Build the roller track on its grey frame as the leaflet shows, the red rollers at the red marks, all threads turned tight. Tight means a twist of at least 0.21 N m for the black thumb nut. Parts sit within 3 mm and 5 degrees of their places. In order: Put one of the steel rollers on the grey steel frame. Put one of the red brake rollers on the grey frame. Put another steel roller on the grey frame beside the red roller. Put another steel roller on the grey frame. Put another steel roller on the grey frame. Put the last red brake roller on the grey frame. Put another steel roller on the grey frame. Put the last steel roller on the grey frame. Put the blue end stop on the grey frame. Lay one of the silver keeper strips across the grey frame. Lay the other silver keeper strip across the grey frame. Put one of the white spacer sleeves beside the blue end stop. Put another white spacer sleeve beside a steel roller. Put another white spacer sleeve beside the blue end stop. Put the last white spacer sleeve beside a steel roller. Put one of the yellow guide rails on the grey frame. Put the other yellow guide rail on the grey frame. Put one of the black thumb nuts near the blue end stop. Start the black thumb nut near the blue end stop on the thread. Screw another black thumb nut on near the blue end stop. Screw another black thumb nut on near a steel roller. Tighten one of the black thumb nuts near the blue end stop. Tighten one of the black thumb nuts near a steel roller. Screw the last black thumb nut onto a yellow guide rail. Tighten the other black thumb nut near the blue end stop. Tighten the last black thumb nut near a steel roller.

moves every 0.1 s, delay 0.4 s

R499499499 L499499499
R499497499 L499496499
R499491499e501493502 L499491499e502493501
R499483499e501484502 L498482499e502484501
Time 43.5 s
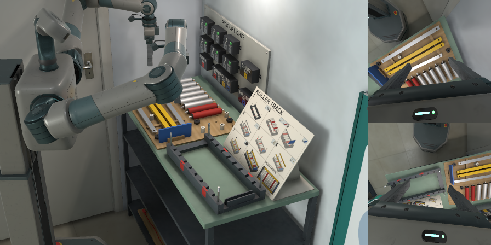C531 R490738699500600500496500600128e480685615 L456764835500600500496500600128e371688841

R498474499e501476502 L498473499e502476501
R498468498e500472502 L498467498e502472500
R498466498e499471502 L498465498e502472500
R499468498e499472502 L499468499e502473500
R499471499e500474502 L499471499e503475500
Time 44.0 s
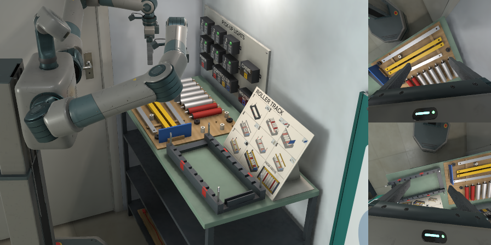C531 R490734699500600500496500600128e480680615 L456760836500600500496500600128e371683841

R499473499e500475502 L499473499e503476501
R499474499e501476502 L499474499e502476501
R499474499e501475502 L498474499e502476501
R499476498e501476502 L498476499e502476501
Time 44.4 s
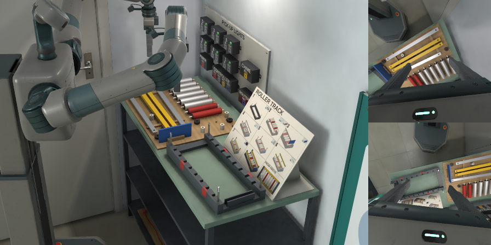C531 R490722699500600500496500600128e479670615 L456748835500600500496500600128e371674841

R499482498e502480501 L498481498e503480502
hold
hold
hold
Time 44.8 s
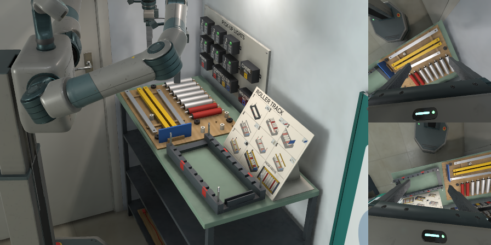C531 R490715699500600500496500600128e479661615 L456740836500600500496500600128e371665841

hold
R498498499 L499498499
hold
hold
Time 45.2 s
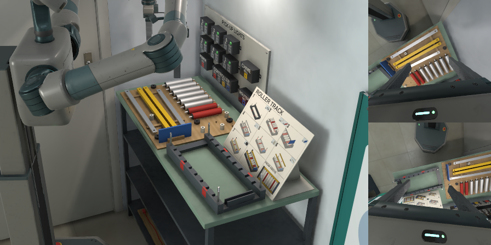C531 R490712699500600500496500600128e480658615 L456737835500600500496500600128e371662841

B504496499
B514487497
B525475495
B533466493
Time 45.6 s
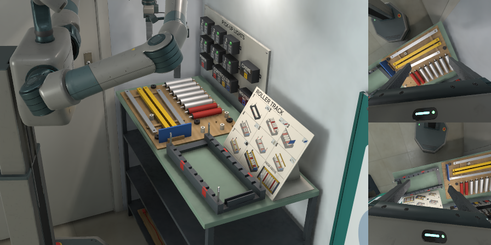C531 R490711699500600500496500600128e480658615 L456737835500600500496500600128e371662841

B537463491
B536464491
B530470493
B519481496
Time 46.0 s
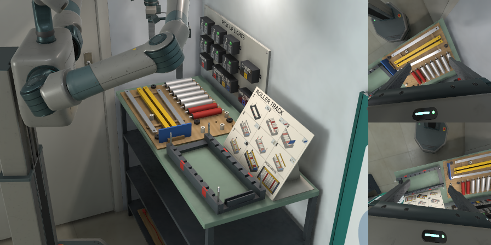C531 R499711689500600499498501600128e488658604 L467737826500600499498501600128e383662832

B507493498
hold
hold
hold
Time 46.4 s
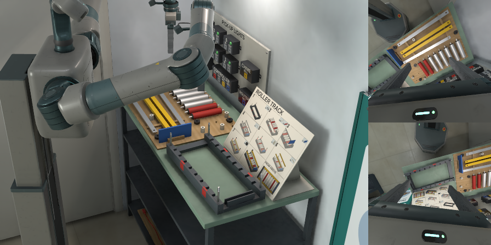C531 R515712671499600501500499600128e500658590 L486737809499600500500500600128e399662819

hold
hold
L500498497
hold
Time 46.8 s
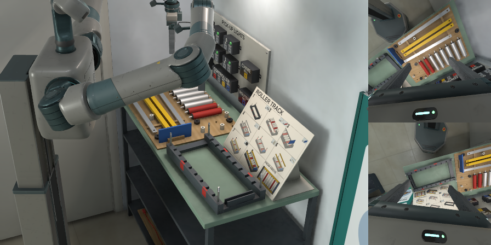C531 R512711674500600499500501600128e500658590 L483737812500600499500501600128e399662820

hold
hold
hold
hold
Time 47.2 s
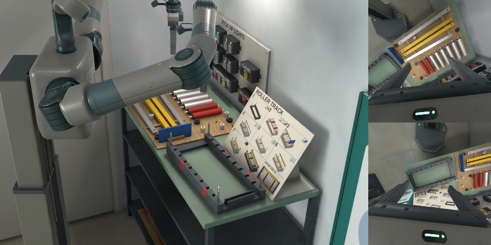C531 R514712672500600500500500600128e500658589 L485737810500600500500500600128e400662819

hold
hold
L498500500
L497502503499498499500
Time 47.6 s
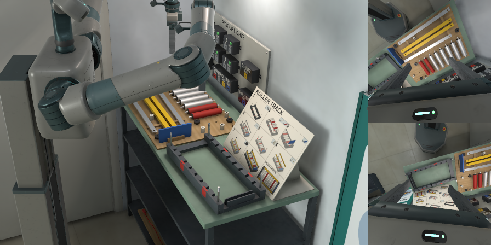C531 R513711673500600500500500600128e500658589 L484737811500600500500500600128e399662819

L497505505499497499500e499509503
L497509507499495499500e499512504
L498512508498495499500e499518506
L498515510498493499500e498519506
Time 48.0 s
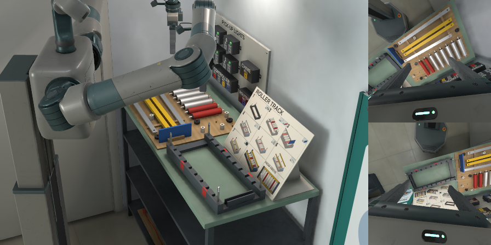C531 R513711672500600500500500600128e500658589 L484737811500600500500500600128e399662819

L498518511497493499500e498523507
R498499499 L498522511497492499500e498526507
L498526511497492499500e499531508
L500529510497491499500e501531507
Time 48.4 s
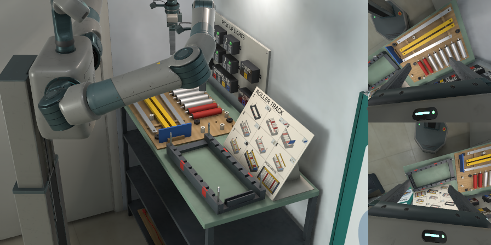C531 R513711673500600500500500600128e500658589 L484741813501600498494502600128e398666821

L502531509497491500500e504533507
L504533507497491500500e507536507
L507535505497492500500e510536506
L509536502497493500500e513535505
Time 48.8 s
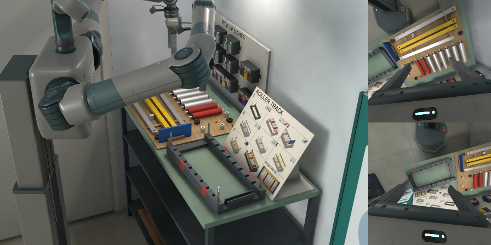C531 R513711673500600500500500600128e500658589 L484749818503600494485507599128e396675823

L512537500498493501500e517534504
L514536498498494501500e520532503
L517535496499494501500e523530502
L518533495500495501500
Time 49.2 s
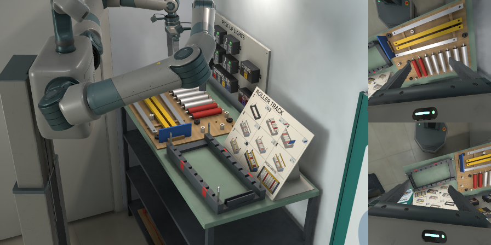C531 R513711673500600500500500600128e500658589 L486761820504599490475511596128e399686825

L520530493501496501500
Re501502503 L521527493501497501500e528523498
L522524492502498501500e530520498
L524520494503498501500e531515497
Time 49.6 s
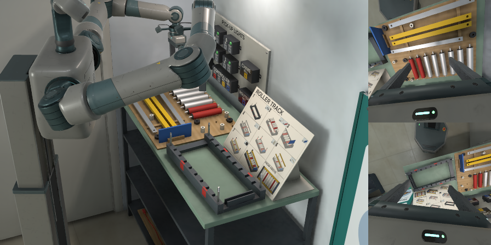C531 R513711673500600500500500600128e500658589 L492775820503599487467513593128e405696826

L525517493504498501500e533511496
L523513495504499501500e530508495
L521509496504499501500e528505495
L519507497505500501500e525502495
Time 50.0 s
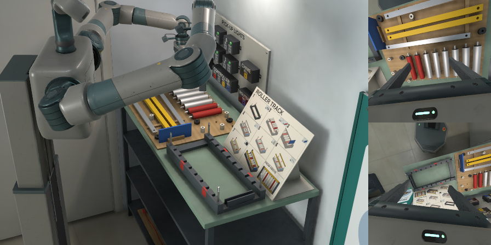C531 R513711673500600500500500600128e500658589 L498783818502599488464511593128e414703825

L517504498505500500500e523501495
L515502499505500500500e522501495
L513501499e517498496
L510500500503499500500
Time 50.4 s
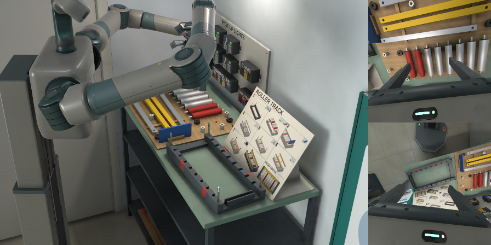C531 R513711673500600500500500600128e500658589 L507788817500600493462507592128e423704823

L508499500
L505498500502500500500
hold
hold
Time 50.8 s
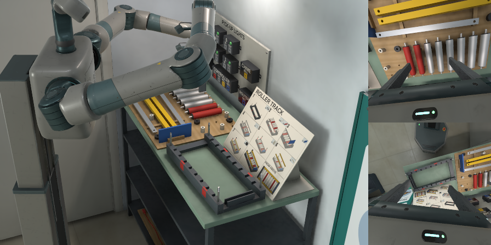C531 R513711673500600500500500600128e500658589 L512790816500600498462502593128e429704822

hold
hold
hold
L498498498
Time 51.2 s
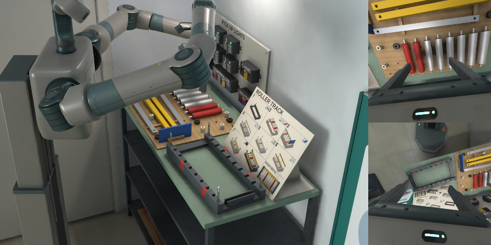C531 R513711673500600500500500600128e500658590 L514790817500600500462500593128e431704822

L498497497
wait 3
R501490491 L498510500501500499460
R504479482 L498521500501500499460
R508464470e490481480 L498532500501500499460
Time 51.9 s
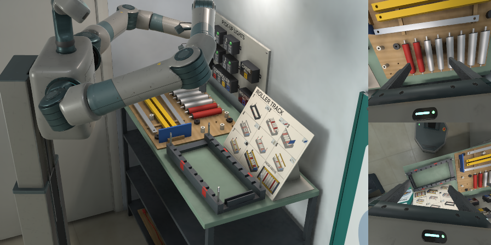C531 R513711673500600500500500600128e500658589 L514789816500600500462500593128e430704822

R510454461e482468475 L498534499500500500460
R511446456e476460473 L499528499500500500460
R512444453e473459474 L498521499
R512443453e470459478
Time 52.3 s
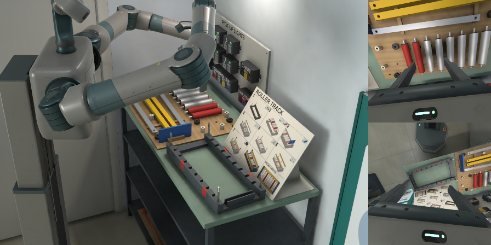C531 R515706668500600500500500600128e499656586 L514795817500600500462500593079e431705821

R512444454e467458482
R512444454e465458487
R512444454e466460491
R512445454e468464496 L499499499
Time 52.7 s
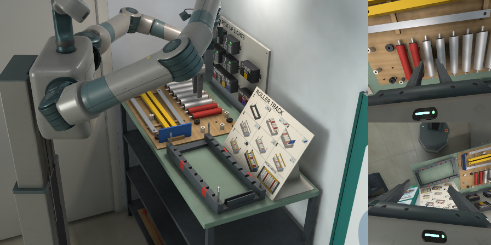C531 R519687653500600500500500600128e489642576 L513804817500600500462500592039e433707821

R512447455e471469501
R511453460e475473507
R509460467e479477511
R506470475e486484511
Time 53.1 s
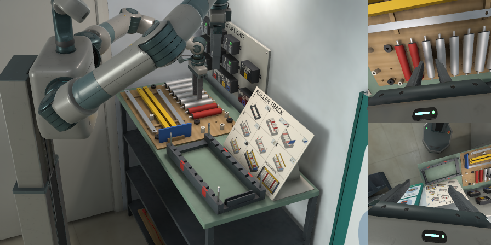C531 R524668637499600500500500600128e477628571 L513804817500600500462500592039e433707821

R503479483
R501489490
L500498499
R499499497
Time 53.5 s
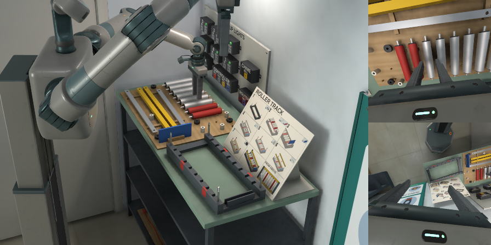C531 R527655627499600500500500600128e469619573 L513804817500600500462500593039e433708821

hold
hold
hold
hold
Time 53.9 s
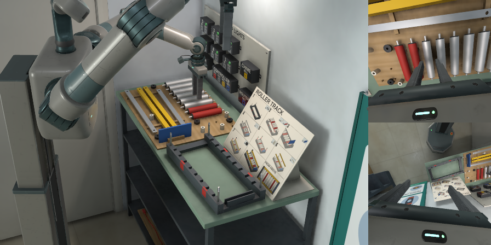C531 R528651623500600500500500600128e468618573 L514804817500600500462500593039e433708820

R498499498
R497499497
hold
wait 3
L500509498
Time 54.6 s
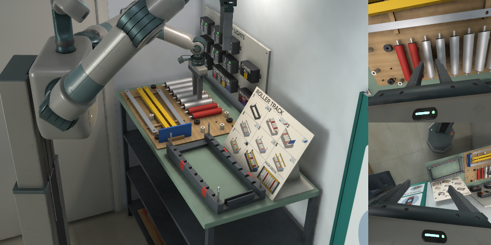C531 R528651623500600500500500600128e468618573 L514804817500600500462500593039e433708820

L502519498
L501526498
L500526499
L499522499
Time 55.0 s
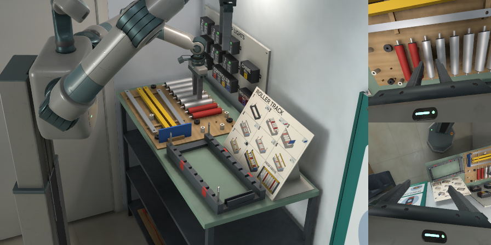C531 R528651623500600500500500600128e468618573 L514806817500600500462500593039e433708820

R498499499 L499517499
hold
L499503499
hold
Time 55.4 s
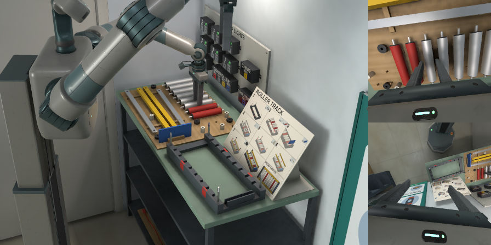C531 R528651623500600500500500600128e468618573 L514815817500600500462500592039e436711819

hold
L499499499500500499461
hold
hold
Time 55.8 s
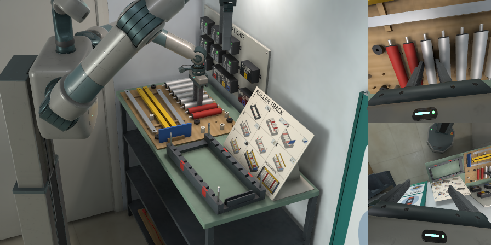C531 R528651623500600500500500600128e468618573 L514817816500600500462500593039e437712819

hold
hold
hold
L499486498
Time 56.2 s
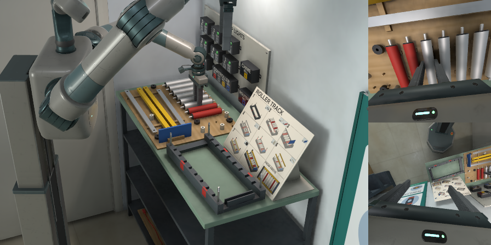C531 R528651623500600500500500600128e468618573 L514817816500600500462500593031e437712819

L499472496
L502452487
L504441474
L507440457500499501500e505483500
L509447442500499501500
L512460430
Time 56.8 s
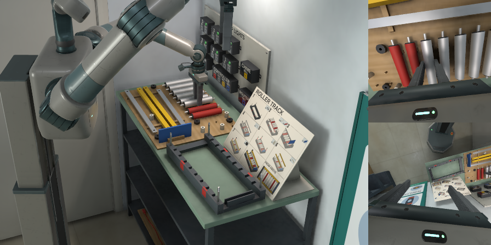C531 R528651623500600500500500600128e468618573 L515807814501600500462500592031e434710820

L513471423500499500500
L513481420
L513487418e543501481
L513492417499499500500e547502477
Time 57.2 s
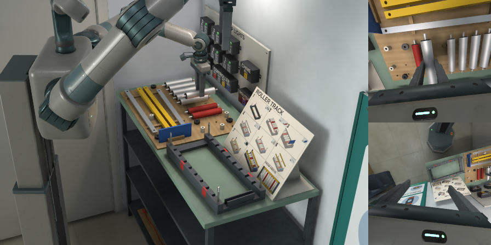C531 R528651623500600500500500600128e468618573 L518790795501600501461499592031e437705819

L513495417e551504472
L513497416e554505467
L513499416500499500500
L514498417
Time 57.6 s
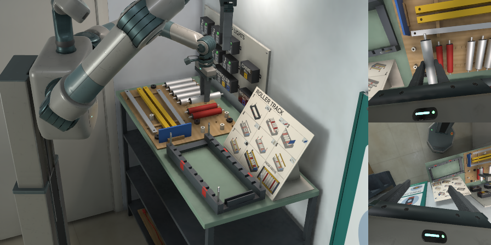C531 R528651623500600500500500600128e468618573 L523787767501600501460500592031e450705814

L514498417
L513498417499499500500e552507450
L513498417e551505445
L513498417e548504442
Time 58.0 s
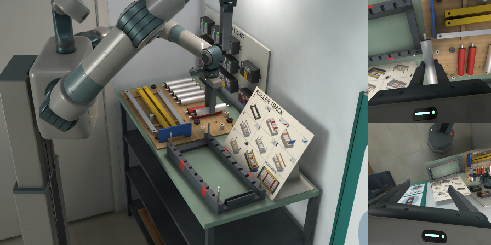C531 R528651623500600500500500600128e468618573 L527787742501600501459499591031e468707802

L513498417e546504437
L513498417500499499500
L513498417
L513500417
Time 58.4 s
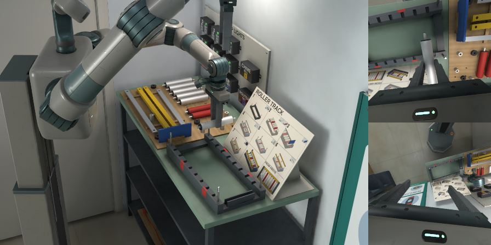C531 R528651623500600500500500600128e467618573 L533786710500600501458499591031e485709784

L513501418499499500500
L513504418e524507424
L513506419499499499500e519506423
L512512424500499499500e514508422
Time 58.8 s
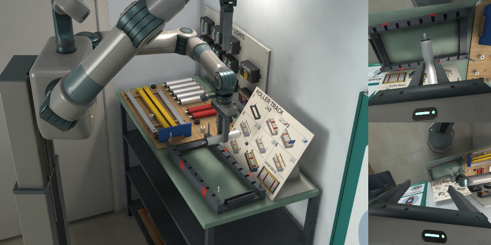C531 R528651623500600500500500600128e467618573 L537787685500600501457499590031e499711761

L511517431e508512426
L509523446e502515441
L507526461e499516454
L504524479
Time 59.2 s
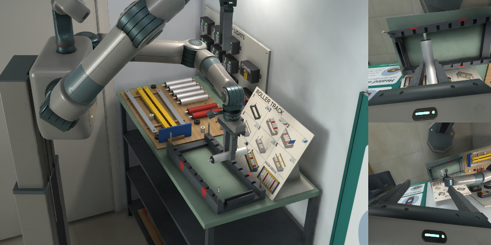C531 R528651623500600500500500600128e467618573 L542790654499600501456499590031e506713734

L502519491
L499511499
hold
hold
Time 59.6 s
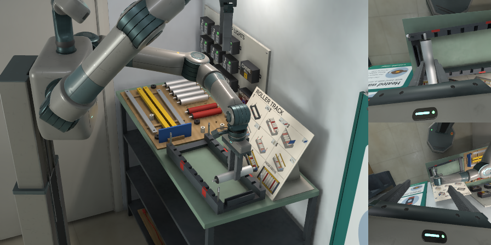C531 R528651622500600500500500600128e467618573 L545798641500600501456499590031e506718716

hold
hold
hold
hold
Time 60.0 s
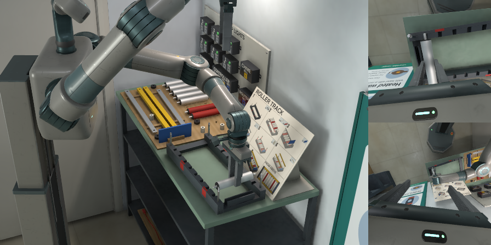C531 R528651623500600500500500600128e467618573 L545801641500600501456499590031e506720715

L500498503
L500498504
hold
hold
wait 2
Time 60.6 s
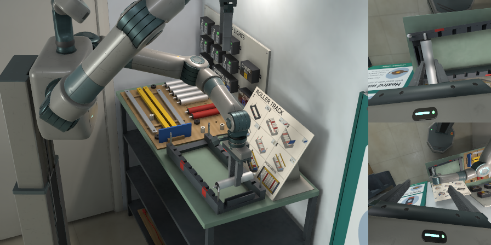C531 R528651622500600500500500600128e467618573 L545801641500600501456499590031e506720716

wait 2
L498506499
L498514498
L498519498
L499519500
L499516500499500499500
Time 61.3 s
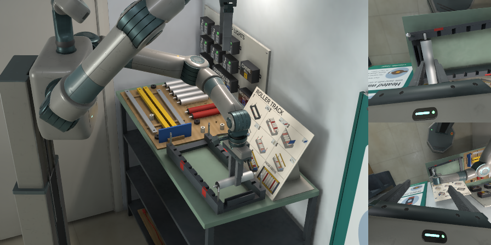C531 R528651623500600500500500600128e467618573 L545802641500600501456499590031e506720716

L499514501
L498511501
L498509501500500500510
L499505500500500500506
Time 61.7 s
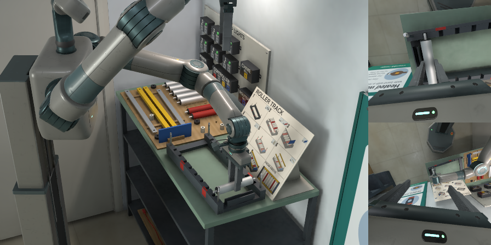C531 R528651622500600500500500600128e467618573 L545808641500600501456499590031e505724714

hold
hold
hold
hold
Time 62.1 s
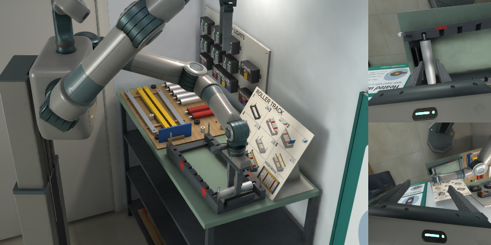C531 R528651623500600500500500600128e467618573 L545812641501600500456500590037e504727714

hold
hold
hold
hold
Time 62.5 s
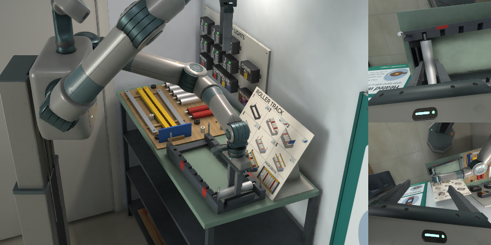C531 R528651623500600500500500600128e467618573 L545812641500600500456500590037e504727714

hold
L499499500
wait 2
L499486500
L498473503
L497457516e507474520
L494449533
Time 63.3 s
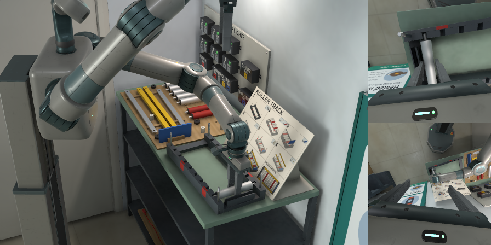C531 R528651623500600500500500600128e467618573 L545812641501600500456500590037e504727714

L492454555
L489463569500501501504
L488476579e490487574
L487484583500501501500e484489576
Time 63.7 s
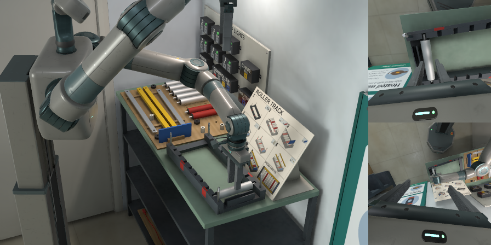C531 R528651622500600500500500600128e467618573 L544799647501600500456500590037e506720720

L487491584500501501500e479490575
L486494584
L486497584501501501500
L487498584
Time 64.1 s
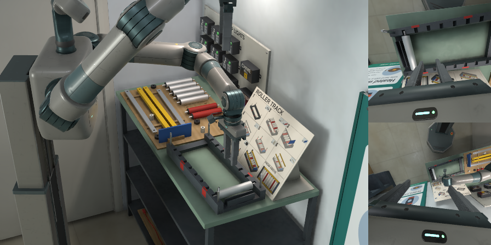C531 R528651623500600500500500600128e467618573 L541790673501600500457501590041e504714746

L487499583501501500500
L487499583500501500500e460493559
L486500582
L487499582500501501500
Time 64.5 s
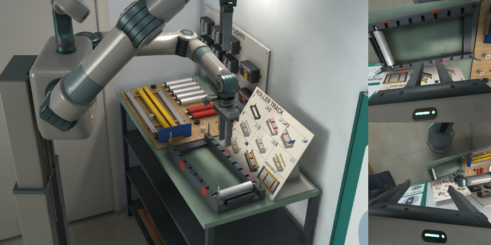C531 R528651623500600500500500600128e467618573 L537789698501600500458500591041e494712771

L487499582
L487499582501501500500
L487500582501501500500e454494538
L487502582e456494533
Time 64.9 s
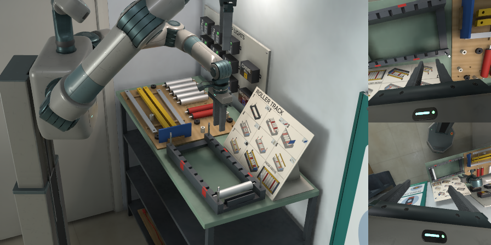C531 R528651623500600500500500600128e467618573 L533789730501600499459501591041e478710792

L487504581501501500500e457495529
L487507580501501500500e461497524
L488512575
L489517569501501500500
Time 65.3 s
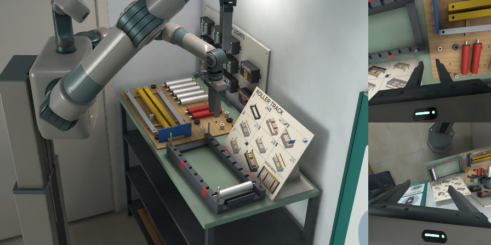C531 R528651623500600500500500600128e468618573 L530790755501600499460501592041e462708806

L491523555
L494526539
L496524522
L498519510
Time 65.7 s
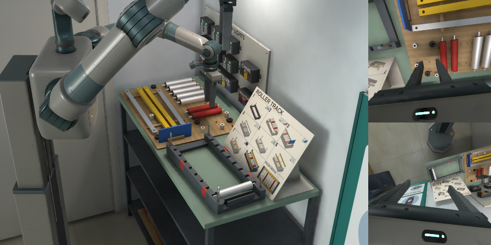C531 R528651623500600500500500600128e468618573 L526794782500600500461500592041e449707814

L498511503
hold
L498500499500500500500
hold
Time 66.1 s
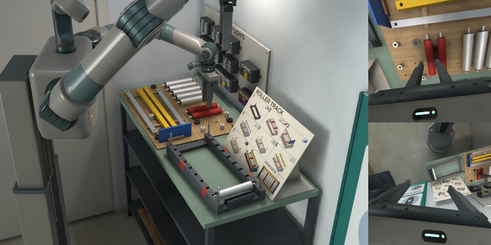C531 R528651623500600500500500600128e468618573 L525803793500600500461500592041e446710815

hold
hold
hold
hold
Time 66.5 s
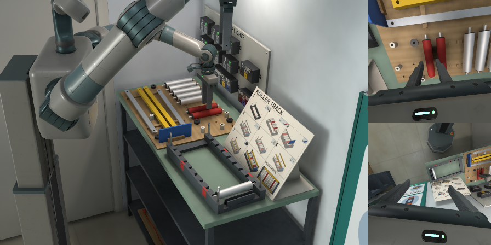C531 R528651623500600500500500600128e468618573 L524804793500600500462500592041e446710815

L500498497
hold
hold
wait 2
L499509499500500500497
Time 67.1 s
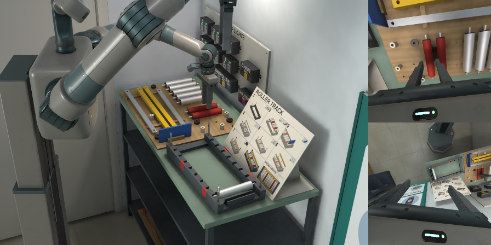C531 R528651623500600500500500600128e468618573 L524804793500600500461500592041e446710815

L499519499
L499527499
L499527499
L499522499e508507495
L499516499
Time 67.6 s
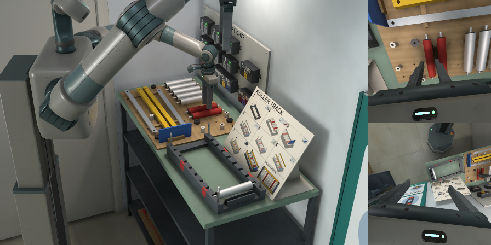C531 R528651623500600500500500600128e468618573 L525808793500600500461500592038e446712815

L499508499
hold
hold
L499499499
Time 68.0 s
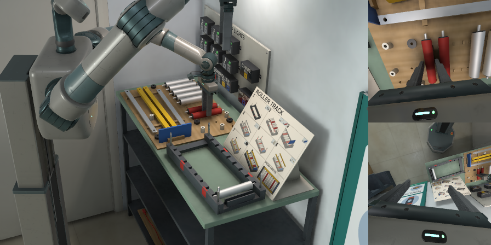C531 R528651623500600500500500600128e468618573 L525815793500600500461500592038e448714813

hold
hold
L499498499500500500462
hold
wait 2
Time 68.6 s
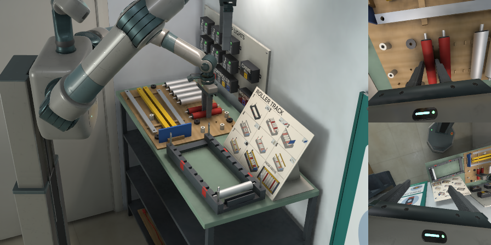C531 R528651623500600500500500600128e468618573 L524817793500600500461500592038e449715813

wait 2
L500487498
L500473496
L501455488
L501443476
L503441460
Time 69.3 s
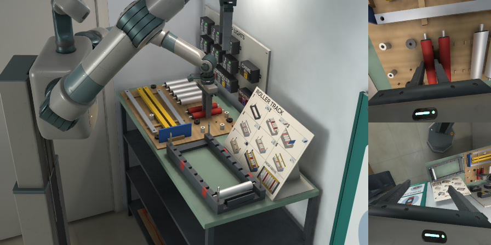C531 R528651623500600500500500600128e468618573 L524816793500600500462500592031e449714813

L505447446500499500500e517485493
L506459433e527489487
L507470426500499500500e537493480
L507480422e542498475
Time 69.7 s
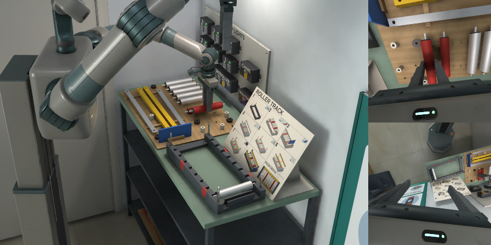C531 R528651623500600500500500600128e467618573 L525799786501600500461500592031e448709815

L508486421500499500500e544502471
L508491420e547504466
L507495419e548504462
L507498419499499500500
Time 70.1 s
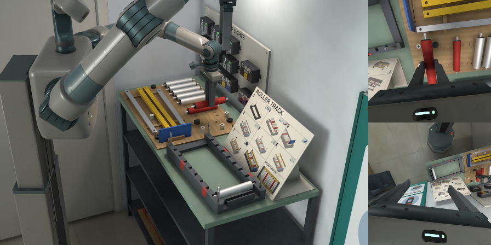C531 R528651623500600500500500600128e468618573 L528788762500600500460500592031e458706809

L507498419
L508498419499499500500
L507498419500499500500e546505444
L507498419e544504440
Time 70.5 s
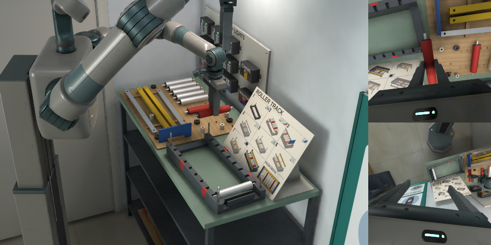C531 R528651623500600500500500600128e468618573 L530786738500600501459500591031e474707797

L507499419500499500500e540504438
L508500419e536505436
L508502420499499499500
L508504420500499499500
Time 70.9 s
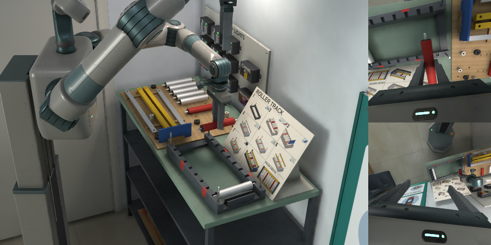C531 R528651623500600500500500600128e467618573 L534786707500600501458499591031e489709779

L507507422500499499500
L506512427500499499500
L506517435499499499500e513513437
L505523449499499499500e507514450
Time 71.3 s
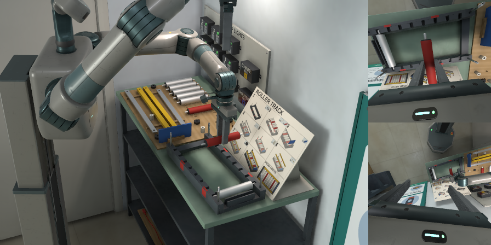C531 R528651623500600500500500600128e467618573 L536787683500600500457500590031e501711756

L503525464
L501523480
L500518492
L500511499
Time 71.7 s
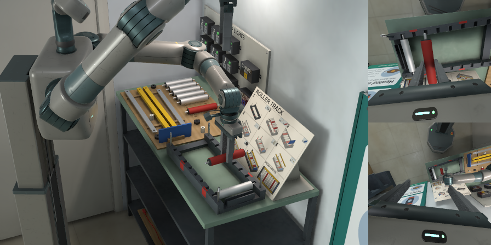C531 R528651622500600500500500600128e467618573 L539793656500600501456499590031e506715734

hold
hold
hold
hold
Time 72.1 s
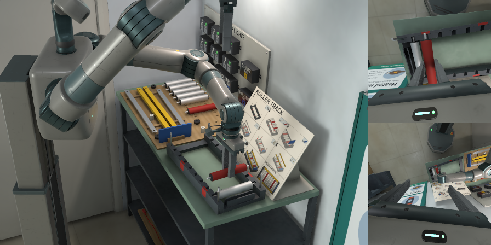C531 R528651623500600500500500600128e467618573 L539800651500600500456500590031e506720728

hold
L498498502
L498498503
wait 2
L499499501
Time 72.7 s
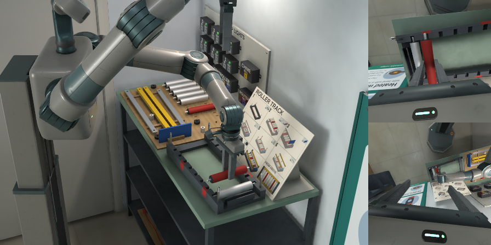C531 R528651623500600500500500600128e467618573 L540801651500600500456500590031e506720728

hold
hold
hold
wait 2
L499506501
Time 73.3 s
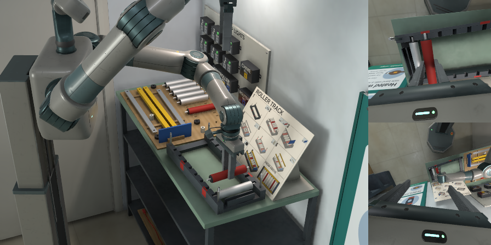C531 R528651623500600500500500600128e467618573 L539801651500600500456500590031e506720729

L499514501
L499519501
L499519500
L500517500
L499514500
L499511500
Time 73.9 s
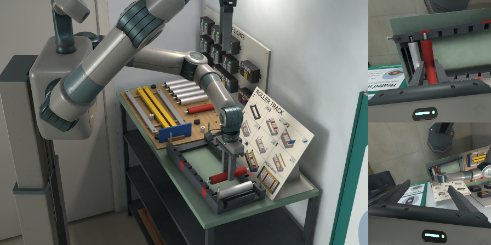C531 R528651623500600500500500600128e467618573 L540806652500600500456500590031e505723728

L499509501500500500510
L499506501500500500506
hold
hold
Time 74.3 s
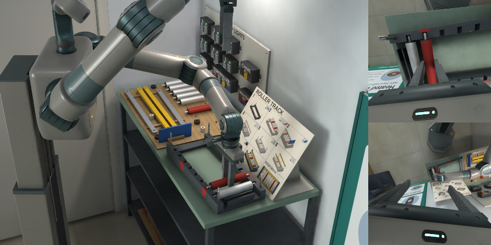C531 R528651623500600500500500600128e467618573 L540811652500600500456500590031e504726727

hold
hold
hold
hold
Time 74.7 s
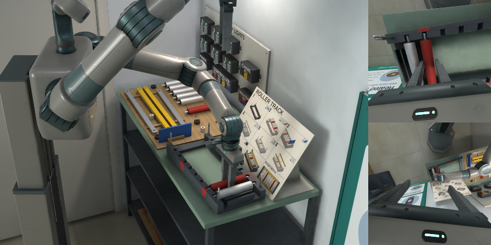C531 R528651623500600500500500600128e467618573 L540812652500600500456500590037e504727727

hold
L499486500e502491500
L498473503e504483504
L497457516e504474519
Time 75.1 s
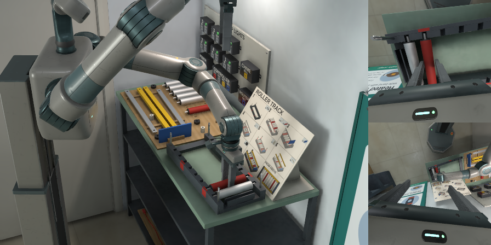C531 R528651623500600500500500600128e467618573 L540812652500600500456500590037e504727727

L493451532e501472536
L490454552e496475553
L487463566500501500504e489479565
L485475576e482484572
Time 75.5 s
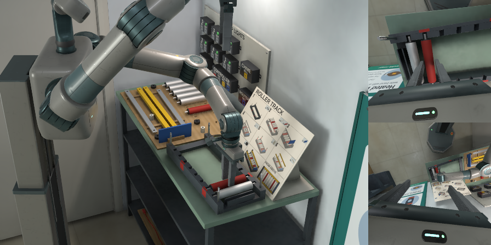C531 R528651622500600500500500600128e467618573 L539805653500600500456500590037e505722729

L485483580e476487573
L484490582e471491571
L484495582e467494567
L484497582501501501500e463495564
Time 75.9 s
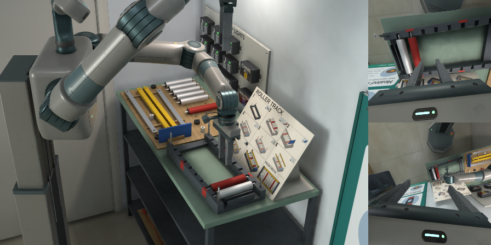C531 R528651623500600500500500600128e467618573 L536791676501600500456501590041e502714751

L484498581e460495560
L484499581e456495558
L484500580500501501500e453494555
L484500580
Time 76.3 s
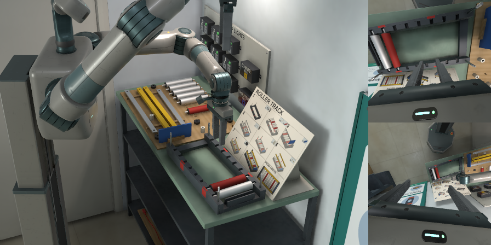C531 R528651623500600500500500600128e467618573 L531789704501600500457501590041e491711776

L485499581
L485499581501501500500
L485499580
L484499580501501500500e450492533
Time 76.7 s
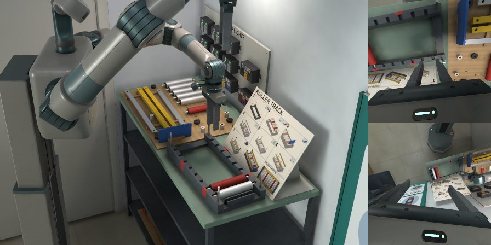C531 R528651623500600500500500600128e467618573 L526790732500600499458501591041e475709796

L484498580e451491529
L484498580e455491524
L484499579501501500500
L485500580
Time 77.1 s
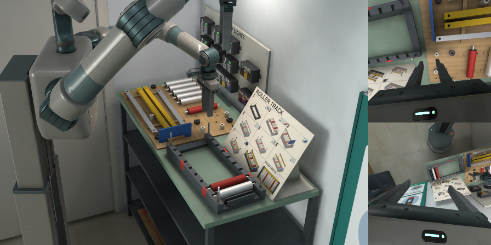C531 R528651623500600500500500600128e468618573 L522790757500600500459500591041e456707810

L485501580
L485504580500501500500
L485508579
L486512574
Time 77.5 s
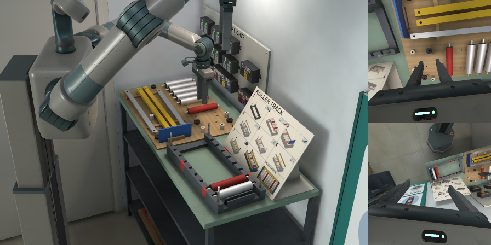C531 R528651623500600500500500600128e468618573 L517790785500600500460500592041e440705818

L487517567
L489522552
L492526538
L495524521
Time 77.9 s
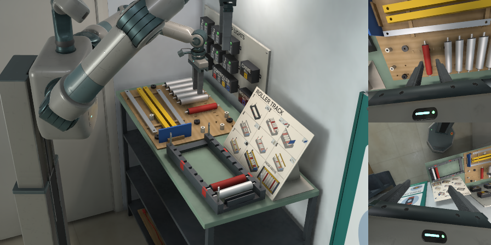C531 R528651623500600500500500600128e468618573 L512793815500600499461501592041e430704822

L497519509e507503498
L498510502
L499503500
L499499499501501500500
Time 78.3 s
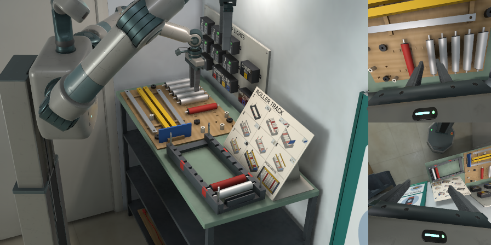C531 R528651623500600500500500600128e468618573 L510802828500600499461501592041e429707822

L499499499
hold
hold
hold
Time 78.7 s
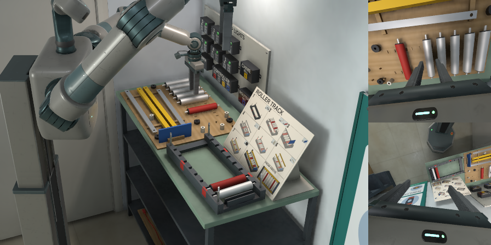C531 R528651623500600500500500600128e468618573 L510804829500600500461500592041e429706822

hold
L499498497
hold
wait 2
L498509498
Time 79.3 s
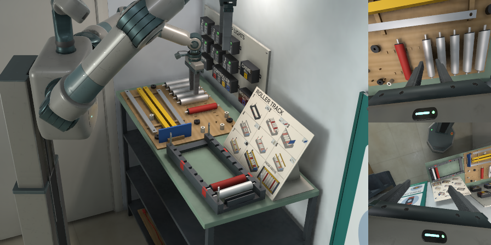C531 R528651623500600500500500600128e468618573 L510804829500600500462500592041e430706822

L498519498
L498526498
L499526498
L500522499
L499516499
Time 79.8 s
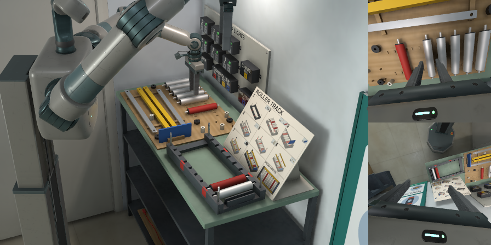C531 R528651623500600500500500600128e468618573 L510806828500600500462500592041e430707821

L499509499
hold
hold
hold
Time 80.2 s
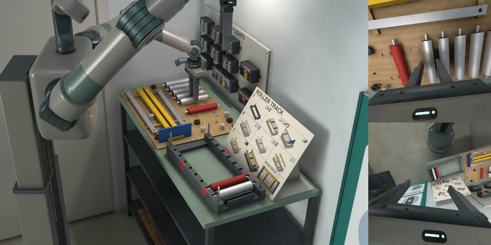C531 R528651623500600500500500600128e468618573 L510815828500600500462500592041e433710820

hold
L500498499500500500460
hold
hold
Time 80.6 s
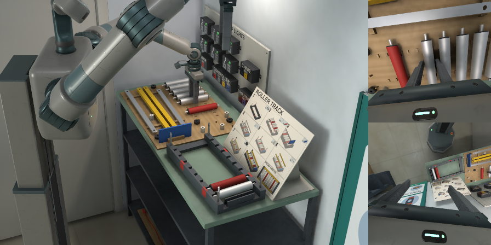C531 R528651623500600500500500600128e468618573 L509817828500600500462500592041e433711820

L499498498
hold
hold
L499487498
L500474496
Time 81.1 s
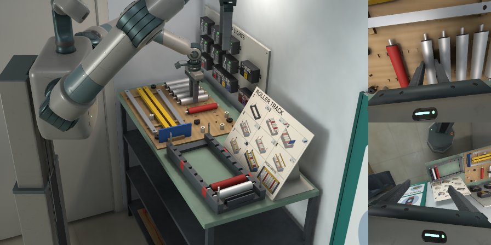C531 R528651623500600500500500600128e468618573 L509817828500600500461500592031e433711820

L501455489
L502444478
L504442461
L506447447500499500500
L509459435e512492497
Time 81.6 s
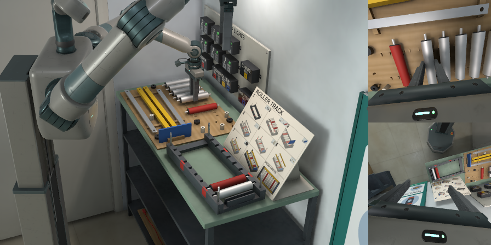C531 R528651623500600500500500600128e468618573 L510807826500600500462500592031e431709821

L510469428e519494495
L511479423e527497492
L511486422499499500500e533501489
L511491421e539501486
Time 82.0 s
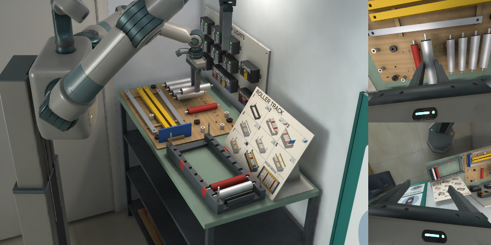C531 R528651623500600500500500600128e468618573 L513791808501600501461500592031e429704822

L511495420
L510497420500499500500
L510498420
L511498420
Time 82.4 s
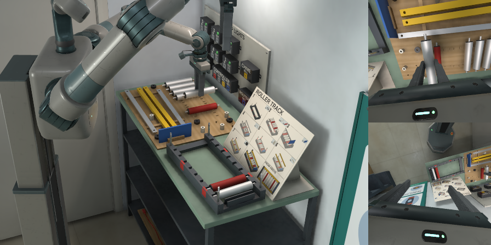C531 R528651623500600500500500600128e468618573 L517786782501600500460500592031e439704819

L511499420499499500500
L511498420e553507463
L511498420e554505458
L511498421e554504453
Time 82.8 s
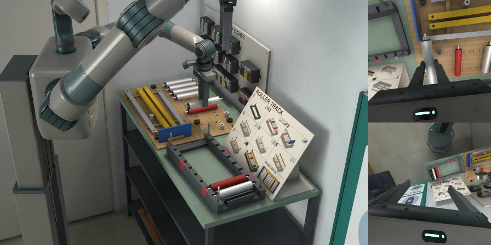C531 R528651623500600500500500600128e468618573 L521786754500600501459499591031e455706811

L511498421500499500500e552505450
L511498421e550506446
L511498420e547506443
L511500420e544507439
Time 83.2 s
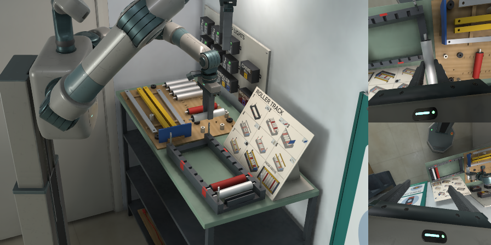C531 R528651623500600500500500600128e468618573 L524786731500600500458500591031e473708797

L510501421499499499500e540508436
L510505421e536510433
L510508423e531511433
L510513428500499499500e526513433
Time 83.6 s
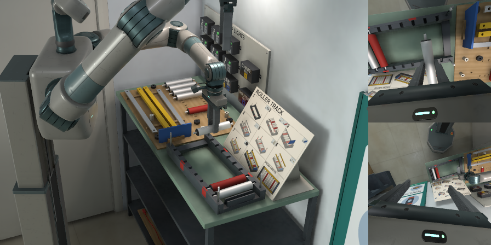C531 R528651623500600500500500600128e467618573 L529787700500600501457499590031e490709778

L509517436e520514438
L507522450e513515450
L504525465
L502523481
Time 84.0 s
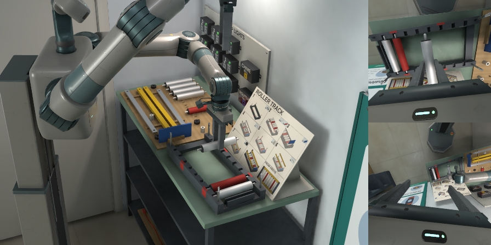C531 R528651623500600500500500600128e467618573 L532789677500600500456499590031e501713755

L500518492
L499510499
hold
hold
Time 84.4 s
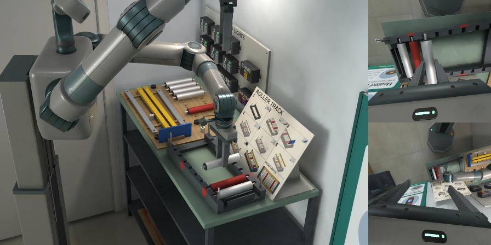C531 R528651622500600500500500600128e467618573 L534799662500600501456499590031e504718741

hold
hold
hold
hold
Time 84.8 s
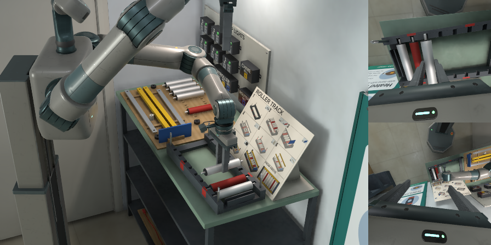C531 R528651623500600500500500600128e467618573 L534801662500600500456500590031e504720740

L499499502
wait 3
L499498500
hold
hold
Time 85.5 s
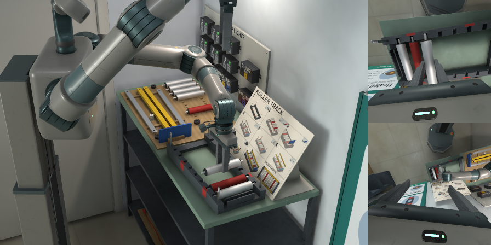C531 R528651623500600500500500600128e467618573 L534801662501600500456500590031e504720741

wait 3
L498506500499500501500
L498514500
L498520500
L499520500
L499517500
L498514500
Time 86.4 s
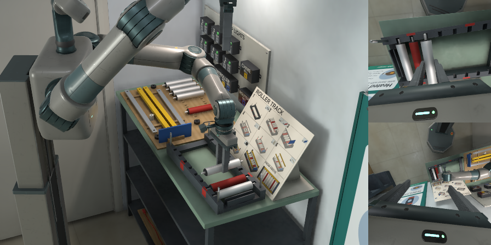C531 R528651623500600500500500600128e467618573 L534804662499600500456500590031e504721741

L498512501
L499510501500500500510
L499506501500500500506
L499502500
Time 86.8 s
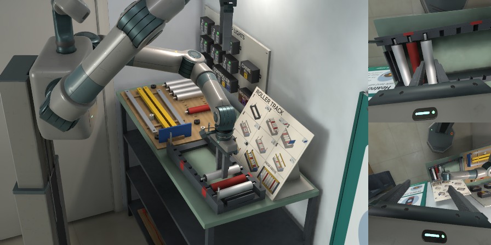C531 R528651623500600500500500600128e467618573 L534810662499600500456500590031e503725740

hold
hold
hold
hold
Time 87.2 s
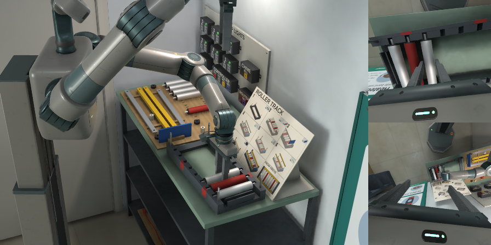C531 R528651623500600500500500600128e467618573 L534812662499600500456500590037e502727739

hold
hold
hold
L499486500
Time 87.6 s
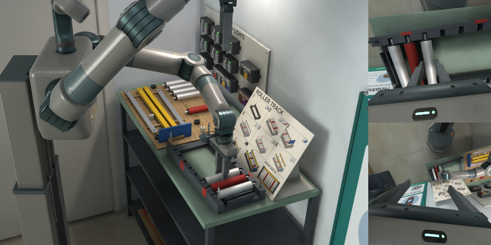C531 R528651623500600500500500600128e467618573 L534812662499600500456500590037e502727739

L499472502e504483503
L498454507e504473511
L496446517e502467521
L492451538
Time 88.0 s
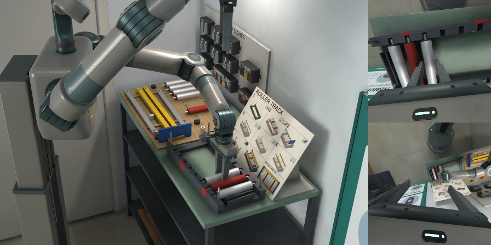C531 R528651623500600500500500600128e467618573 L534810662499600500456500590037e502727739

L489464560500500500504
L486479576
L485487582500501501500e470489571
L484492584e465490569
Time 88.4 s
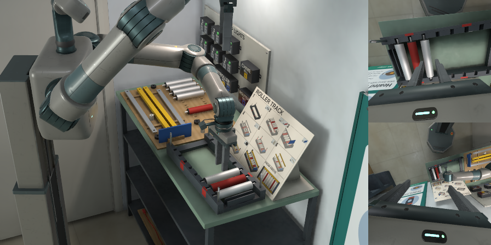C531 R528651622500600500500500600128e467618573 L533794670500600499456500590040e503717747

L484495583e461491566
L484497583501501500500e457494562
L484499582501501500500e454494558
L485499582e451494554
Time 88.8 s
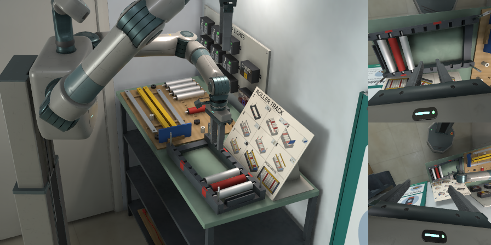C531 R528651623500600500500500600128e467618573 L528790698500600499457501590041e493712771

L484499582e449493550
L484499583501501500500e447493546
L484499583e447493541
L485499582501501500500e446494537
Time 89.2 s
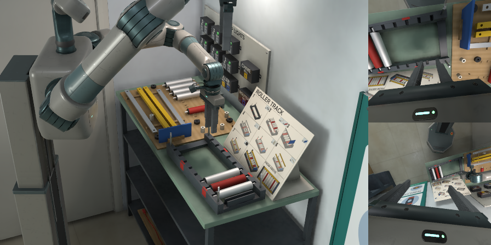C531 R528651623500600500500500600128e467618573 L524789723500600499457501590041e477710793

L485499582500501500500e447494532
L485499582e450493527
L484499582501501500500
L484499581
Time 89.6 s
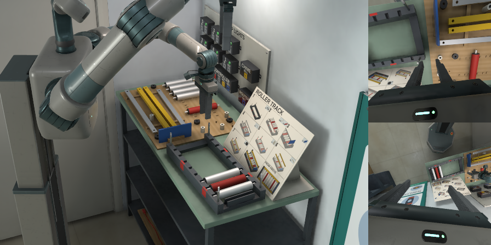C531 R528651623500600500500500600128e468618573 L519789755500600499458500591041e458707809

L485499582501501500500
L485500582
L485501582
L485503582501501499500
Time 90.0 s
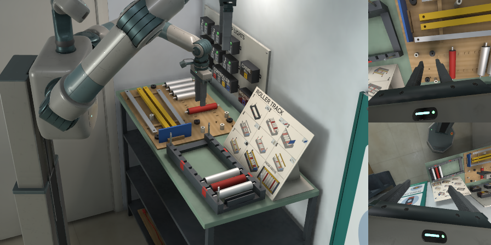C531 R528651623500600500500500600128e468618573 L514790784500600499460501591041e440705818

L484506581
L485512577
L486517570
L490523555501501500500e506502499
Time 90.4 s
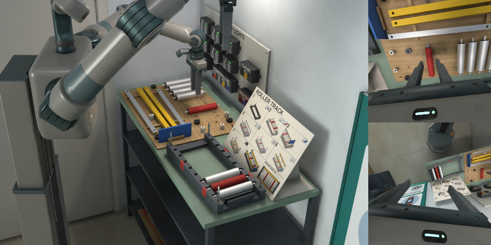C531 R528651623500600500500500600128e468618573 L510790809500600499460501592041e428704822

L492526540e508504497
L496523522
L497519510
L498511502
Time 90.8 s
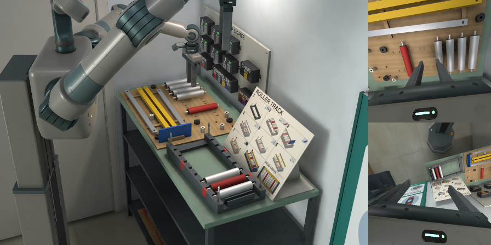C531 R528651623500600500500500600128e468618573 L505796834500600499461501592041e424704823

L499504500
hold
hold
hold
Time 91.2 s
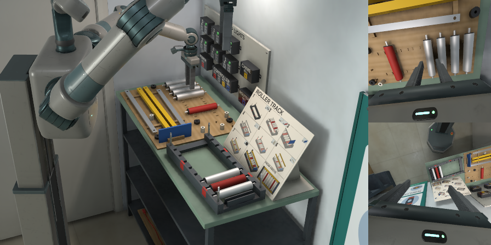C531 R528651623500600500500500600128e468618572 L505804840500600499462500592041e426706822

hold
hold
L499498497
hold
L499498497
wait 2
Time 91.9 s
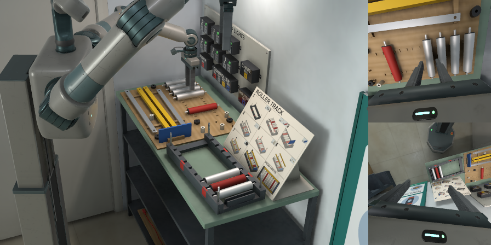C531 R528651623500600500500500600128e468618573 L505804840500600500462500592041e426706822

hold
L499509499
L499519500
L499527500
L499527499
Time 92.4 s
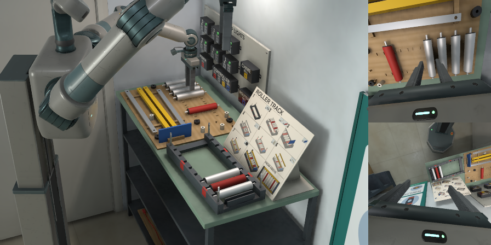C531 R528651623500600500500500600128e468618573 L505804840500600500461500592041e426706822

L499522499
L498516499
L499508499
hold
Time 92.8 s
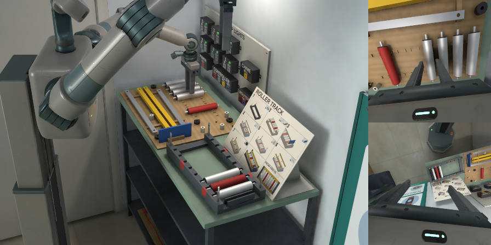C531 R528651623500600500500500600128e468618573 L505812840500600500462500592041e429709821

hold
hold
L499499499501500500460
hold
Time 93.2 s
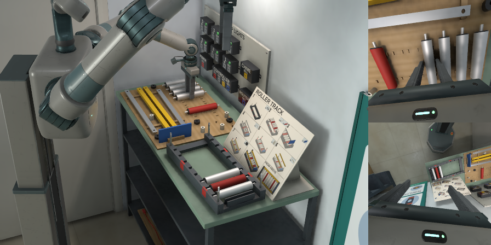C531 R528651623500600500500500600128e468618572 L505816840500600500462500592041e430710821

hold
hold
hold
hold
L499487498
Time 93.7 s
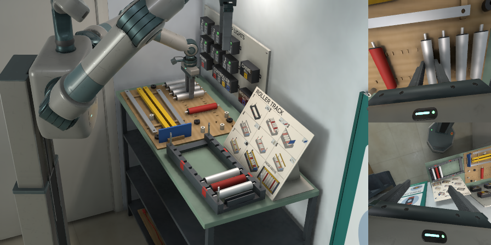C531 R528651623500600500500500600128e468618573 L505817840500600501462499592031e430710821

L500473496
L501455488
L502443477
L504441461
L507447446499499500500
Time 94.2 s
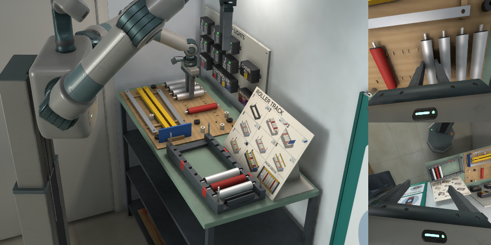C531 R528651623500600500500500600128e468618573 L505812839500600501462499592031e429709821

L509459434
L510469427499499500500e512494498
L511479423e519496496
L511486421
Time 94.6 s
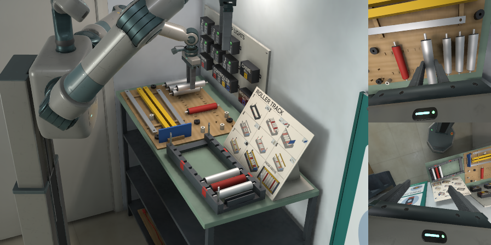C531 R528651623500600500500500600128e468618572 L506795828500600501461499592031e424704823

L511492420499499500500
L510495419
L511497419
L510498419e545504483
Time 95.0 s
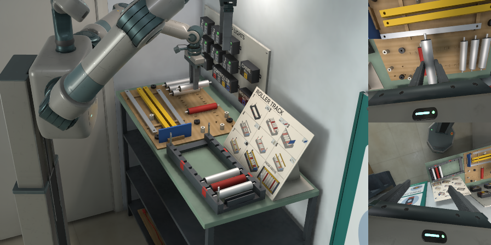C531 R528651623500600500500500600128e468618573 L511787800500600501460500592031e428702822

L511499420500499500500e549505479
L511498420e552505475
L511498420500499500500e555506470
L510498420499499500500e555507466
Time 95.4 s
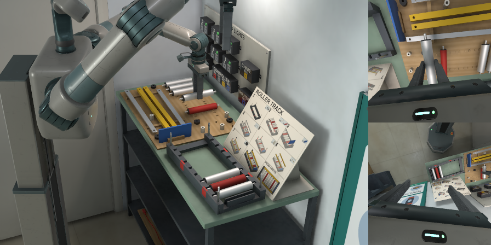C531 R528651623500600500500500600128e468618573 L515786773500600500459500591031e441704818

L511498420e556507461
L511498420499499500500e555506458
L511498420e555505453
L511498420
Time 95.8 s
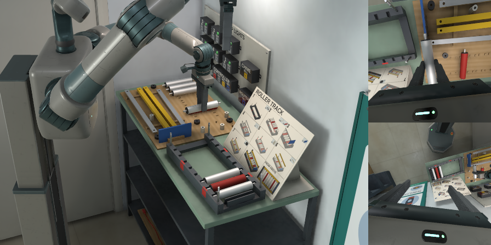C531 R528651623500600500500500600128e468618573 L518786749500600501458499591031e459706808

L510500420500499500500
L510502420
L510505421
L510507422e539511436
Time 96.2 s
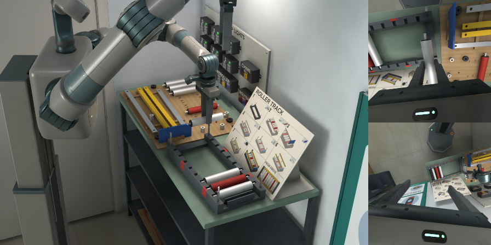C531 R528651623500600500500500600128e468618573 L522786721500600500457500590031e478708793

L510512427499499499500e533510438
L508517435
L506522449
L504525464
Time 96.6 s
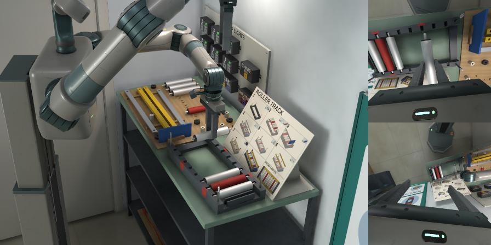C531 R528651623500600500500500600128e467618573 L527789691500600501456499590031e493712772

L502523480
L500518492
L499510498
L499504500
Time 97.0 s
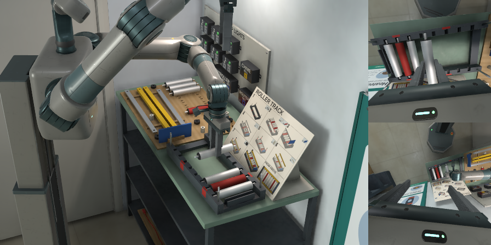C531 R528651623500600500500500600128e467618573 L529797674500600500456500590031e501716754

hold
hold
hold
hold
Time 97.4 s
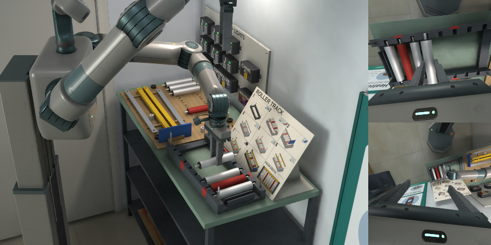C531 R528651623500600500500500600128e467618573 L529801673500600500456500590031e501720752

hold
L499498501
L499499502
hold
hold
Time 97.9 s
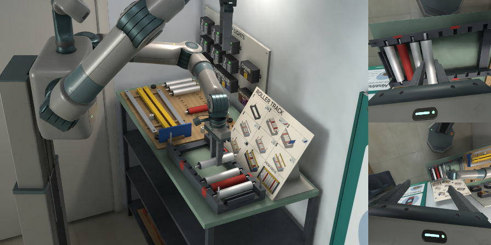C531 R528651623500600500500500600128e467618573 L529801672500600500456500590031e501720752

hold
hold
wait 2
L498506500
L498514500
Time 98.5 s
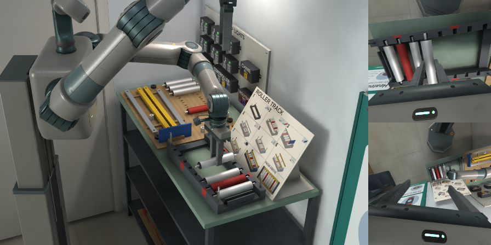C531 R528651623500600500500500600128e467618573 L529801673500600500456500590031e501720752

L498520500
L499519500
L499516500
L499514500
L499512501
L499510500501500500510
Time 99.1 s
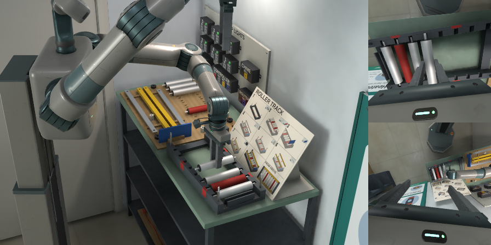C531 R528651623500600500500500600128e467618573 L529806673500600500456500590031e500723752

L499506500500500500506
hold
hold
hold
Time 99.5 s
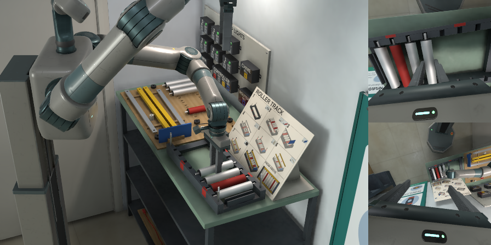C531 R528651623500600500500500600128e467618573 L529812673500600500456500590036e499726751

hold
hold
hold
hold
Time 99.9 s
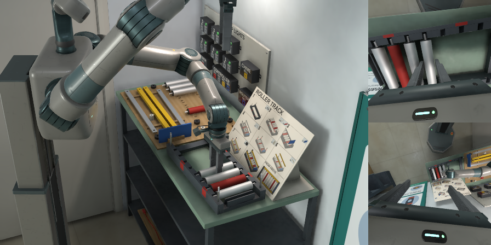C531 R528651623500600500500500600128e467618573 L529812673500600500456500590037e499727751

L499486500e503490499
L498473503e504482503
L497457516
L493450532
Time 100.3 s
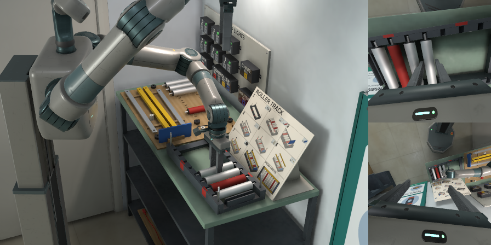C531 R528651623500600500500500600128e467618573 L529812673500600500456500590037e499727751

L490454552
L487464567500500500504
L486476576e468481563
L485484580501501501500e462483564
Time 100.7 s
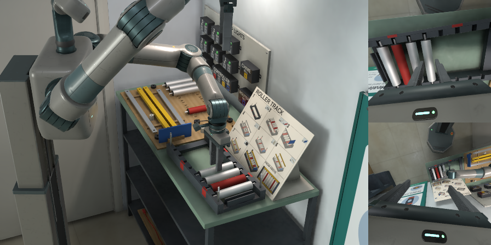C531 R528651623500600500500500600128e467618573 L529803676500600500456500590037e499719757

L485490581e457486562
L485494581501501501500e453492558
L485497581e449493555
L485498581500501500500e447493550
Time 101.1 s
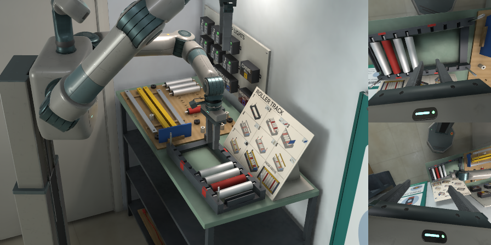C531 R528651623500600500500500600128e467618573 L525791698501600500456501590041e489712779

L484499581e445493546
L484499581501501500500e444492542
L485499581501501500500e447492535
L485499581
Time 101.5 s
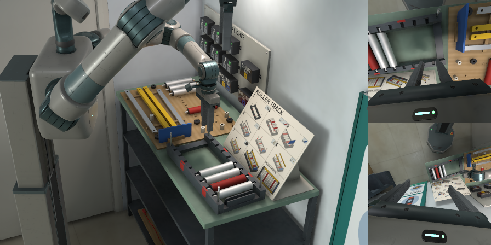C531 R528651623500600500500500600128e467618573 L521789726500600500457500590041e471709799

L486498581
L485498580501501500500
L485498580
L485499580
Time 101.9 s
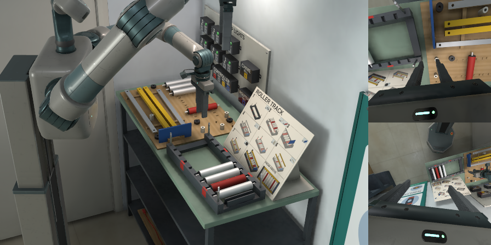C531 R528651623500600500500500600128e468618573 L515790758500600500458500591041e451706813

L485499581501501500500
L485499581
L485500581
L485501581501501500500e480495505
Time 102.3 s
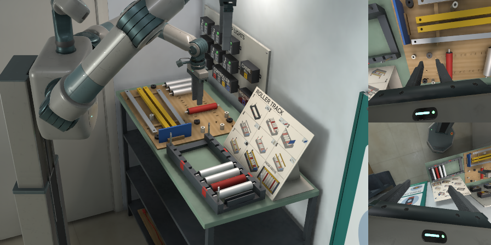C531 R528651623500600500500500600128e468618573 L511789783500600500459500591041e434704820

L485504580e486496503
L485507579
L486512575
L487517568501501500500
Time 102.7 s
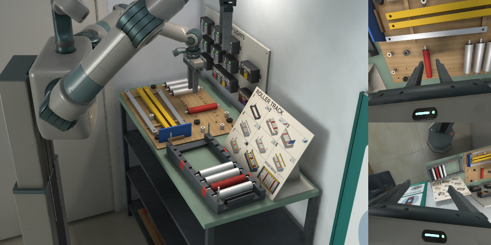C531 R528651623500600500500500600128e468618573 L506790815500600500460500592041e423703823

L490522554
L492526538
L496525521
L497520510
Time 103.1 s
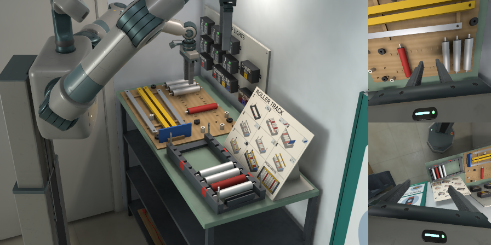C531 R528651623500600500500500600128e468618573 L502794841500600499461501592041e421703824

L499511502
hold
hold
hold
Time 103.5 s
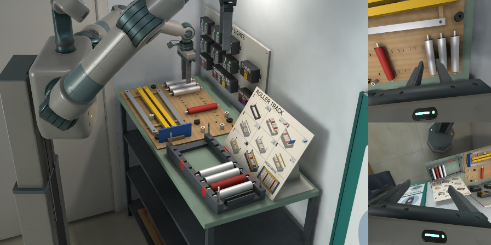C531 R528651623500600500500500600128e468618573 L500803852500600500461500592041e424706823

hold
hold
hold
L499498497
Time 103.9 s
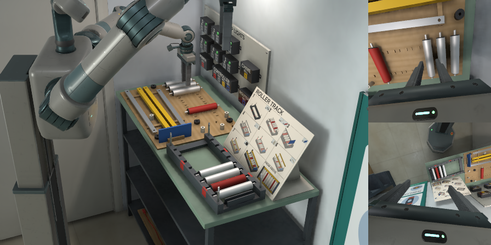C531 R528651623500600500500500600128e468618573 L500804852500600500461500592041e425706823

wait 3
L499509498
L499519498
L499527498
L499526499
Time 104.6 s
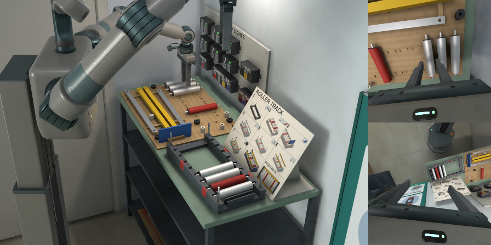C531 R528651623500600500500500600128e468618573 L500804852500600500461500592041e425706823

L499522499
L498516499e510505497
L498508500
L499502499
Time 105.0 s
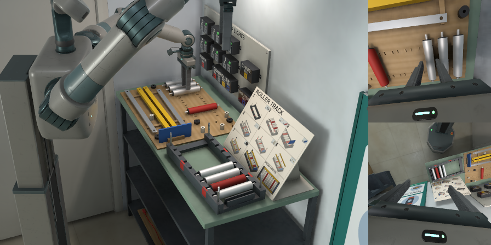C531 R528651623500600500500500600128e468618573 L500813851500600500461500592041e427709822

hold
hold
L499499499500500500460
hold
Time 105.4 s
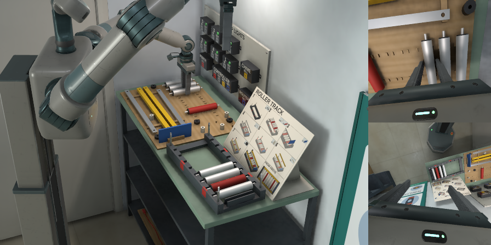C531 R528651623500600500500500600128e468618573 L500816851500600500461500592041e429710821

hold
hold
hold
hold
L500487498
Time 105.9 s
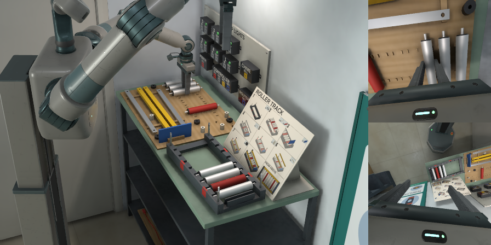C531 R528651623500600500500500600128e468618573 L500817852500600500461500592031e429710821

L500473495
L501455488
L501443477
L504441461
L506446446
L509458434499499500500
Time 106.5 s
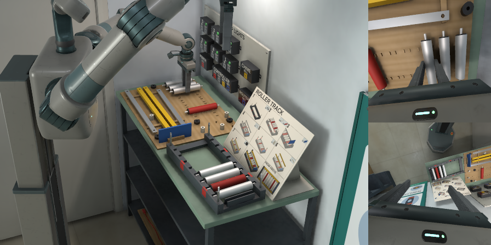C531 R528651623500600500500500600128e468618573 L500810850500600500461500592031e426708822

L510469427
L510480423499499500500
L510486420e518499497
L510492419e525500495
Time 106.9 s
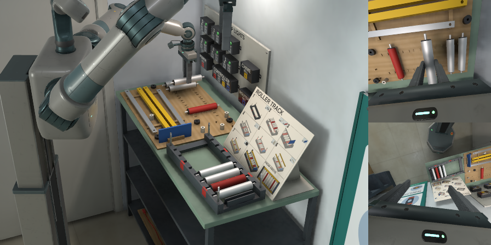C531 R528651623500600500500500600128e468618573 L502792834500600501461499592031e420703824

L511495418499499500500e531501493
L511498418e536502491
L511498418
L511498419
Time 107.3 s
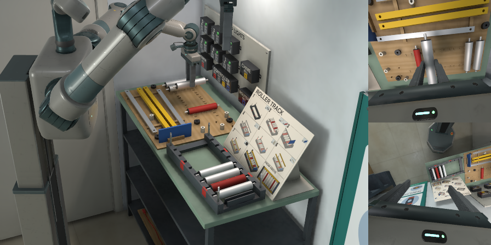C531 R528651623500600500500500600128e468618573 L507786805500600501460499592031e423702823

L510498419499499500500
L510498420
L510499420500499500500
L510499419e558506469
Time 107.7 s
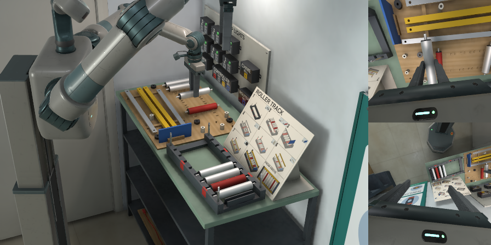C531 R528651623500600500500500600128e468618573 L510786780501600501459500591031e436703820

L511498419500499500500e559504465
L511498420
L510499420
L510500420
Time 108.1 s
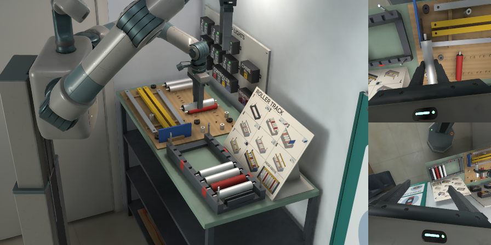C531 R528651623500600500500500600128e468618573 L514786753500600501458500591031e454706812

L510501420499499500500e555509445
L510504420e552510441
L510507421e548511438
L509513426e541513440
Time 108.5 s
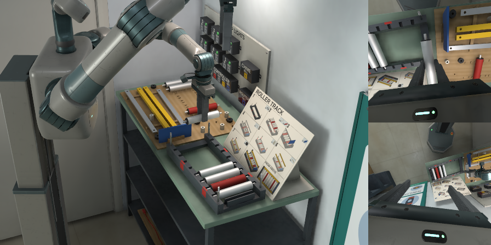C531 R528651623500600500500500600128e468618573 L518787722500600501457499590031e473708797

L508517434
L506522449500499499500
L504525464
L502523479
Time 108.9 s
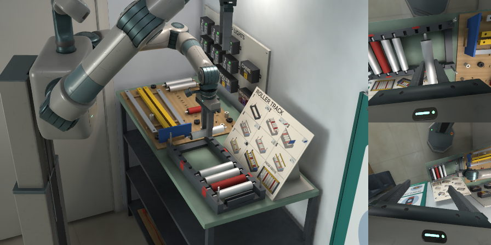C531 R528651623500600500500500600128e467618573 L522790696500600501456499590031e490711777

L501518490
L499510497
hold
hold
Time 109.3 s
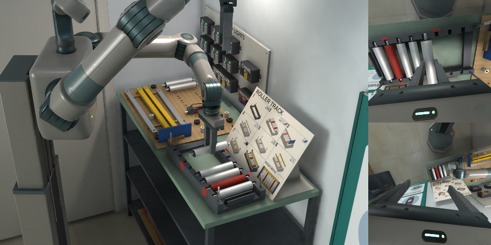C531 R528651623500600500500500600128e467618573 L524799684500600501456499590031e497717763

hold
hold
hold
L499499501
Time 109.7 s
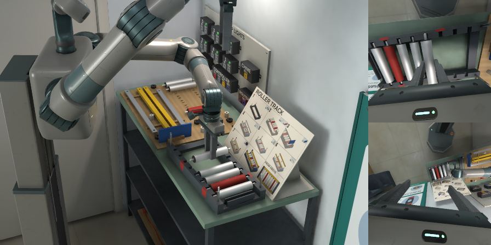C531 R528651623500600500500500600128e467618573 L524801683500600501456500590031e497719762

L499499502
hold
hold
hold
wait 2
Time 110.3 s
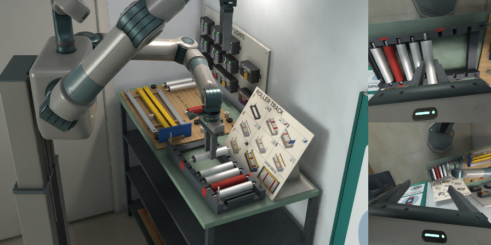C531 R528651623500600500500500600128e467618573 L524801684500600501456500590031e496719763

hold
L499507499499500500500
L498514499499500501500
L498520500
L499519500
L499517500
L499514500
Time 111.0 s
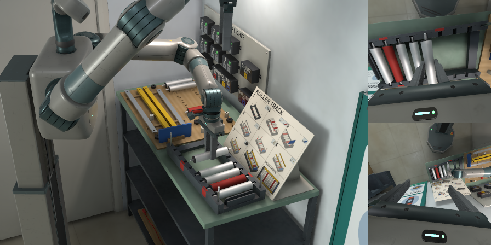C531 R528651623500600500500500600128e467618573 L524803684500600500456500590031e496721763

L499511500e500505497
L499509500500500500510e501503496
L499506500500500500506
hold
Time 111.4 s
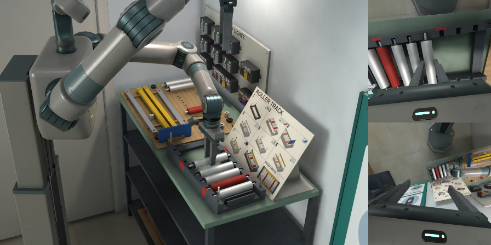C531 R528651623500600500500500600128e467618573 L524810684499600500456500590031e495725762

hold
hold
hold
hold
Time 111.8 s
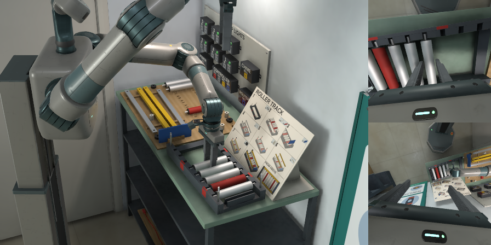C531 R528651623500600500500500600128e467618573 L524812684499600500456500590037e495725762

hold
hold
L499487500
L499473502
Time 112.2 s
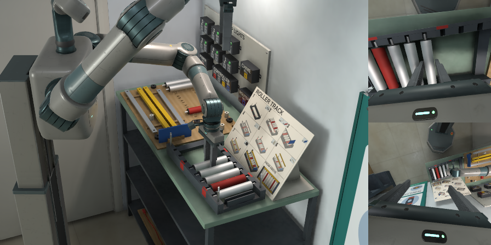C531 R528651623500600500500500600128e467618573 L524812684499600500456500590037e495725762

L499455513
L498446527
L496448547e483467543
L496457563500501500509e473470553
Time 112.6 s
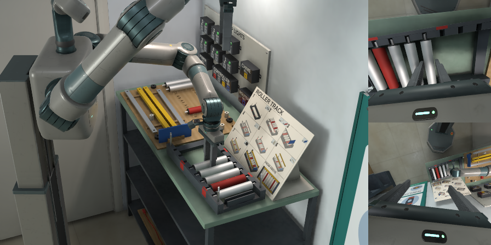C531 R528651623500600500500500600128e467618573 L524807684499600500456500590037e496724762

L496470575e465476557
L495480580500502500500e459483556
L495488582e454487555
L495492582
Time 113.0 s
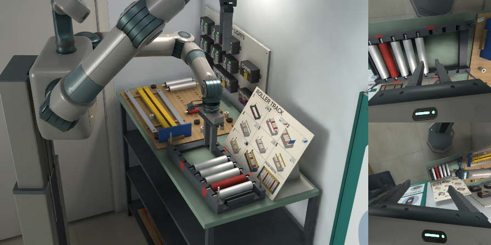C531 R528651623500600500500500600128e467618573 L523792697500600500456500590046e491713776

L495496582501501500500
L495498582
L496499582501502500500
L496499583e454492531
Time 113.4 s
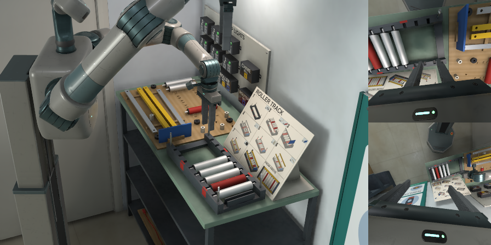C531 R528651623500600500500500600128e467618573 L522787729500600499458501591046e475708796

L496500582
L496502582501501500500
L495506581501501500500
L495511580
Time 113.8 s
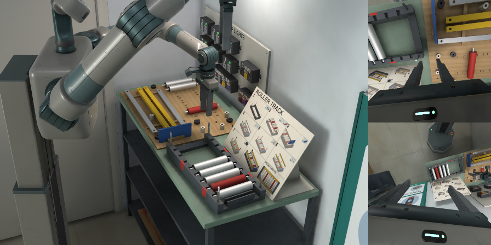C531 R528651623500600500500500600128e468618573 L521787754500600499459501591046e457706809

L495517576501501499500
L496523568501501499500
L497528552
L498531535501501500500e501506499
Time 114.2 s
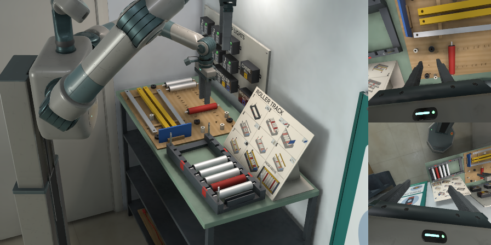C531 R528651623500600500500500600128e468618573 L520789782500600499460501592046e444705817

L499527518
L499521507
L499511501
hold
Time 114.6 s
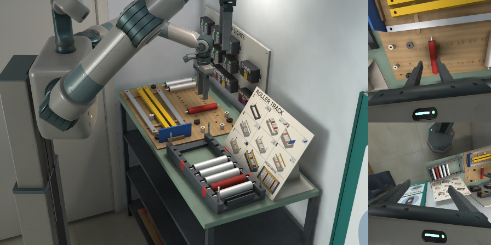C531 R528651623500600500500500600128e468618573 L519800804500600499462501592046e439707819

hold
hold
hold
hold
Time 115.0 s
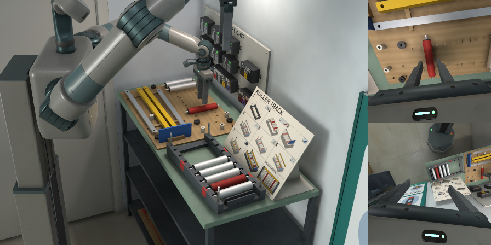C531 R528651623500600500500500600128e468618573 L519804805500600500462500592046e440708818

hold
hold
L499498497
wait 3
L499509499
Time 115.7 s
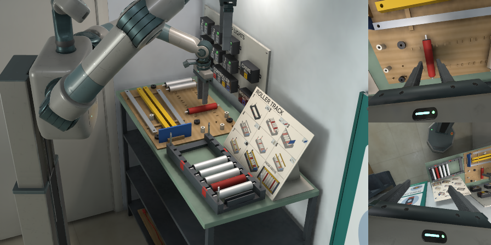C531 R528651623500600500500500600128e468618573 L519804805500600500462500592046e440708818

L499519499
L499527499
L499527499
L499522500
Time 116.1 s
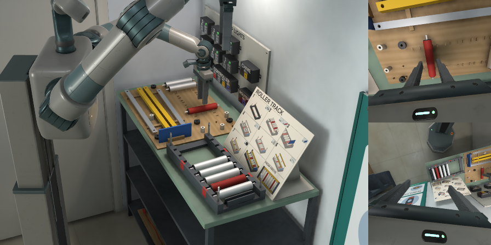C531 R528651623500600500500500600128e468618573 L519806804500600500462500592046e440708818

L499516499
L499508499
hold
hold
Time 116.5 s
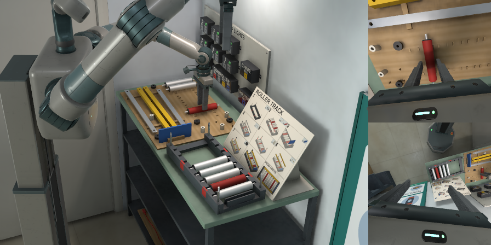C531 R528651623500600500500500600128e468618573 L520815804500600500462500592046e442712817

hold
L499499499
hold
L499499499
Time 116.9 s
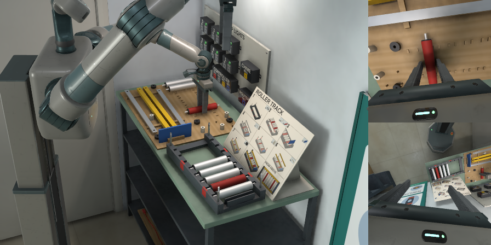C531 R528651623500600500500500600128e468618573 L519816804500600500462500592046e443713816

hold
hold
L499499499500500499460
L499499499500500499460
L499499499500500500463
L499498498500500500500
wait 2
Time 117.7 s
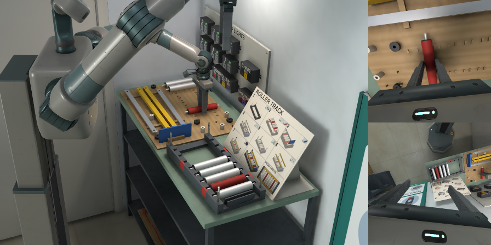C531 R528651623500600500500500600128e468618573 L519817805500600500462500592031e442713816

L499487498
L499475496
L500457489
L499445478
L499442463500499500500e500481502
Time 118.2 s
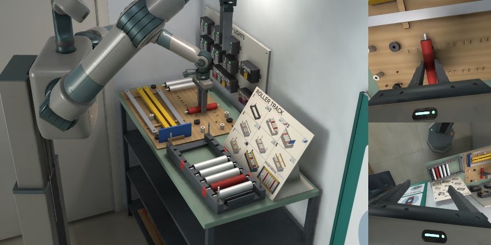C531 R528651623500600500500500600128e468618573 L519815804500600500462500592031e442713817

L498447448
L498459436
L499469429500499501500
L499479424
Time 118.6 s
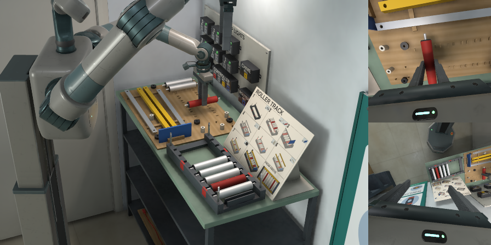C531 R528651623500600500500500600128e467618573 L519798796501600500461500592031e440708818

L499485422500498500500e536499483
L498491421
L498494421499499500500
L497497420499499501500
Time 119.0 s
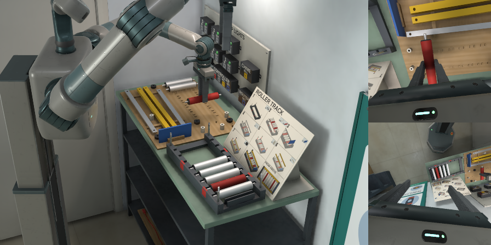C531 R528651623500600500500500600128e468618573 L519788772500600501460499592031e446705816

L498499421
L498501421500499500500e550508461
L499502421e550508457
L498504421499499499500e549507453
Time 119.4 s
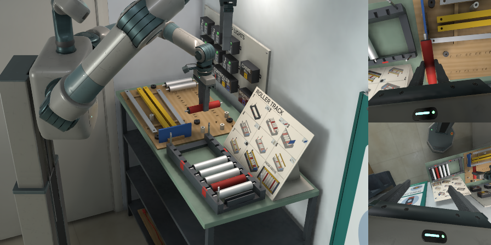C531 R528651623500600500500500600128e468618573 L519786745500600501458500591031e459706808

L498508423499498500500
L498513429
L499517437
L499522451
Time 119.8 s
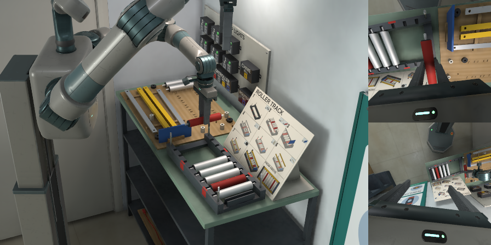C531 R528651623500600500500500600128e468618573 L519788722500600501458499591031e476709794

L498525465
L498522480
L498517491
L499509497
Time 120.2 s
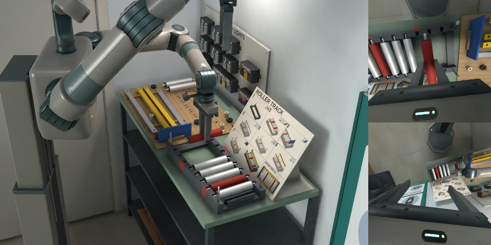C531 R528651623500600500500500600128e467618573 L518794699500600500456499590031e489714778

hold
hold
L499499500
hold
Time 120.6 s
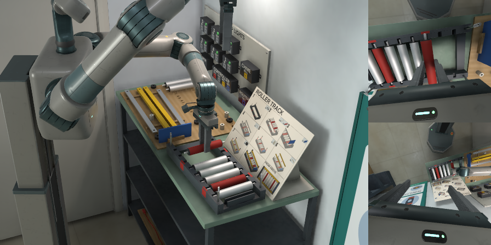C531 R528651623500600500500500600128e467618573 L518801694500600500456500590031e491719773

hold
hold
hold
L499498501
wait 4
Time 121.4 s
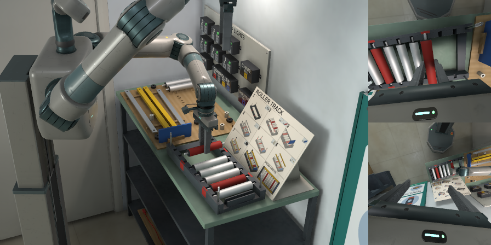C531 R528651623500600500500500600128e467618573 L518801694500600500456500590031e491719774

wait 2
L499506499500499500500e501503497
L499514499e500506498
L499520500e500510496
L499520500e499511497
L499517500e499510497
L498514499
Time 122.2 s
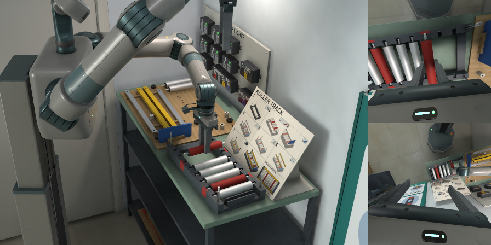C531 R528651623500600500500500600128e467618573 L518803695500600500456500590031e491720773

L499511499
L499509499500500500510
L499506500500500500506
hold
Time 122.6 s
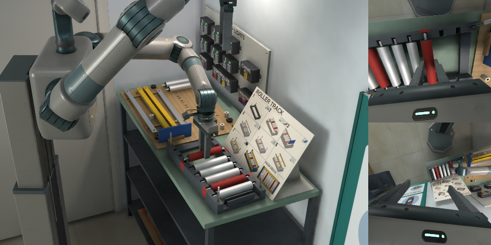C531 R528651623500600500500500600128e467618573 L518809695500600500455500590031e490723773

hold
hold
hold
hold
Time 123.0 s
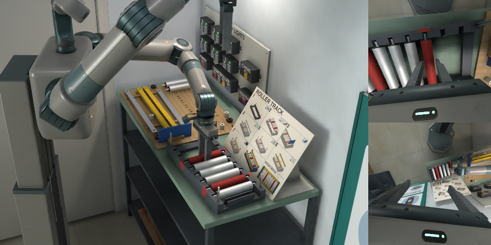C531 R528651623500600500500500600128e467618573 L518812694500600500456500590037e490725772

hold
hold
L499487499
L498474502
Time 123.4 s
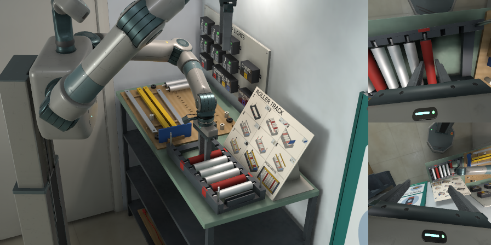C531 R528651623500600500500500600128e467618573 L518812695500600500456500590037e490725772

L497462516
L493459535
L491466556500501500500e472473547
L488477570500501500503
L487487578
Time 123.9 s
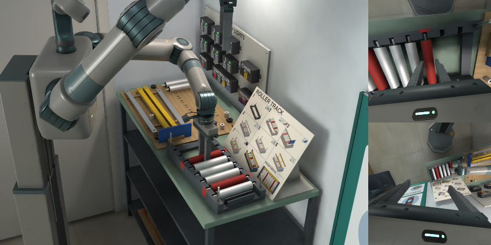C531 R528651623500600500500500600128e468618573 L518806696500600500456500590037e490722774

L487492581
L487495581500501501500
L487497581e444488544
L487498581e444487539
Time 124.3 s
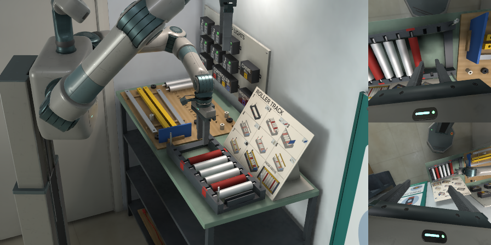C531 R528651623500600500500500600128e467618573 L515797718500600500456500590040e477714792

L487498581501501500500e446487533
L487499581
L487498580
L487499581
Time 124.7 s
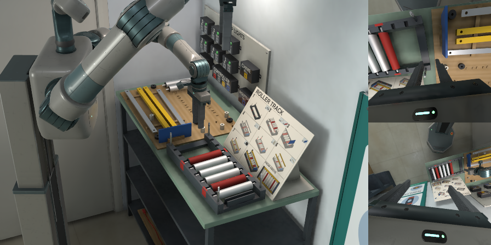C531 R528651623500600500500500600128e468618573 L512796742500600499457501590040e457709809

L487499581501501499500
L487499581
L487498581
L487498580501501500500
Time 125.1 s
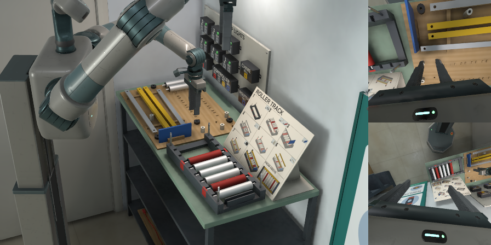C531 R528651623500600500500500600128e468618573 L507796774499600499458500591040e438706819

L487499580
L487499580
L487500581
L487501581501501500500
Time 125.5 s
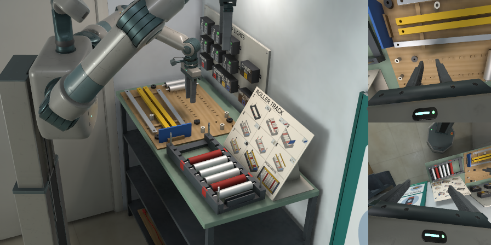C531 R528651623500600500500500600128e468618573 L504796799500600499459501591040e424704823

L487502580
L488504576
L489507570501501499500e514503498
L491511559
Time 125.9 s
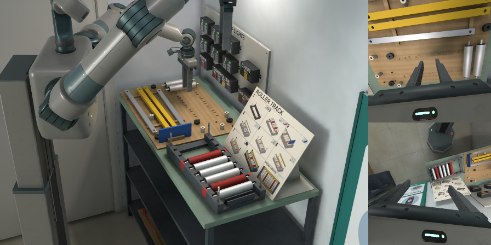C531 R528651623500600500500500600128e468618573 L499796831500600499460501591040e418703824

L493513546
L495514529
L497513514
L499509505
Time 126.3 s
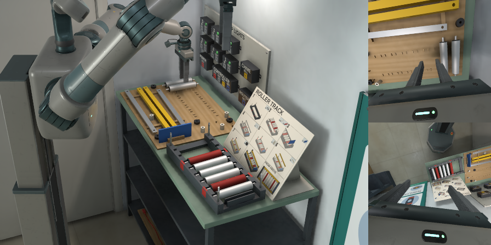C531 R528651623500600500500500600128e468618573 L496799856500600499461501592040e421704824

hold
L499500499
hold
hold
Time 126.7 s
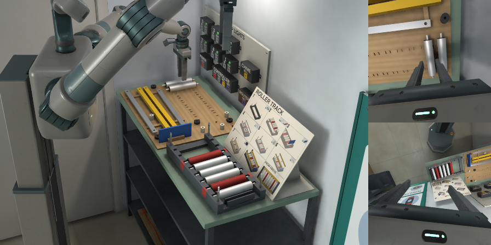C531 R528651623500600500500500600128e468618573 L495804863500600499461501592040e425707823

hold
hold
hold
L500498497
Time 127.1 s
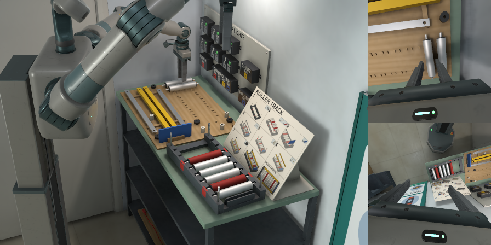C531 R528651623500600500500500600128e468618573 L495804864500600500461500592040e425707823

hold
hold
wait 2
L499508499
L499518499500501500500
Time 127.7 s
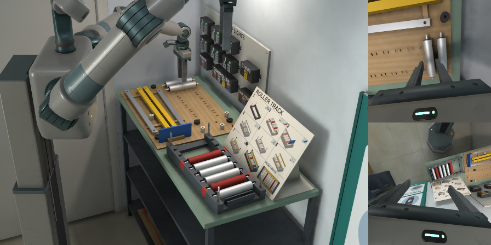C531 R528651623500600500500500600128e468618573 L495804863500600500461500592040e425707823

L499526499
L499526499
L499522499
L499516499
L499509499
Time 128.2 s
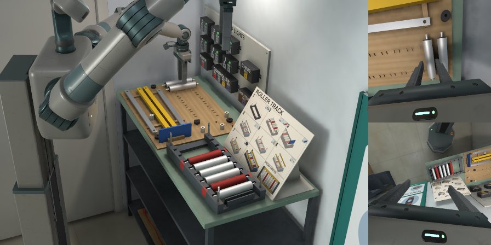C531 R528651623500600500500500600128e468618573 L495809863500600500461500592040e427709822

hold
hold
hold
L499498499501500500460
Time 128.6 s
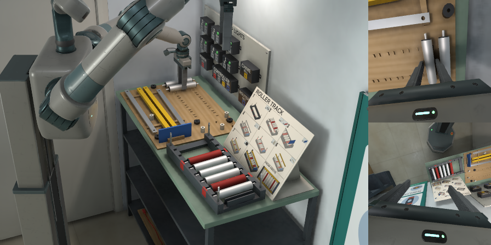C531 R528651623500600500500500600128e468618573 L495816863500600500462500592040e430712821

hold
hold
L499498498
hold
hold
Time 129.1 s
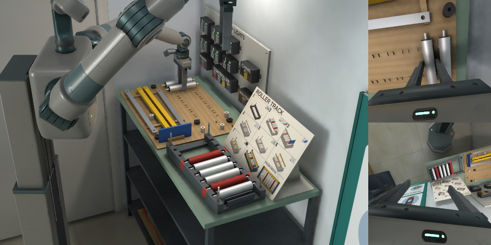C531 R528651623500600500500500600128e468618573 L495817863500600500462500592031e430712821

L499486497
L500472495
L500453487
L502441474
L503440457499499500500
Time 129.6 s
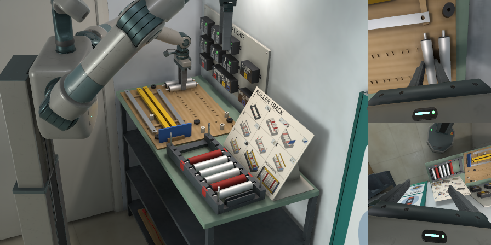C531 R528651623500600500500500600128e468618573 L495816863500600500462500592031e429712821

L505447443
L507459431
L509470423
L509480419499499500500
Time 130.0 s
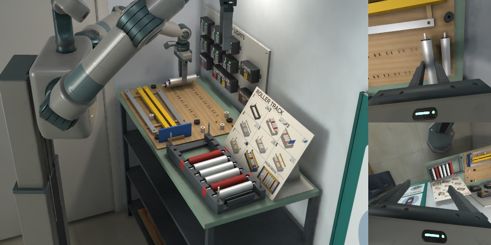C531 R528651623500600500500500600128e468618573 L496797854500600501461500592031e420704824

L509488416
Re502501503 L509493416499499500500e516499498
L508496415
L509497415499499501500
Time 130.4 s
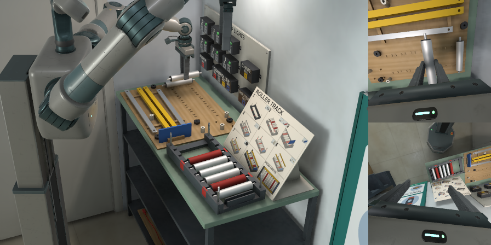C531 R528651623500600500500500600128e468618573 L499788832500600501460499592031e415701825

L508499415
L509499415
L509499415499499500500
L509499415e551504484
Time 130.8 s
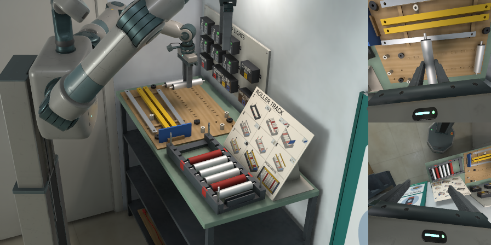C531 R528651623500600500500500600128e468618573 L502786804501600501459500591031e421701824

L508499416
L508498416
L508498417500499500500
L509498417
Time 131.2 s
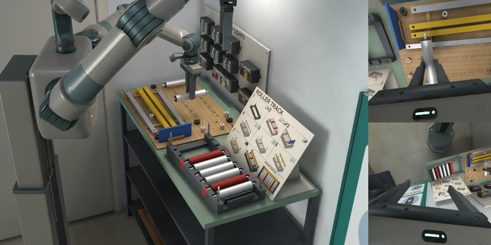C531 R528651623500600500500500600128e468618573 L505786775500600500458500591031e435704820

L509498417e564507460
L509498416499499500500e563507455
L508500418e561507450
L507508424
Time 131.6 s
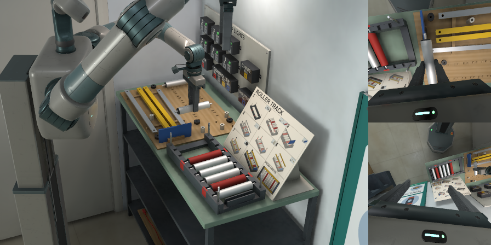C531 R528651623500600500500500600128e468618573 L509786747500600501457499590031e455706811

L506517433
L504527451
L502532469499499499500
L500529486
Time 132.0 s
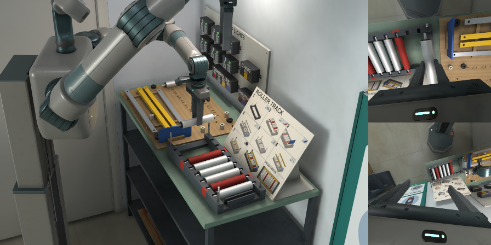C531 R528651623500600500500500600128e468618573 L512788716500600501456499590031e476709794

L499522495
L499512499
hold
hold
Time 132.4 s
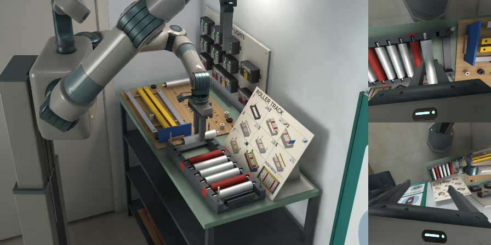C531 R528651623500600500500500600128e467618573 L513797705500600500456500590031e484716784

hold
hold
hold
hold
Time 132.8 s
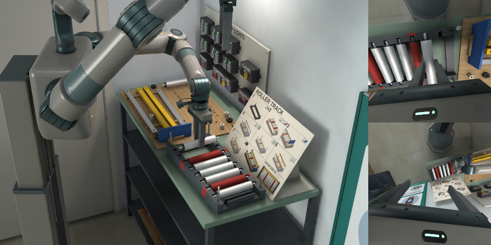C531 R528651623500600500500500600128e467618573 L513801705500600500456500590031e484718784

L499498500
hold
hold
L499499500
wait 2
L499498500
L499499500
L499506500
L499514500
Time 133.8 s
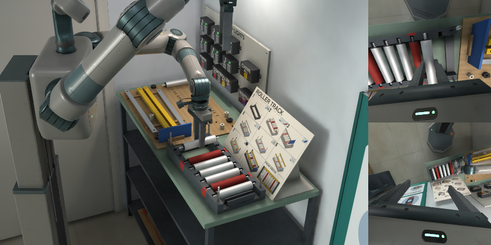C531 R528651623500600500500500600128e467618573 L513801705500600500456500590031e484718784

L499519500e501509495
L499519500e501509495
L499517500e501507496
L499514500
L498511499
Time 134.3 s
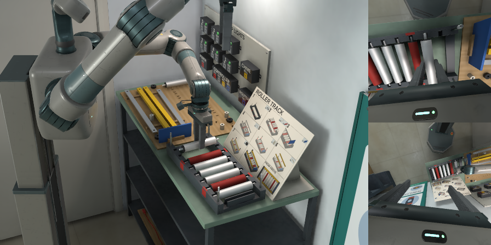C531 R528651623500600500500500600128e467618573 L513806706500600500456500590031e484720783

L499509499501500500510
L499506499501500500506
L499503500
L499500500500500500500
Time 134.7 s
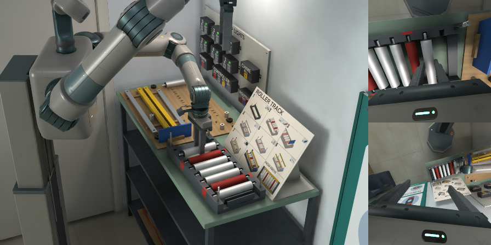C531 R528651623500600500500500600128e467618573 L513811706500600500456500590031e483723783

hold
L499499500
hold
hold
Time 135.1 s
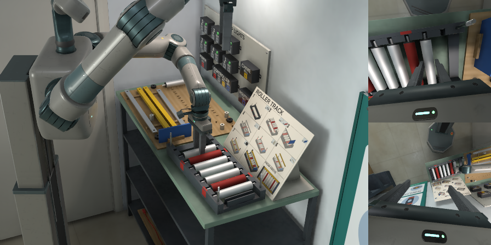C531 R528651623500600500500500600128e467618573 L513812705500600501456500590037e484724782

hold
hold
hold
L499487500
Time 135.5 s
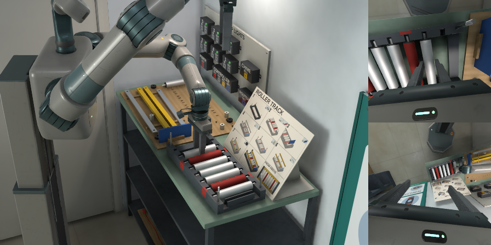C531 R528651623500600500500500600128e468618573 L513812706500600500456500590037e484724782

L498474504
L496463520
L493461540
L490468560500501500500
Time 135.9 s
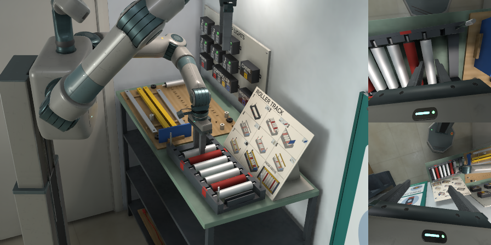C531 R528651623500600500500500600128e468618573 L513812706500600500456500590037e484723782

L488476572500501500509e452476551
L487485579e445480550
L487491580e442483546
L487494580500501500500e441487540
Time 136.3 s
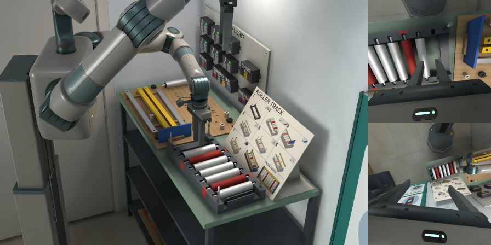C531 R528651623500600500500500600128e467618573 L511799720500600500456500590037e477716793

L488496580e441489535
L487498580e444488529
L487499580501501500500
L487499581
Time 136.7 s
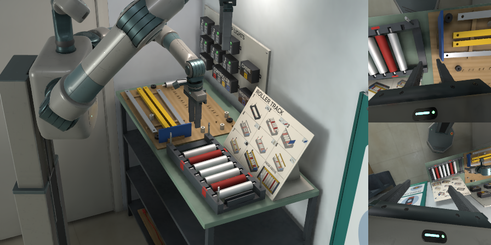C531 R528651623500600500500500600128e468618573 L508796744501600500457501590046e456709810

L487499581
L488498581
L487498580501501500500
L488498580
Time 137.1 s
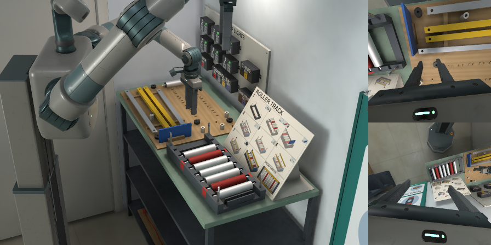C531 R528651623500600500500500600128e468618573 L504796772500600500458501591046e436705820

L487499580
L487499581501501500500
L487499581
L488499580
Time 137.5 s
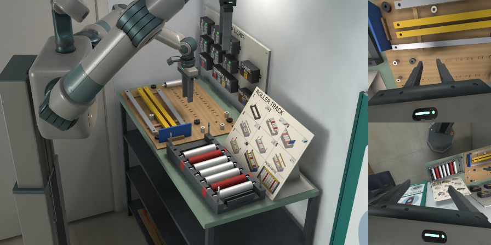C531 R528651623500600500500500600128e468618573 L500795804500600500459500591046e422703824

L487500580501501500500
L488501580
L488502579
L488505575
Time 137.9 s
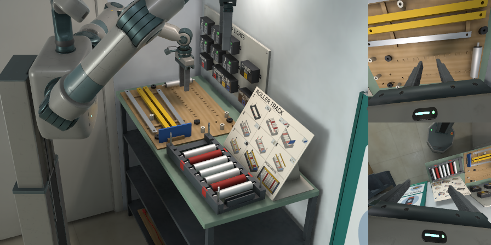C531 R528651623500600500500500600128e468618573 L497796829500600499460501591046e415702825

L489507570501501500500e527508494
L491510558e532510492
L494512546e535512491
L496514528
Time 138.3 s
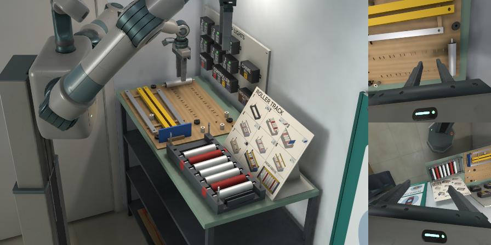C531 R528651623500600500500500600128e468618573 L492797859500600499460501592046e418704824

L498514514
L499509504
hold
L499500499501500499500
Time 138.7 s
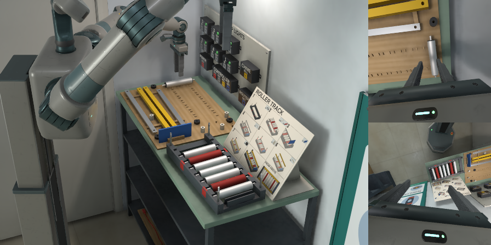C531 R528651623500600500500500600128e468618573 L490801874500600499461501592046e428707822

hold
hold
hold
hold
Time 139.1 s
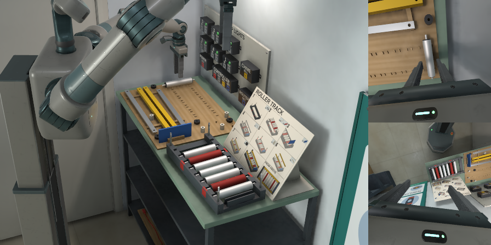C531 R528651623500600500500500600128e468618573 L490804875500600500461500592046e430709821

hold
L499497498
L499497497
hold
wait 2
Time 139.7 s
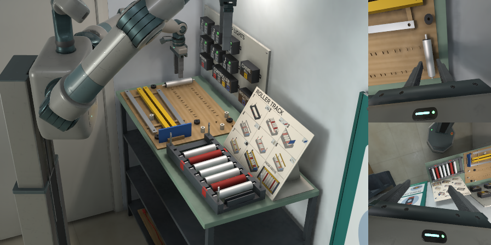C531 R528651623500600500500500600128e468618573 L490804875500600500461500592046e429709822

L499509499
L498519499
L498527498
L499526499
L499522499
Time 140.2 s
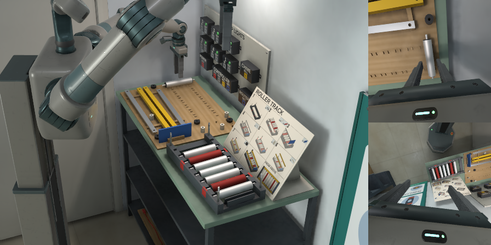C531 R528651623500600500500500600128e468618573 L490805875500600500461500592046e429709822

L499516498
L498509498
hold
hold
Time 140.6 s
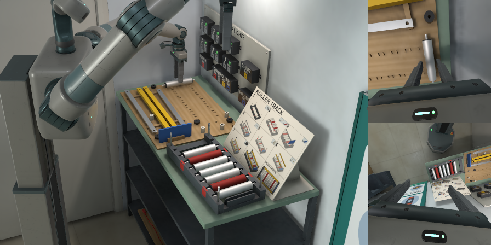C531 R528651623500600500500500600128e468618573 L490814875500600500461500592046e433714820

hold
hold
L499498499500501500460
L499498499500501500460
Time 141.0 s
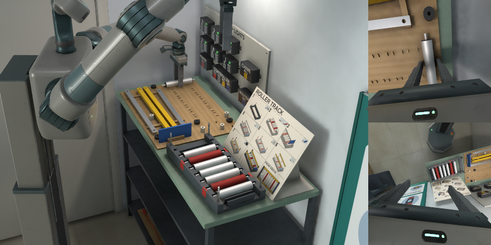C531 R528651623500600500500500600128e468618573 L490817875500600500461500592046e434715819

L499498498500500500460
L499498498500500500490
L499498498500500500490
L499498498500500500490
hold
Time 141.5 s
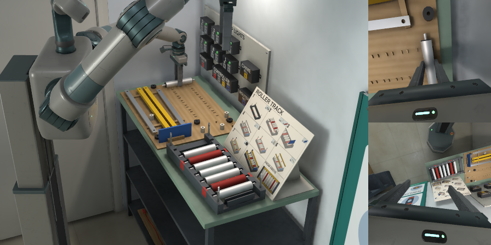C531 R528651623500600500500500600128e468618573 L490817875500600500461500592031e434715819

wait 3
L499486498
L500473496
L500454490
L500441480
L502438465
L504442451
L506453438500499500500
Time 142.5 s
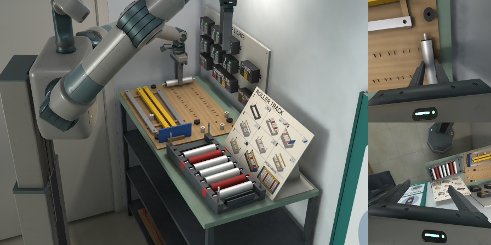C531 R528651623500600500500500600128e468618573 L490812875500600500462500592031e430711821

L507463430
L508474424
L508482421
L508490420498499500500
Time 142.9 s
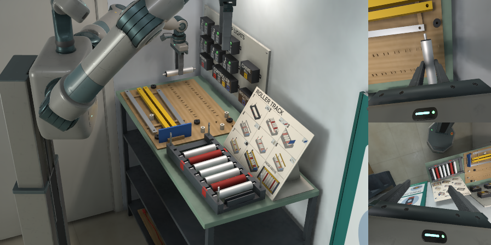C531 R527651623500600500500500600128e468618573 L491792863500600501461499592031e416702825

L507494419
L508497419
L508498418499499501500e521501499
L508500418499499501500e528501498
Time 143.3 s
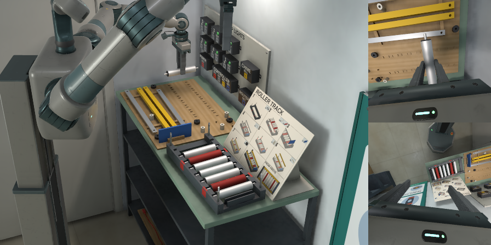C531 R528651623500600500500500600128e468618573 L495784838500600502461499592031e411700825

L509500418e532501496
L508499418499499500500
L508498419
L508499419
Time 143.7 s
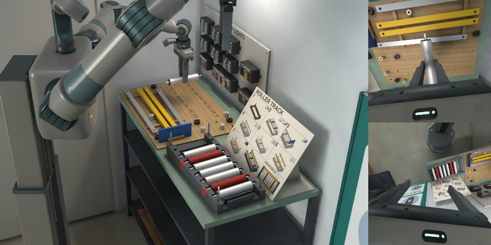C531 R528651623500600500500500600128e468618573 L497783811500600501459499591031e415701825

L508499419499499500500
L508499419e555505482
L508498419e559505477
L508498420e562504472
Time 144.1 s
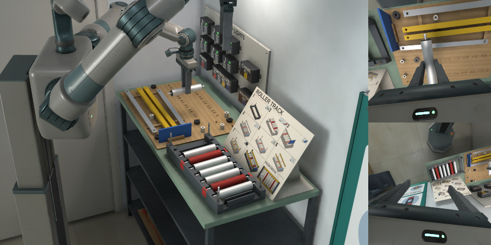C531 R528651623500600500500500600128e468618573 L500783783500600501458499591031e428702822

L507499420499499500500
L508500420
L508503422
L507515432500499500500
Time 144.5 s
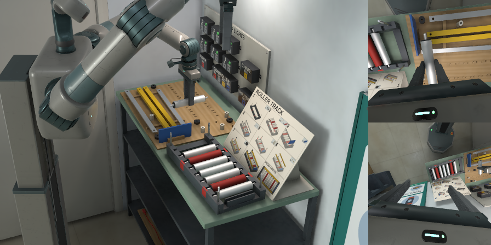C531 R528651623500600500500500600128e468618573 L504783756500600501457500590031e448704815

L505527445
L502536463e528521472
L501536478
L499530491
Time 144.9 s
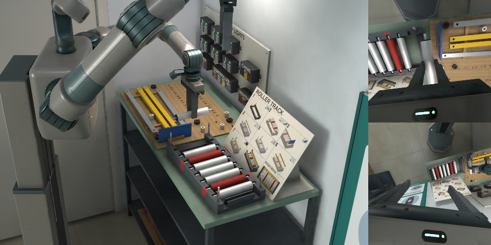C531 R528651623500600500500500600128e468618573 L507784729500600500456500590031e469707801

L499521497
L498511499
hold
hold
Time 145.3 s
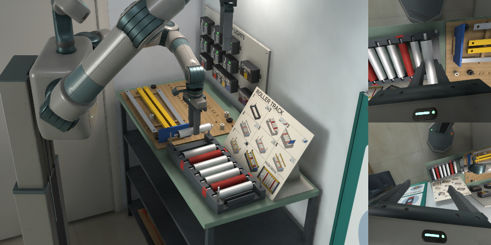C531 R528651623500600500500500600128e467618573 L508798716500600501456499590031e476714793

hold
hold
hold
hold
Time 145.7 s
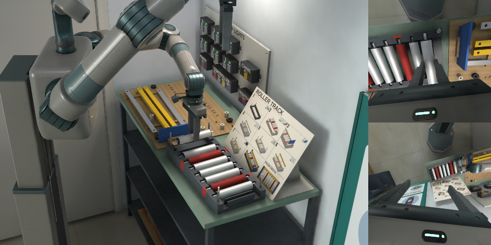C531 R528651623500600500500500600128e467618573 L508801716500600500456500590031e476716793

hold
L500498500
hold
L499499500
L499499500
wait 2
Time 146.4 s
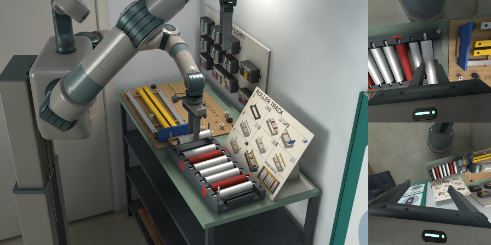C531 R528651623500600500500500600128e467618573 L508801716500600500456500590031e476716793

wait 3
L498506499
L498514499
L498520499500500501500
L499519499
L498517499
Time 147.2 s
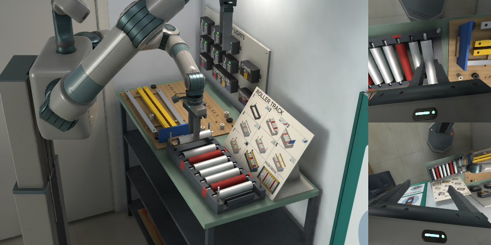C531 R528651623500600500500500600128e468618573 L508802716500600500456500590031e476717793

L499514499
L499511499
L499509499500500499510
L499505499500500499506
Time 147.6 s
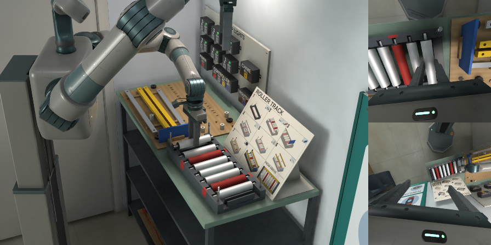C531 R528651623500600500500500600128e468618573 L508809716499600500456499590031e476720792

hold
L499500499500500500500
hold
hold
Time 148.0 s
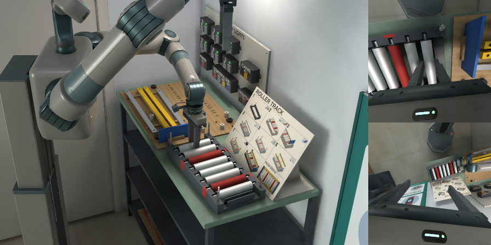C531 R528651623500600500500500600128e467618573 L508812716500600500456500590041e476723792

hold
hold
hold
L499489500
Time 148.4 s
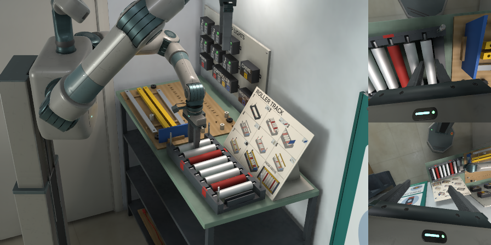C531 R528651623500600500500500600128e468618573 L508812716499600500456500590037e476723792

L498477501e501486503
L495460505e497476510
L489450513500501500500e490471517
L478453527500502500500e475472529
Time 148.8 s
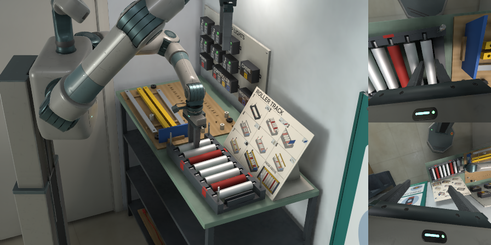C531 R528651623500600500500500600128e468618573 L508811716499600500456500590037e476723792

L467464540500503500485
L462479547500504500500
L462491547500504500500
L467498540
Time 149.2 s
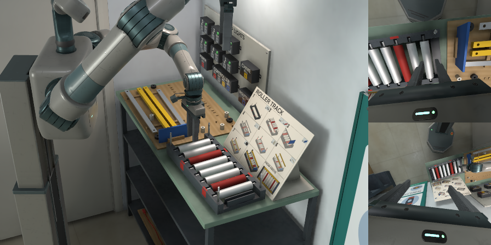C531 R528651623500600500500500600128e468618573 L505797720500600500457500590037e472714797

L473502532501503501500
L483505521
L490506512
L495505505
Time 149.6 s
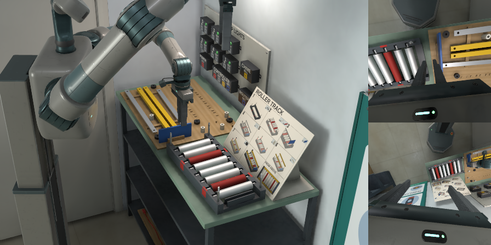C531 R528651623500600500500500600128e468618573 L491793738501600499461501592022e454709811

L497502501500500500500
hold
hold
L499499499
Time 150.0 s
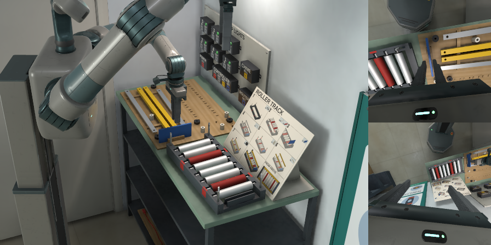C531 R528651623500600500500500600128e468618573 L488795742500600500462500593022e448709814

hold
hold
hold
L499500498
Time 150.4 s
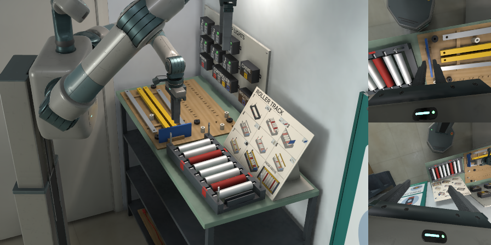C531 R528651623500600500500500600128e468618573 L488795742500600500462500593022e447709815

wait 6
L498508498
L497517498
L497524498
L498523499
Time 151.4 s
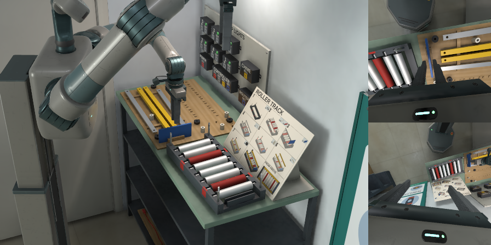C531 R528651623500600500500500600128e468618573 L488795742500600500462500593022e448709815

L499519499
L499514499
L499509499
Le504499498
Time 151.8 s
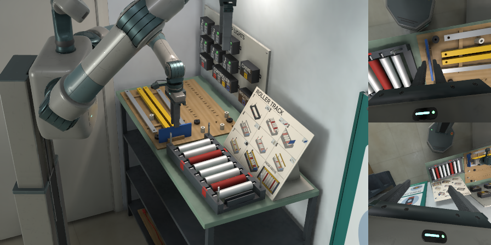C531 R528651623500600500500500600128e468618573 L487803742500600500462500593022e448713814

hold
hold
hold
hold
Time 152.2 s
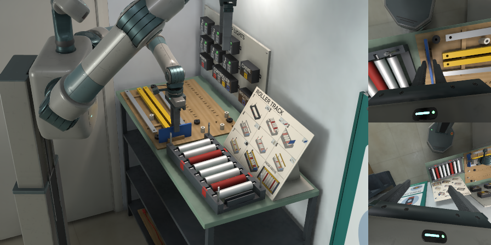C531 R528651623500600500500500600128e468618573 L487806742500600500462500593022e449714813

L499499499500500500478
hold
hold
hold
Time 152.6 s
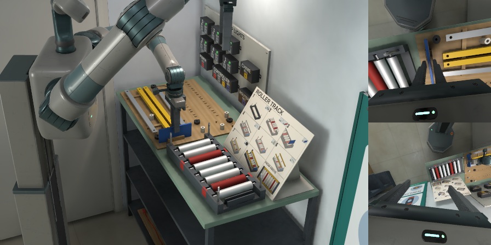C531 R528651623500600500500500600128e468618573 L488806742500600500462500593021e449714813

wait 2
L499487499
L499473499
L501454496
L503441491
L510434479
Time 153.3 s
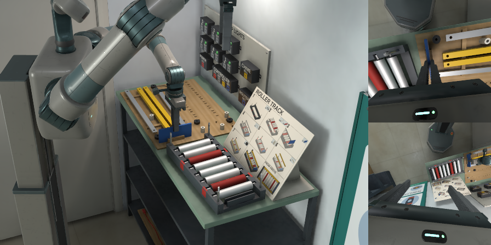C531 R528651623500600500500500600128e468618573 L488804742500600500462500593007e449713813

L517436467501499500500e538477481
L527451450e558481467
L534469438e568489455
L539485430500499500500e571495445
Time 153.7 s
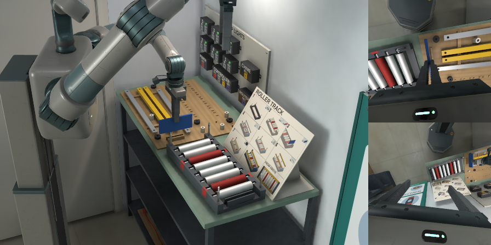C531 R528651623500600500500500600128e468618573 L490785738500600500462500593007e450707814

L540493427
L540497426499498499500
L540498426
L540499426
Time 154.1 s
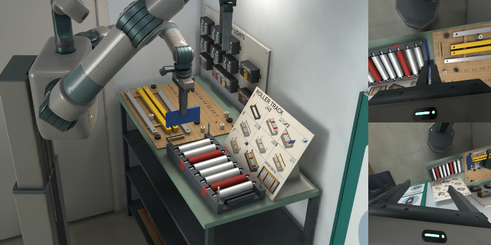C531 R528651623500600500500500600128e468618573 L500775720500600501461499592007e471702799

L540499426500499499500
L540499426500498499500e539500425
L541500426e533501424
L541501427e527500425
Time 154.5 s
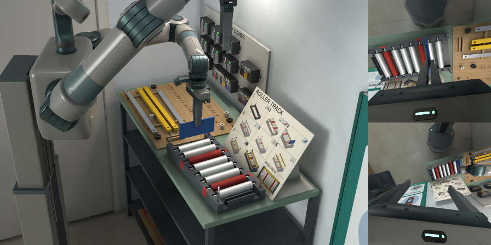C531 R528651623500600500500500600128e467618573 L514774695499600500460499591007e491703777

L541503427499499499500
L541507428
L541511429499499498500
L538518434499499498500
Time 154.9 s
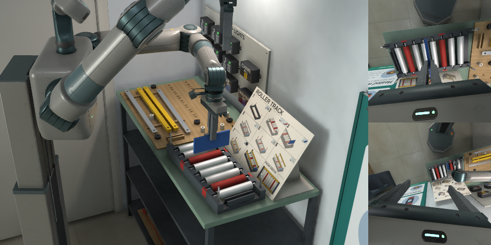C531 R528651623500600500500500600128e467618573 L530775667499600501458499591007e503703750

L534524441
L526530456500499498500
L518532470500499498500e495517454
L510529486
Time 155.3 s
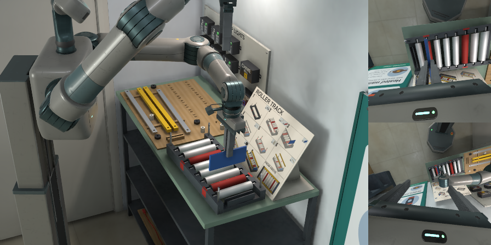C531 R528651623500600500500500600128e467618573 L542778645499600501457499590007e508706722

L505522495
L502513501
hold
hold
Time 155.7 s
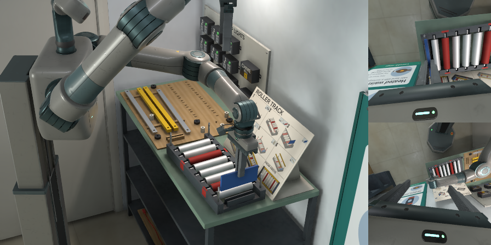C531 R528651622500600500500500600128e467618573 L549789631500600501456499590007e507711705

hold
hold
hold
hold
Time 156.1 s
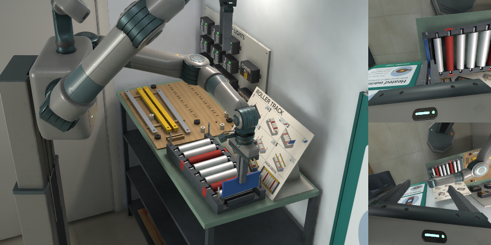C531 R528651623500600500500500600128e467618573 L550792631500600500456500590007e506713704

hold
L498499503
L498498504
hold
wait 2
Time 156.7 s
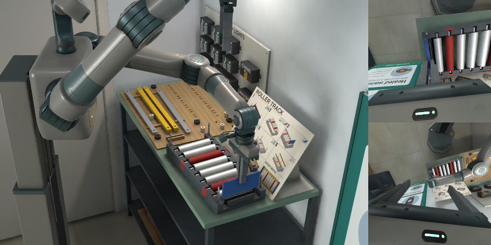C531 R528651622500600500500500600128e467618573 L550792631500600501456500590007e506713704

hold
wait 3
L499506501
L499514501
L499518500
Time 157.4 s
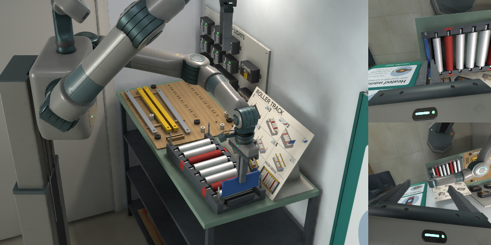C531 R528651622500600500500500600128e467618573 L549792632500600501456500590007e506713705

L499517500
L498515500
L498514501
L498513501
L499512501499500500513
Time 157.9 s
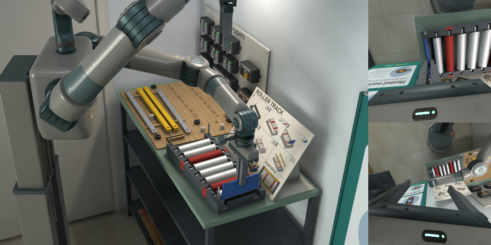C531 R528651622500600500500500600128e467618573 L550797632500600501456499590007e506717704

L499507501
L499503501
hold
hold
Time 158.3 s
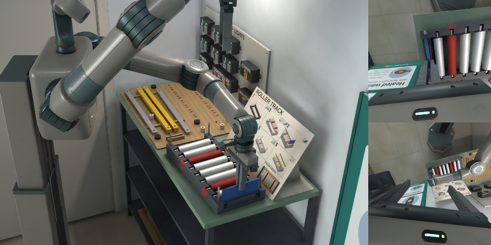C531 R528651622500600500500500600128e467618573 L550803632500600500456500590009e505720703

hold
hold
hold
L499486501
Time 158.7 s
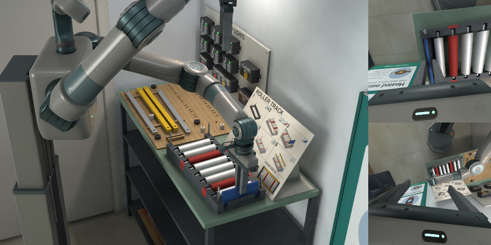C531 R528651622500600500500500600128e467618573 L550804632500600500456500590020e505721703

L497474504500501500500e504484504
L491466520500505500500
L483468540500510500500
L476477561500515500500
L472485572500518500516e499489579
L469492577500519501500
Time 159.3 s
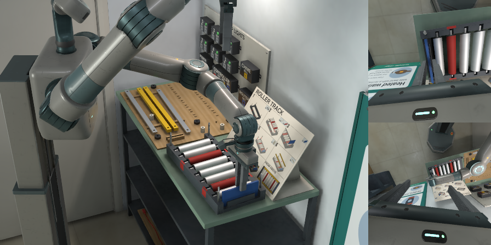C531 R528651622500600500500500600128e467618573 L549797633500600500458500591020e506716706

L468495578500519501500
L467497578500520501500
L467499578501520501500e476494578
L467499578501520501500
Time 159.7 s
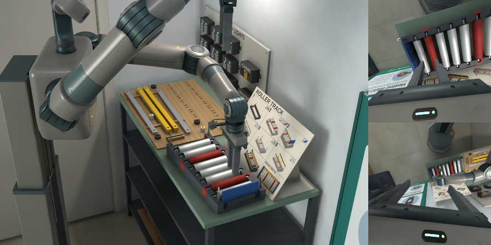C531 R528651623500600500500500600128e467618573 L541791655501600500476501597036e506712733

L467500578501520501500
L468500578501520501500
L468500578501520501500
L468500578501520501500e453492565
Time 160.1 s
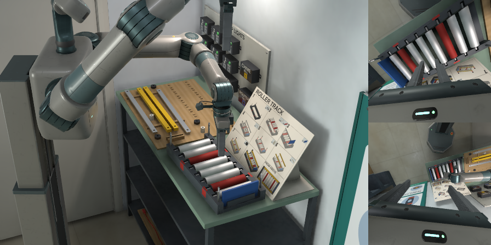C531 R528651623500600500500500600128e467618573 L529790685501600500502500600036e499710760

L468499577500520501500
L468499577500520501500
L468499576501520501500
L468499576501520501500
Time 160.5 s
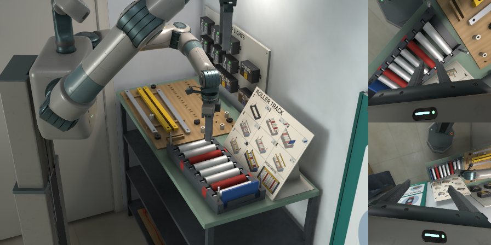C531 R528651623500600500500500600128e467618573 L520791709501600500523500597036e485708785

L468499576501520500500e434491545
L468499576501520500500
L468499576501520500500
L469499575501520500500
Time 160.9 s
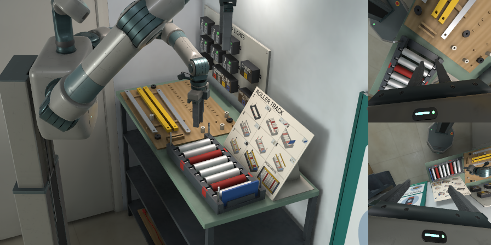C531 R528651623500600500500500600128e467618573 L508790739500600499548500588036e464706805

L469499575500520500500
L469500576500520500500
L468501576501520500500
L468502575501520500500
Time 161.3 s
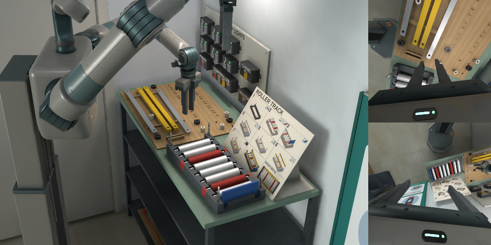C531 R528651623500600500500500600128e468618573 L498791765501600499567500574036e439703819

L469504574501519500500
L471508571501518500500
L473512565501517500500
L478516553501515500500
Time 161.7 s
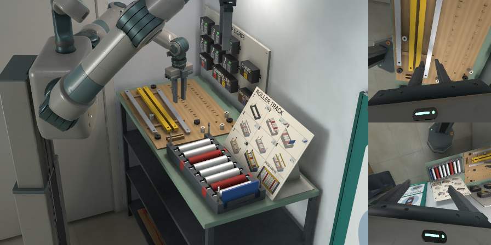C531 R528651623500600500500500600128e468618573 L489791788500600499581500559036e415701825

L483519541501511500500
L489519524501507500500
L494517512
L497510503
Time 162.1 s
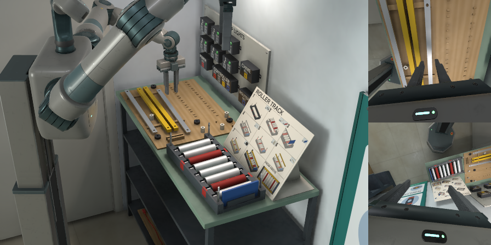C531 R528651623500600500500500600128e468618573 L479796813500600499592500539036e401700826

hold
L499500499
hold
hold
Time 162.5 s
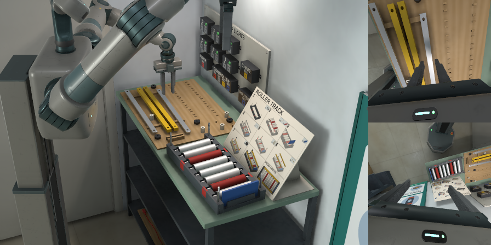C531 R528651623500600500500500600128e468618573 L477802818500600500594500535036e400700826

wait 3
L500498497
L500498496
hold
hold
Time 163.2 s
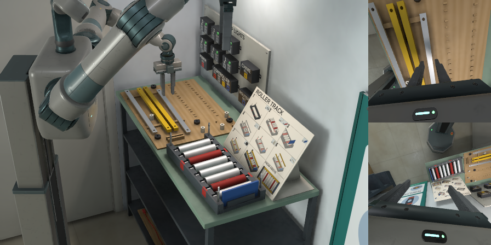C531 R528651623500600500500500600128e468618573 L478802818500600500594500535036e400700826

hold
hold
hold
hold
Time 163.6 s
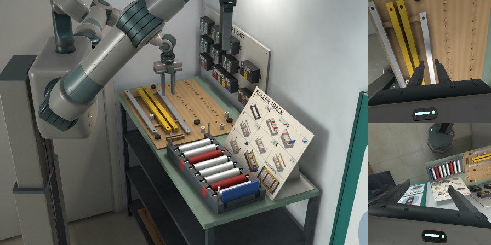C531 R528651623500600500500500600128e468618573 L478802817500600500594500535036e400700826

L503500487
L508503475
L513511464
L515519461
L511526469
L505528481
L501524492
L499518497
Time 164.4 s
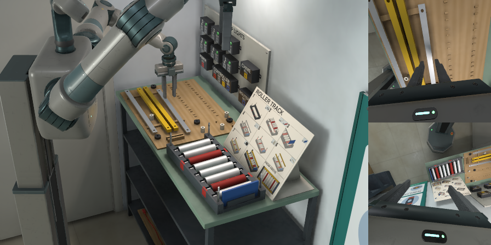C531 R528651623500600500500500600128e468618573 L481804809500600500594500535036e406701826

L499510499
L499504499
hold
hold
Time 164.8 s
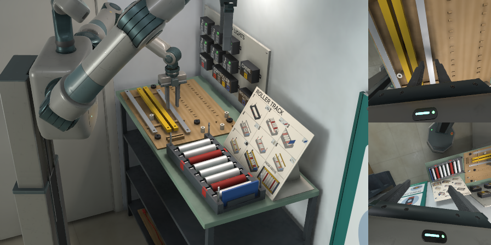C531 R528651623500600500500500600128e468618573 L483814803500600500594500535036e413704825

hold
hold
L499499500500500500464
hold
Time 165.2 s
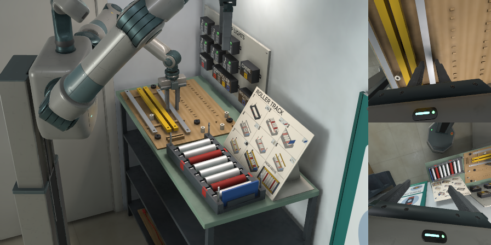C531 R528651623500600500500500600128e468618573 L483816803500600500594500535036e413704825

L499499499
hold
hold
hold
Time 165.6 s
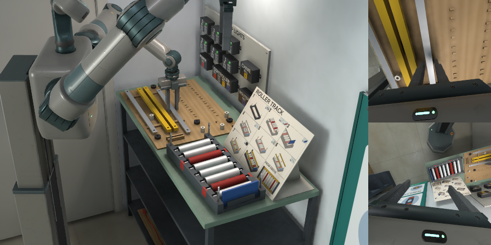C531 R528651623500600500500500600128e468618573 L483816803500600500594500535021e413704825

L499487498
L500474497
L504455490
L509444480
L517441465500499500500
L523447453
L530458442500499500500
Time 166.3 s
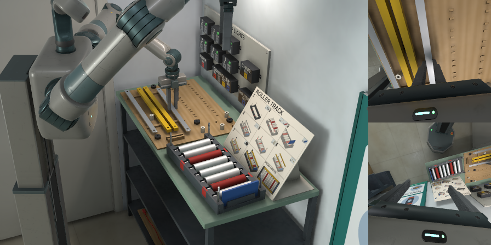C531 R528651623500600500500500600128e468618573 L484809802500600500594500535021e411703825

L533469436500499500500
L535479432500499500500e564503486
L535485430500498500500e568505481
L535491429e571504476
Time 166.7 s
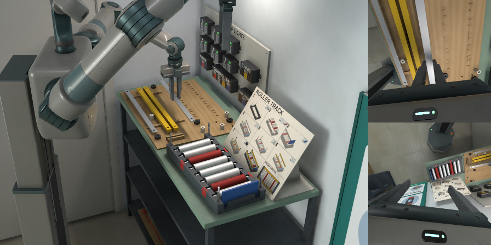C531 R528651623500600500500500600128e468618573 L491791788500600500593500537021e417702825

L535494429499498500500
L536497429
L536498429
L536499428500499499500
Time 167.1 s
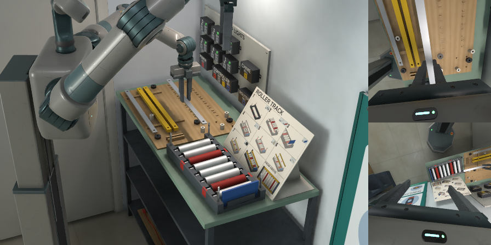C531 R528651623500600500500500600128e468618573 L502785768500600501592500538021e439704819

L536498428500498499500e565506451
L536498428e562504447
L536498428e557503445
L535499428499499499500e553505441
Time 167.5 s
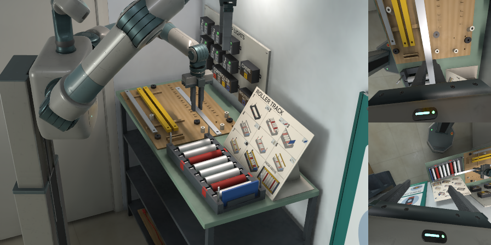C531 R528651623500600500500500600128e468618573 L516785741499600500592500540021e463707806

L535498429500498499500e549505438
L534499433e542505440
L531500439500499499500e537505440
L526500449499499499500e528505449
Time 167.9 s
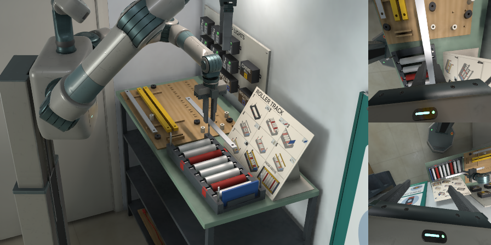C531 R528651623500600500500500600128e467618573 L527785719499600500591500541021e483708787

L520501459e521504458
L514503472
L508505484
L503504493
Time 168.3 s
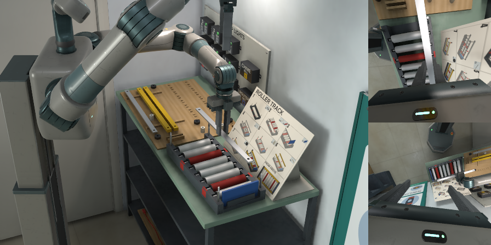C531 R528651623500600500500500600128e467618573 L539785697499600500590500543021e496709767

hold
hold
hold
hold
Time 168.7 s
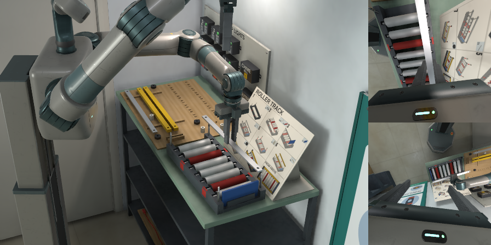C531 R528651623500600500500500600128e467618573 L544787687500600500590500544021e499710760

hold
hold
hold
L498498501
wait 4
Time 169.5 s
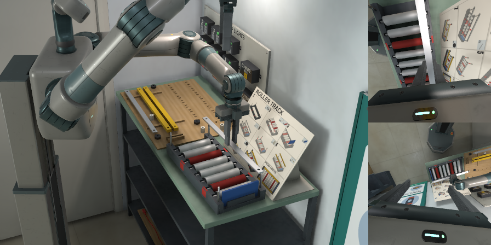C531 R528651623500600500500500600128e467618573 L544787687500600499590500544021e499711760

hold
hold
L499499500
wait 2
L504502502499499502500
L508505504499499504500
L509508504498499505500
L507508503
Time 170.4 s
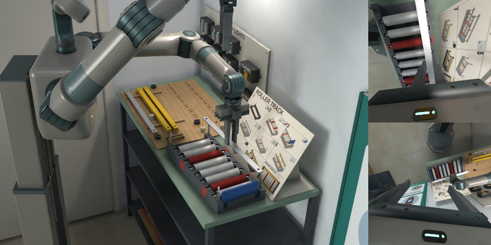C531 R528651623500600500500500600128e467618573 L544787687500600499590500544021e499711760

L503507502
L500505501500500500500
L499504500
L500502500
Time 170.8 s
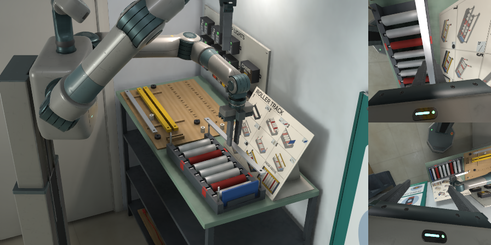C531 R528651623500600500500500600128e467618573 L547791688495600498589506545021e500713758

L501502501
L502502501
hold
L501501500
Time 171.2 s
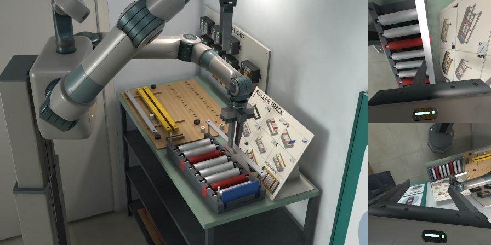C531 R528651623500600500500500600128e467618573 L547792688495600498589506544021e500714758

L502501500
L502502499
hold
hold
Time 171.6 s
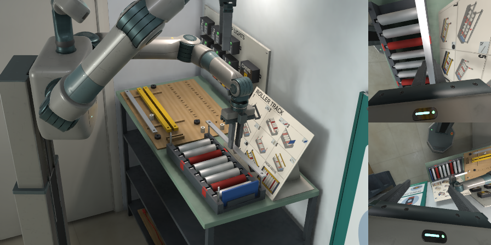C531 R528651623500600500500500600128e467618573 L547793688494600497590506544021e500715757

hold
L500500501
L499501502
L499505502
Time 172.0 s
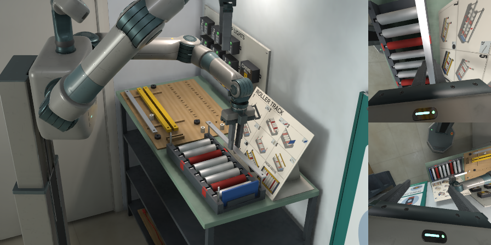C531 R528651623500600500500500600128e468618573 L547794688494600497589506544021e500715757

L499507502
L499509501
L500508501
L500506501
hold
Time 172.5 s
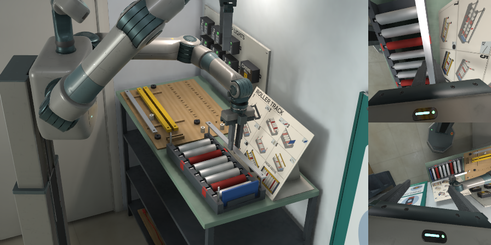C531 R528651623500600500500500600128e467618573 L547795688495600497589506544021e499716757

hold
hold
L499506500501500498500
L499513500502500496500
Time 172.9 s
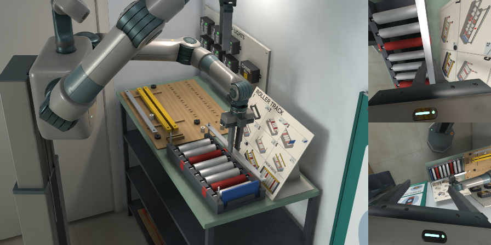C531 R528651623500600500500500600128e467618573 L547798688494600497589506544021e499717757

L498519500502500495500
L498519499502500496500
L498516499
L498512499501500499510e500505496
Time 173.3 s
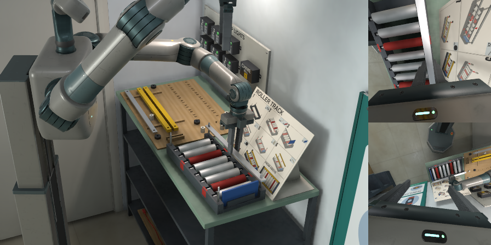C531 R528651623500600500500500600128e467618573 L547801689497600499590503544021e499718757

L498506500500500500509e501501497
hold
hold
hold
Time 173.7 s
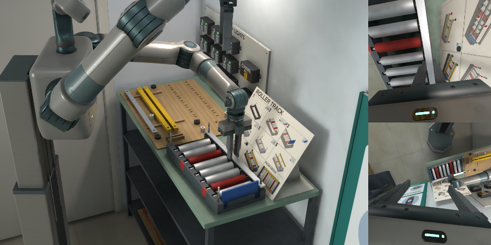C531 R528651623500600500500500600128e467618573 L547806688500600500590500545023e499721756

hold
L495489504
L488479511
L475474527
L462476543500501500500
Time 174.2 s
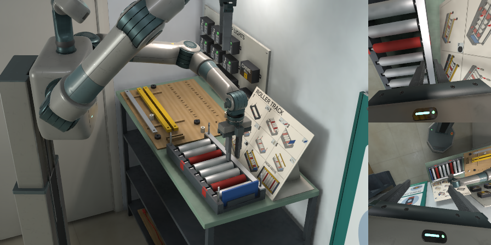C531 R528651623500600500500500600128e467618573 L547807688500600500590500545030e499721756

L451481555
L446487561500501500506
L443492563e454490565
L443496564500501501500
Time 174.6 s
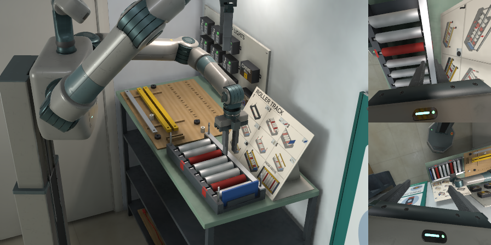C531 R528651623500600500500500600128e467618573 L539799698500600500590500544030e495717767

L443497563
L443499563
L442499563501501501500
L443499564
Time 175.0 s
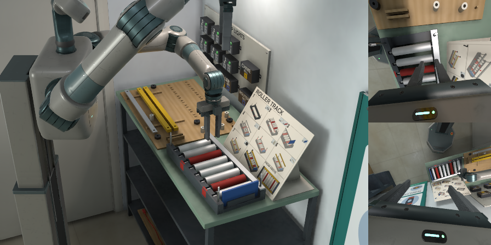C531 R528651623500600500500500600128e467618573 L522797717501600500590499543036e480714790

L443499563
L443499563500501501500
L443499562
L443499562
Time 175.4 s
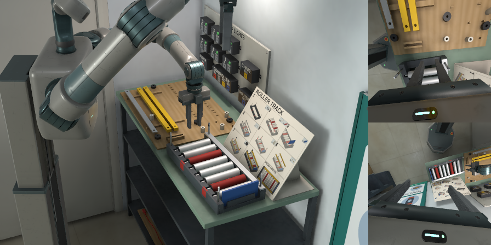C531 R528651623500600500500500600128e468618573 L503796739501600500591499542036e457711809

L443499562500501500500
L444499562
L444499562501501500500
Re502500503 L444499562501501501500e417479501
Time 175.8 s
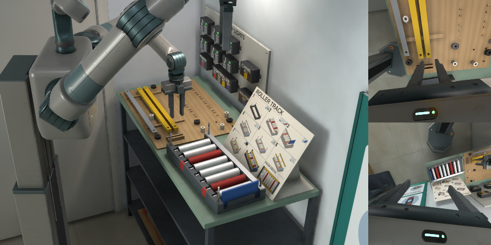C531 R528651623500600500500500600128e468618573 L484796762500600500591500541036e428706822

L444500562
L444501562500501500500
L446503559
L449503555501501500500e444482486
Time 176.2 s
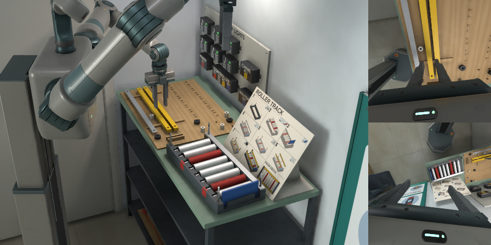C531 R528651623500600500500500600128e468618573 L463797786500600500592500540036e398699826

Re502501502 L457505547e458488487
L466507539501501500500e471492490
L477510525e484497494
L486510514
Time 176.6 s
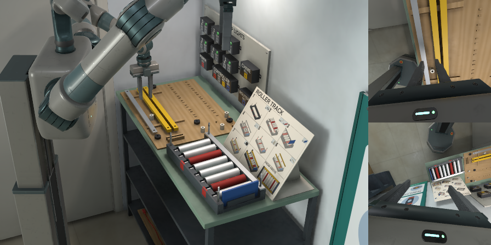C531 R528651623500600500500500600128e468618573 L447798804500600499592500539036e373691822

L493507506
hold
hold
hold
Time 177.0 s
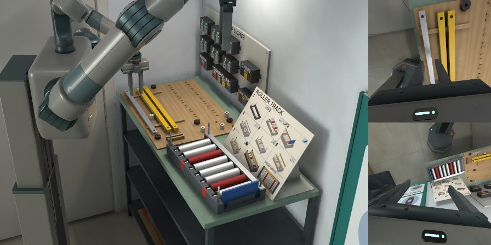C531 R528651623500600500500500600128e468619573 L438801815500600500592500538036e365690819

hold
hold
hold
hold
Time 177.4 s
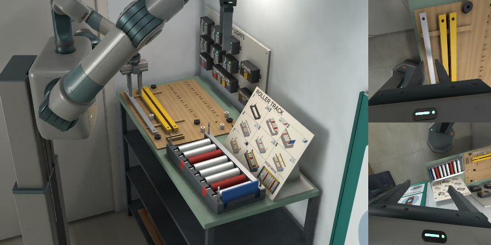C531 R528651623500600500500500600128e468618573 L437802816500600500592500539036e365689819

L500499498
hold
hold
hold
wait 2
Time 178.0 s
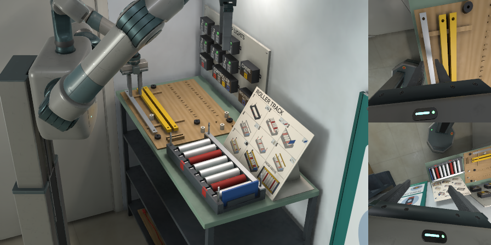C531 R528651623500600500500500600128e468618573 L438802816500600500592500539036e365690819

hold
L504500487
L509503475
L514511464
L516520462
L512526470
L507528482
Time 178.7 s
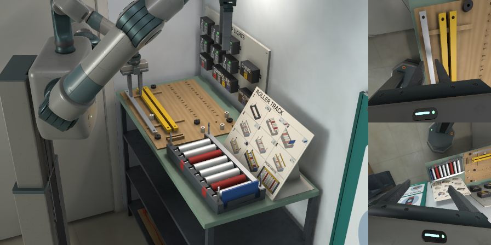C531 R528651623500600500500500600128e468618573 L439802813500600500592500539036e367690820

L501524492
L499518497
L499510499
L499504499500500500500
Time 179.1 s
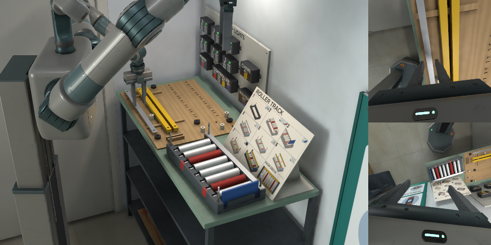C531 R528651623500600500500500600128e468619573 L444811802500600500592500539036e377693823

hold
hold
hold
hold
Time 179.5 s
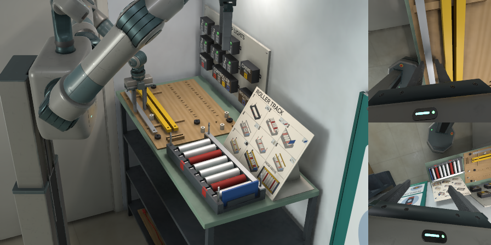C531 R528651623500600500500500600128e468618573 L443816802500600500592500539036e381694824

L499499499500500500464
hold
hold
hold
hold
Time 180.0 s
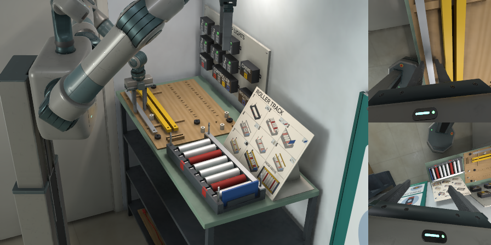C531 R528651623500600500500500600128e468618573 L444816802500600500592500539036e381695824

hold
L499486499e492501498
L500472498e483499496
L503452493
L507439486
L515435472
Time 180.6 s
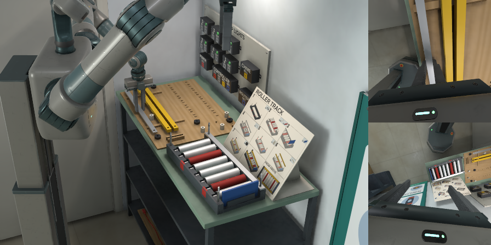C531 R528651623500600500500500600128e468618573 L444814802500600500592500539021e381695824

L523440459
L532456446500499500500
L537472437
L540486431
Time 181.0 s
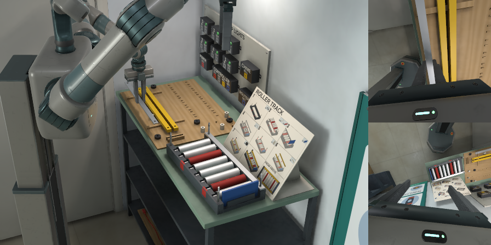C531 R527651623500600500500500600128e468618573 L446797798500600500592500539021e373692822

L540494428499499500500
L538498426
L536498425e602523489
L534498424e604519480
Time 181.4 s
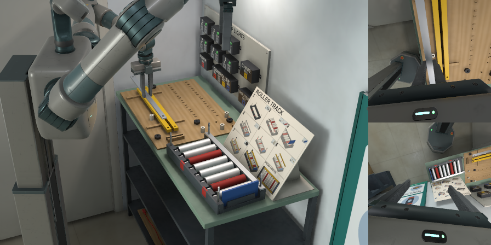C531 R528651623500600500500500600128e468618573 L460785775500600501592500540021e391696825

L533498424500499500500
L532498423
L531499423
L530498422499499499500
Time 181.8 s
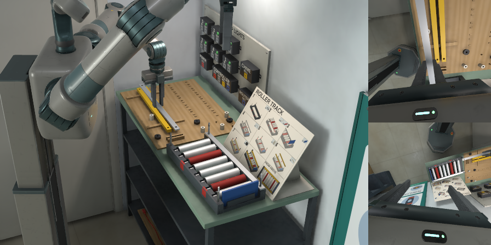C531 R528651623500600500500500600128e468618573 L473785750500600500591500541021e426704823

L528499422
L526498421
L526498421e569509429
L526499421499499500500e561506427
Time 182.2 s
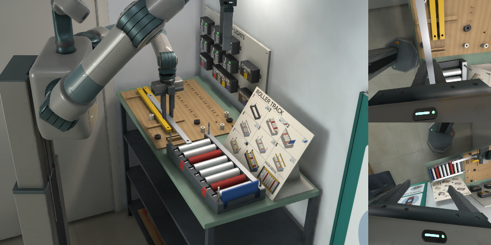C531 R528651623500600500500500600128e468618573 L484785723500600501591500542021e460710807

L526499422
L524500425
L522499431500499499500
L519500441
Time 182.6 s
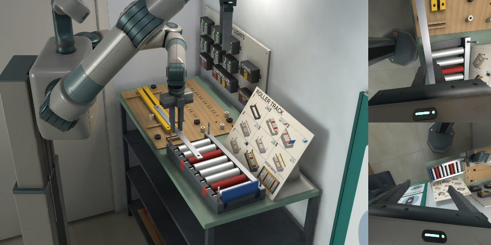C531 R528651623500600500500500600128e467618573 L493785696499600501590500543021e485713783

L515501452
L511503468
L506505481
L502504492
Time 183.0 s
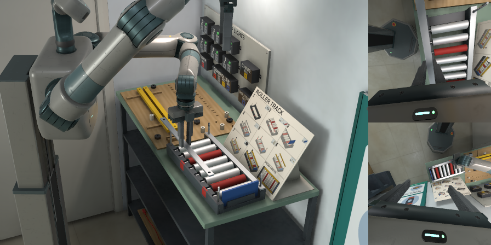C531 R528651623500600500500500600128e467618573 L500785675499600501590500544021e499715759

hold
L499500500
hold
hold
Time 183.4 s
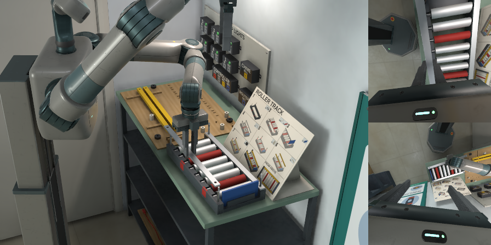C531 R528651623500600500500500600128e467618573 L503787666500600501590500544021e502717751

hold
hold
L499499501
hold
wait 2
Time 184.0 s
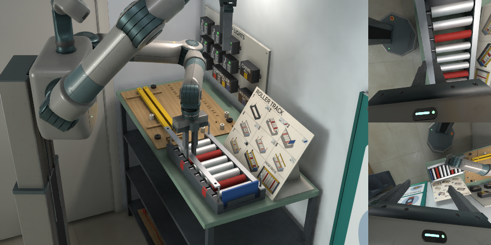C531 R528651623500600500500500600128e467618573 L503788666500600501590500544021e502717751

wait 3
L502502503498500502500
L506505505497499504500
L507508505497499504500
L505508504498499503500
L502507502
L500506501
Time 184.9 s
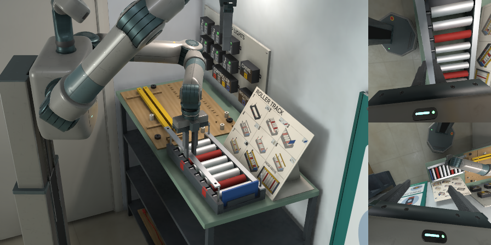C531 R528651623500600500500500600128e467618573 L504789667498600499590502544021e501718752

L500504500
L500503500
L501503501
L501503501
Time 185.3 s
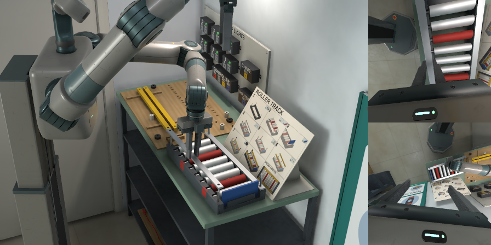C531 R528651623500600500500500600128e467618573 L505792668495600497589506545021e500720754

L502502501
L501502500
hold
L501501499
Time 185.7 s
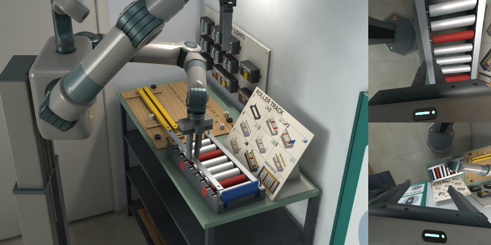C531 R528651623500600500500500600128e467618573 L506793668494600498589506545021e500721754

hold
hold
hold
L500499500
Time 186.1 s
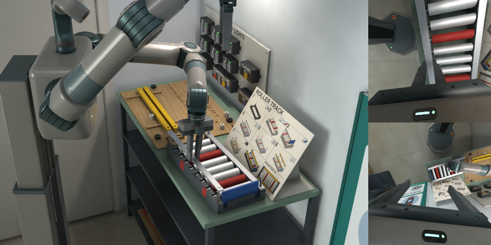C531 R528651623500600500500500600128e467618573 L506794668495600497589506544021e499722754

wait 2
L500500501
L499501502
L499504502
L499507502
L499509502
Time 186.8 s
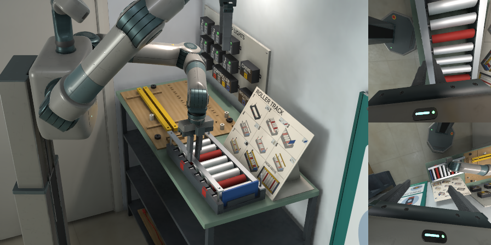C531 R528651623500600500500500600128e467618573 L506794668495600497589506544021e500722754

L499509501
hold
L500502501
L500499501500500500500
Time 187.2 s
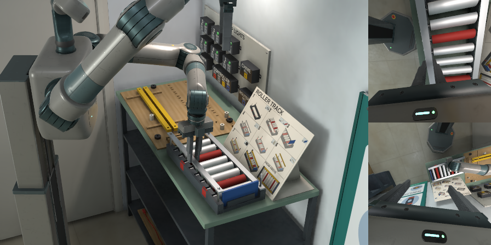C531 R528651623500600500500500600128e467618573 L506797668495600497589506544021e499723754

L500499501
hold
hold
L499506501501500498500
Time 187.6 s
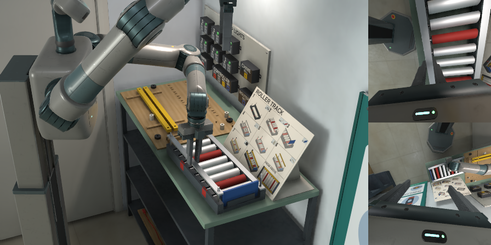C531 R528651623500600500500500600128e467618573 L506798668495600497589506544021e499724754

L499514500502500496500e501504495
L498519500503500495500
L498519500503500496500
L498515500
L498512500501500499510
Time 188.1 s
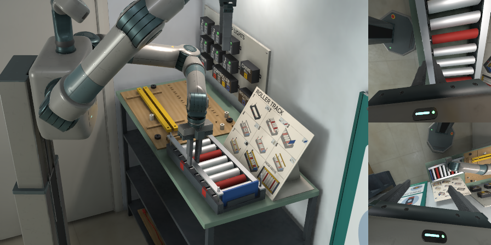C531 R528651623500600500500500600128e467618573 L506800668496600497589504544021e499725754

L498507500500500500509
hold
hold
hold
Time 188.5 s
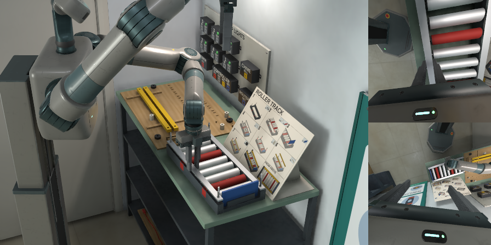C531 R528651623500600500500500600128e467618573 L506806668500600500589500545031e499728752

hold
L500488502500499500500
L501476506500497500500
L506464519500491499500
L511460534500484500500
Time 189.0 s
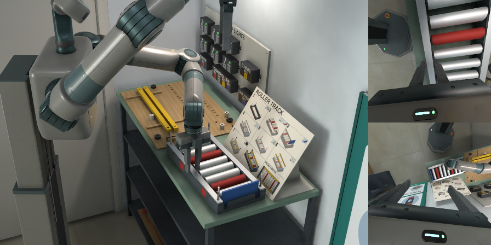C531 R528651623500600500500500600128e467618573 L506807668500600500590500545030e498728752

L518463551500476500500
L521470563500471500504
L524479570501468500500e474482554
L525486572501467500500e471485552
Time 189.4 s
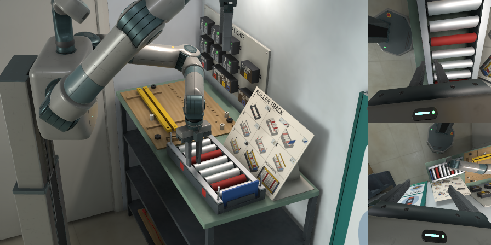C531 R528651623500600500500500600128e467618573 L508797673500600500585500553030e498723758

L525491572500466500500e469488548
L526495572500465500500
L526497573500465500500
L526499573501466500500
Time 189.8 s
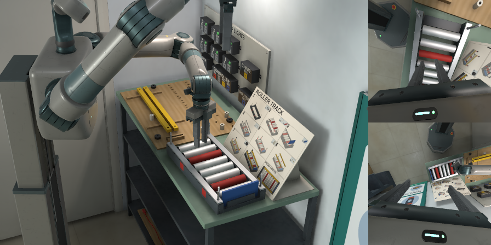C531 R528651623500600500500500600128e467618573 L517789699500600500557500582034e489716776

L525502573501466500500
L526504572501466500500
L525509572500466500500e478499520
L525513570501467499500e481501516
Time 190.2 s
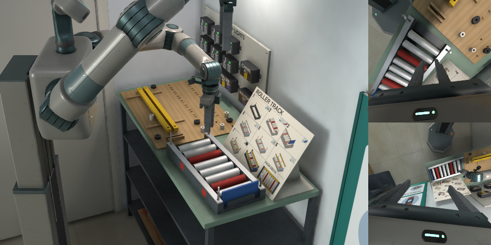C531 R528651623500600500500500600128e467618573 L526788721500600499524501597034e478714792

L522518564501470499500e486503511
L519524555501474499500
L514528540501480500500
L509530527501487499500
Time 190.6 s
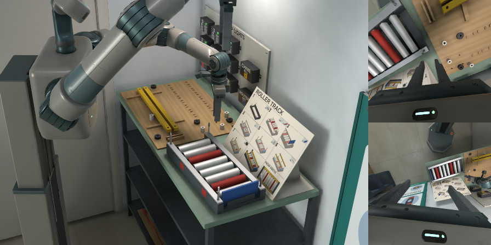C531 R528651623500600500500500600128e467618573 L535791746499600499483501599034e469714800

L505525513501493499500
L501519505
L500510501
L499504499
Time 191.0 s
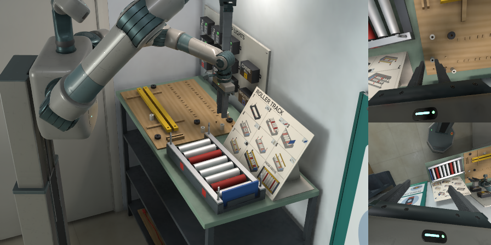C531 R528651623500600500500500600128e467618573 L541800762499600500458500591034e467717801

hold
hold
hold
hold
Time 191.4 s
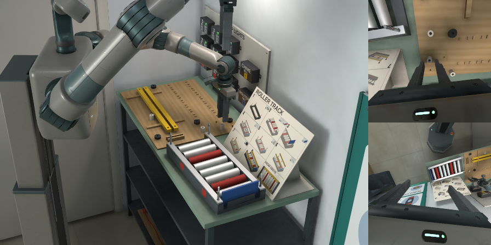C531 R528651623500600500500500600128e467618573 L541806764500600500456500590034e467719801

L499498498
hold
L499498498
L499498498
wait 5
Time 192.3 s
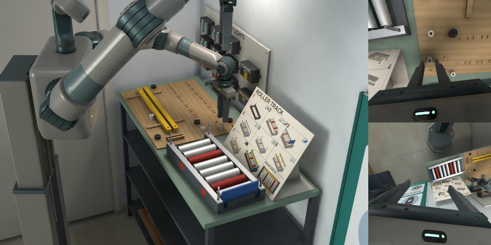C531 R528651623500600500500500600128e467618573 L542805763500600500456500590034e467719801

hold
L498507500
L498516500
L498521500
L499521499
L499517499
L499513499
hold
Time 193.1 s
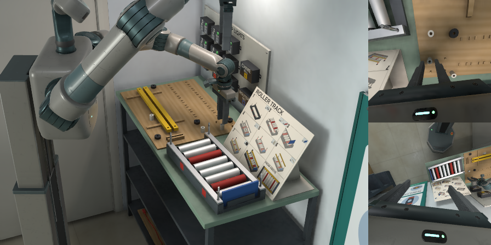C531 R528651623500600500500500600128e467618573 L541810764500600500456500590034e467721800

hold
hold
hold
L499499499500500500466
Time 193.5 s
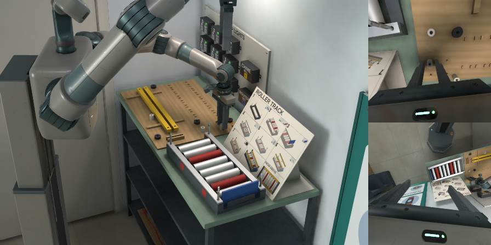C531 R528651623500600500500500600128e467618573 L541815764500600500456500590034e467724799

hold
hold
hold
hold
hold
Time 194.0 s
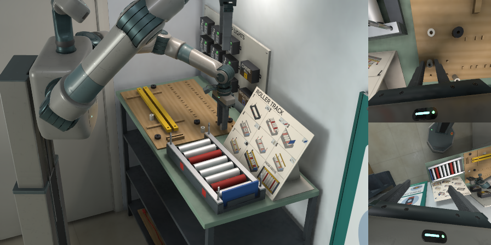C531 R528651623500600500500500600128e467618573 L541816764500600500456500590019e467724799

L499487499e503492500
L499474498
L500455495
L501441488
L504434476
L507434463
L511443449e530478478
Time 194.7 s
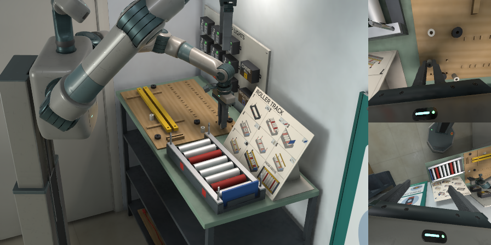C531 R528651623500600500500500600128e467618573 L541811763500600500456500590019e467720800

L514453439
L516464431
L516474427
L516483424
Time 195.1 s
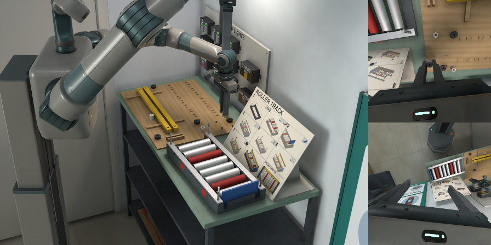C531 R528651623500600500500500600128e467618573 L544787753500600500456500590019e472712798

L516490422
L517494422e539498442
L518497421
L518498422
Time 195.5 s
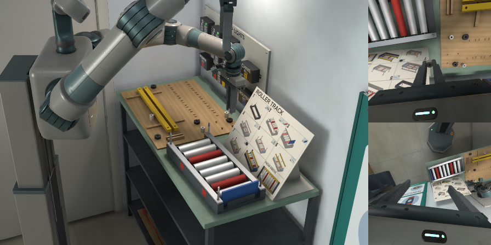C531 R528651623500600500500500600128e467618573 L550777728500600500456499590019e485709784

L517499421
L517499422
L517499422e522500425
L517499422e518498421
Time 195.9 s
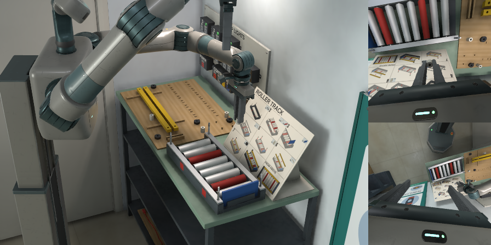C531 R528651623500600500500500600128e467618573 L555776705499600500456499590019e498709764

L517499423e514496417
L516500427
L514500433
L512501444
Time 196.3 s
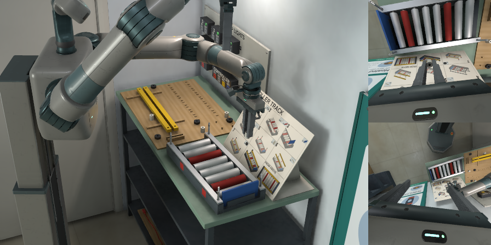C531 R528651623500600500500500600128e467618573 L562776675499600500456499590019e506709738

L509502455
L506504470
L503505483
L501504493
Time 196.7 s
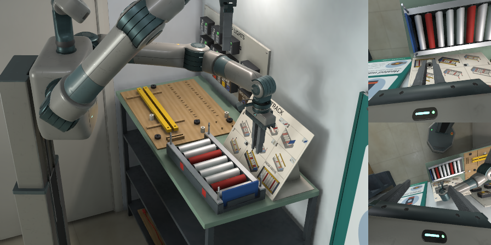C531 R528651622500600500500500600128e467618573 L567776653499600500456499590019e508708711

hold
hold
hold
hold
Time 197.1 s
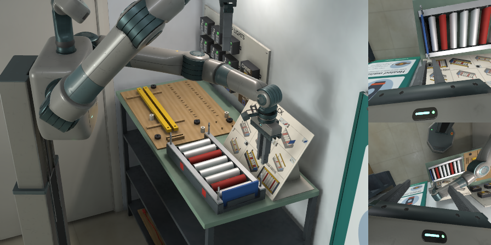C531 R528651622500600500500500600128e467618573 L570778642500600500456499590019e506708700

hold
hold
L498499503
L498499504
L498499504
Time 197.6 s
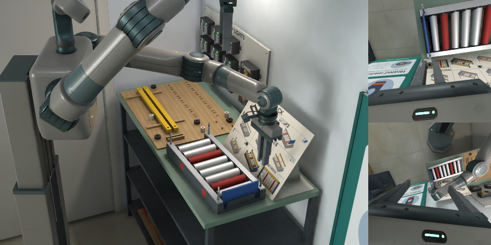C531 R528651622500600500500500600128e467618573 L570778642500600500456500590019e506708699

hold
hold
hold
hold
hold
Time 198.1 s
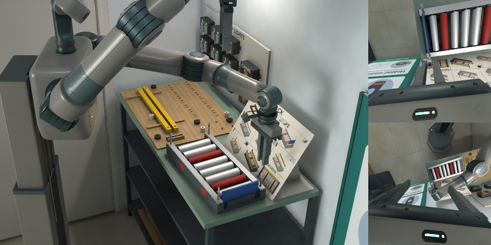C531 R528651622500600500500500600128e467618573 L570779643500600500456500590019e506708700

hold
L497504501498500499500
L497511501
L497519501498500499500
L498522501
L499520501
L499515501
L498510501
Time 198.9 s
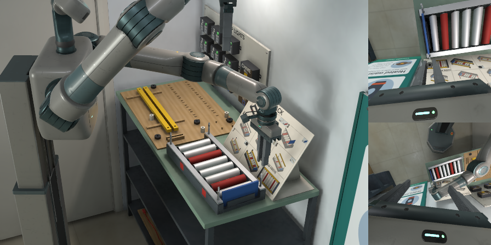C531 R528651623500600500500500600128e467618573 L569782642501600499456502590019e506711702

L498507501
L498504501
L498502502
L498502502
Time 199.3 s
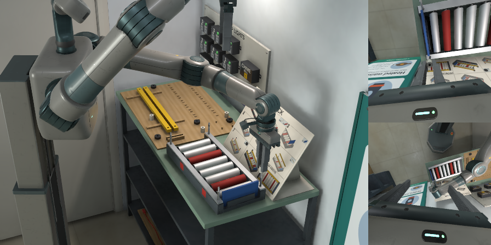C531 R528651622500600500500500600128e467618573 L569788642501600498456502590019e506715702

L498503502
L497504502
L497502502e499499498
hold
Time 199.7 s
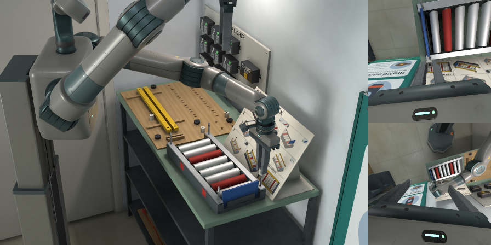C531 R528651623500600500500500600128e467618573 L569789643501600498456502590019e506715702

hold
hold
hold
L497503502
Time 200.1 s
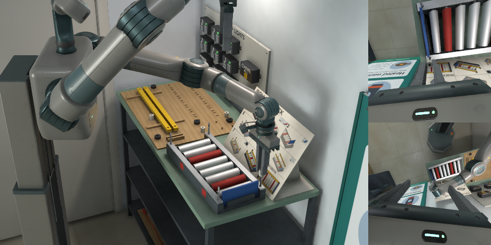C531 R528651622500600500500500600128e467618573 L569791643501600498456502590019e506715702

L497508502
L497512502
L497512502
hold
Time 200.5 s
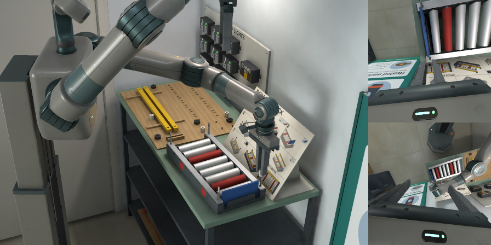C531 R528651622500600500500500600128e467618573 L569791643502600498456503590019e506715703

L497504503500500500500
hold
hold
hold
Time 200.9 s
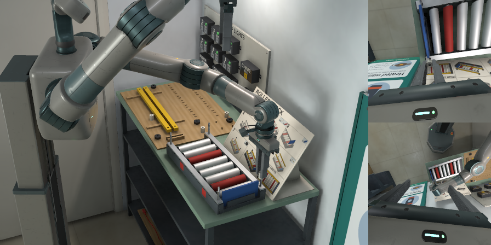C531 R528651622500600500500500600128e467618573 L570795643501600498456502590019e505717702

L497507502501500501500
L497514501
L497519501502500501500
L498518500502500501500
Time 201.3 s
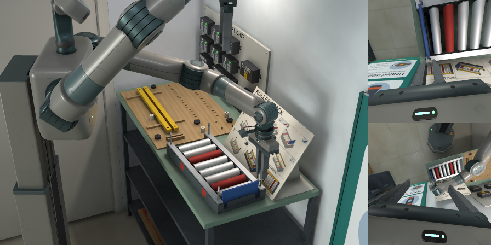C531 R528651622500600500500500600128e467618573 L570795643502600498456503590019e505718702

L498515500
L498511501501500501511
L498506501
L498502501500500500500
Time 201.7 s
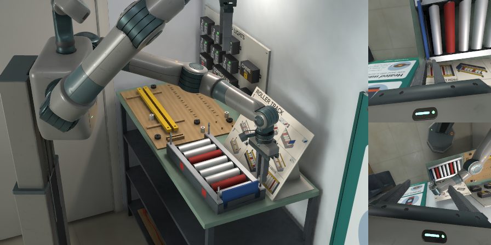C531 R528651623500600500500500600128e467618573 L570801643500600500456500590019e504720698

hold
hold
hold
L497486502
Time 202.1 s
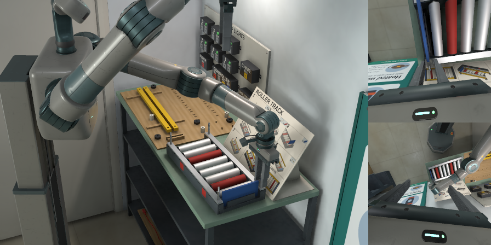C531 R528651622500600500500500600128e467618573 L570804642500600500456500590030e503722694

L497472503
L496454507
L493446515e510473530
L485452531e510476553
L477465548500500500504e507483572
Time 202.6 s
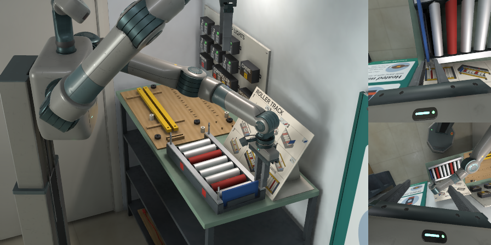C531 R528651622500600500500500600128e467618573 L569798642500600500456500590030e504720696

L470481563
L467490571
L465496575
L464499576
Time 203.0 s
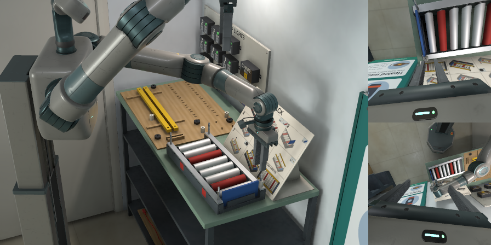C531 R528651622500600500500500600128e467618573 L565784653501600500456500590034e507712714

L464500576e477502579
L464500575e473500575
L464500575e469500571
L464500575e464500569
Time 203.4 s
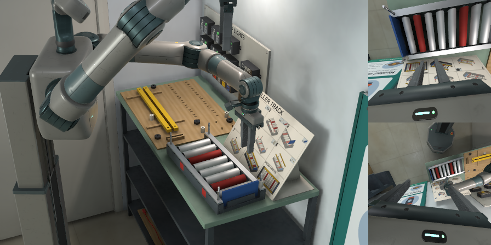C531 R528651623500600500500500600128e467618573 L554782678502600500456501590034e504713744

L464501576e460500566
L464502576e457498562
L464504575
L465506574
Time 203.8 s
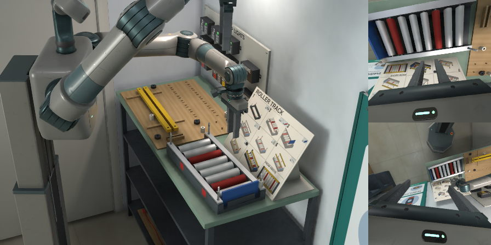C531 R528651623500600500500500600128e467618573 L542782704501600500456501590034e494713771

L466511573
L466516571500500501500
L469525565
L473533557
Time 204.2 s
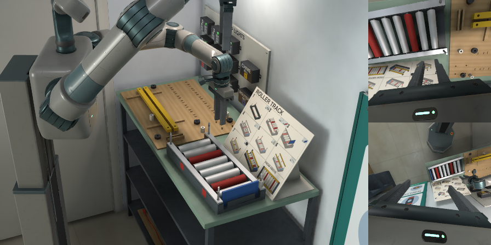C531 R528651623500600500500500600128e467618573 L532783727501600500456501590034e477712793

L480538542e469507519
L486539527e483508509
L492533513
L496525506
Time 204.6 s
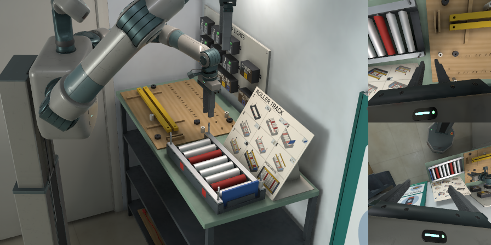C531 R528651623500600500500500600128e467618573 L522791750500600499456501590034e459713807

L498514501
L499506499
L499501499
hold
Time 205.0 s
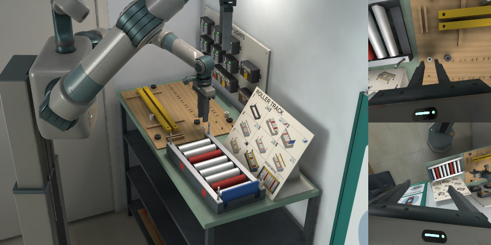C531 R528651623500600500500500600128e468618573 L519804758500600500456500590034e454716810

hold
hold
hold
hold
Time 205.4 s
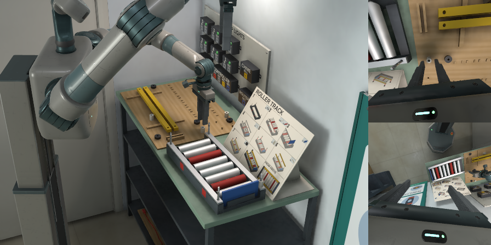C531 R528651623500600500500500600128e467618573 L519806758500600500456500590034e454717810

L499499498
L500499497
hold
hold
L499498498
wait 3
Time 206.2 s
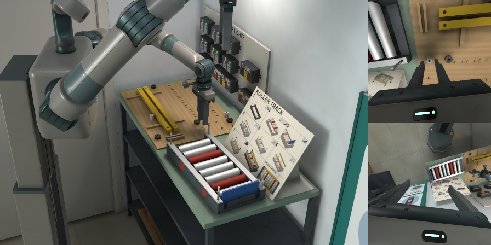C531 R528651623500600500500500600128e467618573 L519806757500600500456500590034e454717810

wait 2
L499508499
L499516500
L499521500
L499520500
L499517499
L499513498
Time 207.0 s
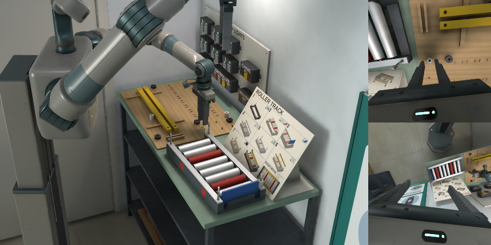C531 R528651623500600500500500600128e467618573 L519808757500600500456500590034e455718809

L499507498
hold
hold
hold
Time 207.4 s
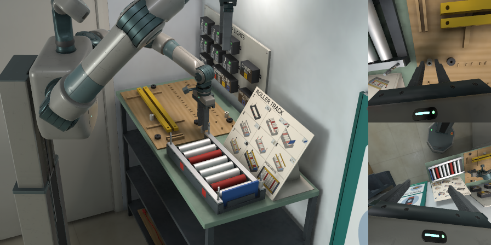C531 R528651623500600500500500600128e467618573 L519815757500600500456500590034e455721808

L499499500500500500466
hold
hold
hold
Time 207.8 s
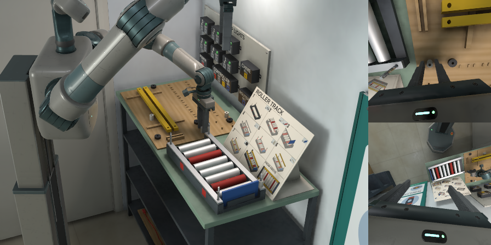C531 R528651623500600500500500600128e467618573 L519816757500600500456500590034e455721808

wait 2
L499486499
L499471499
L500450497
L500435495e501473505
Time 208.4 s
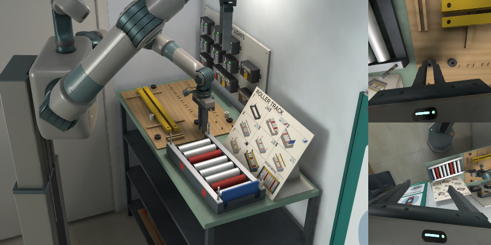C531 R528651623500600500500500600128e467618573 L519815757500600500456500590018e455721808

L501424490
L503422483
L506434468
L509452456
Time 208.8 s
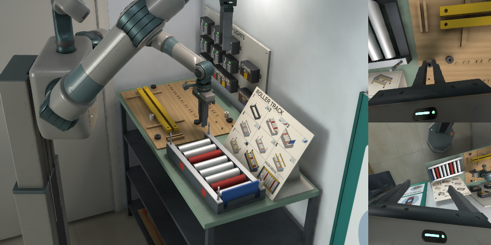C531 R528651623500600500500500600128e467618573 L519799757501600500456500590018e454716810

L511473450
L510490453
L507501465
L503506479
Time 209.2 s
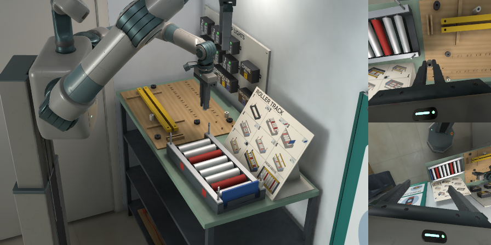C531 R528651623500600500500500600128e468618573 L521779748500600500456500590018e460708808

L501505490
L499503496
hold
hold
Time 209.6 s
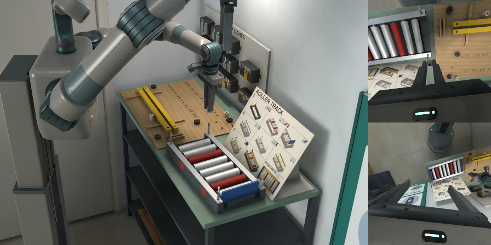C531 R528651623500600500500500600128e467618573 L524777735500600500456500590018e469709801

hold
hold
hold
hold
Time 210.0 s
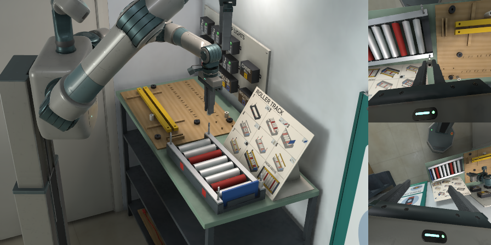C531 R528651623500600500500500600128e467618573 L524778734500600500456500590018e470710800

L499504499499500499500e500500500
L499511499498500499500
L499519499
L499523499499500499500
L499520499
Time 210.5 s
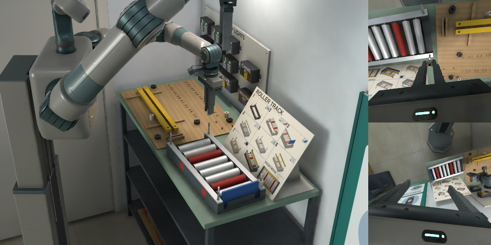C531 R528651623500600500500500600128e467618573 L524779734500600500456500590018e470710800

L499515499
L499509499
L499506499
L499504499
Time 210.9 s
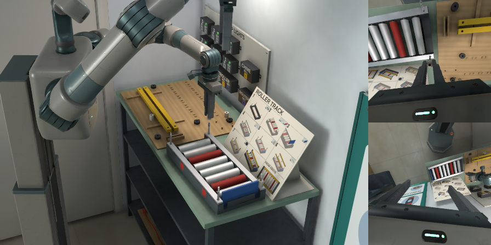C531 R528651623500600500500500600128e467618573 L524787734501600498456502590018e469713801

L499503499
L499502499
L499502499
L498502500
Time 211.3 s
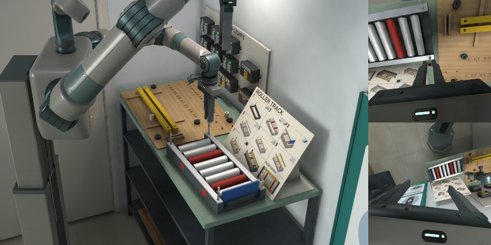C531 R528651623500600500500500600128e467618573 L524789734501600498456502590018e468714800

hold
L498500500
hold
hold
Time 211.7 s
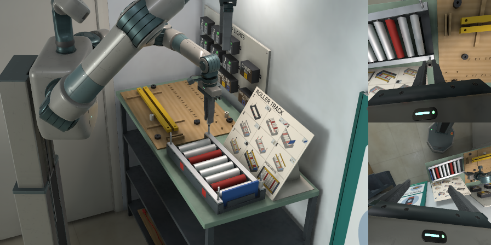C531 R528651623500600500500500600128e467618573 L524790734501600498456502590018e468715800

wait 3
L498499500
hold
hold
L498504500
L498509500
L498512500
L498512500
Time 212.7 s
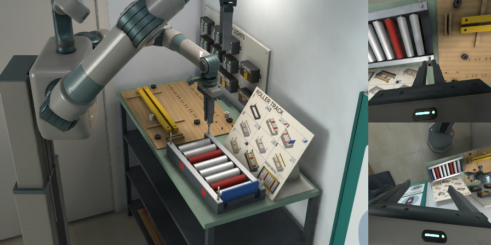C531 R528651623500600500500500600128e467618573 L524791735502600498456503590018e468715801

hold
hold
hold
hold
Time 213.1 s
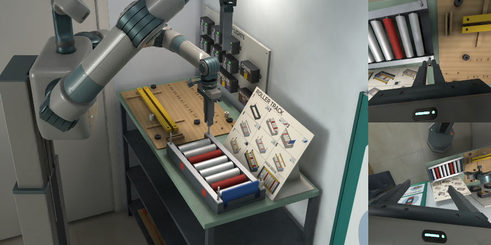C531 R528651623500600500500500600128e467618573 L524794735502600498456503590018e468717801

L498508500501500501500
L498514499502500501500
L498519499
L498519498502500501500
L498516499
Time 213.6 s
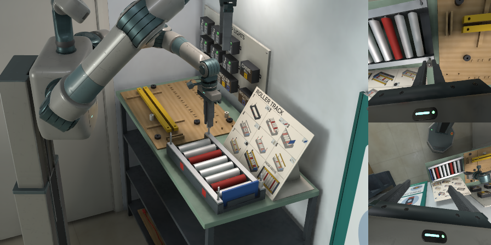C531 R528651623500600500500500600128e467618573 L524795735502600498456503590018e468717800

L498512499501500501512e505503495
hold
L499502499
hold
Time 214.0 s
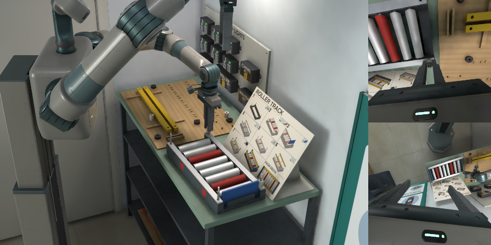C531 R528651623500600500500500600128e467618573 L524802734501600500456500590018e469720799

hold
hold
L499499499
L499497499
L499488499
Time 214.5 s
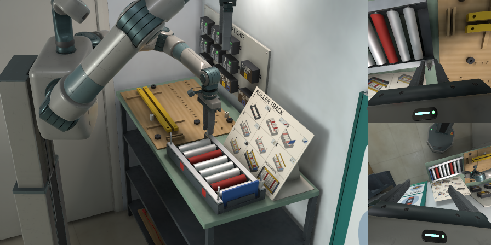C531 R528651623500600500500500600128e467618573 L524804734500600500456500590030e470720798

L499476500
L502459506
L505449515
L512456533500501500500
L519472551500503500500
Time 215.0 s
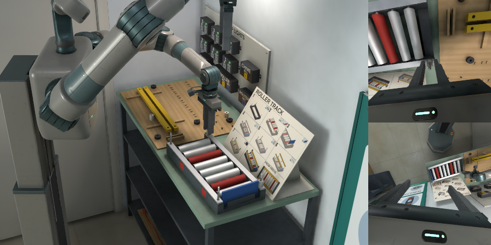C531 R528651623500600500500500600128e467618573 L524801734500600500456500590030e470719798

L524488565500503500500e484488514
L526495570500503500500
L527498572501503500500
L527498571501503500500
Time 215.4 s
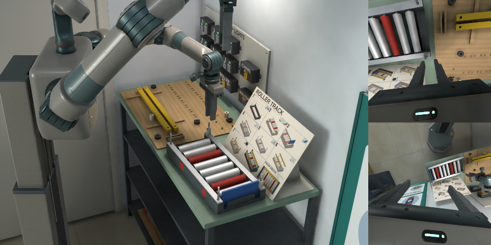C531 R528651623500600500500500600128e467618573 L529786747500600500458500591030e466712803

L527500571501503499500
L525505567501503499500
L519520553
L513535537501502499500e509513492
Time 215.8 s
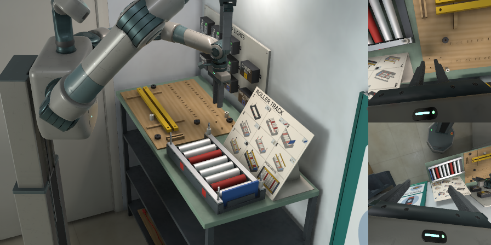C531 R528651623500600500500500600128e467618573 L538786768499600499460500592030e462710806

L507543520e509517491
L504541509e509516491
L501531502
L499521499
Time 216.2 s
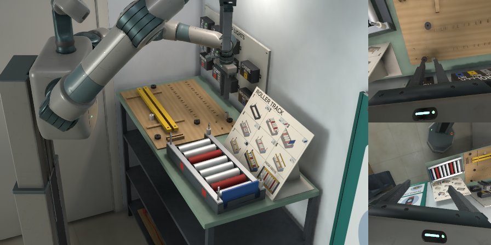C531 R528651623500600500500500600128e467618573 L545791788500600499463501593030e462712806

L498510499
hold
hold
L499499499
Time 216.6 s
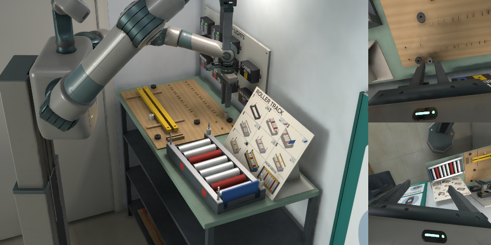C531 R528651623500600500500500600128e467618573 L546804791500600500464500593030e464716804

hold
hold
hold
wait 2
L499507499
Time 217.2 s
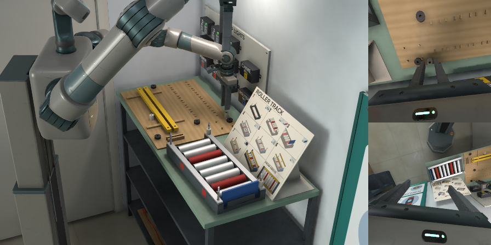C531 R528651623500600500500500600128e467618573 L546805791500600500464500593030e464717804

L499515499
L499521499
L499521499
L500517499
L499512499
L499506498
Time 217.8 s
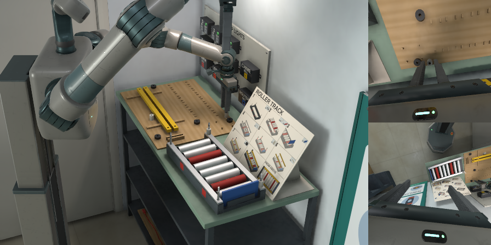C531 R528651623500600500500500600128e467618573 L546809791500600500464500593030e464719803

hold
L499499499
hold
hold
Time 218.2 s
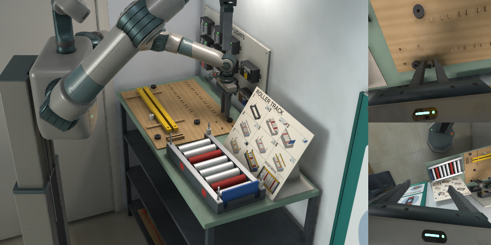C531 R528651623500600500500500600128e467618573 L547815791500600500464500593030e465722801

L499499499500500500470
hold
hold
hold
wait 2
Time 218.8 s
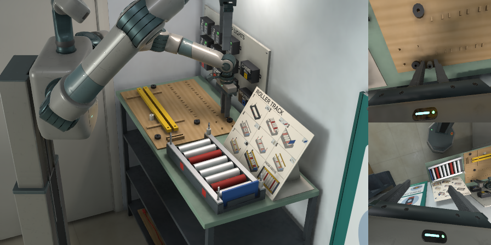C531 R528651623500600500500500600128e467618573 L547815791500600500464500593018e465722801

L499487499
L498473498
L498453494
L497439486e498474507
L496432473e503472504
L495434460500499501500e504472501
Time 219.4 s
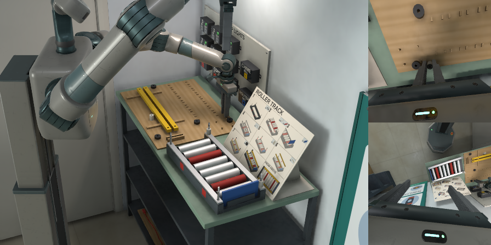C531 R528651623500600500500500600128e467618573 L547810791500600500464500593018e464721802

L493443446
L492454435
L491466427500499501500
L490475422
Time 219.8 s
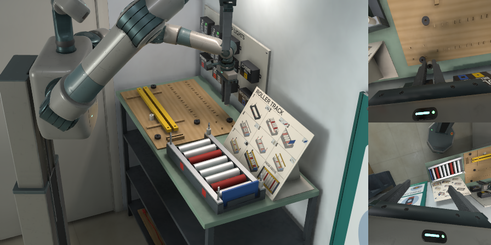C531 R528651623500600500500500600128e467618573 L546791783501600500463500593018e463711805

L490484420e529498476
L490490419499499500500e531499473
L490495418
L489498418499499500500
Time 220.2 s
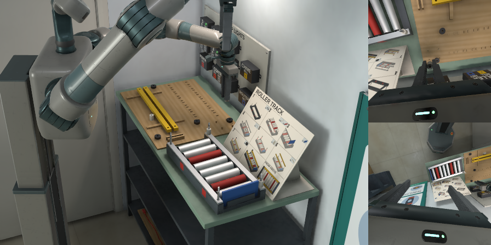C531 R528651623500600500500500600128e467618573 L543777757500600501462499593018e468707801

L489499418499499500500
L489499418
L489499418500498500500e536503452
L490499418e536501447
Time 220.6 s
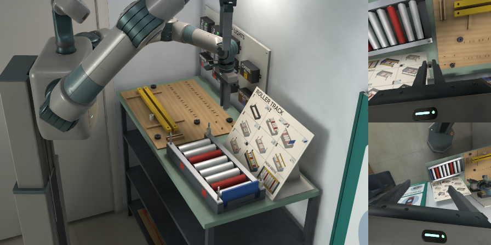C531 R528651623500600500500500600128e467618573 L539775729500600501461500592018e479707792

L490499418
L490499418499499500500
L490499418499499500500
L490499418
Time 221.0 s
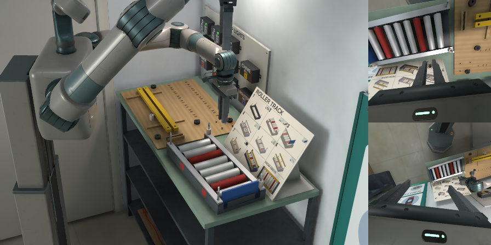C531 R528651623500600500500500600128e467618573 L536775705500600501459499591018e491709776

L490499419500499500500e523502431
L489499419e519500430
L490499419499499500500e515501428
L489499419499499499500e511501425
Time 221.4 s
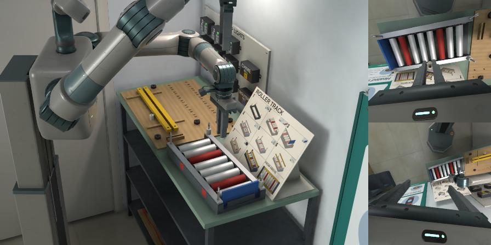C531 R528651623500600500500500600128e467618573 L533775673500600501458499591018e501710755

L490500423499498499500
L491500429
L492501441
L493502452
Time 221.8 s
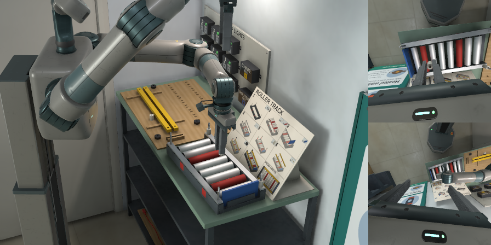C531 R528651623500600500500500600128e467618573 L530775645499600501457499590018e507710730

L495504468
L497505481
L498504493
hold
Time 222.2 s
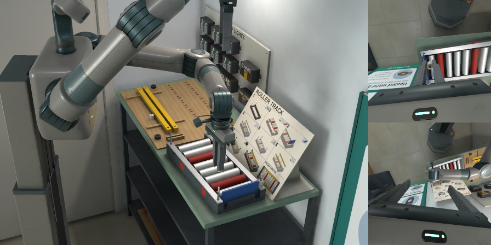C531 R528651622500600500500500600128e467618573 L527776624500600500456499590018e507711708

hold
hold
L499499500
hold
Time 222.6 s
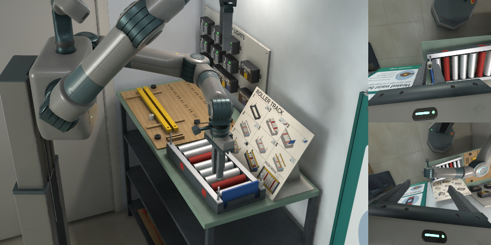C531 R528651623500600500500500600128e467618573 L527778621500600500456500590018e506712704

hold
hold
hold
hold
hold
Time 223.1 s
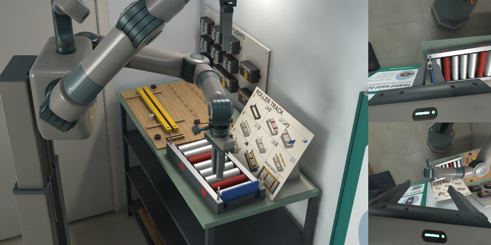C531 R528651622500600500500500600128e467618573 L527778621500600500456500590018e506712703

hold
L499499503
hold
hold
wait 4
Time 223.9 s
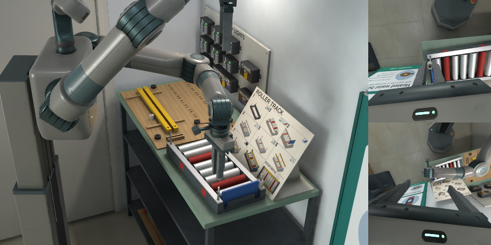C531 R528651622500600500500500600128e467618573 L527778621500600500456500590018e506712704

hold
L499505502499500499500
L498512503498500499500
L498519503
L498522502e498513503
L499520502e498511501
L499514501e499506499
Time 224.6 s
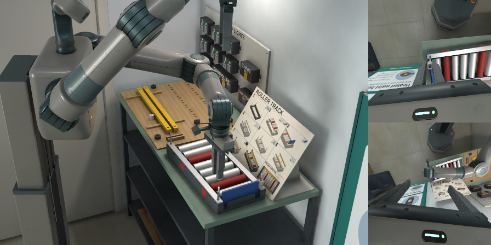C531 R528651622500600500500500600128e467618573 L527780621501600499456501590018e506713705

L499510501
L499506501
L499504501
L499503501
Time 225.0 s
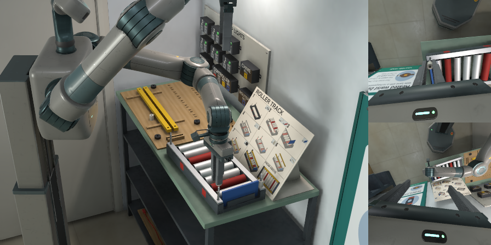C531 R528651622500600500500500600128e467618573 L527787622501600498456502590018e506717706

hold
L498502501
L498502502
hold
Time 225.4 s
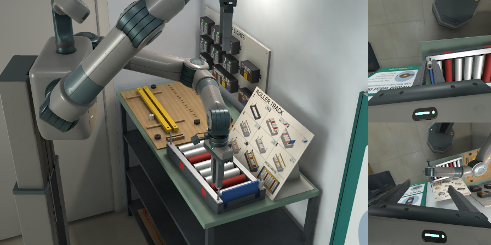C531 R528651622500600500500500600128e467618573 L527789622501600498456502590018e506718705

hold
hold
L498505502
L498509502
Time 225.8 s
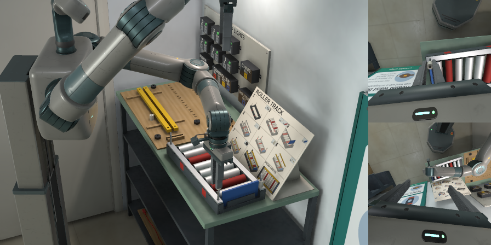C531 R528651622500600500500500600128e467618573 L527790622501600498456502590018e506719706

L498512503
L498511503
L498508503
hold
hold
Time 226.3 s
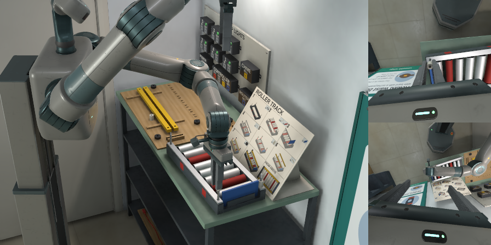C531 R528651622500600500500500600128e467618573 L527792622501600498456503590018e505720706

hold
L499508502
L499515502502499501500
L499519501
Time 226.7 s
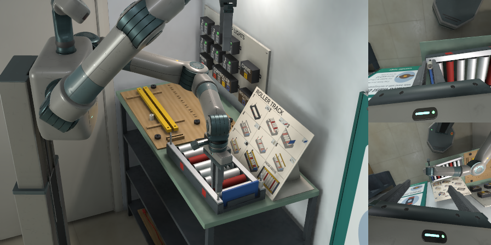C531 R528651622500600500500500600128e467618573 L527794622501600498456503590018e505721706

L499519501502499501500
L499516501
L499512501501500500511
L499506501
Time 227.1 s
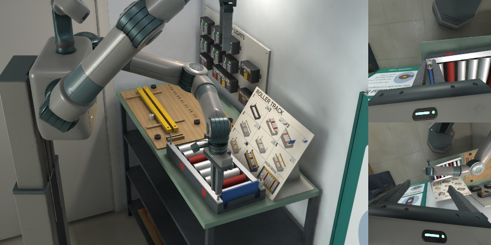C531 R528651622500600500500500600128e467618573 L527799622500600499456501590018e504724704

hold
hold
hold
hold
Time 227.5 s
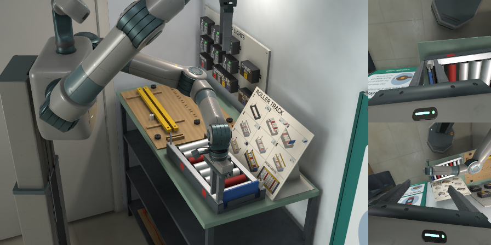C531 R528651623500600500500500600128e467618573 L527803622500600500455500590029e503726703

L499487501
L498473503
L495455509e507475513
L490447520e509470523
L483457540e508477543
L475475558500500501505e504489561
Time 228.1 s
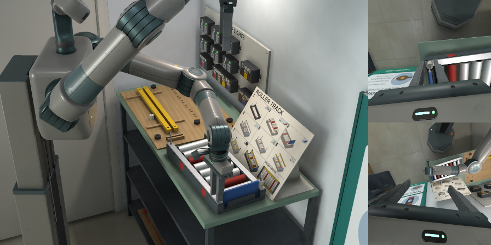C531 R528651622500600500500500600128e467618573 L527801622500600500456500590029e504725703

L470490571
L467496576
L466499577
L466500576
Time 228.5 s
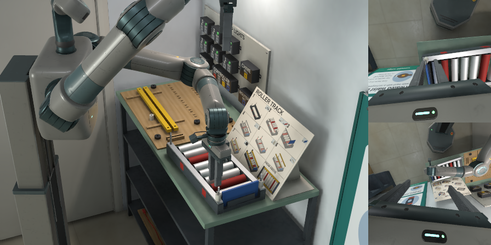C531 R528651622500600500500500600128e467618573 L522785632501600500456500590034e507716716

L466501576e480499573
L466501576e475497574
L466500576e470496573
L466500576
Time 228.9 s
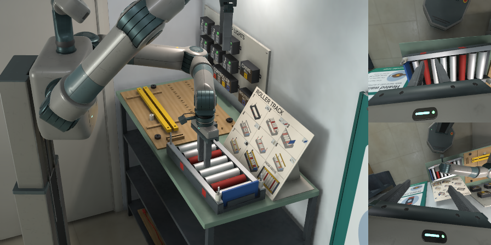C531 R528651623500600500500500600128e467618573 L513784655501600499456501590034e504717743

L466500576
L466500576
L467500575
L467500575
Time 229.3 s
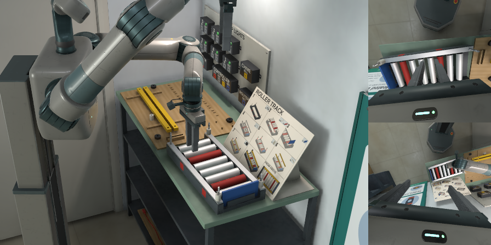C531 R528651623500600500500500600128e467618573 L502784681501600500456501590034e494716769

L467500575
L466500575e424484562
L466499574
L467499573
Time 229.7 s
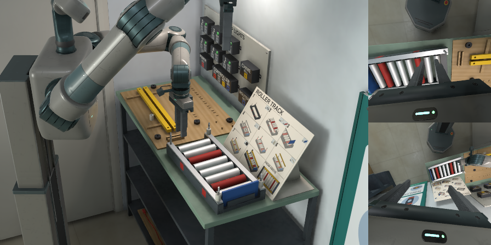C531 R528651623500600500500500600128e467618573 L490785710500600499456501590034e476715794

L467499573
L467499573
L467499574
L467499574
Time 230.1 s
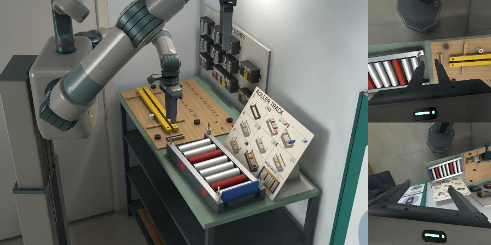C531 R528651623500600500500500600128e468618573 L481785733500600499456501590034e448709815

L468500574
L469504570
L475521556
Re501501502 L482538539e472495498
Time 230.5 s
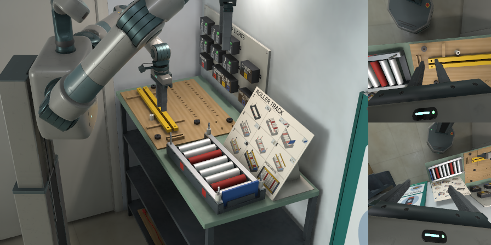C531 R528651623500600500500500600128e468618573 L470785759500600499456500590034e414702825

L489546522
L495544511
L498533503
L498523500
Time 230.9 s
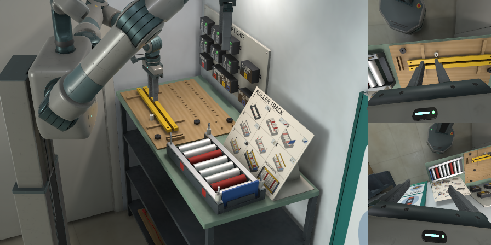C531 R527651623500600500500500600128e468618573 L460789781500600499456501590034e392696825

L498511499
hold
L499500499
hold
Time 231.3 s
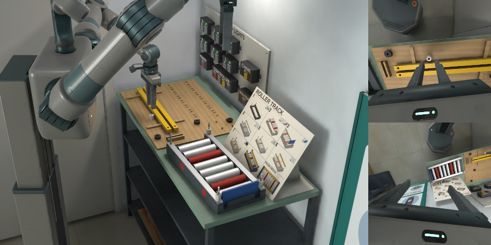C531 R528651623500600500500500600128e468618573 L459803786499600500456500590034e395698826

hold
hold
hold
L499498498
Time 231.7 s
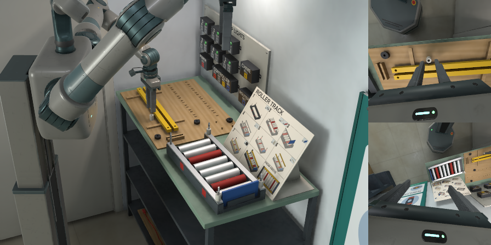C531 R528651623500600500500500600128e468618573 L459805786500600500456500590034e395698826

L499498497
hold
hold
hold
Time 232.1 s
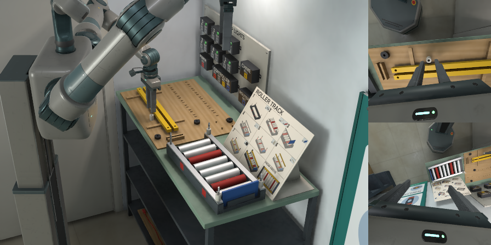C531 R528651623500600500500500600128e468618573 L459805786500600500456500590034e395698826

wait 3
L499508498
L500516498
L500521499
L500521499
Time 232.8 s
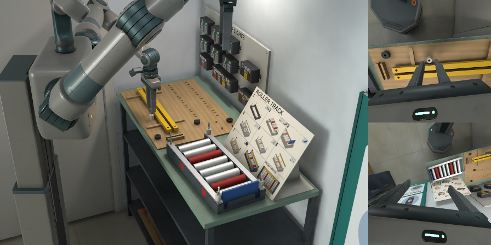C531 R528651623500600500500500600128e468618573 L459805785500600500456500590034e396698826

L499517499
L498513499500500499500
L498507499
hold
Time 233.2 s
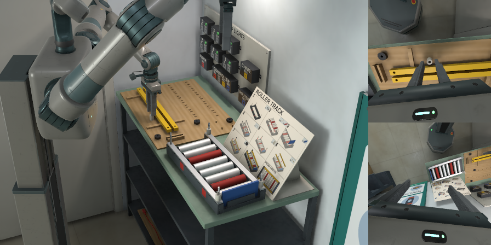C531 R528651623500600500500500600128e468618573 L459813785499600500456500590034e399700826

hold
hold
L500499499500500500466
hold
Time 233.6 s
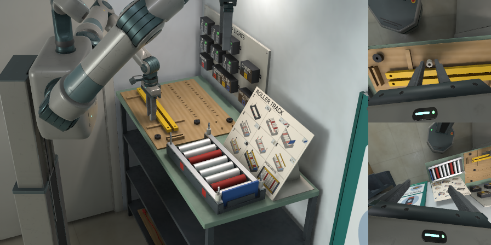C531 R528651623500600500500500600128e468618573 L459815785500600500456500590034e401701826

hold
hold
hold
hold
hold
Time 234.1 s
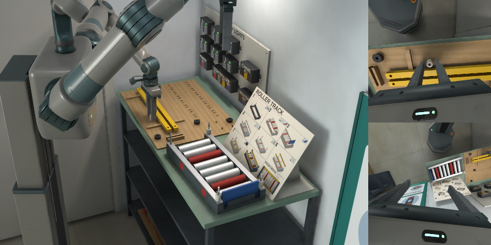C531 R528651623500600500500500600128e468618573 L459816785500600500456500590026e401701826

hold
L499488499
L499474499
L500455498
L500441495
L503431488e481493499
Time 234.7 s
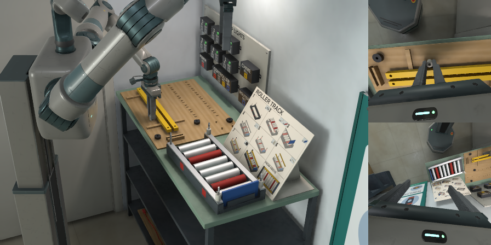C531 R528651623500600500500500600128e468618573 L459815785500600500456500590019e401700826

L506428481
L513434468
L519445455
L525464442
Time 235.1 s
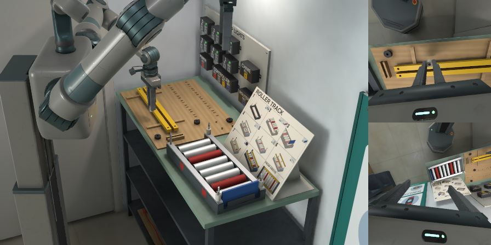C531 R528651623500600500500500600128e468618573 L460797784501600500455500589019e393696826

L528480433
L529492427e596517489
L528497425
L525498424
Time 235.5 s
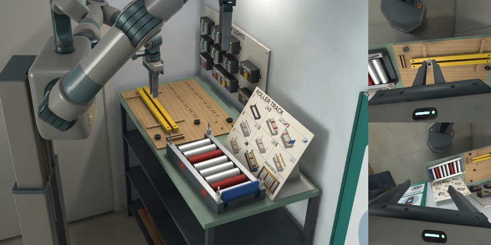C531 R528651623500600500500500600128e468618573 L465778771501600500455500590019e402698826

L522499424
L519499427
L516500433e579511454
L512501443
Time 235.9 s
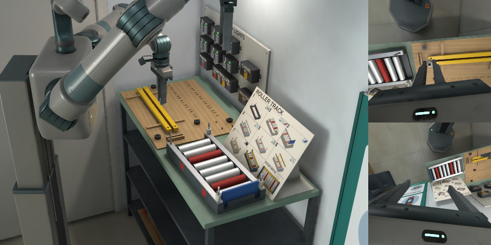C531 R528651623500600500500500600128e468618573 L476776743500600500455500590019e435704820

L509502454
L505504469
L502506481
L500505491
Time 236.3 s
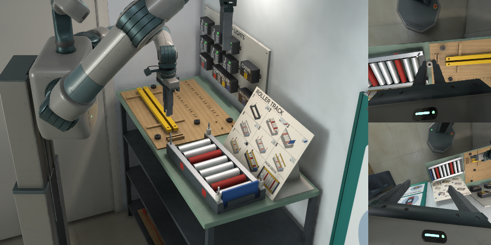C531 R528651623500600500500500600128e467618573 L482776721500600500456500590019e464709805

hold
hold
hold
hold
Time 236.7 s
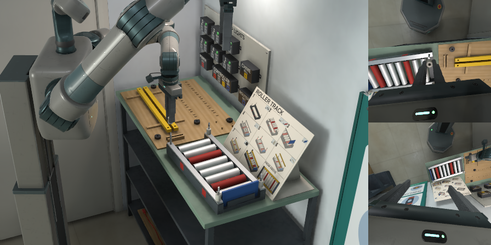C531 R528651623500600500500500600128e467618573 L483778714500600500455500590019e472711798

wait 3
L499505500499500499500
L499512500498500499500
L499520500
L499522500499500499500
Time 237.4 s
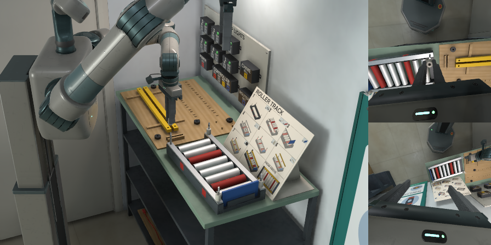C531 R528651623500600500500500600128e467618573 L483778714500600500456500590019e472711798

L499520500
L499515500
L499510499
L499506499
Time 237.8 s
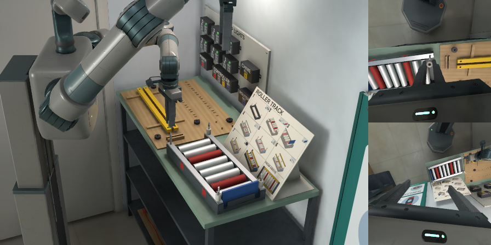C531 R528651623500600500500500600128e467618573 L483785714501600498456502590019e470715799

L499504499
L499503499
L499503499
L499502500
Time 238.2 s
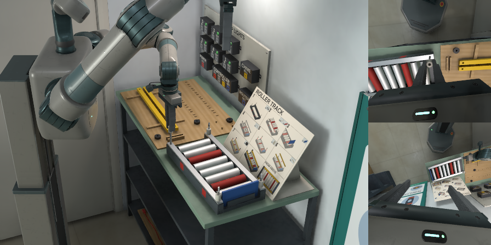C531 R528651623500600500500500600128e467618573 L483789714501600498456502590019e469718799

L499502500
hold
L498501500
hold
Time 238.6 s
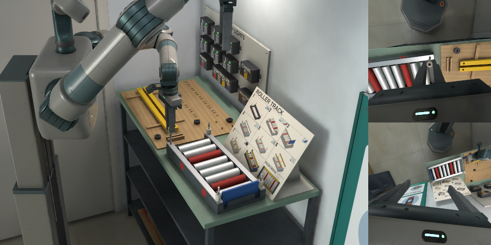C531 R528651623500600500500500600128e467618573 L483790714501600498456502590019e469718799

hold
hold
L498504500
L498509500
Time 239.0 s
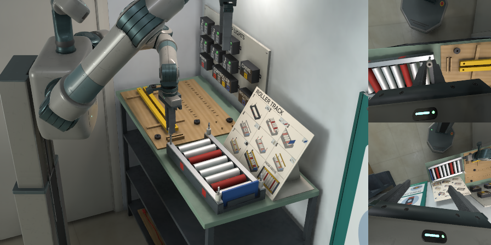C531 R528651623500600500500500600128e467618573 L483791715502600498456503590019e468719799

L498512500
L498512501
hold
hold
L498501501
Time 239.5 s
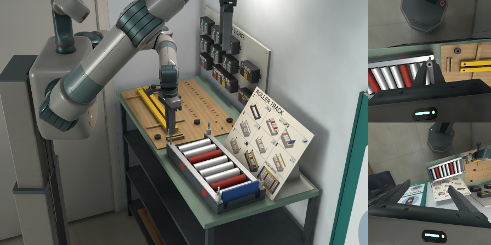C531 R528651623500600500500500600128e467618573 L483793714502600498456503590019e468720799

hold
hold
L498507500501500501500
L499514499502500501500
L499519499e506508491
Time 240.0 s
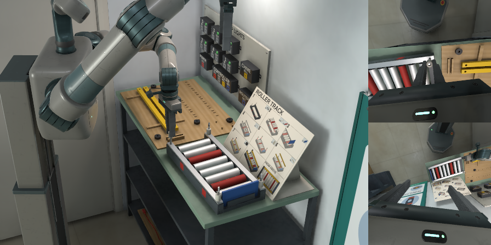C531 R528651623500600500500500600128e467618573 L483795714502600498456503590019e468721799

L499519498502500501500
L499515498
L499511498501500500511
L499506499
hold
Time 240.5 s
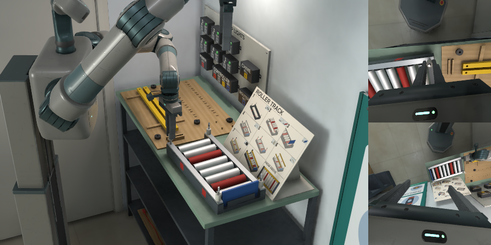C531 R528651623500600500500500600128e467618573 L483800714500600500455501590019e469724798

hold
hold
hold
L499488499
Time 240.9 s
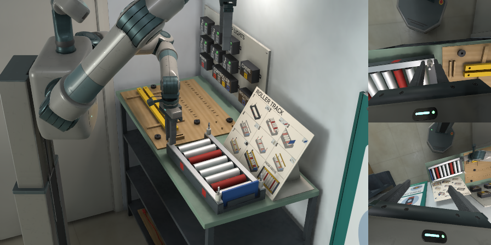C531 R528651623500600500500500600128e467618573 L483804714500600500455500590030e469725797

L499475501500501500500
L498457507500504500500
L495448518500508500500
L491456538500517500500
L486473557500525500506
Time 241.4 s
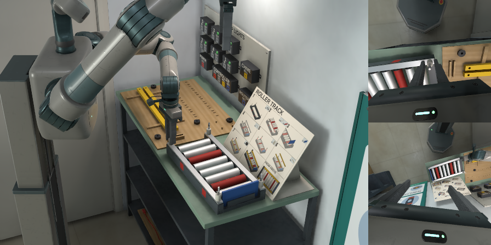C531 R528651623500600500500500600128e467618573 L483800714500600500456500590030e470724797

L483489571500531501500
L482496577500534500500
L482499578501534500500
L482500577501535500500
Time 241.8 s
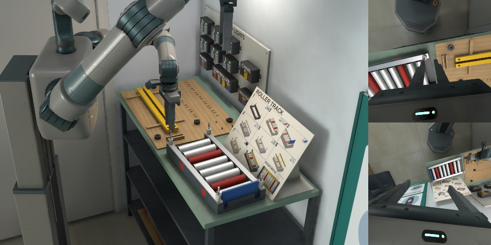C531 R528651623500600500500500600128e467618573 L481786725501600500471500596036e460713807

L482499576501535500500
L483499576501535500500
L483499577501534500500
L482499577501534500500
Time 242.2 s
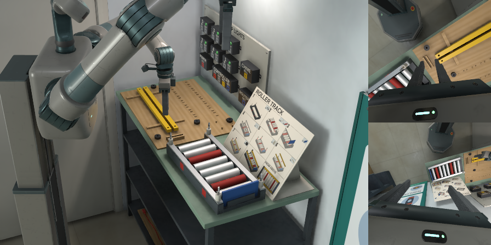C531 R528651624500600500500500600128e467618573 L476786752500600499511501599036e429706822

L482498577501535499500e440486500
L482498577501535499500e446491497
L483499576501535499500e455492495
L483501575501534500500e467493495
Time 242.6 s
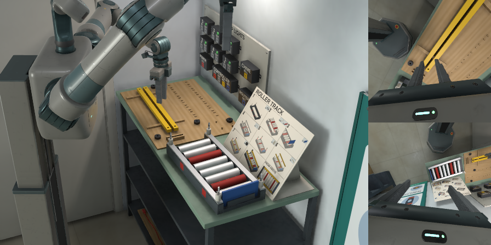C531 R528651623500600500500500600128e468618573 L470786779500600499549501587036e402698826

L485510566501531500500
L487520555501525500500
L491530536501517500500
L495534520501509500500
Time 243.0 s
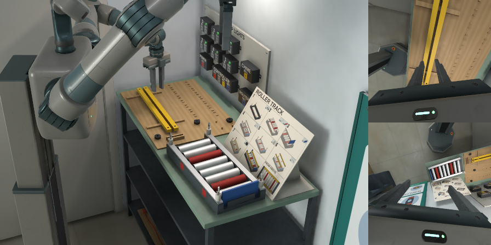C531 R528651623500600500500500600128e468618573 L465786805500600499580500560036e385695825

L497529507
L499521501501502499500
L499511499
hold
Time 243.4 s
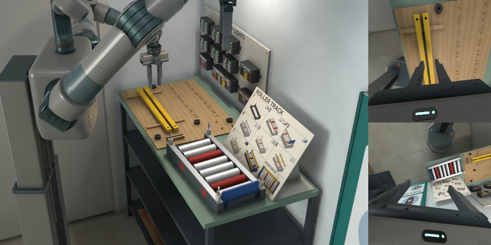C531 R528651623500600500500500600128e468618573 L461795821500600499592501540036e383694824

hold
hold
hold
hold
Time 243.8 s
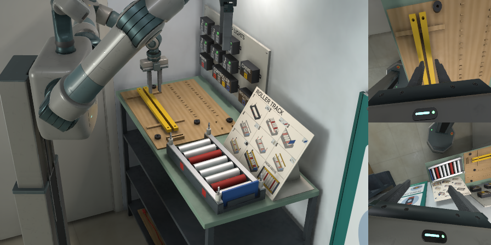C531 R528651623500600500500500600128e468618573 L461801821500600500592500538036e385694825

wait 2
L503502489500500500464
L508507478
L513513467
L515518463
L512521469
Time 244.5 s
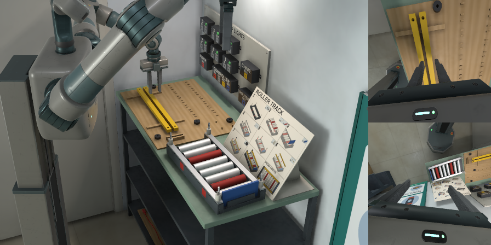C531 R528651623500600500500500600128e468618573 L462801821500600500592500538024e385695825

L507521479
L503518489500499500500
L501514496
L502507499
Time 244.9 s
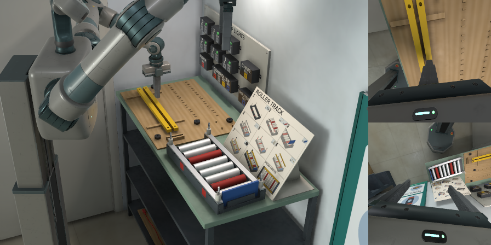C531 R528651623500600500500500600128e468618573 L466806811500600500592500538000e394697826

L505503501
L507501502
L507499503
L504491503
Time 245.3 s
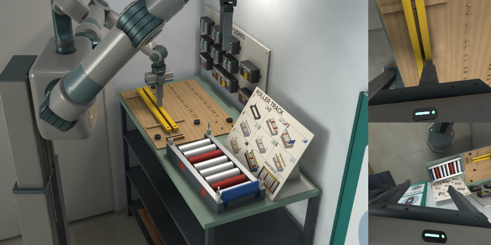C531 R528651623500600500500500600128e468618573 L468812807500600500592500539000e398699826

L500481504500500500533
L493474513
L487473523
L484477529e475494499
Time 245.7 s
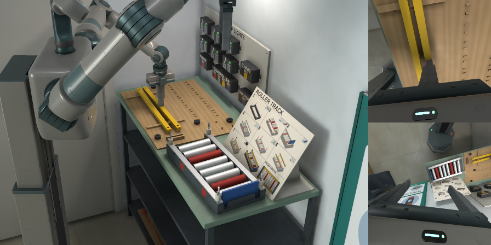C531 R528651623500600500500500600128e468618574 L470812808500600500592500539000e399700826

L485483529
L489489523
L492492516
L495495508
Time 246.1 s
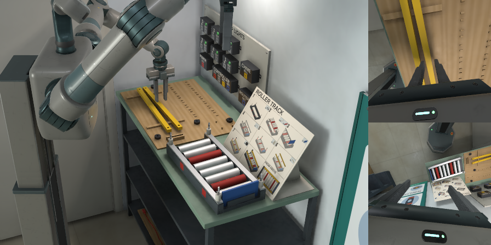C531 R528651623500600500500500600128e467618573 L468804814500600500592500539033e392697825

hold
hold
hold
hold
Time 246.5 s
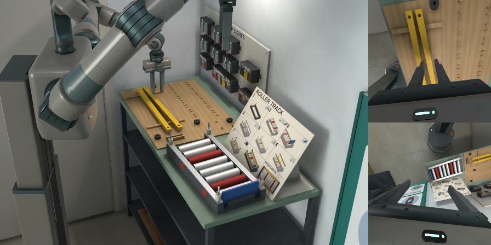C531 R528651623500600500500500600128e468618573 L464801821500600500592500539033e387696825

hold
hold
hold
hold
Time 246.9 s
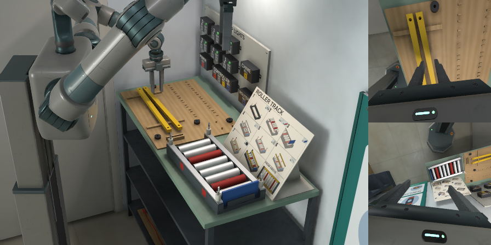C531 R528651623500600500500500600128e468618573 L464800822500600500592500539033e387696825

L502500490500500500497
L506502481500499500497
L511507470500497500500
L513512465
L512520469500497500500
L508526477
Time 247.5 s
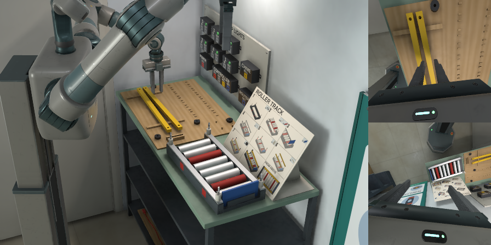C531 R528651623500600500500500600128e468618573 L465801820500600500592500539030e388696825

L504527487
L501523493500499499500
L500517497
L498513499
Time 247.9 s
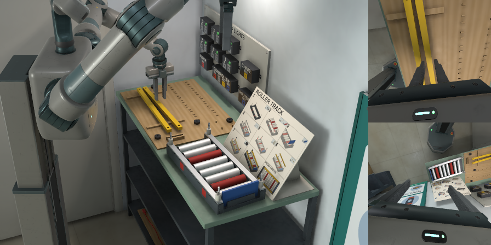C531 R528651623500600500500500600128e468618573 L469809809499600500591501542030e396698826

hold
L499503499
hold
hold
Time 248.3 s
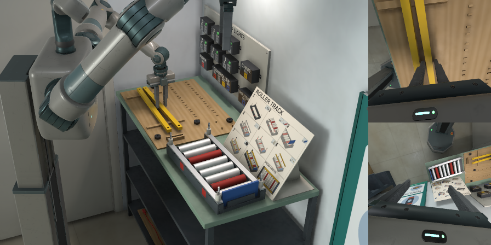C531 R528651623500600500500500600128e468618573 L469815808500600500590500543030e400700826

hold
L499498499500500500470
hold
hold
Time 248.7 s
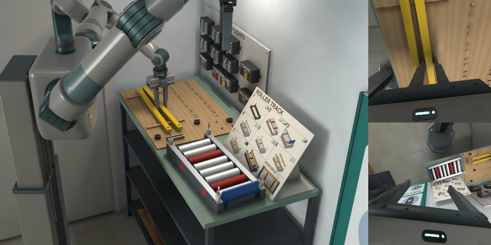C531 R528651623500600500500500600128e468618573 L469816808500600500590500543030e401700826

hold
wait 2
L499487499
L500474497
L504456491
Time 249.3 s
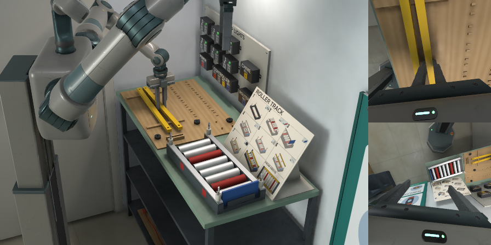C531 R528651623500600500500500600128e468618573 L469816808500600500590500543021e401700826

L509445482
L518441469
L525446457
L533457446
L537468440
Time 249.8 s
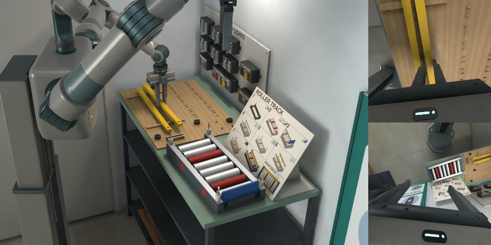C531 R528651623500600500500500600128e468618573 L470806806500600500590500543021e397698826

L539478436e564511495
L539484434e570509491
L540489433e575509485
L540494432e577510480
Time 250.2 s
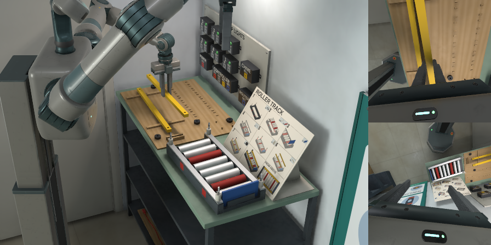C531 R528651623500600500500500600128e468618573 L479789792500600500590500543021e407700826

L540497432e578509474
L540498432
L540498432
L540498432
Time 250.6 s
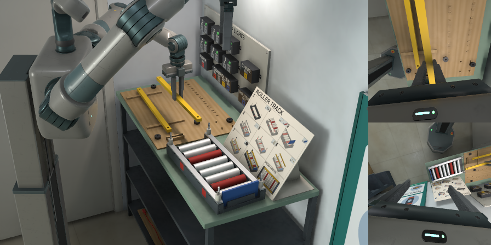C531 R528651623500600500500500600128e468618573 L495784767500600500590500543021e431704821

L540498432
L540498432
L540498432500499499500e562506446
L540499432e558504443
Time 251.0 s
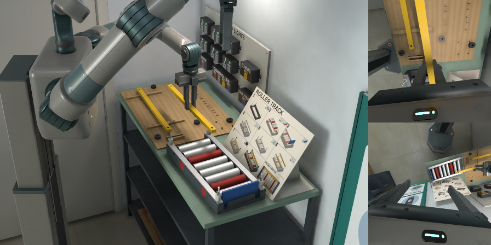C531 R528651623500600500500500600128e467618573 L509784744500600500590500543021e457707810

L541499432e554502440
L540499433e549502438
L538499437
L534499442
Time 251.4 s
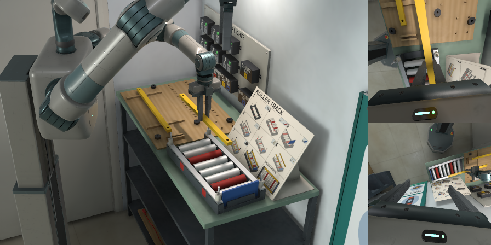C531 R528651623500600500500500600128e467618573 L522784723500600500590500544021e479709792

L528500451
L523501461
L515504474
L509505485
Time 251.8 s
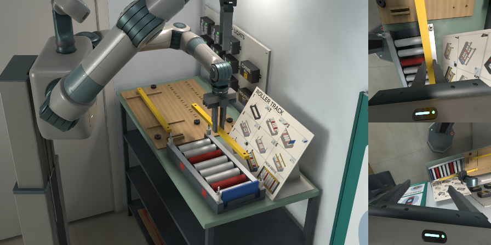C531 R528651623500600500500500600128e467618573 L537785698500600501590500544021e494710771

hold
L501501498
hold
L499499500
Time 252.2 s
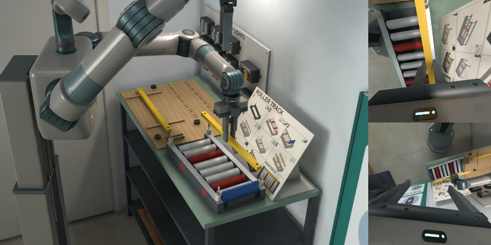C531 R528651623500600500500500600128e467618573 L544786687500600500590500544021e499711760

hold
hold
hold
hold
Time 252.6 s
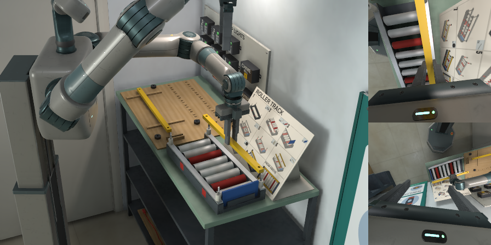C531 R528651623500600500500500600128e467618573 L544787687500600500590500544021e499712759

L498498501
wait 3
L499499500
hold
hold
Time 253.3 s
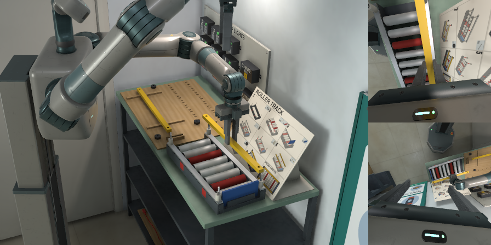C531 R528651623500600500500500600128e467618573 L544787687500600500590500544021e499712760

L504503503499500502500
L508507505498500503500
L509510505
L505510503
L502509501500499501500
L500506500
L500504500500500500500
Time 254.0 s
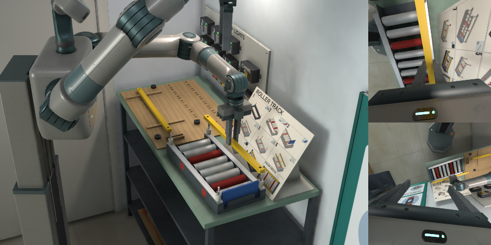C531 R528651623500600500500500600128e467618573 L546789688498600498590503544021e499713759

hold
L501502501
L501501501
L501502500
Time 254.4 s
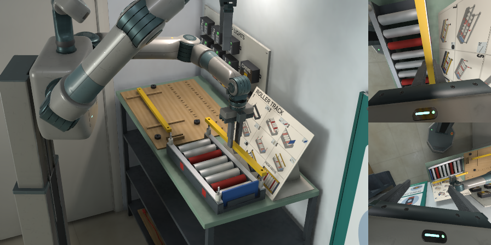C531 R528651623500600500500500600128e467618573 L547792689497600498590504544021e499715758

L501501500
L501502499
L501502499
hold
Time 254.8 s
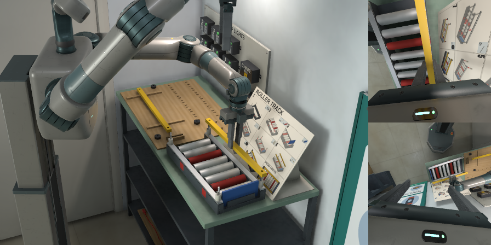C531 R528651623500600500500500600128e467618573 L547793689497600498590504544021e499715758

L501500500
hold
hold
L500500501
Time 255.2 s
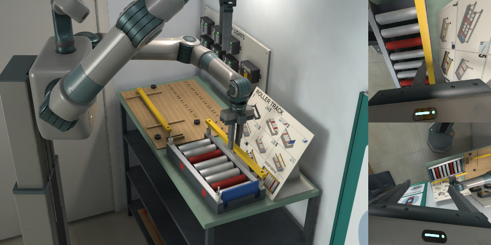C531 R528651623500600500500500600128e467618573 L547794688496600498590504544021e499716758

L500502502
L499505502
L499508502
L500509502
L500508502
L500505501
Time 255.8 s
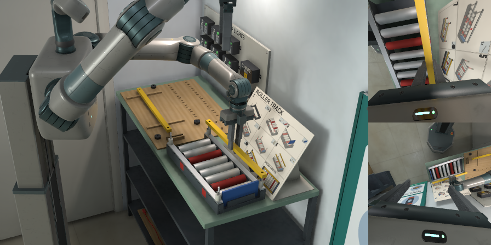C531 R528651623500600500500500600128e467618573 L547795688497600498590504544021e499717758

hold
hold
hold
hold
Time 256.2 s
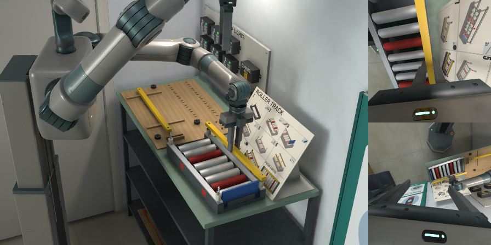C531 R528651623500600500500500600128e467618573 L547797689497600498590504544021e499718758

L499499501501500498500
L499500500502500496500
L498503500e501498499
L498505500501500498511
L498505500
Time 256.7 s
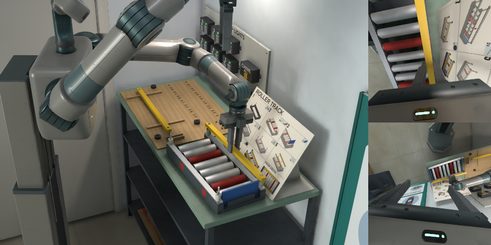C531 R528651623500600500500500600128e467618573 L547798689497600498590503544021e499718758

hold
hold
hold
hold
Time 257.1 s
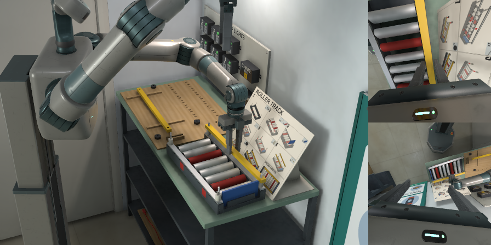C531 R528651623500600500500500600128e467618573 L547800689500600500590500544032e499718758

L499487500
L496475504
L484470521
L469475540
L457483556500501500500
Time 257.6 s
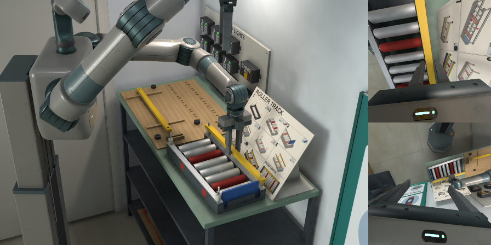C531 R528651623500600500500500600128e467618573 L547799689500600500590500544032e499718758

L452489564500501501504e462490564
L450494567500501501500
L450497567500501501500
L449499566
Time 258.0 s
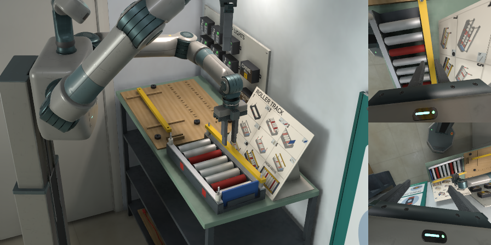C531 R528651623500600500500500600128e467618573 L537790702501600500590499544032e493713771

L449499566500501501500
L449499567
L449499567500501501500
L449499566e431488543
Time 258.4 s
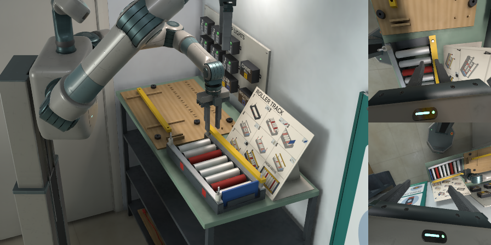C531 R528651623500600500500500600128e467618573 L521789725501600500590499543036e477711794

L449499566501501501500
L450499565501501501500
L450499565
L450499565500501501500
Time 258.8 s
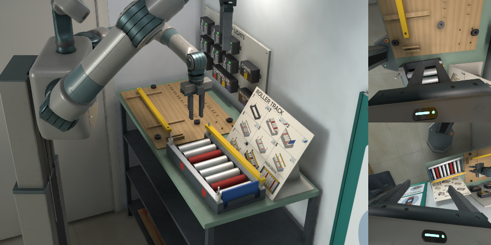C531 R528651623500600500500500600128e467618573 L506789746501600499591500542036e453708812

L450499566500501500500
L450499566
L450500566501501500500
L450502565
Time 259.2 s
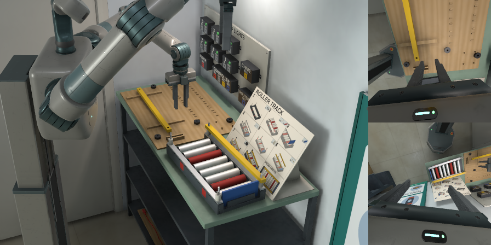C531 R528651623500600500500500600128e467618573 L487789772500600499591500541036e425704823

L451505564501501500500
L453509562e443487494
L457512557500501500500e452490493
L465516546
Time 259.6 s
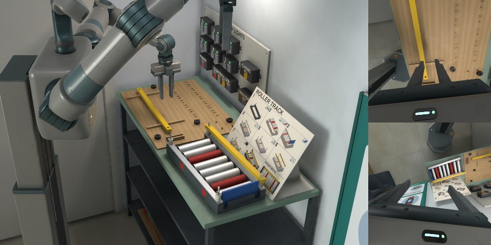C531 R528651623500600500500500600128e468618573 L473790792501600499592500540036e397698826

L473520535501501500500
L483520520
L491517510
L496510503
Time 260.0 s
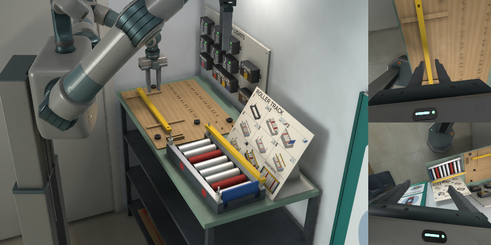C531 R528651623500600500500500600128e468618573 L457795814501600499592500539036e379694824

L498504500
L499500499500500500500
hold
hold
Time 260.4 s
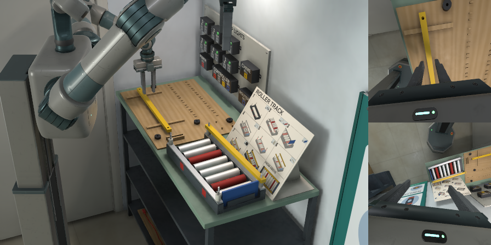C531 R528651623500600500500500600128e468618573 L454800818500600500592500538036e378693823

hold
hold
L500498498
L500498497
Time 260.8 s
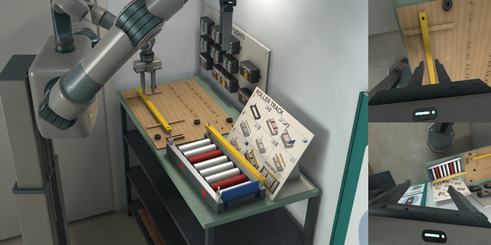C531 R528651623500600500500500600128e468618573 L454801818500600500592500538036e378693823

hold
L500499498
hold
hold
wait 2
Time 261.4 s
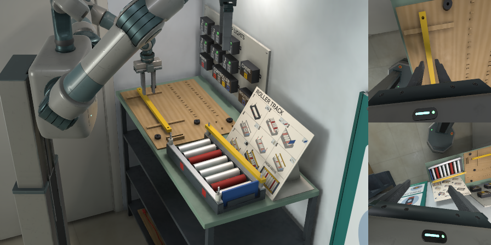C531 R528651623500600500500500600128e468618573 L454801818500600500592500538036e378693823

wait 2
L502499490
L506501481
L511506470
L513512466
L511521469e527512505
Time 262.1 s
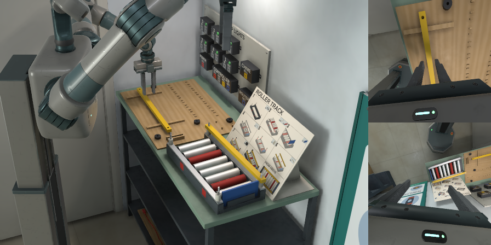C531 R528651623500600500500500600128e468618573 L454801816500600500592500538036e379694823

L508527477
L504527487
L501523494
L499517498
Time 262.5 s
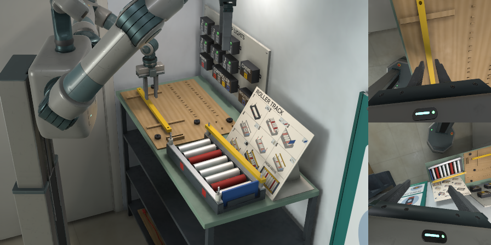C531 R528651623500600500500500600128e468618573 L459806806500600500592500538036e386695825

L498512498
L499507499
hold
hold
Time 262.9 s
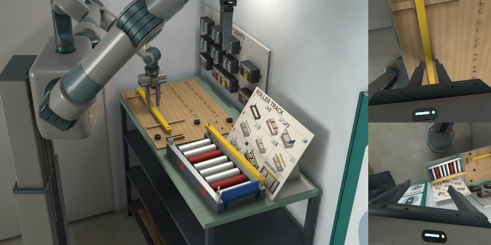C531 R528651623500600500500500600128e468618573 L460814804500600500592500538036e392698825

hold
hold
L499498499500500500464
hold
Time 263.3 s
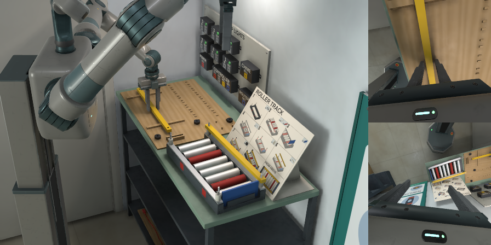C531 R528651623500600500500500600128e468618573 L460816804500600500592500538036e393699826

hold
hold
hold
hold
L499487498
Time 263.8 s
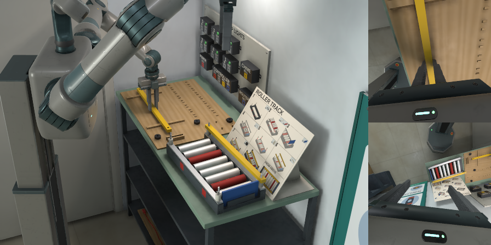C531 R528651623500600500500500600128e468618573 L460816804500600500592500538021e393699826

L500474496
L502456490
L505444480
L510441465
L514446451500499500500
L518457439
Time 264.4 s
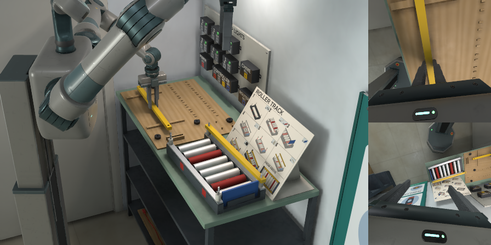C531 R528651623500600500500500600128e468618573 L460809803500600500592500538021e390697825

L521468432
L523478427
L523485425500499500500
L523491424e583516492
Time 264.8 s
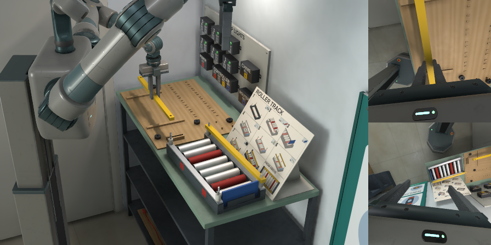C531 R528651623500600500500500600128e468618573 L465789785500600500592499539021e392697825

L522494423499499500500e588515484
L523497423499499500500e593514475
L523498423e594513467
L523499423e592513460
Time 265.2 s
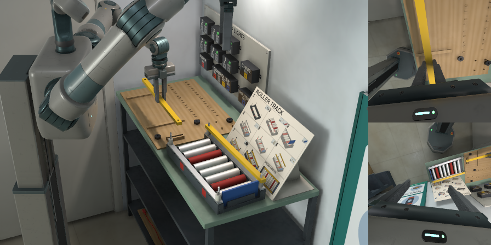C531 R528651623500600500500500600128e468618573 L474784760500600501591499540021e416702825

L522498423499499500500e588512452
L523498423e584510444
L523498423
L523499423500499499500
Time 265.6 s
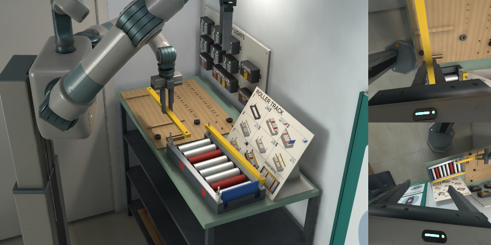C531 R528651623500600500500500600128e468618573 L481784737500600501591500541021e448707814

L522499423
L522499424
L522499424499499500500
L521499428
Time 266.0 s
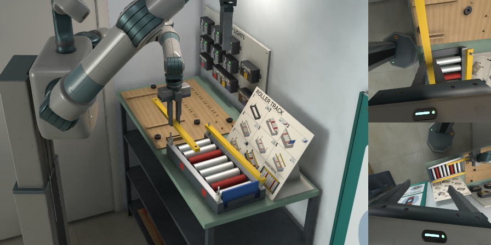C531 R528651623500600500500500600128e467618573 L490784708500600501590500543021e476710794

L520500434e533503436
L517501445
L514501456
L508503470499499499500
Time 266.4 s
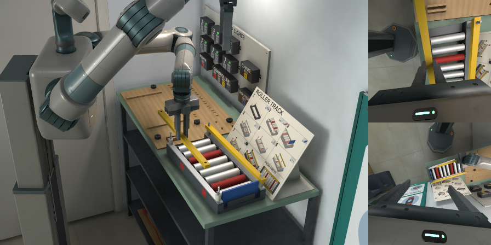C531 R528651623500600500500500600128e467618573 L498784682499600501590501544021e494713769

L504505482
L501504492
L500502498
hold
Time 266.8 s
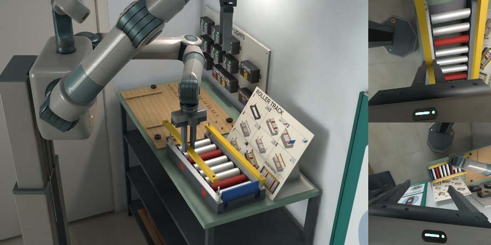C531 R528651623500600500500500600128e467618573 L502785667499600500590500544021e501714753

hold
hold
hold
hold
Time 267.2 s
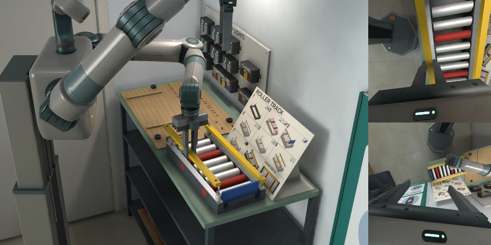C531 R528651623500600500500500600128e467618573 L503786666500600500590500545021e502715751

L498499502
hold
hold
hold
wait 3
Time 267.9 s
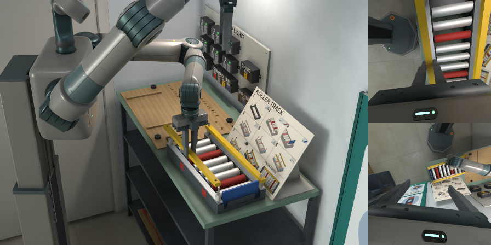C531 R528651623500600500500500600128e467618573 L503786667500600500590500545021e502715751

hold
L504503502500500501500
L508507505499501502500
L509510505499500503500
L506510504499500502500
L502508502
L500506501
L500504500
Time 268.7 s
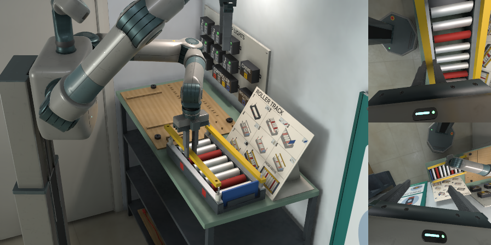C531 R528651623500600500500500600128e467618573 L504788667498600499590502544021e501717753

L500503500
L501502501
L501501501
L501501501
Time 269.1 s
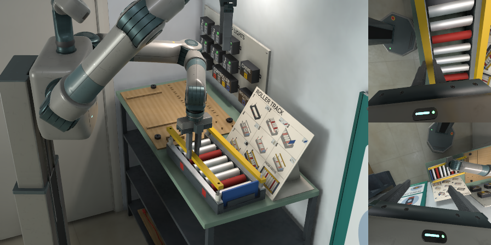C531 R528651623500600500500500600128e467618573 L506791668497600499590503544021e501718753

L501502500
L501502499
L502502499
L501501499
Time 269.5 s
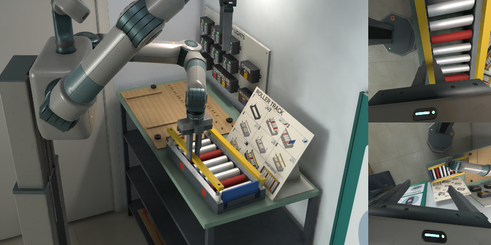C531 R528651623500600500500500600128e467618573 L506792668496600499590504544021e500719753

hold
hold
hold
L500500501
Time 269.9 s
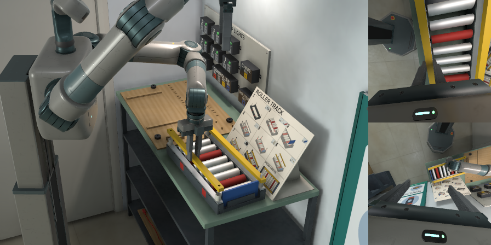C531 R528651623500600500500500600128e467618573 L506793668496600499590504544021e500720753

L499502502
L499505502
L499508502
L500509501
L500508501
L500505501
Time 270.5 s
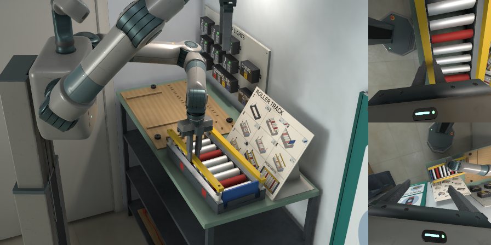C531 R528651623500600500500500600128e467618573 L506794668496600499590504544021e500720753

hold
hold
hold
L499500500501500498500
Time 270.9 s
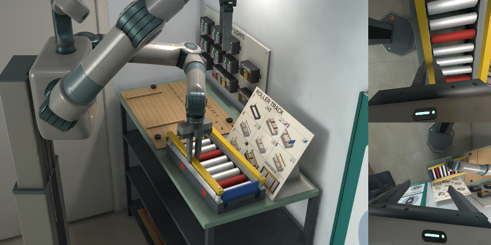C531 R528651623500600500500500600128e467618573 L506797668497600499590504544021e500722753

L498500500501500496500
L498503500
L498506500501500498511
hold
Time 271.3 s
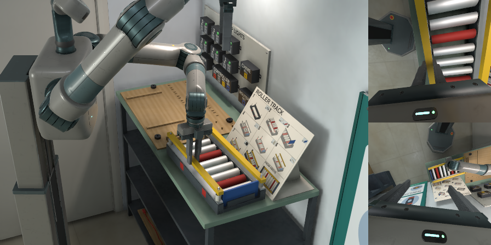C531 R528651623500600500500500600128e467618573 L506797668497600499590503544021e500722753

L498503500
hold
hold
hold
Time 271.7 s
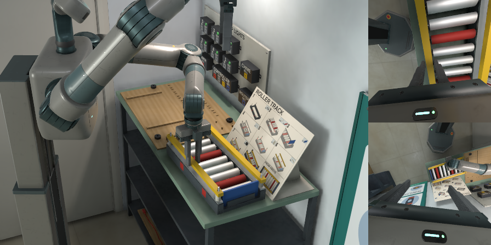C531 R528651623500600500500500600128e467618573 L506799668500600500590500544032e500723752

L499488500
L500477504500498500500
L508471522500492500500
L516475543500484500500e488481540
L523483561500477500500e479485554
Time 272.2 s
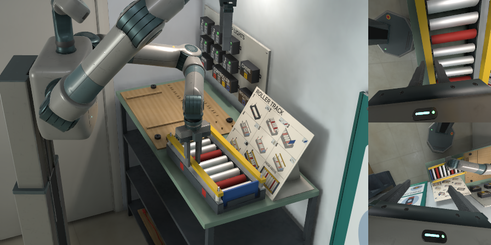C531 R528651623500600500500500600128e467618573 L506799668500600500590500544032e500723752

L527488570500473500512e474486557
L528493574500472500500
L528496574500472500500
L528498574500472500500
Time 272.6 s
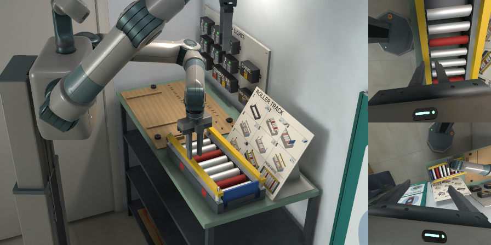C531 R528651622500600500500500600128e467618573 L510791680500600500582500557032e497717763

L528498573500471500500
L529498574501471500500
L529499574501471500500e473493531
L529499574501472499500
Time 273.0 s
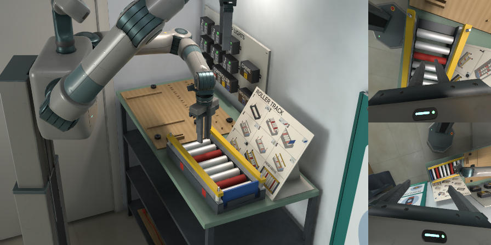C531 R528651623500600500500500600128e467618573 L521789705500600500558500581044e486714782

L528500573501472499500
L528502573501472499500
L528504573501472500500
L528509572501472500500e491502507
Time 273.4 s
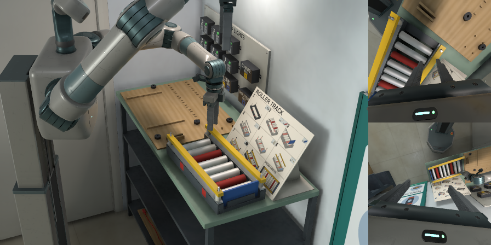C531 R528651623500600500500500600128e467618573 L531789731499600500527500596044e476712794

L528513570501472499500e496501503
L525520564501474499500
L522526556501478499500
L515531541501484499500
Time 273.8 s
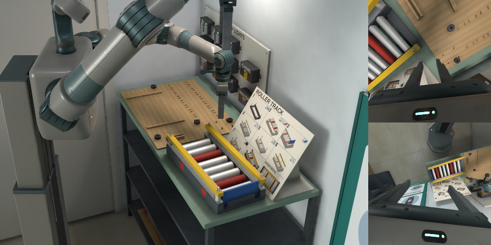C531 R528651623500600500500500600128e467618573 L541791756499600500494500600044e469712800

L510532526501490499500
L505527512501495499500
L502520504
L500511500
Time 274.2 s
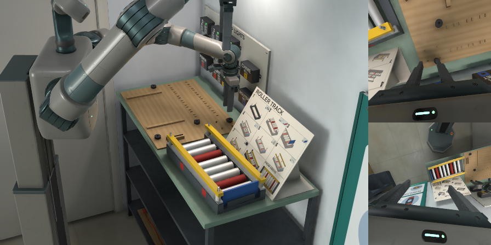C531 R528651623500600500500500600128e467618573 L550799777499600500467500594044e469715800

hold
hold
hold
hold
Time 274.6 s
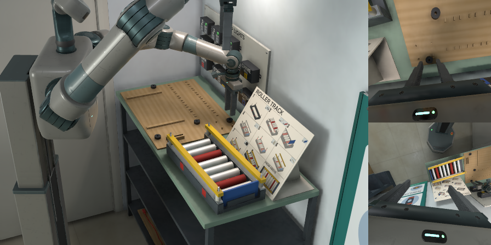C531 R528651623500600500500500600128e467618573 L551807780500600500462500593044e470719798

hold
L499498498
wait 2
L499498498
hold
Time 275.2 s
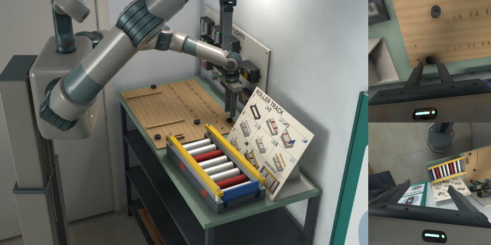C531 R528651623500600500500500600128e467618573 L551808780500600500463500593044e470719798

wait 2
L498500498500502500500
L496502497500505500500
L494509497500507500500
L494515497500507500500
L496519498
L498519498
L499515499
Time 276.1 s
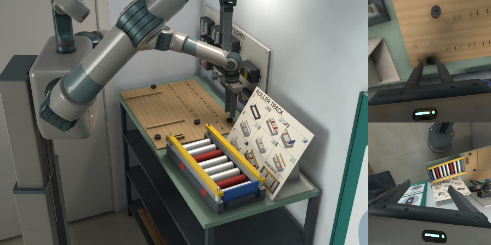C531 R528651623500600500500500600128e467618573 L551808779500600500466500594044e470719798

L498511499
L499506499
L499503499
hold
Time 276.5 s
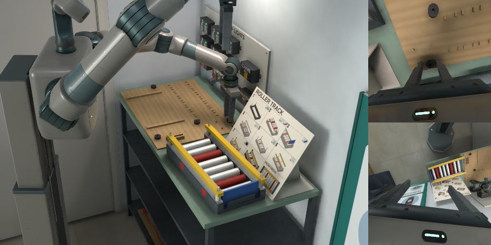C531 R528651623500600500500500600128e467618573 L550815779500600500470500596044e470723797

hold
hold
L499498499500500500460
L499498499500500500460
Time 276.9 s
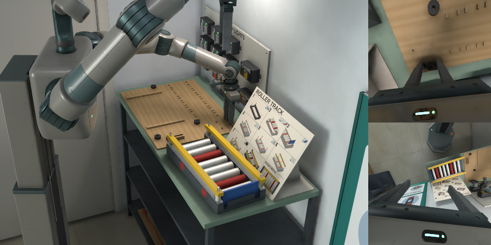C531 R528651623500600500500500600128e467618573 L550818779500600500470500595044e470724796

L499498497500500500468
hold
hold
hold
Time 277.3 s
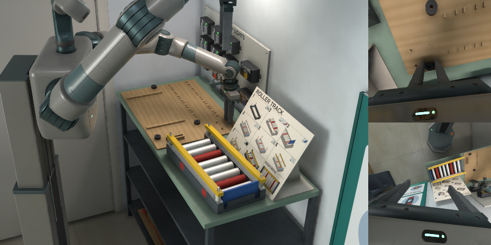C531 R528651623500600500500500600128e467618573 L550818780500600500470500595027e470724797

hold
L498486496
L499473495e500486503
L500452492
L501438487
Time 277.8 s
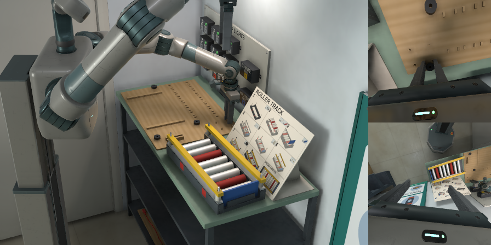C531 R528651623500600500500500600128e467618573 L550818780500600501470499595027e470724797

L502431477
L503431466
L506438453e518475488
L507447442
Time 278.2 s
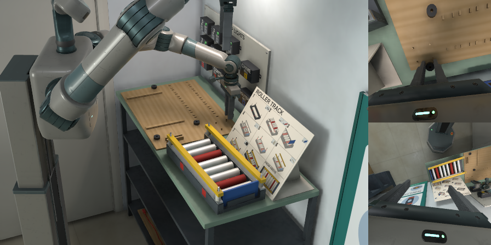C531 R528651623500600500500500600128e467618573 L550802776500600500470500595027e469717799

L509458432
L509469426
L509479422e535494462
L510487420e536496457
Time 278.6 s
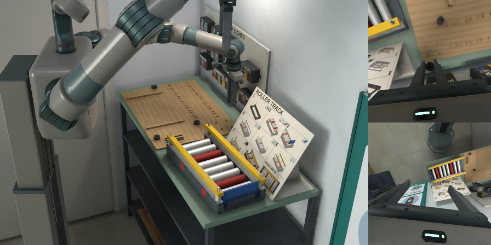C531 R528651623500600500500500600128e467618573 L552782760500600500470500595027e474709797

L510493420e536498453
L510496419
L510498419
L510499419
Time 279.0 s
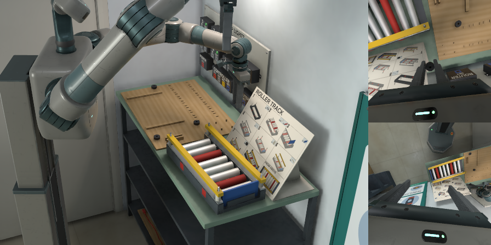C531 R528651623500600500500500600128e467618573 L556775734500600501470499595027e485706785

L510499420e530503437
L510499420e527502434
L510499420e524500431
L509500419e521500427
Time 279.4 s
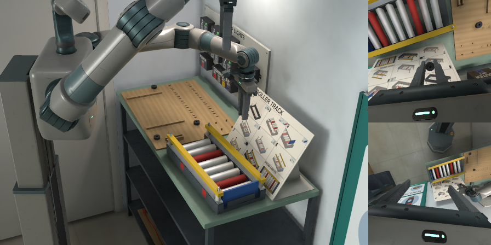C531 R528651623500600500500500600128e467618573 L559774710499600500470499595027e496706767

L510499420e516500425
L510499421e512500421
L509499425e507500421
L508500431e502500423
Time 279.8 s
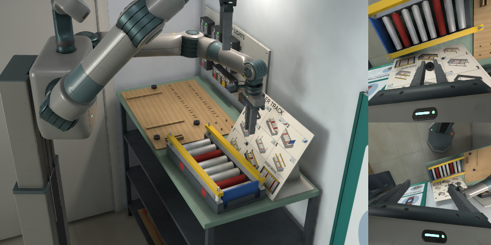C531 R528651623500600500500500600128e467618573 L563775679499600501470499595027e505706744

L507500442e498501430
L505501453e495501440
L503504468e494501457
L501506482
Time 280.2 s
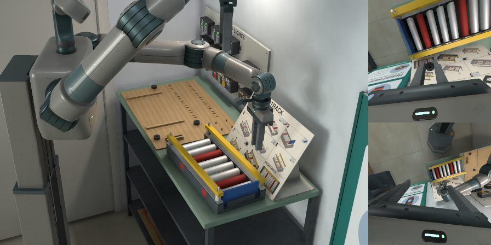C531 R528651623500600500500500600128e467618573 L567775656499600501470499595027e508706717

L500504493
hold
hold
hold
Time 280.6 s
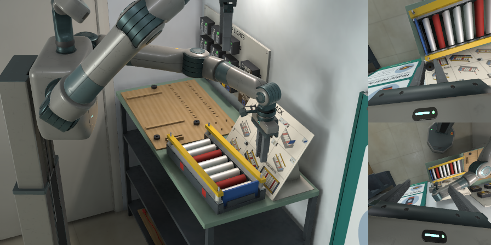C531 R528651622500600500500500600128e467618573 L568776642500600501470499595027e507706701

hold
hold
hold
L498499502
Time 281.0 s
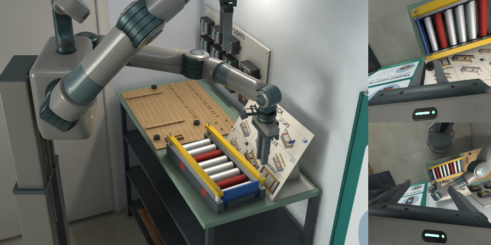C531 R528651622500600500500500600128e467618573 L568777642500600500470500595027e507706700

L498499503
hold
L498499503
hold
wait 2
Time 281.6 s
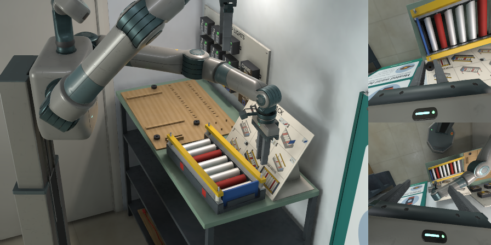C531 R528651622500600500500500600128e467618573 L568777642500600500470500595027e507706701

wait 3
L497509501
L496519501
L495529501
L497531500
L498526501
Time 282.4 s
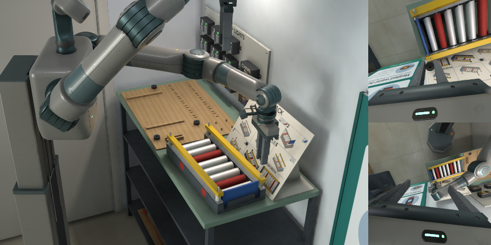C531 R528651622500600500500500600128e467618573 L568777642500600500470500595027e507707701

L498520501
L498513501
L498509501
L498506502
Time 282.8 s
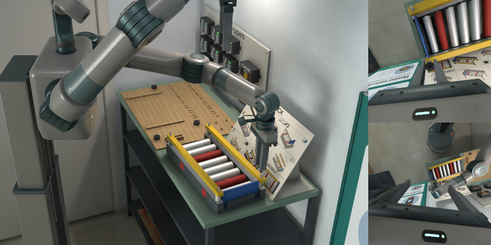C531 R528651623500600500500500600128e467618573 L568788642499600500470499595027e506713700

L498503503
hold
L498499503
hold
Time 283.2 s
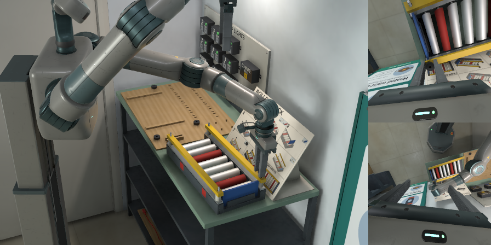C531 R528651622500600500500500600128e467618573 L568792642500600500470500595027e505715700

hold
L498499502
L498500501
L498502500
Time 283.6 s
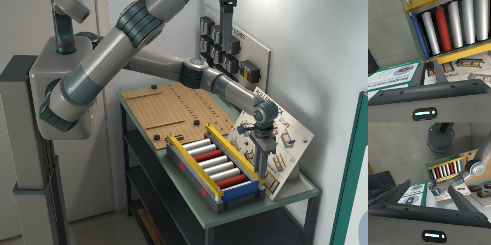C531 R528651622500600500500500600128e467618573 L568793642500600500470500595027e505716701

L498503500500500500510
L498502501
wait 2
L499499501
L501499502
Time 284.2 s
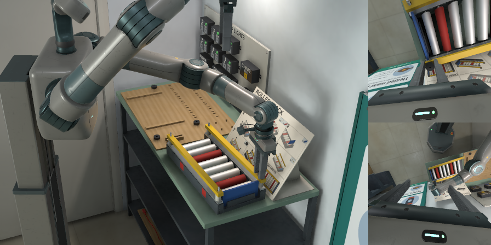C531 R528651623500600500500500600128e467618573 L567794642500600500470500595037e505716700

L503499502
L504499503
L503499502
L502499502
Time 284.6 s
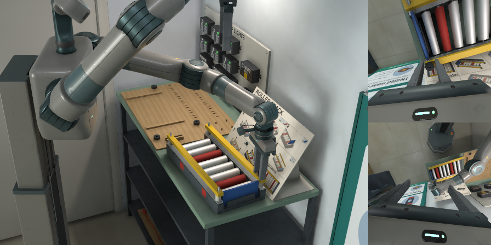C531 R528651623500600500500500600128e467618573 L568794642500600500470500595037e505716700

hold
L499498502
hold
L498498502500500499463
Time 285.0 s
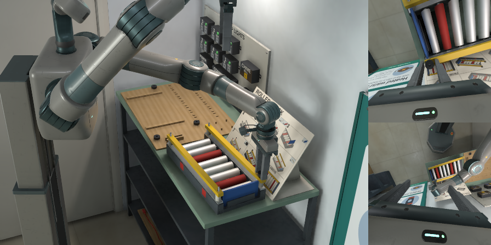C531 R528651622500600500500500600128e467618573 L570794643500600500470500595037e505716698

hold
L498499501
L498499501500500500500
L498499501500504500500
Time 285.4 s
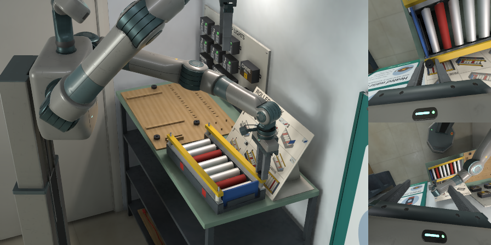C531 R528651622500600500500500600128e467618573 L570794643500600500470500595037e505716698

L498499501500522500500
L498499501500544500500
L498499501500559500500e499498495
L498499501500565500500
L498499501500567500500
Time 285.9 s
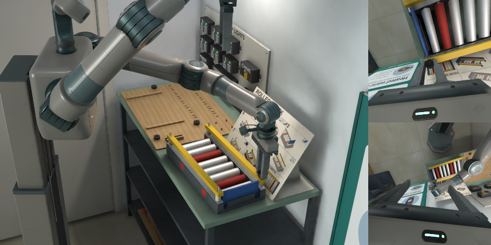C531 R528651622500600500500500600128e467618573 L570794643500600500473500596027e505716698

L498499501500567500500
L498499501500567500500
L498499501500567500500e499498494
L498499501500567500500
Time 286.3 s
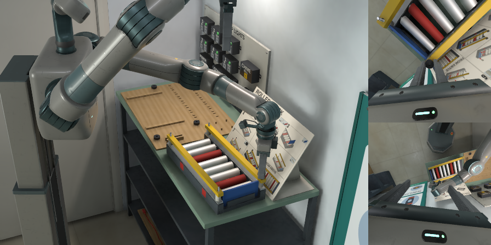C531 R528651623500600500500500600128e467618573 L570794643500600500548500588027e505716698

L498499501500564500513
L498499501500545500500
L498499501500524500500
hold
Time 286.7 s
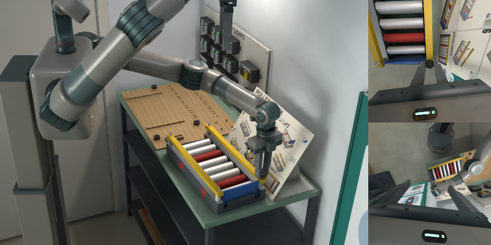C531 R528651623500600500500500600128e467618573 L570794643500600500593500536027e505715698

hold
hold
hold
L496487503
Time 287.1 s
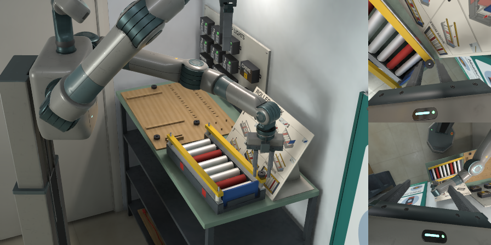C531 R528651622500600500500500600128e467618573 L570794642500600500599500488040e505715698

L493477506500499500500
L484475516500496500500e507487534
L474483526500494500500e507490551
L465490535500491500500
L456494543499489501500
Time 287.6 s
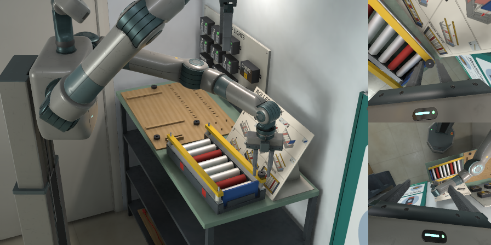C531 R528651622500600500500500600128e467618573 L569791643500600500599500487040e506714700

L448497550499487501504
L442498556500486501500
L439499558500485501500
L437499559500485501500e480501575
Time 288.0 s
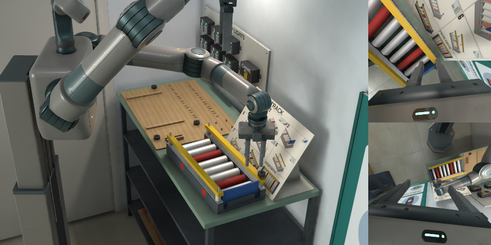C531 R528651623500600500500500600128e467618573 L557786655501600500600499498041e508711721

L437500560500484502500
L437500560500484502500
L437500560500484502500
L437500559500485501500
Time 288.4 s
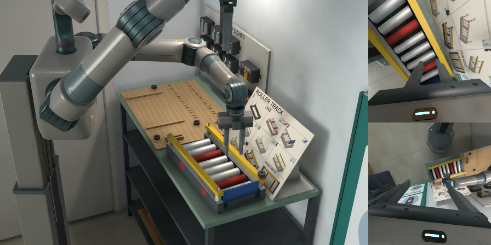C531 R528651623500600500500500600128e467618573 L540786672502600500599499514044e503712749

L438499559500485501500
L438500559500484501500
L438500559500484502500
L437502558501484502500e446497557
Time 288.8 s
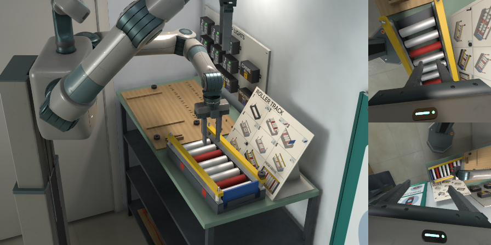C531 R528651623500600500500500600128e467618573 L517786695501600499594499534044e492712774

L438504558501485501500
L438510558501485501500
L439515557500485501500
L443522552500486501500
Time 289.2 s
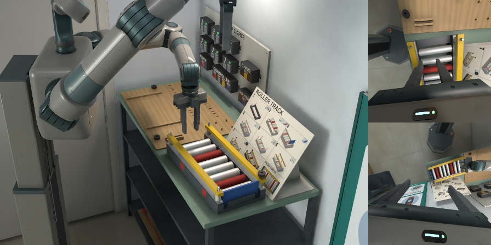C531 R528651623500600500500500600128e467618573 L496786716501600499586499551044e475712795

L450530546500487501500
L462536535501490501500
L474538523
L486532512501497500500
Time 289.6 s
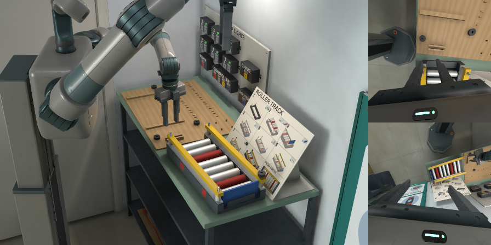C531 R528651623500600500500500600128e467618573 L476792735501600499576500565044e450712813

L493525504500499500500
L497514501
hold
hold
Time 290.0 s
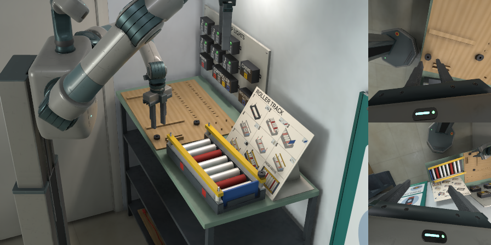C531 R528651623500600500500500600128e468618573 L468805743500600500571500570044e436715818

hold
L499499499
hold
hold
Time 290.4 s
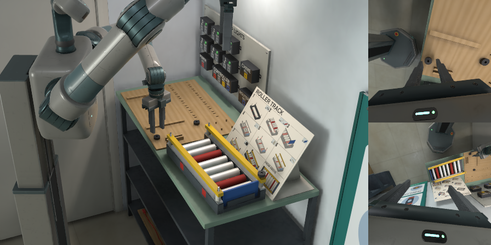C531 R528651623500600500500500600128e468618573 L467808744500600500571500570044e436716818

hold
L500499498
L500499497
hold
L500499498
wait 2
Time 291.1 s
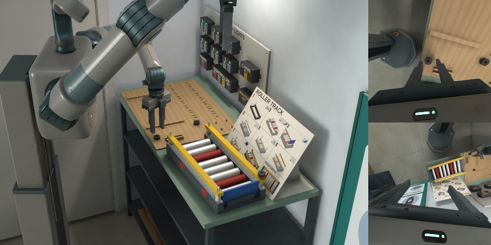C531 R528651623500600500500500600128e468618573 L468808743500600500571500570044e436716818

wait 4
L497507497
L496515495
L496521496
L497521497e508508495
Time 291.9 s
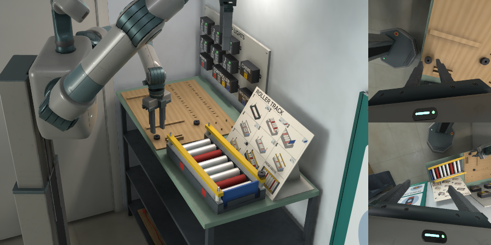C531 R528651623500600500500500600128e468618573 L468808743500600500571500570044e436716818

L498518499
L499514499
hold
hold
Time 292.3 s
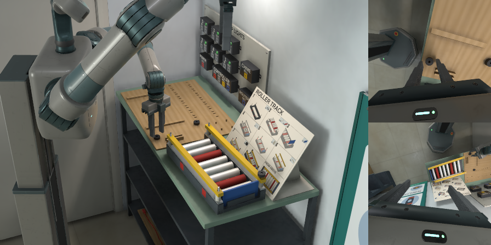C531 R528651623500600500500500600128e468618573 L467815742500600500571500570044e438719817

hold
hold
L499499499500500500460
L499499499500500500460
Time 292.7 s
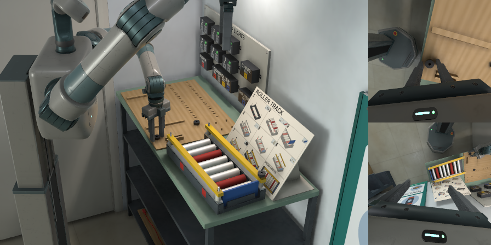C531 R528651623500600500500500600128e468618573 L467818742500600500571500570044e439720816

L499499499500500500468
hold
hold
hold
L503489497501501500500
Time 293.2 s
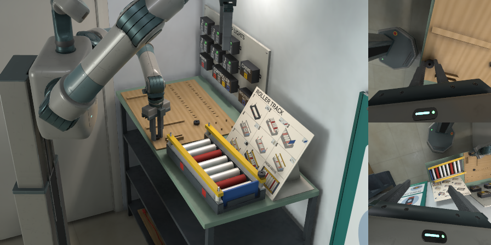C531 R528651623500600500500500600128e468618573 L467818742500600500571500570029e439720816

L509477493501503500500
L519461485500507500500
L526450475500510500500
L532445465500512500500
L534445456500513500500
L535450448500512500500e565486463
L533455441500511500500e570485453
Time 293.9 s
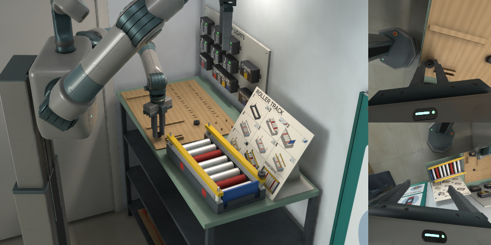C531 R528651623500600500500500600128e468618573 L471809739500600500574500567029e444718815

L531463435500509500500
L529469430500508500500
L528474427500507500500
L527477426500505499500
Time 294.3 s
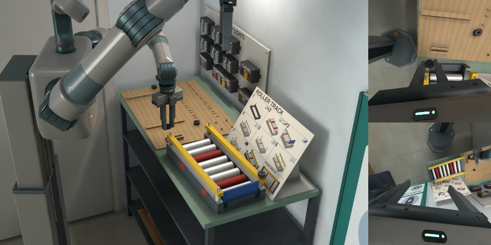C531 R528651623500600500500500600128e468618573 L485789721500600500584500554029e465713803

L527481425500502499500
L527484425499498499500
L529490425499489500500e537495428
L531496426499482500500
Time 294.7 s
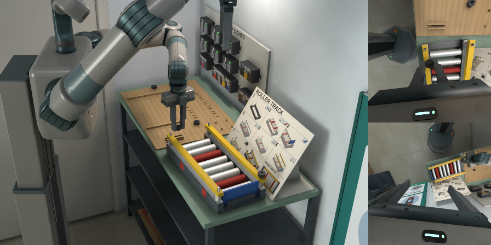C531 R528651623500600500500500600128e467618573 L493781700499600500588500547029e487710781

L533498427500481499500
L534498427500485499500
L535497427499490498500
L535496428499493499500
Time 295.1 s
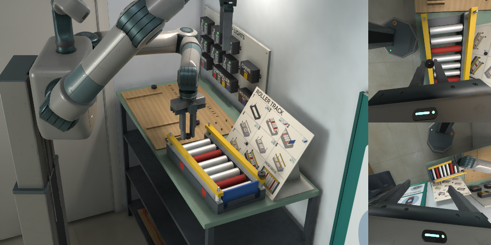C531 R528651623500600500500500600128e467618573 L503776675499600500585501552029e501709756

L533496432499494498500
L531496437
L527499447499497498500
L522501458499497499500e498497452
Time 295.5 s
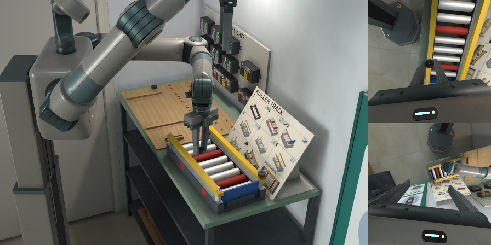C531 R528651623500600500500500600128e467618573 L515776649499600501575500566029e507709730

L515504472e497500469
L509506485
L504505495
hold
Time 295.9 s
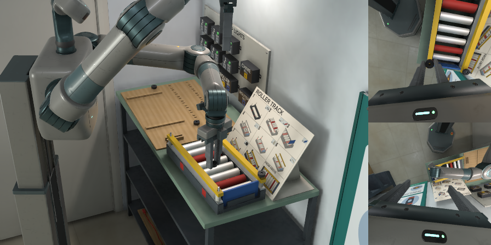C531 R528651622500600500500500600128e467618573 L525775628499600501572500569029e507708708

hold
hold
hold
hold
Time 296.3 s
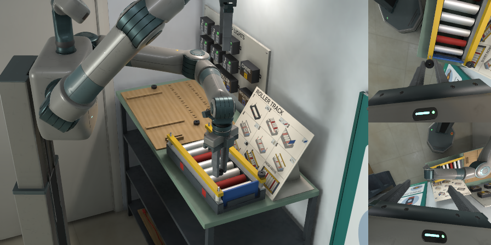C531 R528651622500600500500500600128e467618573 L529777622500600500571500571029e507708704

hold
L498499503
hold
hold
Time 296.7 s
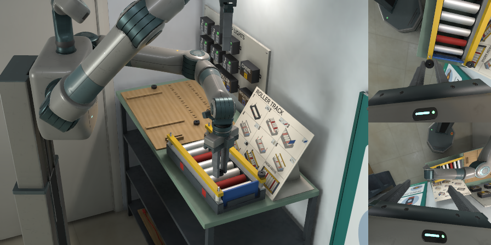C531 R528651622500600500500500600128e467618573 L529777622500600500571500570029e507708704

hold
hold
hold
hold
hold
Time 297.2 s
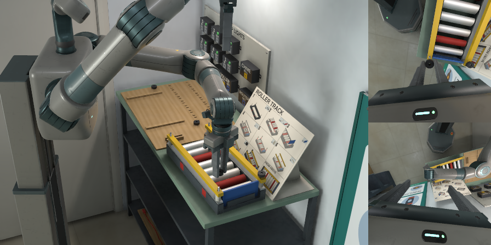C531 R528651622500600500500500600128e467618573 L529777622500600500571500570029e507708704

L499509501
L499520501
L498529501
L498531501
L498526501
L499519501
L499513501
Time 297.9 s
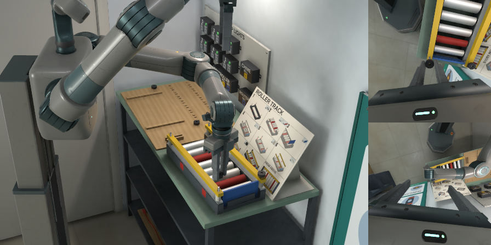C531 R528651622500600500500500600128e467618573 L529784622500600500571500570029e507712704

L499509501
L500506502
L500503503
hold
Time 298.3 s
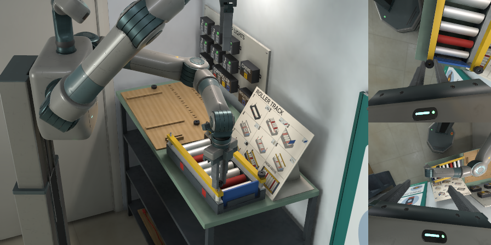C531 R528651622500600500500500600128e467618573 L528791622500600500571500570029e506717704

hold
L499500501
hold
L498502501
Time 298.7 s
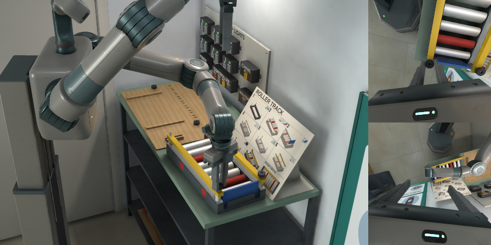C531 R528651622500600500500500600128e467618573 L529792622500600500571500570029e506718704

L498503501500504499500
L498503501500522499500e500499499
L499501501500543500500
L499499501500559500500
L499499501500565500500e501493497
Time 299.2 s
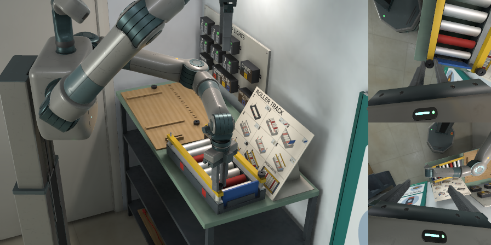C531 R528651622500600500500500600128e467618573 L529793622500600500571500570029e505718704

L499499501500567500500
L499499501500567500500
L499499501500567500500
L499499501500567500500e501493497
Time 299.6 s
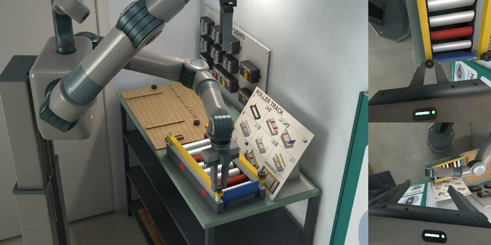C531 R528651622500600500500500600128e467618573 L529794622500600500598500518029e506717704

L499499501500567500500
L500499501500564500511
L500499501500545500500
L500499501500524500500
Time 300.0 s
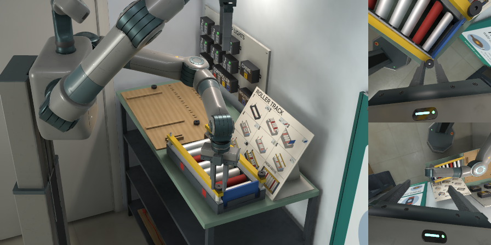C531 R528651622500600500500500600128e467618573 L528794622500600500587500451029e506715704

hold
hold
hold
hold
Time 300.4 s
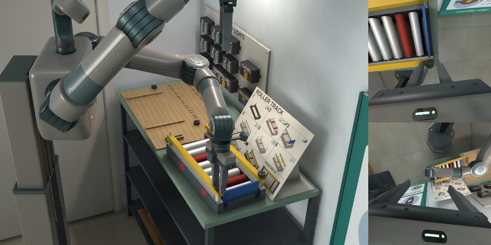C531 R528651622500600500500500600128e467618573 L529794622500600500536500407040e506714703

L498487503
L498477509500497500500
L496475529500489499500
L493482552500481500500e504490554
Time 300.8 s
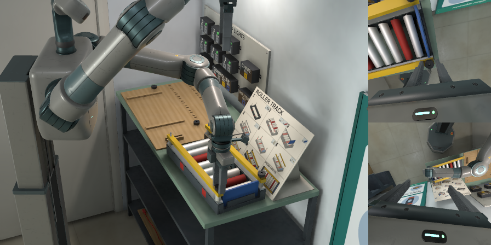C531 R528651622500600500500500600128e467618573 L529794622500600500535500406040e506713703

L491490572500474500500e502493570
L490494581500471501504e497494579
L489498584500469501500
L489499584500469501500
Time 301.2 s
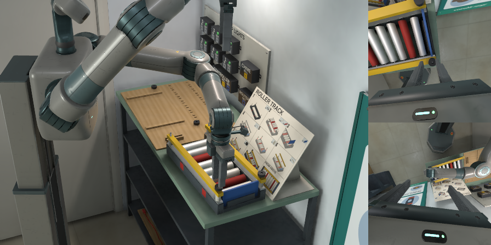C531 R528651622500600500500500600128e467618573 L528787633501600500547500412040e508710712

L489500583501469501500
L489500583501469501500
L489500583501469501500
L489500583500469501500e466497574
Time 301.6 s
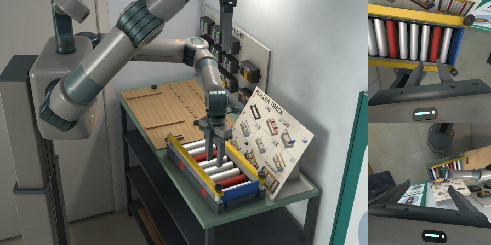C531 R528651623500600500500500600128e467618573 L525786661501600499575499434044e506708740

L489499583500469500500
L489499583501469500500
L489499582501469501500
L490500581501469501500
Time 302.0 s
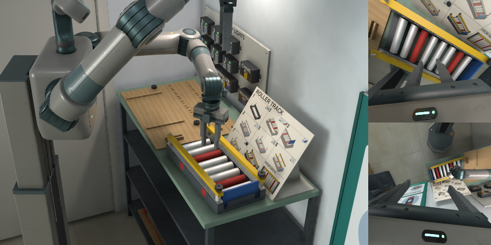C531 R528651623500600500500500600128e467618573 L522786686500600499592500462044e496708767

L490500581500470501500
L490500581501470500500e447494550
L490502581501470500500
L489505581501469500500
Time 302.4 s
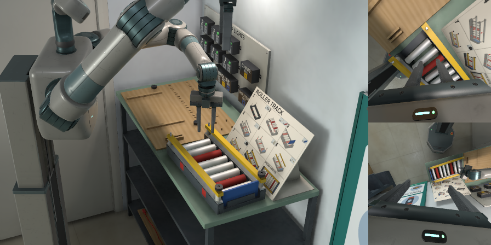C531 R528651623500600500500500600128e467618573 L519786715500600499600500498044e481707790

L489510580501470500500
L490516578500470500500
L491525570500473500500
L492532561501477500500e470505514
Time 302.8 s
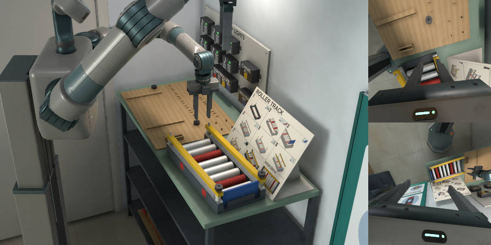C531 R528651623500600500500500600128e467618573 L516788746500600500592500539044e461706807

L494536544501483500500e483506507
L496536528501489500500
L498530514
L498522505
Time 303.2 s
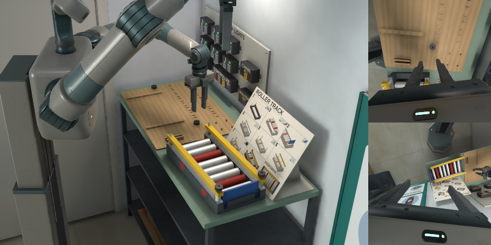C531 R528651623500600500500500600128e467618573 L513795768500600499578501563044e445707816

L499512501
hold
hold
hold
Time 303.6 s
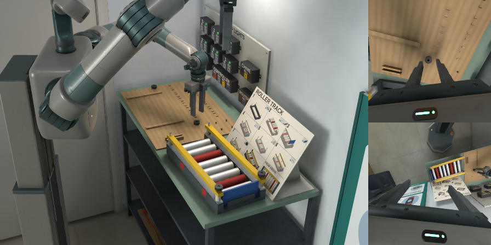C531 R528651623500600500500500600128e467618573 L513806776500600500571501570044e443710816

hold
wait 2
L499498497
hold
L500498497
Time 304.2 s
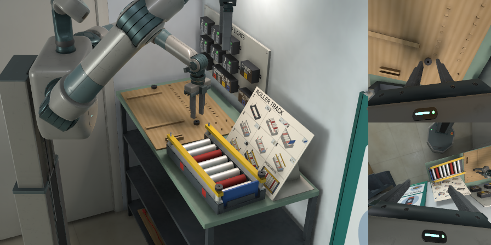C531 R528651623500600500500500600128e467618573 L513808776500600500571500570044e443711816

hold
hold
hold
hold
hold
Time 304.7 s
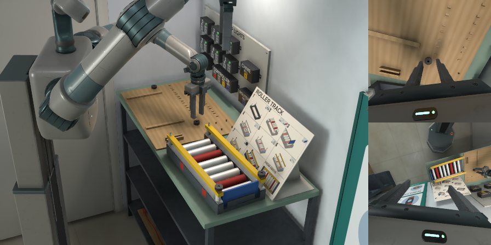C531 R528651623500600500500500600128e467618573 L513808775500600500571500570044e444711816

hold
L497507496
L496515494
L497521494
L498521497
L499517499
L499513499
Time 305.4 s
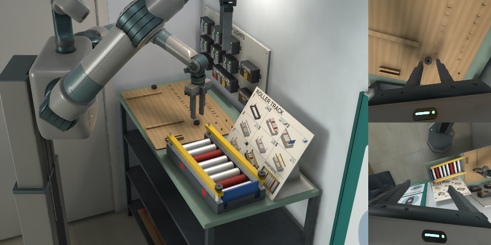C531 R528651623500600500500500600128e467618573 L512810774500600500571500570044e444711816

hold
hold
hold
L499499499
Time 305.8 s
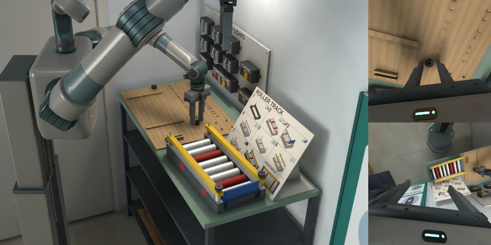C531 R528651623500600500500500600128e467618573 L512817774500600500571500570044e446714815

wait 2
L499499499500500499460
L499499499500500499460
L499498499500500500465
hold
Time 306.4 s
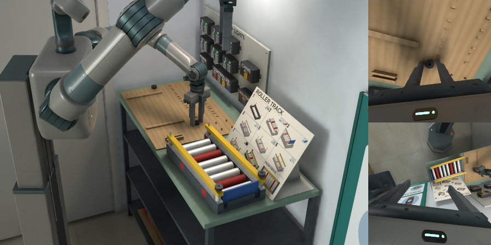C531 R528651623500600500500500600128e467618573 L512818774500600500571500570044e446715815

hold
L500499499
hold
hold
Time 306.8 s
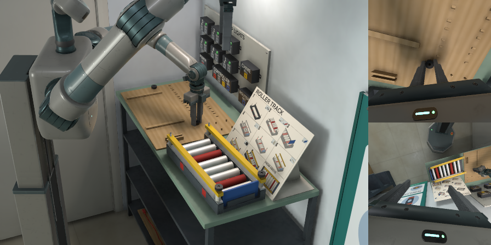C531 R528651623500600500500500600128e467618573 L512818774500600500571500570027e446715815

hold
R502511500500499500460 L499488499
R506524502500498500460 L499475499
R513544505500496500460 L500456497500497500500
R518558506500495500460 L500442495500495500500e495478505
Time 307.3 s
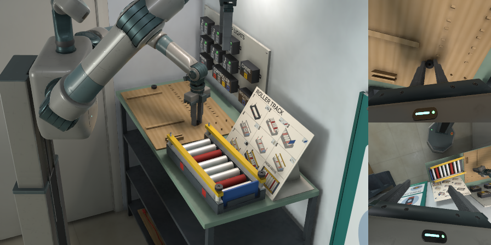C531 R528651623500600500500500600128e467618573 L512818774500600500571500570027e446715815

R521569508500494500460e525527492 L502432490500489500500
R522574509501493500485e526529494 L503428485500483500500
R522576511501493500500e527531497 L506432476500474501500
R523576511501493499500e528534500 L507440469500465501500
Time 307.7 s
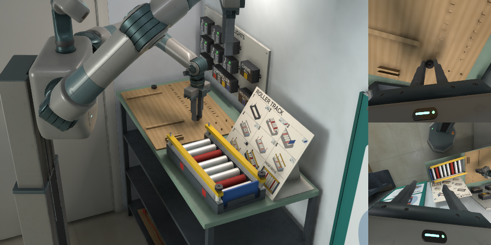C531 R532664625500600499496501600059e472623570 L512806773500600500569500572027e444710816

R523576511501493499500e529536503 L510454464500459501500
R524576510500493499500e529538506 L511469462500456501500
R523576510500493500500e529539509 L511483461500455500500
R523576511500493500500e529541511 L511492460500454500500
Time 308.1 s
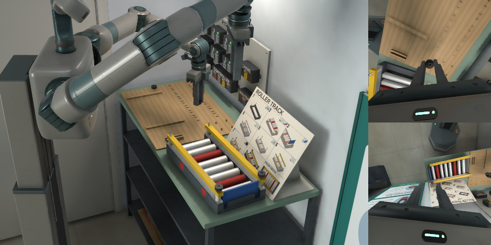C531 R541693629500600500487500599044e481633569 L515780765501600500542500591027e446703816

R523576511501494500500e528543513 L511497460500454500500
R523576511501494499500e527545515 L511499461500454500500
R523576510501494499500e525547516 L510500463500457500500
R523577510500493499500e524549520 L509500466500461500500
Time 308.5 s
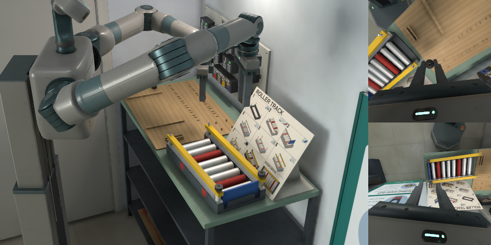C531 R549716633499600499480500598044e490645571 L519775754500600500496500600027e456701811

R523576510500493499500e523552522 L507501472499467500500
R523576511500493499500e521554525 L505502477499474499500
R522572510501494499500e518552525 L503504485499482499500
R519567509501494499500 L501505490500489500500
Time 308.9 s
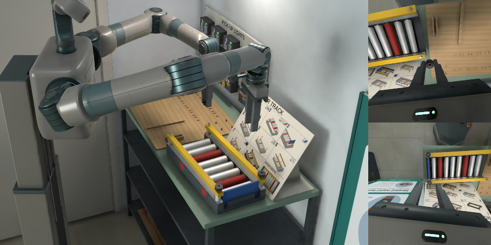C531 R558747637499600500472500596044e499661576 L523775740499600501443499582027e466702804

R516557507500495499500 L500504495
R513546506500496499500 L500501497500498500500
R509533503 L499499498
R504522502
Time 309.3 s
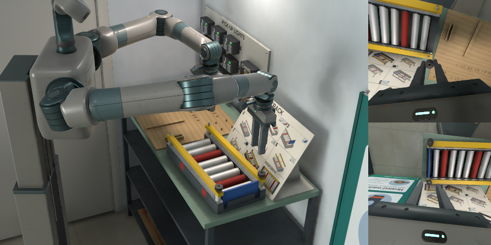C531 R566771641499600500464499593044e505678584 L524777735500600500427500568027e470703801

R501511500
R499504499500499499500
hold
R499499499
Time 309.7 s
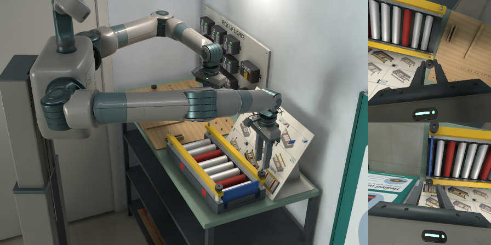C531 R569783642499600500462500592044e507688589 L524777735500600500426500567027e470703800

hold
hold
hold
hold
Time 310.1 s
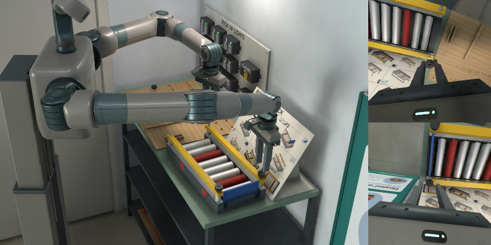C531 R570784643500600500461500592044e508689589 L524777735500600500426500568027e470703800

hold
R499501499500498500500 L499499499501497500500
R499504499500495500500 L499499499501494500500
R499507499501492500500 L499500499500492500500
R499508499501490500500 L499500499500491500500
R498508499500490500500 L499500499500491500500
R498509499500490500500 L499500499500491500500
R498512499500492499500 L499500499500491500500
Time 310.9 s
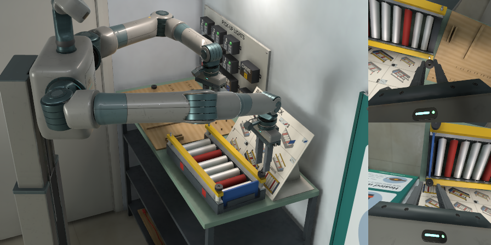C531 R570785643500600500457500590044e508691590 L524777735500600500423500563027e471703800

R499515499500495499500 L499500499500490499500
R499515499500497500500 L499500499500490499500
R499512499 L499501499500491500500
R498507499 L499508499500493500500
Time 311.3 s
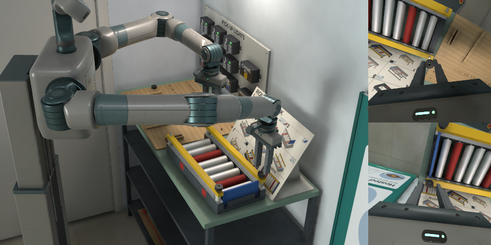C531 R570788643499600500447500585044e508693590 L524778735499600500417500556027e470704800

L499516499500494500500
L498525499
R499499498 L498528499
L498525499
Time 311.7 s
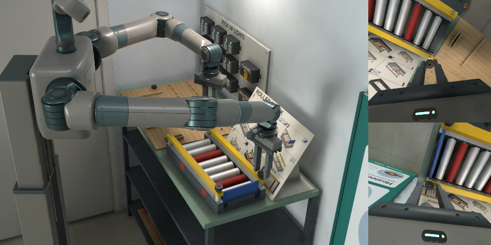C531 R570793643499600500444500583044e508697591 L525778735500600500411500546027e470705800

L499519499
L499513499
L499509499
L498506499
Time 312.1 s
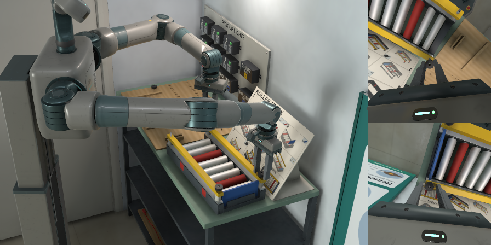C531 R570794643500600500444500583044e508697591 L524787735500600500409500542027e470709800

L497503500
L497501500
hold
hold
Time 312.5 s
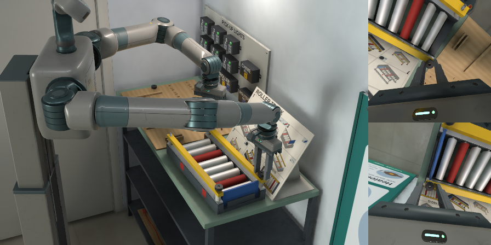C531 R570794643499600500444500583044e508697591 L524792735500600500409500542027e470711799

R498499499500500499460 L498500499
R498499499500504499460 L499501499
R499499499500523500471e500499506 L499502499e503503497
R499499499500545500500 L499503499501504500500e505499496
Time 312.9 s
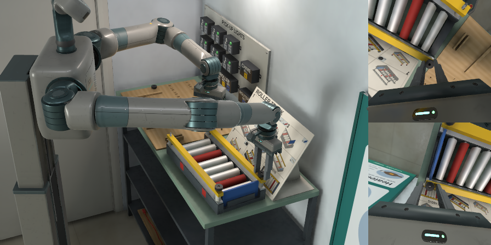C531 R570794642499600500444500583044e508697591 L524792735500600500409501542027e470711800

R499499499500562500500 L499502499501522500500
R499499499500568500500 L499501499500542500500
R499499499500570500500 L499499499500557500500
R499499499500570500500e500495510 L499499499500563500500
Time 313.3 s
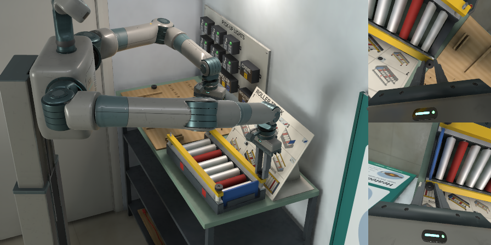C531 R570794643500600500457500590029e508695591 L524793735500600500409500543027e470712799

R499499499500571500500 L499499499500565500500e503496498
R499499498500570500500 L499499499500565500500
R499499498500570500500 L499499499500565500500
R499499498500570500500 L499499499500565500500e503495498
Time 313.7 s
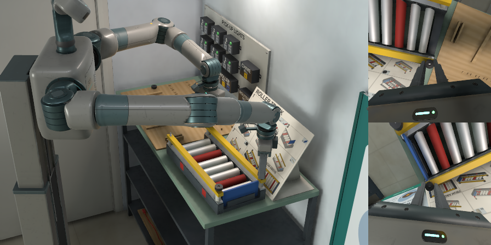C531 R570794643500600500534500594029e508693592 L524794735500600500440500580027e471711799

R499499498500571500500 L499499499500565500500
R499499499500571500500 L499499499500565500500
R499499499500570500500e500496513 L499499499500565500500
R499499499500570500500 L499499499500565500500
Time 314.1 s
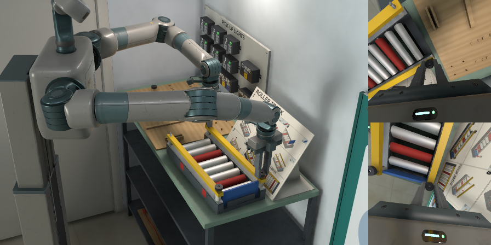C531 R570794643500600500596500528029e508690595 L524794735500600500522500597027e471709799

R498499499500570500500 L499499499500565500500e503496498
R498499498500570500500 L499499499500565500500
R498499498500570500500e500495517 L499499499500565500500
R498499498500571500500 L499499499500566500500e503495498
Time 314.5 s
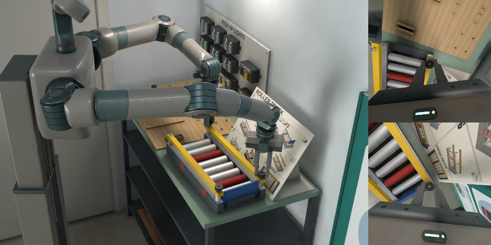C531 R570794643500600500585500447029e508687598 L524794735500600500584500554027e471708799

R498499499500571500500 L499499499500566500500
R498499499500570500500 L499499499500565500500
R498499499500570500500 L499499499500565500500
R498499499500570500500 L499499499500565500500e503495498
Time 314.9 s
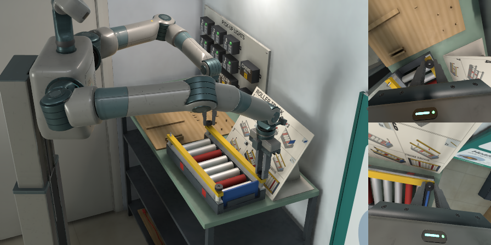C531 R570794643500600500528500404029e507683602 L524794735500600500599500490027e472706799

R498499499500570500500 L499499499500565500500
R498499499500570500500 L499499499500565500500
R499499499500570500500 L499499499500565500500
R499499499500571500500 L499499499500566500500
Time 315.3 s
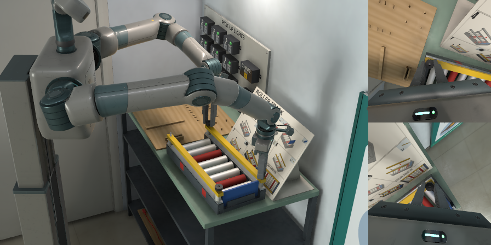C531 R570794643500600500439500421029e507681605 L524794735500600500556500417027e472705798

R499499499500571500500 L499499499500566500500e503495498
R499499499500567500500 L499499499500562500500
R499499499500547500500 L499499499500543500500
L499498499500523500500
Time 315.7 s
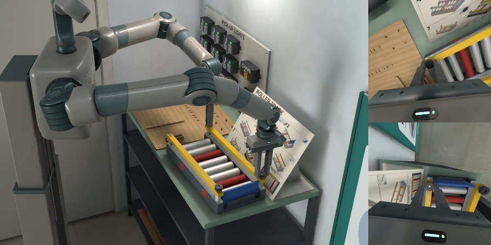C531 R570794643500600500400500492029e507681606 L524794735500600500482500402027e473704798

R499499499500508500500
hold
hold
hold
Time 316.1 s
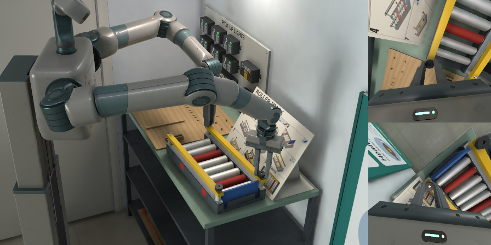C531 R570794643500600500413500549029e507682605 L524794735500600500433500425027e473703798

R498499499500478500510e504519483 L499498499500477500510
R498499499501455500508e505530469 L499498499500454500500
R498499498501438500500e506541464 L499499499500436500500
R500499497501434500500e503539474 L498500498500432500500
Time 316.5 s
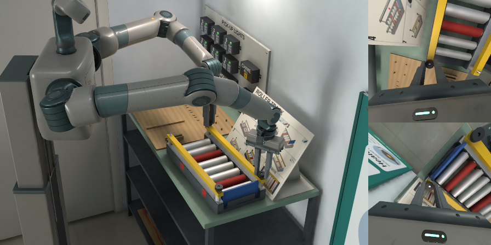C531 R570794643500600500415500552029e507682605 L524794735500600500431500428027e473703798

R500499498500433499500 L498499499500430500500
R499499499500433499500 L498499500500430500500
R498499500500432499500 L499498500500430500500
R498499499500432500500 L499499499500430500500e502503498
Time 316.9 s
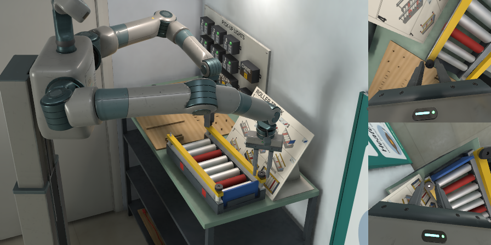C531 R569794643499600500400499504037e508691595 L525794735500600500476500403037e473703798

R499499499500432500500 L499499498500430500500
R499499498500433500500 L499499498500430500500
R499499499500433500500 L499499499500430500500
R498499499500433500500 L499499500501430500500e501504499
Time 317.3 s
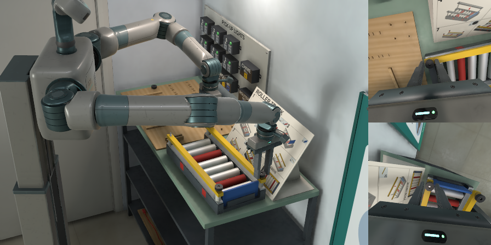C531 R570794643500600500428500431037e508695592 L524794735500600499555500417037e472705799

R499499499500432500500 L499499500501430500500
R498499499501432500500 L499499499500431500500
R499499498500432500500 L499499498500431500500
R498499499500432500500 L499499499500430500500e502503498
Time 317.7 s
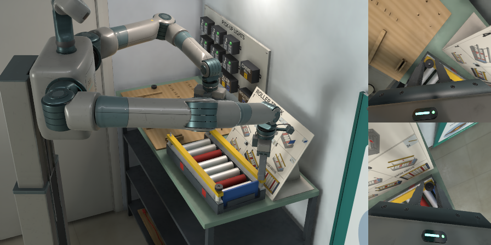C531 R570794643500600499510499400037e508698590 L524794735500600499600500495037e471707799

R499499499500432500500 L499498499500430500500
R499499499500432500500 L499498499500430500500
R499499499500433500500e500505503 L498499499500430500500
R498499499500433500500 L498499499500430500500
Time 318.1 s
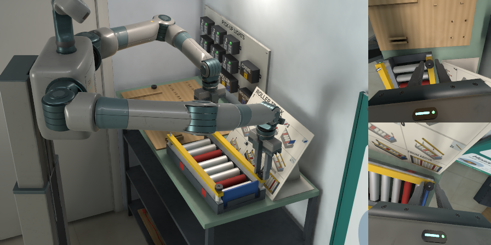C531 R570794642500600499579499438037e508700589 L524794734500600500571500570037e471708799

R498499499500432500500 L499499499500430500500
R498499499500432500500 L499499499500430500500e502506497
R499499499500432500500 L499499499500430500500
R499499499500432500500 L499498499500430500500
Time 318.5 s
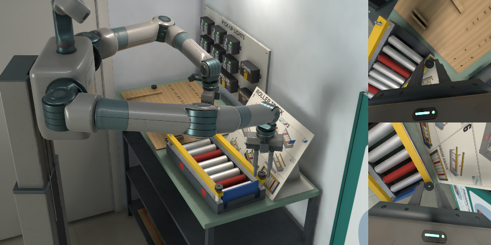C531 R570794642501600500600499504037e508701588 L524794735500600500506500600037e471710799

R499499499500432500500 L499499499500430500500e501504499
R499499499500433500500 L499499499500430500500
R498499499500433500500 L499499499500430500500
R498499499500440500500 L499499499500438500500
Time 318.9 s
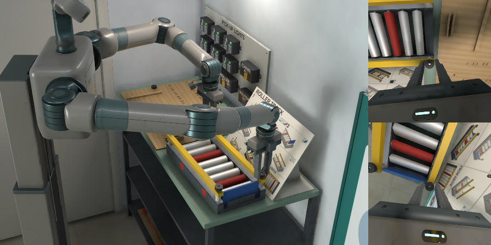C531 R570794643501600500566500575037e508703588 L524794734500600500430500572037e471712799

R498499499500477500500 L498499499500477500500e501501499
R499499499500521500463 L499499499500521500463
R499499499500554500500e501498507 L499499499500553500500
R499499499500567500500 L499499499500566500500
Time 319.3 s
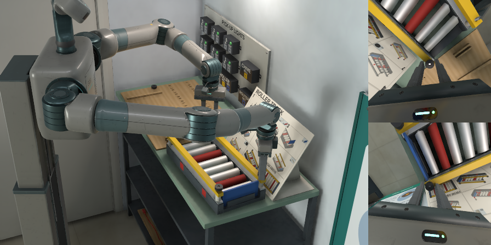C531 R570794643500600501492500600037e508704587 L524794734500600500400500497037e470713799

R499499499500570500500 L499499499500570499500
R499499498500570500500 L499499499500570499500e503495498
R499499498500570500500 L499499499500570500500
R499499498500570500500 L499499499500570500500
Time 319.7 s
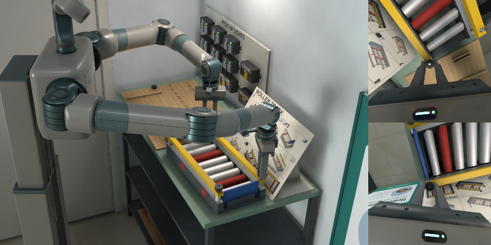C531 R570794643500600500524500597029e508704587 L524794735499600500404499528027e471712799

R499499498500570500500 L499499499500570500500e502496499
R499499498500570500500 L499499499500570500500
R499499498500570500500e501496508 L499499499500570500500
R499499498500570500500 L499499499500571500500
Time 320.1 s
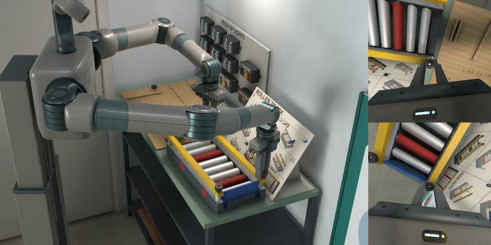C531 R570794643500600500583500556029e508702588 L524794735500600500447500585027e471711799

R499499498500570500500 L499499499500571500500e502496499
R498499498500570500500 L499499499500570500500
R498499498500571500500 L499499499500570500500e502495499
R498499498500571500500 L499499499500570500500
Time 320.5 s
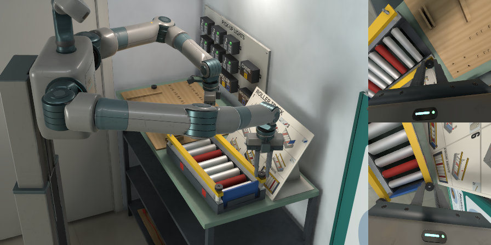C531 R570794643500600500597500477029e508700589 L524794735500600500527500596027e471709799

R498499498500570500500 L499499499500570500500
R498499499500570500500 L499499499500570500500e502496499
R498499499500570500500 L499499499500570500500
R498499499500570500500e501496509 L499499499500570500500e503497498
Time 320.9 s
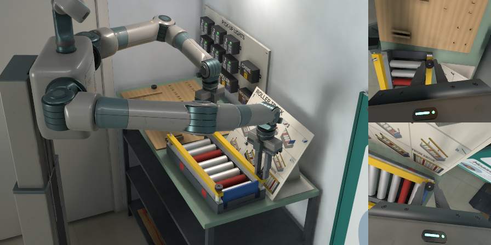C531 R570794643500600500539500408029e508699590 L524794735500600500594500535027e472707799

R498499499500570500500 L499499499500570500500
R498499499500570500500 L499499499500570500500e504495497
R498499499500570500500 L499499499500571500500
R498499499500570500500 L499499499500571500500
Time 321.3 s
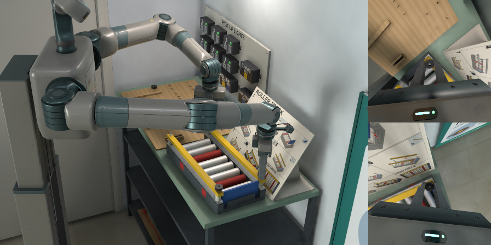C531 R570794643500600500458500409029e508697591 L524794735500600500589500454027e472706799

R498499499500570500500 L499499499500570500500
R498499499500568500500 L499499499500568500500e504498496
R499499499500556500500 L499499499500555500500
R499499499500542500500 L499499499500542500500
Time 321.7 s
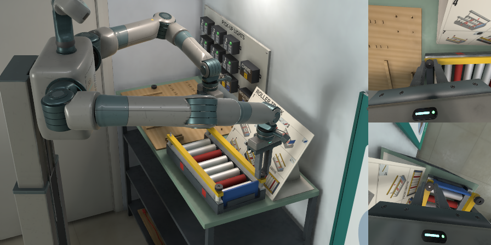C531 R570795643500600500408500461029e508694592 L524794735500600500535500406027e472705799

R499499499500531500500 L499499499500531500500
R499499499500527500500 L499499499500527500500
R498499499500526500500e499491513 L499499499500526500500
R499499499500521500500e499487518 L499499499501521500500e505497498
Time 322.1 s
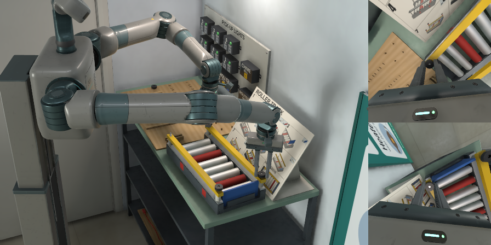C531 R570795643500600500406500534029e508692594 L524794735500600499463499407027e472704798

hold
hold
hold
hold
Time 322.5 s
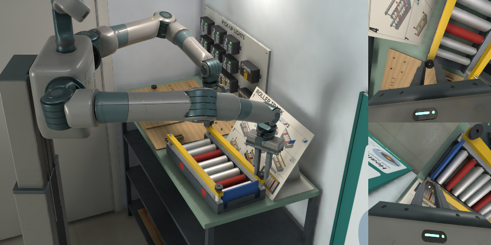C531 R570795643500600500424500565029e508688597 L524794735500600500432500426027e473704798

R499499499500478500510 L499499499500477500510
R499499499500456500508e501517493 L499499499500454500500
R498499499500440500500 L499499499500436500500
R498499498500435500500 L499498499501431500500e502503498
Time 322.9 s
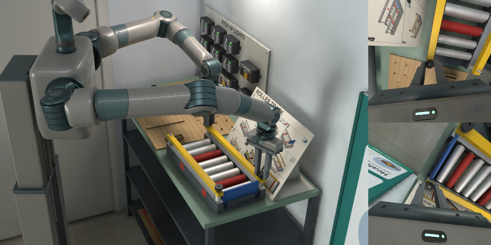C531 R570795643500600500426500568029e508687598 L524794735500600500429500429027e473703798

R499498498500434500500 L498498499501430500500
R498499498500433500500 L498498499500430500500
R499499499500433500500 L498500499500430500500e501503499
R498499499501433500500 L499499499500430500500
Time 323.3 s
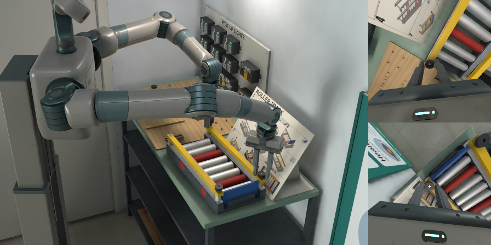C531 R570795643499600500403499524037e508691595 L525795735500600499474499403037e472704799

R499499499501434500500 L500499499500430500500
R499499498501434499500 L499499499500430500500
R499499499500434499500 L499499499500430500500
R498499499500433500500 L499499499501430500500e502504498
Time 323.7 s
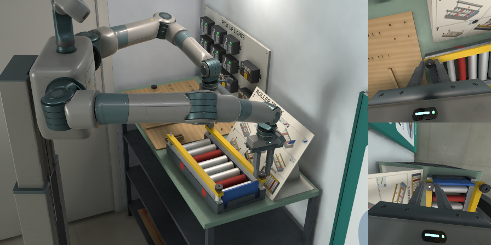C531 R570794643499600500415499448037e508694593 L524795735500600499554500416037e472705799

R498499499500433500500 L499499499500430500500
R499499499500434500500 L499498499500430500500
R499499499500434500500 L499499499500430500500e502503498
R499499499500434500500 L499499499500430500500
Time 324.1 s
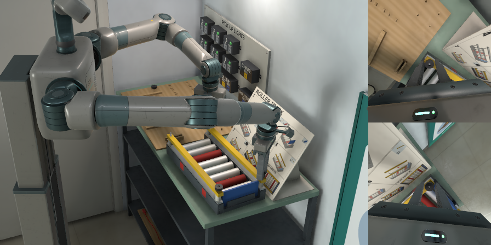C531 R570794643500600500487500401037e508696591 L524795735500600500600500494037e471707799

R498499499501433500500 L499499499500430500500
R498499498501433500500 L499499499500430500500
R499499499500433500500 L498499499500430500500e502506497
R499498499500434500500 L499499499500429500500
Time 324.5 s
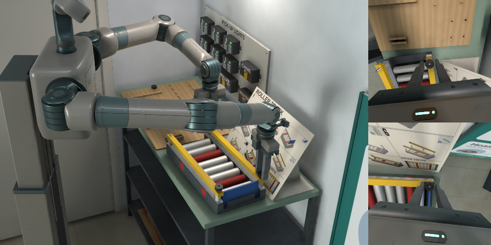C531 R570794643500600499561499421037e508699590 L524794735501600500572500570037e471708799

R499499500500434500500 L499498499500429500500
R498499499500434500500 L499499499500430500500e502504498
R498499499500433500500e499505501 L499499499500430500500
R499498499500433500500 L499499499500430500500
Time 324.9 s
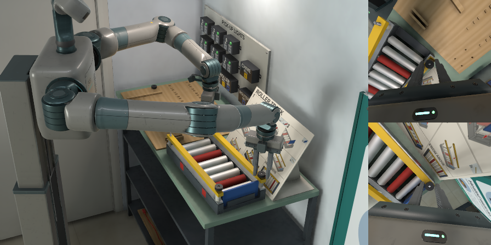C531 R570794642500600500599500488037e508701589 L524794734500600500496500600037e471710799

R499498499500433500500 L499498499500430500500
R499499499500434500500 L498498499500430500500
R499499498500434500500 L498499499500430500500e500506499
R499499499500434500500 L499499499500437500500
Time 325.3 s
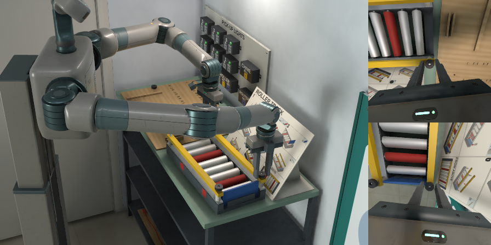C531 R570794643500600500578500562037e508702588 L524795734500600500423500564037e471711799

R498499499500433500500 L499499499500476500500
R498500499500441500500 L499499499500521500463e502497499
R498499499500478500500 L499499499500554499500
R499499499500522500463 L499499499500566499500
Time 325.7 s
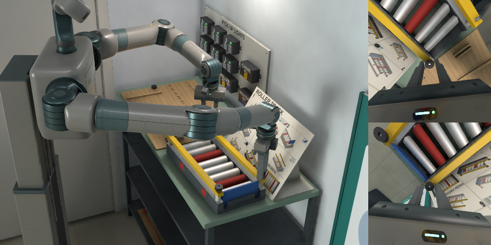C531 R570794643500600500520500598037e508703588 L524794735499600500400499497037e471713799

R499499499500554500500e500497506 L499499499500569500500
R499499499500567500500 L499499499500570500500
R499499499500570500500 L499499499500570500500e503493499
R499499498500570500500 L499499499500570499500
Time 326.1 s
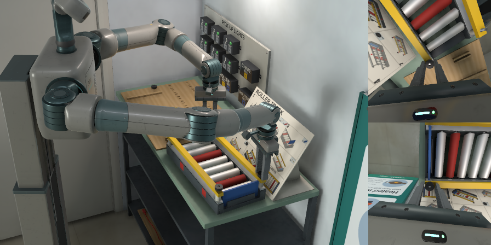C531 R570794643500600500476500597035e508704587 L524795735500600500404500528027e471712799

R499499499500570500500 L499499499500570500500
R499499499500570500500 L499499499500571500500
R499499499500570500500 L499499499500571500500e502495499
R499499499500570500500 L499499499500570500500
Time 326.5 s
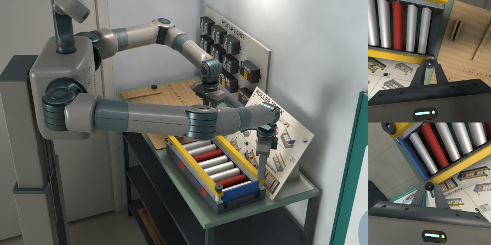C531 R570794643500600500544500590029e508702588 L524795735500600500447500585027e471710799

R499499498500570500500 L499499499500570500500
R499499498500570500500 L499499499500570500500
R499499498500570500500e501495508 L499499499500570500500e502495499
R499499499500570500500 L499499499500570500500
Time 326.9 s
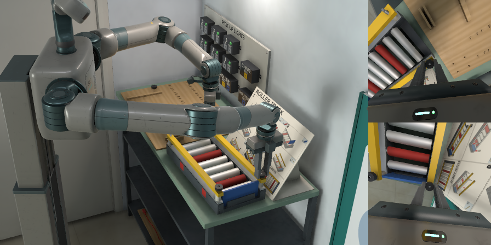C531 R570794643500600500598500518029e508701589 L524795735500600500537500593027e472709799

R499499499500571500500 L499499499500570500500
R499499499500571500500 L499499499500570500500
R499499499500570500500 L499499499500570500500e503495498
R499499499500570500500 L499499499500570500500
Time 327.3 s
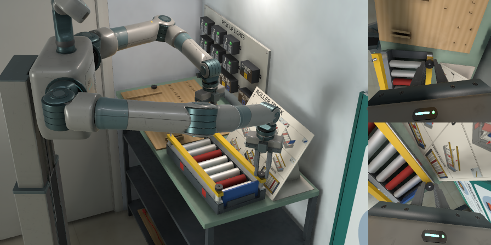C531 R570795643500600500580500440029e508699590 L524795735500600500594499535027e472707799

R499499498500570500500 L499499499500571500500
R499499498500570500500 L499499499500571500500
R499499499500570500500 L499499499500570500500e504495497
R499499499500570500500e500496509 L499499499500570500500
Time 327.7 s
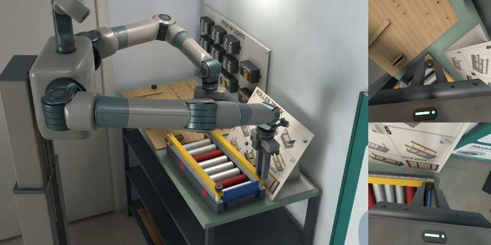C531 R570795643500600500519500402029e508697591 L524795735501600500593499464027e472706799

R499499499500570500500 L499499499500570500500
R499499499500570500500 L499499499501570500500
R499499499500570500500 L499499499501570500500
R499499499500570500500 L499499499501567500500
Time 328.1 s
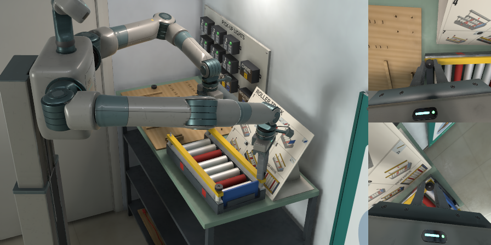C531 R570795643500600500440500420029e508695592 L524795735500600499536499407027e472704798

R499499499500571500500 L499499499500547500500
R499499499500567500500 L499499499500525500500
R499499499500547500500
R499499499500525500500
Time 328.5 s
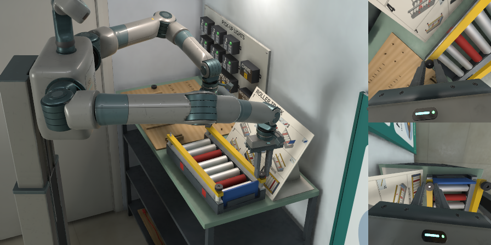C531 R570795643500600500400500501029e508692594 L524795735500600500447499415027e473704798

hold
hold
hold
hold
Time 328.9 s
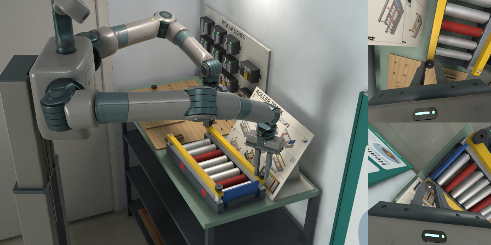C531 R570795643500600500418500557029e508690595 L524795735499600500430499429027e473704798

R498499499500477500510 L499499499501477500510e503500497
R498499499500456500509 L499499499501454500500
R498499498500440500500 L499499499501436500500
R498500498500435500500 L498499499500431500500e501503499
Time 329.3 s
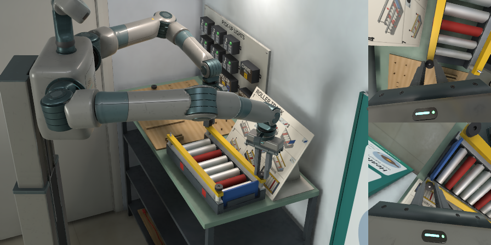C531 R570795643500600500420500560030e508690596 L524795735499600500430499428027e473704798

R498499498500434500500 L499498499500430499500
R498499499500434500500 L499498499500430499500
R499498499500434500500e500509501 L499498499500430500500
R499499499500434500500 L498499499500430500500
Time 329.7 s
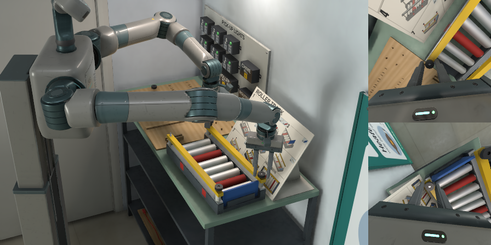C531 R570795642500600500400500505038e508692594 L524795735499600500485500401037e473704798

R499499499500434500500 L499499499500430500500e502502498
R499499499500434500500 L499499499500430500500
R498499499501434500500 L499499499500430500500
R498499499501434500500 L499499499500430500500
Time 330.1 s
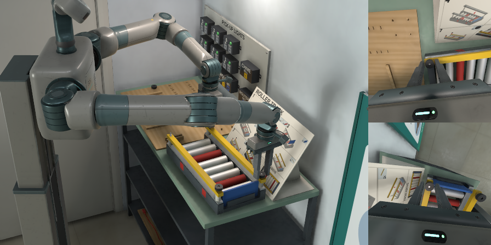C531 R570795642499600500426499433038e508695593 L524795735500600499563500422037e472706799

R498499499501434500500 L499499499500429500500e502506497
R499499499500435500500 L499499499500429501500
R499499499500435500500 L499499499500430500500
R499500499500434500500 L498500499500430500500e502504498
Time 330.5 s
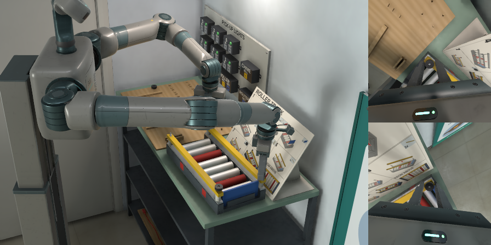C531 R570795643500600500495500400038e508697591 L524795734500600499600499494037e471707799

R499499499500434500500 L499499499500430500500
R499499499500434500500 L499498499500430500500
R498498499501434500500 L499498499500430500500
R498499499501434500500 L499499499500430500500e502506497
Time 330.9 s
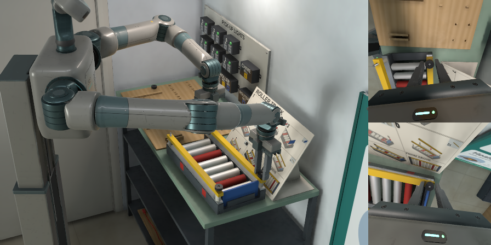C531 R570795643500600499574500433038e508699590 L524795735501600500563500577037e471709799

R498499499500434500500 L499499499500430500500
R499499499500434500500 L499499499500430500500e503502497
R499499499500434500500 L499499499500430500500
R499499499500434500500e500503504 L499498499500429500500
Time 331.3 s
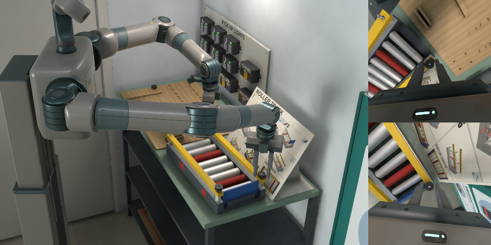C531 R570795643500600500600500495038e508701589 L524795735501600500496500600037e471710799

R499499498500434500500 L499498499500429500500
R499499499500435500500 L498499499500430500500
R498499499500435500500 L498499499500430500500e500506499
R498499499500434500500 L499499499500438500500
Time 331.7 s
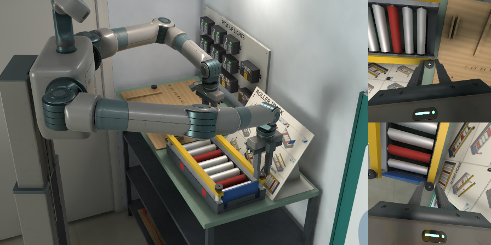C531 R570795643500600500574500567038e508703588 L525795735500600500423500564037e471711799

R498499499500434500500 L499499499500476500500
R499499499500441500500 L499499499500520500463
R499499498500479500500 L499499499500553500500e503497498
R499499498500522500463 L499499499500566500500
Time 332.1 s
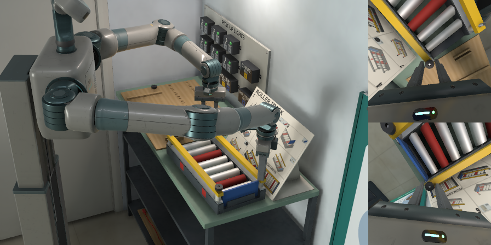C531 R570795643500600500496500600038e508703588 L524795735499600500402500481037e471713799

R498499499500554500500 L499499499500570500500
R499499499500567500500 L499499499500570500500e503493499
R499499499500570500500 L499499499500570500500
R499499499500570500500 L499499499500570500500
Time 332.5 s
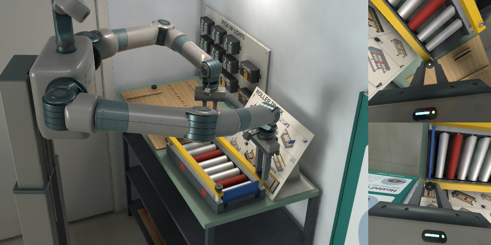C531 R570795643500600500479500598028e508704588 L524795735500600500407500537027e471713799

R499499499500570500500e500496506 L499499499500571500500
R499499498500570500500 L499499499500571500500
R499499498500570500500 L499499499500570500500
R499499498500570500500 L499499499500570500500e503496498
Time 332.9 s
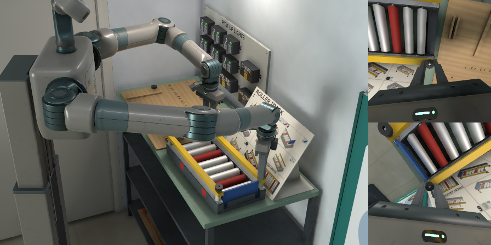C531 R570795643500600500549500587027e508703588 L524795735500600500455500589027e471711799

R499499498500570500500 L499499499500570500500
R499499498500570500500 L499499499500570500500
R499499499500570500500 L499499499500570500500e503495498
R499499499500571500500 L499499499500570500500
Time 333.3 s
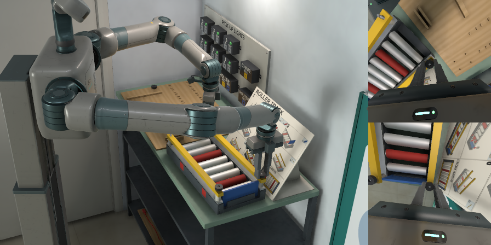C531 R570795643500600500599500512027e508701589 L524795735500600500546500589027e471709799

R499499499500571500500 L499499499500570500500
R499499499500570500500e501496509 L499499499500570500500
R499499499500570500500 L499499499500570500500e503495498
R499499498500570500500 L499499499500571500500
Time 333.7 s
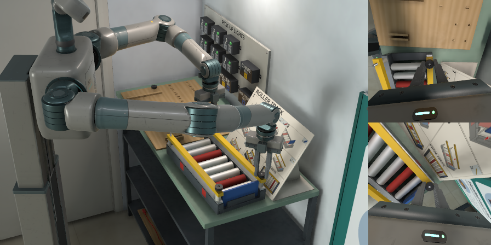C531 R570795643500600500582500443027e508700589 L524795735500600500593500536027e472707799

R499499498500570500500 L499499499500571500500
R499499498500570500500 L499499499500570500500
R499499498500570500500 L499499499500570500500e504495497
R499499499500570500500 L499499499500570500500
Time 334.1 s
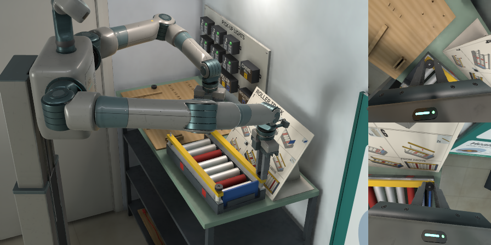C531 R570795643500600500513500401027e508698591 L524795735500600500589500455027e472706799

R499499499500570500500e501496510 L499499499500570500500
R499499499499570500500 L498499499500570500500
R499499499499571500500 L498499499500570500500
R499499499500571500500 L498499499500567500500
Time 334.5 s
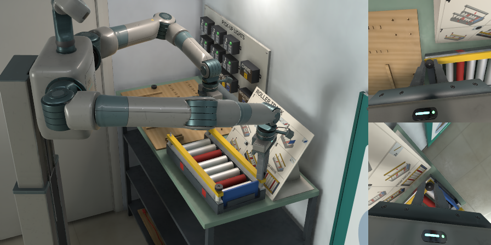C531 R570795643500600500428500431027e508696592 L524795735500600500516500401027e473704798

R499499499500570500500 L499499499500547500500e503498497
R499499498500566500500 L499499499500525500500
R499499498500547500500
R499499499500525500500
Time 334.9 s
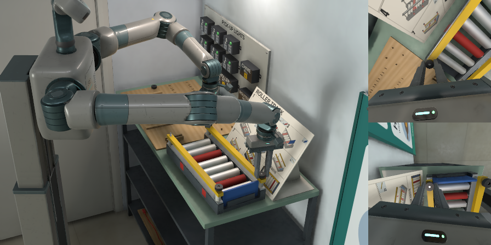C531 R570795643500600500400500497027e508693594 L524795735500600500447500415027e473704798

hold
hold
hold
hold
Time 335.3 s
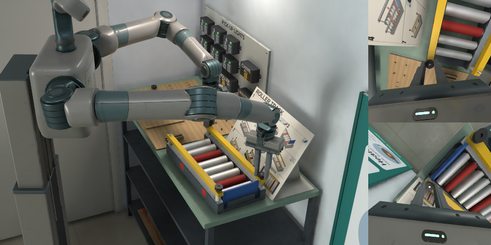C531 R570795643500600500416500555027e508690595 L524795735500600500430500429027e473703798

R499499499500479500510 L499499499500477500510
R498499499500458500500 L499499499500454500500
R498499499500443500500 L498499499500437500500
R498499499500438500500 L499498499500432500500e501503499
R498499498500437500500 L499498499500430500500
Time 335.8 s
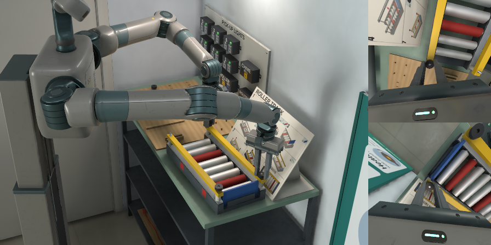C531 R570795643500600500414500552037e508690596 L524795735500600500434500425035e473703798

R498499498500437500500 L499498499500430500500
R499499498500437500500 L499499499500430500500
R498499499500437500500 L499499499501430500500e502503498
R498499499500437500500 L499499499501430500500
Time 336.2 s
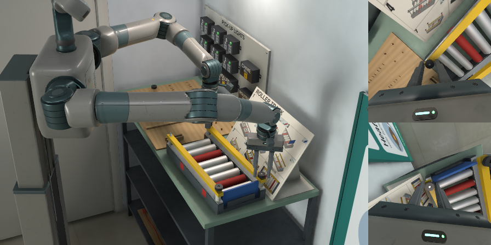C531 R570795643500600500400500494037e508693594 L524795735500600499495499400037e472705798

R498499499501437500500 L499498499500430500500
R499499499501437500500 L499499498500430500500
R499499499500437500500 L498499499500430500500
R499499499500437500500 L498499499500430500500e502505497
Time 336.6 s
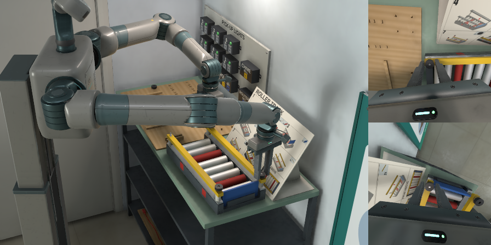C531 R570795642500600499439499421037e508696592 L524795735500600500578500437037e472706799

R499499499500437500500 L499499499500431500500
R499499499500437500500 L500498499500431500500
R499499499500444500500 L499499499500430500500e502504498
R498499499500477500500e500503504 L498499499500430500500
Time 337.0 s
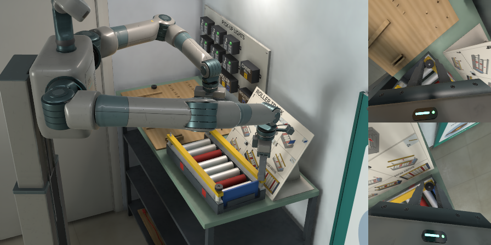C531 R570795642500600499509499400037e508698591 L524795735500600500599500515037e471708799

R498499499501516500463 L499498499500430500500
R498498499500545500500 L499499499500430500500
R499499499500556500500 L499499499500430500500
R499499499500559500500 L499499499500430500500
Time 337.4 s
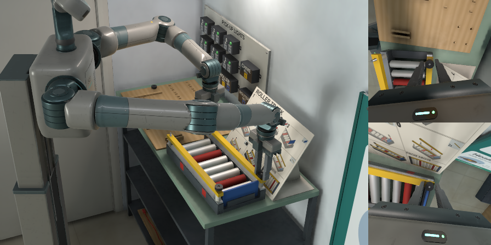C531 R570795643500600499565500424037e508700590 L524795734501600500556500583037e471709799

R499499499500559499500 L499499499500430500500e502507497
R499499499500559499500 L499499499500430500500
R499499498500556500500 L499499499500430500500
R499499498500540500500 L498499499500430500500e501506498
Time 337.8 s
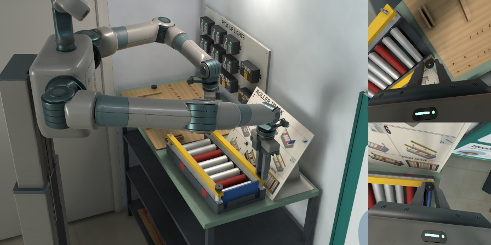C531 R570795643499600500514500401029e508698591 L524795734500600500476500597037e471711799

R499499498500522500500 L498499499500431500500
L499498499500431500500
R498499499 L499498499500438500500e501505498
L499499499500474500500
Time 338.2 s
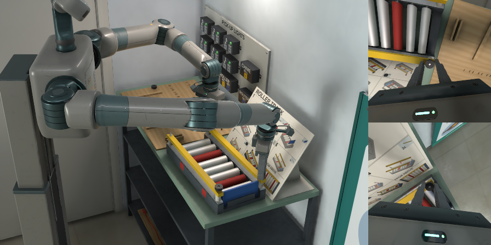C531 R570795643499600500453500412029e508697591 L524795735500600500412500548037e470713799

L499499499500517500463
L499499499500548500500e504494498
Re501501506 L499499499500561500500
L499499499500564500500
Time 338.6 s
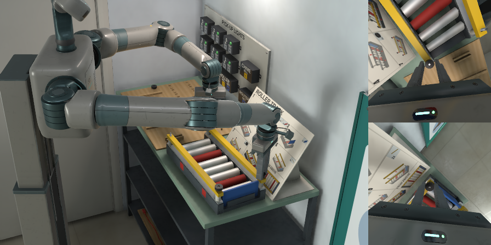C531 R570795643500600500447500415028e508697591 L524795735499600500401499483037e470715799

L499499499500565500500
L499499499500565500500
L499499499500564500500
L499499499500564500500e503497498
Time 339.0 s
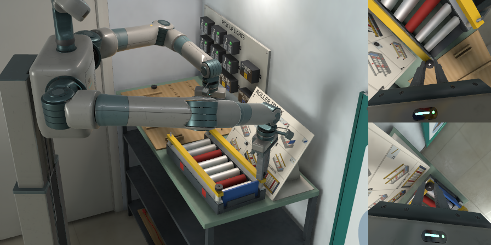C531 R570795643500600500446500416028e508696592 L524795735500600500409499542027e471712799

L499499499500564500500
L499499499500565500500
L499499499500565500500e503493499
L499499499500565500500
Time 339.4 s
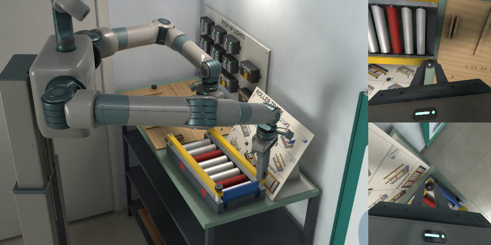C531 R570795643500600500446500416028e508696592 L524795735500600500455500589027e471712799

L499499499500564500500
L499499499500564500500
L499499499500564500500
L499499499500565500500e503495498
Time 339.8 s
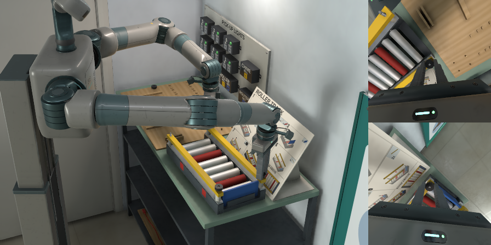C531 R570795643500600500446500416028e508696592 L524795735500600500530500595027e471709799

L499499499500565500500
L499499499500565500500
L499499499500564500500
L499499499500564500500e503496498
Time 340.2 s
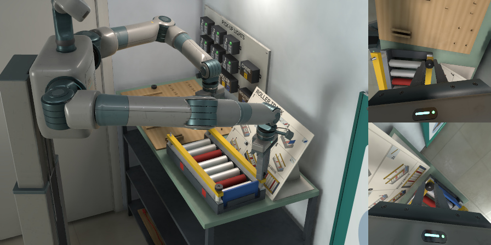C531 R570795643500600500446500416028e508696592 L524795734500600500592500539027e471708799

L499499499500561500500
L499499499500544500500
R498499499500500500500
hold
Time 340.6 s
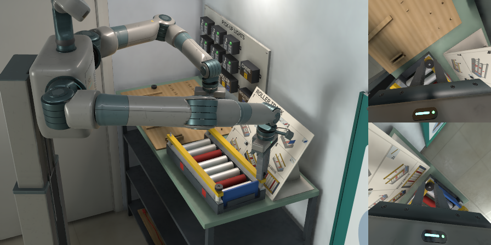C531 R570795643500600500446500416028e508696592 L524795734500600500594500465027e472707799

L499499499500503500500
hold
hold
hold
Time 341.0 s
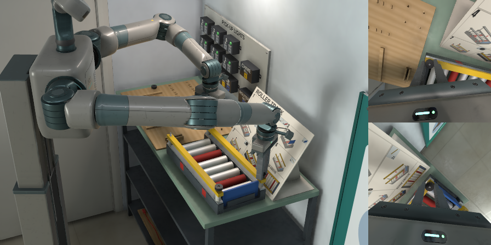C531 R570795643500600500446500416028e508696592 L524795734500600500574500433027e472706799

R498499499500523500500 L499499499500518500500
R498499499500543500500 L499499499500531500500
R499499499500541500500 L499499499500530500500
R499499498500524500500 L499499499500518500500
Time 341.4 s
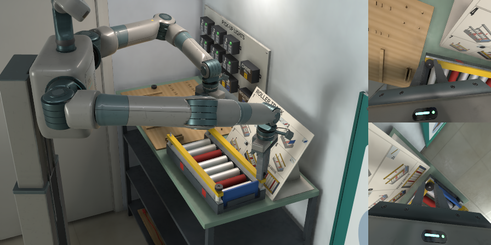C531 R570795643500600500445500416028e508696592 L524795734500600499573500432027e472706799

hold
hold
hold
hold
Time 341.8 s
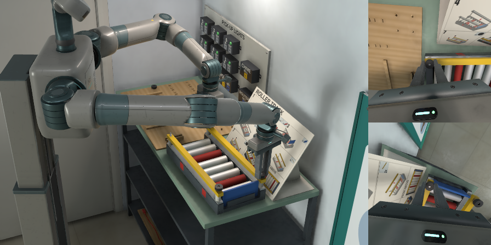C531 R570795643500600500418500443027e508695592 L524795735500600499552500415027e472706798

R499499498500502500513 L499499499500502500513
hold
hold
hold
hold
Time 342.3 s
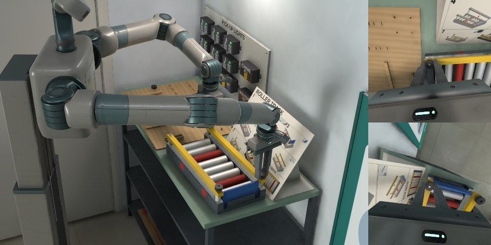C531 R570795643500600500417500444027e508695592 L524795735500600499551500414032e472706798

hold
hold
hold
R498499500 L498499499
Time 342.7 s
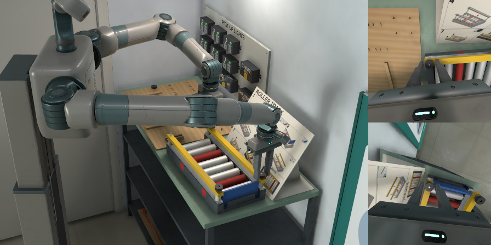C531 R570795642499600500416500445040e508695592 L525795734499600499550500413040e472706798

hold
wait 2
R499498499
hold
hold
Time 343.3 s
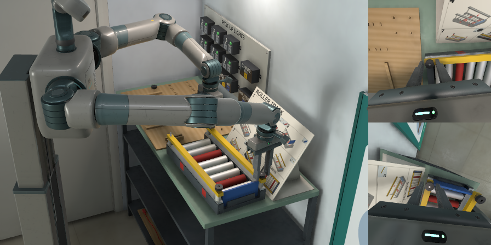C531 R570795643500600500416500445040e508695592 L524795735499600499550500413040e472706799

R497487498500499500500 L498487500
R492476496500496500500 L496476503500499499500e497486504
R477465488500486500500e496470475 L488471521500492499500
R459463479500474500500e492461459 L476475541501484500500
R443470470500463500500 L467481558500477500500
R432482466500457500504 L463488566500474500504
R431492465500456501500 L462493570500473500500
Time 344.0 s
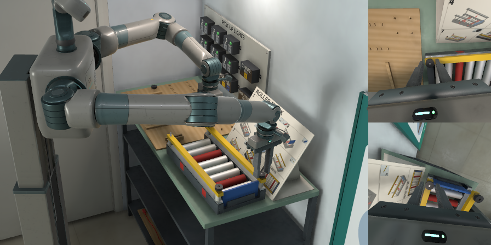C531 R569791642500600500418500443040e508690589 L524791735500600499550499414040e470702801

R435498467500458501500 L462496570500473501500
R444502471500463501500 L462498570501473501500
R454504476500470501500 L462499570501473501500
R468505484500479501500 L462499571501473500500
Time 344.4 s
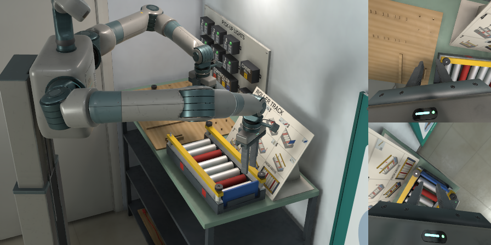C531 R547781632501600500455500411044e502677568 L512785758501600499574499433044e449700814

R480506490500488501500 L462498571500473500500
R490505495 L462498571500473500500
L461499571501473501500
L462499570501473501500
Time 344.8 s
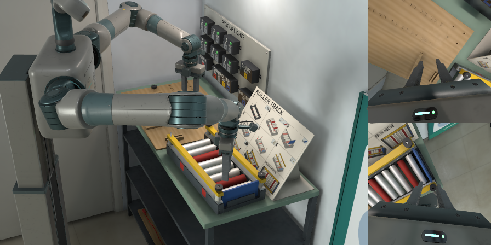C531 R532782624501600500488500401044e497675556 L501785780500600499590500456044e426700823

L462499570501473500500
Re501500502 L462499570501473500500e458500499
L461501570501473500500
L462503570501473500500
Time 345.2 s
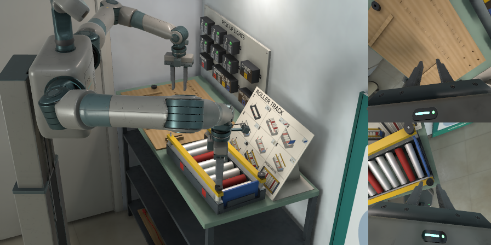C531 R528783623500600500496500400044e496676554 L487785808500600499600500492044e405699826

L462507570501473500500
L462513569501473500500
L463519567501474500500
L467527559501477500500e502503500
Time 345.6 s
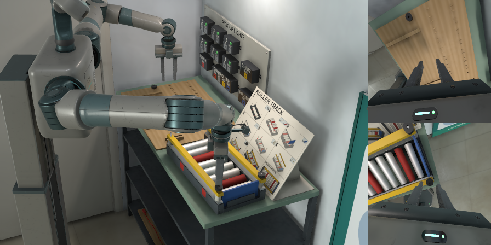C531 R528783622500600500495500400044e496676554 L474785832500600499597500524044e391698825

Re501502501 L473534550501481500500e509505501
L481538535501487500500
L488537522501492500500
L494530510501496500500
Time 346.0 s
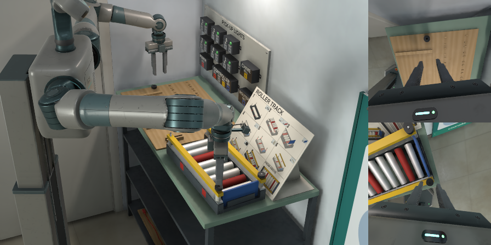C531 R528784622500600500495500400044e496676554 L463790853500600499587500550044e386698825

L496521503
L498510500
hold
L499500499
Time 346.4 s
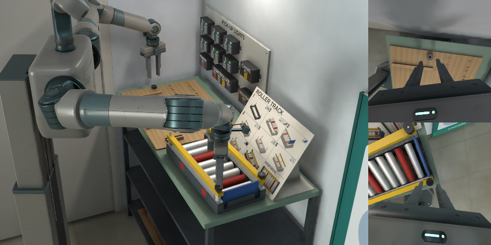C531 R528784623500600500495500400044e496676554 L457805866500600499578501563044e391700825

hold
hold
hold
hold
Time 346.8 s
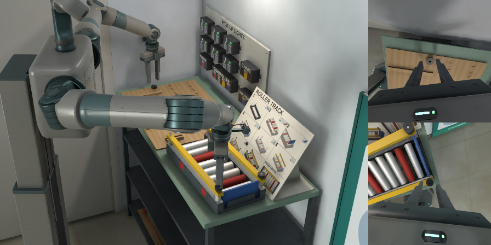C531 R528784622500600500495500400044e496676554 L457808866500600500577500563044e393700826

R499500499
R499500498 L500498498
hold
hold
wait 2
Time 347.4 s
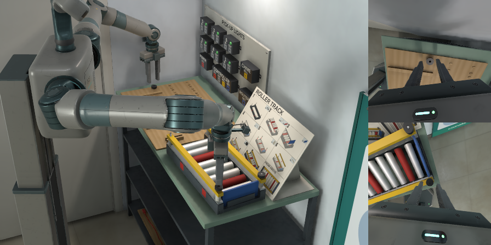C531 R528784622500600500495500400044e496676554 L457808866500600500577500563044e393700826

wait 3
L500506498
L501515497
L501520497
L501520498
L499517499
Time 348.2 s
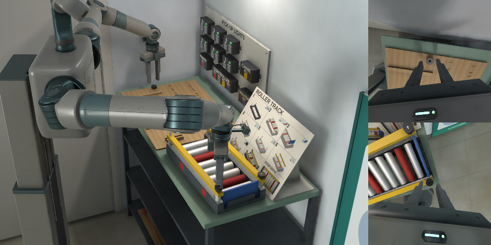C531 R528784622500600500495500400044e496676554 L457809866500600500577500563044e393700826

L499513499
R499499499
hold
L499499499
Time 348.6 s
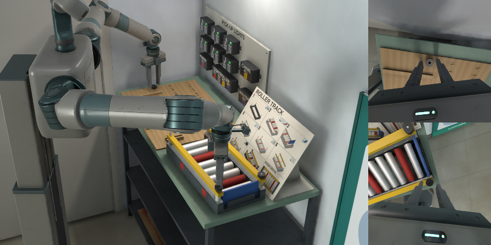C531 R528784622500600500495500400044e496676554 L458815865500600500577500563044e398701826

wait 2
L499499499500500500460
L499498499500500500460
L499498499501500500461
hold
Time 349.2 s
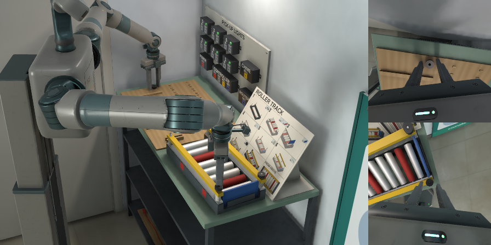C531 R529784622500600500495500400044e496676554 L458818865500600500577500563044e399701826

hold
hold
R499499499500477500500e501501502 L499487498
R499499499500455500500 L499473497499499500500
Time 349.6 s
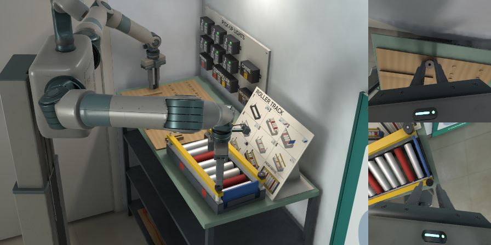C531 R529784622500600500495500400044e496676554 L458818865500600500578500563027e399701826

R499499499500439500500 L500453493499498500500
R498499499500435500500e501506499 L501439487500496500500
R498500499500433500500 L503431477500492500500e466496496
R499500498500433500500 L504431466500488500500
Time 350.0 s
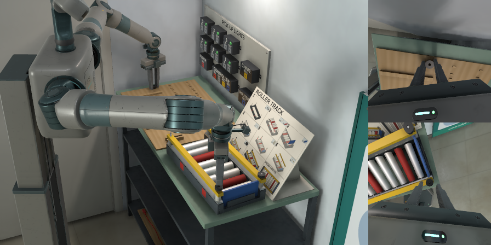C531 R529784622500600500517500402044e496676554 L458814865500600500577500563027e397701826

R499500499500433500500e501507499 L507438452500483500500
R500499499501433500500 L509447441500479500500
R500499499501433500500e500505498 L511458432499475500500e490499498
R499500499500433500500 L512469426499473500500e498501500
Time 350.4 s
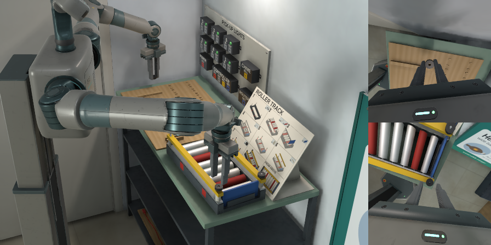C531 R528784622500600499582500442044e496678553 L459793859501600500572499569027e384699825

R499499499500433500500 L513479421499472500500e505502501
R499499500500433500500 L513488419499471500500e513500503
R499499499500433500500 L513494417498471500500e521500504
R499499499500433500500 L513497416498470500500e529500505
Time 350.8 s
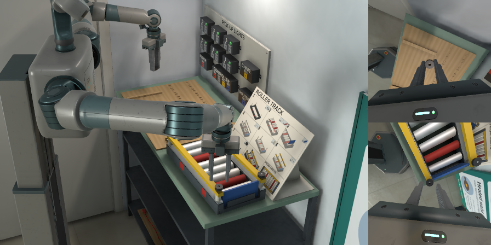C531 R529784622500600500598500518044e496680552 L462777837501600501550498586027e378698823

R499499499500433500500 L513499416498470500500e536501506
R499499499500433500500 L513499417498470500500
R499500499500433500500e501504501 L513500417498471500500
R499499499500433500500 L513500417499471500500
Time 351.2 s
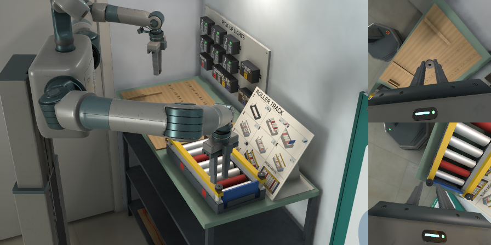C531 R528784622500600500556500583044e496681551 L467774810501600502518498598027e383698824

R499499499500433500500 L513500416499471500500
R499499499500436500500 L512500416499470500500
R498500499500455500500e501502501 L512500417498470500500e585502489
R499500499500476500500 L512500417498471500500e590501481
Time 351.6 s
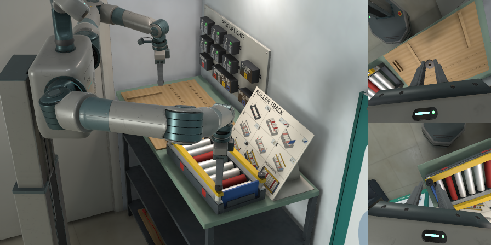C531 R529784622500600500479500598044e496682551 L472774783501600501483499599027e399698826

L512499418499471500500
R499499499 L512500419499471500500
L511500422499472500500
L510501428499474500500
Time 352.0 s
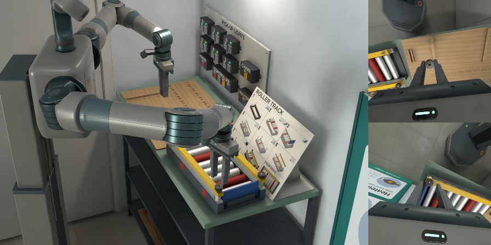C531 R528784622500600500429500570044e496683551 L477775755500600501450499587027e427699823

L508501438499478500500e567503458
L506502450499482500500e552504462
L504503466499487500500e534505472
L502505480499492500500e519505483
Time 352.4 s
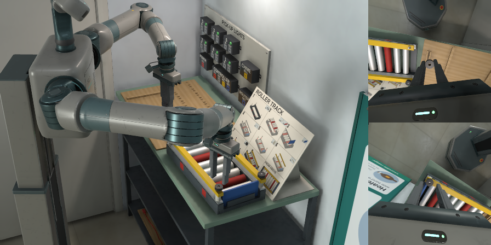C531 R529784622500600500427500569044e496683551 L481775729500600501425499566027e458700809

L501505491e508503493
Le503501497
hold
hold
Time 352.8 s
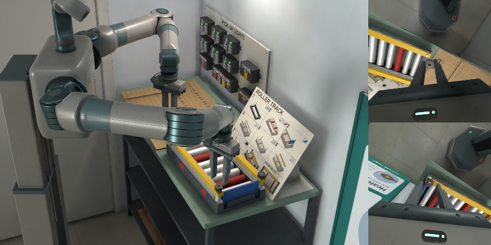C531 R529784622500600500428500569044e496683551 L483776715500600501414499552027e473702798

hold
hold
hold
hold
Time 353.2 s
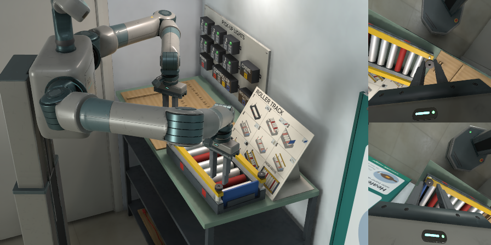C531 R529784622500600500428500569044e496683551 L483777714500600500414500551027e473702798

L499499501
hold
hold
hold
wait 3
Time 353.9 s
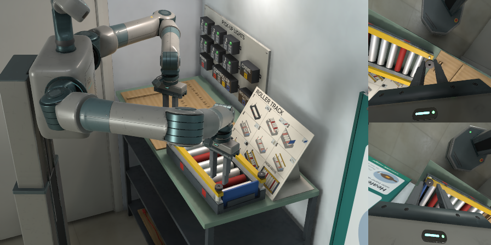C531 R529784622500600500428500569044e496683551 L483777715500600500414500551027e473702798

R499501500500497500500 L498500499500497500500
R499504500500494500500 L498500499500494500500
R499506500500491500500 L498500499500492500500
R499508499500489500500 L499500499500492500500
R499508499500488500500 L499500499500491500500
R499509499500488500500 L499501499500491499500
R499511499501490499500 L499501499500490499500
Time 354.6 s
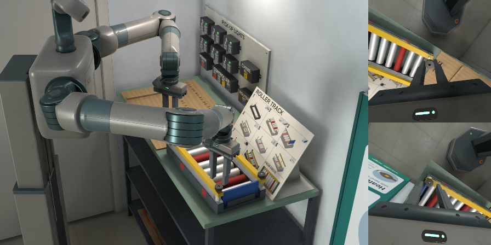C531 R529785622500600500424500565044e496684551 L483777714499600500411500546027e473702798

R498515499501493499500 L498501499500490500500
R498515499 L498500499500490500500
R499514500500498500500 L499501499500491500500
R499509500 L499508499500493500500
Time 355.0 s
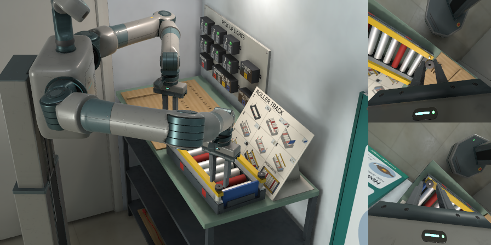C531 R529788622500600500416500554044e497687551 L483778714500600500407500536027e473703798

L499516500500495500500
L498525500
L498529500
L499526500
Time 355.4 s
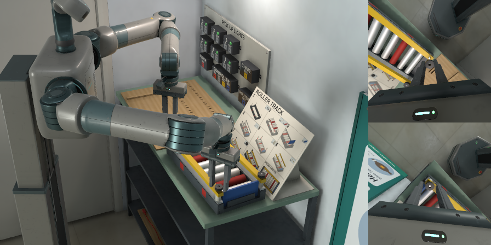C531 R528794622500600500414500550044e497690551 L483779714500600500403500526027e473704798

L499520500
L499513499
L499509499
L498506499
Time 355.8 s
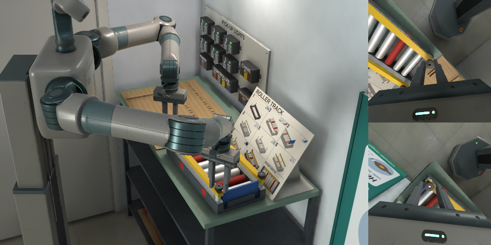C531 R528794622500600500414500550044e497690551 L483788714500600500403500524027e472710798

L497503500
L497501500
hold
hold
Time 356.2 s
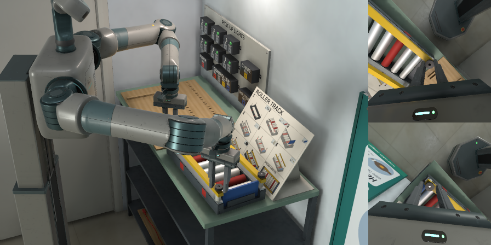C531 R528794622500600500414500550044e497690551 L483792714500600500403500524027e472713797

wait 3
R499498500
hold
hold
R498499500
hold
hold
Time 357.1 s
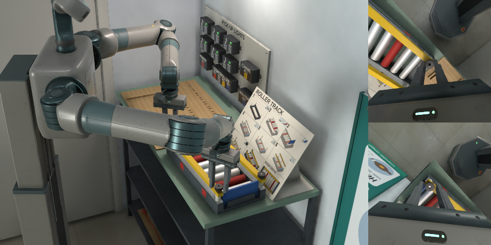C531 R529794622500600500414500550044e497690551 L483793714500600500403501524027e472713798

R499499500500500500460 L498500500
R499499500500504500460 L498501500
R499499500500524500460e501499502 L499502500
R499499500500546500490 L499503500501503500500
R499499500500562500490 L499503500501522500500
R499499500500568500490e501500502 L499502499500545500500e505492496
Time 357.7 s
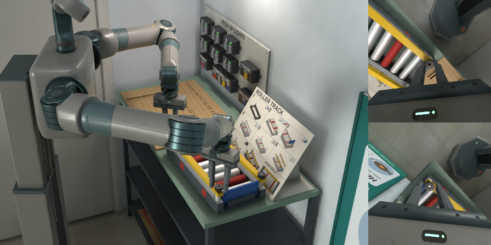C531 R529794622500600500414500551027e497690551 L483793714500600500403500524027e472713798

R499499500500569500500 L498500499500561500500
R499499500500570500500 L498499500500568500500
R499499500500570500500e501501502 L498499500500569500500e505487496
R499499500500570500500 L498499500500570500500
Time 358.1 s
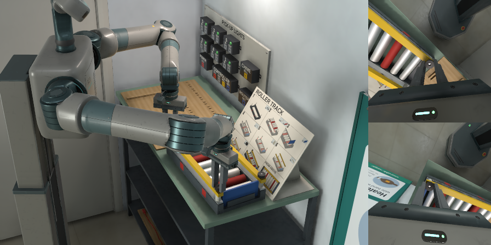C531 R529794622500600500451500587027e497690552 L483794714500600500407500537027e473713797

R499499500500570500500 L498499500500570500500
R499499500500570500500e501501502 L498499499500570500500e505487497
R499499500500570500500 L498499499500569500500
R499499500500570500500 L498499499500569500500
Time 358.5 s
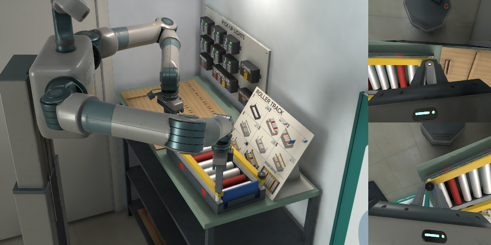C531 R529794622500600500531500595027e497689552 L483794714500600500461500592027e474708796

R499499500500570500500e501501503 L498499499500570500500e505487495
R499499500500570500500 L498499499500570500500
R499500500500570500500 L498499499500570500500
R499500500500570500500e501500503 L498499499500570500500e504486494
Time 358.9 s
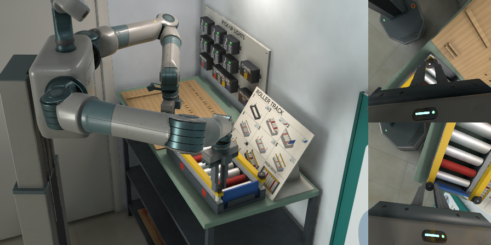C531 R529794622500600500591500541027e497690552 L483794714500600500541500591027e475704796

R499499500500570500500 L498499499500570500500
R499499500500570500500 L498499499500570500500
R499499500500570500500 L498499499500570500500e506484494
R499499500500571500500 L498499499500570500500
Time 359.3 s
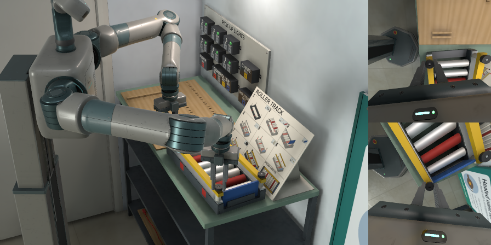C531 R529794622500600500592500460027e497690552 L483794714500600500595500531027e477700794

R499499500500571500500e501500502 L498499499500570500500
R499499500500570500500 L498499499500569500500
R499499500500570500500 L498499499500569500500
R499499500500570500500e500501500 L498499499500570500500e507484491
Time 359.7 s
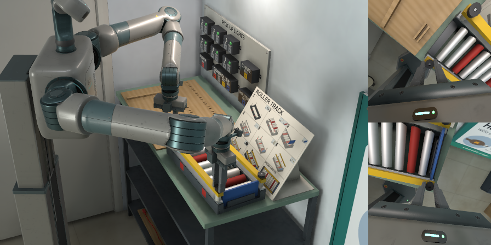C531 R528794622500600499532499405027e497690552 L483794714500600500587500451027e479695793

R499499500501570500500 L498499499500570500500
R499499500500570500500 L498499499500570500500
R499500500500570500500e501501501 L498499499500570500500e507481489
R499500500500567499500 L498499500500570500500
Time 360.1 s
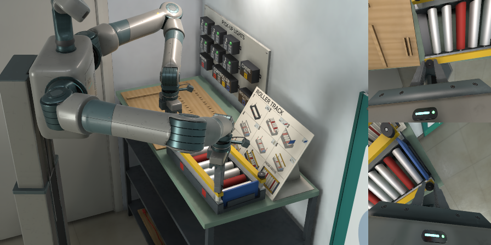C531 R528794622499600499452499413027e497690552 L483794714500600500523500403027e480690790

R499499500500547499500 L498499500500570500500
R499499500500525500500 L498499500500566500500
L498499500500546500500
L498499500500524500500
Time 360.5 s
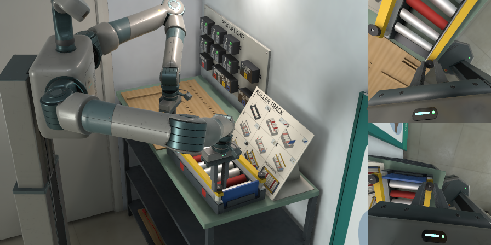C531 R528794622499600500401499486027e497689552 L483794714500600500435500424027e482684787

hold
hold
hold
R499499500500477499510 L498499499500478501510e493526514
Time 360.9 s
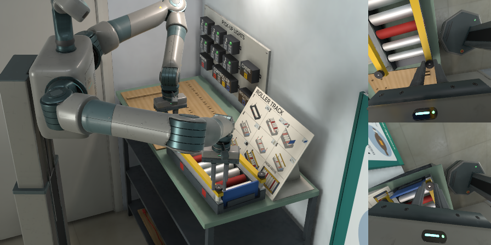C531 R529794622499600500400499508027e497689552 L483794714500600500403500474027e484679784

R499499500500454499500 L498499499500455501500e489538520
R498499500500436500500 L498499500500437500500
R498500500500431500500 L499499501500433499500
R499500499500430500500e501501502 L499499500500432499500
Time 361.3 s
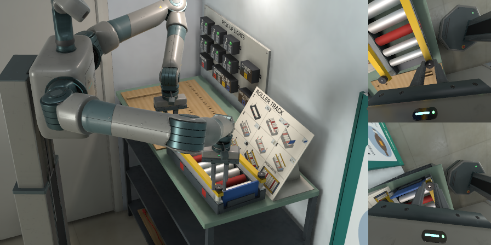C531 R529794622500600500400500503035e497689552 L483794714500600500404500471037e483681785

R499500498500430500500 L500499499500432500500
R499499499500430500500 L499500499500432500500
R499499500500430500500 L499500500500432500500
R499499500500430500500e501499502 L499500500500432500500e497514504
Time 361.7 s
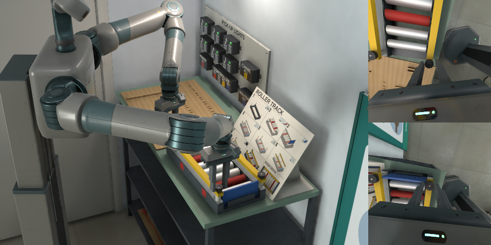C531 R528794623500600500427500432037e497690552 L483794714500600500451500413037e480692791

R499499500500430500500 L499499500500432500500
R499498499500430500500 L499499499500432500500
R499499499500430500500 L499499499500432500500
R499499499500430500500e500501500 L499499499501432500500e498511502
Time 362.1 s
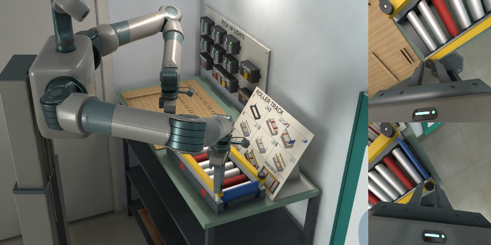C531 R528794622500600499502499400037e497690552 L483794714499600500529500404037e478697794

R499499500500430500500 L499499499501432500500
R499499500500430500500 L499499500500432500500
R499499500500430500500e501501502 L499500500500432500500
R499499499500429500500 L499500500500432500500
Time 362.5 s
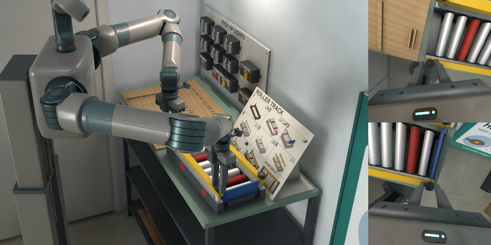C531 R528794622500600499575499434037e497690552 L483794714500600499589500455037e476702795

R499499499500429500500 L499500500500432500500e497511501
R499499499500430500500 L499499499500432500500
R499499500500430500500e501501502 L499499499500432500500
R499499500500430500500 L499499499500432500500
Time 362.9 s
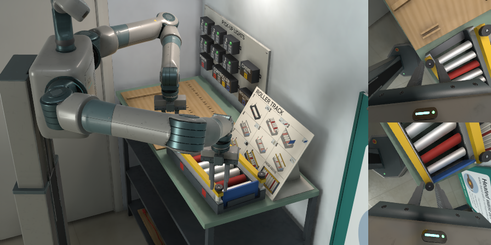C531 R529794622501600500599499511037e497689552 L483794714500600500594500534037e474706796

R499499500500430500500 L499499500500432500500
R498499499500430500500e501501502 L499499500500432500500e498510499
R498499499500430500500 L499499500500432500500
R499499499500430500500 L499500499500432500500
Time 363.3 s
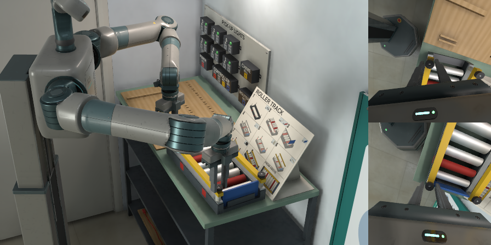C531 R529794622501600500566500575037e497689552 L483794714500600500549500587037e473710797

R499499500500430500500e501500502 L499500499500432500500
R499499500500430500500 L498500500500432500500
R499499500500437500500 L499499500500439500500
R499499500500476500500 L498499500500477500500e500502499
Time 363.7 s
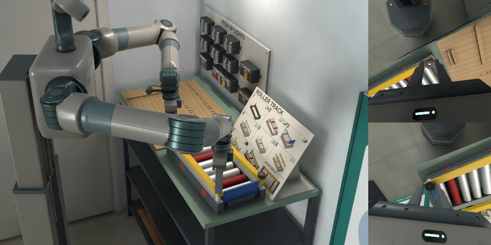C531 R528794622500600501489499599037e497690551 L483794714500600500471500596037e472714797

R499500499500520500463 L499499499500521500463
R499500499500554499500e501500502 L499499499500554500500
R498500499500566500500 L499499499500567500500
R498500499500570500500 L499499499500570500500
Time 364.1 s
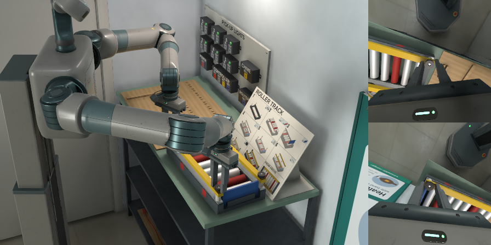C531 R528794622499600501422499563037e497690552 L483794714500600500413500550037e471718797

R498500499500570500500e501501503 L499499500500570500500e505487498
R498500499500570500500 L499499500500570500500
R498500500500570500500 L499499500500570500500
R498500500500570501500e502501503 L499499499500570500500e506487497
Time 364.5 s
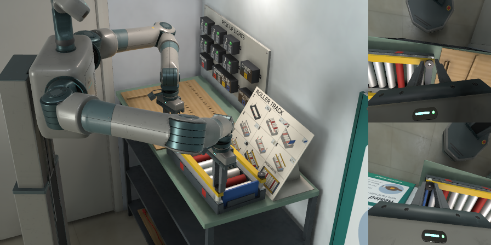C531 R529794622500600501469499595028e497690551 L483794714500600500455500589037e472714797

R498500500500570501500 L499499499500570500500
R498500500500570500500 L499499499500570500500
R498500500500570500500 L499499499500570500500e506487496
R498500500500570500500e501501502 L499499499500570500500
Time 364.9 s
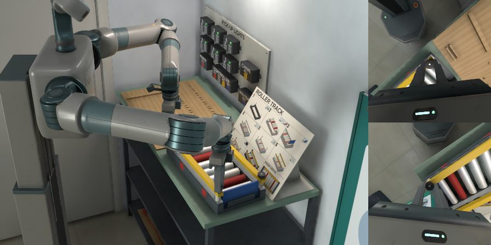C531 R529794622501600500558499581028e497690551 L483794714500600500545500589027e473710797

R498500500500570500500 L498499499500570500500
R499500500500570500500 L498499499499570500500
R499500501500571500500e501502502 L498499499499571500500e504485496
R499500500501571500500 L498499499500571500500
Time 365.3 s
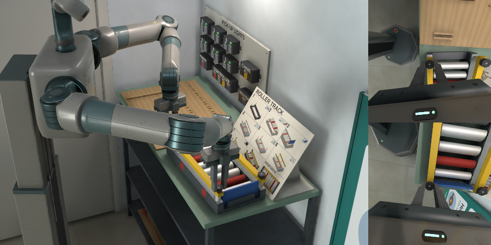C531 R529794622501600500598500522028e497690552 L483794714500600500593500537027e475706796

R499500500501570500500e501501502 L498499499500570500500
R499500500501570500500 L498499499500570500500
R499500500500570500500 L498499499500570500500
R499500500500570500500e501502502 L497499499500570500500
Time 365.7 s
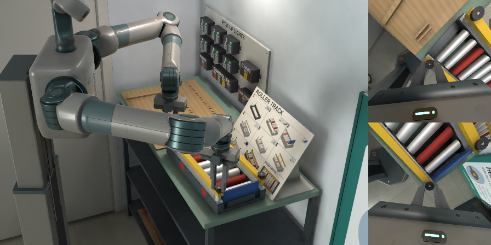C531 R528794622500600499575500434028e497690552 L483794714500600500585500447027e477701794

R499500500500570500500 L497499499500570500500
R500500500500571500500 L497499499500570501500e506485494
R500500500500571500500 L497499499500571501500
R499500499500571500500e501501501 L497499500500571500500e506482491
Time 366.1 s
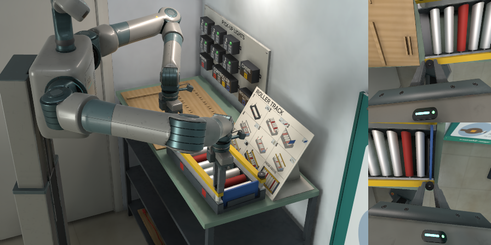C531 R528794622500600500513500401028e497690552 L483795714500600500528500404027e478697793

R499500499500570499500 L497499500500570500500
R499500499500570499500 L497499500500570500500
R499500499500566500500e501501502 L498499500500566500500
R499500499500547500500 L498499500500547500500
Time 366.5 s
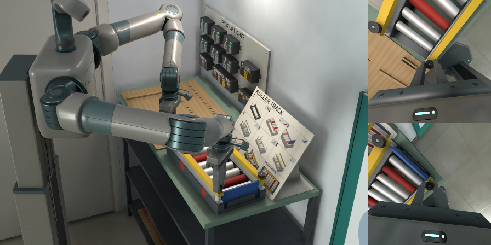C531 R528794622499600500427499432028e497690552 L483795714500600500439500421027e480691791

R499500499500525500500 L498499500501525500500
hold
hold
hold
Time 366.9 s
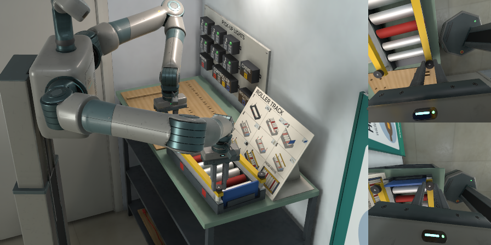C531 R528794622500600500400500494027e497689552 L483795714500600500402500479027e482686788

hold
R499500499500477500510 L498499500500478500510
R499500499500454500500 L498499500500456500500
R499500499500436500500 L498499500500440500500
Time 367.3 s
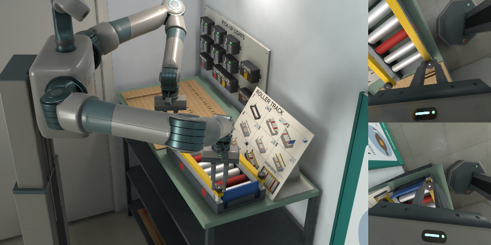C531 R529794622500600500400500508027e497689552 L483795714500600500400500493027e482685788

R499498500500431500500e501500502 L499499500500435500500
R499498500500430500500 L499499500500434500500
R499499500500430500500 L499500500500434500500e496513505
R499499500500430500500 L499500500500435500500
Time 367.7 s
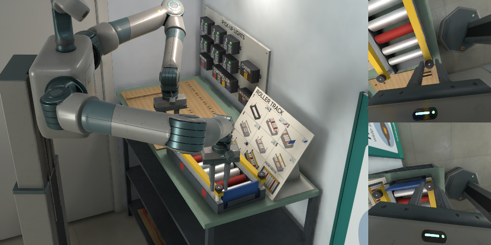C531 R528794622499600500406499467037e497690552 L483794714500600500411500455037e481689790

R499499500501430500500e500500500 L500499499500435500500
R499499499501430500500 L499499499500434500500
R499499499501430500500 L499499499500434500500
R499499499500430500500e501501502 L499499500500434500500
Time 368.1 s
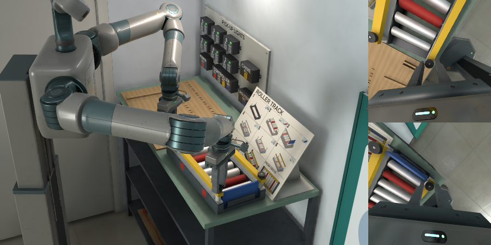C531 R528794622499600499461499408037e498690552 L483795714500600500469500405037e479693792

R499499500500430500500 L499499500501434500500
R499499500500429499500 L499500499500434500500e498511501
R499500500500429500500e501500502 L499500499500435500500
R499500499500430500500 L499499499500435500500
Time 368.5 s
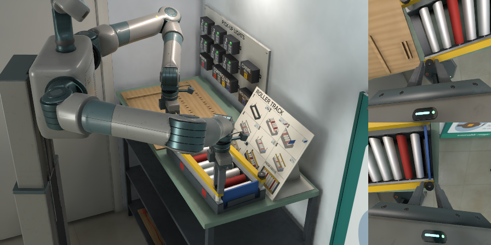C531 R528794622499600500551500414037e497690552 L483794714500600499553500415037e477699794

R499499499500430500500 L499499500500434500500
R499499500500430500500 L499499500500434500500
R499499500500430500500e501501502 L499499500500434500500
R499499500500430500500 L499499499500435500500
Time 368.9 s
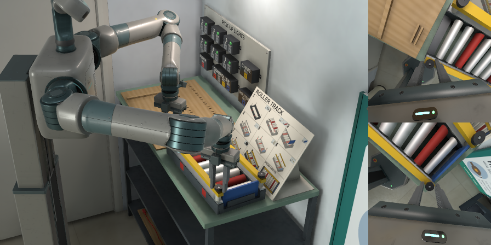C531 R529794622500600499598500481037e498689552 L483794714500600499597500477037e476702795

R499499499500430500500 L499499499500434500500e498511500
R498499499500430500500 L498500499500434500500
R499500499500430500500e501501502 L498500499500434500500
R499500500500430500500 L499499499500435500500
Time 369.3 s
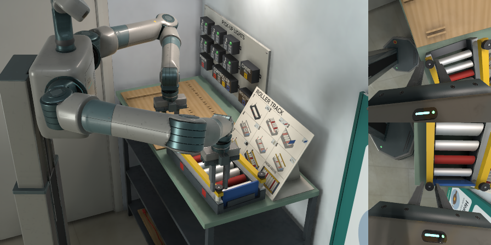C531 R529794622500600500586500551037e497690552 L483794714500600499590500544037e474707796

R499499500500430500500 L499499500500435500500
R499499500500430500500e501501502 L499499500500434500500e497510501
R499499499500430500500 L499500500500434500500
R499499499500430500500 L499499500500434500500
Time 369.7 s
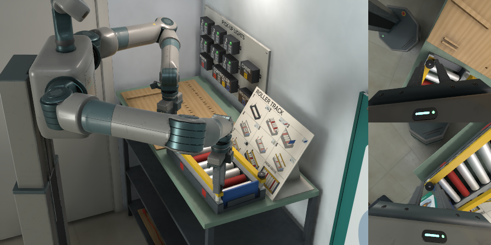C531 R529794622500600500520500598037e497690552 L483794714500600500532500595037e473711797

R498499500500437500500e501501502 L499499500500434500500e497510500
R499499500500476500500 L499499500500434500500
R499499500500520500463 L499500499500442500500
R499500499500553500500e501501502 L499499499500479500500
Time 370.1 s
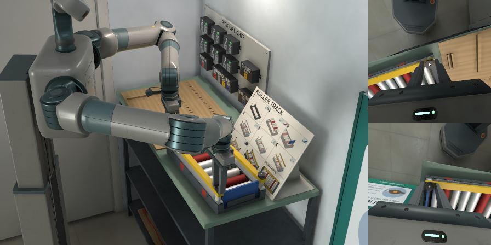C531 R529794622500600500433500574037e497690552 L483794714500600500448500585037e472715797

R499500499500566500500 L499499499500522500463
R498500499500570500500 L499499499500554500500e505489499
R498500500500570500500 L498499499500567500500
R498500500500570500500e501501502 L498499500500570500500
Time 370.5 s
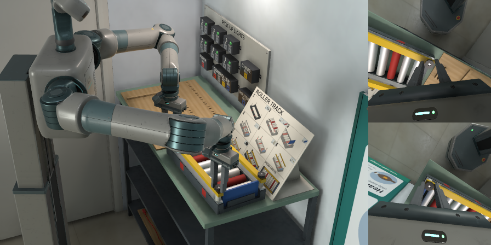C531 R529794622500600500449500586027e497690552 L483795714500600500413500549037e471718797

R498500500500570500500 L498499499500570500500
R498500500500570500500 L498499499500570500500e505488498
R498500500500570500500 L498499499500570500500
R498500500500570500500e502501503 L498499499500570500500e505486499
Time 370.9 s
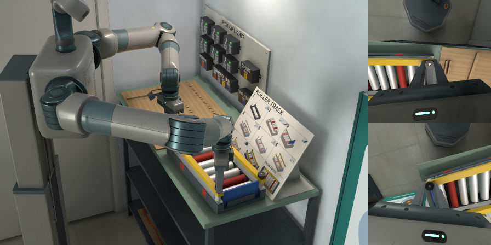C531 R529794622500600500520500598027e497690552 L483794714500600500461500592027e472715797

R498500500500571500500 L498500499500570500500
R498500501500571500500 L498500499500570500500
R498500501500570500500e502501503 L498500499500571500500e506485497
R499500501500570500500 L498499499500571501500
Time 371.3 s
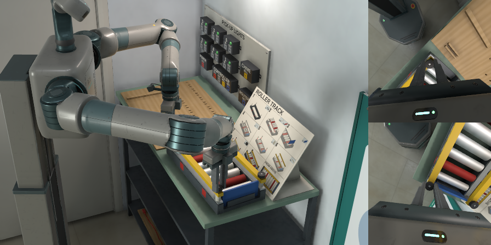C531 R529794622500600500586500551027e497690552 L483795714500600500542499591027e473711796

R499500501500570500500 L498499499500571501500
R499500501500570500500e502502504 L498499499500570501500
R499500501500570500500 L498499499500570500500
R499500501500570500500 L498499499500570500500
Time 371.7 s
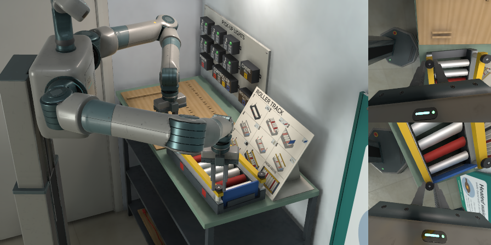C531 R528794622500600500596500471027e497690552 L483795714501600500595499530027e475706796

R499500500500570500500e501501502 L498499499500570500500e505486496
R499500500500570500500 L498499499500570501500
R499500500500570500500 L498499499500570501500
R499500500500571500500e501502501 L498499499500570501500e505484494
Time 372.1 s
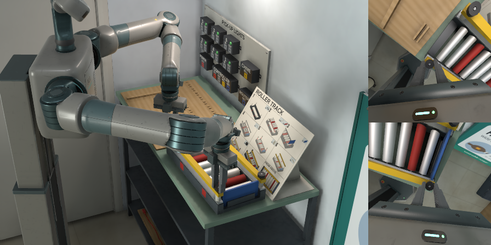C531 R528794622500600499543500410027e497690552 L483795714500600500586500449027e476702795

R499500500500571500500 L498499499500570500500
R499500500500570500500 L498499500500570500500
R499500500500570500500e501501502 L499499500500571500500
R499500500500570500500 L499499499500571500500
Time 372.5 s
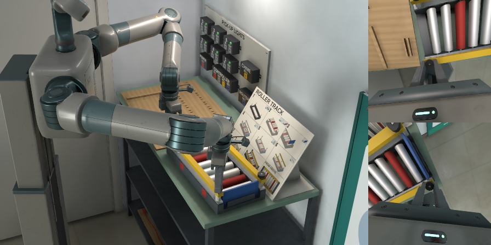C531 R528794622499600500452499412027e497690552 L483795714500600500511500401027e478697793

R499500499500567500500 L499499499500570500500e507483491
R499500499500547500500 L498499499500570500500
R499500499500525500500 L498499499500566500500
L498499499500547500500
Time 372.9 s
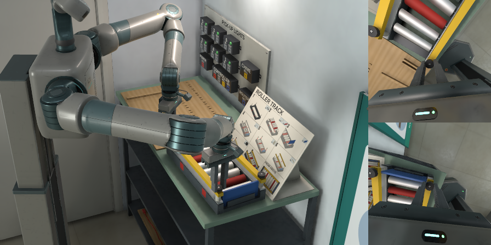C531 R528794623499600500403500476027e497690552 L483795714500600500433500426027e480692791

L498499499500525500500
hold
hold
hold
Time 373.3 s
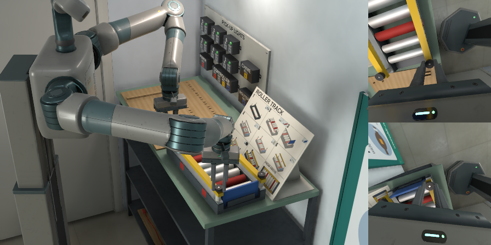C531 R529794623500600500400500508027e497690552 L483795714500600500401500485027e482687788

hold
R499500499500476500510 L498499499500476500510
R499500499500453500500e501500503 L498499499500453500500e498509504
R499499499500436500500 L498499499500435500500
R499498500500431499500 L499499500500431500500
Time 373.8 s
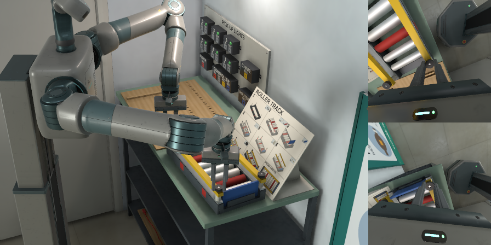C531 R529794623500600500400499508027e497690552 L483795714500600500401500490027e482686788

R499499500500430499500 L499500500500430500500
R499499500500430500500e501501502 L499500500500430500500
R499499499500430500500 L499500499500430500500
R499499500500430500500 L500499499500430500500e495514506
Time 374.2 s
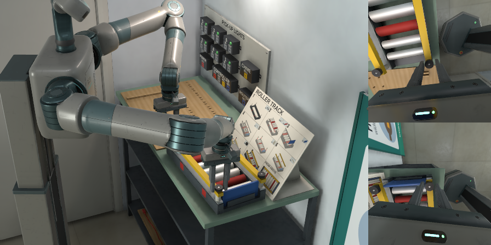C531 R528795622499600500410499457037e497690552 L483795714500600500419500441037e480690790

R499499500500430500500 L499499499500430500500
R499499500500430500500e501500502 L499499500500430500500
R499499499500430500500 L499500500501430500500
R499499499500430500500 L499500500501430500500
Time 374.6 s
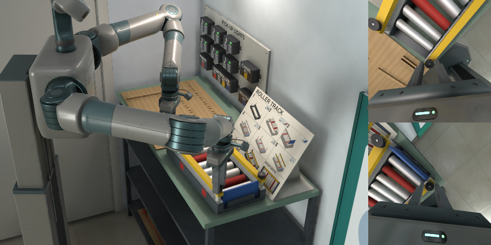C531 R529795622500600500471500404037e497690552 L483795714499600500490500401037e478696793

R499499499500430500500e501500501 L499499499501430500500e498512503
R499500499501430500500 L499499499500429499500
R499499500501430500500 L499499499500429499500
R498499500500430500500e501501501 L499500500500430500500e496512503
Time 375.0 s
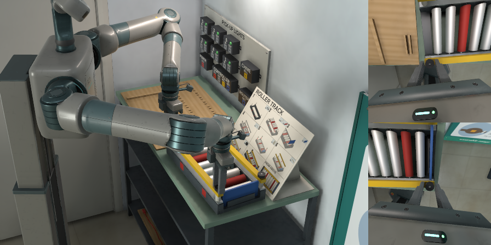C531 R529794622500600499560499420037e498690552 L483795714499600500574500433037e477701795

R499499500500430500500 L499500500500430500500
R499499500500430500500 L499499500500430500500
R499500499500430500500e501501502 L499499499500430500500
R499500499500430500500 L499499499500430500500
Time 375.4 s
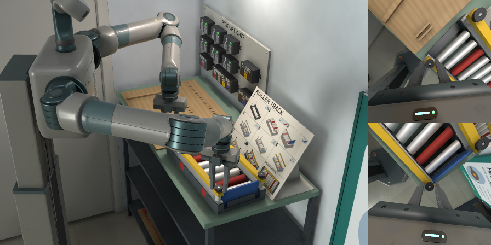C531 R529795622500600500598500481037e497690552 L483795714500600500600500500037e475706796

R499499499500429500500 L499500499500430500500e498511500
R499499500500430500500 L499500500500430500500
R499499500500430500500e501500502 L499499499500430500500
R499499500500430500500 L498499500500429500500
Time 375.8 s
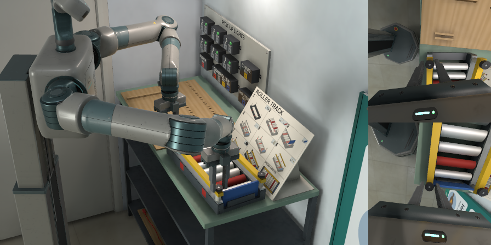C531 R528795622500600500574500568037e497690552 L483795714500600500559500580037e473710797

R499499500500430500500 L499499500500429500500
R499499499500430500500e501500502 L499499500500430500500e496512501
R499499499500430500500 L499499499500430500500
R499499499500437500500 L499499499500438500500
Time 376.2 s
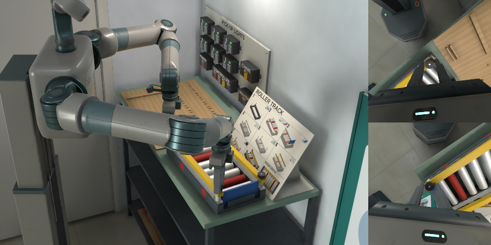C531 R529795622500600500499500600037e497690552 L483795714500600500480500598037e472714797

R498499500500476500500 L499500499500476500500e500502500
R498500500500520500463 L499500500500520500463
R499499499500553499500e501501502 L499499500500553500500
R499499499500566499500 L499499499500566500500
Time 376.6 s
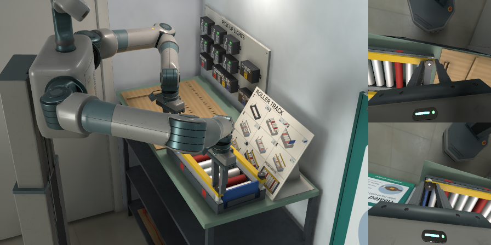C531 R529795622500600500426500568037e497690552 L483795714500600500415500552037e471718797

R498499500500570500500e501500502 L498499499500570500500
R498499500500571500500 L498499499500570500500
R498499500500570500500e501500503 L498499499500570500500e506487497
R498500500500570500500 L498499499500570500500
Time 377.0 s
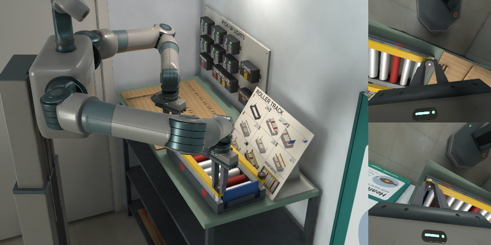C531 R529795622500600500458500591028e497690552 L483795714500600500442500581027e471716797

R498500500500570500500 L498499499500571500500
R498500500500570500500e501501502 L498499499500571500500e505487498
R498500500500570500500 L498499499500570500500
R498500500500570500500 L498499499500570500500
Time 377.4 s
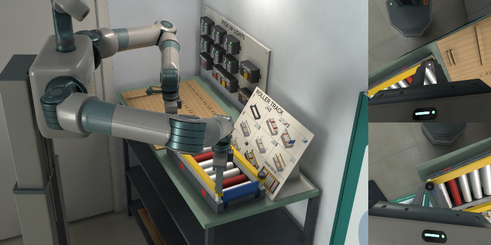C531 R529795622500600500539500592027e497690552 L483795714500600500521500598027e473712797

R498500500500570500500e501501503 L498499499500570500500e505486497
R499500501500570500500 L498499499500571500500
R499500501500570500500 L498499499500570500500
R499499501500571500500 L498499499500570500500
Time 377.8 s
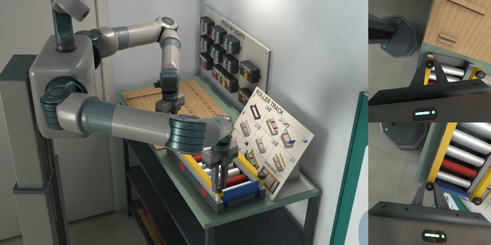C531 R529795622500600500595500533027e497690552 L483795714500600500586500550027e474708796

R499499501500571500500e501501503 L498499499500570500500e505484496
R499499500500570500500 L498499499500570500500
R499499500500570500500 L498499499500570500500
R499500500500570500500e501501502 L498499499500570500500
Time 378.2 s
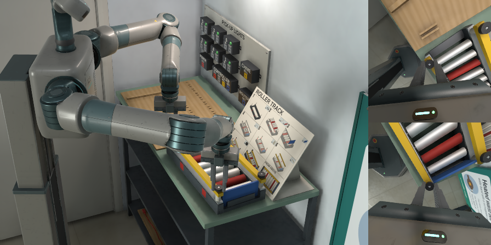C531 R528795622500600500592500461027e497690552 L483795714500600500598500480027e476703795

R499500500500570500500 L498499499500571500500
R499500500500570500500 L498499499500571500500
R499500500500570500500 L498499499500570500500e507483492
R499500500500571500500 L498499499500570500500
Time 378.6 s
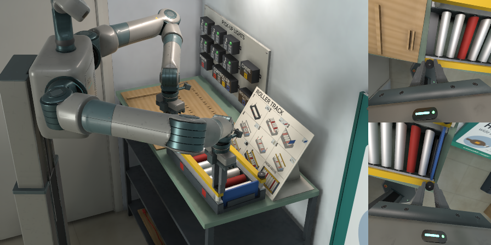C531 R528795622500600500523500403027e497690552 L483795714500600500542500409027e477698794

R499500500500571500500e501500502 L498499499500570500500
R499500500500570500500 L498499499500570500500
R499500500500570500500 L498499499500570500500
R499499500500566500500 L498499499500567500500
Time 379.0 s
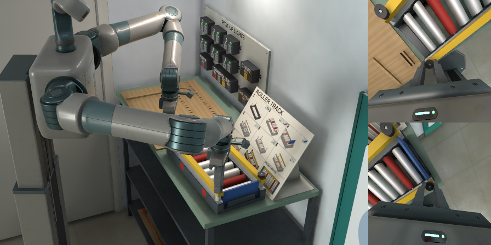C531 R528795622499600500453500412027e497691552 L483795714500600500470500405027e479693792

R499499500500547500500 L498499499500548500500
R499499500500525500500
hold
hold
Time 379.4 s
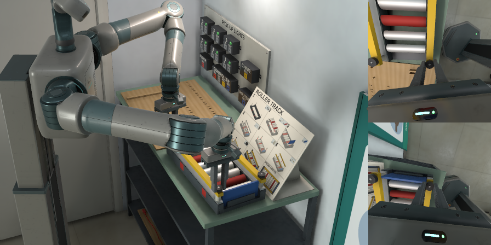C531 R528795622500600500403500476027e497691552 L483795714500600500409500458027e481688789

hold
hold
R499499500500479500510e502497505 L498499499500478500510
R499499500500458500500 L498499499500457500500
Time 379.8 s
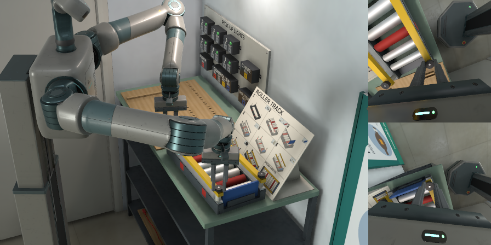C531 R529795622500600500400500507027e497691552 L483795714500600500401500488027e482686788

R499499499500442500500 L498499500500440500500
R499499499500438500500 L499499500500436500500e496512506
R498500499500437500500 L499499500500435500500
R499500499500436500500 L500499500501435500500
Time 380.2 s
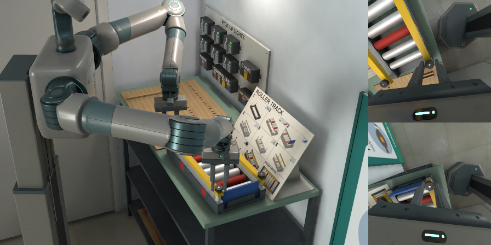C531 R529795622500600500401500487037e497690552 L483795714499600500405499468037e481688789

R499500499500436500500e501501502 L499499499501434500500
R499499500500436500500 L499499499500434500500
R499499500500437500500 L499500499500435499500
R498498500500437500500e501501502 L499499500500435499500
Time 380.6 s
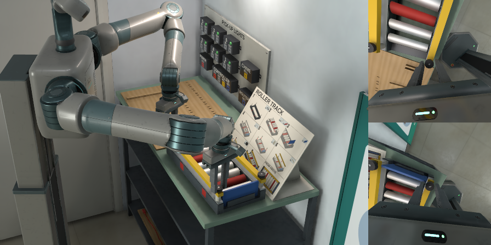C531 R528795622499600500443500418037e497691552 L483795714499600500463500407037e480692791

R499499500500436500500 L499499500500435500500
R499499499501436500500 L499499500500435500500e496512503
R499499499501436500500 L499500499500435500500
R499499499501437500500e500499500 L499500499500435500500
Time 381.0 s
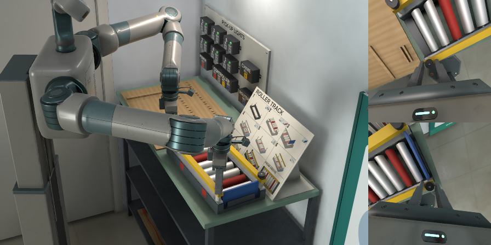C531 R528795622499600499515499401037e498690552 L483795714500600500538500408037e478698793

R499499499500437500500 L499499499500434500500
R499499500500443500500 L499499500500434500500
R499499500500477500500 L499499500500435500500e497510502
R499500500500516500463 L499499500500435500500
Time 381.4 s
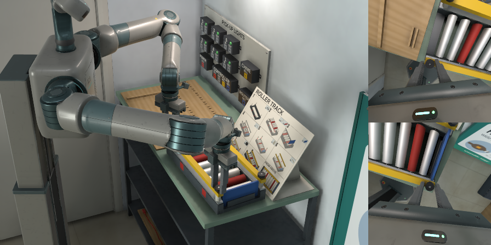C531 R528795622500600500579500439037e497691552 L483795714500600499592500461037e476702795

R499500499500546500500e501501502 L499499499500435500500
R498499499500557500500 L499499499500435500500
R498499499500560500500 L499499499500435500500
R498499500500560500500 L498500500500435500500e497511501
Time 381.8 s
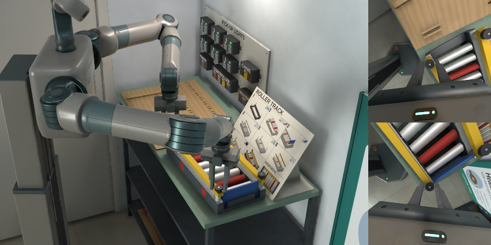C531 R529795622500600500592500462029e498690552 L483795714500600500596500528037e475706796

R498499500500560500500 L499499500500434500500
R498499500500556500500e501500502 L499499500500434500500
R498499500500540500500 L499499499500434500500
L498500500500442500500
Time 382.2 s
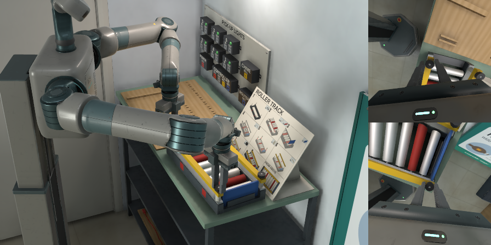C531 R529795622500600500547500412029e497691552 L483795714500600500549500587037e473711797

R498499500500508500500 L498500500500478500500
L499499500500519500463e502495500
L499499499500549500500
L499499500500561500500
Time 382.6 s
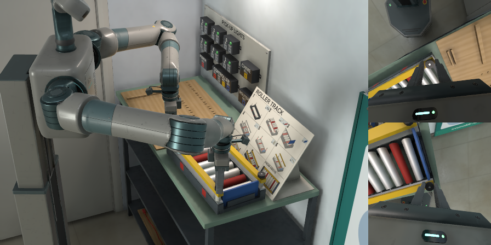C531 R529795622500600500497500400029e497690552 L483795714500600500475500597037e472715797

L499499499500564500500e505487499
L499499499500565500500
L499499499500565500500
L499499499500565500500
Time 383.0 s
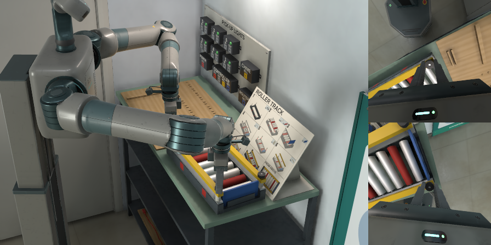C531 R529795622500600500495500400029e497690552 L483795714500600500511500599028e472713797

L499499499500564500500e506487496
L499499499500564500500
L498499499500565500500
L498499499500565500500
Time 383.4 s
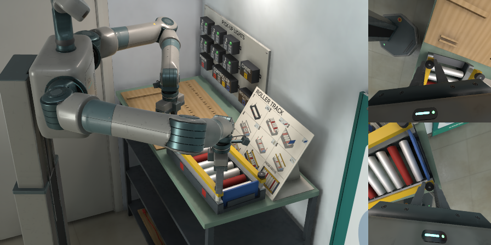C531 R529795622500600500495500400029e497690552 L483795714500600500583500556028e474709796

L498499499500565500500e505487497
L498499499500564500500
L498499499500564500500
L498499499500565500500e506485495
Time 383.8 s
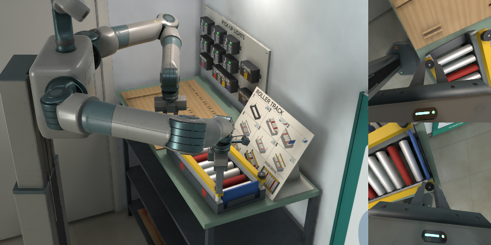C531 R529795622500600500495500400029e497690552 L483795714500600500598500482028e475705796

L498499499500565500500
L497499499500561500500
L497499499500543500500
L497499499500523500500
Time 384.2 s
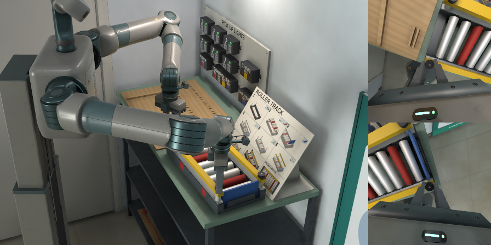C531 R529795622500600500495500400029e497690552 L483795714500600500559500419028e477700794

hold
hold
hold
hold
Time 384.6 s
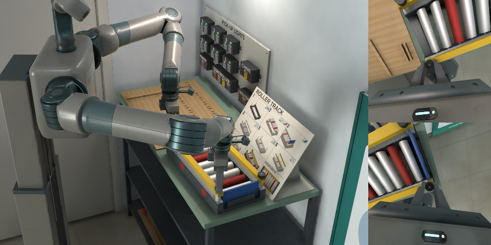C531 R529795622500600500495500400029e497690552 L483795714500600500516500401028e478697793

R498499500500523500500 L497499499500523501500
R498499500500542500500 L497499499500542501500
R498499500500541500500 L497499499500540501500
L497499499500523500500
R498499500500510500500
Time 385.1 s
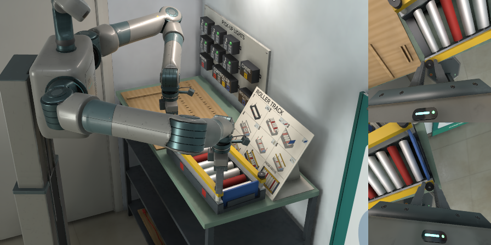C531 R529795622500600500490500400029e497690552 L483795714500600500508500400028e478697793

hold
hold
hold
R499499500500502500511 L498499499500523500500e503493497
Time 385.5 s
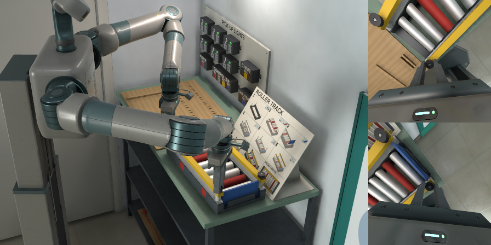C531 R528795622500600500458500409029e497691552 L483795714500600500474500403027e479695792

Re502497505 L498499499500542500500
L498499499500541500500
hold
hold
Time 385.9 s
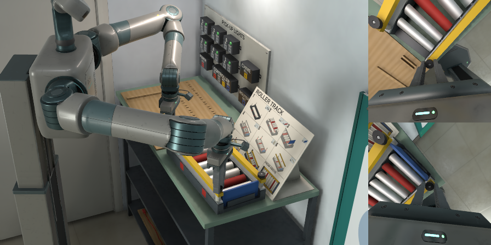C531 R528795622500600500456500410031e497691552 L483795714500600500468500405027e479694792

hold
hold
hold
hold
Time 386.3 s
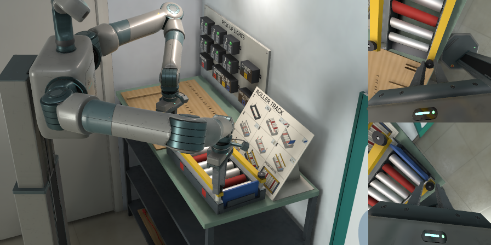C531 R529795623499600500455500411040e498690553 L483795714500600500437500422027e480692791

L499498499500518500500
L499498499500531500500
L499498499500530500500
L499498499500518500500
hold
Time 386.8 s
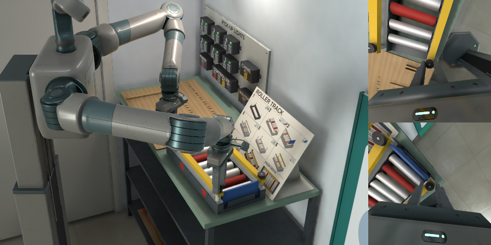C531 R528795623499600500455500411040e498690553 L483795714500600500436500423027e480691790

hold
hold
hold
hold
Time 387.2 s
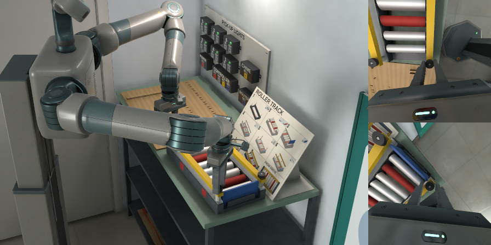C531 R528795622499600500455500411040e498690553 L483795714500600500418500443027e481690790

hold
L498498498
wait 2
L498497498500518500500
L498497498500532500500
L498497498500532500500
hold
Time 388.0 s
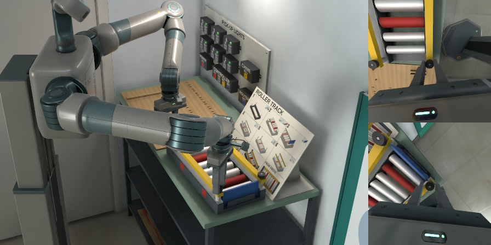C531 R529795623499600500455500411040e498690553 L483795714500600500417500444027e481690790

hold
hold
hold
L498498499500503500513
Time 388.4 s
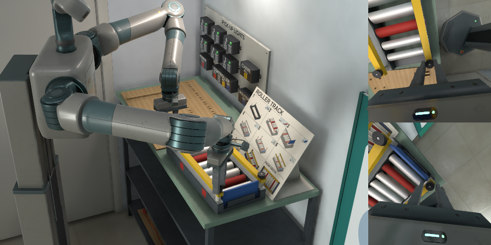C531 R529795623499600500455500411040e498690553 L483795714500600500405500469027e482688789

hold
hold
hold
hold
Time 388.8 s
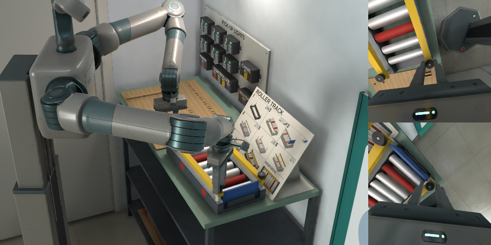C531 R529795623499600500455500411040e498690552 L483795714500600500405500470028e482688789

hold
hold
hold
hold
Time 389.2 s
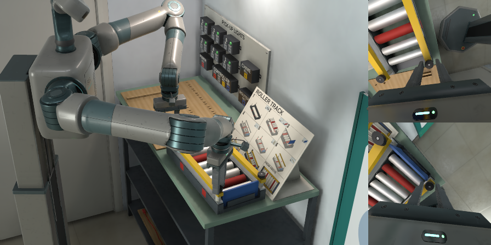C531 R528795622499600500455500411040e498690552 L483795714500600500404500472040e482688789

L499500500
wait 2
R499489500 L499489500e499490500
R498477499 L499478500e497481500
R496459499 L499461499
R493447497 L498451498
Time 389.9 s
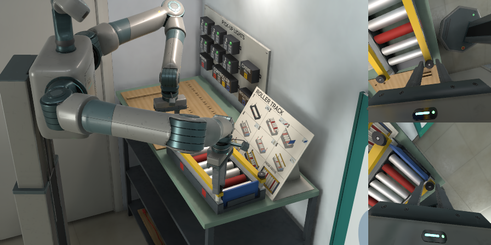C531 R528795622499600500455500411040e498690553 L483795714500600500404500472040e482688789

R488440496 L498444496
R483442493 L499445494
R480452491 L499452493
R478463491 L500460492
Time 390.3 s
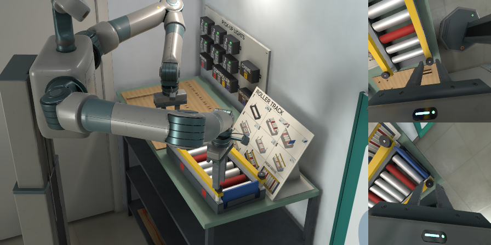C531 R528784622500600500455500411040e496683550 L483785714500600500404500472040e479679790

R481475492 L500471493
R485484494 L500481494
R491492496 L500490496
hold
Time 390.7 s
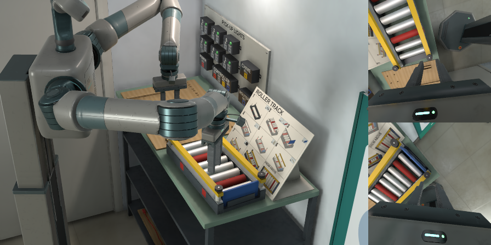C531 R522766620500600500455500411040e491673545 L483768712500600500404500472040e475668790

hold
hold
hold
hold
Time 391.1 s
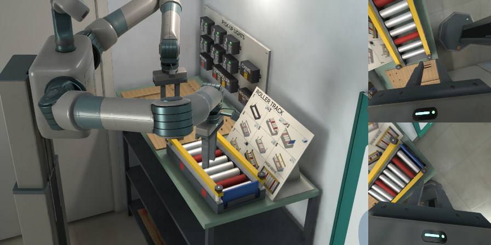C531 R518762618500600500455500411040e488671542 L483763711500600500404500472040e475665789

hold
hold
hold
hold
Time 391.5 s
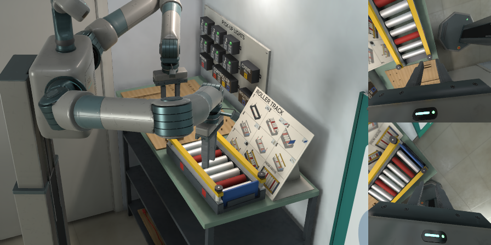C531 R518762618499600500455500411040e488671542 L483763711500600500404500472040e475665789

hold
hold
hold
hold
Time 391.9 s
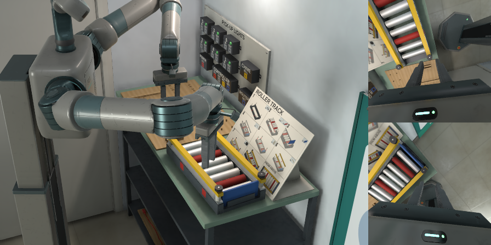C531 R518762618499600500455500411040e488671542 L483763711500600500404500472040e475665789

done
